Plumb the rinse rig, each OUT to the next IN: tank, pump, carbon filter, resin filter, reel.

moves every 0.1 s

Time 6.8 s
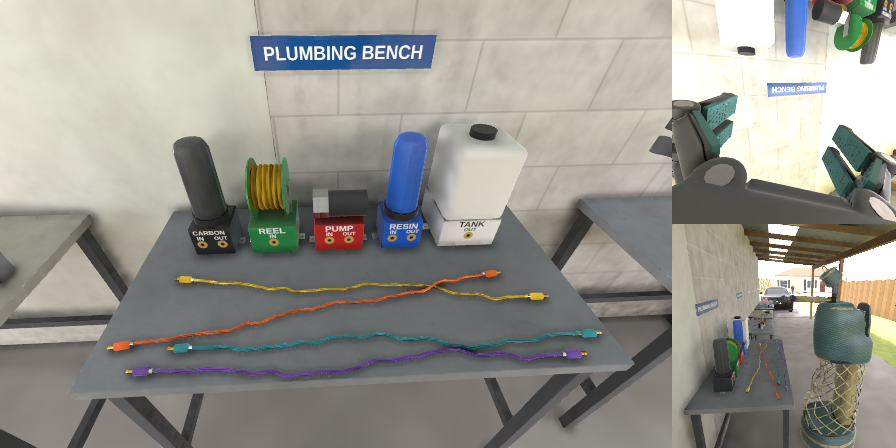C540 R620546352451506587416471455112e673552185

R499500500
B501500506
B502500521
R498500502 B504500538
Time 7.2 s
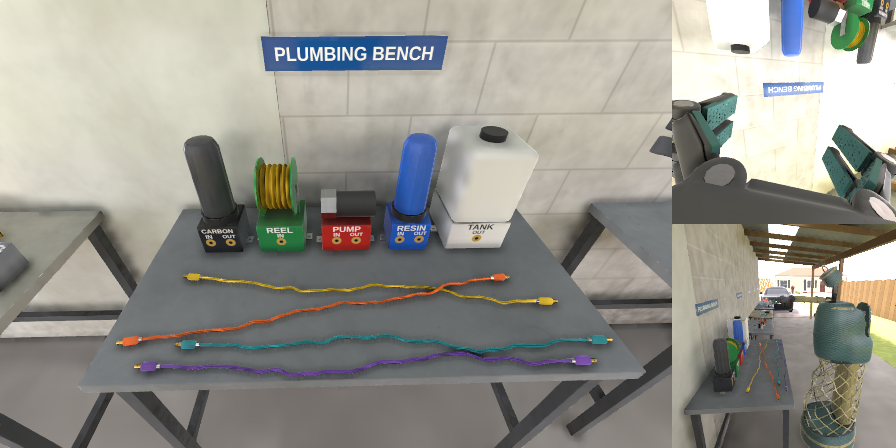C540 R620546352451506587416471454112e673552185

R497500504 B505500547
B505500544
B503500531
R500498496 B502500514
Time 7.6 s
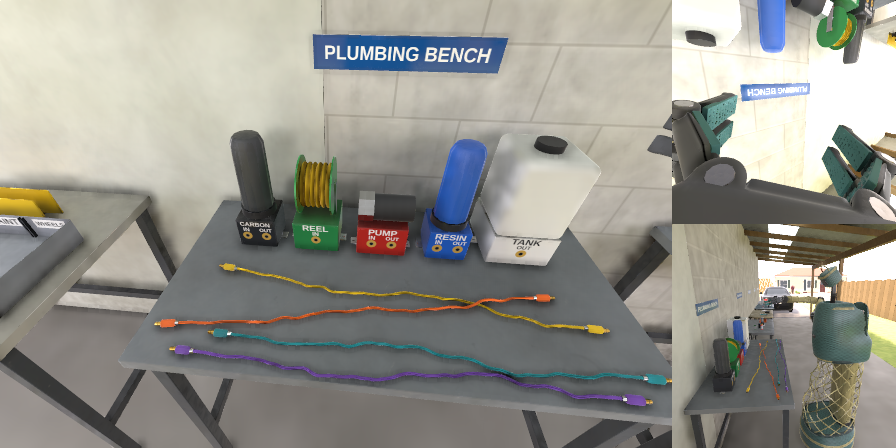C540 R619546352451507587416471454112e673552184

R501499495
hold
hold
R499500499500500500460
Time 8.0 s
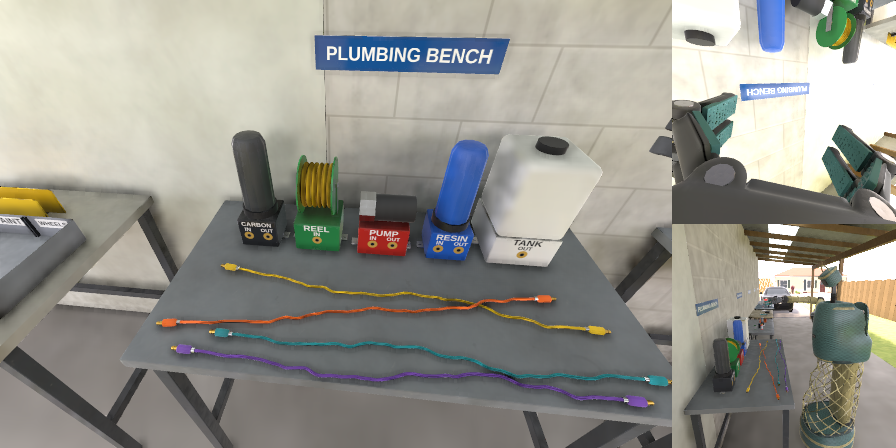C540 R620546352451506587416471454112e673552184

R499502491500498500460
R500505480500495500460
R501509466500486498467e495525480
R501512456501477495500
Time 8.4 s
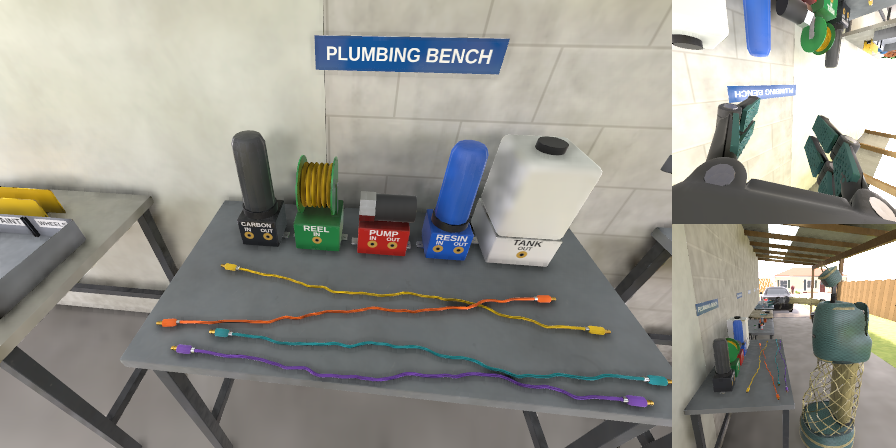C540 R620549341438507578423473442069e671559179

R500514454502471494500
R500514458503469495500
R501514461505469496500
R501514462507468496500
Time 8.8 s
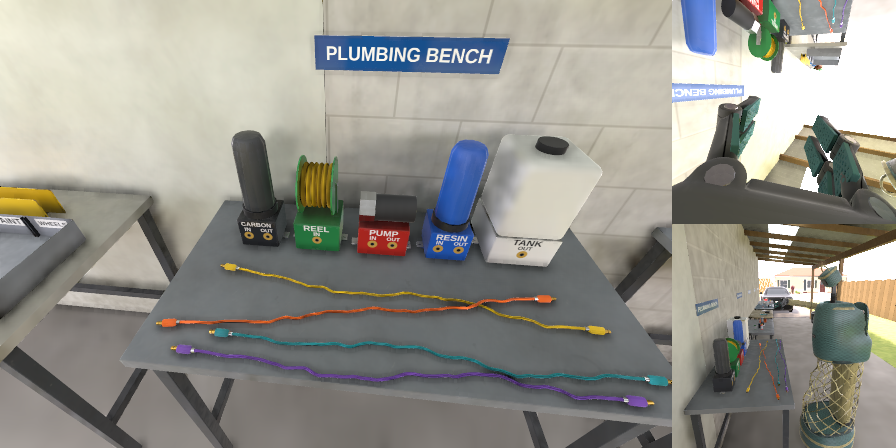C540 R620556322411508545455483413070e672572177

R501515462508468497500
R502516463509469497500
R502518462512470497500
R503520461514470498500
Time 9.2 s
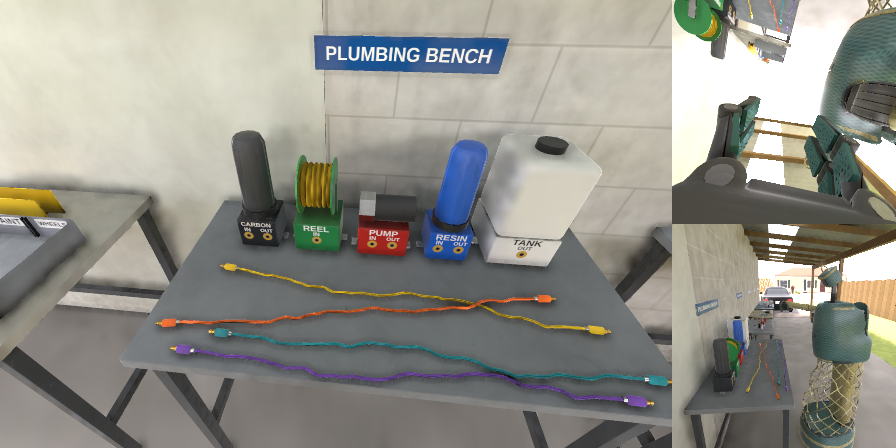C540 R621564305400509503497500400070e675580184

R504524459516471497500
R506528459518473496500e502506504
R508536458520477495500e498505495
R509544460522483493500e493511485
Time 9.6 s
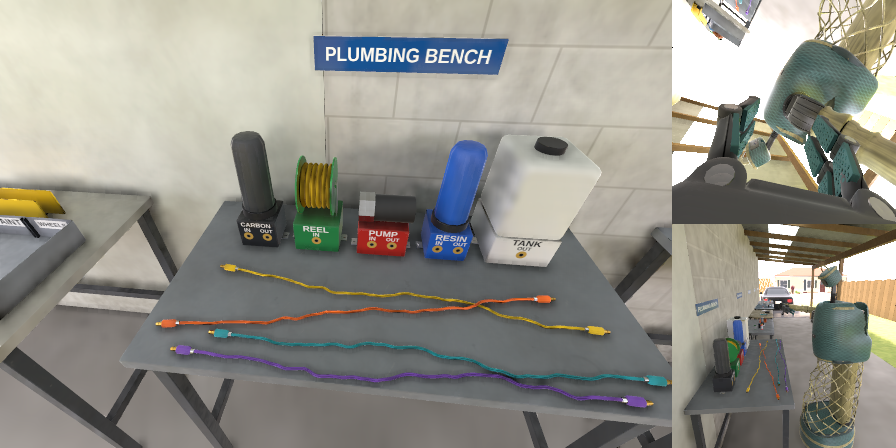C540 R625578287406519472532527409069e675582185

R511553467523491488500
R513556479522500484500
R514557493519508481500
R513554504516514478500
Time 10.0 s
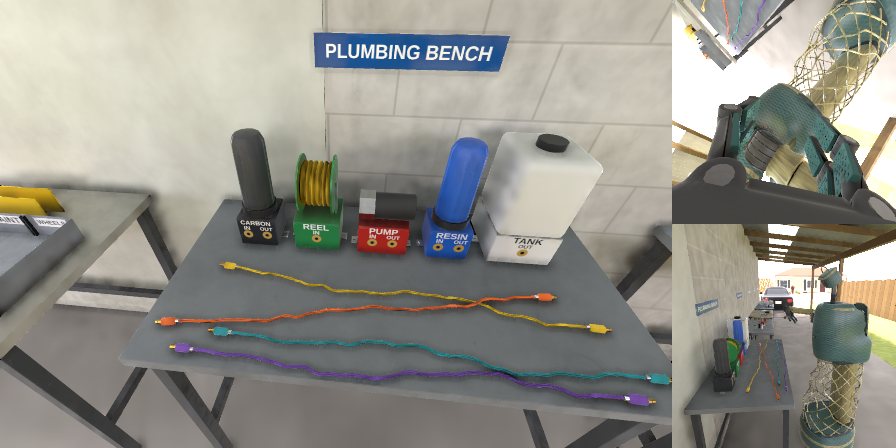C540 R631601280413548486538545419070e669591172

R512546512513518477500
R512540516510520476500e480510472
R511536518508521476500e482506477
R509533520506521476500e485500478
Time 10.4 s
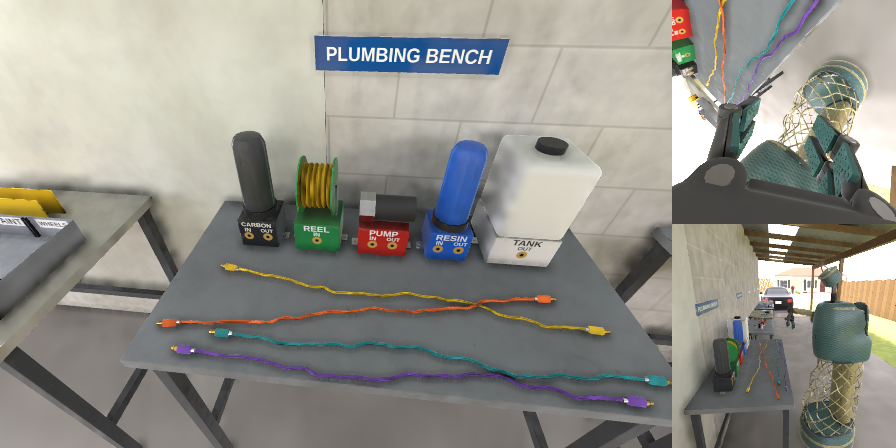C540 R636621287435574517529544415070e661597160

R508530520504521475500e490494485
R509529520503521474500e494488490
R509528520502521475500e499483496
R508527521501521475500e507479506
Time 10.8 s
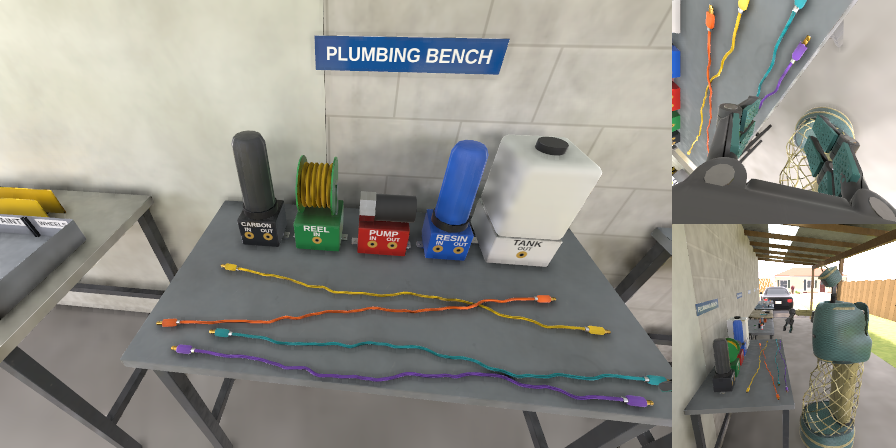C540 R641635296476591534517538409070e658592156

R508529522499521476500e517478521
R508531523498520479500e524483533
R506531522498518484500e526489538
R505529518498516489500e523496539
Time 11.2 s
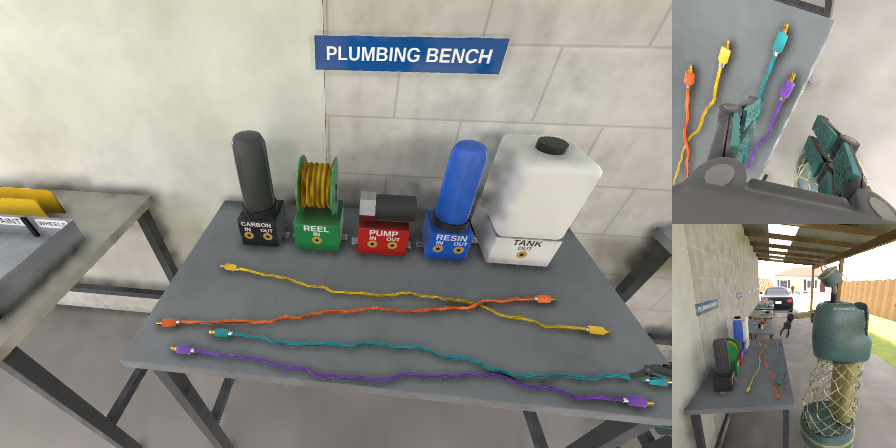C540 R644649305511594532501532405070e668585169

R503522511499511494500e515499527
R501514506500506497500
R499507501
R498501501500500500500
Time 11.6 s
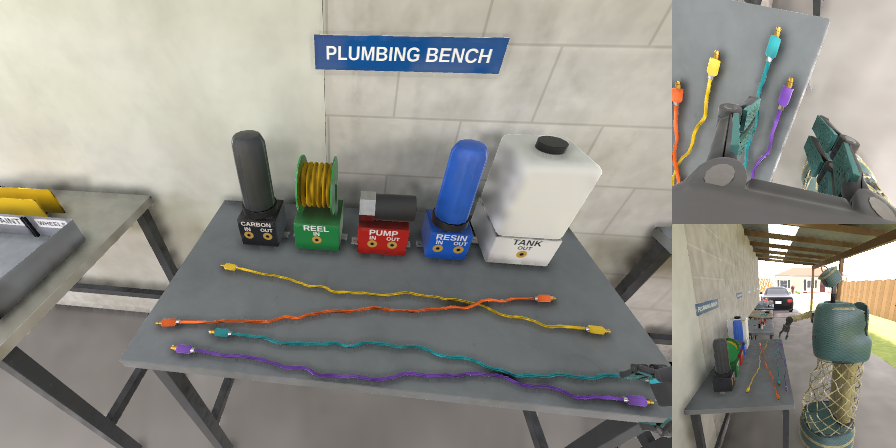C540 R645654308517594530494532405070e672585177

hold
hold
R500499499
R500499499
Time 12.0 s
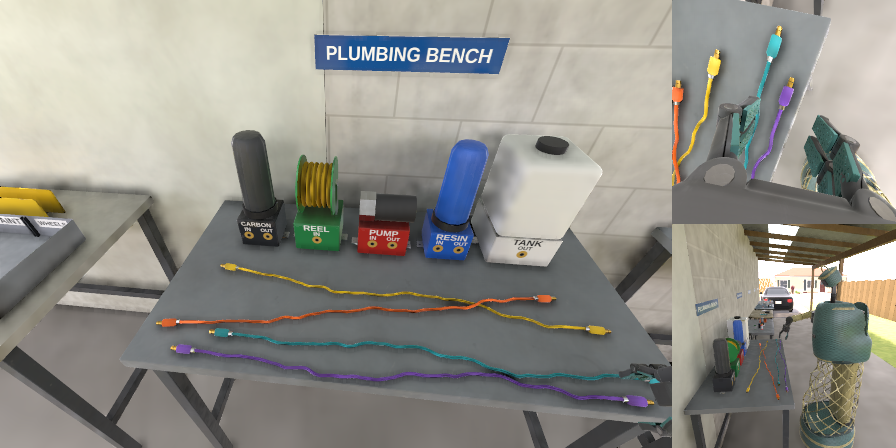C540 R645654308517594530495532405070e672585177

R501501502498501500464
R504504507496501500500
R506508511492501500500
R507511511487503499500
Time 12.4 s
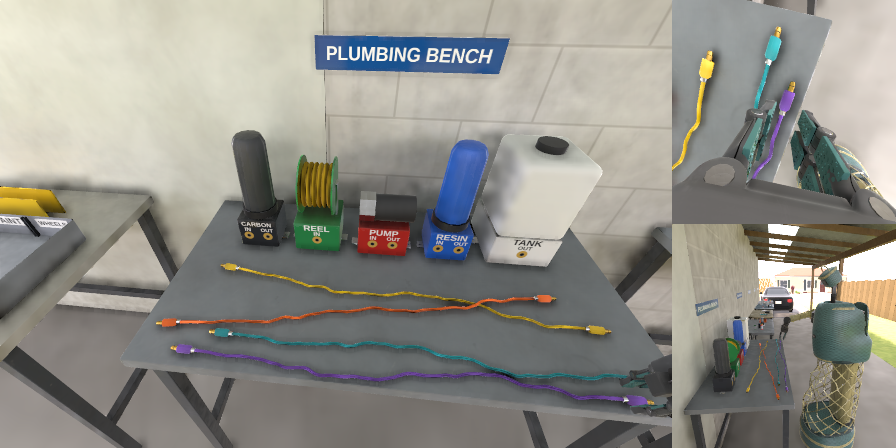C540 R647656310517596524493525403032e675584184

R506513511484503499500
R505515509484503499500
R503517505487503499500
R501518502492502500500
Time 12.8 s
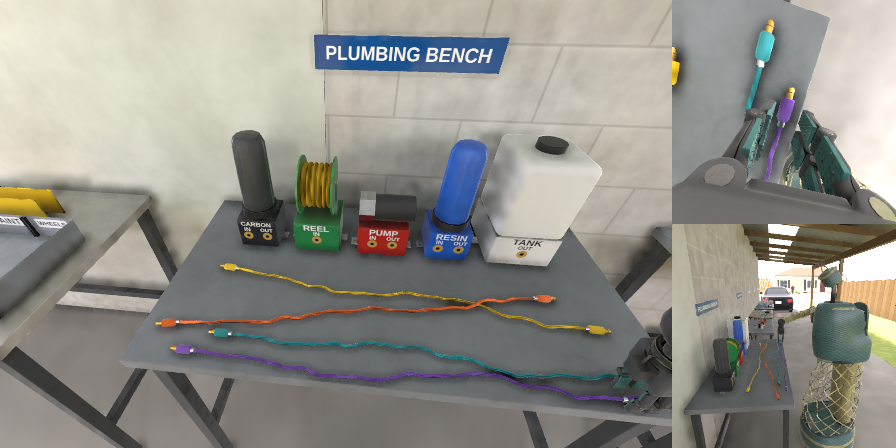C540 R649663314519598501489503401034e682582204

R500515501
R500510500499500500500
R499505500
hold
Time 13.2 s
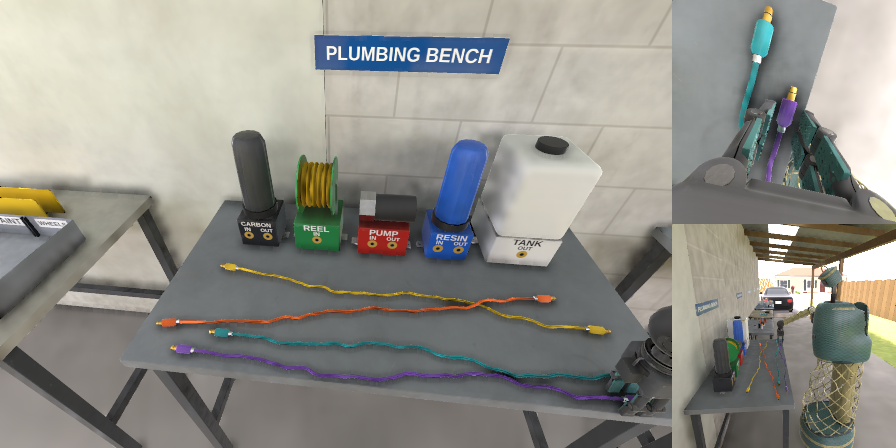C540 R649668314518598498488500401033e683581208

hold
R500500499500500500493
hold
hold
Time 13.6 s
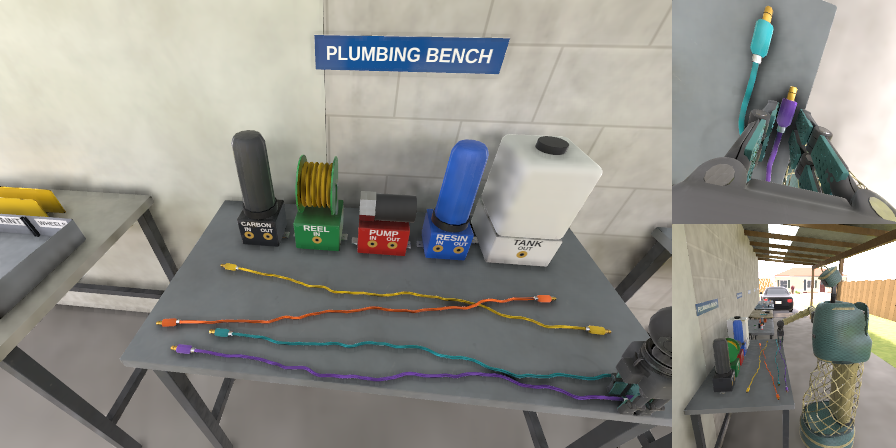C540 R650668314518598498488500401026e683581208

hold
R499500500500500499473
hold
R499499500500500500500
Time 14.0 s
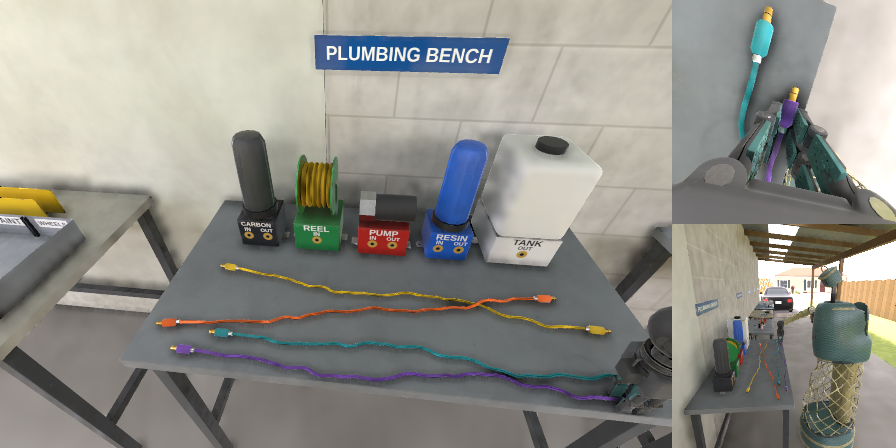C540 R649668314519598498488500401017e683581208

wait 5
R499499500
hold
hold
R498491502
R496481504501499500500
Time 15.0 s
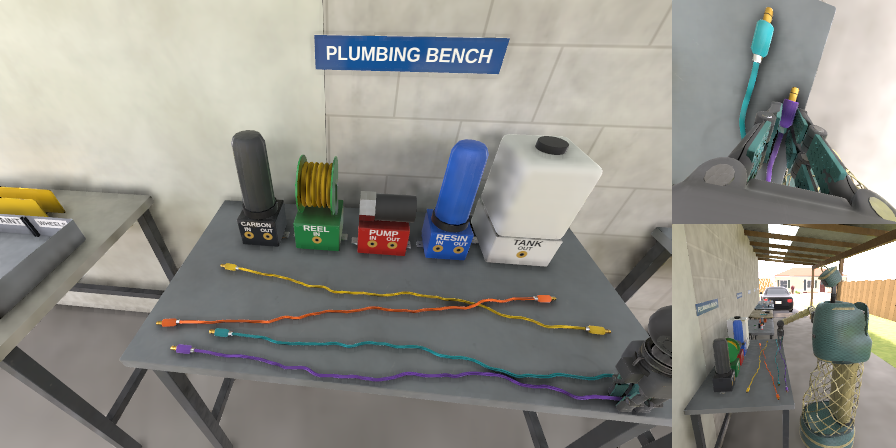C540 R649666314519598498488500401017e683582208

R494473512504494499500
R493471520506489497500
R492478523507486496500
R493486524508485496500
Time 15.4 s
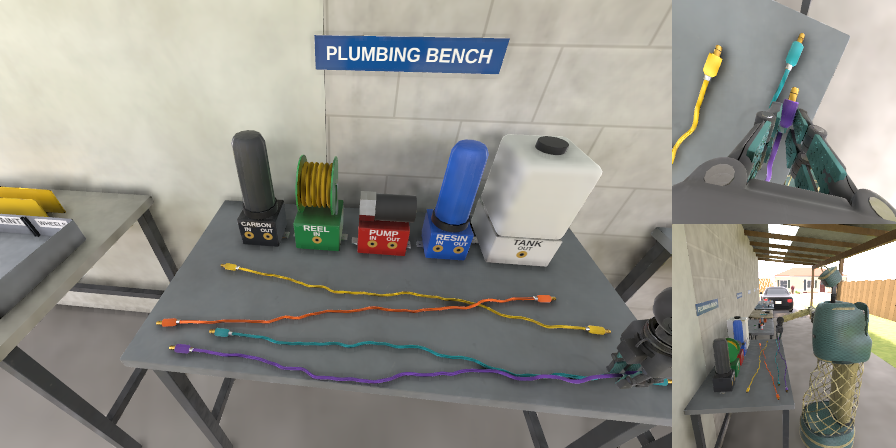C540 R646655322522597509503508400017e684582209

R494492522507484496500
R494494521506483496500
R493495522505483496500
R493496524504483495500
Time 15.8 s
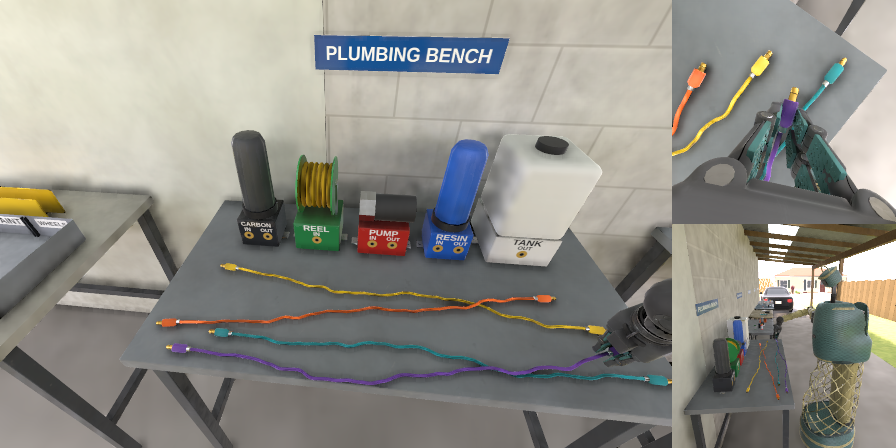C540 R644652332524594523529516406017e684582212

R493497524502483495500
R493498524500483495500
R492498525498483496500
R492499525497483496500
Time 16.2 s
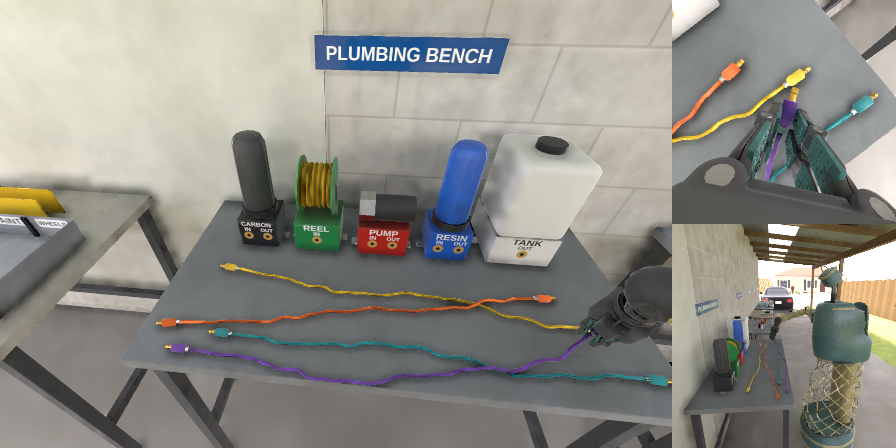C540 R641652343523593529553513416017e686582222

R493500525498482495500
R493500525498483495500
R492500525498483496500
R493501526497483496500
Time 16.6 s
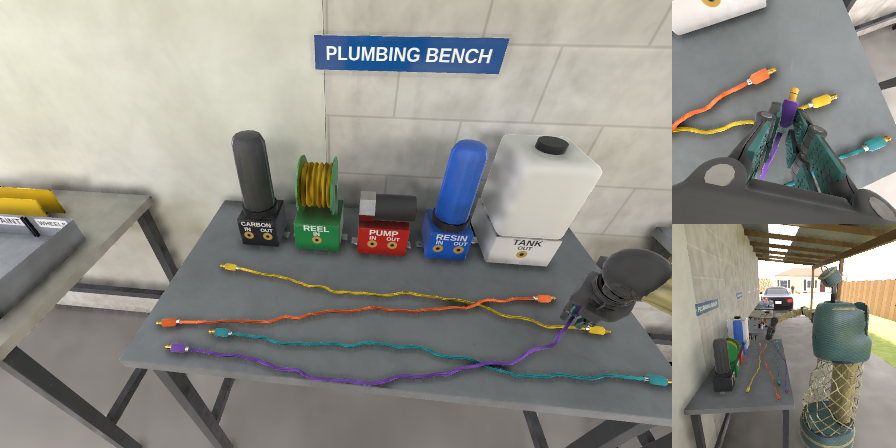C540 R638652353522592531572506431017e686582234

R494502525496483496500
R494503525496483496500
R494503524495483498500
R495503523494483499500
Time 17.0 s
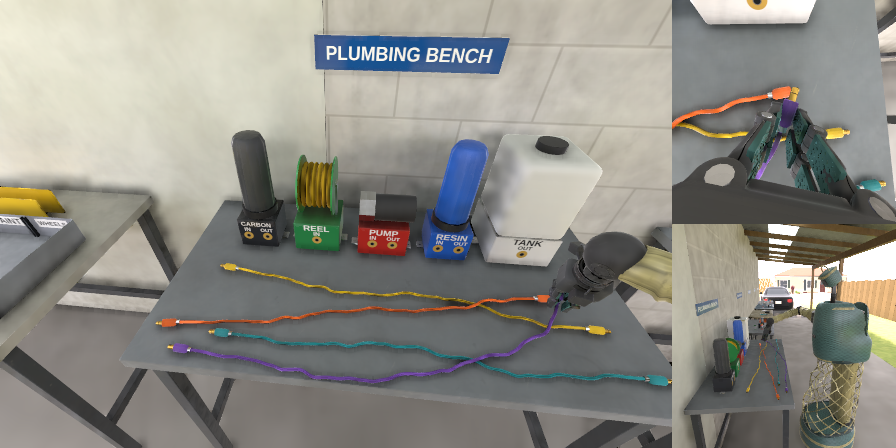C540 R635653366518594530589497455017e686581246

R496503523494483500500
R496504523494484502500
R496505526493484503500
R497506529494485504500
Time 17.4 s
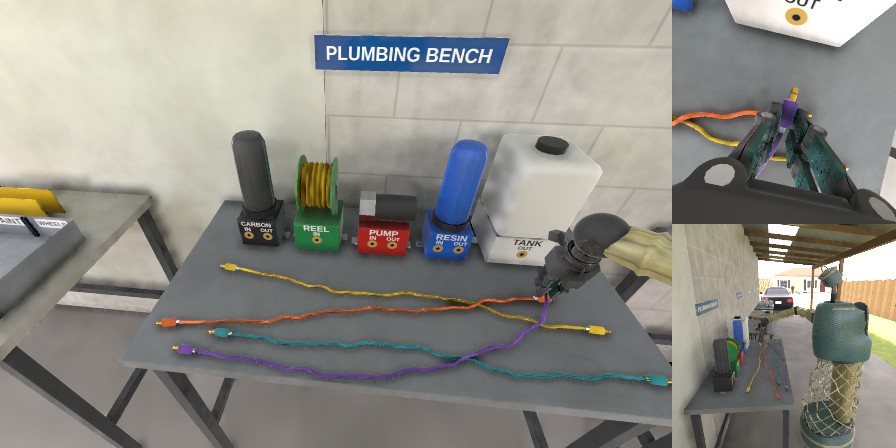C540 R634656376509597524598496480017e684581258

R498507530495489504500
R499507528497494503500
R500505521499497501500
R500503512500499500500
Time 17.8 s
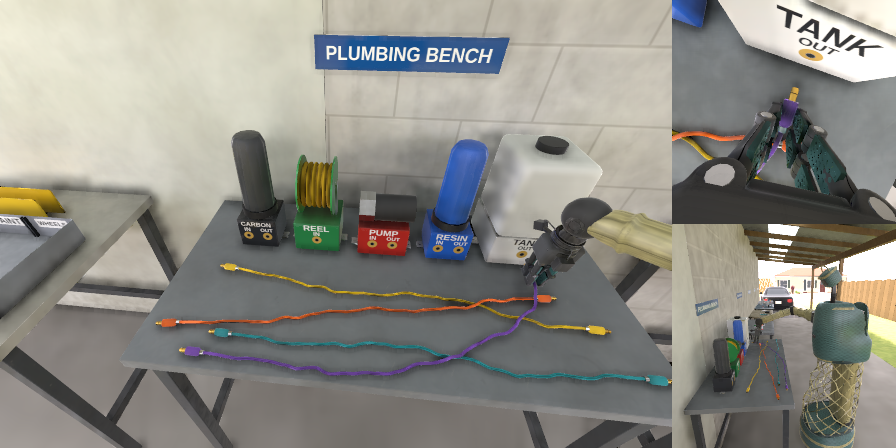C540 R634659388501598519600500492017e682580269

R500501505
hold
hold
hold
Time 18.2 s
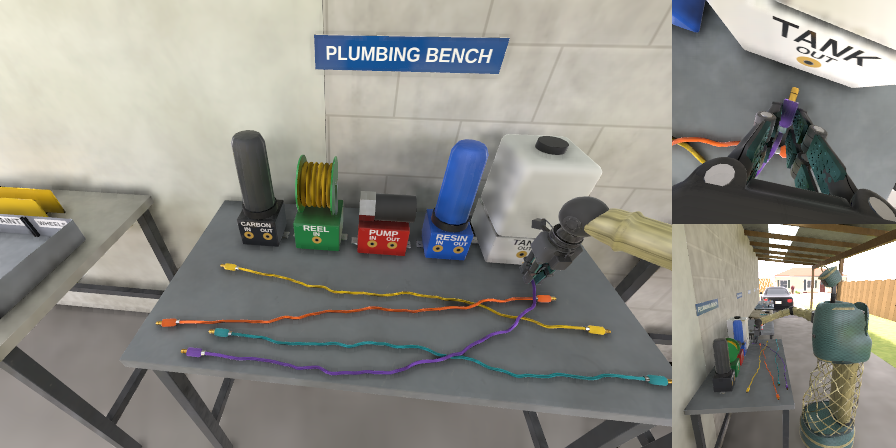C540 R634659390501598519600500491017e681580271

R500499503
R502498506
R502498509
R502499511
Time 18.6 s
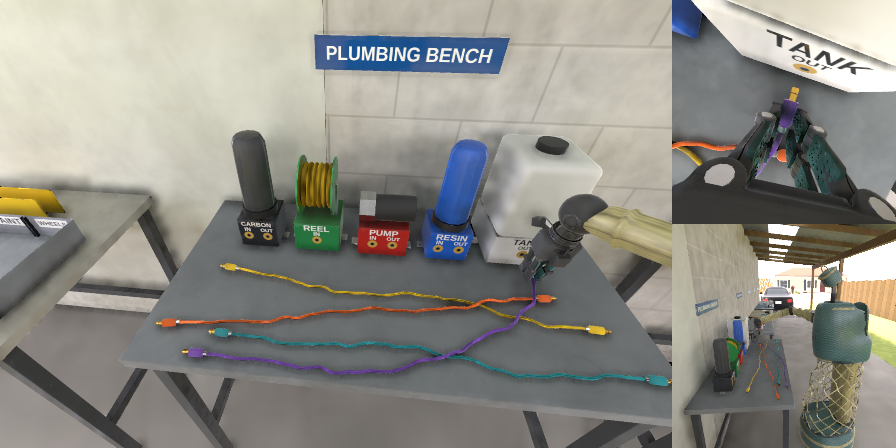C540 R635659392501598519600500491017e681580273

R502499512
R501499512
R501499511
R501499510
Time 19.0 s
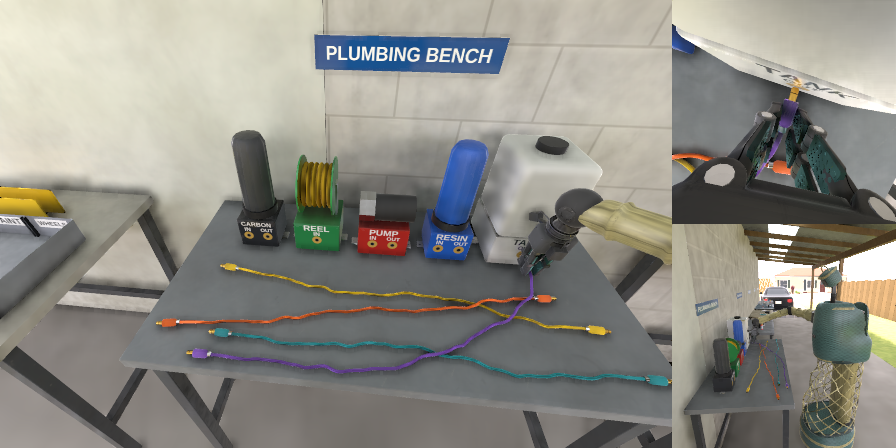C540 R636659398501598519600500491017e679580277

R501500512
R500501516501500500500
R501501517502500499500
R500502519503499499500
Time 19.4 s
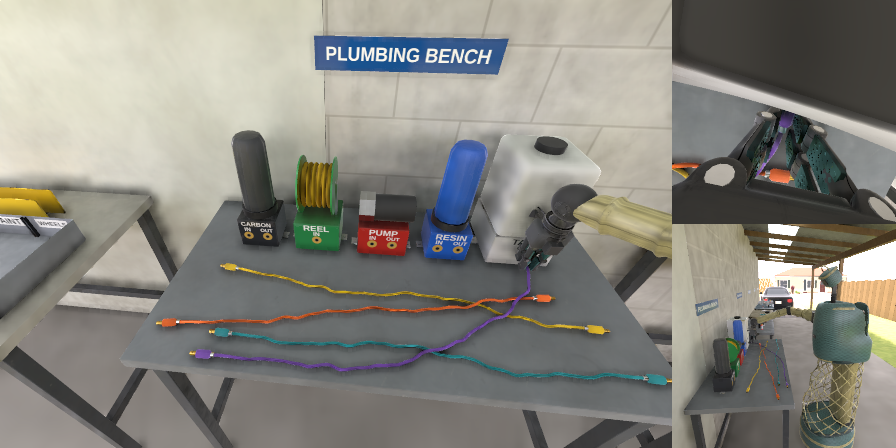C540 R636659402502598519600500491017e678579282

R500502517
R500502515
R499501508503500500500
R498501501502500500500
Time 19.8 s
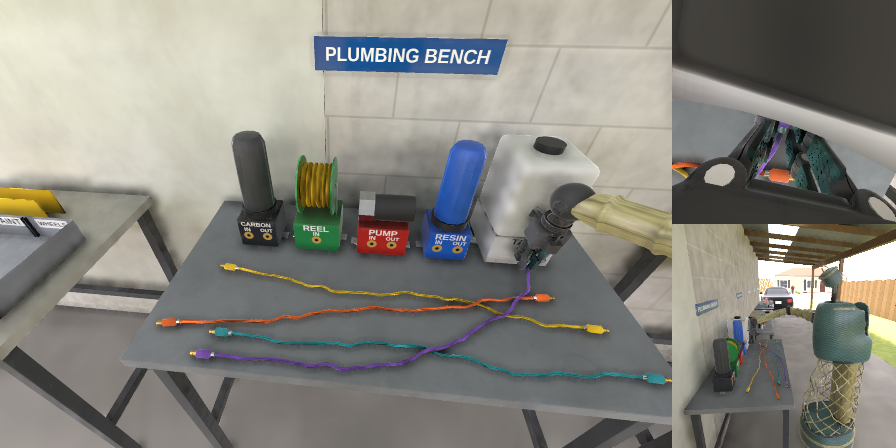C540 R636659403502598518600500491017e678579283

R498500500
R497500500
R498500500
Re500509498
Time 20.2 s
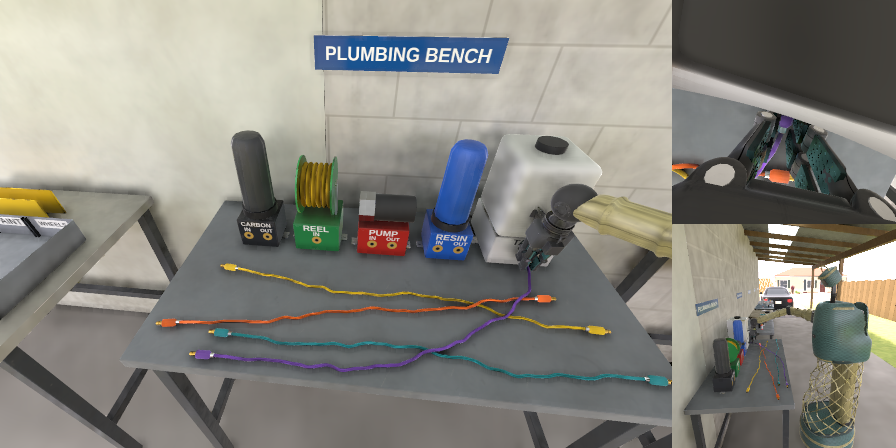C540 R636659401502598519600500491017e677579281

Re500509499
Re500507500
Re500505500
Re500504500
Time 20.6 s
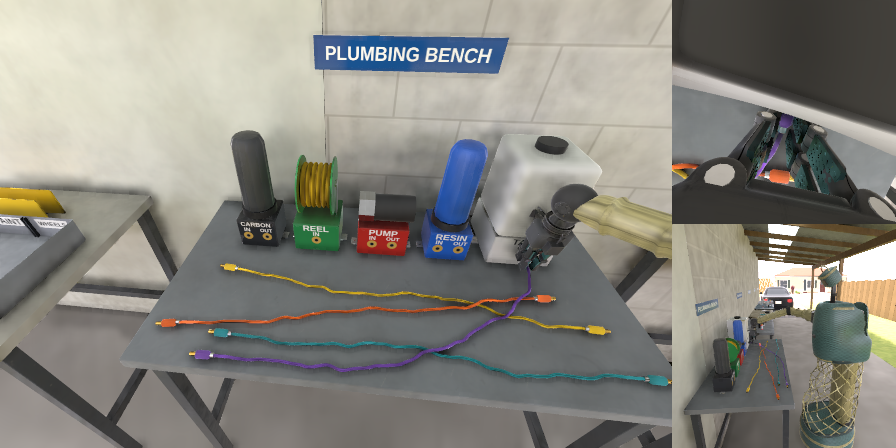C540 R636659401502598519600500491017e678580280

Re500504500
hold
hold
hold
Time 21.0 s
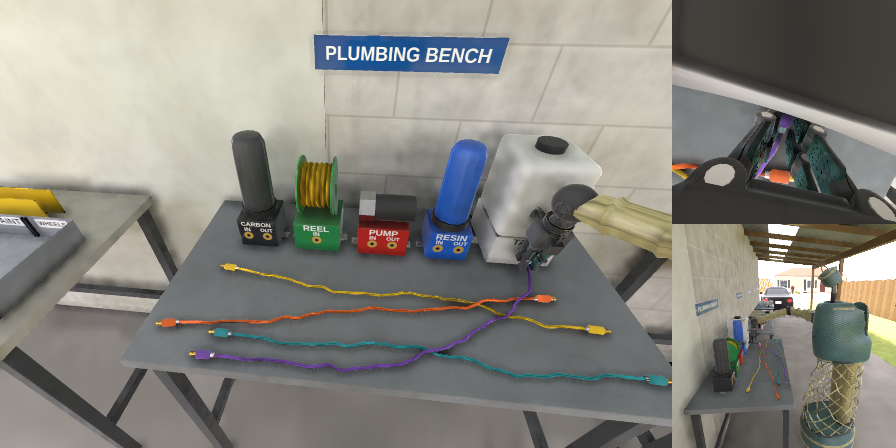C540 R636659401502598519600500491017e678580280

hold
R499500500500500500523
hold
hold
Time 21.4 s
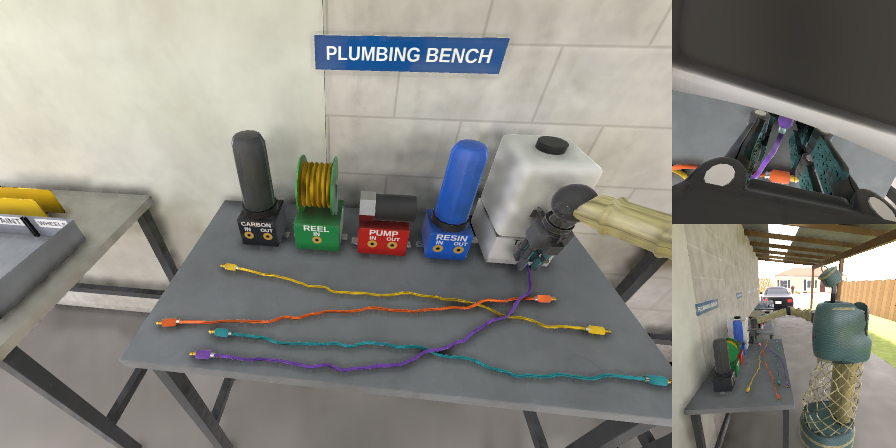C540 R636659402502598519600500491038e678580281

R499500500
R499498499
R497491496
R494483491501500500530
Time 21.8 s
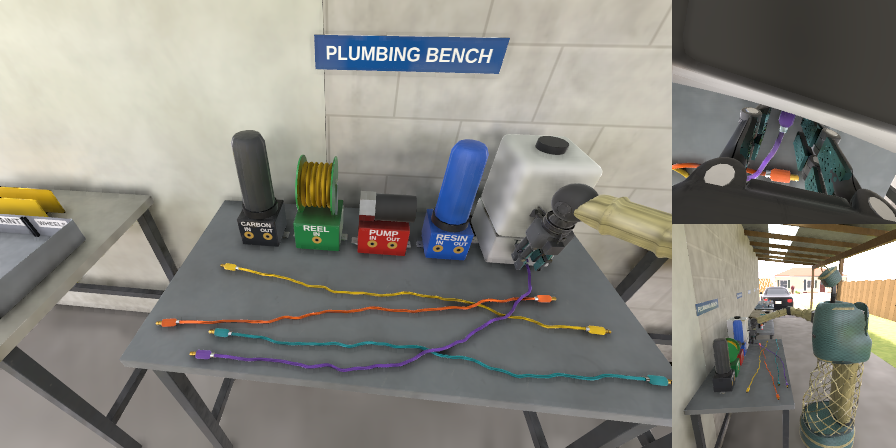C540 R636658401502598519600500491040e678580280

R482476482504500497500
R469474475508499493500
R460479473511498491500
R454485474511497492500
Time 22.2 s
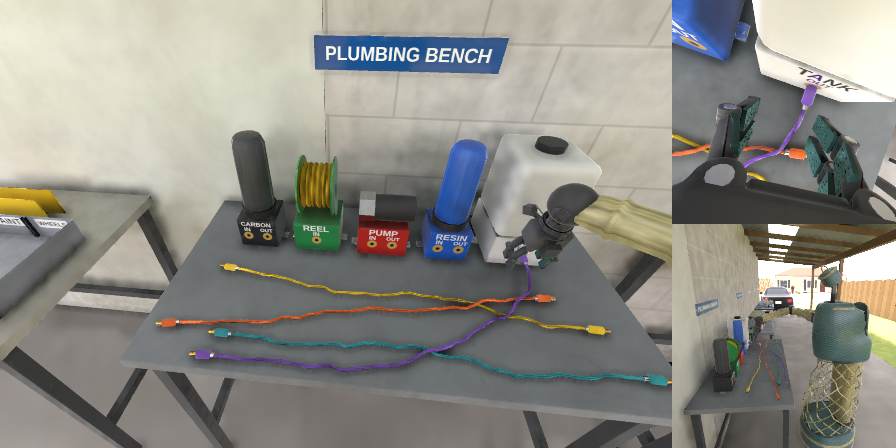C540 R624648392510595530599492492070e681578273

R451491476507494494500
R451494478503492497500
R450496479500489498500
R449497479498487499500e495505518
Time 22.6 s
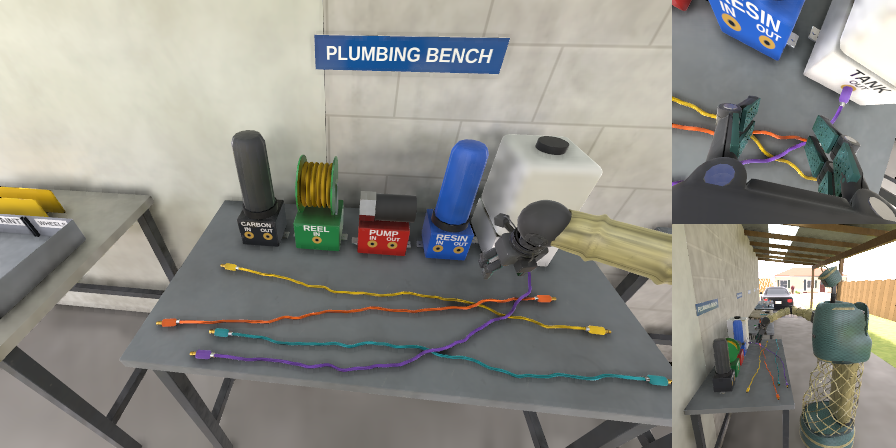C540 R602645381512592538599486503070e680577275

R449497480498487499500e493507521
R448499480498486499500e491502524
R448499482498486499500e489498528
R447499482498486499500e485499533
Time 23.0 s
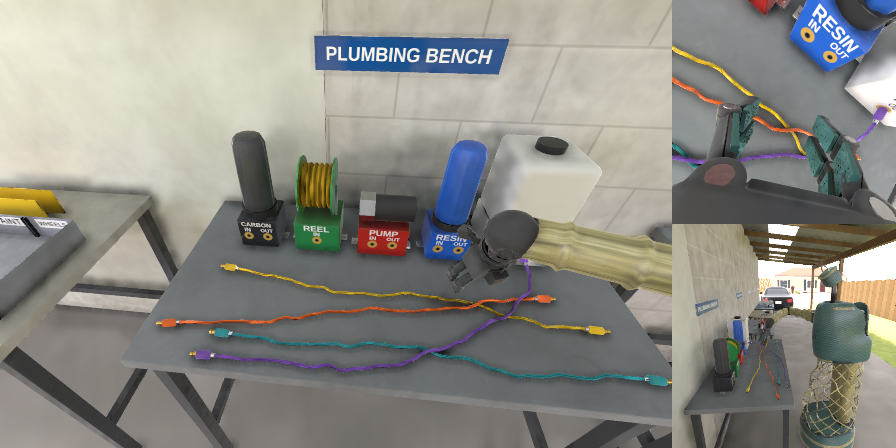C540 R583644373507592538596484521070e676579286

R447499483499486499500e484499534
R447499483499486499500e482500536
R447500483498486499500
R447500483498485499500
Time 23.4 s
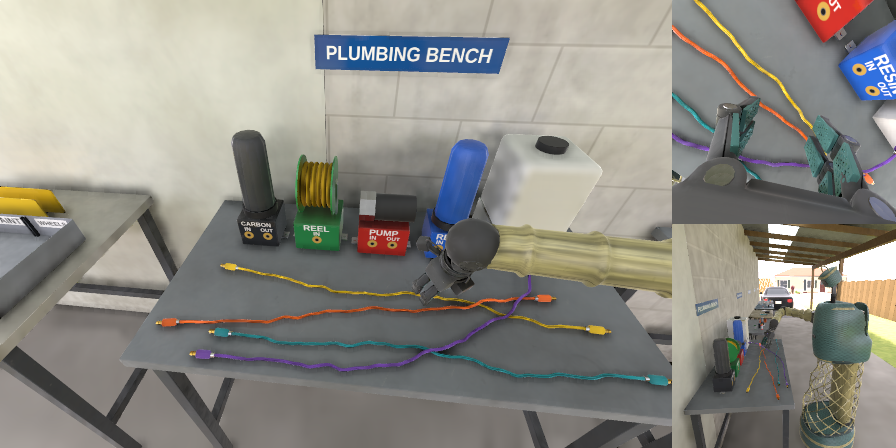C540 R556644365500593537588482544070e668578302

R447500483497485499500e474497541
R448500484495486500500e471499541
R448500484495486500500
R447501484497485499500e461499543
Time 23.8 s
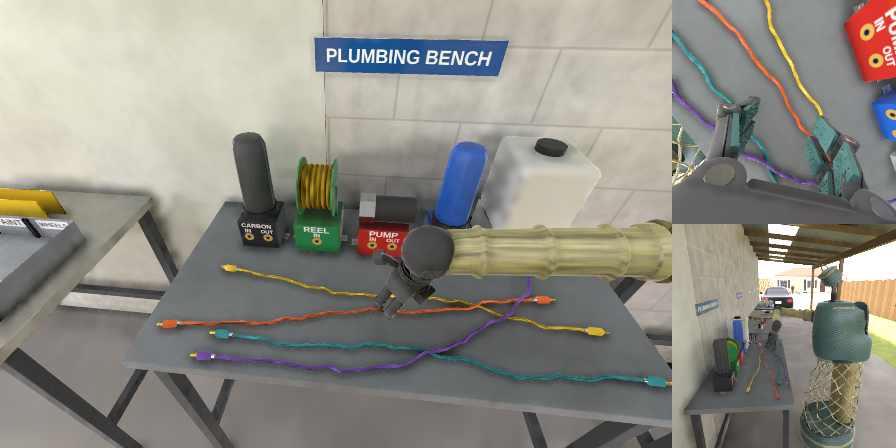C540 R533645358494595531576484563070e654578321

R446502484499485499500e459502542
R447501485500486500500e459501538
R447500485502486501500e458499536
R447502485503486502500e456503533
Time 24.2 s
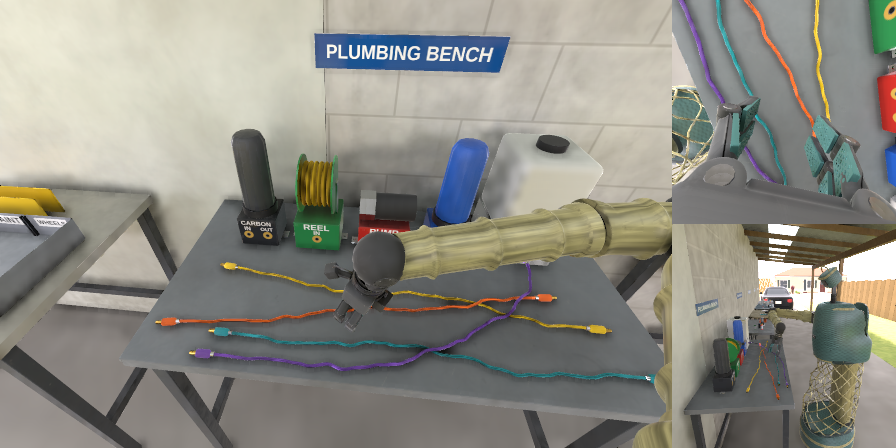C540 R510644351489595530560483578070e636576339

R446500486504485503500e455504531
R447503485503485502500e454507528
R447503486502486502500e452505527
R447503486502486501500e450503525
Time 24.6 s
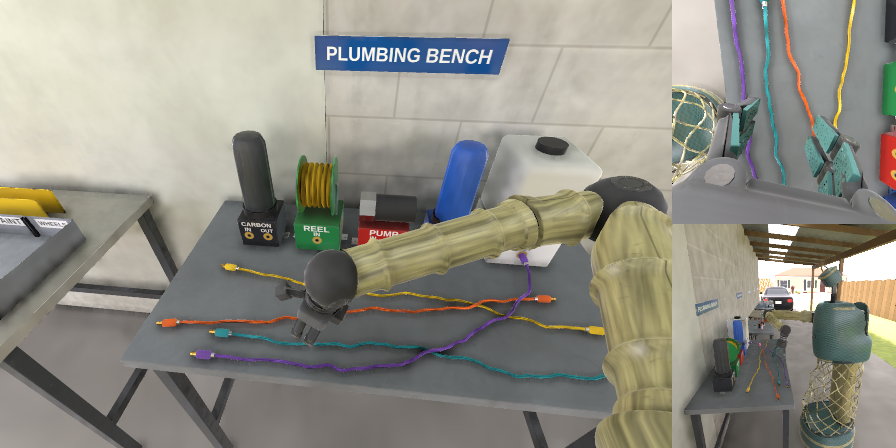C540 R486646344480593530542480589070e614579352

R446502486502486501500e449503523
R447504486501487502500e451504519
R447504487501488502500e450506516
R447505488501490502500
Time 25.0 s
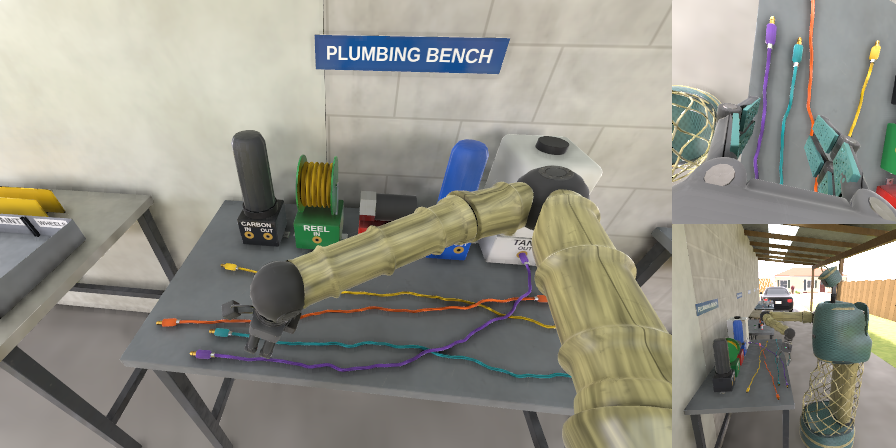C540 R462647338473592528523479595070e590580361

R448507488501492502500e449509511
R451508489501494501500e450513508
R459510492500496501500
R468511495
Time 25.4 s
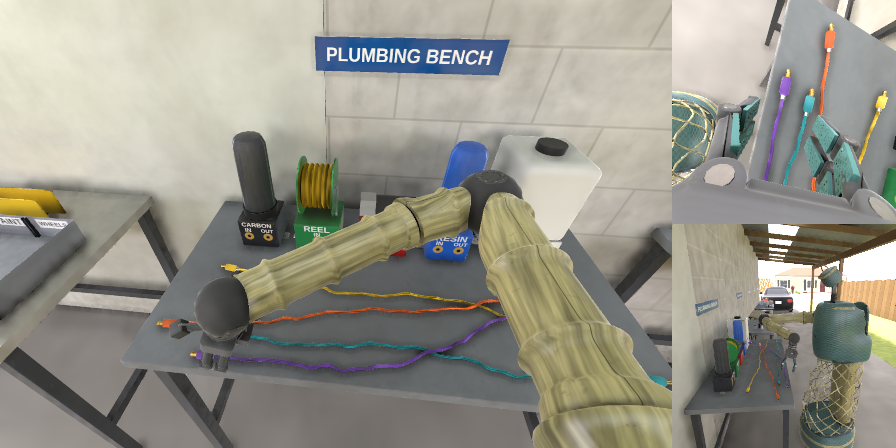C540 R441652334469592525514478597070e569584365

R480510498
R490507500e490508500
R496504501
hold
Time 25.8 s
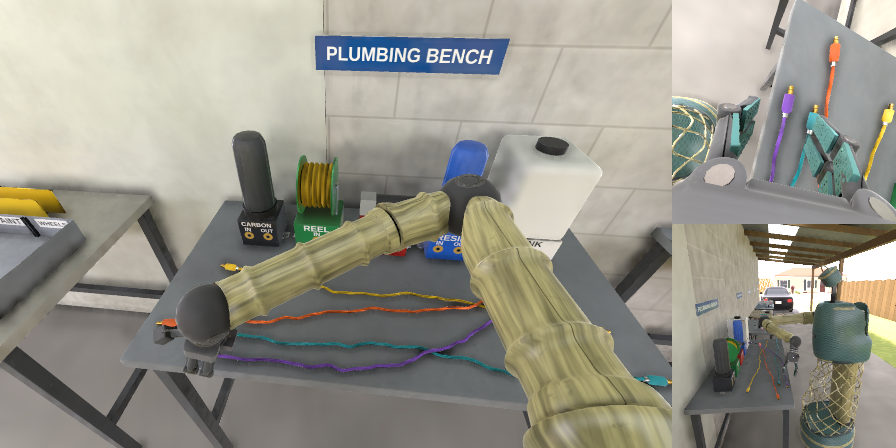C540 R435654333469592525514478597070e562587366

hold
hold
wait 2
R501500500
hold
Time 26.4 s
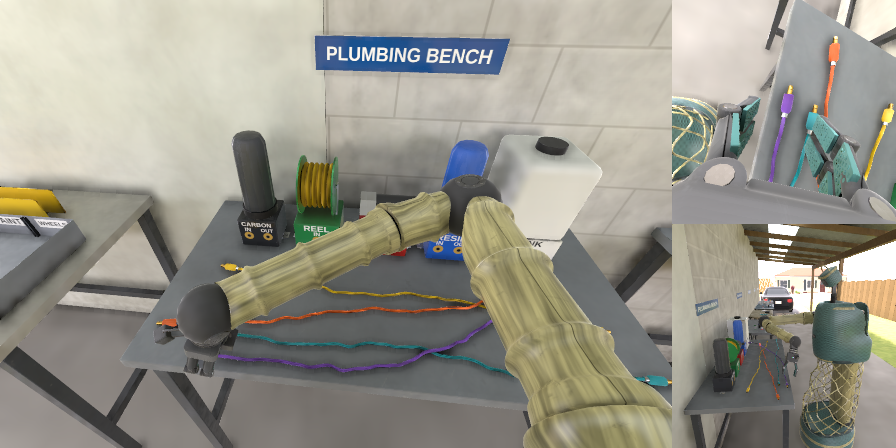C540 R435654333468591525514478597070e563587366

hold
hold
R497503503499499499464
R493506507496499497500
R491510510492499495500
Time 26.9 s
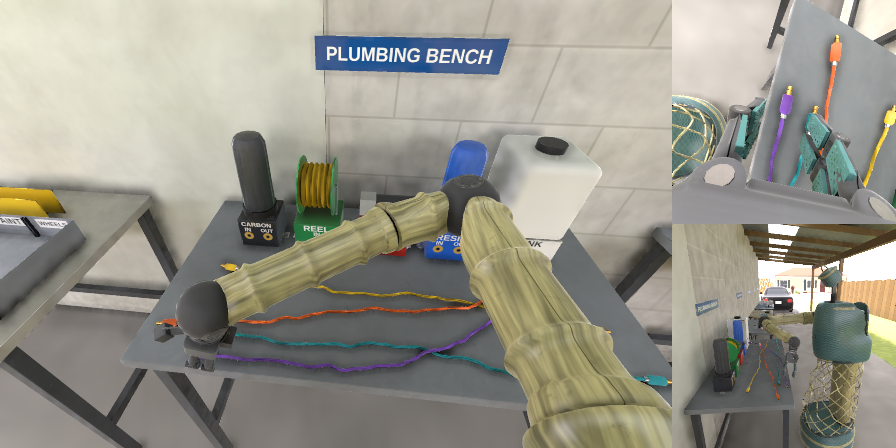C540 R434655334469592524513480597056e561587366

R490514510489498493500e490507500
R492517507488498492500e487513499
R494518504488498492500
R497518502492498495500
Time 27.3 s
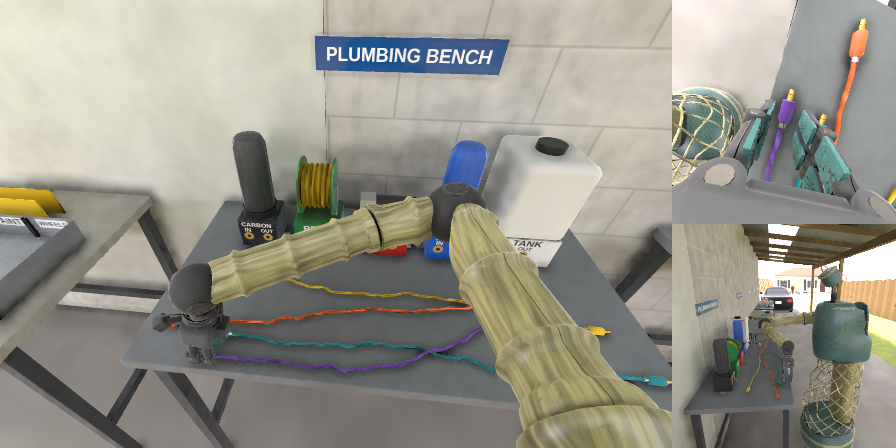C540 R430663338481598505509497600034e556591365

R499517501
R500512501
R500507500500500500500e499508499
R500503500e501504500
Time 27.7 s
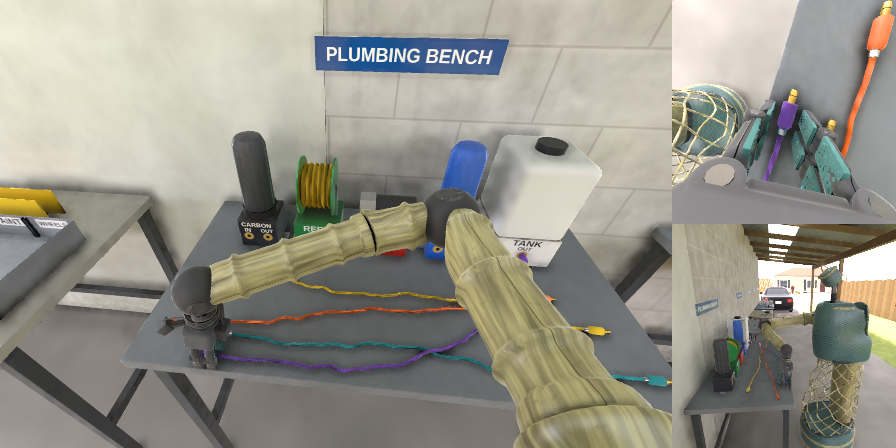C540 R430668339482598502508500600034e555594365

R500502500500500500493e500501500
hold
R500502500500500500493
hold
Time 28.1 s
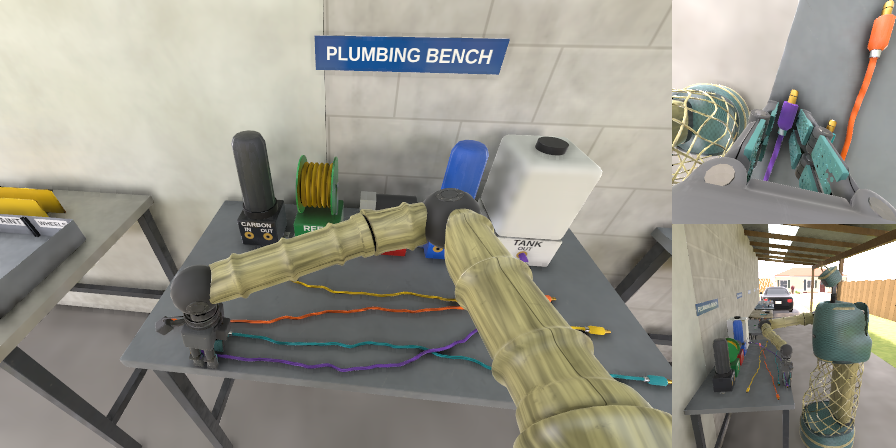C540 R430668339483599501508500600027e555594365

hold
R500502500500500501490
R500502500500500501490
R500502500500500500482
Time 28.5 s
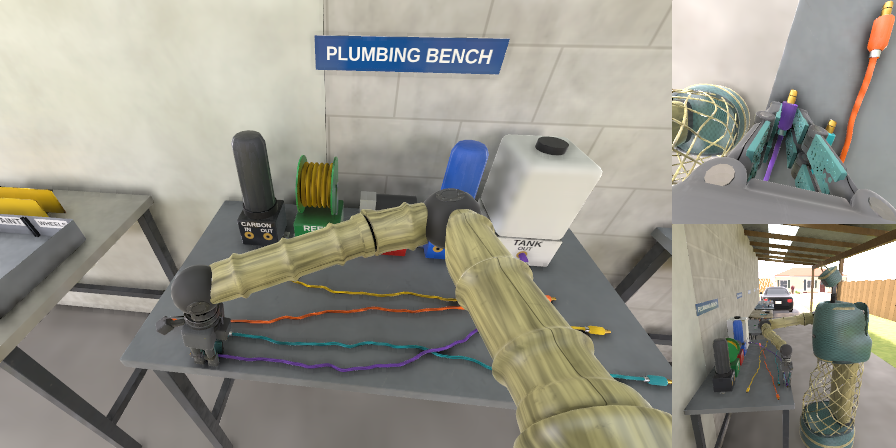C540 R430668339482598501508500600018e555594365

hold
hold
hold
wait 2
R503493500
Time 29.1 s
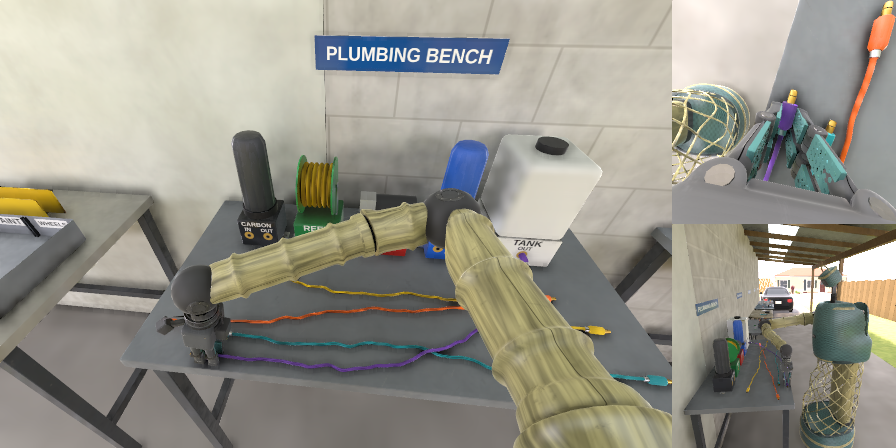C540 R430668339482598501508500600017e555594365

R507484502501501500500e509491501
R518475508503504502500e524485501
R530472514504507503500e538482500
R536477518505511504500e544484498
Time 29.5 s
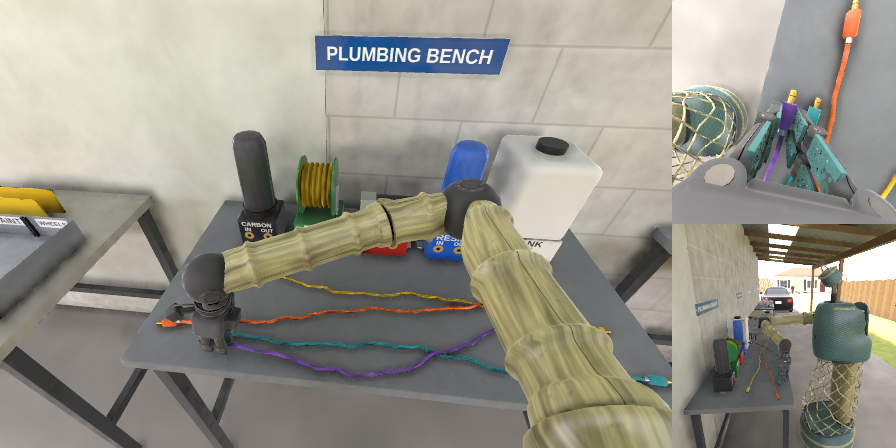C540 R438659342480598506513496599017e566588365

R536486518506514504500e542490496
R532492517507516504500e538496495
R529494515506516504500e532499494
R529496515505516504500e530502493
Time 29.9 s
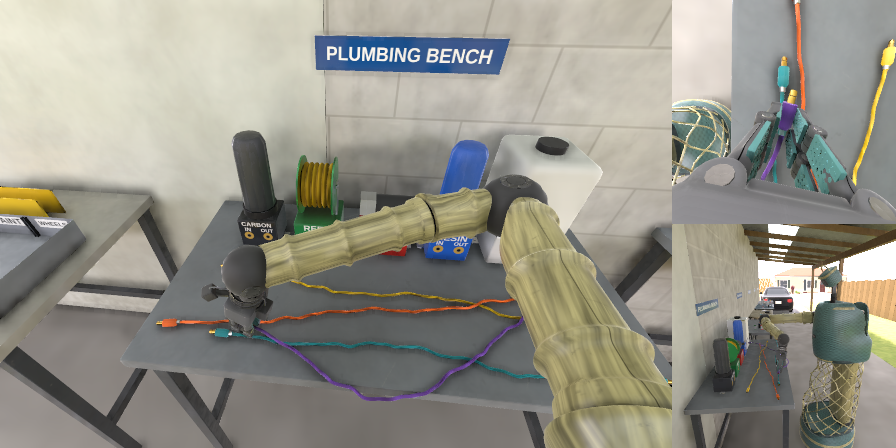C540 R452654350476595521536489592017e583586363

R529497515504517504500
R531497515503517505500
R532497516502517504500e534503490
R533498516500517504500e534507488
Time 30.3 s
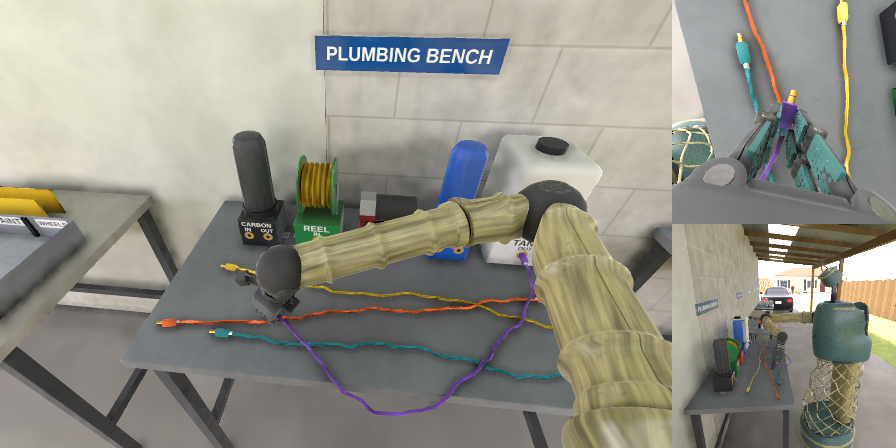C540 R466652357476592531560488579017e598586359

R534500516498517503500e533507487
R534500517498518503500e533503487
R533500516498518503500e532505486
R534500516498517503500
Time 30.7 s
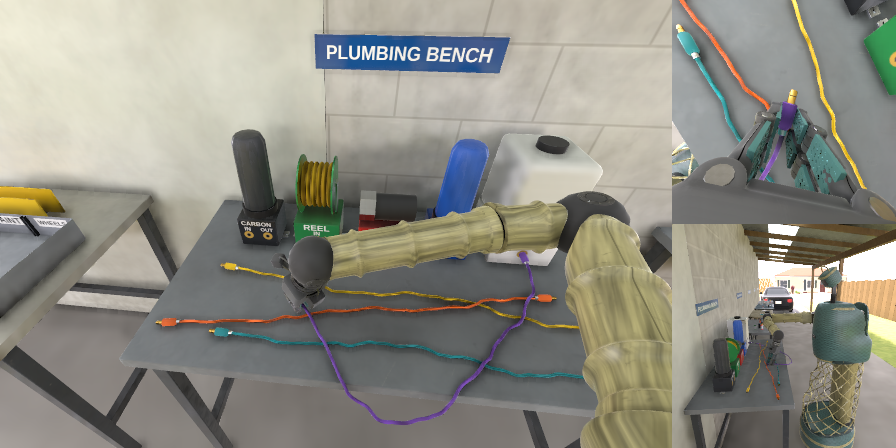C540 R481652364480592534580495560017e612589353

R533501517498517503500
R533502517497517503500e530505484
R533501518497517503500e529506483
R533502518496517503500e525502484
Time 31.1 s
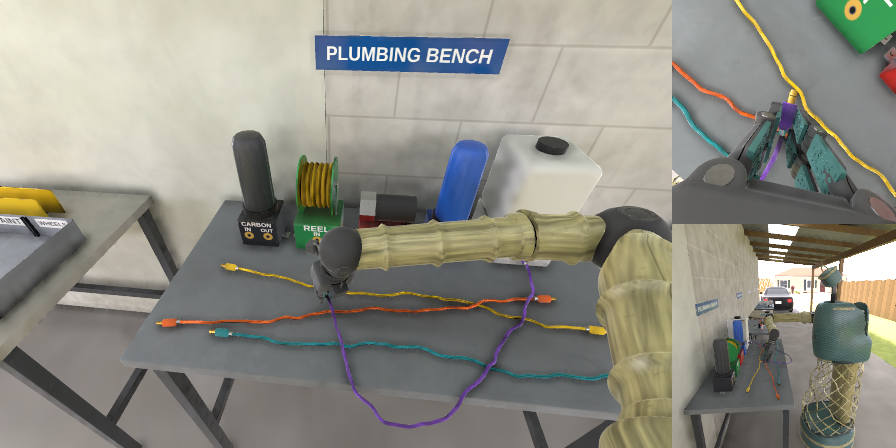C540 R497653371484592535593502538017e625591345

R532502518495517503500e522500485
R530503518494516502500e520503486
R529503519493516502500e515502488
R530504522492516501500e515500489
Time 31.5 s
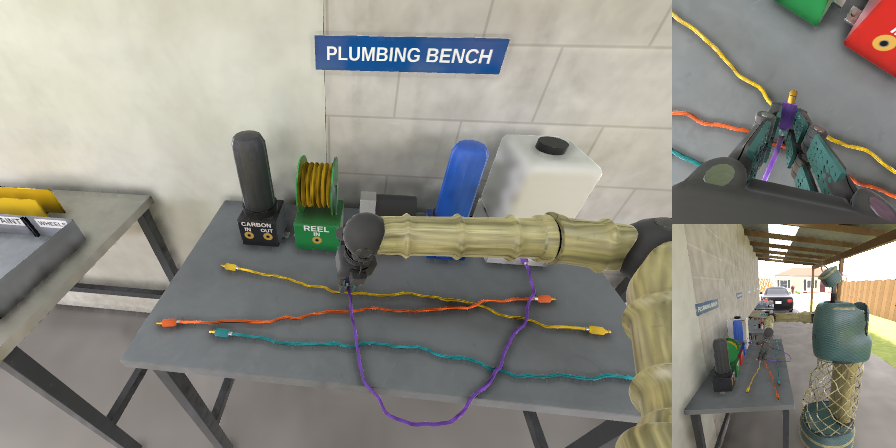C540 R510654380489595530599508513017e634591339

R530505525492516501500e513501490
R530507529493514500500e510502492
R529509533494510500500e507502494
R522508532496506500500e502501498
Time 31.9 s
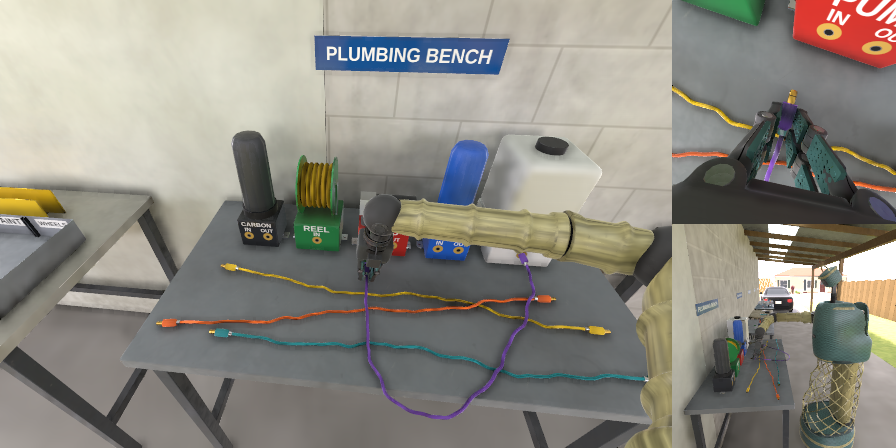C540 R524658393493598520599509491017e639592335

R514507527498503500500e498502501
R507505519
R502503512
R500501506
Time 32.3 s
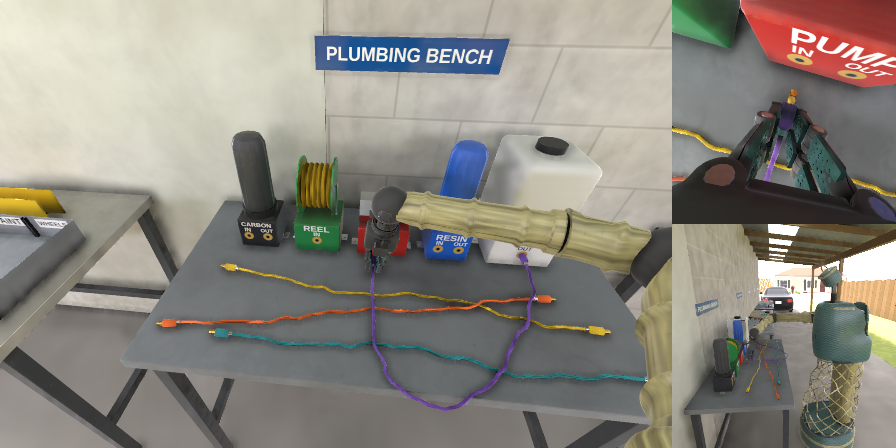C540 R528660402493598518599509488017e638593336

hold
hold
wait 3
R499499499
hold
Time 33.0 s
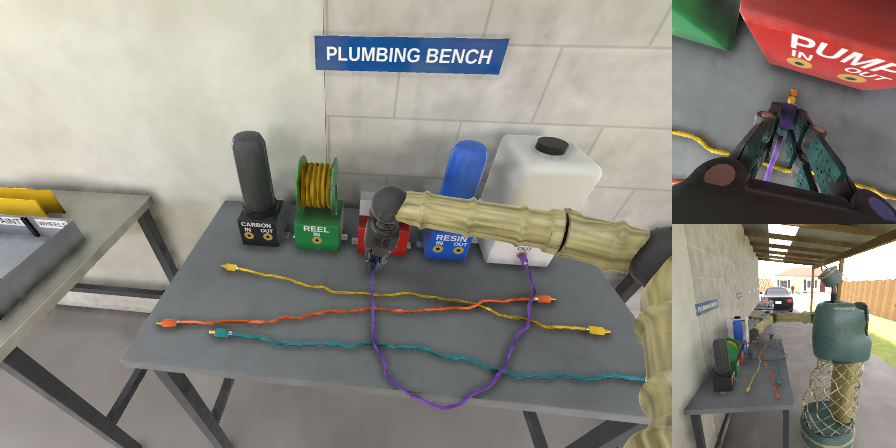C540 R528660402493598519599509488017e638593336

hold
R499500500
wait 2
R499498504
R499497509
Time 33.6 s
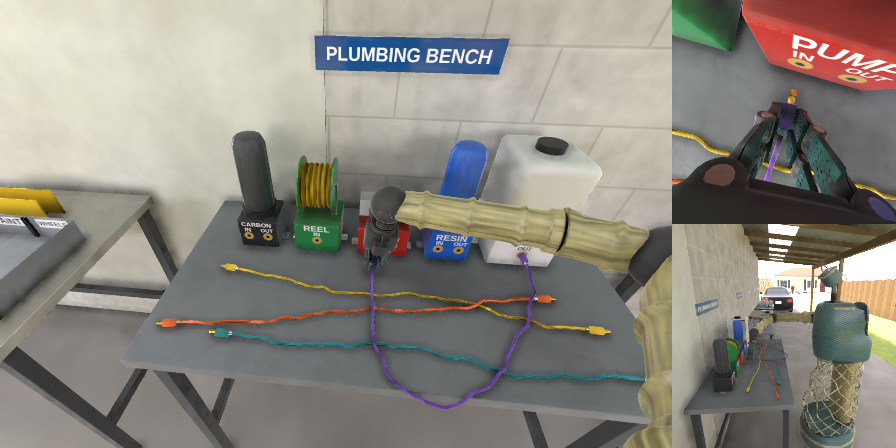C540 R528660403493598519599509488017e638593336

R499497514
R500498516
R500499514e495501504
R500500511e496502503
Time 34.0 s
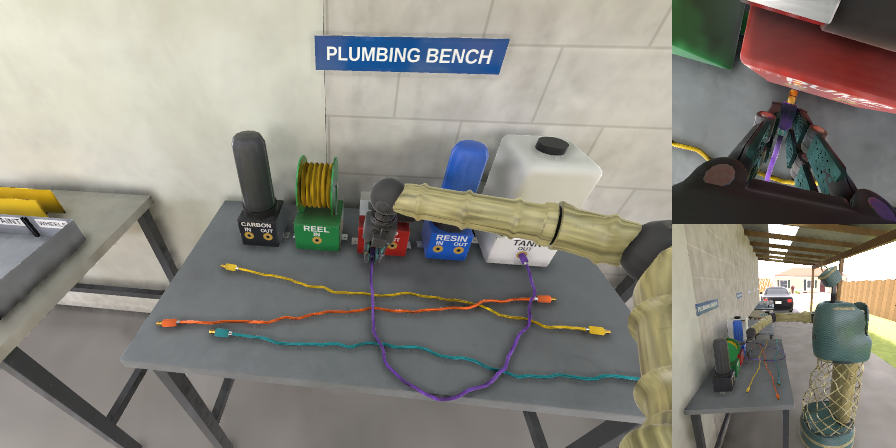C540 R528659409493598519599509488017e635592338

R501500512e496501503
R501500515501500500500e496500503
R501501517502500500500e494502504
R501501517503500500500e497502502
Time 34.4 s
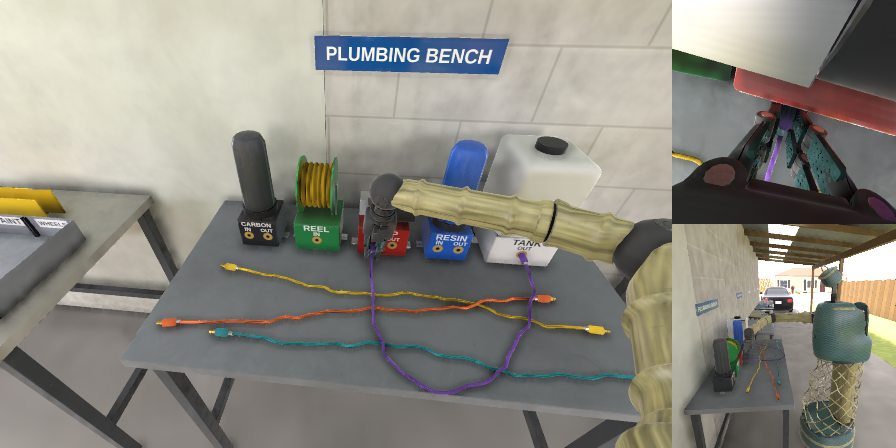C540 R528659414493598518599509488017e633592340

R501501514
R500501513
R499500505502501500500
R498500498501500500500
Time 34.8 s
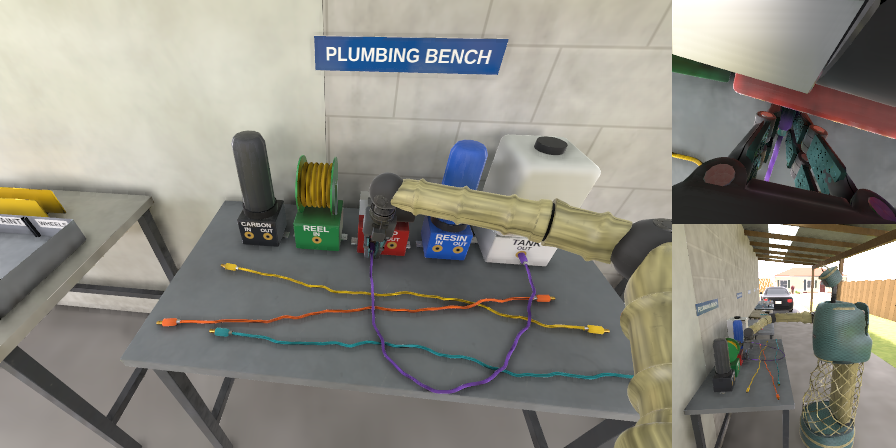C540 R528659414493598518599509488017e633592340

R498500497
R498500497500500500500
R499499497
hold
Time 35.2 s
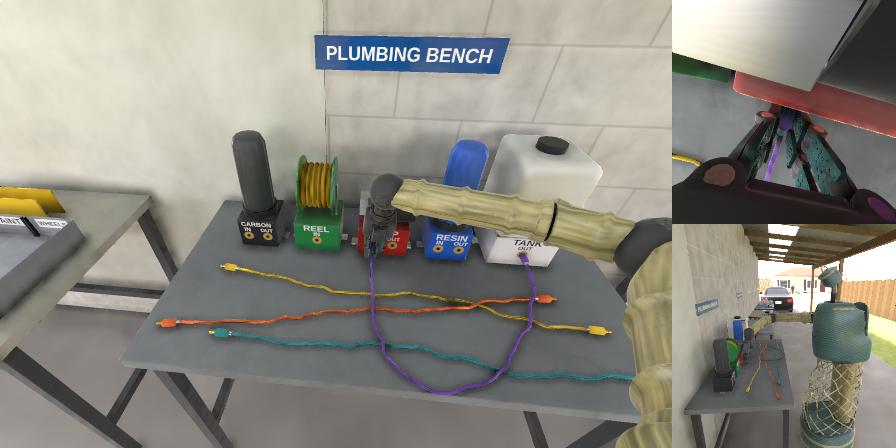C540 R529659414494598519599509488017e634591339

hold
R499500499
R499500500500500500522
hold
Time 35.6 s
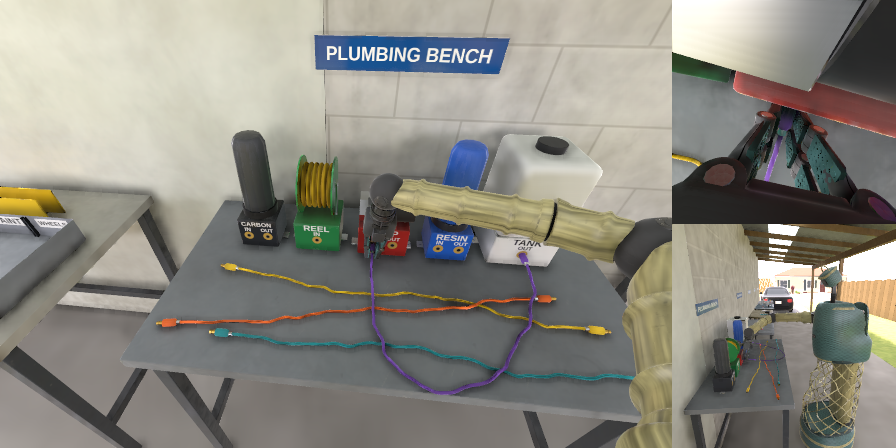C540 R528659414494598519599509488019e634591340

R499500500
hold
R499498499
R499491496e503499498
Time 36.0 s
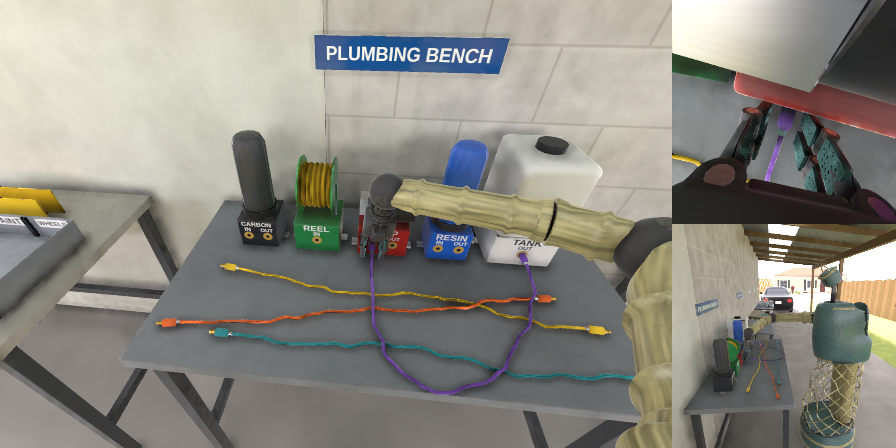C540 R528659414494598519599509488039e634591340

R497483491501500500530e503497498
R490476481505498500500e506493496
R482473471509496500500
R477477467511493500500
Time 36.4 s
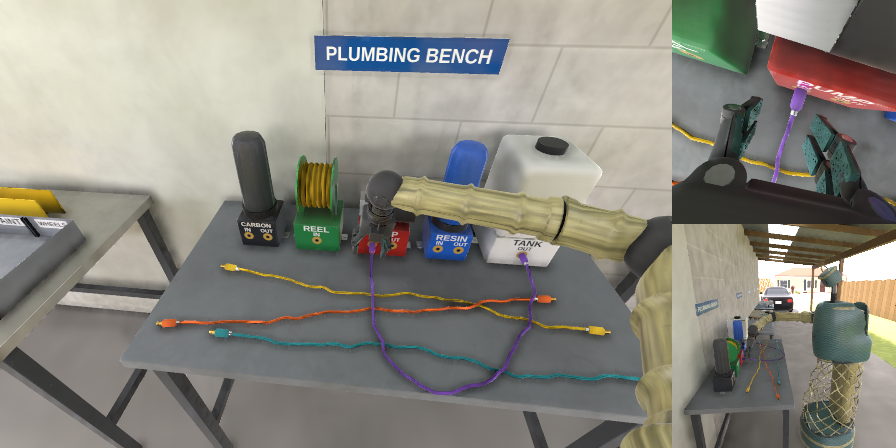C540 R524650406493596526599510492070e636589338

R474486469512490499500e501495500
R472492472510486498500e497499503
R472495474506484497500e491498507
R472496475503483496500e489497509
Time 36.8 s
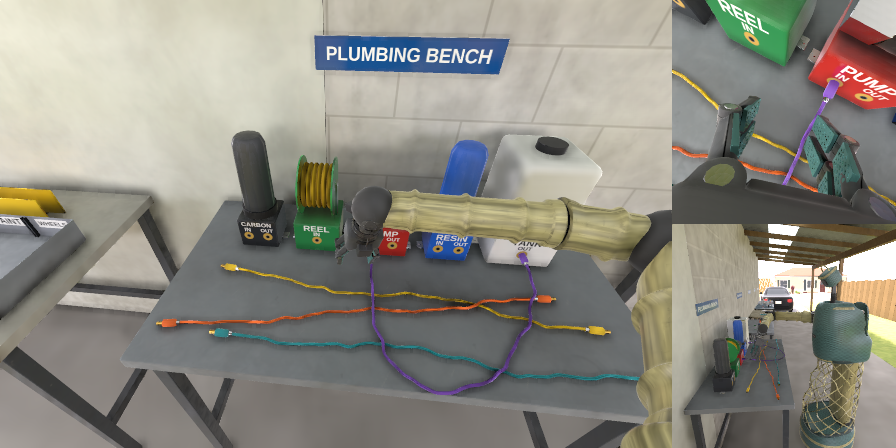C540 R512645393489592538599506513069e634586339

R472497475502483495500
R471498475501483495500
R471499476501482496500e482497512
R470499477501482496500e480497513
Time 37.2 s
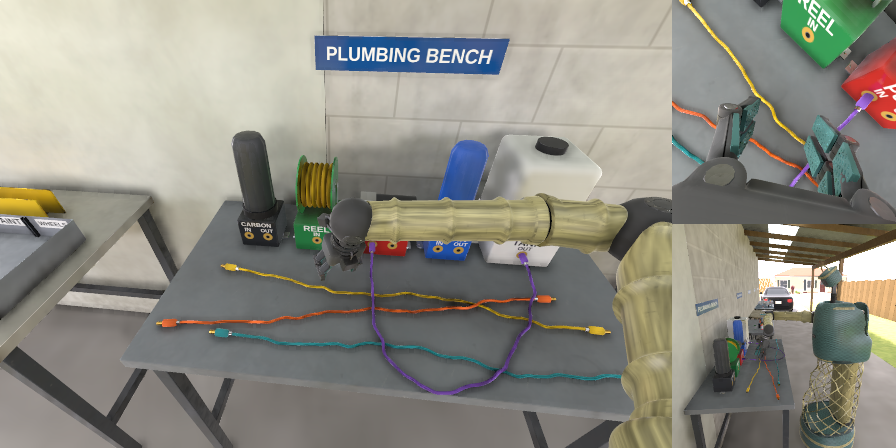C540 R500644382486592537592499539069e627585345

R470500478501483496500e477497514
R469500477501483496500e476496514
R469500477501482496500e477497513
R470500479502482496500e474495513
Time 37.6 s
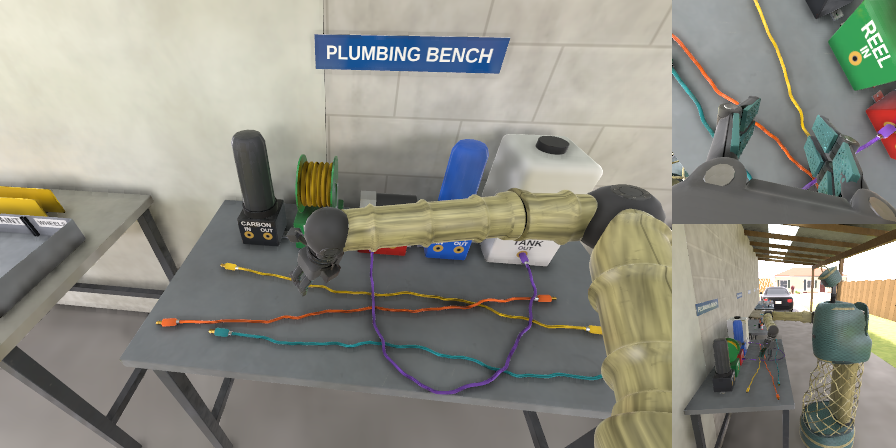C540 R488644373483592535580493559069e617582351

R469502478502482496500e474498513
R468502478501483496500e471497514
R468501479501483496500e470496513
R469503479502483496500e469497512
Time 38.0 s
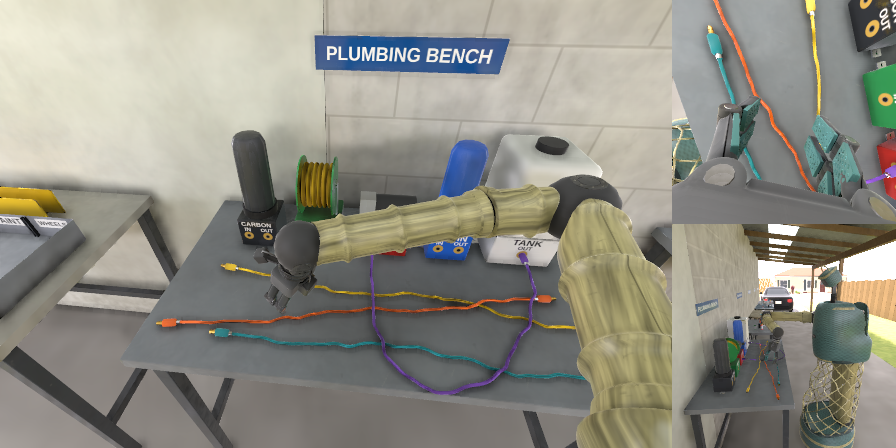C540 R473645362479592532558486580069e604582357

R468501480502482497500e468494511
R468505480502482497500e468498511
R467504480503483498500e467498510
R464507479503484499500e465503509
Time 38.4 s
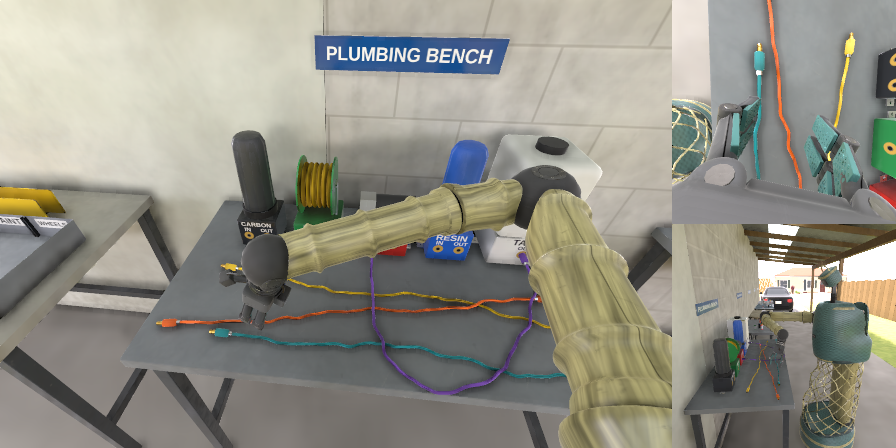C540 R458647354475592530534480592069e589579362

R461510479503485500500
R465512484502490500500
R473513489501495501500e474513504
R484512495500498501500
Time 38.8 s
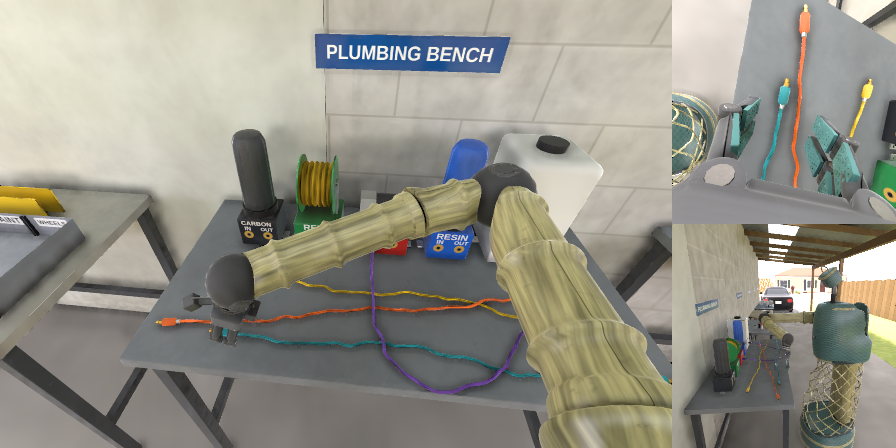C540 R443651347471591528519476595069e574582365

R492510499500499501500
hold
hold
hold
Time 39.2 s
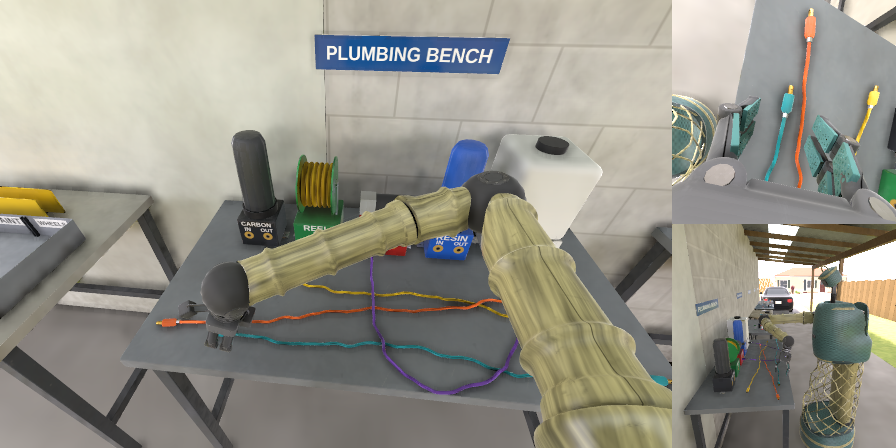C540 R441654346470591528518477596069e572584365

R500500500
hold
hold
R498502504499500498460
R495505507496500496500
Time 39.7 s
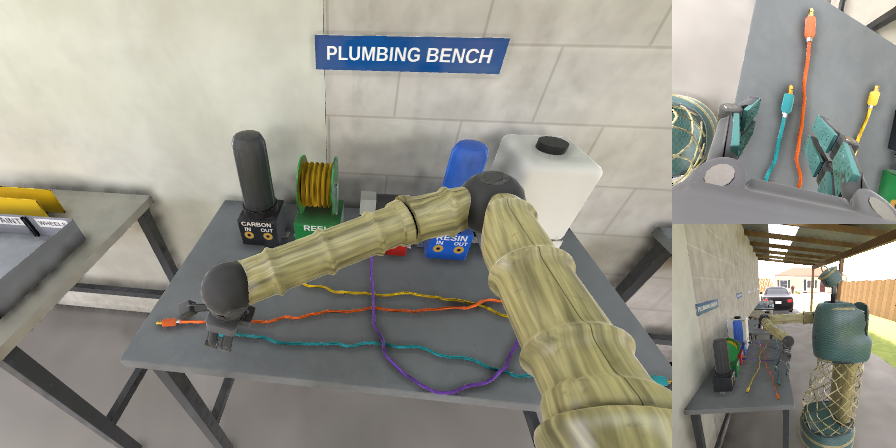C540 R440655347471592527518477596065e571584365

R494509509492500493500
R494511510489499490500e482503501
R495513508488498489500
R496516505488499489500
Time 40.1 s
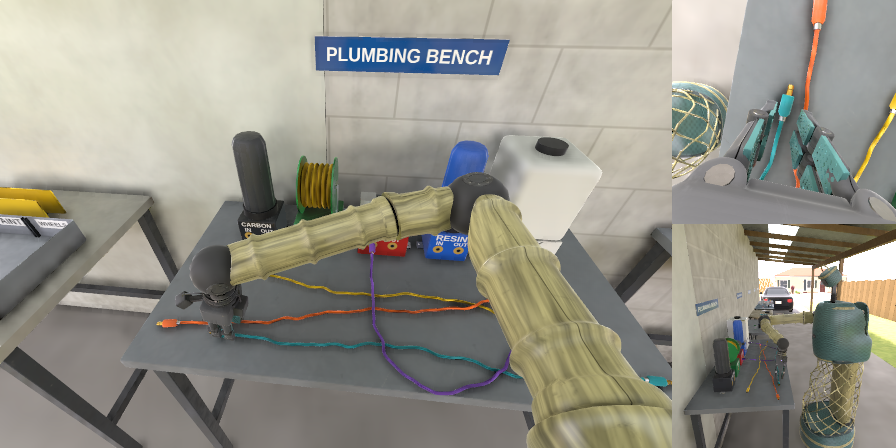C540 R438660351484598513514490598029e564586366

R498519502490499491500
R499519501493498494500e490511500
R496514501497499502500e500515499
R493509502500500508500e509517498
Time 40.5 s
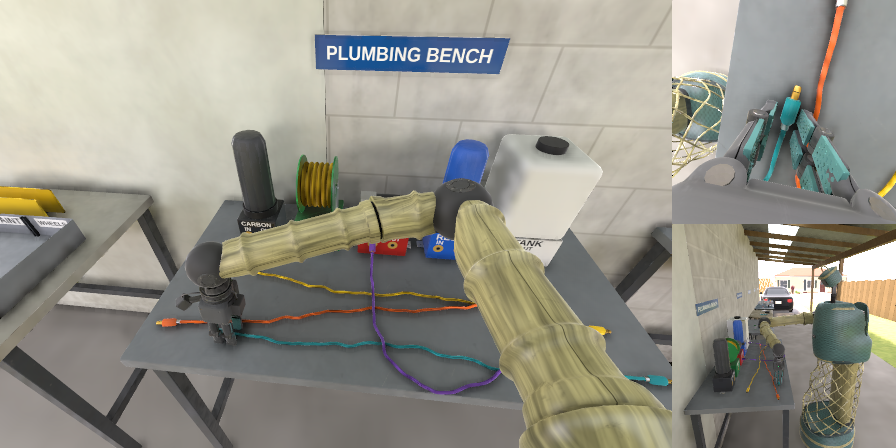C540 R437667352492600501512500599029e560590366

R496504502501500508500
R501501500501500505500
hold
hold
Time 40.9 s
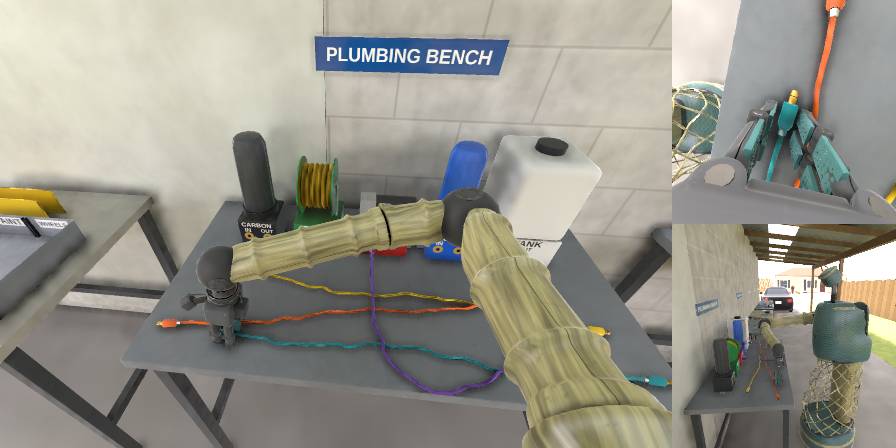C540 R436669352483598502512500599029e564593365

hold
R500502501
R501502501500500501497
hold
hold
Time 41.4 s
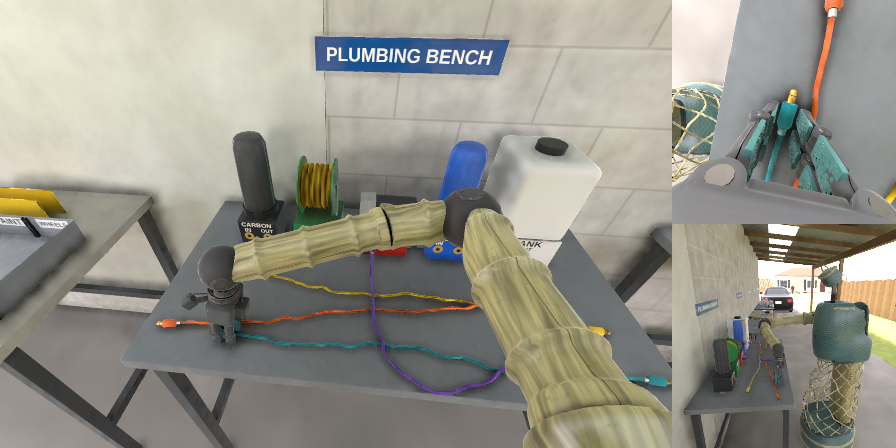C540 R436669353482598502512500599026e565593365

hold
R500503500500500500490
R500503500500500500490
R500502500500500500491
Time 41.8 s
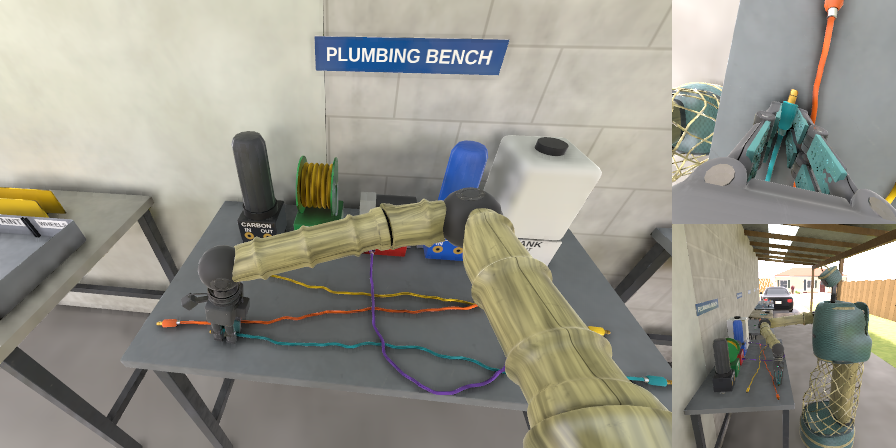C540 R436669353482598502512500599018e565593365

R500502500500500499491
R500502500500500500491
hold
hold
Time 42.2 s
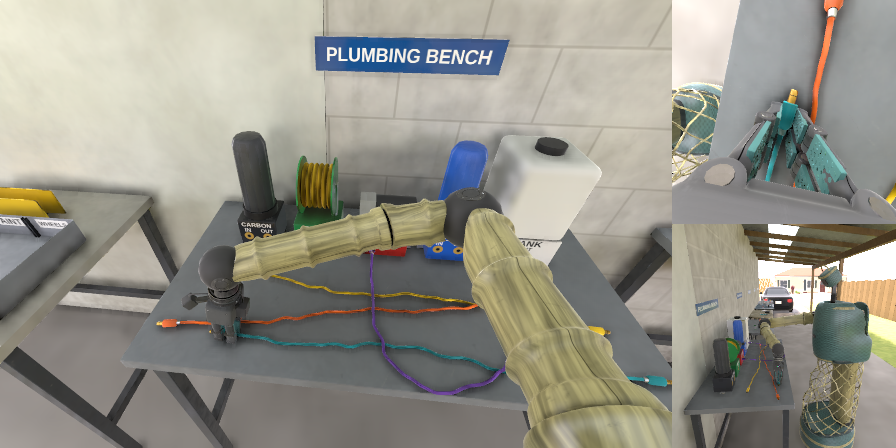C540 R436669353482598502512500599017e565593365

hold
R501493500
R501484502500501500500e504491501
R500475508500505504500e510493500
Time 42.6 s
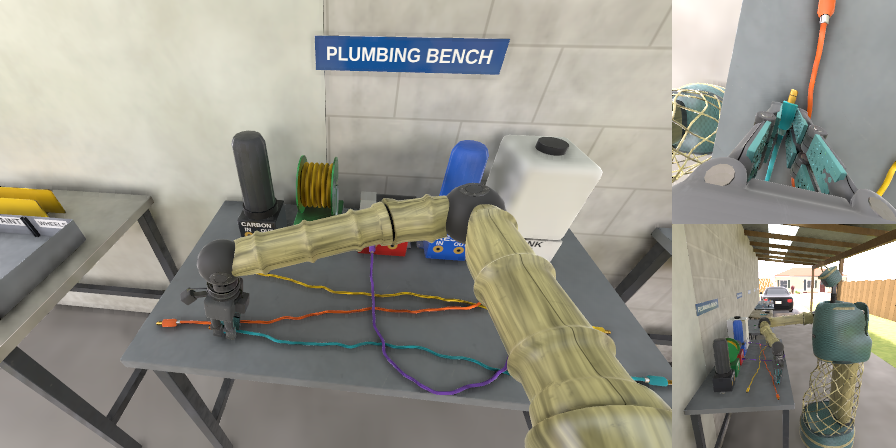C540 R437664353481598503513500599017e566591365

R499472514500510508500e517494499
R498476518499514509500e517500498
R497485517498515509500
R496492517498515509500
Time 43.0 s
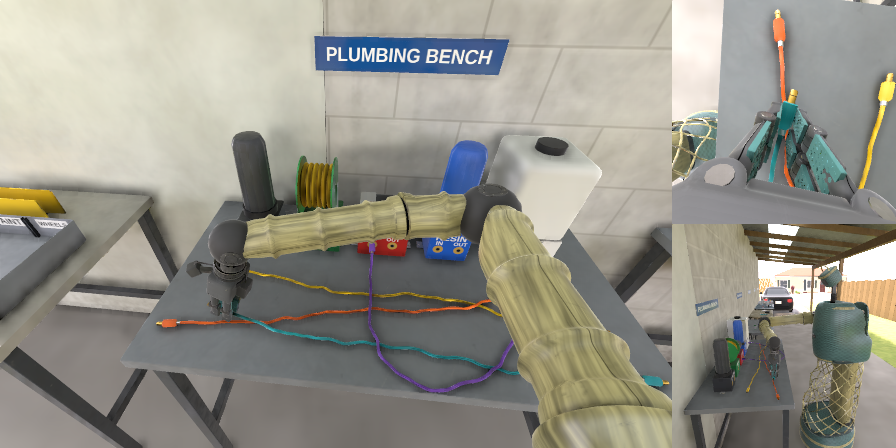C540 R436655361469595506533505594017e572591364

R496494518497515509500
R496495518496516508500e511514497
R496496519496516507500
R496497520495516506500
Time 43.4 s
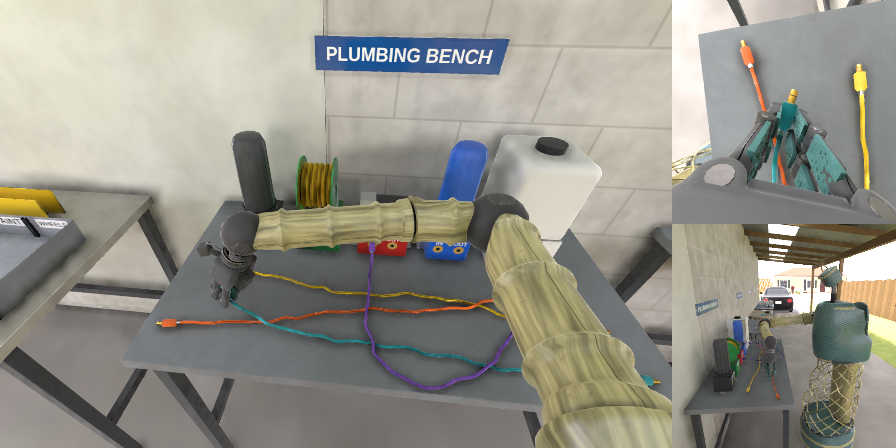C540 R434653369460591509554516583017e577595363

R496498520494516504500
R496500519494516503500e497509499
R496500520494516502500e495508500
R496501521494516502500e496506500
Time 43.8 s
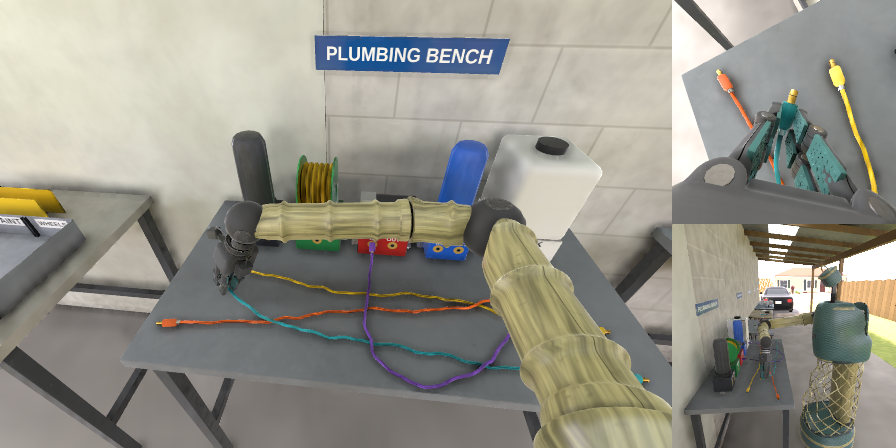C540 R432652378459591510571525565017e576598363

R497501521494517502500e495505500
R497502520494517502500e497507499
R498503520494516502500
R499503521495516500500
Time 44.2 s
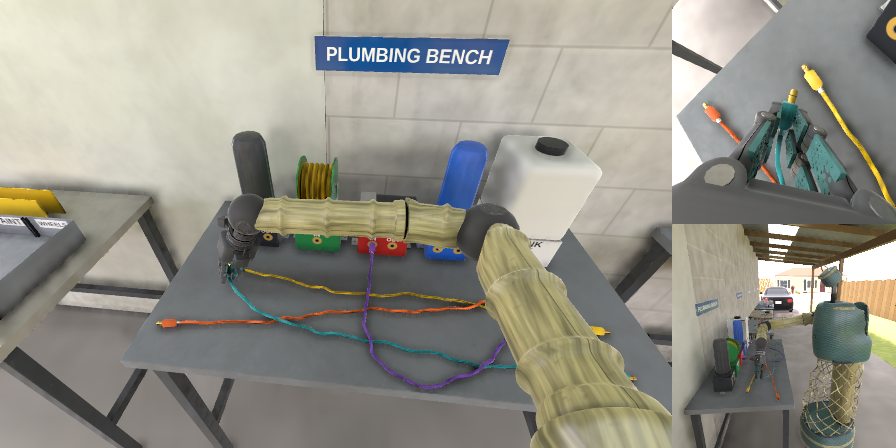C540 R431654388459590511584533542017e574601363

R499503520495517498500
R498503518495517496500e486499502
R499503518496516494500e484498502
R500504518497516493500e481493503
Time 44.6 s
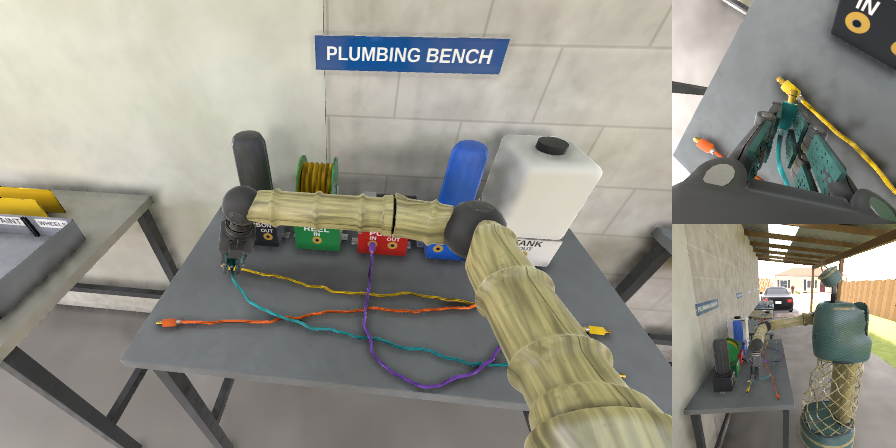C540 R431655396468594514594529517017e568600364

R500504518498516493500e479491503
R501505519499516492500e479493502
R501505521500514492500
R501507523501511493500
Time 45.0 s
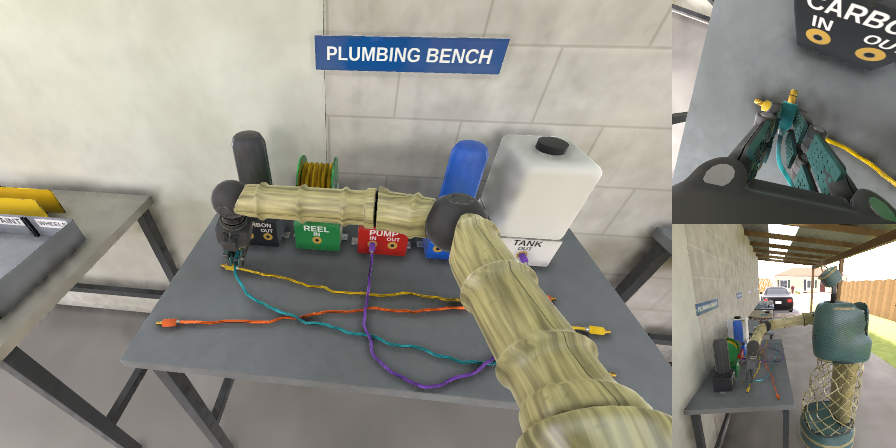C540 R432658405483597518598518496017e559596365

R502507523501508494500
R502505518501504496500e488500500
R501503512
R500502506
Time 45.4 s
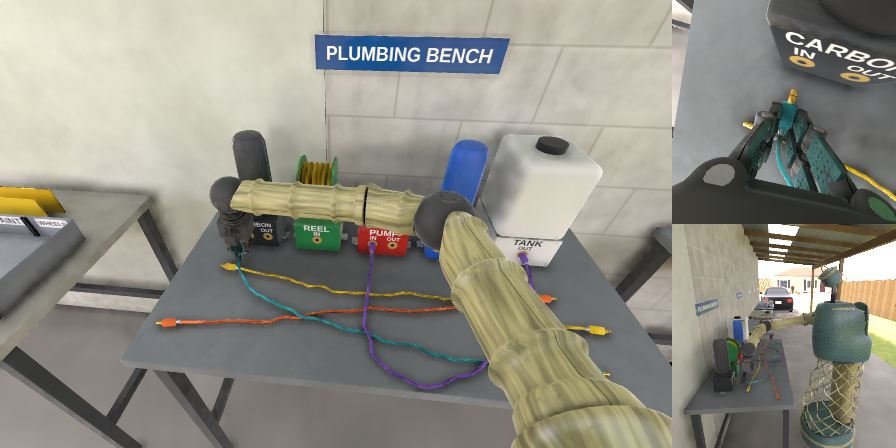C540 R432660412489597519599513490017e553595365

R500500501
hold
hold
R500499504
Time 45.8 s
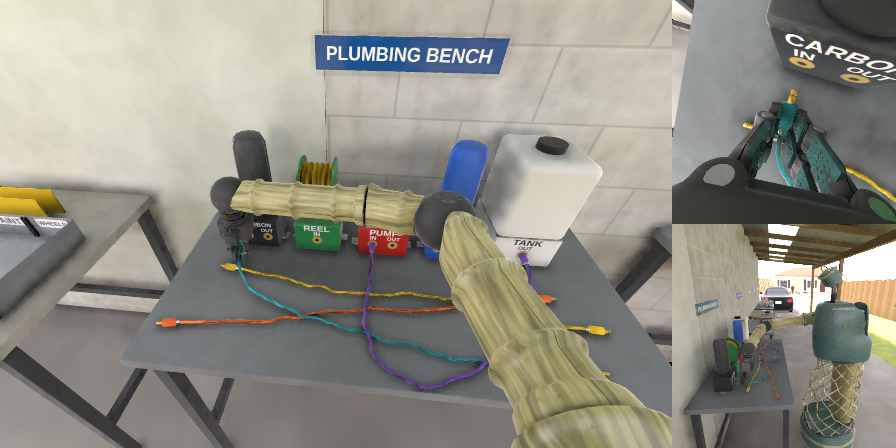C540 R432660413489597520599514491017e553595365

R500498510
R500497514
R500498516e494500500
R501499514e495501500
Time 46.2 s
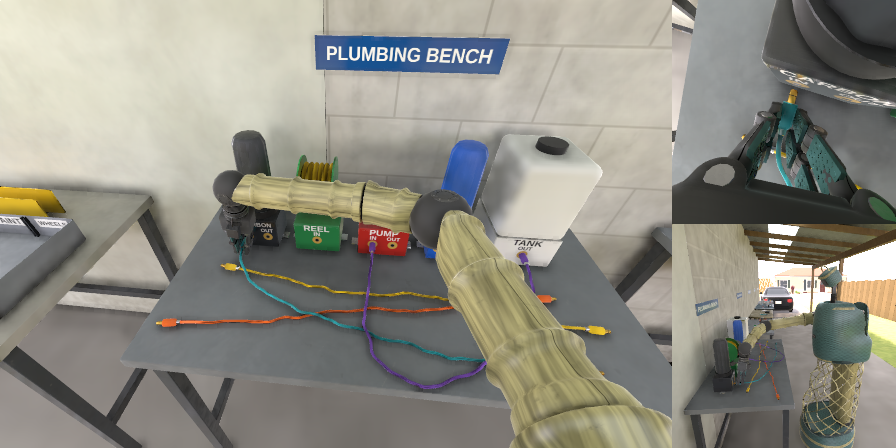C540 R432659418489597519599513491017e551594365

R501500511e496502500
R502499512
R502500515501501500500
R501501518502501500500
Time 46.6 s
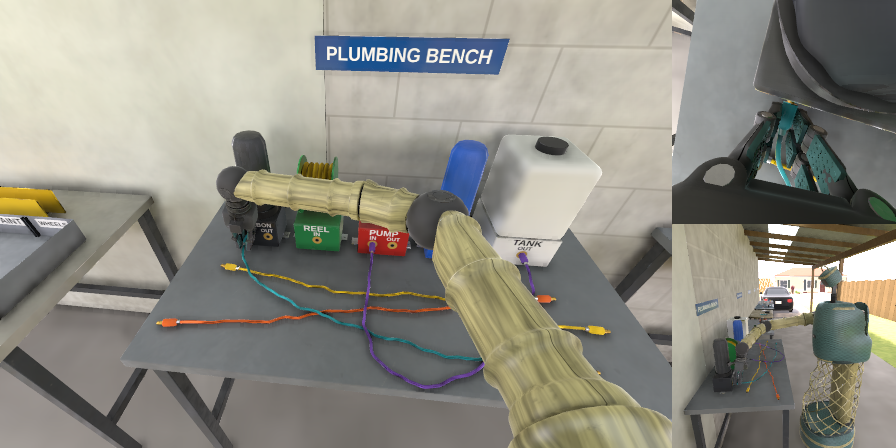C540 R433659423489598519599513490017e550595365

R502501518503501500500
R501501516
R501501513
R500501505502500501500e503503500
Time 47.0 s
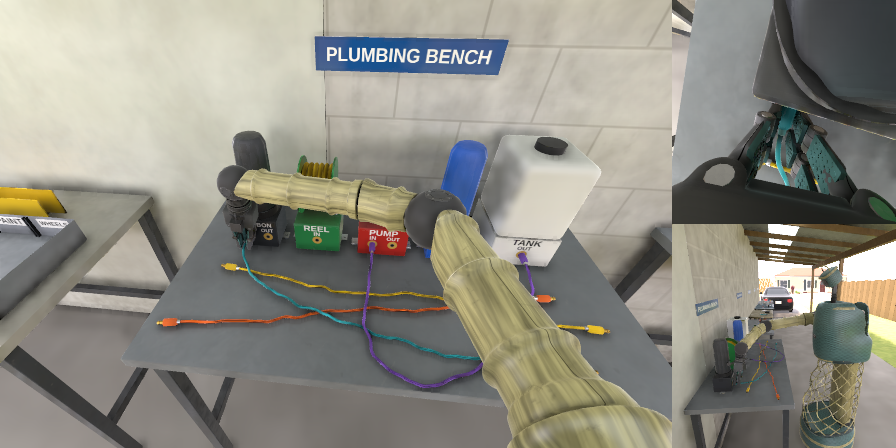C540 R433659425489598519599513490017e548594366

R500500498501500501500e506502500
R500500497e504501500
R500500497
hold
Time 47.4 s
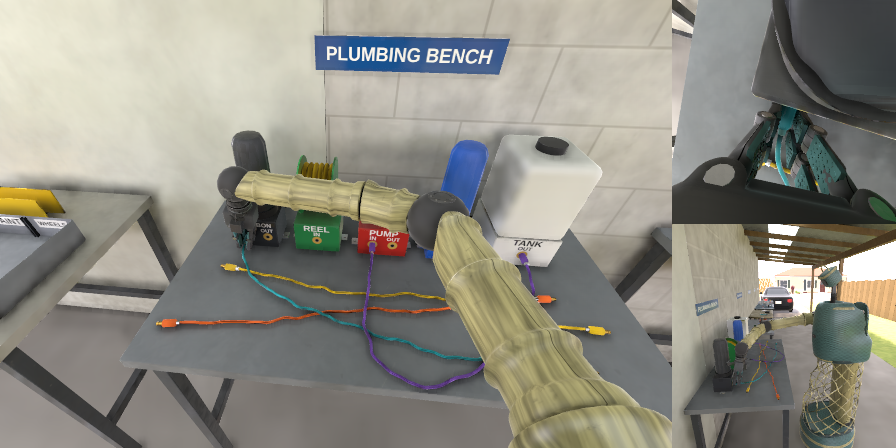C540 R433659424488597520599514490017e550595365

hold
R500500499
R500500500500500500523
hold
hold
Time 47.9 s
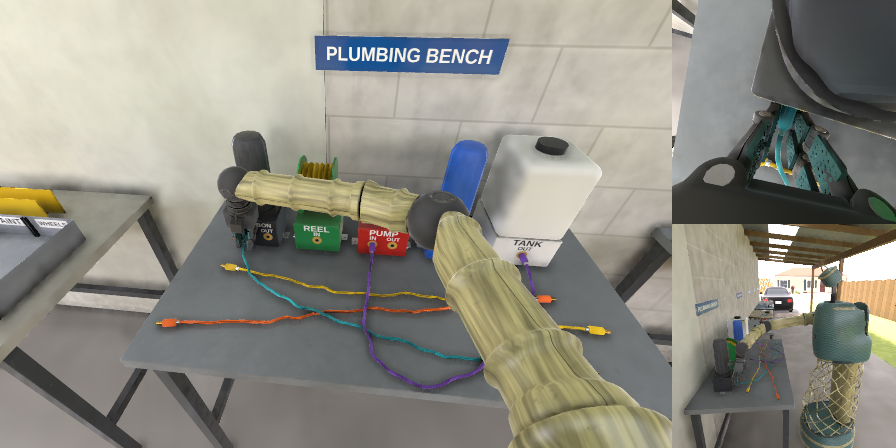C540 R433659424488597520599514490029e550595365

hold
R500498500
R501491496
R504484491501500499530
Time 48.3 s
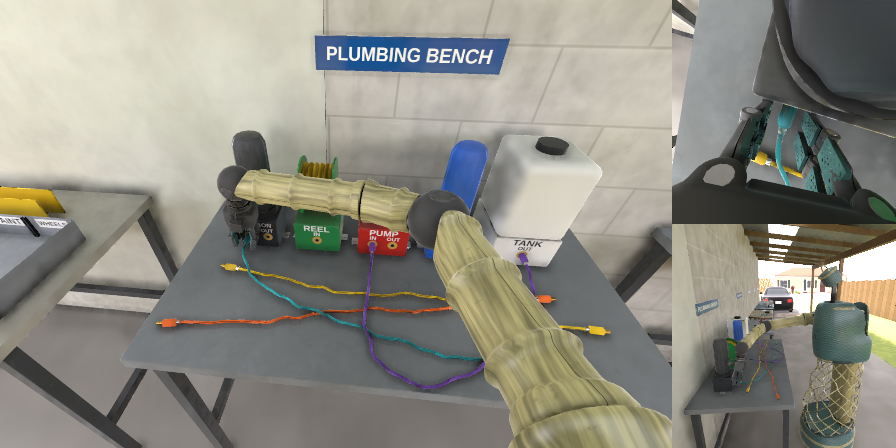C540 R433658423488597520599514490040e551594365

R514478482505501497500e519485502
R524475474509503496500e529481502
R531480471513505495500e532479501
R536487472514507494500e531480500
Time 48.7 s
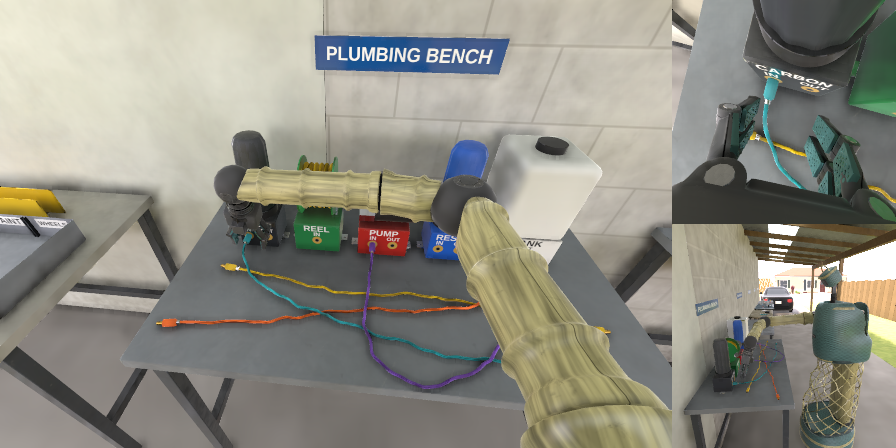C540 R441649415493595530599511488070e562586366

R539492472510508495500e533485497
R543493472506508497500e537492496
R546494472502509500500
R546499472499511502500e542500493
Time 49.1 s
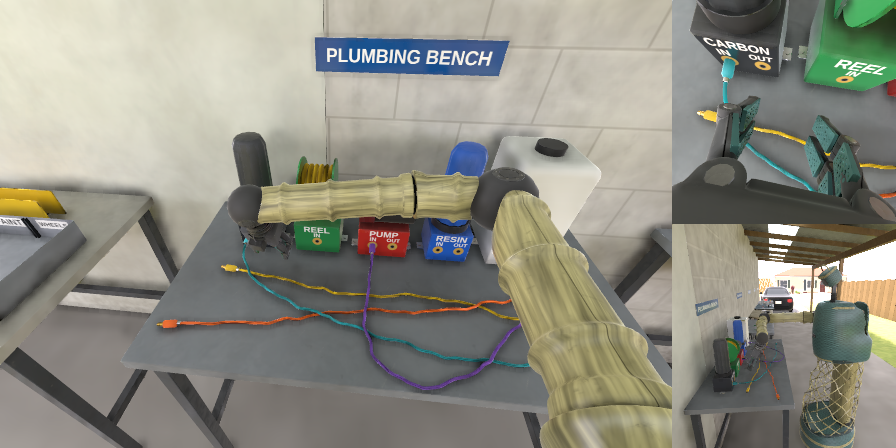C540 R459646402502590544597508478070e579582364

R546498475498512503500e542502490
R546498475498512503500e542502489
R548498475498513503500e542501487
R548501474498513503500e542505485
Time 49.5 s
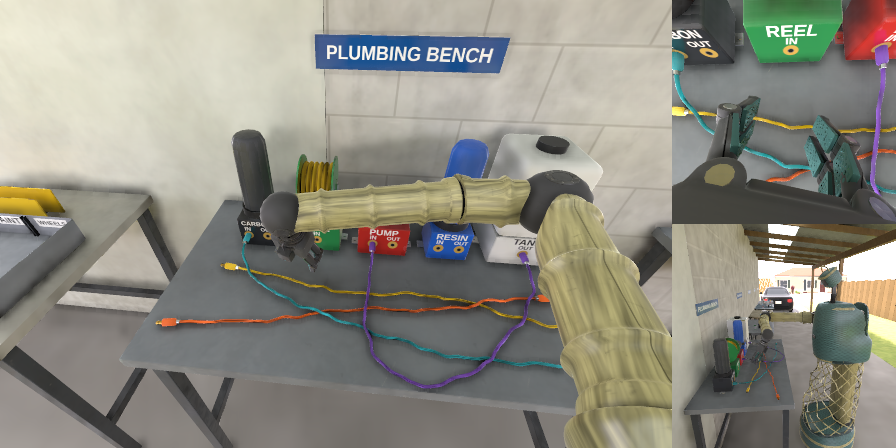C540 R482643389505591541590513459070e598581359

R548499477498513503500e542503483
R548500476498514502500e541504482
R549500476499514502500e543505479
R549500477499513502500e542502477
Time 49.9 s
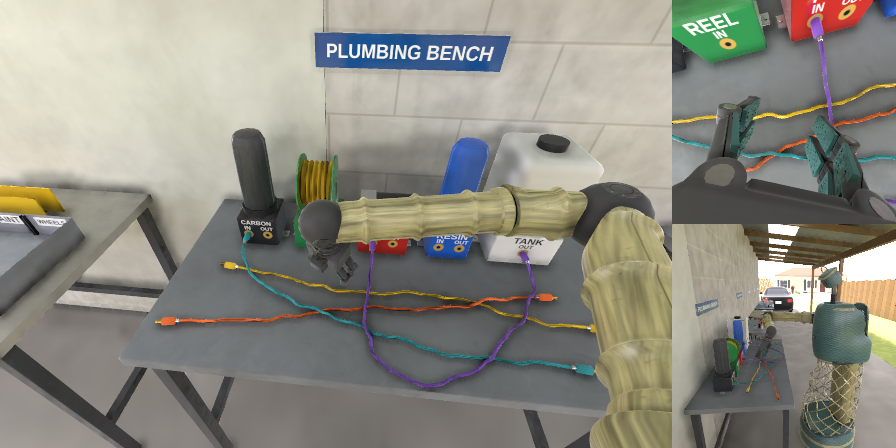C540 R503643379509592539579517441070e618583350

R548500478499513502500e541502475
R548502477498514502500e543505472
R548500478499514502500e542499470
R549502478499513501500e540500468
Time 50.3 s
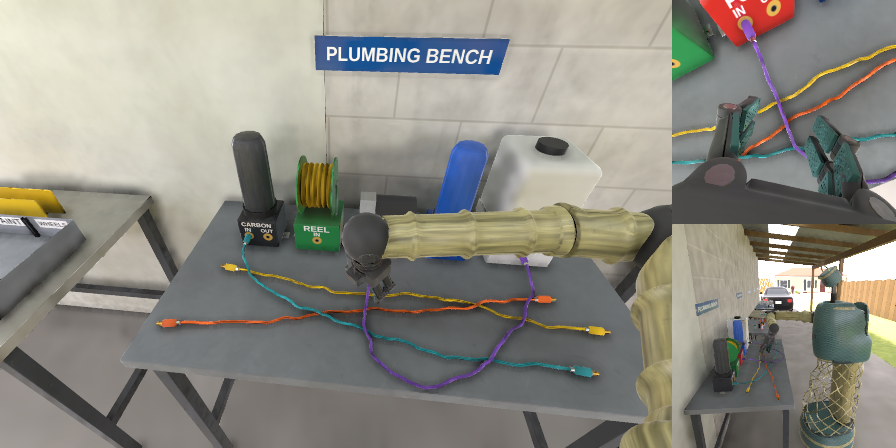C540 R524644369513593535565519427070e637585338

R548501478498513501500e541503465
R548501479496514502500e539502462
R547501479493514504500e540500457
R546502478490513506500e540498452
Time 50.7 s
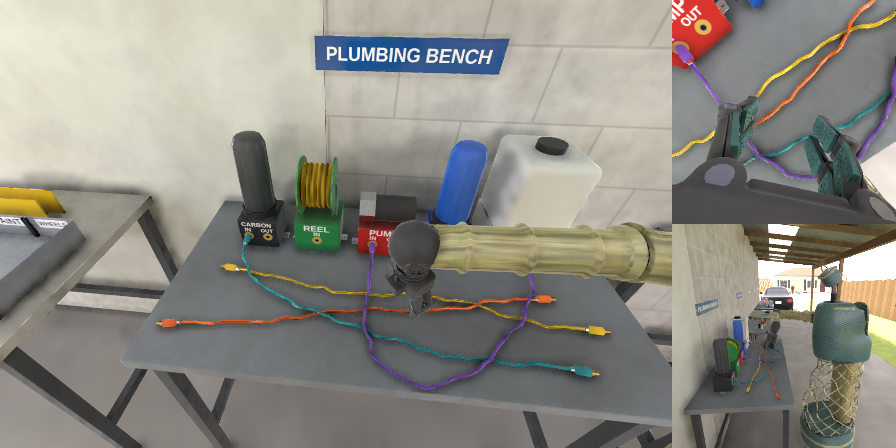C540 R545645359515595527548517414070e655585321

R547502478490513505500e539499449
R548501479492514504500
R549501479494515503500
R548503479496515501500
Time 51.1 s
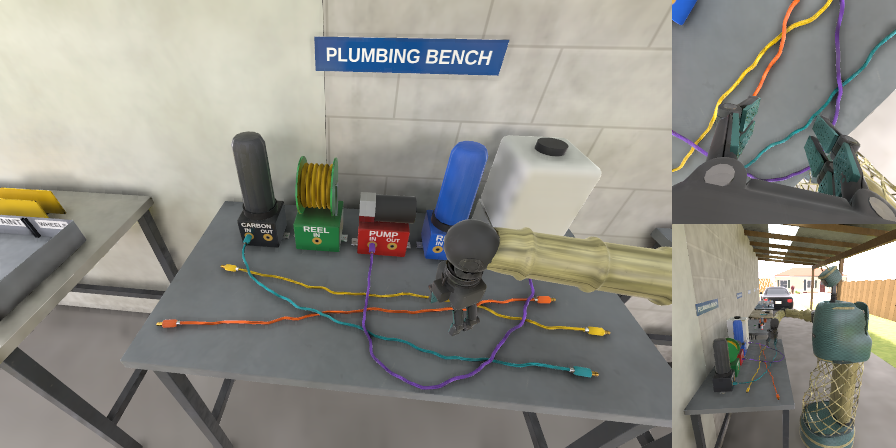C540 R567646349512598513528509404070e671584296

R547503479499514498500e525499448
R548503480501514496500
R548502480501513494500
R548502480501512493500
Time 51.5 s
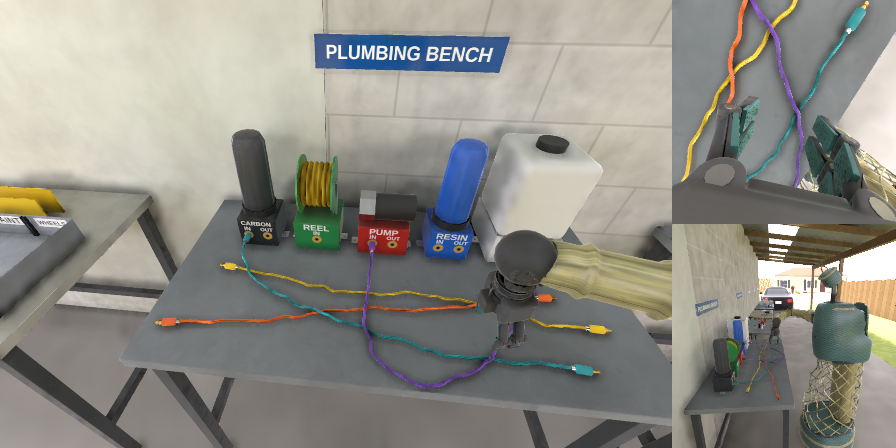C540 R588646340518598510507509401070e681582273

R548505480501511494500
R548506481501509494500
R548507482500507495500
R545508483500505496500e506495451
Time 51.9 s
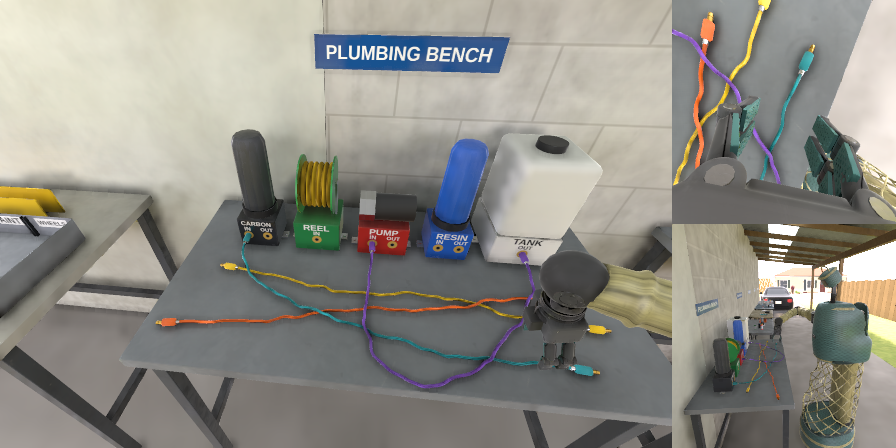C540 R610649332527596508494510401070e686581249

R537509486500503497500e504494460
R529509489500502498500e502495470
R518509494e500498481
R509507498e500499492
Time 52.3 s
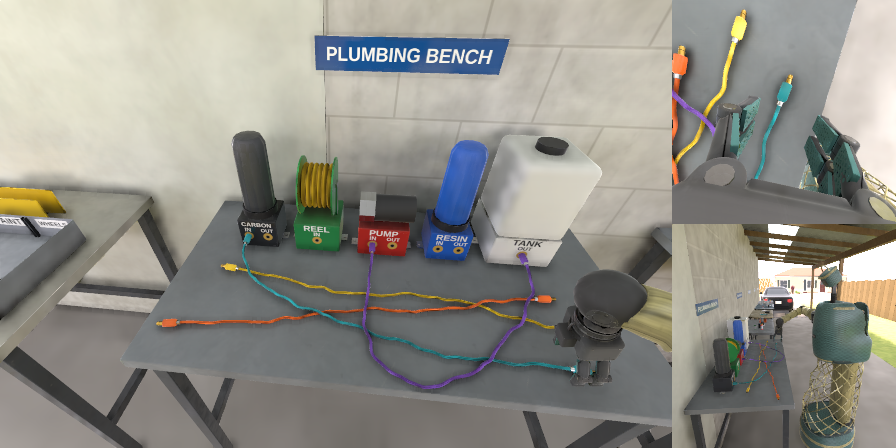C540 R624654327530595507490510401070e686580235

R503504500500500499500e500500498
Re500499500
hold
hold
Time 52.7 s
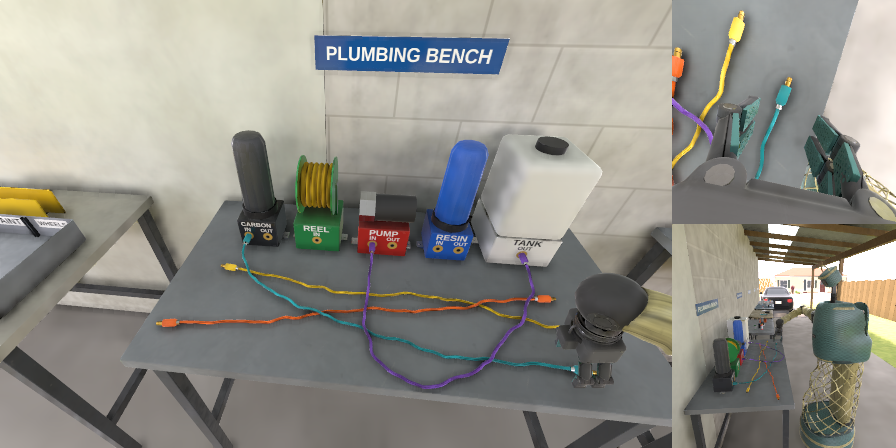C540 R625655327530595507491510401070e686579235

R505502502499501502464
R512507505498502504500
R516515507496504507500
R516521507494506510500
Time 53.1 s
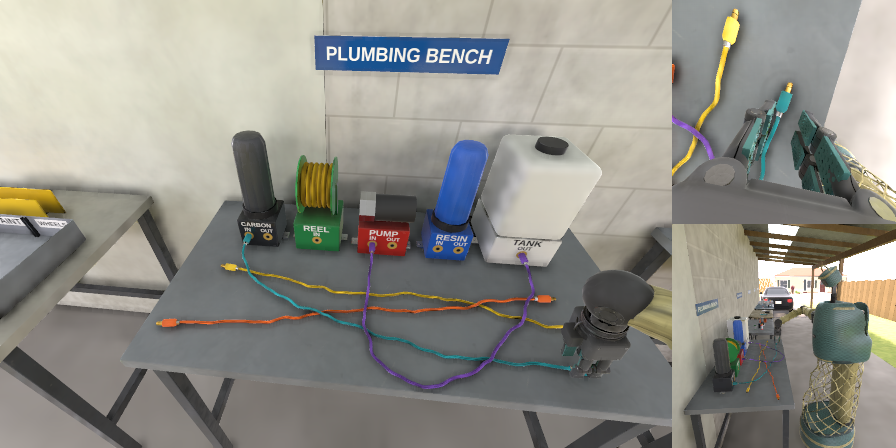C540 R629659329525597503487506401035e686579233

R510521506495505508500
R504519503498502504500
R501514500500501501500
R499507499
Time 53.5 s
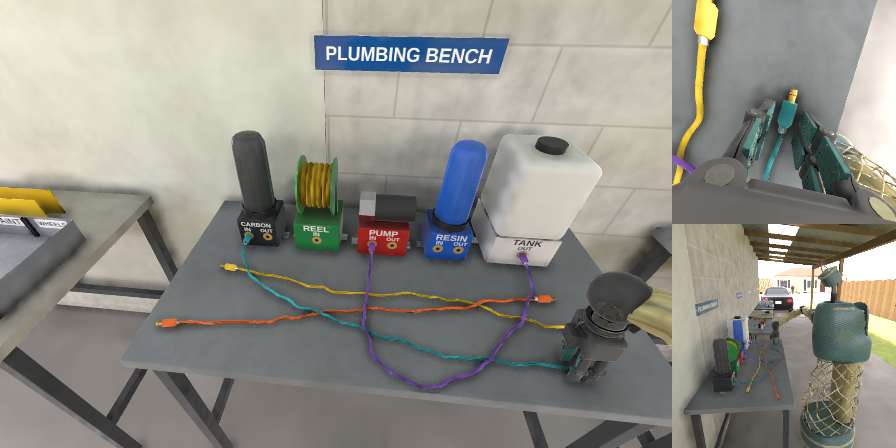C540 R632667330517599497481500402034e686580234

R499503499
R499501500
hold
R499499500500500500493
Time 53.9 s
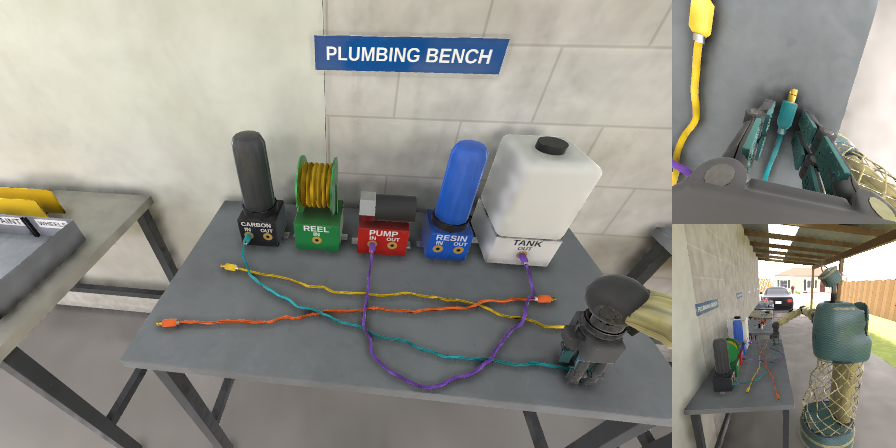C540 R632668330517599497481500402034e686580235

hold
hold
hold
hold
hold
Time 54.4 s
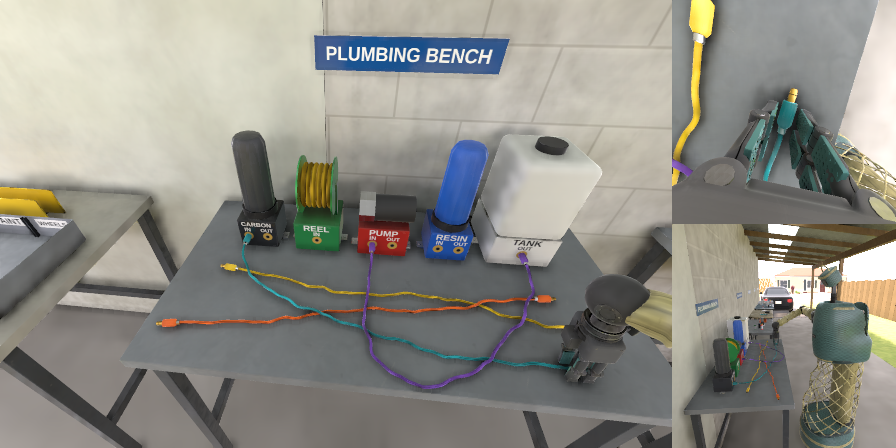C540 R632668330517599497481500402027e686580235

R499499500500500500473
hold
R500500500
hold
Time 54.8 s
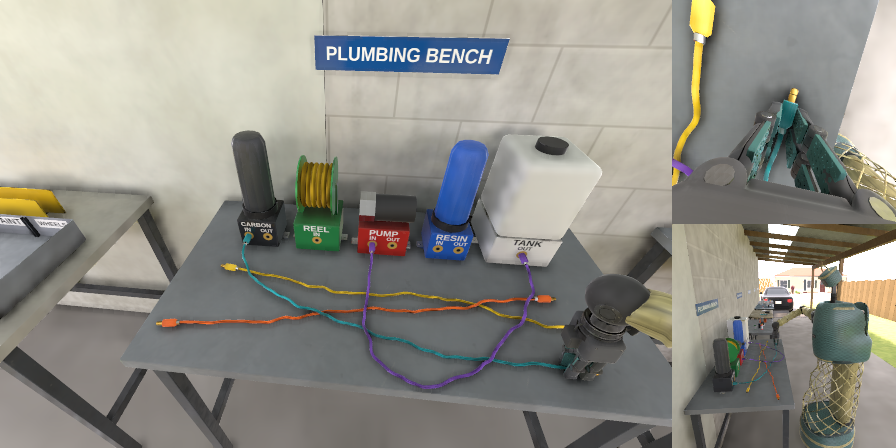C540 R632668330517599497481500402017e686580235

hold
hold
R497491501
R492482503500499500500
R481475510503496500500
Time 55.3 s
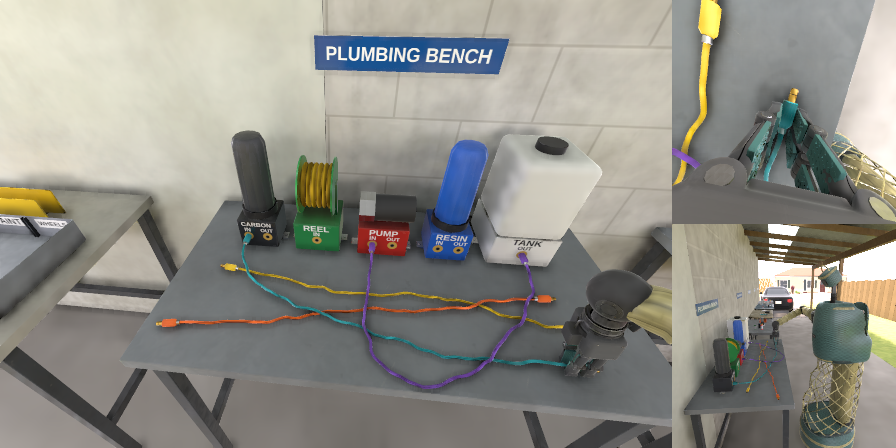C540 R631664331517599497482500402017e686580235

R470472518505492500500
R465477521507488500500
R465485520508485500500
R468491518507484500500
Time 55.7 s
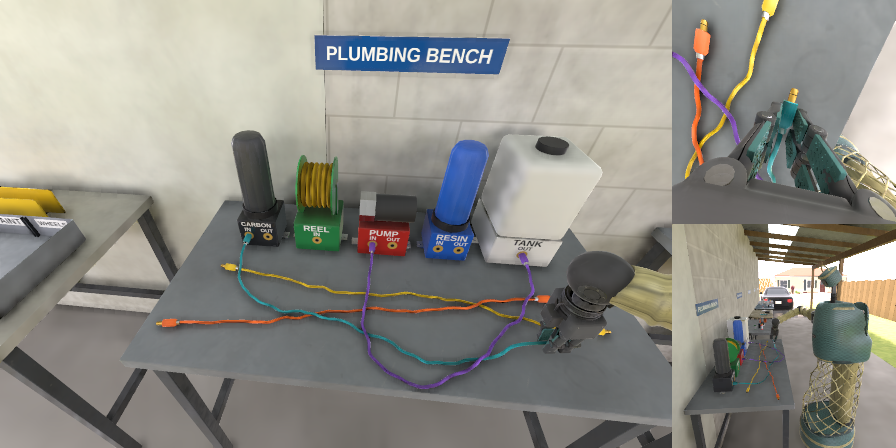C540 R617655339517598510499510401017e686581244

R471494517506483501500
R472496517506483501500
R471496517506483500500
R470497516506483499500
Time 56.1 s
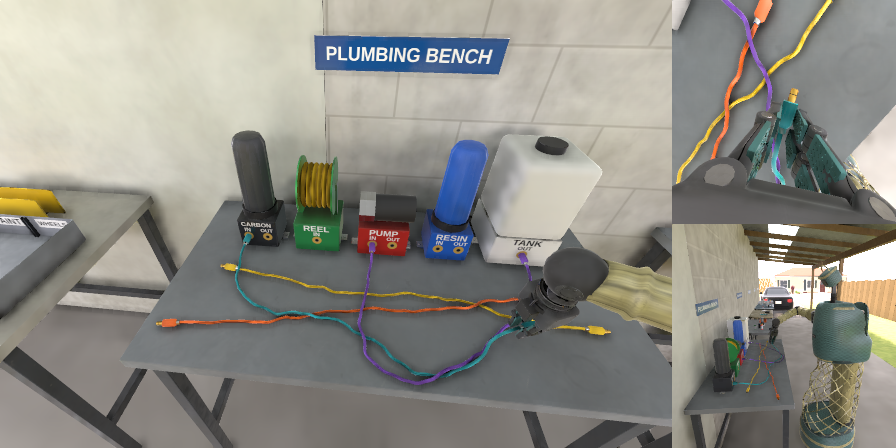C540 R606653346513597521521518404017e685581253

R470498517505482498500
R470498517504482497500
R469498517504483496500e492505532
R468498518504483496500e491507534
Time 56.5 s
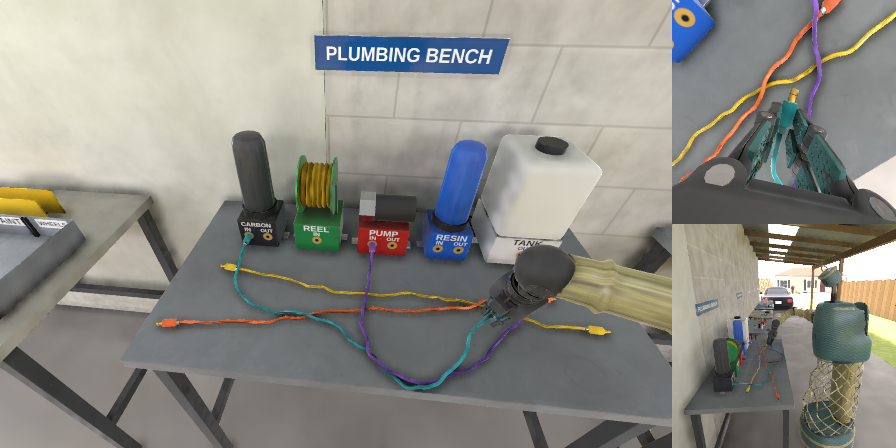C540 R591652355510594532550523417017e682582267

R467499518503483496500e490507535
R468499518502483496500e489505535
R468500518501482496500
R468500520500482496500
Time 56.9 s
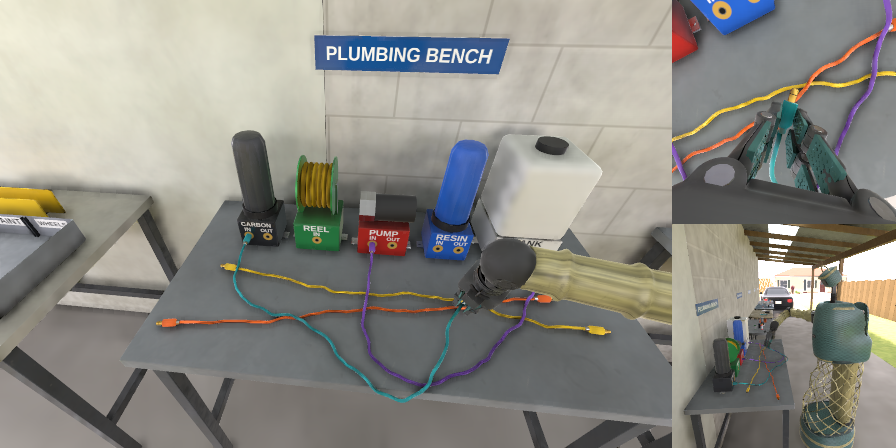C540 R577652363506593537572521434017e677585283

R468500520499483496500
R468501520498482496500
R469502520496483496500
R470502521495483497500
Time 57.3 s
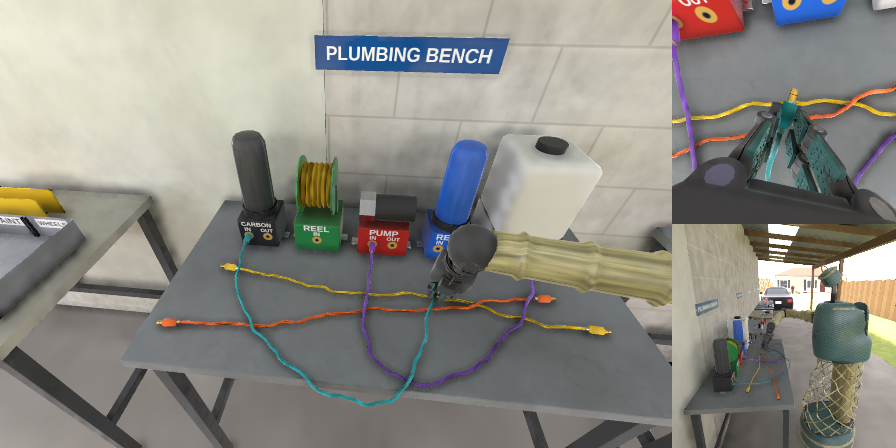C540 R563652372503594534588514455017e669585301

R472503521495483497500e479501533
R472503523494483498500e477503533
R472504526494484498500e476503533
R473506532494486499500
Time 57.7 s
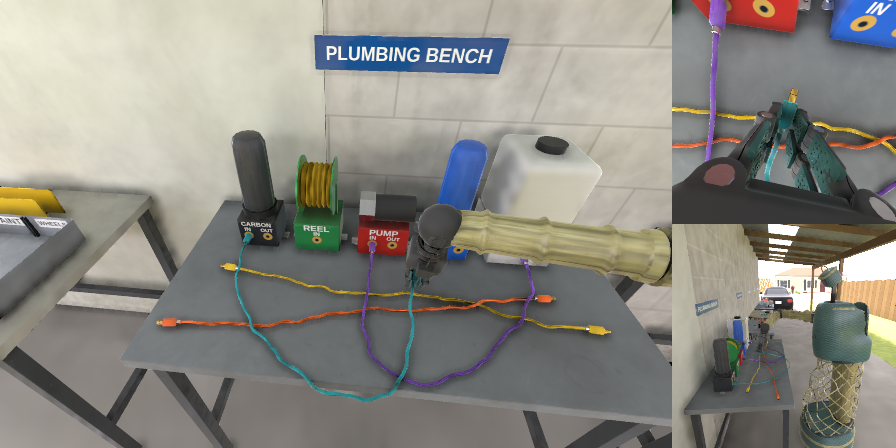C540 R551654383499597525597507478017e659585316

R474509536494488500500
R481509534495492500500
R490508529e484505517
R496505520
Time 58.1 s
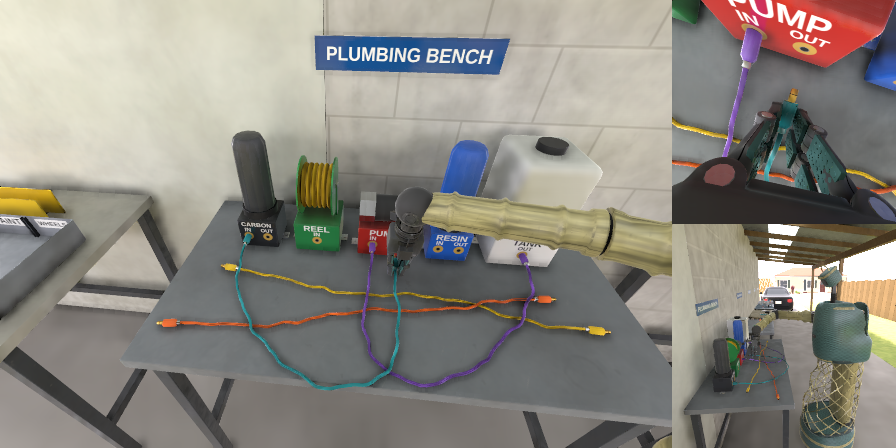C540 R543658397496598517599505490017e648586328

R499503511
R501501505500500500500
R500500501
hold
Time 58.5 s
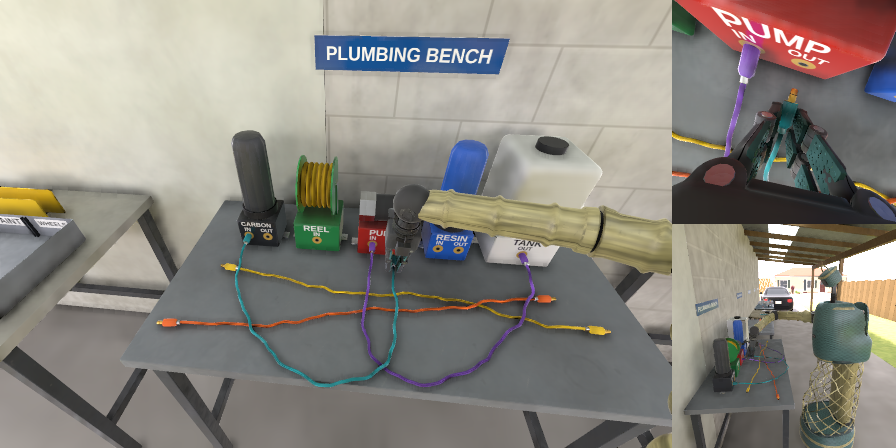C540 R542659401496598517599506490017e647587329

hold
R501499504
R501499509
R501499513
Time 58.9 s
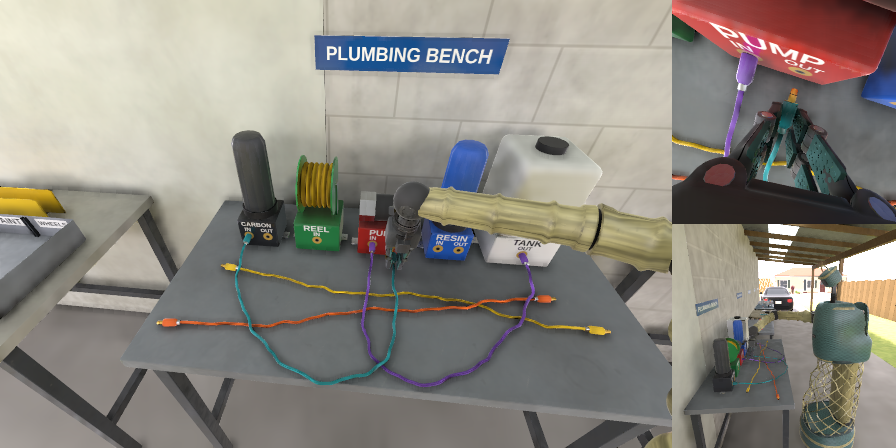C540 R543659403496598517599506490017e646586330

R501499515
R501499513e497502503
R501500511501500500500e496504503
R501500512e498502502
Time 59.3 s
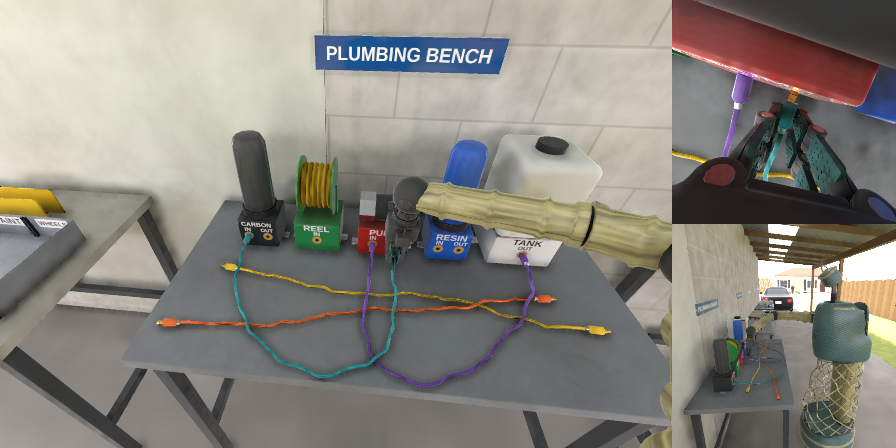C540 R543659409496598517599506491017e644587332

R501499515e497500503
R502500517502500500500
R502500518504500500500
R502500515
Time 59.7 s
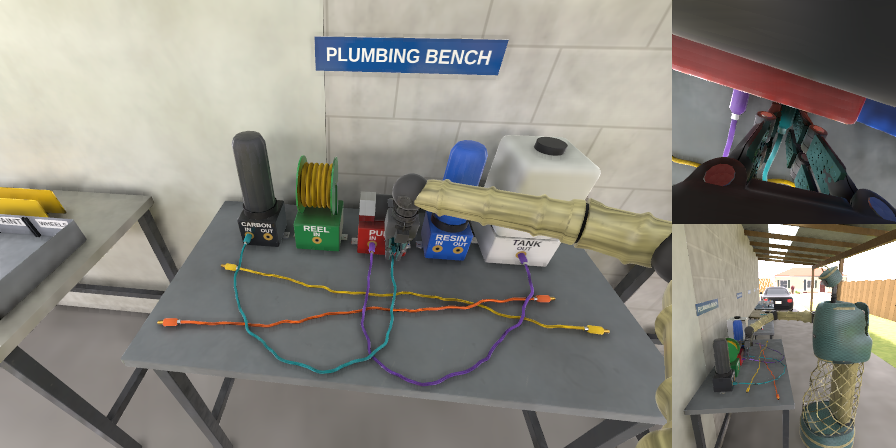C540 R543659413496598517599506491017e643587334

R502500513
R500500506503501500500
R500499499502500500500
R499499497501500500500
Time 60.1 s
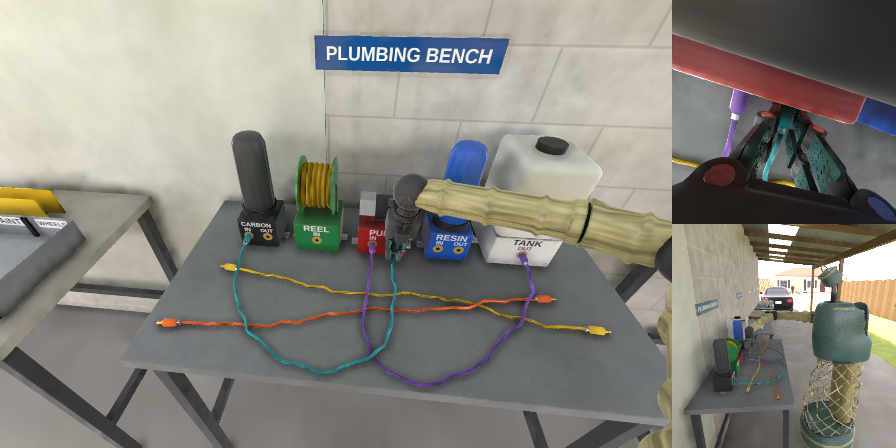C540 R543659411496598518599506491017e643586332

R500499497
hold
hold
R499499499
R500499500500500500523e500502500
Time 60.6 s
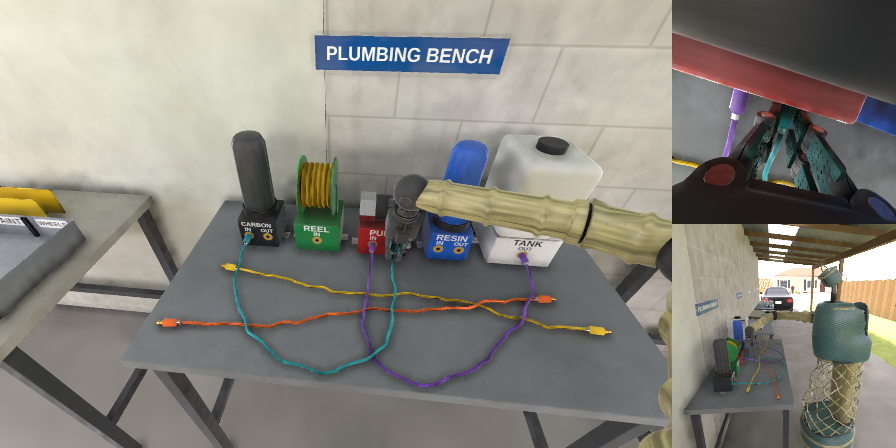C540 R544659412496598518599506491017e643586332

Re501503499
R500499500
hold
R498499499
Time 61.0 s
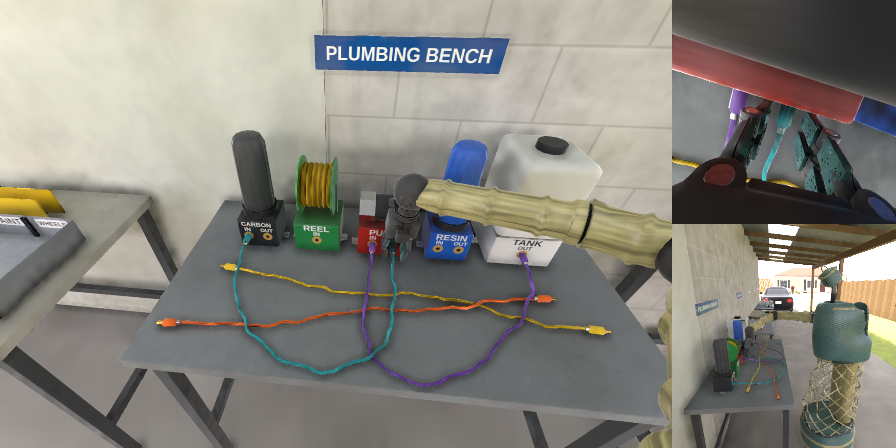C540 R544659412495598518599506491040e643587332

R498491496
R495483491501500499530
R485476482506499500500e505492496
R474473473510498500500e504492497
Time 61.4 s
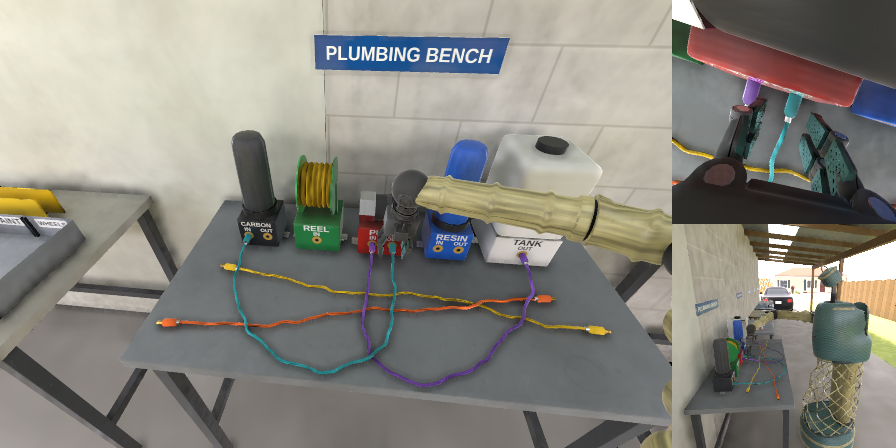C540 R540652407495598522599507492066e644584331

R467478471513495500500
R461486472514491500500
R457492474510487499500e487500511
R455496474505483498500e481504516
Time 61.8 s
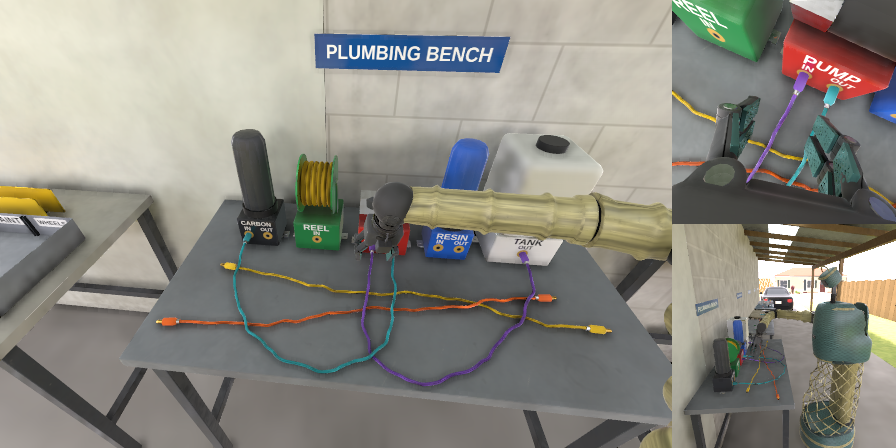C540 R524645395492592539600506506070e642581334

R456497477502482497500e476501519
R456498479501482496500e473498521
R456498480501482496500e472496521
R456499480501482496500e470495521
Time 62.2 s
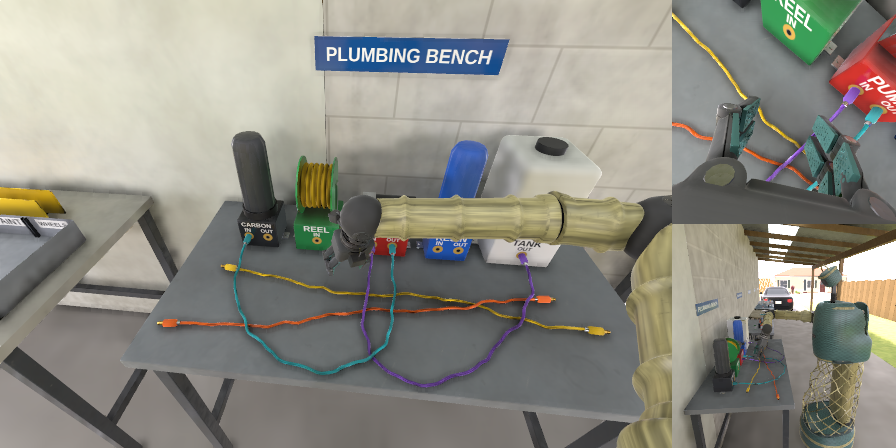C540 R504645385487591538594500533070e630582343

R456500481501482496500e467496521
R456500482502482497500e467496520
R456500482502482497500e466496519
R455500482502481497500e464499518
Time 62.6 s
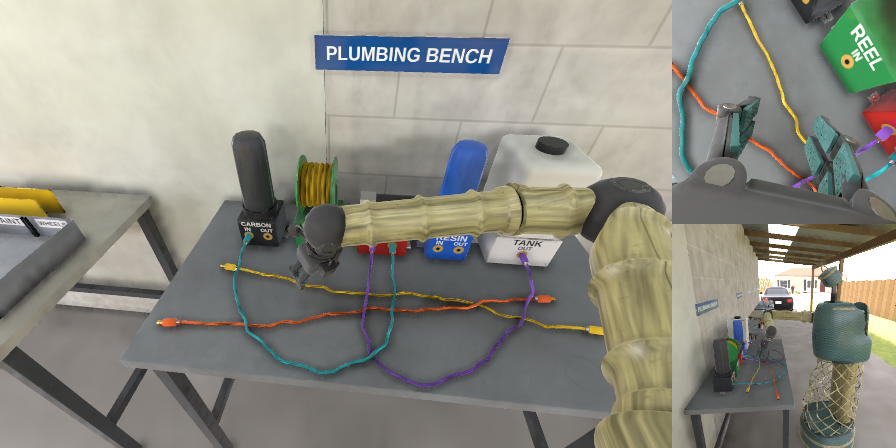C540 R487644378482591537583494555070e615579352

R455500483502482497500e462497517
R455501483502482497500e461497516
R455501483503482496500e459497516
R455502484503482496500e457495513
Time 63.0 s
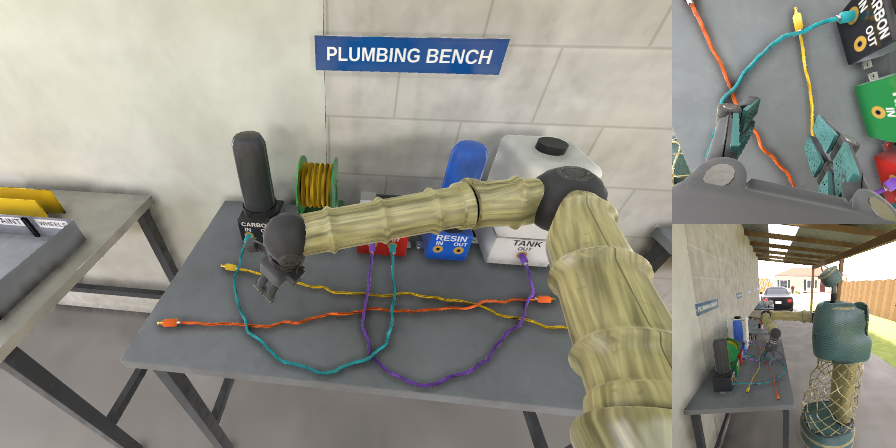C540 R467645371478591534564488575070e597578359

R454502484503482496500e457495513
R454502484502482496500e456497510
R454501485503482497500e456495509
R455505484504482497500e457500506
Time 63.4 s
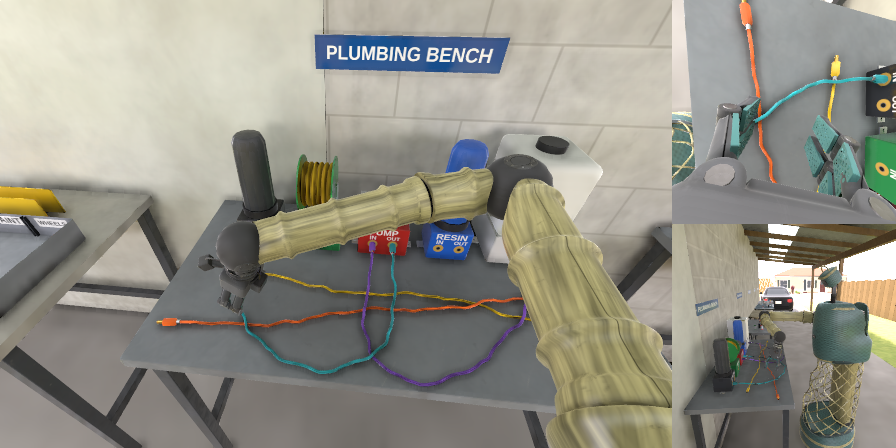C540 R444646363474592531537480591070e577576364

R453503485504482499500e458499505
R452508485503483499500e456504503
R451506487503486501500e457503502
R453510487503489501500e457510500
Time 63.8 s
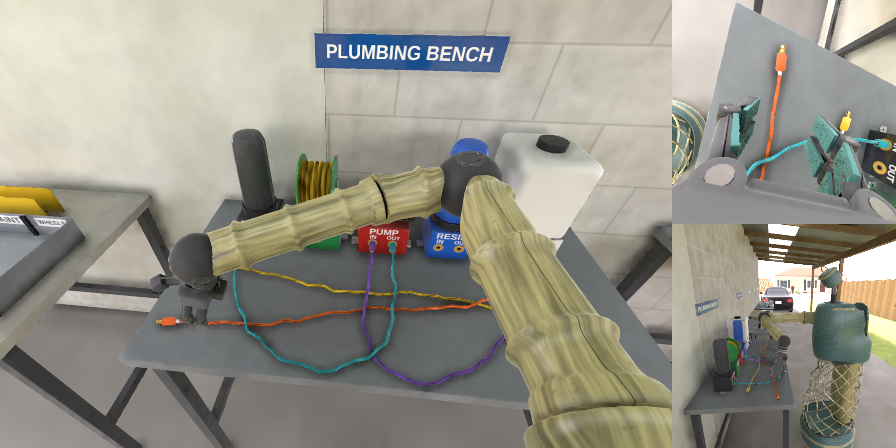C540 R423649356468591528512474596070e557576366

R460509491502493501500e465509500
R469513494501496501500e472510499
R480509499e482506499
R491509500
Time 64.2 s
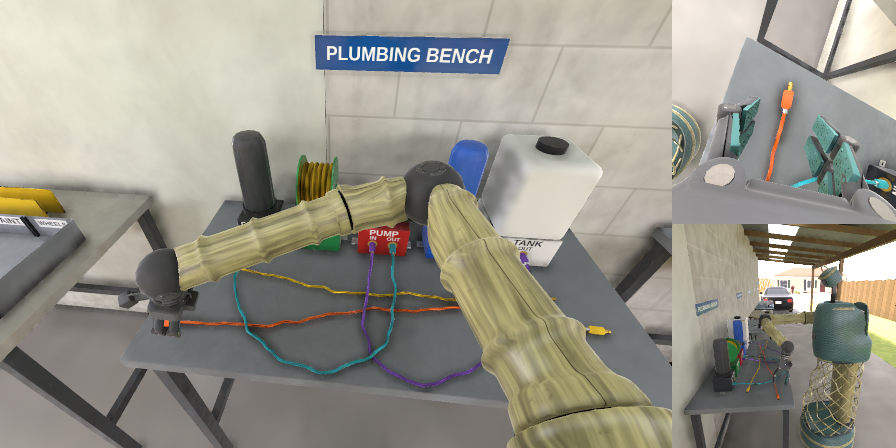C540 R409653354466590528505472596070e543579365

R497504501
hold
hold
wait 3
R501500500
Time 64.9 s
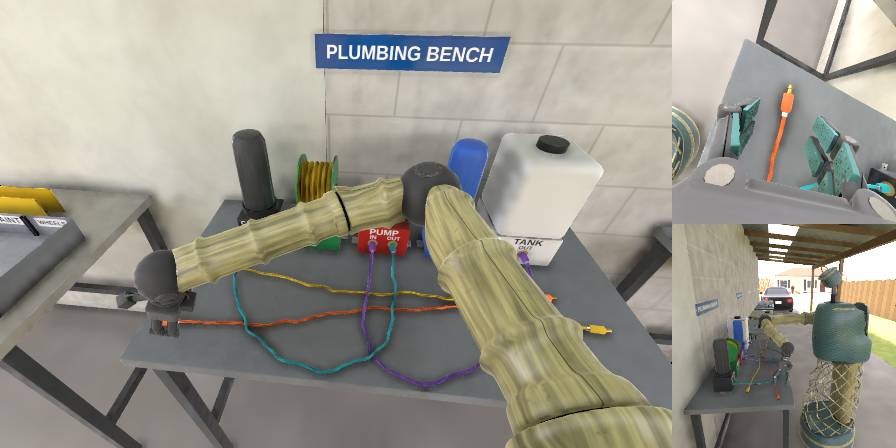C540 R408654354465590528506472596070e543580365

hold
hold
hold
R496502503497500499464
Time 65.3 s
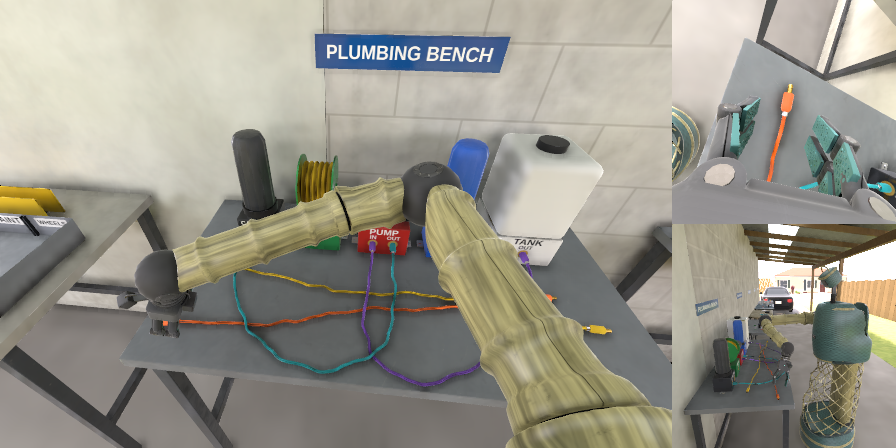C540 R408654354465590528506472596070e543580365

R492506507494499497500
R490509510491499494500
R489512510487498491500e481512497
R491514508486497491500
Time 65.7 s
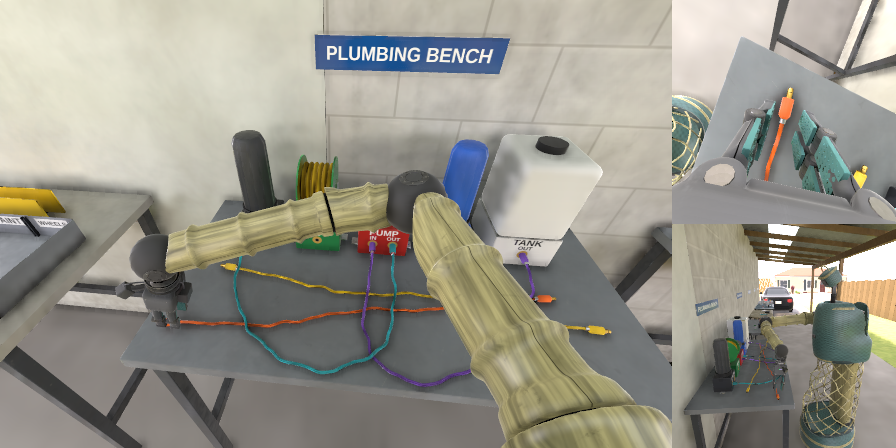C540 R404660358475596511501489599034e537584365

R494516506487498492500
R496518503491498494500
R497517502496499497500e492511498
R499513500499500499500e498509499
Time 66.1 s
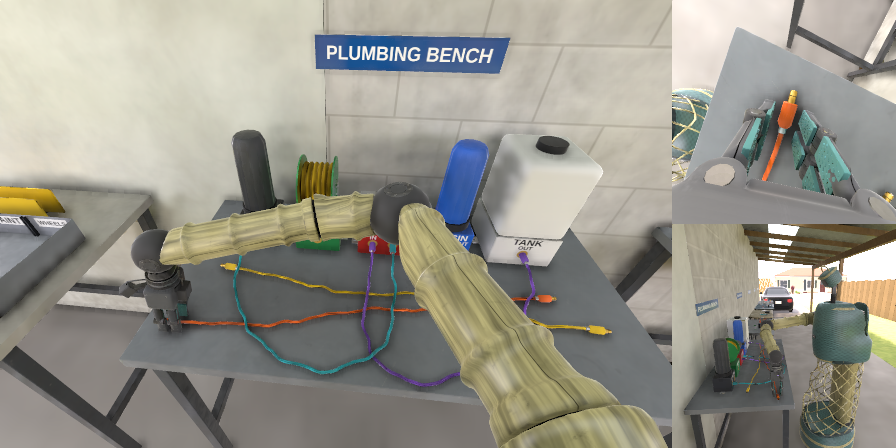C540 R402666360482598500498500600034e531588363

R501507500e498507499
R500502500
hold
hold
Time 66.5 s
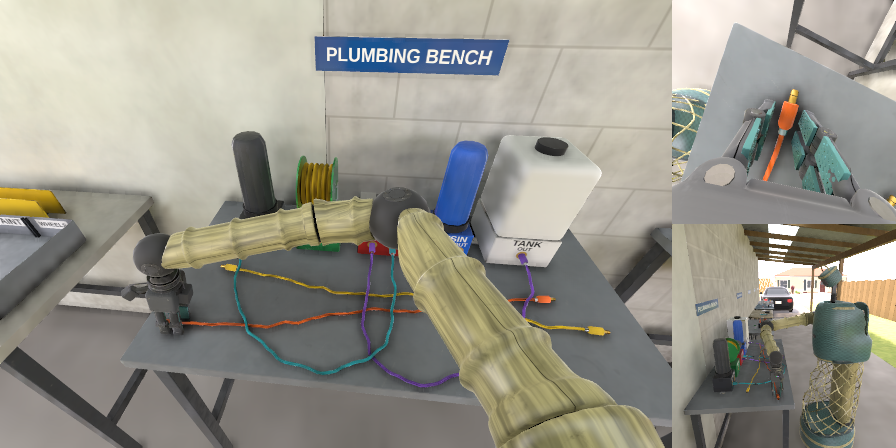C540 R402669360482598500498500600034e531592363

R500501500500500500493
hold
hold
hold
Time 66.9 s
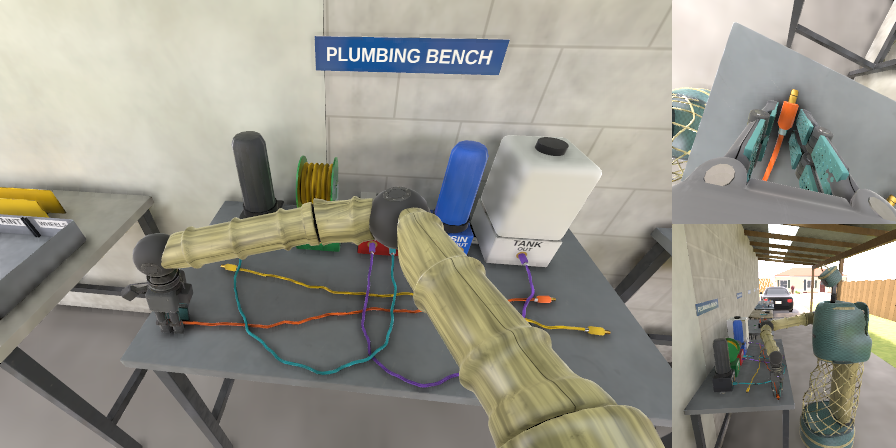C540 R402669360482598500498500600027e531591363

R500501499500500500490
R500501499500500500490
R500501500500500500482
hold
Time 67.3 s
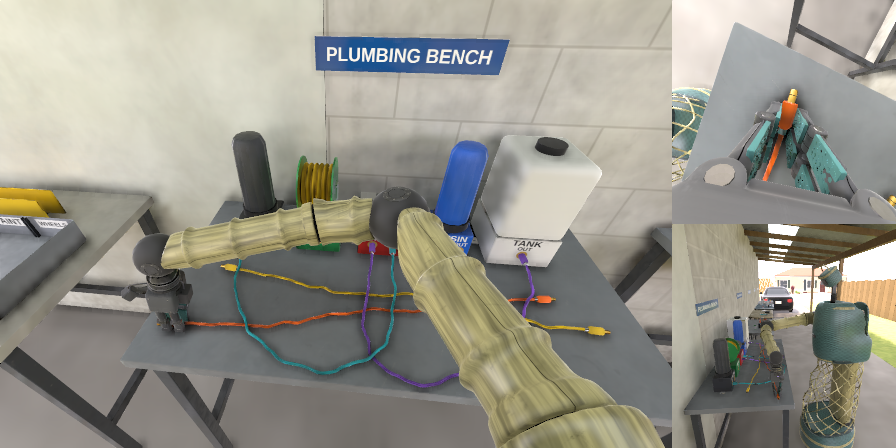C540 R402669360483598500498500600018e530591363

hold
hold
hold
hold
R501492500
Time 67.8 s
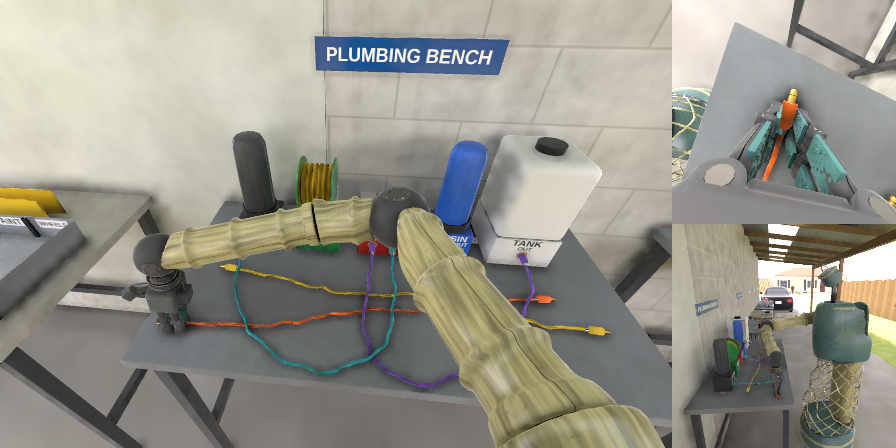C540 R402669360482598500498500600017e531591363

R503481501500501501500
R507466502503504503500e514481504
R511458503505508504500e520476505
R512461504506512506500e521475504
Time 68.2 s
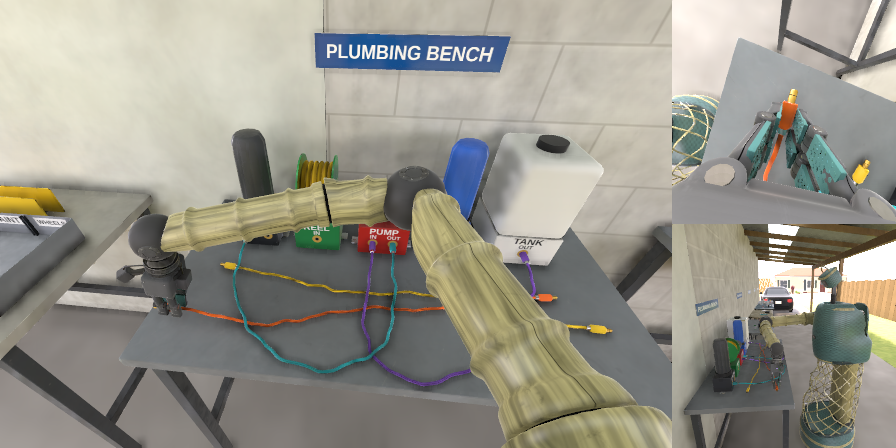C540 R406651361478597507508494600017e536581365

R511468504506515506500e520479503
R511473505505516507500e518483502
R511478505504516507500e520488502
R513480507504516507500e518490501
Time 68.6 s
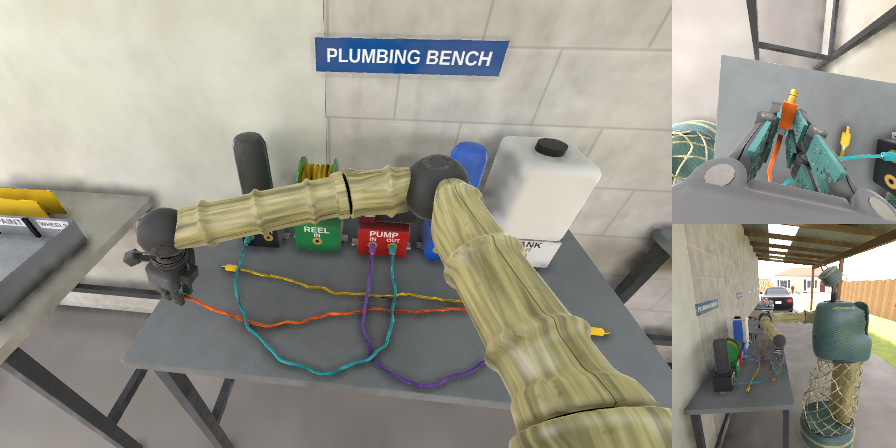C540 R411643363471593521532489594017e545577365

R514479509503517507500e520491501
R517482509500517506500
R519481511499517506500
R521487513498517505500
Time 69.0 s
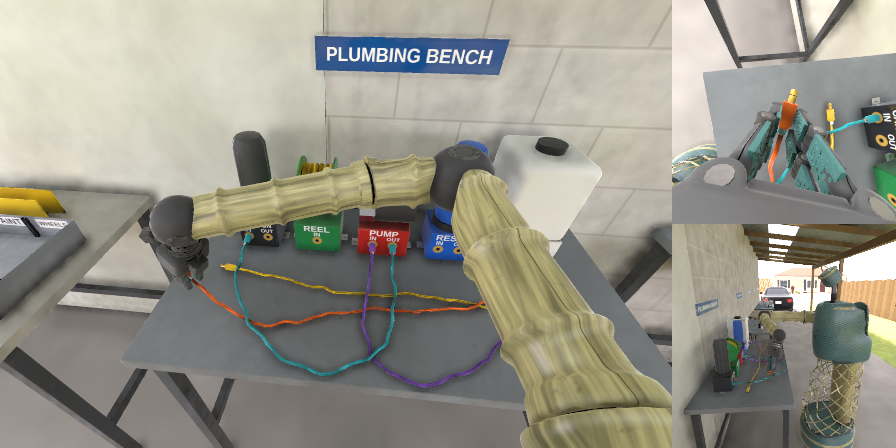C540 R417635367468590529554492584017e555572366

R522489515496517504500e524501500
R523494516495517504500e524507500
R524499518496517504500e521506499
R521503519496517504500e521508499
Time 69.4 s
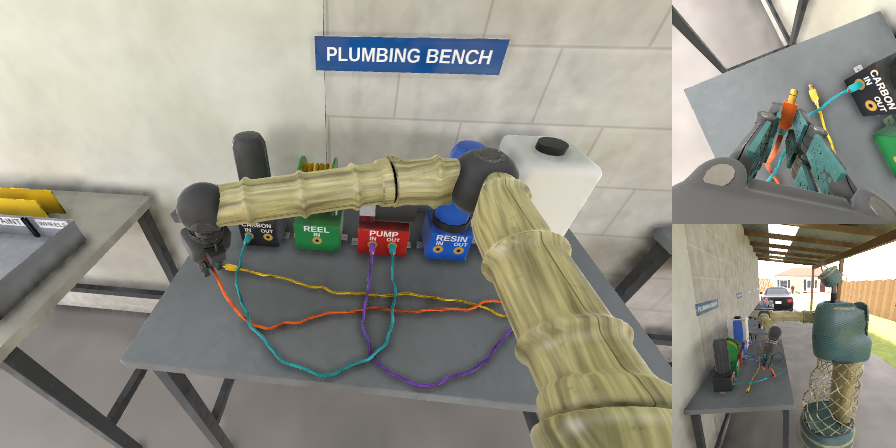C540 R429631375470590532576503565017e565573366

R520506520495517504500
R519508521496517504500
R518513520496517504500
R515514521494517503500e511514499
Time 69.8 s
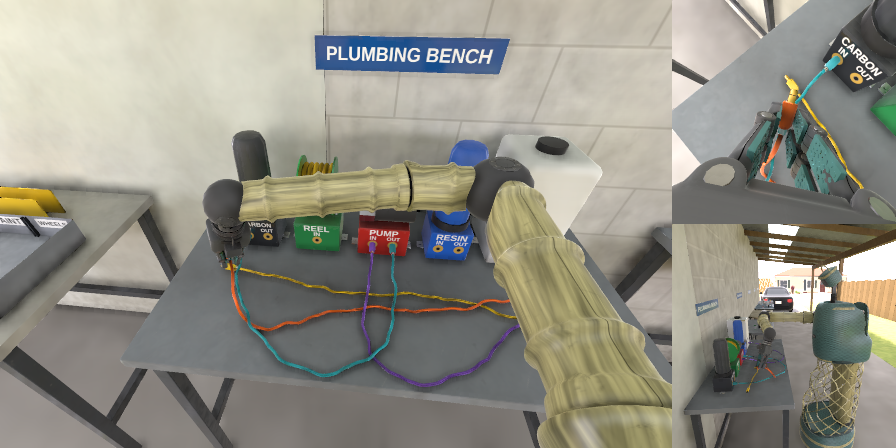C540 R436635383472590533589511545017e572577365

R513514521493517502500e508517499
R511515520492516501500
R510517520492516501500
R509518519492516500500
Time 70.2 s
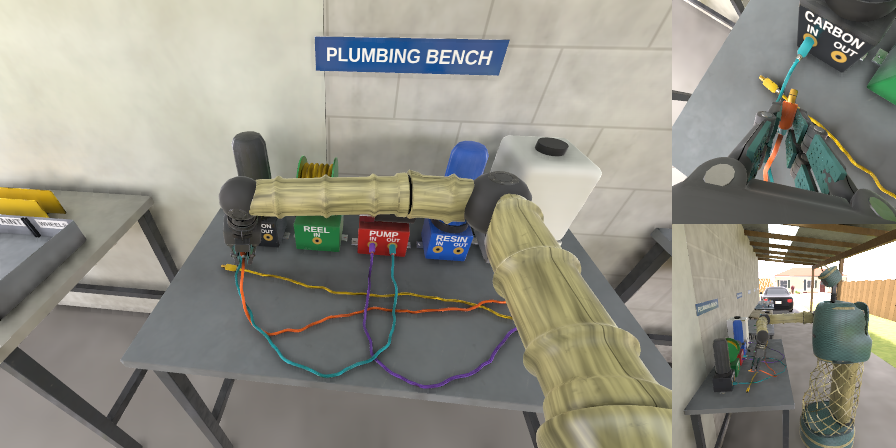C540 R442643393477593528597518519017e574584365

R509518521492516499500e496513500
R508522524492516498500e493516500
R507526527493514498500e490516500
R506525526495509498500
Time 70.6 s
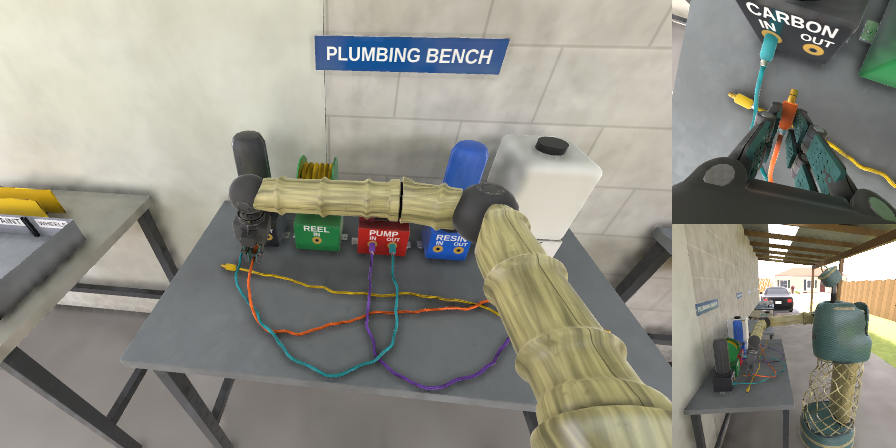C540 R445652403485597520598516494017e571590365

R504522523497505498500
R502516515
R501509509
hold
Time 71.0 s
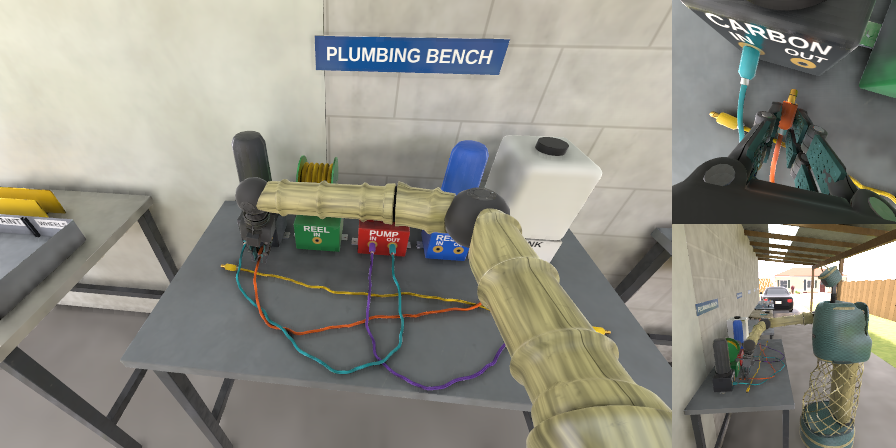C540 R447660411488598518598514489017e568593365

hold
R500499500
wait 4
R499499500
hold
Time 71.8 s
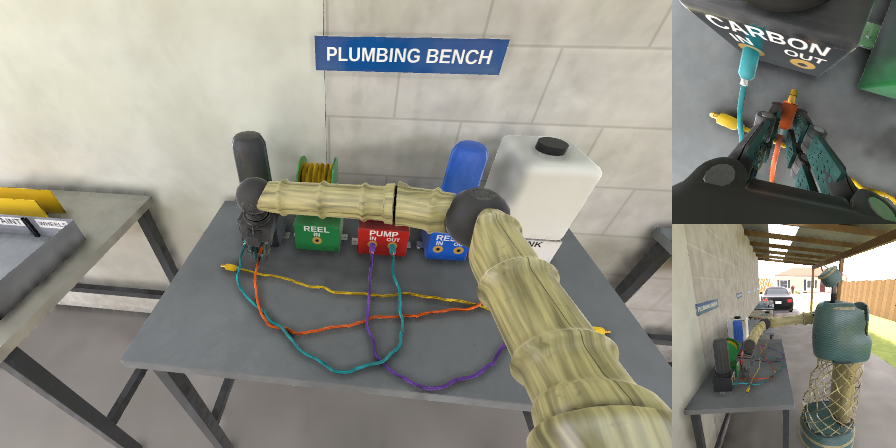C540 R447660411488598518598514489017e568593365

hold
hold
R501499504e499504500
R501498509
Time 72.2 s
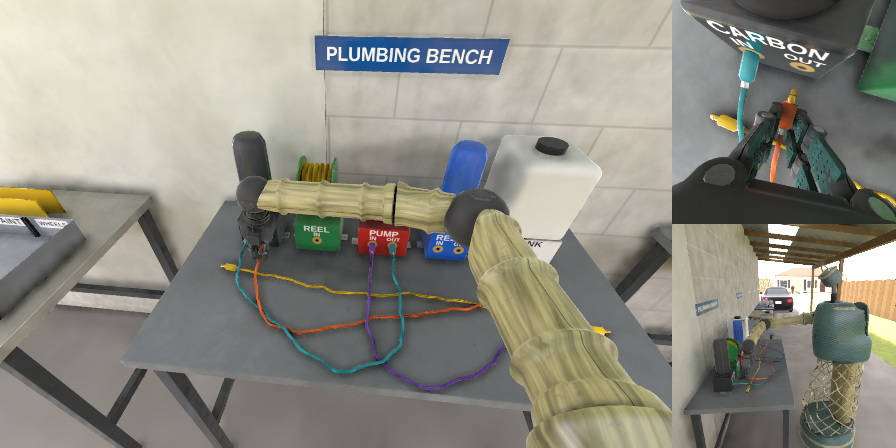C540 R447659413488598518598514489017e568593365

R502498513
R502498514
R501499513
R501500512
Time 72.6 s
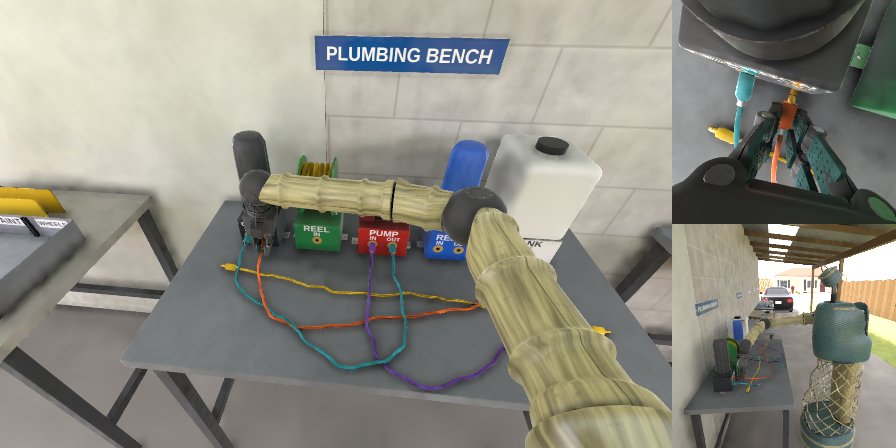C540 R447659418488598518598514489017e567593365

R501501513e497502500
R501500514501500500500e496504500
R501501517502500500500
R502502518503501500500
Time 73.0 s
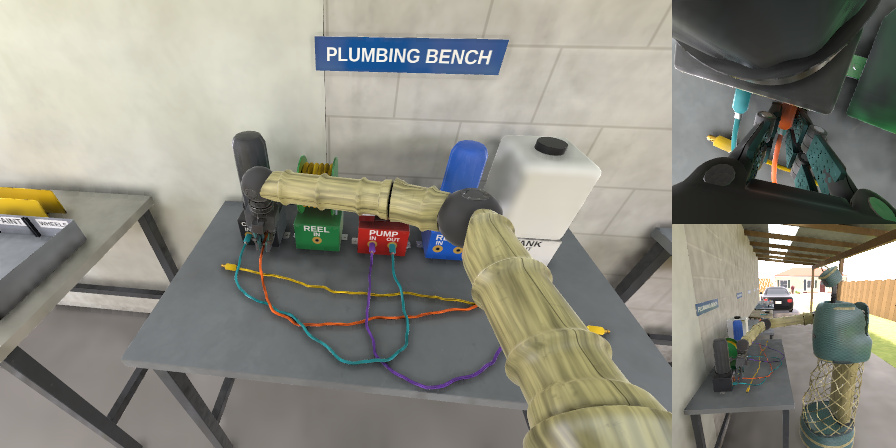C540 R448659423488598518598514489017e565594366

R502502517504500500500
R501501513
R500501506502500501500
R500500499501500501500
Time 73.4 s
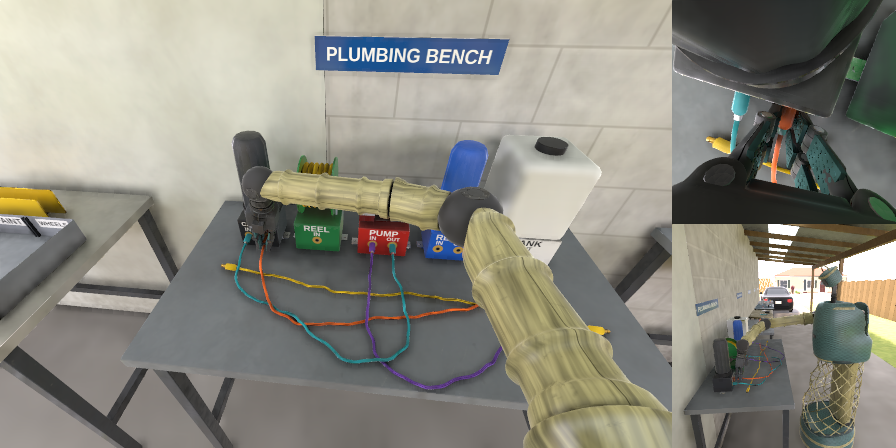C540 R448659423488598518598514489017e565593365

R500500497e503501500
R500500497500500500500e500503500
Re499502500
hold
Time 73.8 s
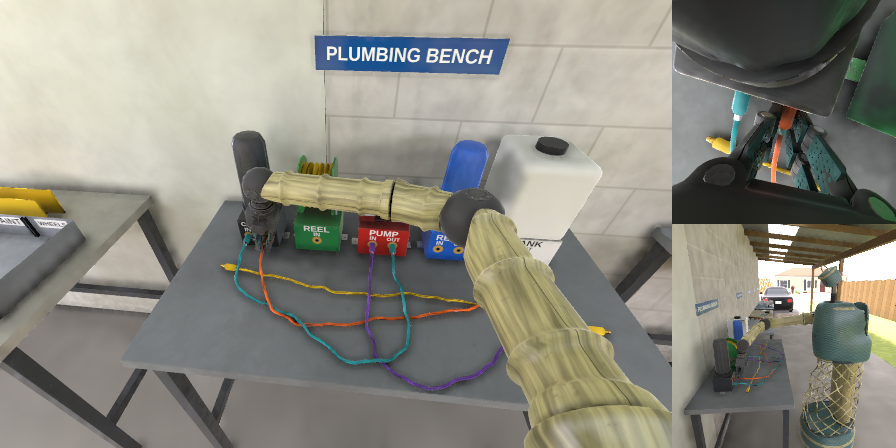C540 R448659422487597519598515489017e566593365

hold
R500500499
R500500500500500500523
hold
hold
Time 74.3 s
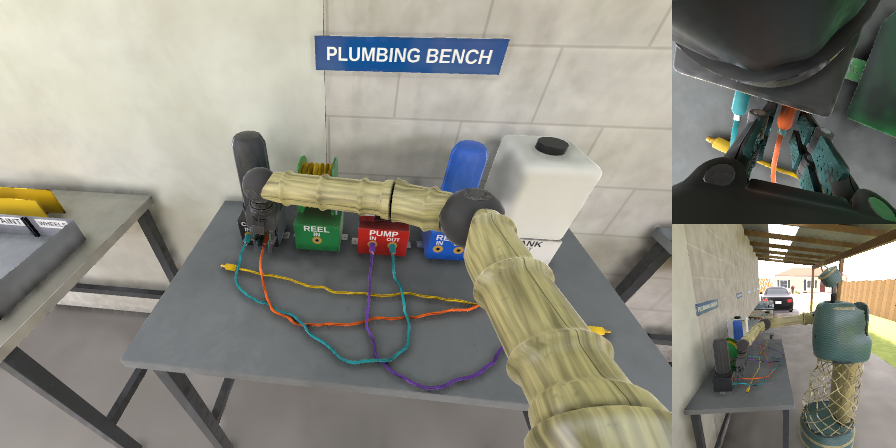C540 R448659422487597519598515490040e566593365

hold
R500498499
R501491496
R504484492501501499530
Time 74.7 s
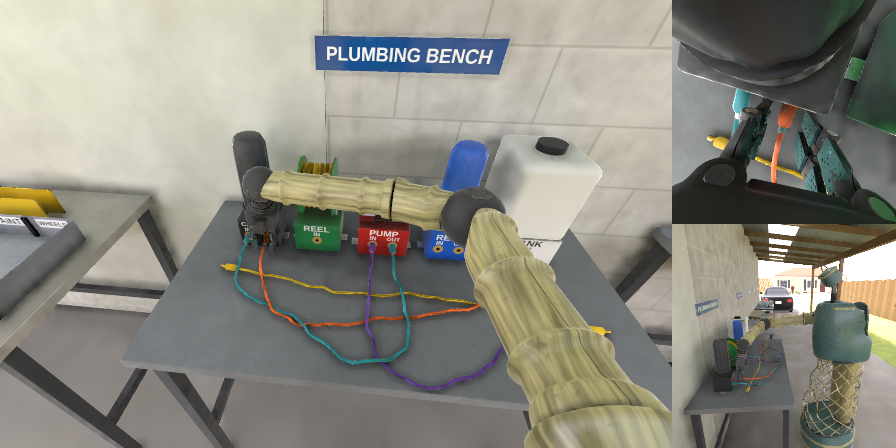C540 R448658421487597519598515490040e566592365

R514477484505502497500e519485499
R526475477509503495500e529480498
R534479477512505493500e530478497
R537487479513507492500e527480497
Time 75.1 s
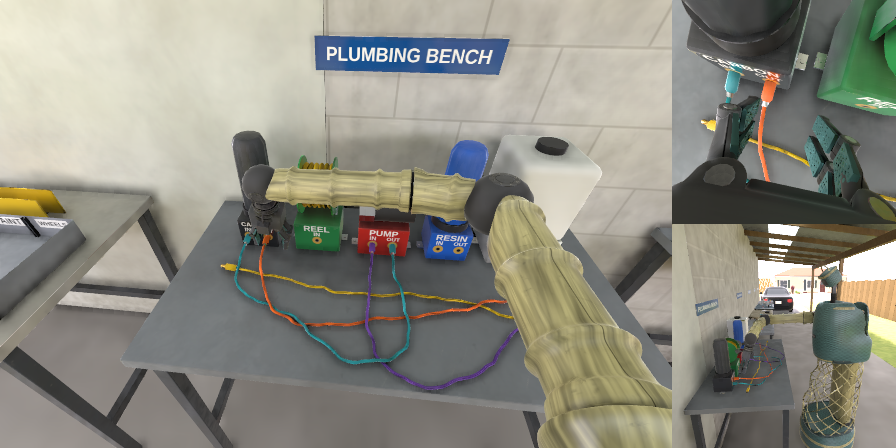C540 R458649413495595532599510486070e577585364

R541492480510509494500e529483495
R546495480507510496500e534491493
R550494481503511498500e539494491
R552498480500512501500e543499488
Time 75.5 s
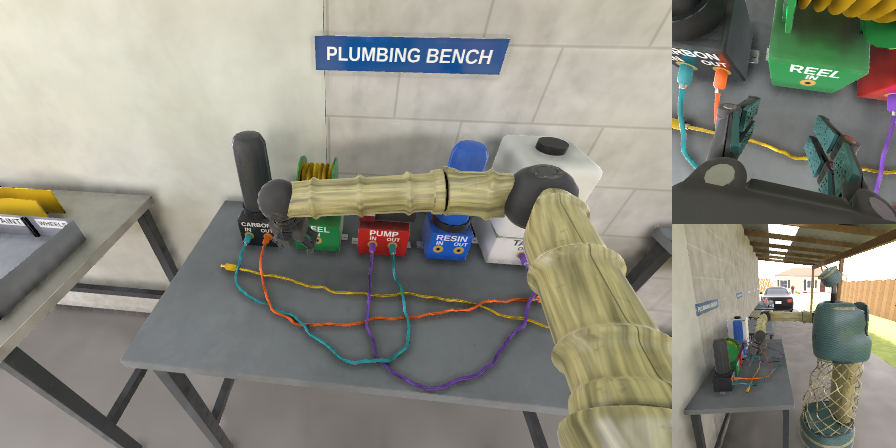C540 R475645405505590543597506475070e592579361

R551499482499513502500e544501486
R551500484498514503500e545502483
R551500484499514503500e544501481
R552499484499514502500e544501479
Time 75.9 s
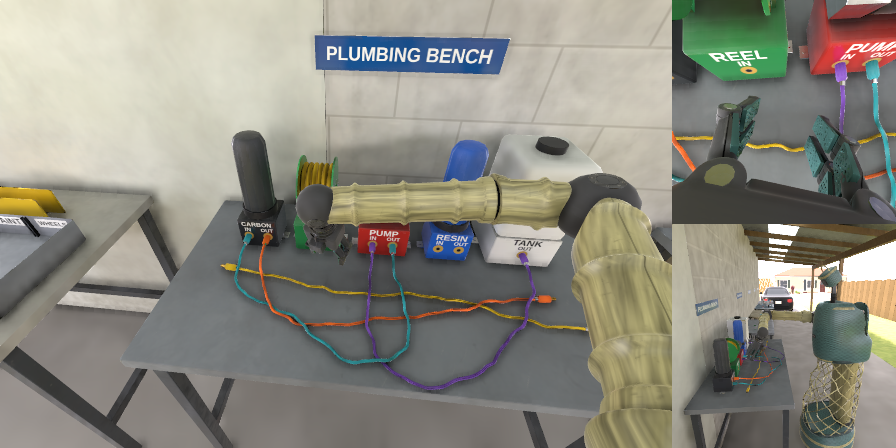C540 R500645397510591540588511454070e613579353

R552499485499514502500e543502477
R552501486499514502500e542502475
R553501486499514502500e543502472
R552501487499514502500e540503471
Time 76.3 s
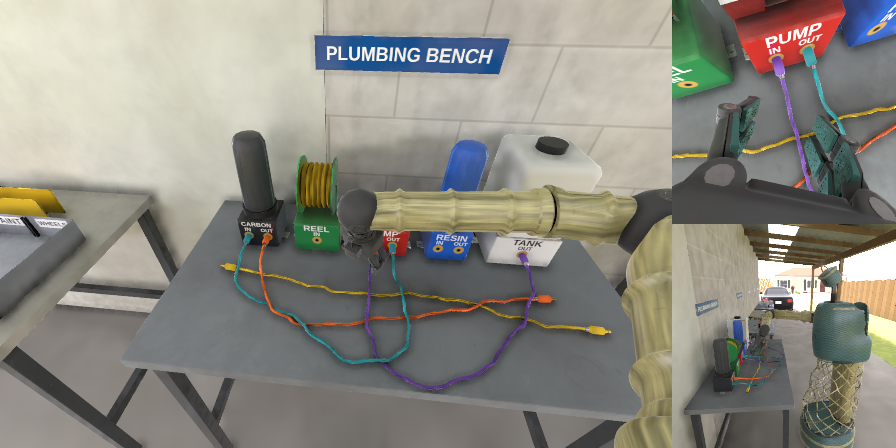C540 R524644390514592537576514437070e632580342

R552501487500514501500e540502469
R551501487500514501500e537502468
R551501487500514501500e537499466
R552501488500514501500e535501464
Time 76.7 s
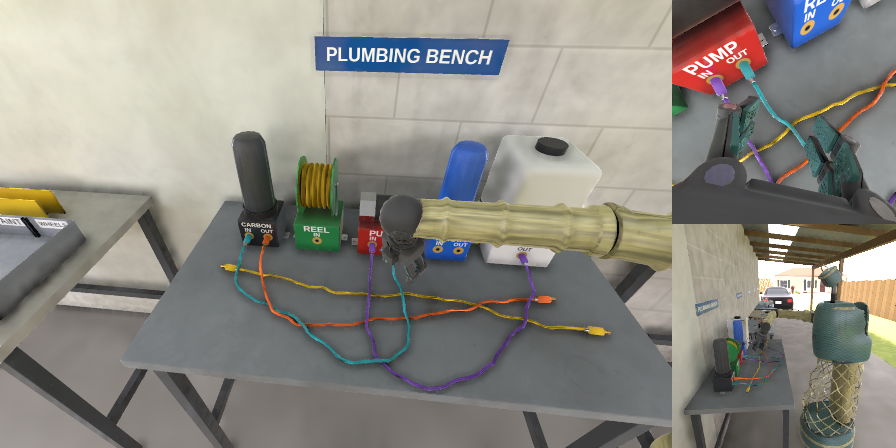C540 R544645385519592534563516424070e649581327

R552501488500514502500e535501461
R552502488500513502500e533499459
R552502488500513503500e533503455
R551501489501513504500
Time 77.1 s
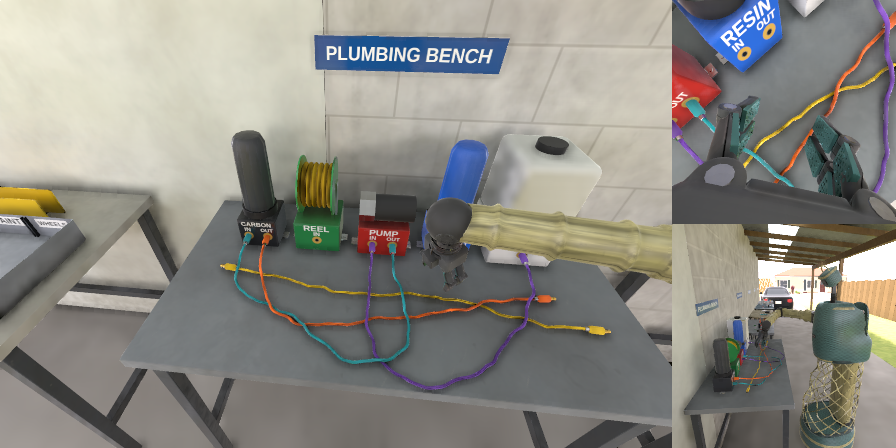C540 R570646379522593530543519412070e664582308

R551504489502512504500
R551503489503511504500
R552503490504512505500
R551503490504512505500
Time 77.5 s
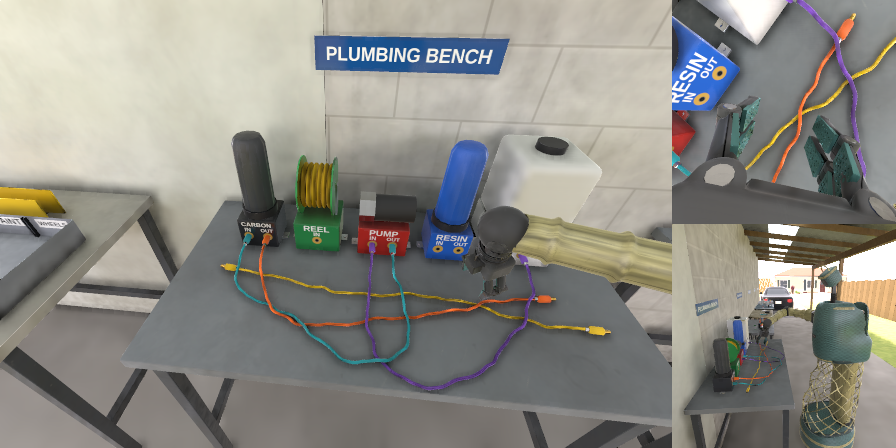C540 R593648375520593530524525406070e677581285

R551504491504510504500
R551506491504508503500
R550507492504506502500
R548508493504504502500
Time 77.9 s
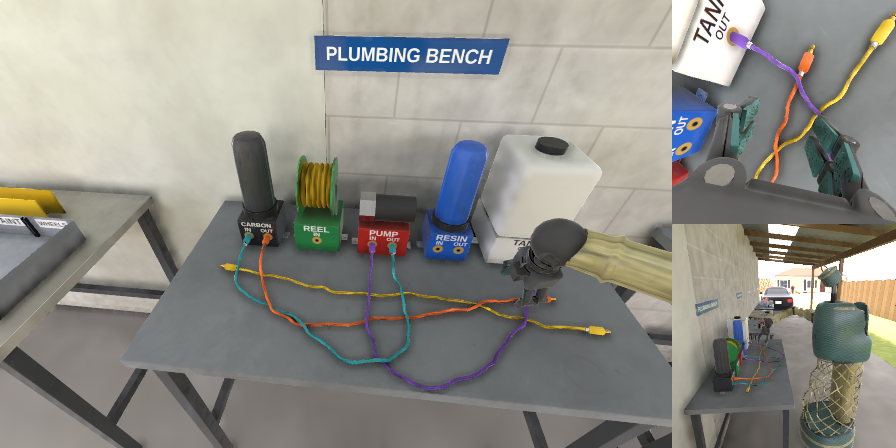C540 R616650371519592533511532406070e684581262

R540509495502502501500
R531511497501502500500
R519510500
R509507501
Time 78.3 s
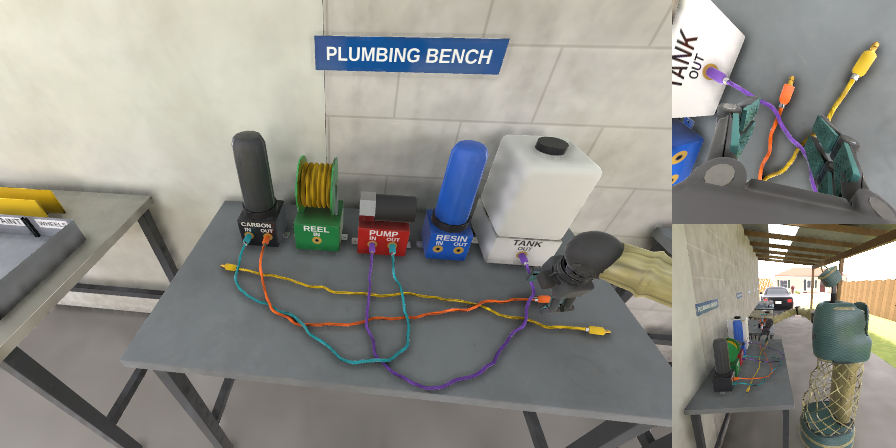C540 R630654369519592535507534406070e685581251

R503503501
hold
hold
hold
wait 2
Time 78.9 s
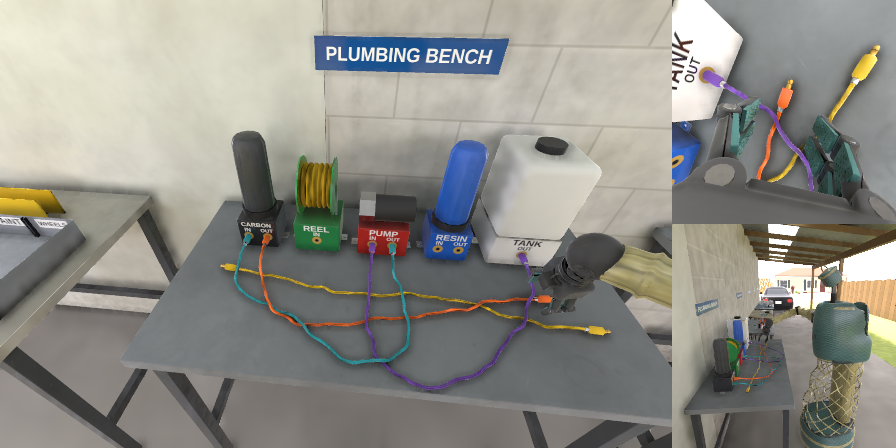C540 R631656370519592535508534406070e685581251

R498500501
hold
hold
hold
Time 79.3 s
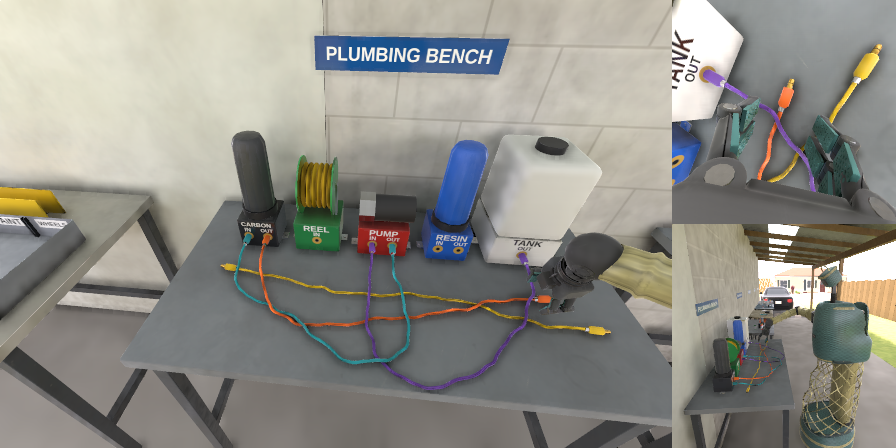C540 R631656370519592535508534406070e685581251

R495500502499500501464
R489501504497500502500
R484503507491500503500
R481505508486501505500
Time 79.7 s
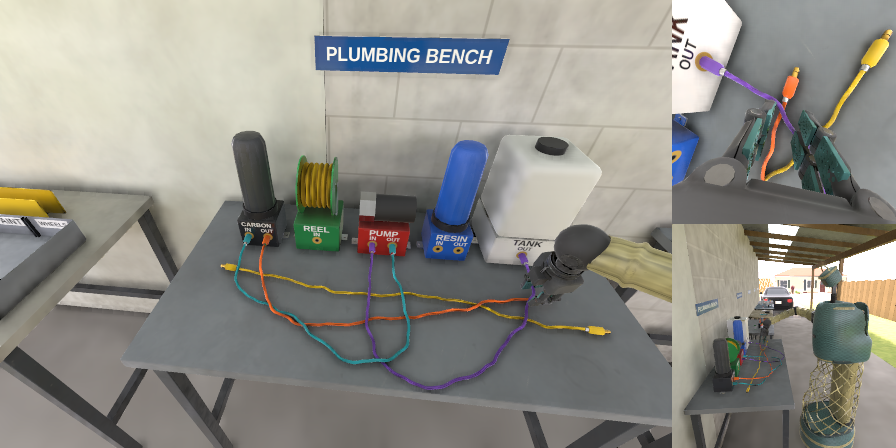C540 R626657372516595526506526404034e684581258

R480506509485502506500
R480506509485502507500e490505536
R480508508486502506500e490507535
R482512507488502505500
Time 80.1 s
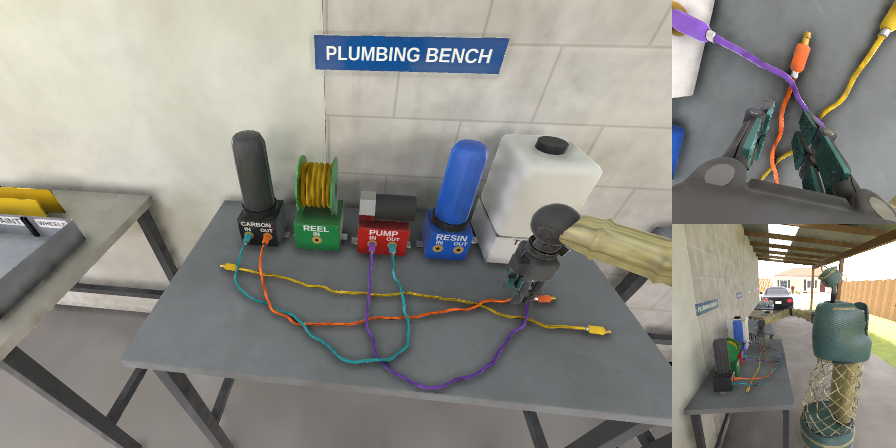C540 R618660375508599507502506400034e681583274

R489517504493501503500
R497519501
R508514500
R517508501
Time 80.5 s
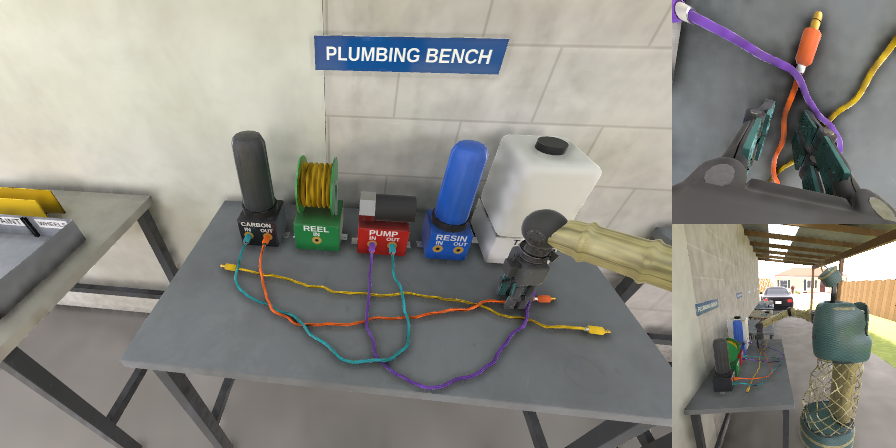C540 R618668377505600500501500400034e679584279

R522503500
R524500499
R524499500
R523499500500500499500
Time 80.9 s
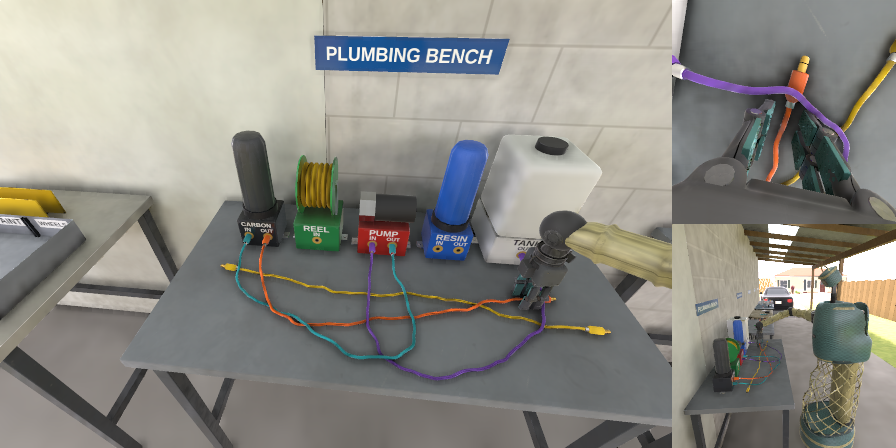C540 R629668377505600500501500400034e680583274

R521499500500500494500
R518499500500500490500
R510499501501500491500
R506499500500500495500
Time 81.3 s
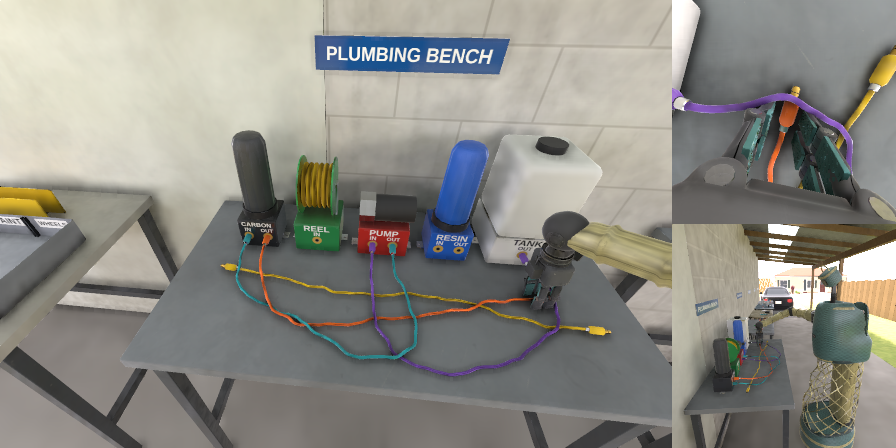C540 R635668377516599501501501400034e681583273

R503499499500500498500
R501500499
hold
hold
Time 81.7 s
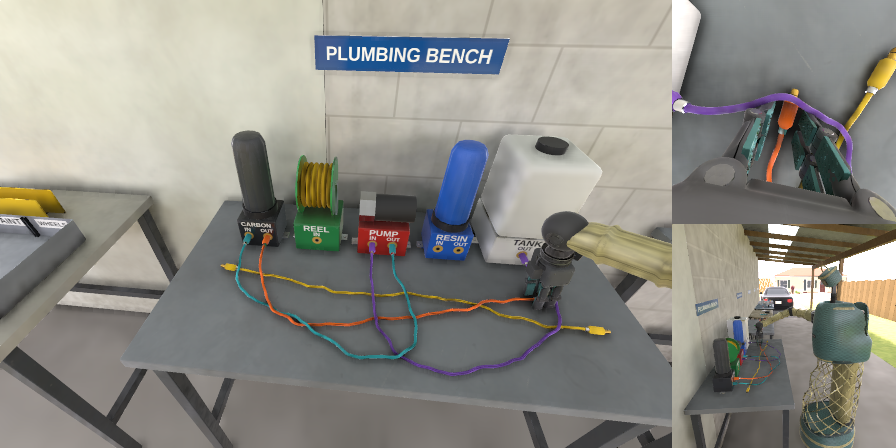C540 R636668377517599501502501400034e681583273

R500500499500501500495
R501501498499501499500
R501501499499501499497
hold
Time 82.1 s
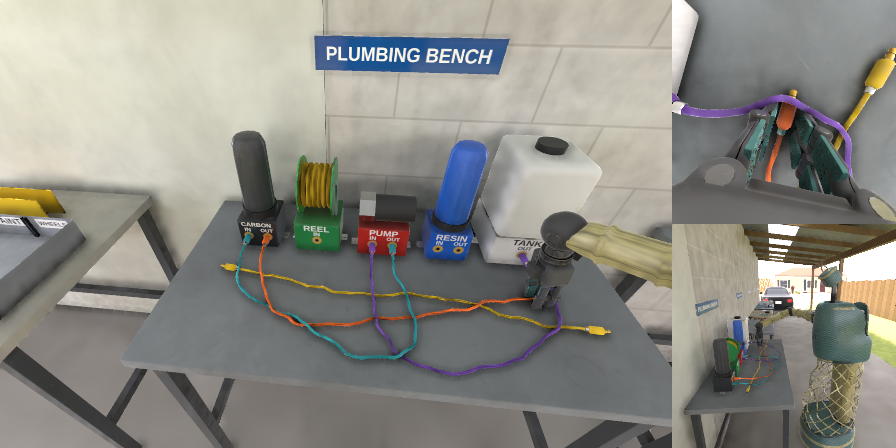C540 R636668377518598500501500400027e681583274

hold
hold
R500500499500500500500
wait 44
R499500500500500500490
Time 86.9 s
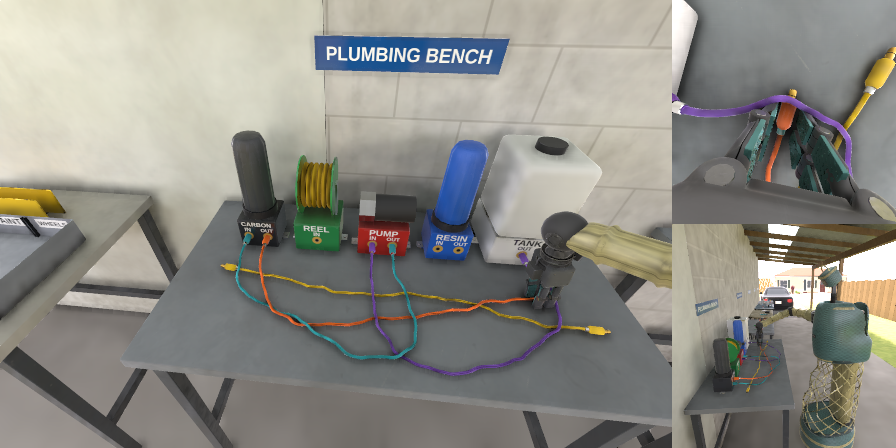C540 R636668377517598500501500400027e681583273

R499500500500500500490
R500500500500500500490
R500500500500500500491
R500500500500500500491
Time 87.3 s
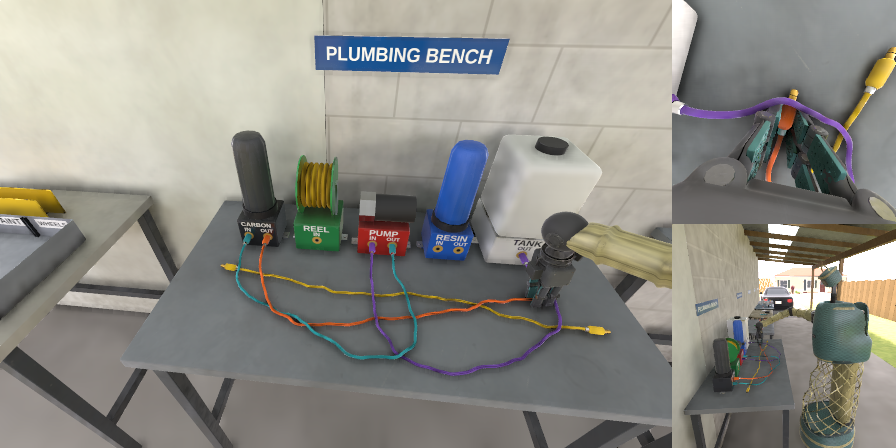C540 R636668377517599500501500400018e681583273

R499500500500500500491
hold
hold
R500500500
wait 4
R491498500e498504504
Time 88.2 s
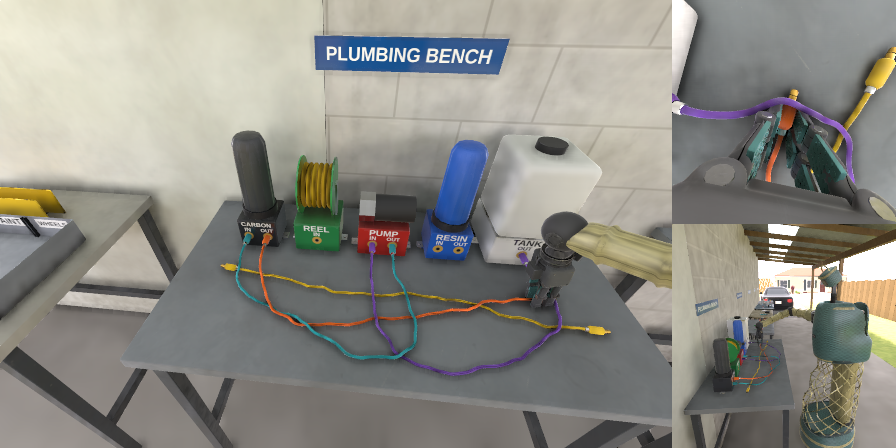C540 R636668377517599500501500400017e681583273

R480495500
R470487500502499500500
R464479501505497500500
R472476501509493499500
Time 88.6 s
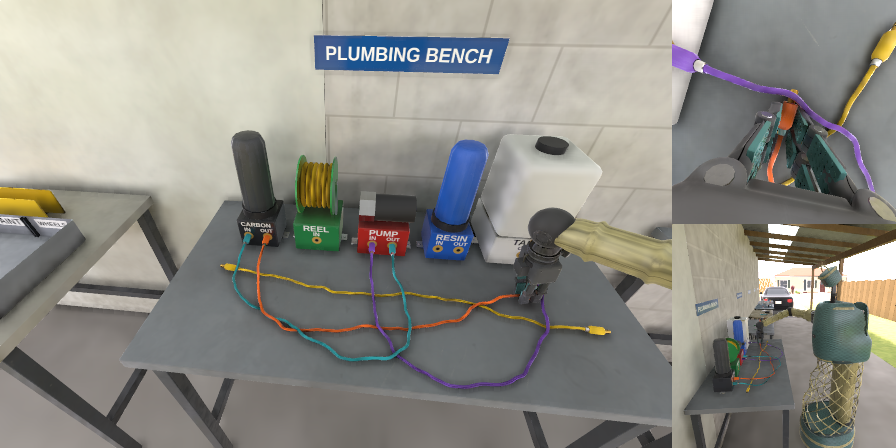C540 R624663377517598504503504400017e680583276

R483478501512490499500
R488482501513488499500
R489485502512486499500
R486488503510485498500
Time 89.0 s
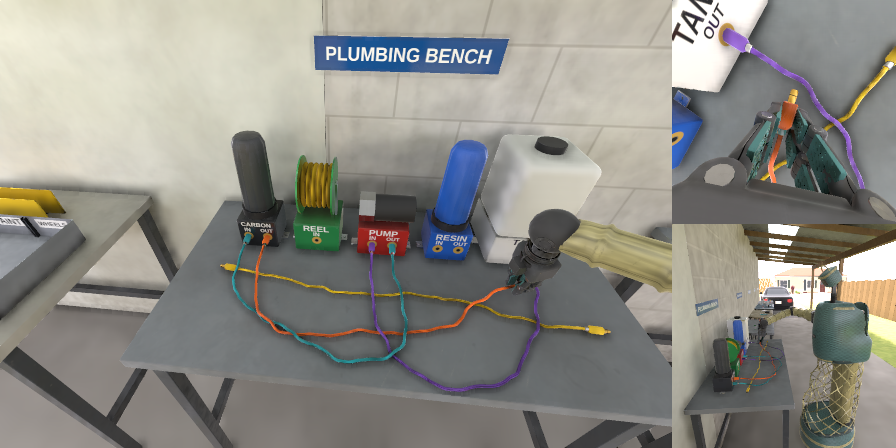C540 R618655378517595525521521405017e681582270

R483491503508484497500
R480493502505484496500
R478495501502483496500
R477497501500482496500
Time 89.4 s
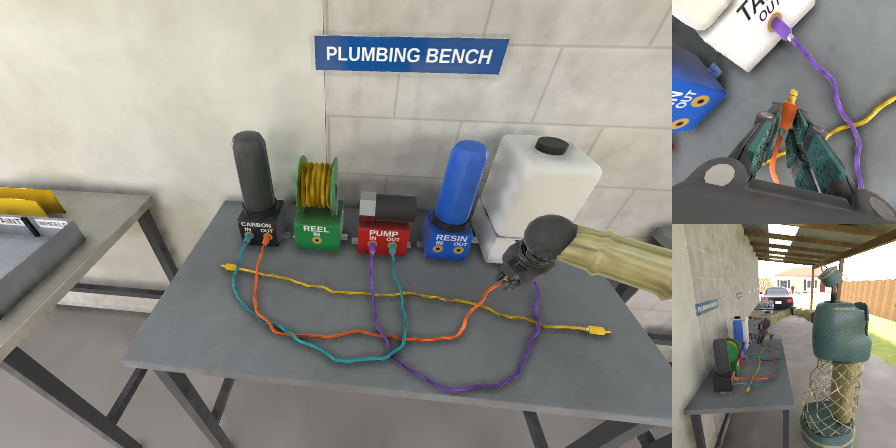C540 R610652379514592537545527415017e682581270

R476498501498483495500
R475499501498483495500e495503516
R475500501498483495500e495504515
R476500500498483495500
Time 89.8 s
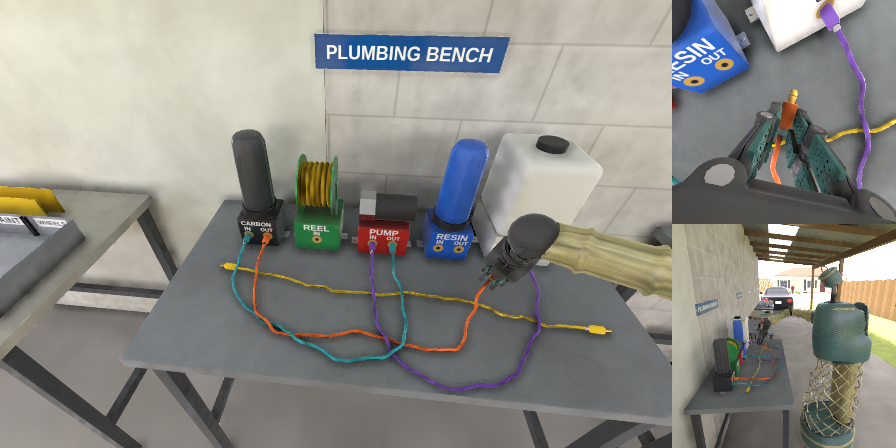C540 R600651379511592538568520429017e680582276

R476500501498483495500
R477502503497483495500
R477503504495483495500
R478503505494483496500
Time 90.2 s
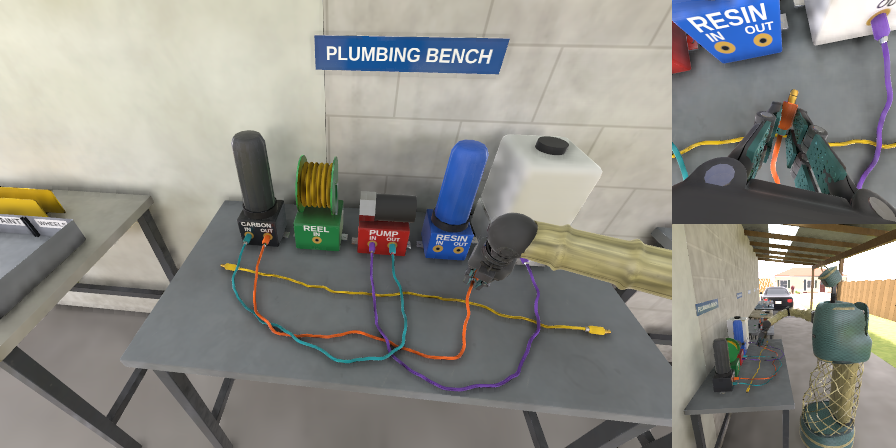C540 R591652380509593536584513446017e677582285

R478503507494484496500
R479504509493484497500
R481505511493483497500e488502524
R483506515493484498500
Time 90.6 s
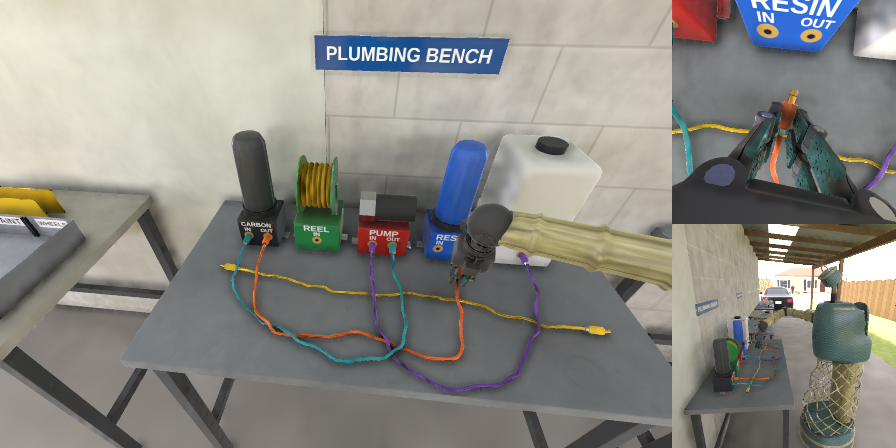C540 R581654385506596528596502472017e672582296

R485508519493485499500
R489509523494489500500
R493509525496493500500
R497506519498496500500
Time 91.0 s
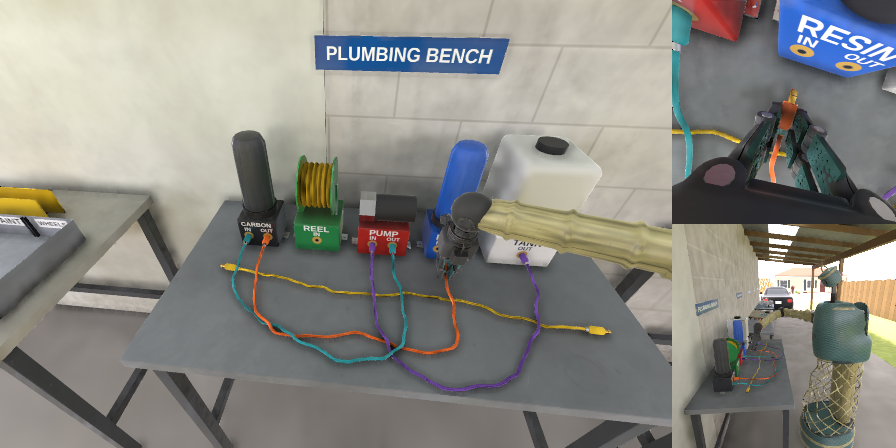C540 R576659394502598519599500489017e665582307

R500503512
R500501505
hold
hold
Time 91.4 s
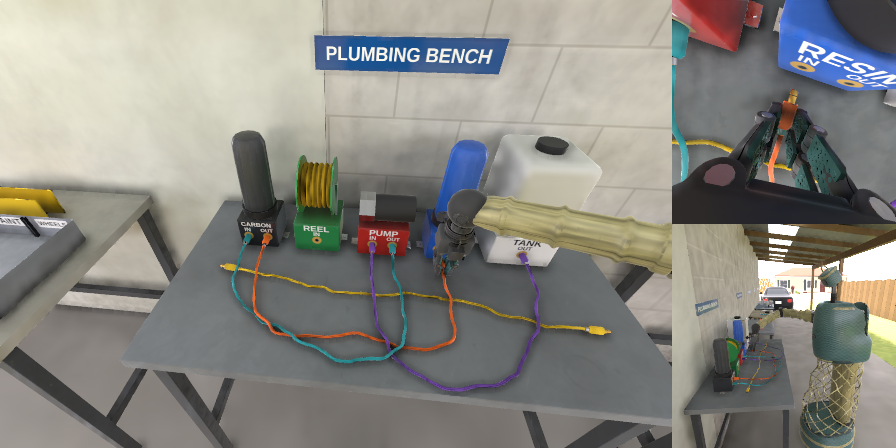C540 R576660398502598519600500491017e664582309

hold
hold
R500499499
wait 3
R500499504e499505501
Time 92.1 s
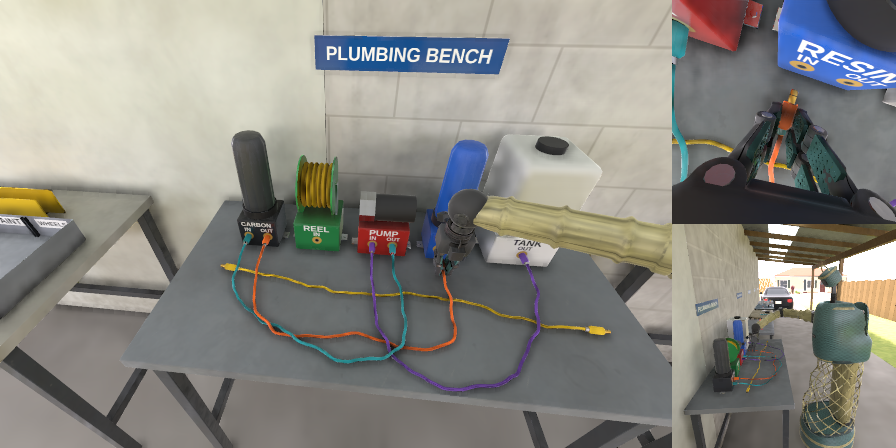C540 R576660398502598519600500491017e664582309

R500498509e497505504
R500499512e496500506
R500499514
R500499513
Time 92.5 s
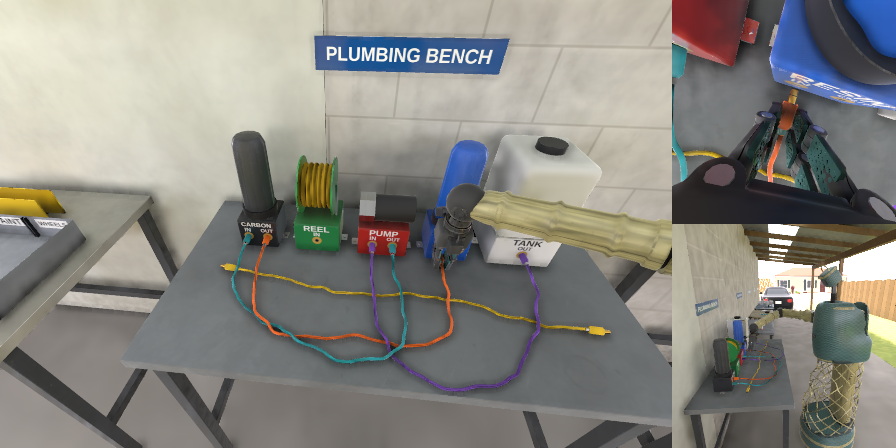C540 R576659404502598519600500491017e662583311

R500499511
R501500512501500500500
R501500515502500500500
R502500518503500499500
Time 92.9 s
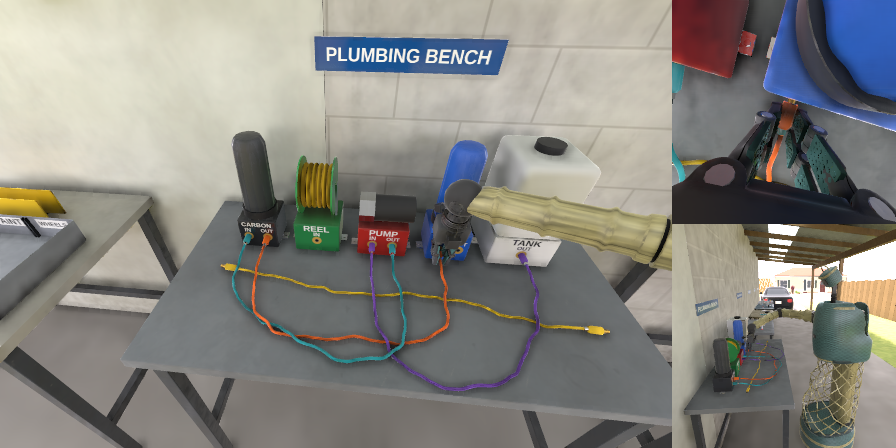C540 R577659408502598519600500491017e660583315

R502501519
R501501519504500500500
R501501513
R500500505503500500500e502505497
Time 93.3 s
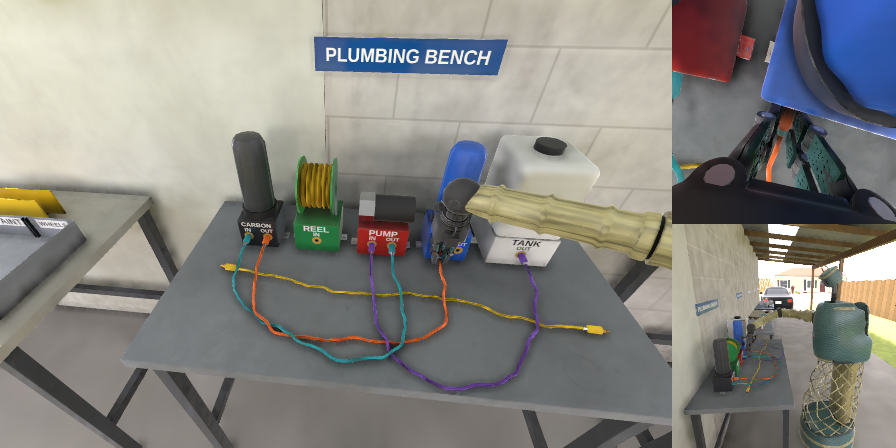C540 R577660410502598518600499491017e659582316

R499499498502500500500e503502496
R499499497501500500500e503501496
Re501500499
R499499497
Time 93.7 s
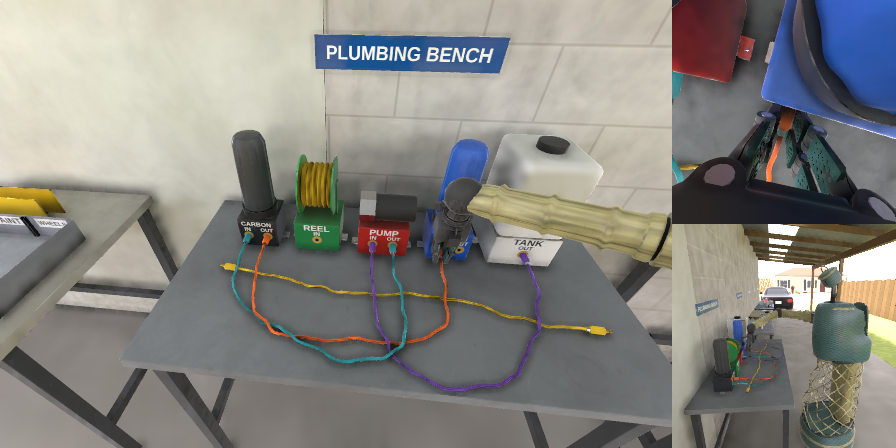C540 R577658409503598519599499490017e660581314

hold
hold
R499499499
R499499500501500500523
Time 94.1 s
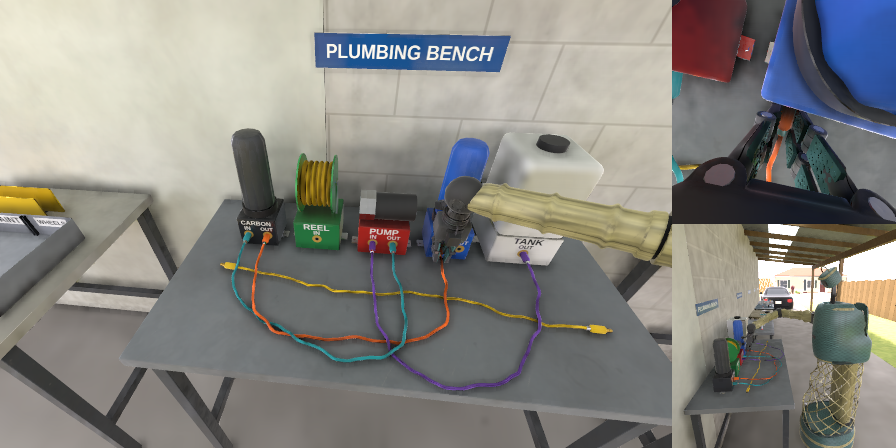C540 R577658409502598519600500490017e660581314

hold
hold
hold
R499499500
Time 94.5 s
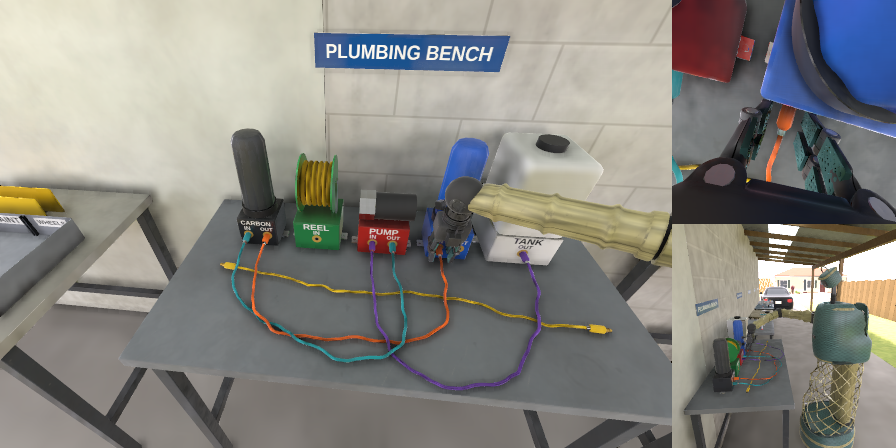C540 R577658409502598520600500490040e660581314

R498491497
R495483492501499500530
R483475485504499499500
R470472480508498499500e502494498
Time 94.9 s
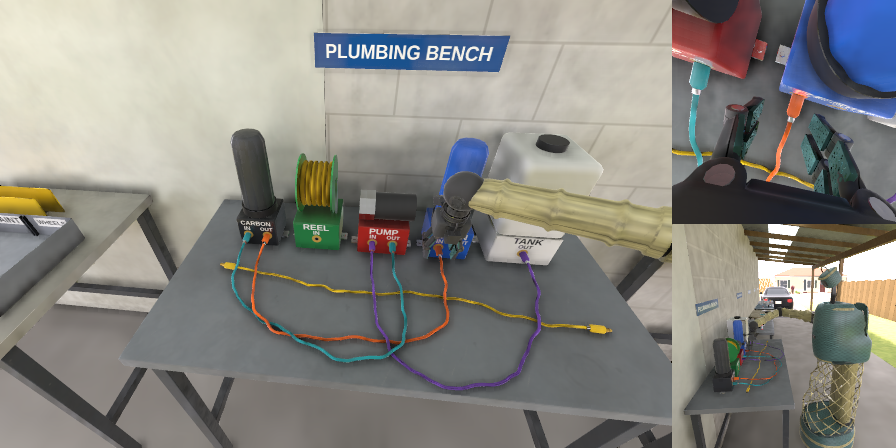C540 R571650404503597525600499491071e661579313

R459477481512494499500e500497501
R453486484513491500500e494500508
R448492487510488499500e486499518
R447495490505485498500e481498524
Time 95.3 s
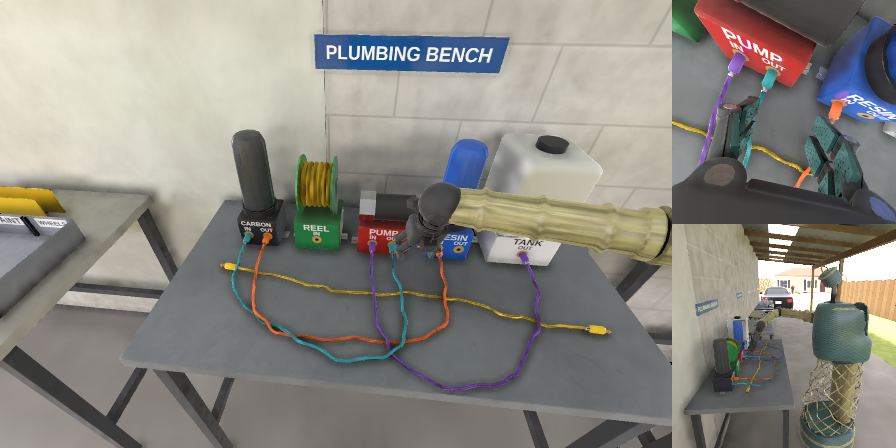C540 R554645398500592539600499504070e658578317

R446497492502483497500e475496529
R446498493500482497500e471497531
R446498495500482497500e469497531
R446500495501483497500e466498531
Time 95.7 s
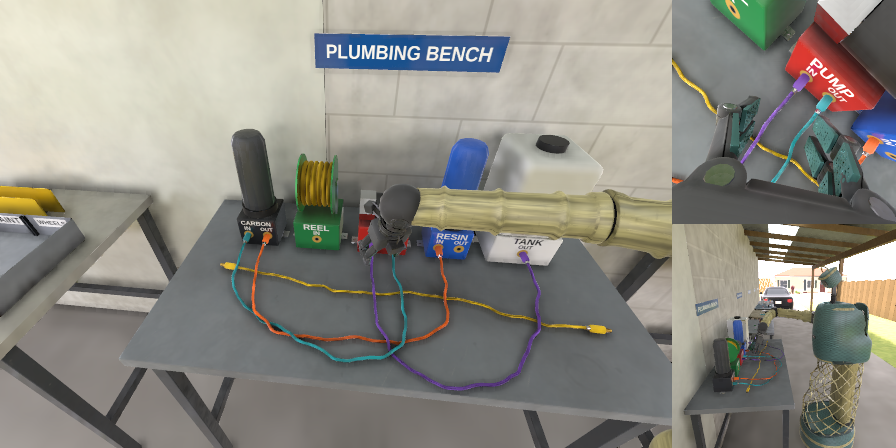C540 R530643395494591540595493530070e645576331

R447500497501483497500e467497529
R446499497501482497500e463497529
R446501497501483497500e462497528
R447502498502483497500e461498526
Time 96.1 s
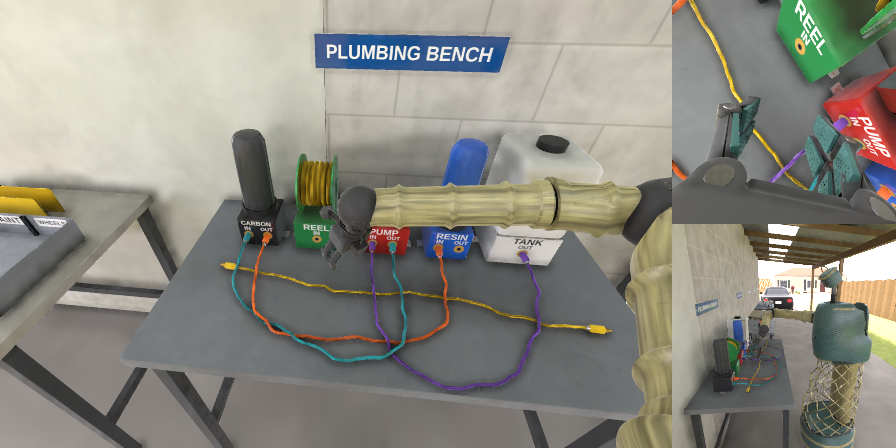C540 R503644394487591539582487556070e629576344

R447501500502483497500e461498524
R446502499502482497500e458501523
R447501500502483496500e456498522
R447502500502483496500e455496520
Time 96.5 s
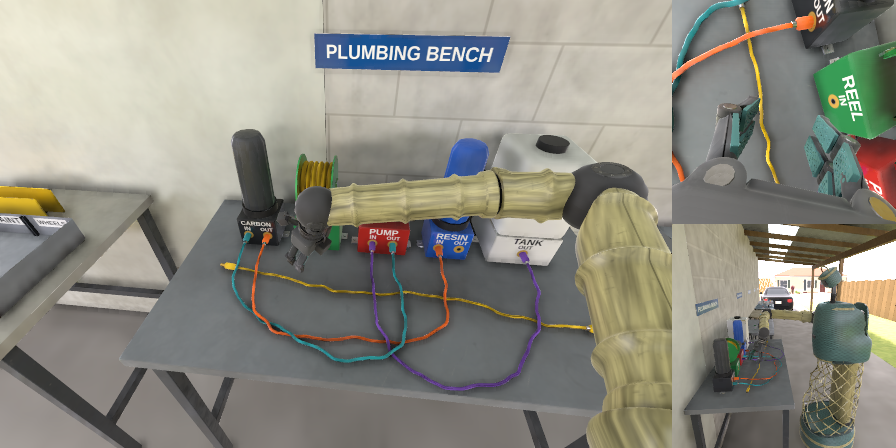C540 R479645394483591537563481575070e609575354

R446503500503483497500e453499518
R447505501503483497500e456502515
R448504502504484498500e457500513
R448506502504485499500e458503511
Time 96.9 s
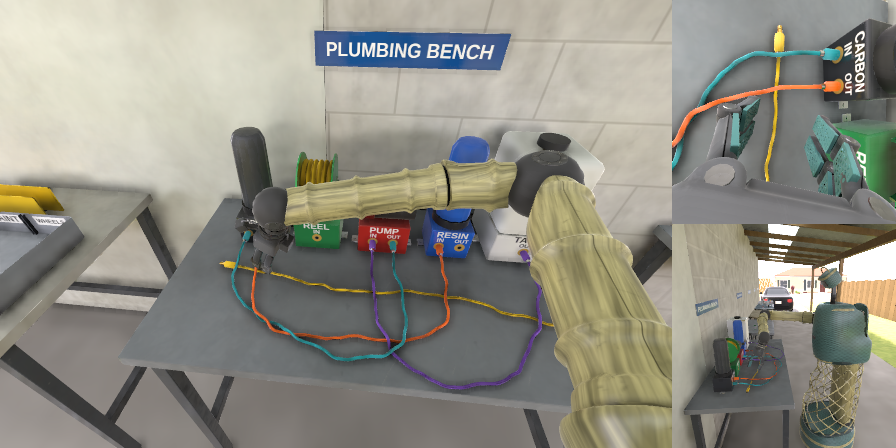C540 R456646394478590537541474588070e589573361

R448506503503488500500e458506510
R451511503502491501500e459511507
R460511505502494501500e466509505
R471513505501497501500
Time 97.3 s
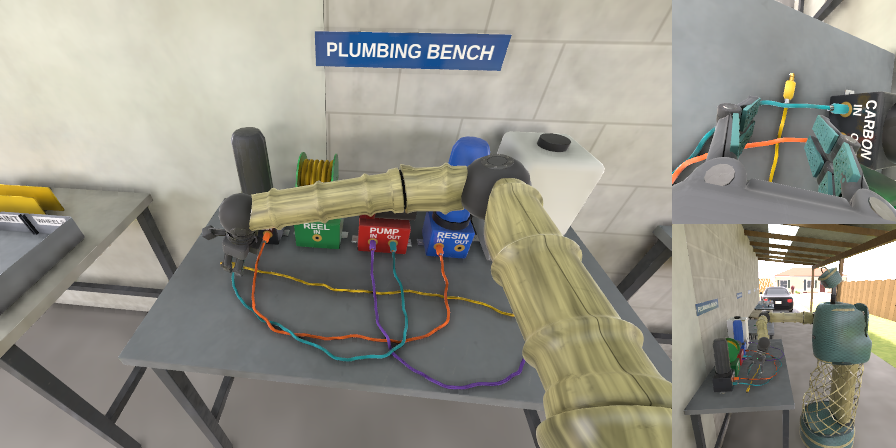C540 R438650396474590536530472591070e571576365

R481508505501499501500
R490509502
R497505502
hold
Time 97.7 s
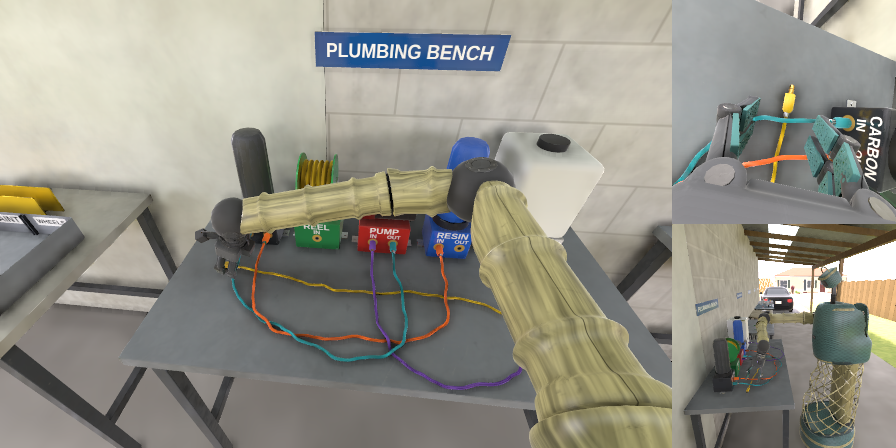C540 R432653397473589536529472591070e565578366

hold
hold
R496500503499499500464e496504501
R491501506498499499500e491505501
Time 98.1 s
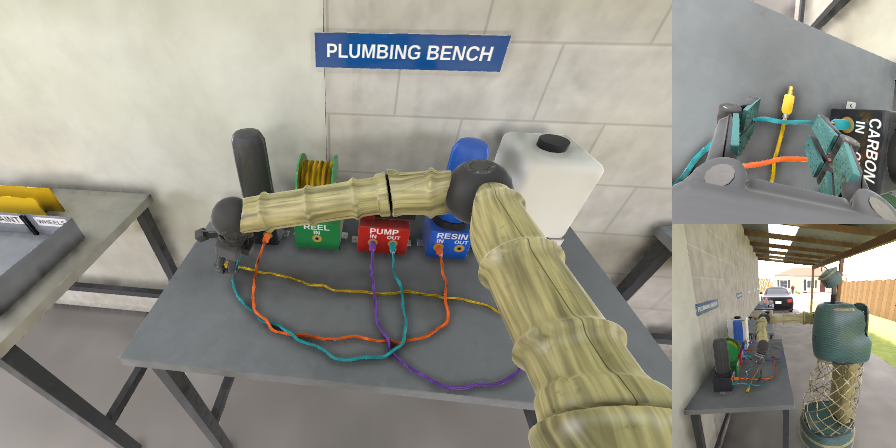C540 R431653398472589535528473592064e565579366

R486504509494499498500e481505501
R482505511489499497500
R480504512487499496500
R481505512487498495500e467511499
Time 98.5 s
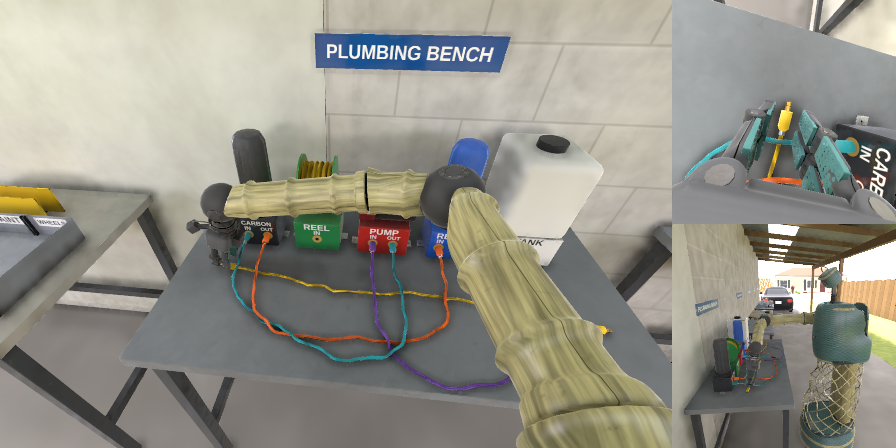C540 R424656403476595522526484595034e554582366

R481506512487497495500e464513498
R482508511489497496500e465513497
R485513508493498498500
R492517504497499499500
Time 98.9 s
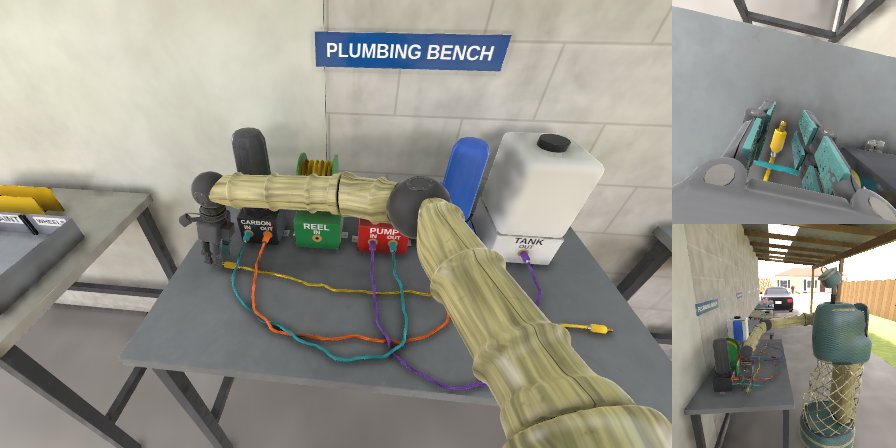C540 R416660408482598504521500598034e540587365

R501518501
R509515499
R516509497e519506501
R521503495e525502502
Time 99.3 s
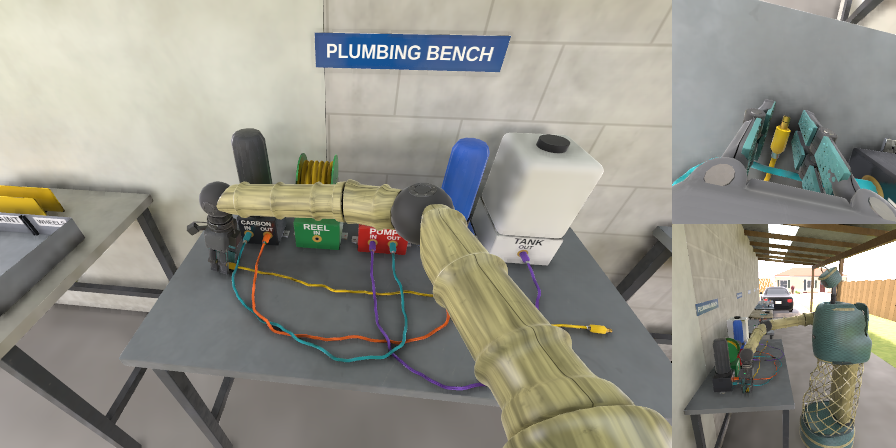C540 R420666407482598504521500598034e542591365

R521500495e524498502
R518500496e520501501
R512500497e512499501
R508502497e509501500
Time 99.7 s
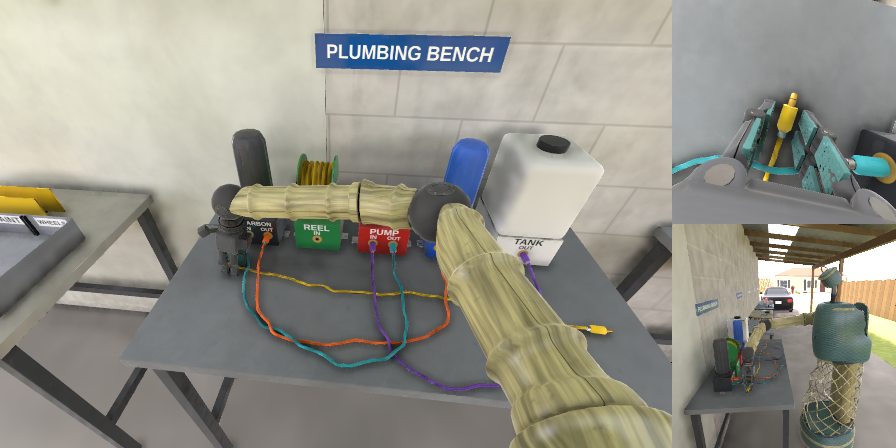C540 R427666405482598504521500598034e550590365

Re505500500
hold
hold
hold
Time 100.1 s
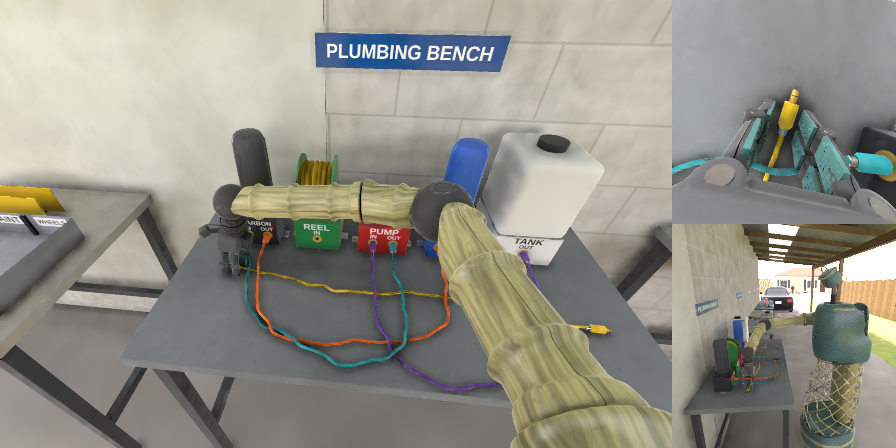C540 R428666405482598504521500598034e551590365

R502500500500502500496
R502501501499502500493
hold
R501501500500501500473
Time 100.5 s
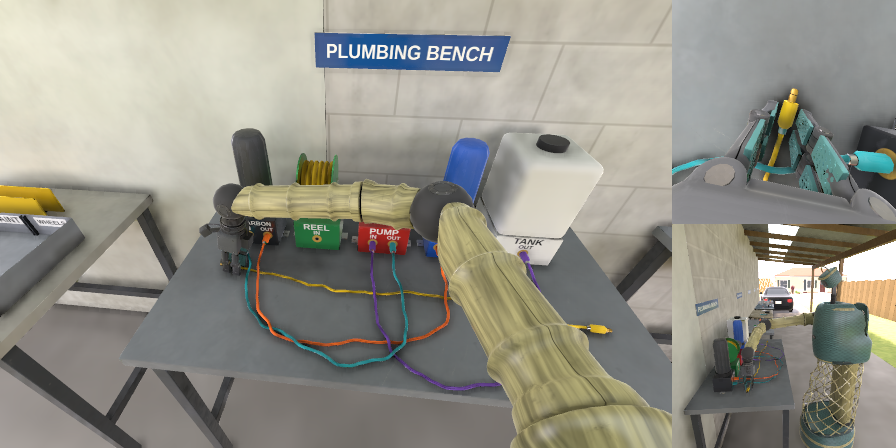C540 R428666406482598504522500598024e551590365

hold
hold
hold
hold
hold
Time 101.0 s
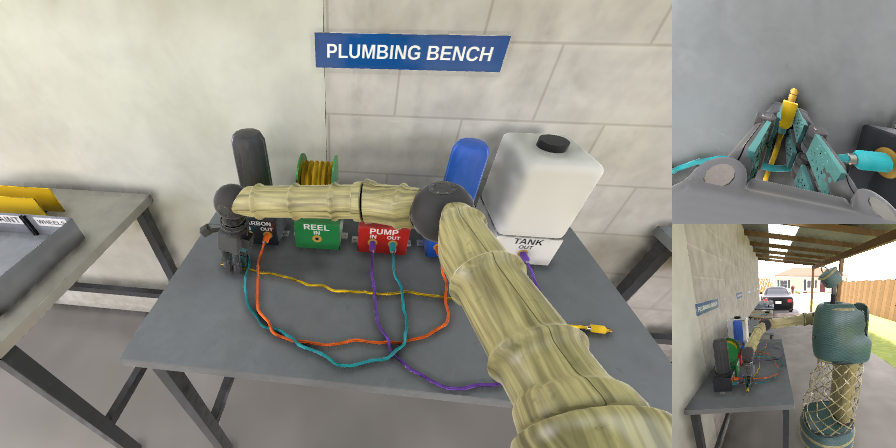C540 R428666406482598504522500598017e551590365

R502492499
R504481497e506490501
R508466494503503501500e514481502
R512456491506506502500e523473501
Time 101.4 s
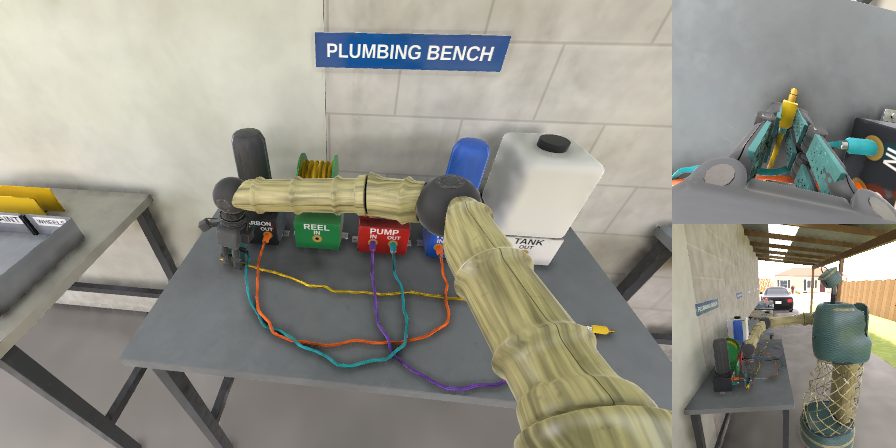C540 R430658404481598506524498597017e555585366

R514455490507510503500
R513461490508513504500e524470499
R513470489508514505500e524479498
R513471491507515505500e524481497
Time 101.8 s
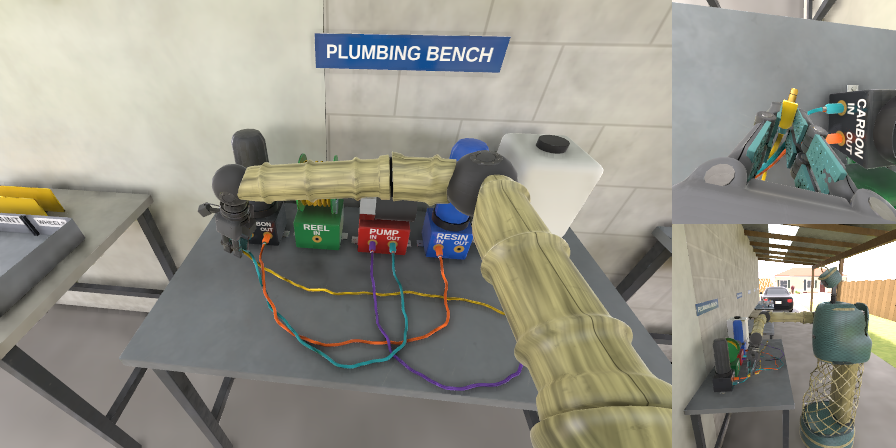C540 R436642400477595522542489590017e567574365

R515471490506516506500e521484497
R517472488504516506500
R520473487501516506500
R524475486499516506500e525491495
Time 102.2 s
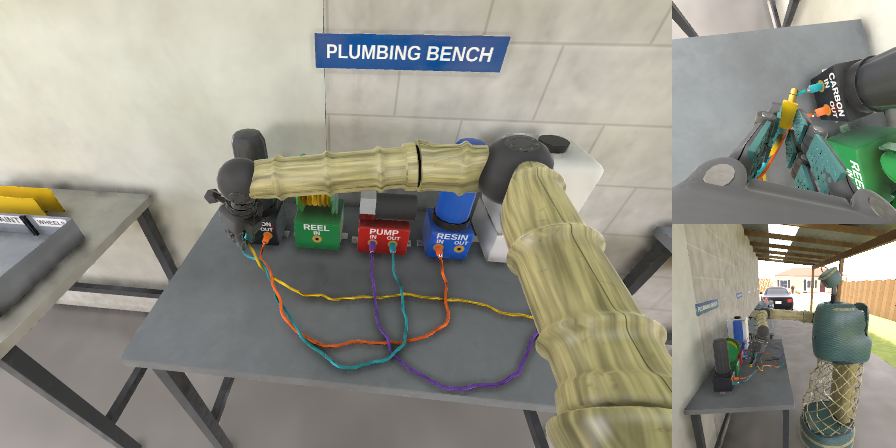C540 R443630395475591534564489576017e577566364

R528479485497516505500
R531483485495517505500
R533489486495517504500e531496492
R535496487495516504500e532502491
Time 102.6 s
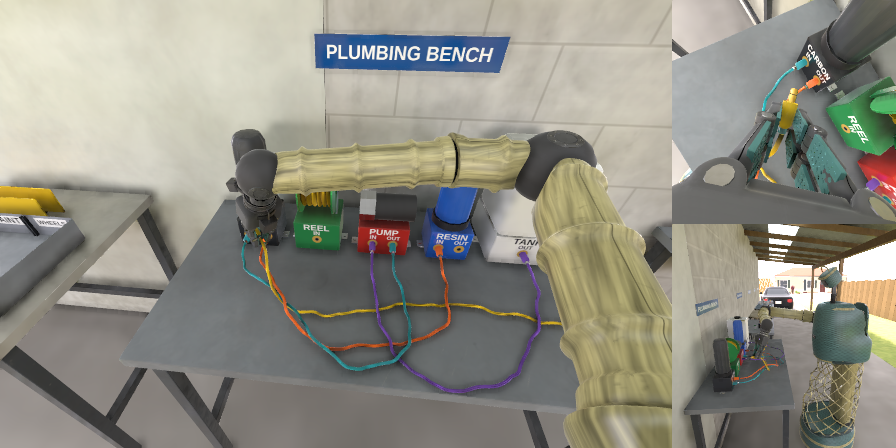C540 R455622389476590536580497560017e590564361

R536506492495517504500e532506491
R535513497495517503500e528510492
R531520502494517502500e523512493
R527524507493517501500e516514495
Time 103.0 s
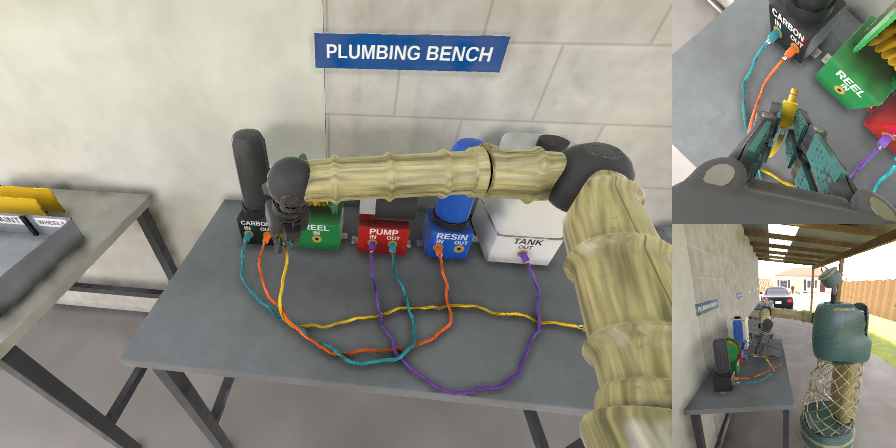C540 R472626386480592535594507534017e603567357

R521526511493516499500e509513498
R517527514493516498500e500513501
R514527516492516497500e495515503
R512528517492515497500
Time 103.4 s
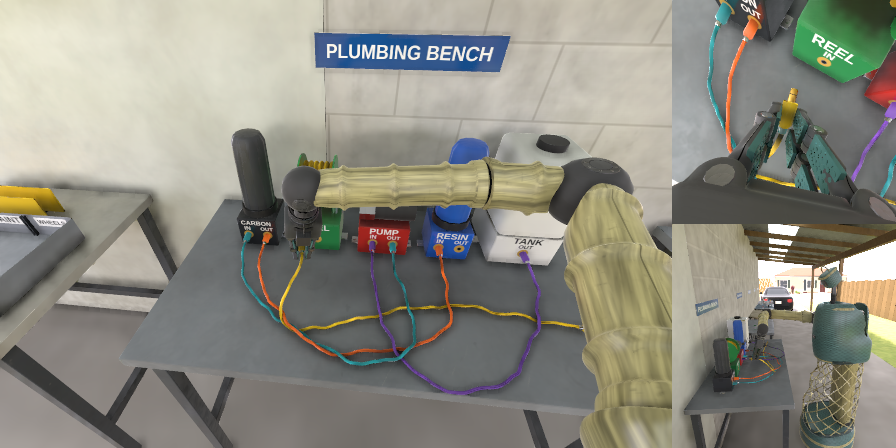C540 R480637391489595529599508512017e604574357

R510532521493514495500
R509534524493512494500e484516507
R506530524495508496500
R504525520498504498500
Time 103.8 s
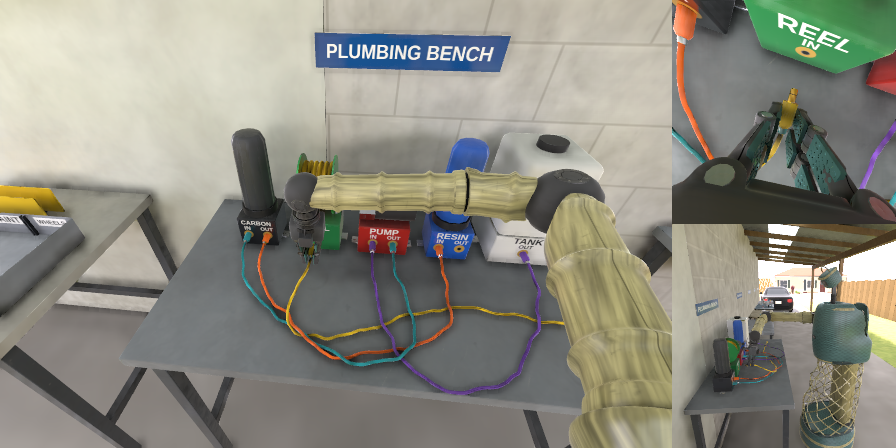C540 R485653402501598518600501490017e599580359

R503516514
R501509507
R500504503
R500501501500500500500
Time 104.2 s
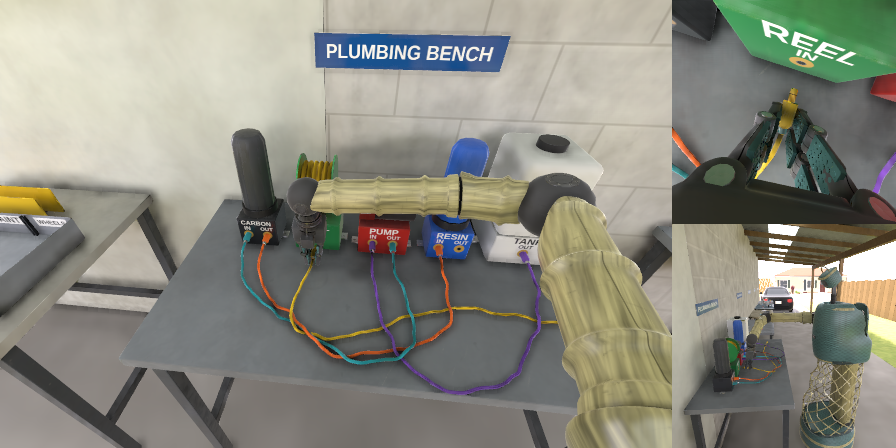C540 R485658407502598518599500489017e597582359

hold
hold
R499498505
R499498510e497501501
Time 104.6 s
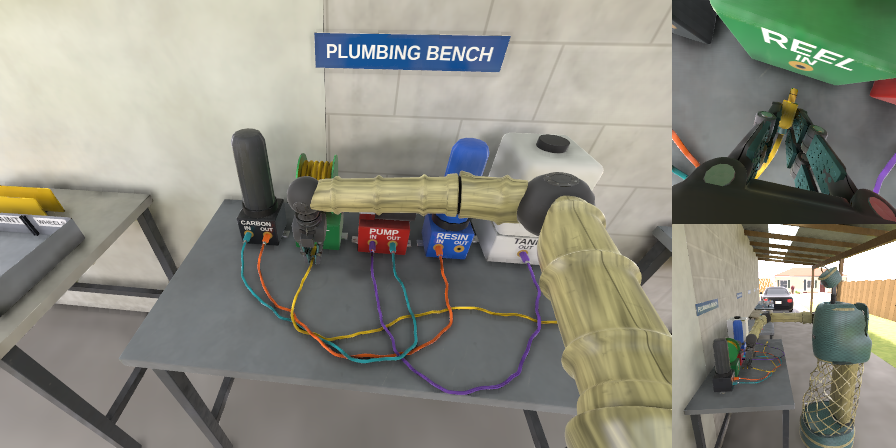C540 R485658408502598518599500489017e597582360

R500498514e497502501
R501499515e497501501
R501498514e496501501
R501499512
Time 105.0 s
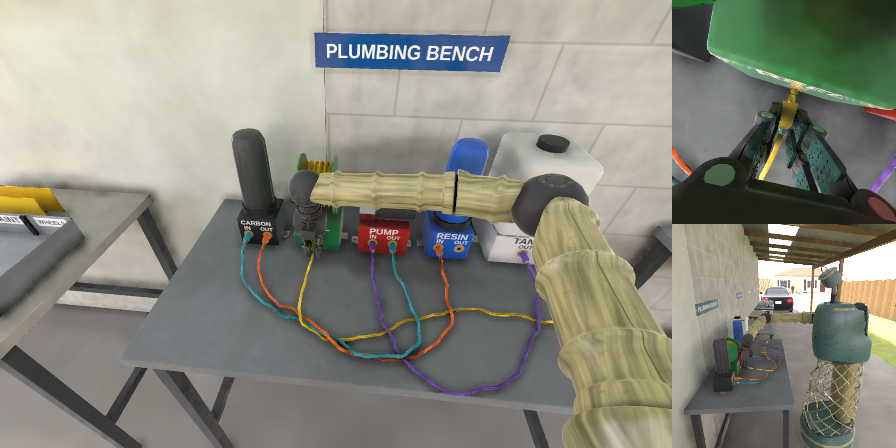C540 R485657414502598517599500489017e595583360

R501501513501500500500
R501502516502500500500
R502502519503500500500
R502502520e497503501
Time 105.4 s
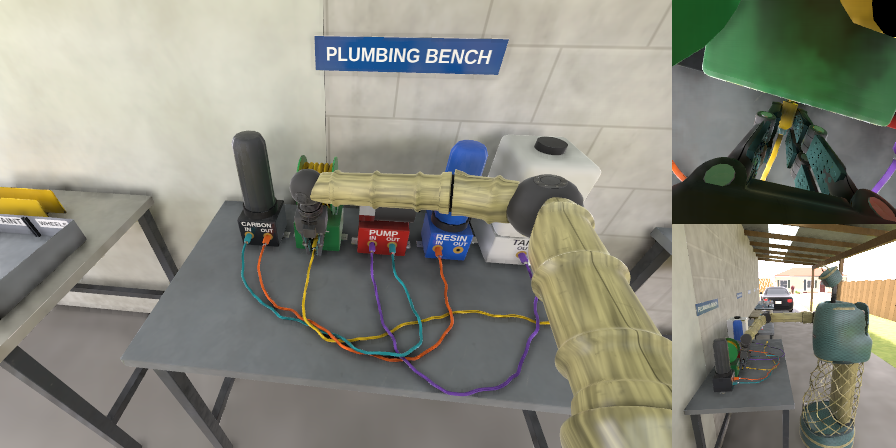C540 R486659418502598517599500489017e593584362

R502501519
R501501515
R500500506503500500500
R500499499502500500500
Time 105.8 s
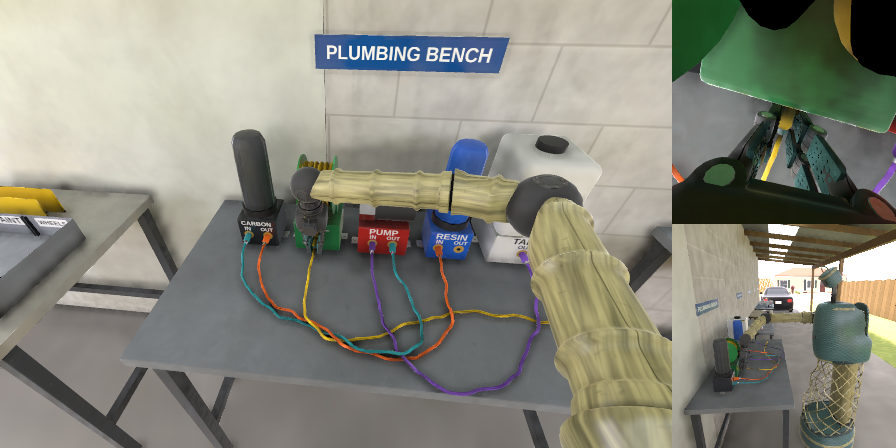C540 R486658418502598517599500489017e593584361

R499499497
hold
hold
R499499499
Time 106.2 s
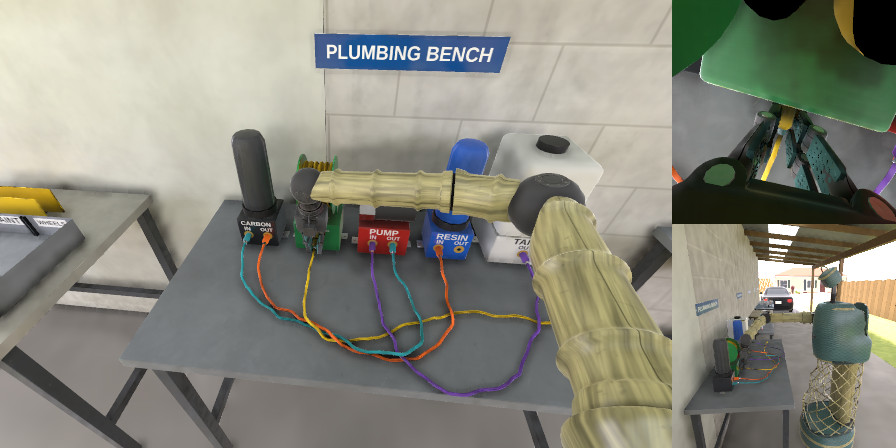C540 R486658418502598518599500489017e594583360

R500499500500500500523
R500499501
hold
hold
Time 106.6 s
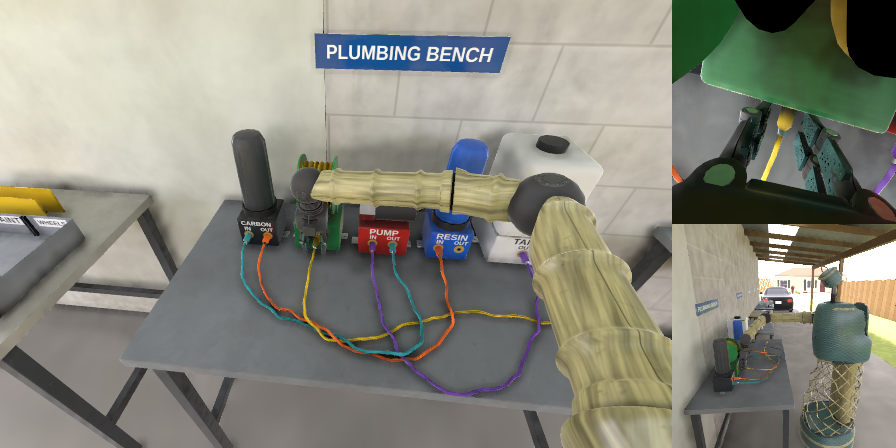C540 R486658418502598518599500489040e594583360

R500499499
R501492496e505499500
R503483491501500500530e508493499
R513476482505501499500e519486494
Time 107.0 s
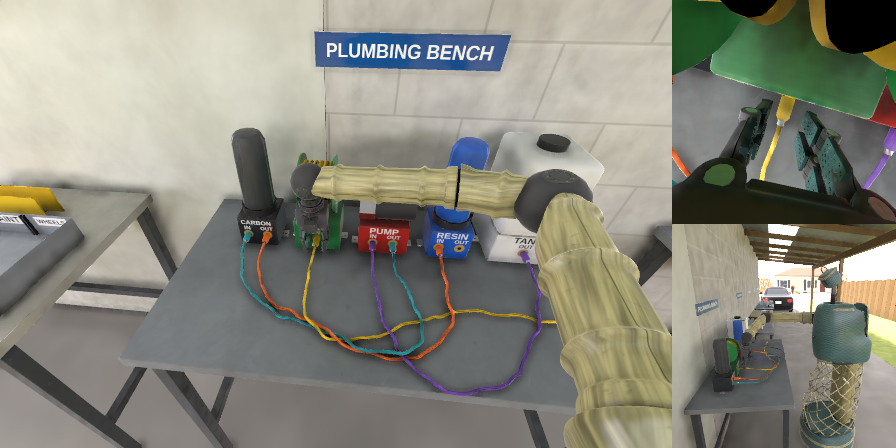C540 R487652415502598520599500489048e596581360

R524473474509502497500e531479489
R534480470512504495500e533482487
R539486471513507495500e534484485
R542492473510509497500e536491483
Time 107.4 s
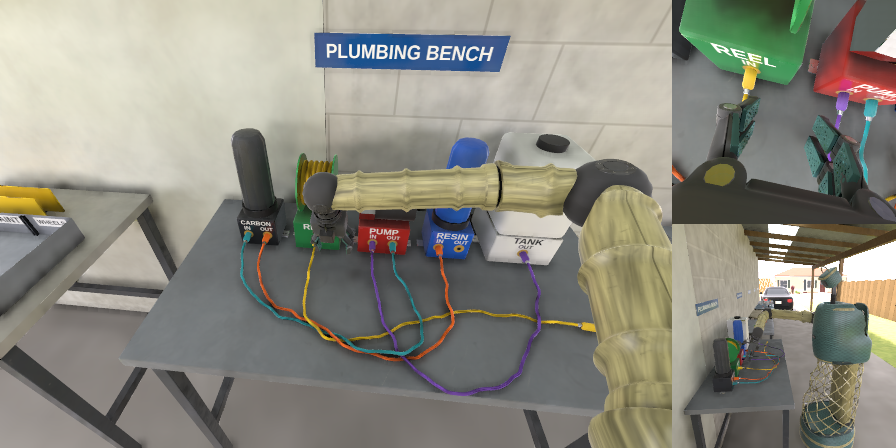C540 R502644403510592537598497481070e610573354

R545494474505511499500e540497480
R547496475502514501500e540498478
R548498476500516503500e541499475
R548499477499516503500e541502473
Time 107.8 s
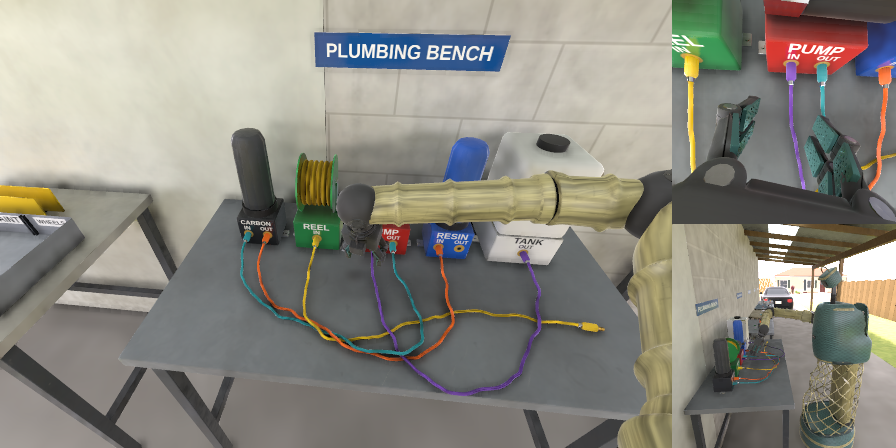C540 R523642392515591538592501461070e628572344

R548499478500516503500e540503471
R549500478500517503500e539503469
R549500479500517503500e538503467
R548501480500516503500e536504465
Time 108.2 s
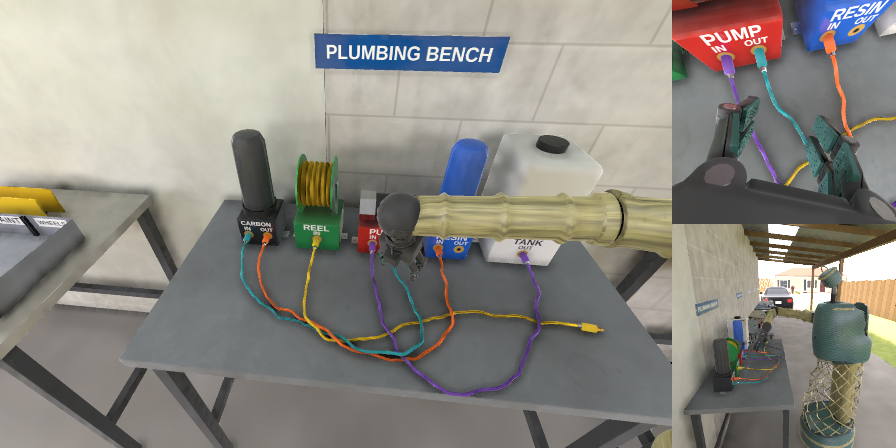C540 R542643384518592535581506442070e646574330

R549501481500516502500e535504463
R550500481500517502500e534505461
R549500481500517502500e534503459
R549501481500517502500e529503459
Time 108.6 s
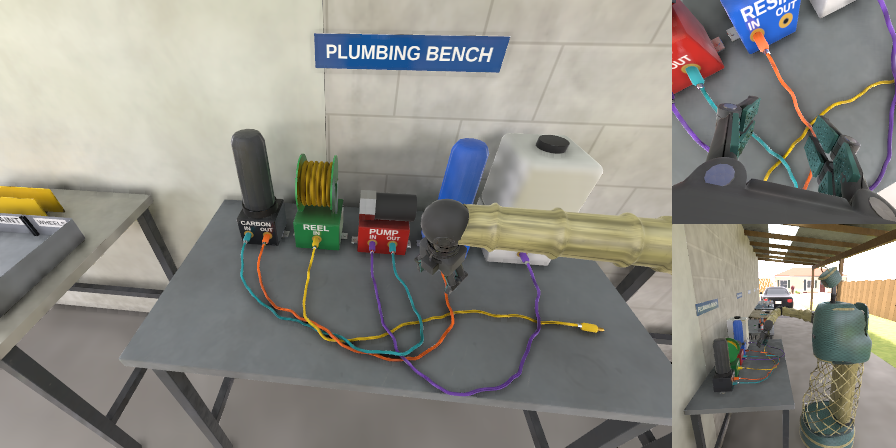C540 R567643374523593530561510422070e661576312

R549501481501517501500e528504457
R549501482501516501500e528504454
R548501482501516502500e525504453
R548501482501516503500
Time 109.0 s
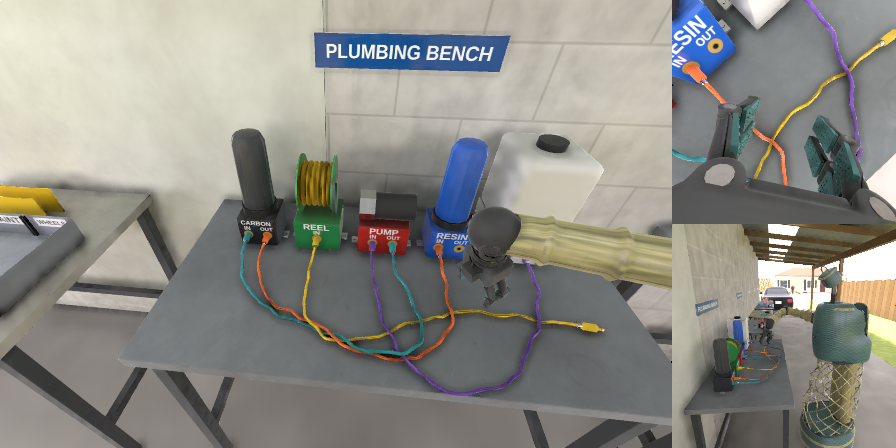C540 R586643367526593526542513410070e674577291

R549502483502515503500
R549502483503515504500
R548502483504515505500
R548503484505514504500
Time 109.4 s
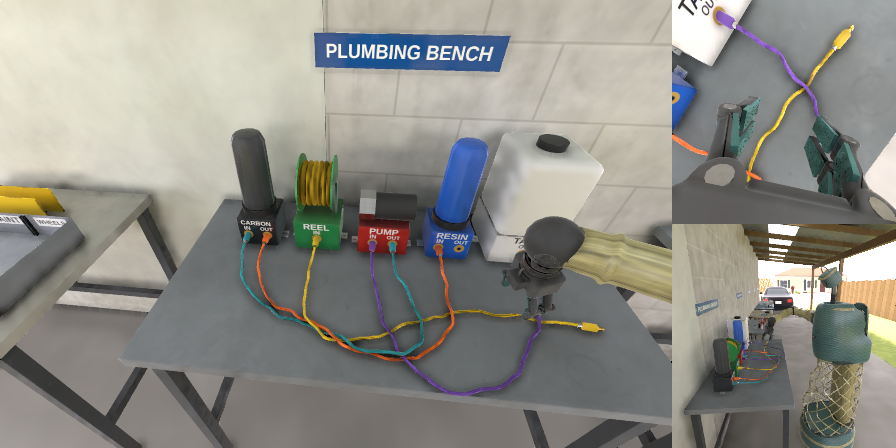C540 R611644358525594524516520403070e683579266

R549504484506514504500
R549504485506512503500
R549505485506510503500
R547507486505508502500e502503449
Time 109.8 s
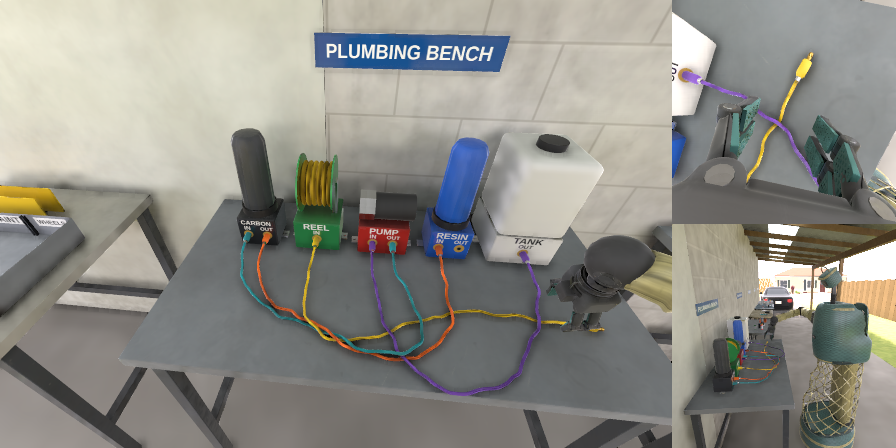C540 R630647352525593528500529404070e686582240

R545508488504506501500e500499455
R539510491503503501500e498500464
R529510495502501500500
R518509498501501500500
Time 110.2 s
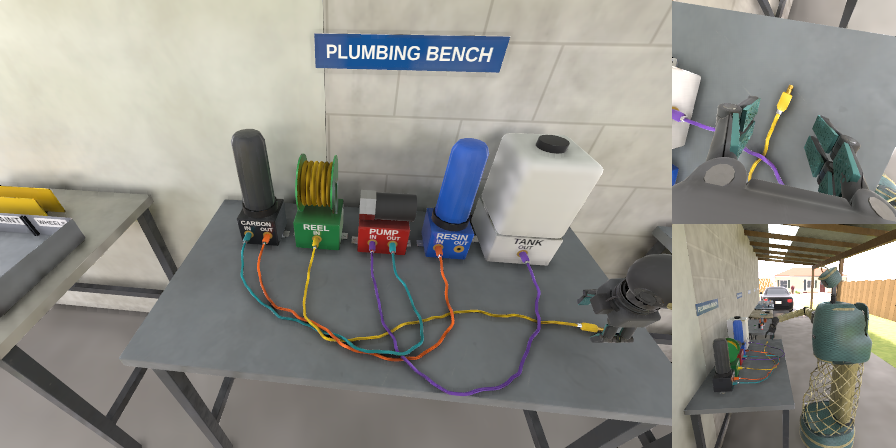C540 R649652348525592530493533406070e686582224

R509508500
R503504501
hold
R499499500
hold
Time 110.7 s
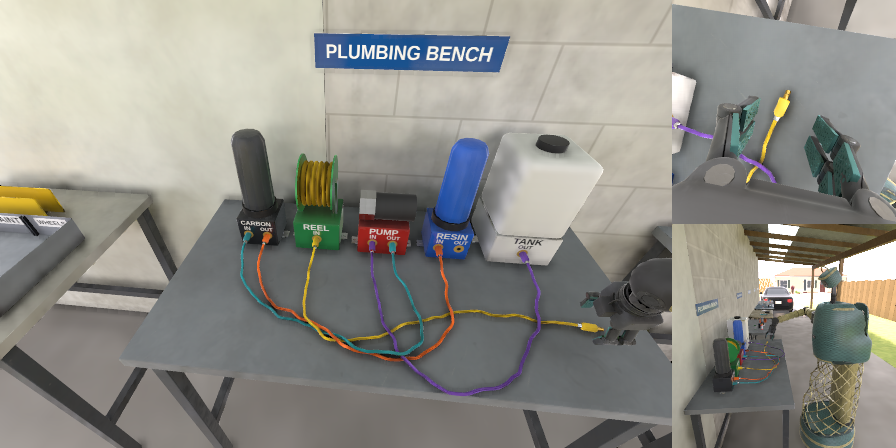C540 R650653348525592530493533406070e686583223

hold
hold
hold
R498499501
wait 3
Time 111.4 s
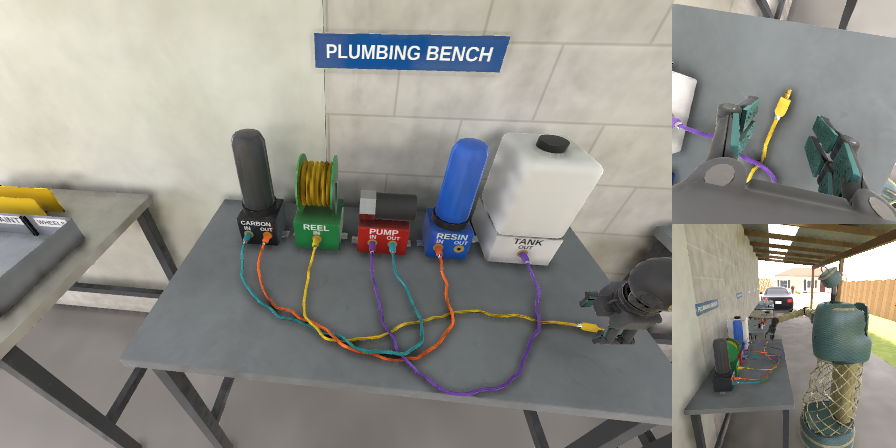C540 R650653349525592530493533406070e686583223

R501502504497501500464
R503505510494502501500
R503509513489504503500
R503512513485506504500
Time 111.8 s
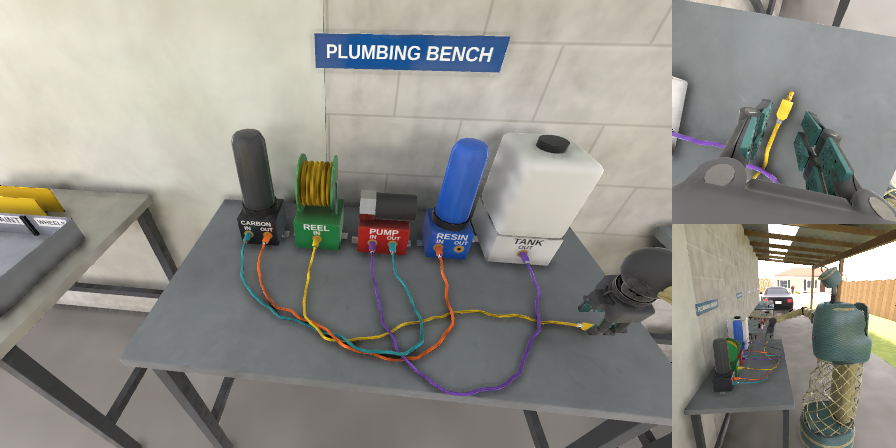C540 R651656352524595521489524403033e686582232

R502514510484507505500
R501515507486506505500
R500516504490504503500
R499517502494503502500
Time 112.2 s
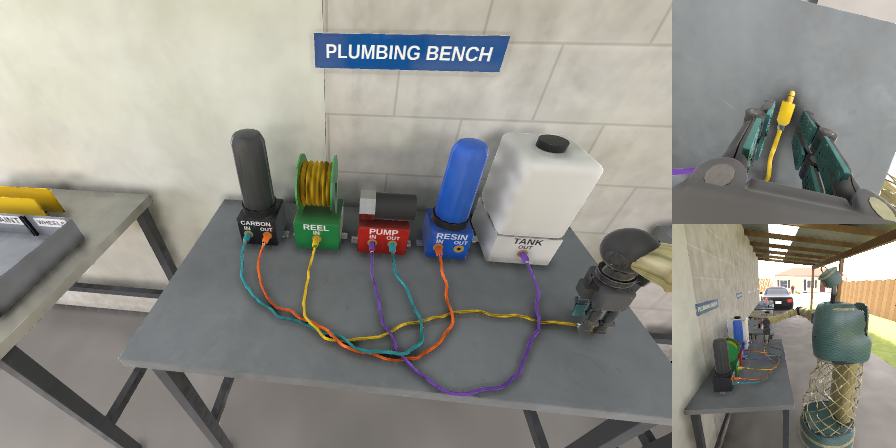C540 R652663356518598499480503402034e686582247

R499513500
R500507500
R499503500
R499500499
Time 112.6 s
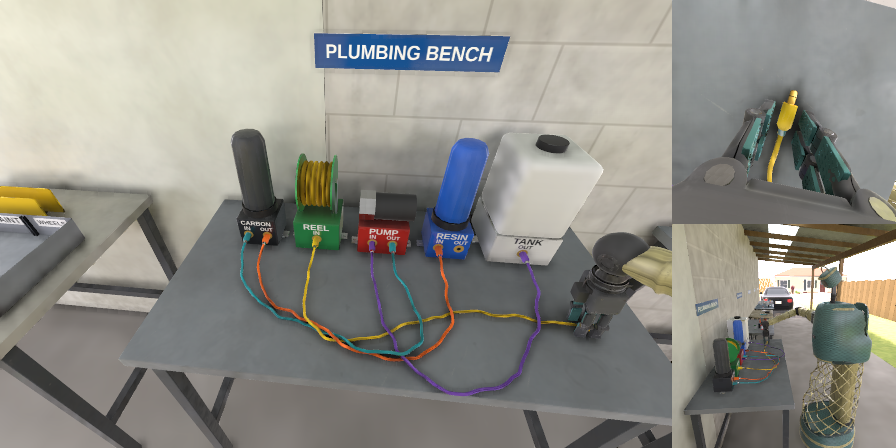C540 R652667356517599497478500402034e685582250

R499500499
R499500500500500500493
hold
hold
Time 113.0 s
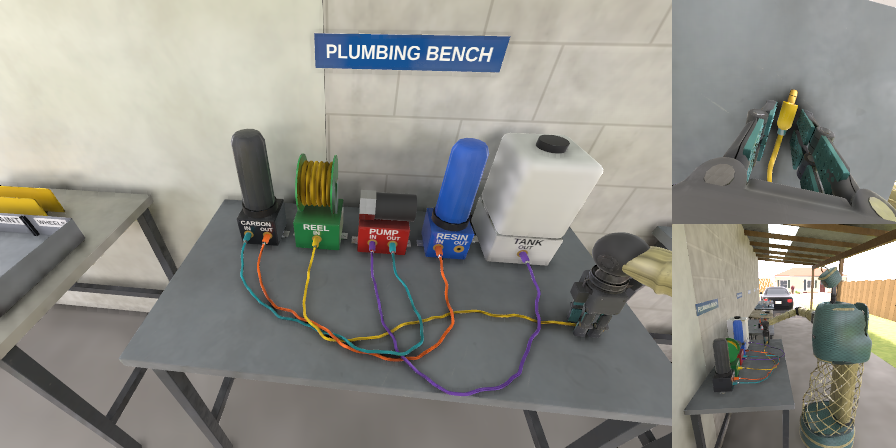C540 R652667356517599497478500402030e686582249

hold
R500500500500500499473
hold
R499500500500500500500
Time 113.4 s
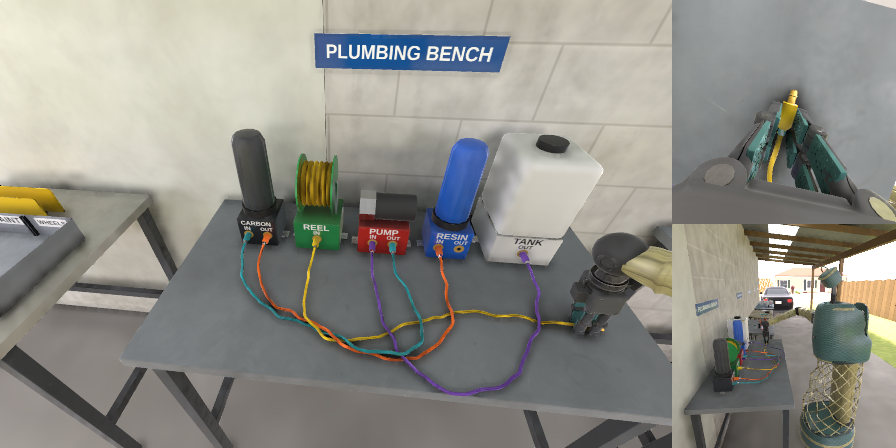C540 R652667356517598496478500402018e686582250

hold
hold
hold
R498491500
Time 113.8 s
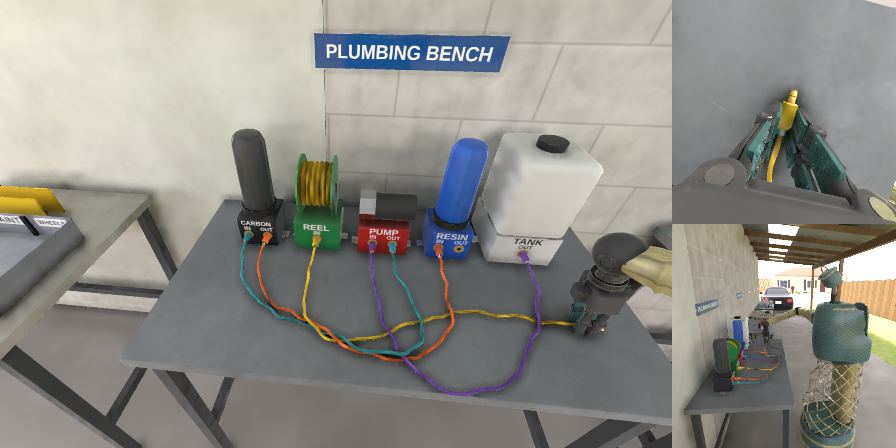C540 R652667356517598496478500402017e686582250

R494481501500499499500
R485473505502494496500
R477470509504489494500
R474476510504485493500
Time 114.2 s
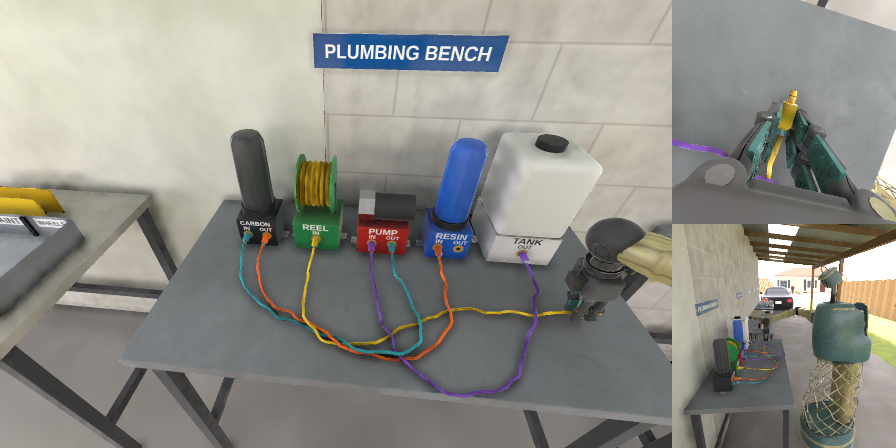C540 R644656359523597503490505401017e684581251

R475486509503483492500
R476491509502483492500
R477493508501483493500
R477495508500482494500
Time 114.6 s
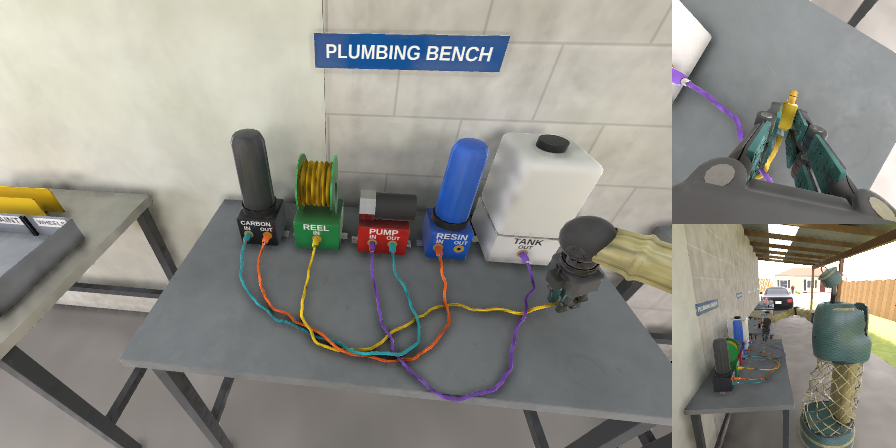C540 R635651362533594513518507402017e685580257

R477497508499482495500
R477498508497482496500
R475498508496482497500
R474498508496482497500
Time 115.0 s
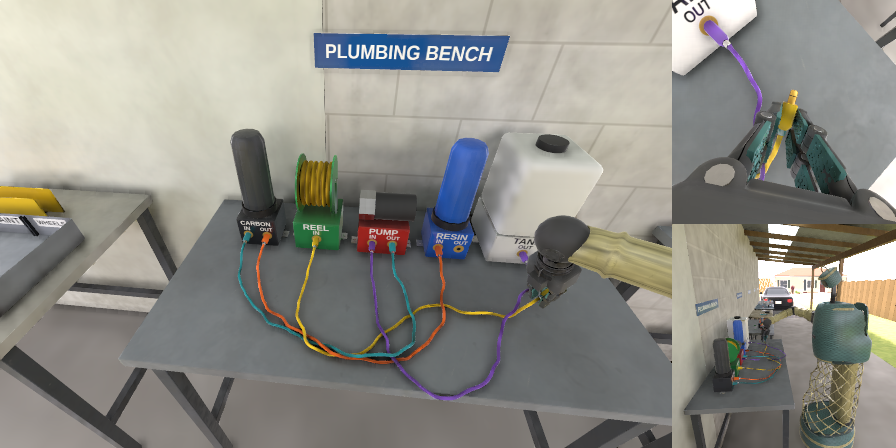C540 R624651366534592518544501410017e683580265

R474498508496482497500e495501521
R475499509495482498500e495501521
R475500509495482498500e495500521
R475500510495482498500e494499523
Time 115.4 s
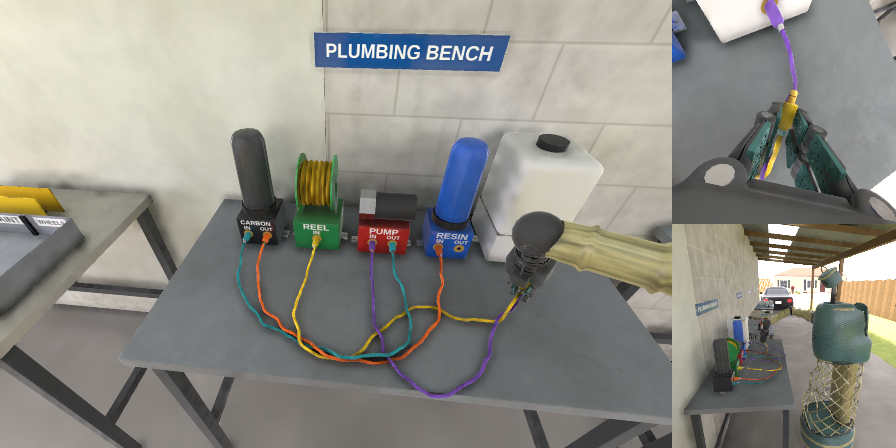C540 R614651370533592521567493426017e680579274

R475501510496482498500
R475501511495482499500
R477502511495482500500
R479502512495482502500
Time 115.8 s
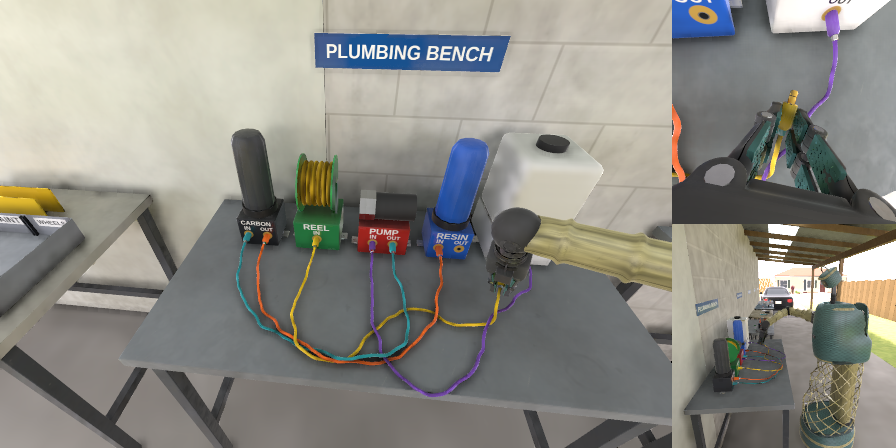C540 R603652375528593522585487449017e677579284

R479502513495482503500
R480503514495483504500
R481504516495483505500
R483506520495483506500e493504515
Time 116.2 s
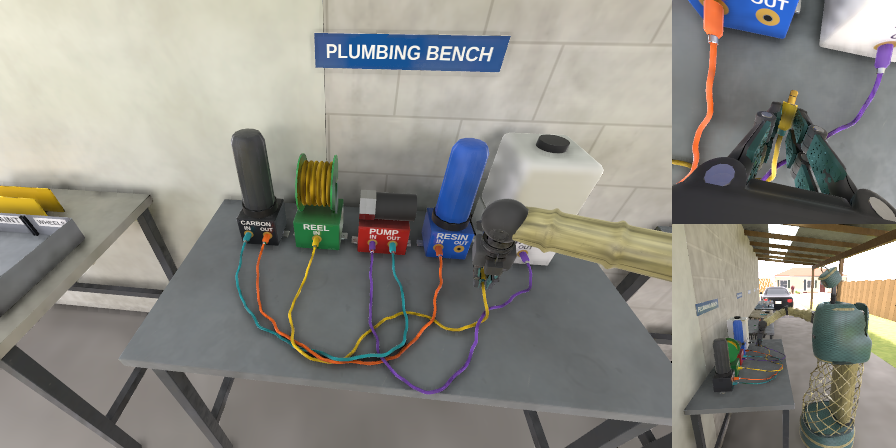C540 R595653382516597520596489475017e674578291

R484507523496485507500
R488508526497489507500
R492508527498493505500
R496506521499496502500
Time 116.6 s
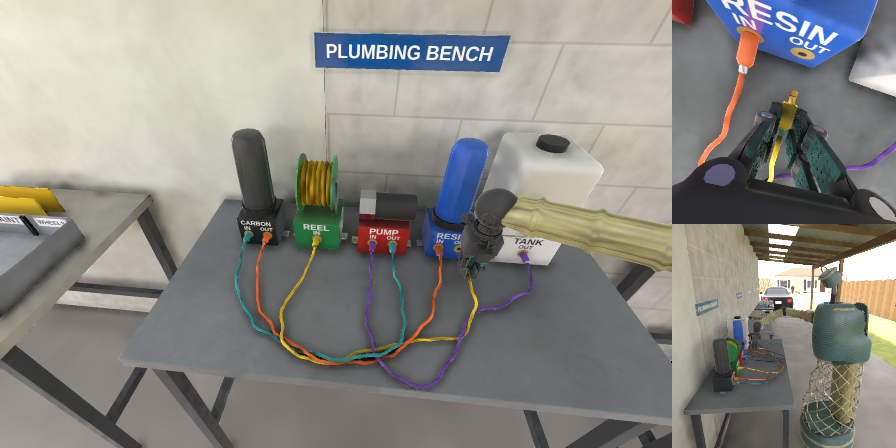C540 R591657394505598517599497490017e670579298

R499504513
R500501505
hold
hold
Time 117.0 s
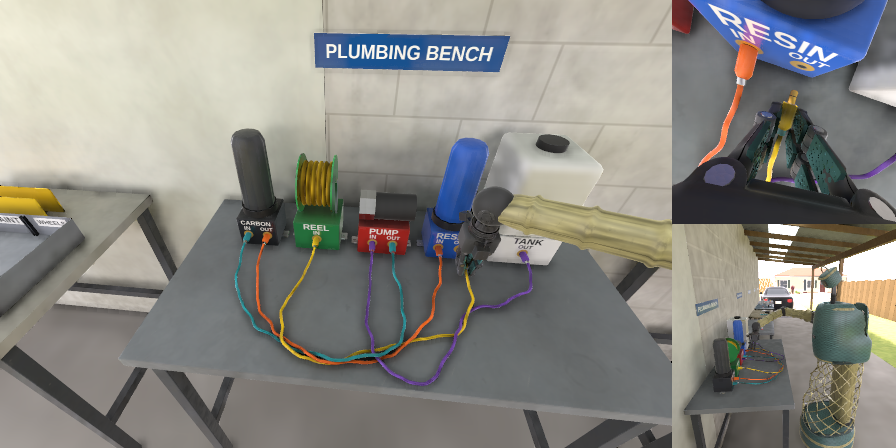C540 R591658396505598517600497491017e669579301

hold
R500499505
R500499510
R500499513
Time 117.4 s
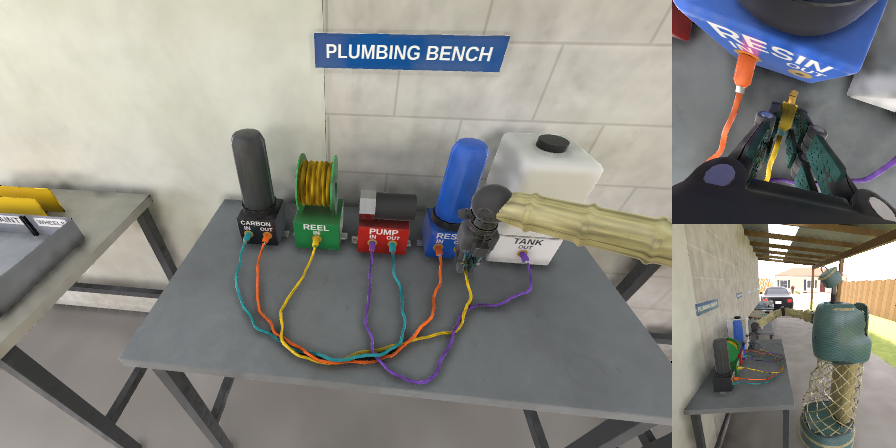C540 R591658398505598517600497491017e668579302

R500499515
R500499513e496503508
R501499511
R501500512501500500500
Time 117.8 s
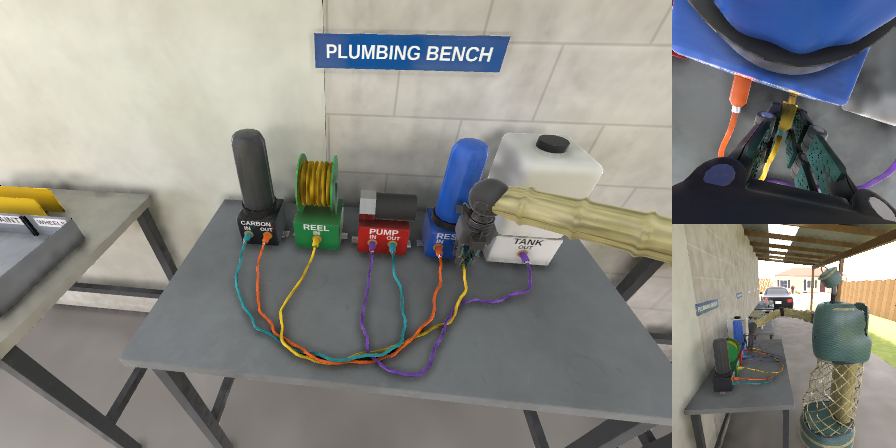C540 R591658405505598517599497490017e666579305

R501500515502500500500
R501501518
R502501519503500499500
R501501519
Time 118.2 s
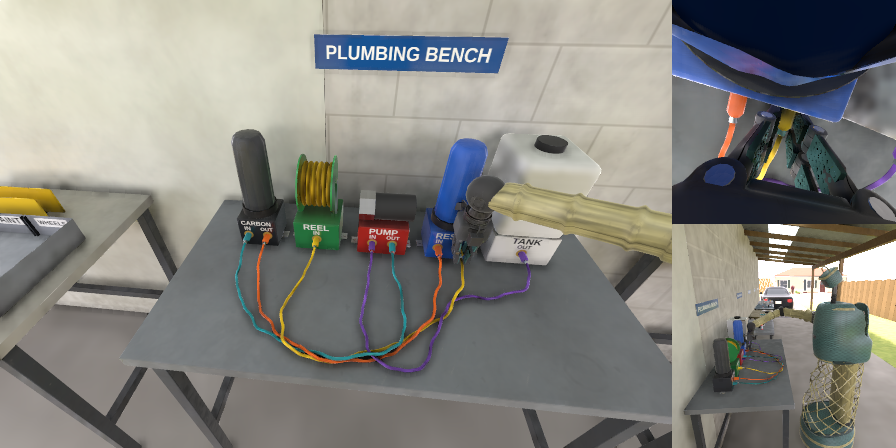C540 R592658409505599516599497490017e664579309

R500501514504500500500
R500500507503500500500
R499500499502499500500
R498500498
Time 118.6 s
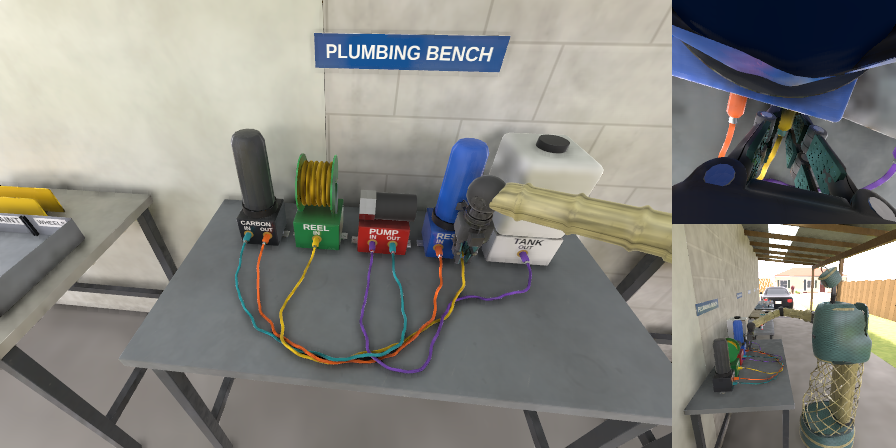C540 R592658407505599516599496490017e665578308

R498500499
R499499499
hold
hold
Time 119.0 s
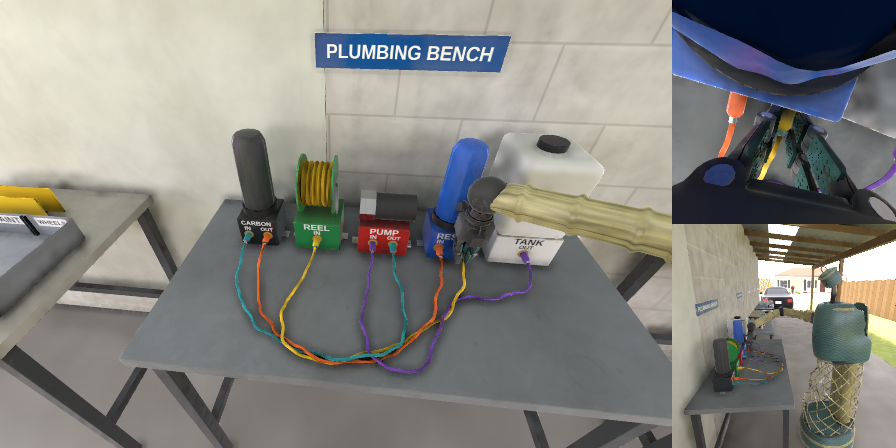C540 R592658407505598517599496490017e665578307

R498499500
R499500501501500500523e501505500
R499500501e500505500
hold
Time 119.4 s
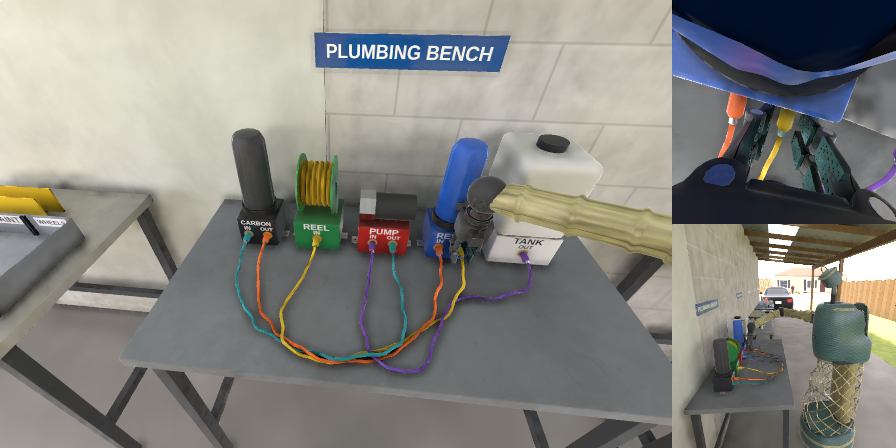C540 R592658407505598518599496490033e665579307

hold
R499498499
R499492497
R499483494500500500540
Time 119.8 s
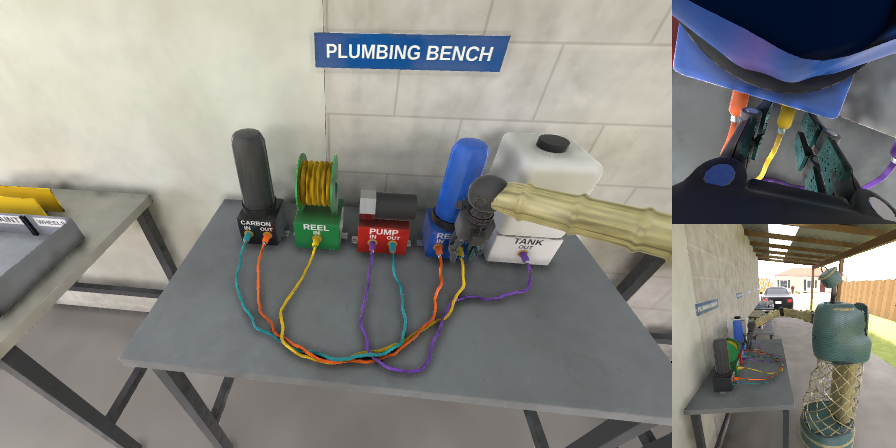C540 R591657407505598518599497490040e665579307

R499472488500500500540
R498462482501500500540
R497459479502500500527e510492483
R497458478504500499500
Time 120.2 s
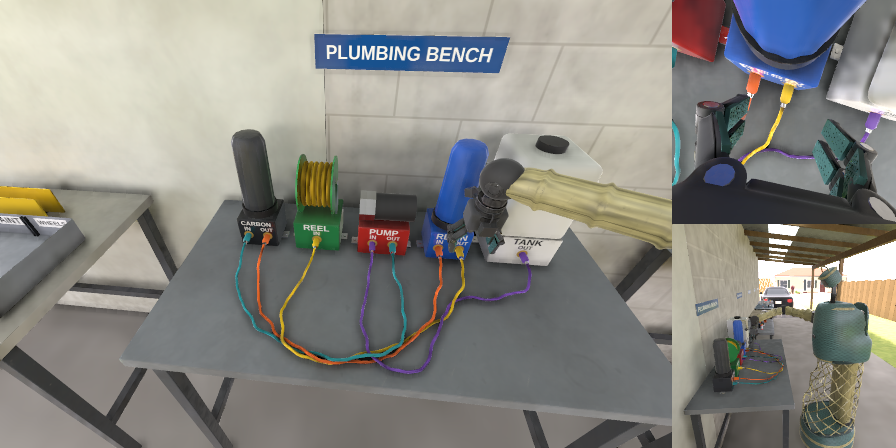C540 R591640399505598521599497490090e669576300

R497461477505500499500
R497462476506500499500
R497461474506500499500
R496462473506500499500e509496479
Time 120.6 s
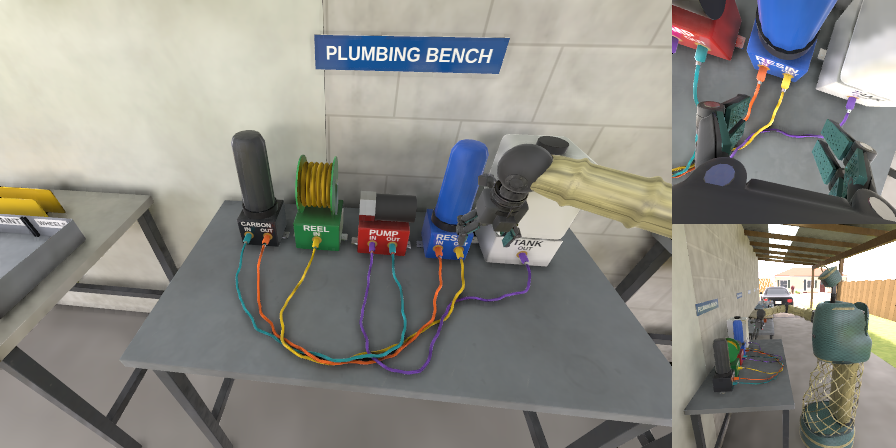C540 R590625389507595529599496490090e674572290

R496465473506500499500e508499480
R497468473505500498500
R497472476503500499500
R497479479502500500500
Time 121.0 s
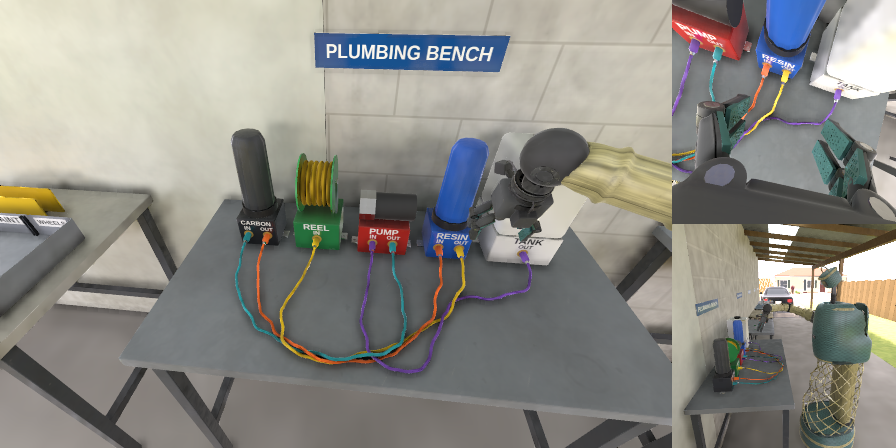C540 R589609376508592537599495490090e677569282

R498487486
R499492492
R499496497
R499499499
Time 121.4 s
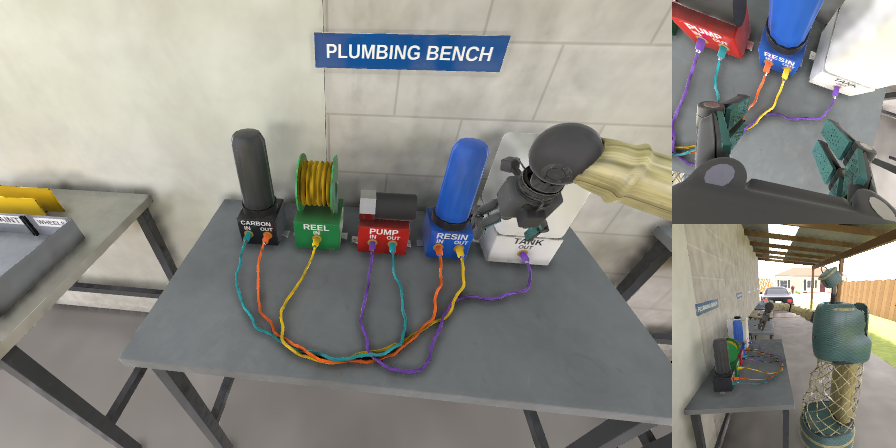C540 R588606373508592538599495490090e678569279

hold
hold
hold
hold
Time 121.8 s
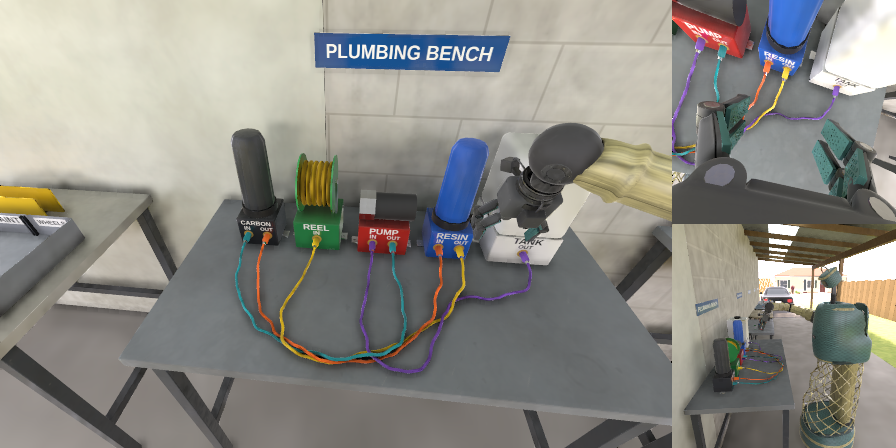C540 R588606373508592537599495490090e678569279

hold
hold
hold
hold
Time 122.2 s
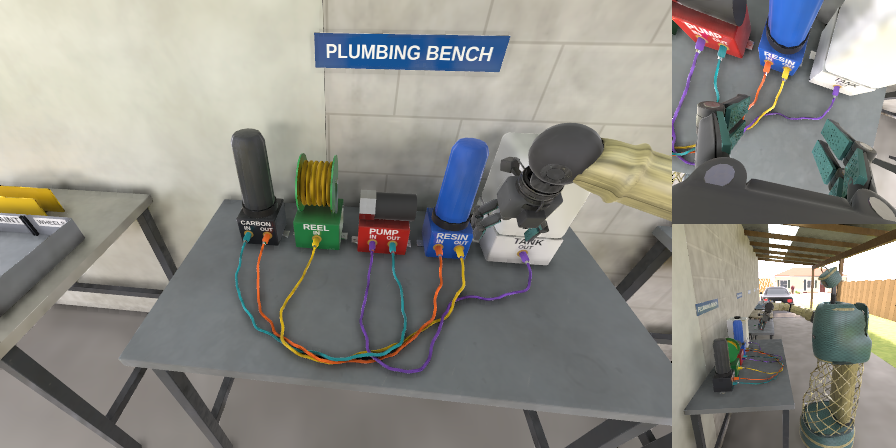C540 R588606373508592537599495490090e678569279

done
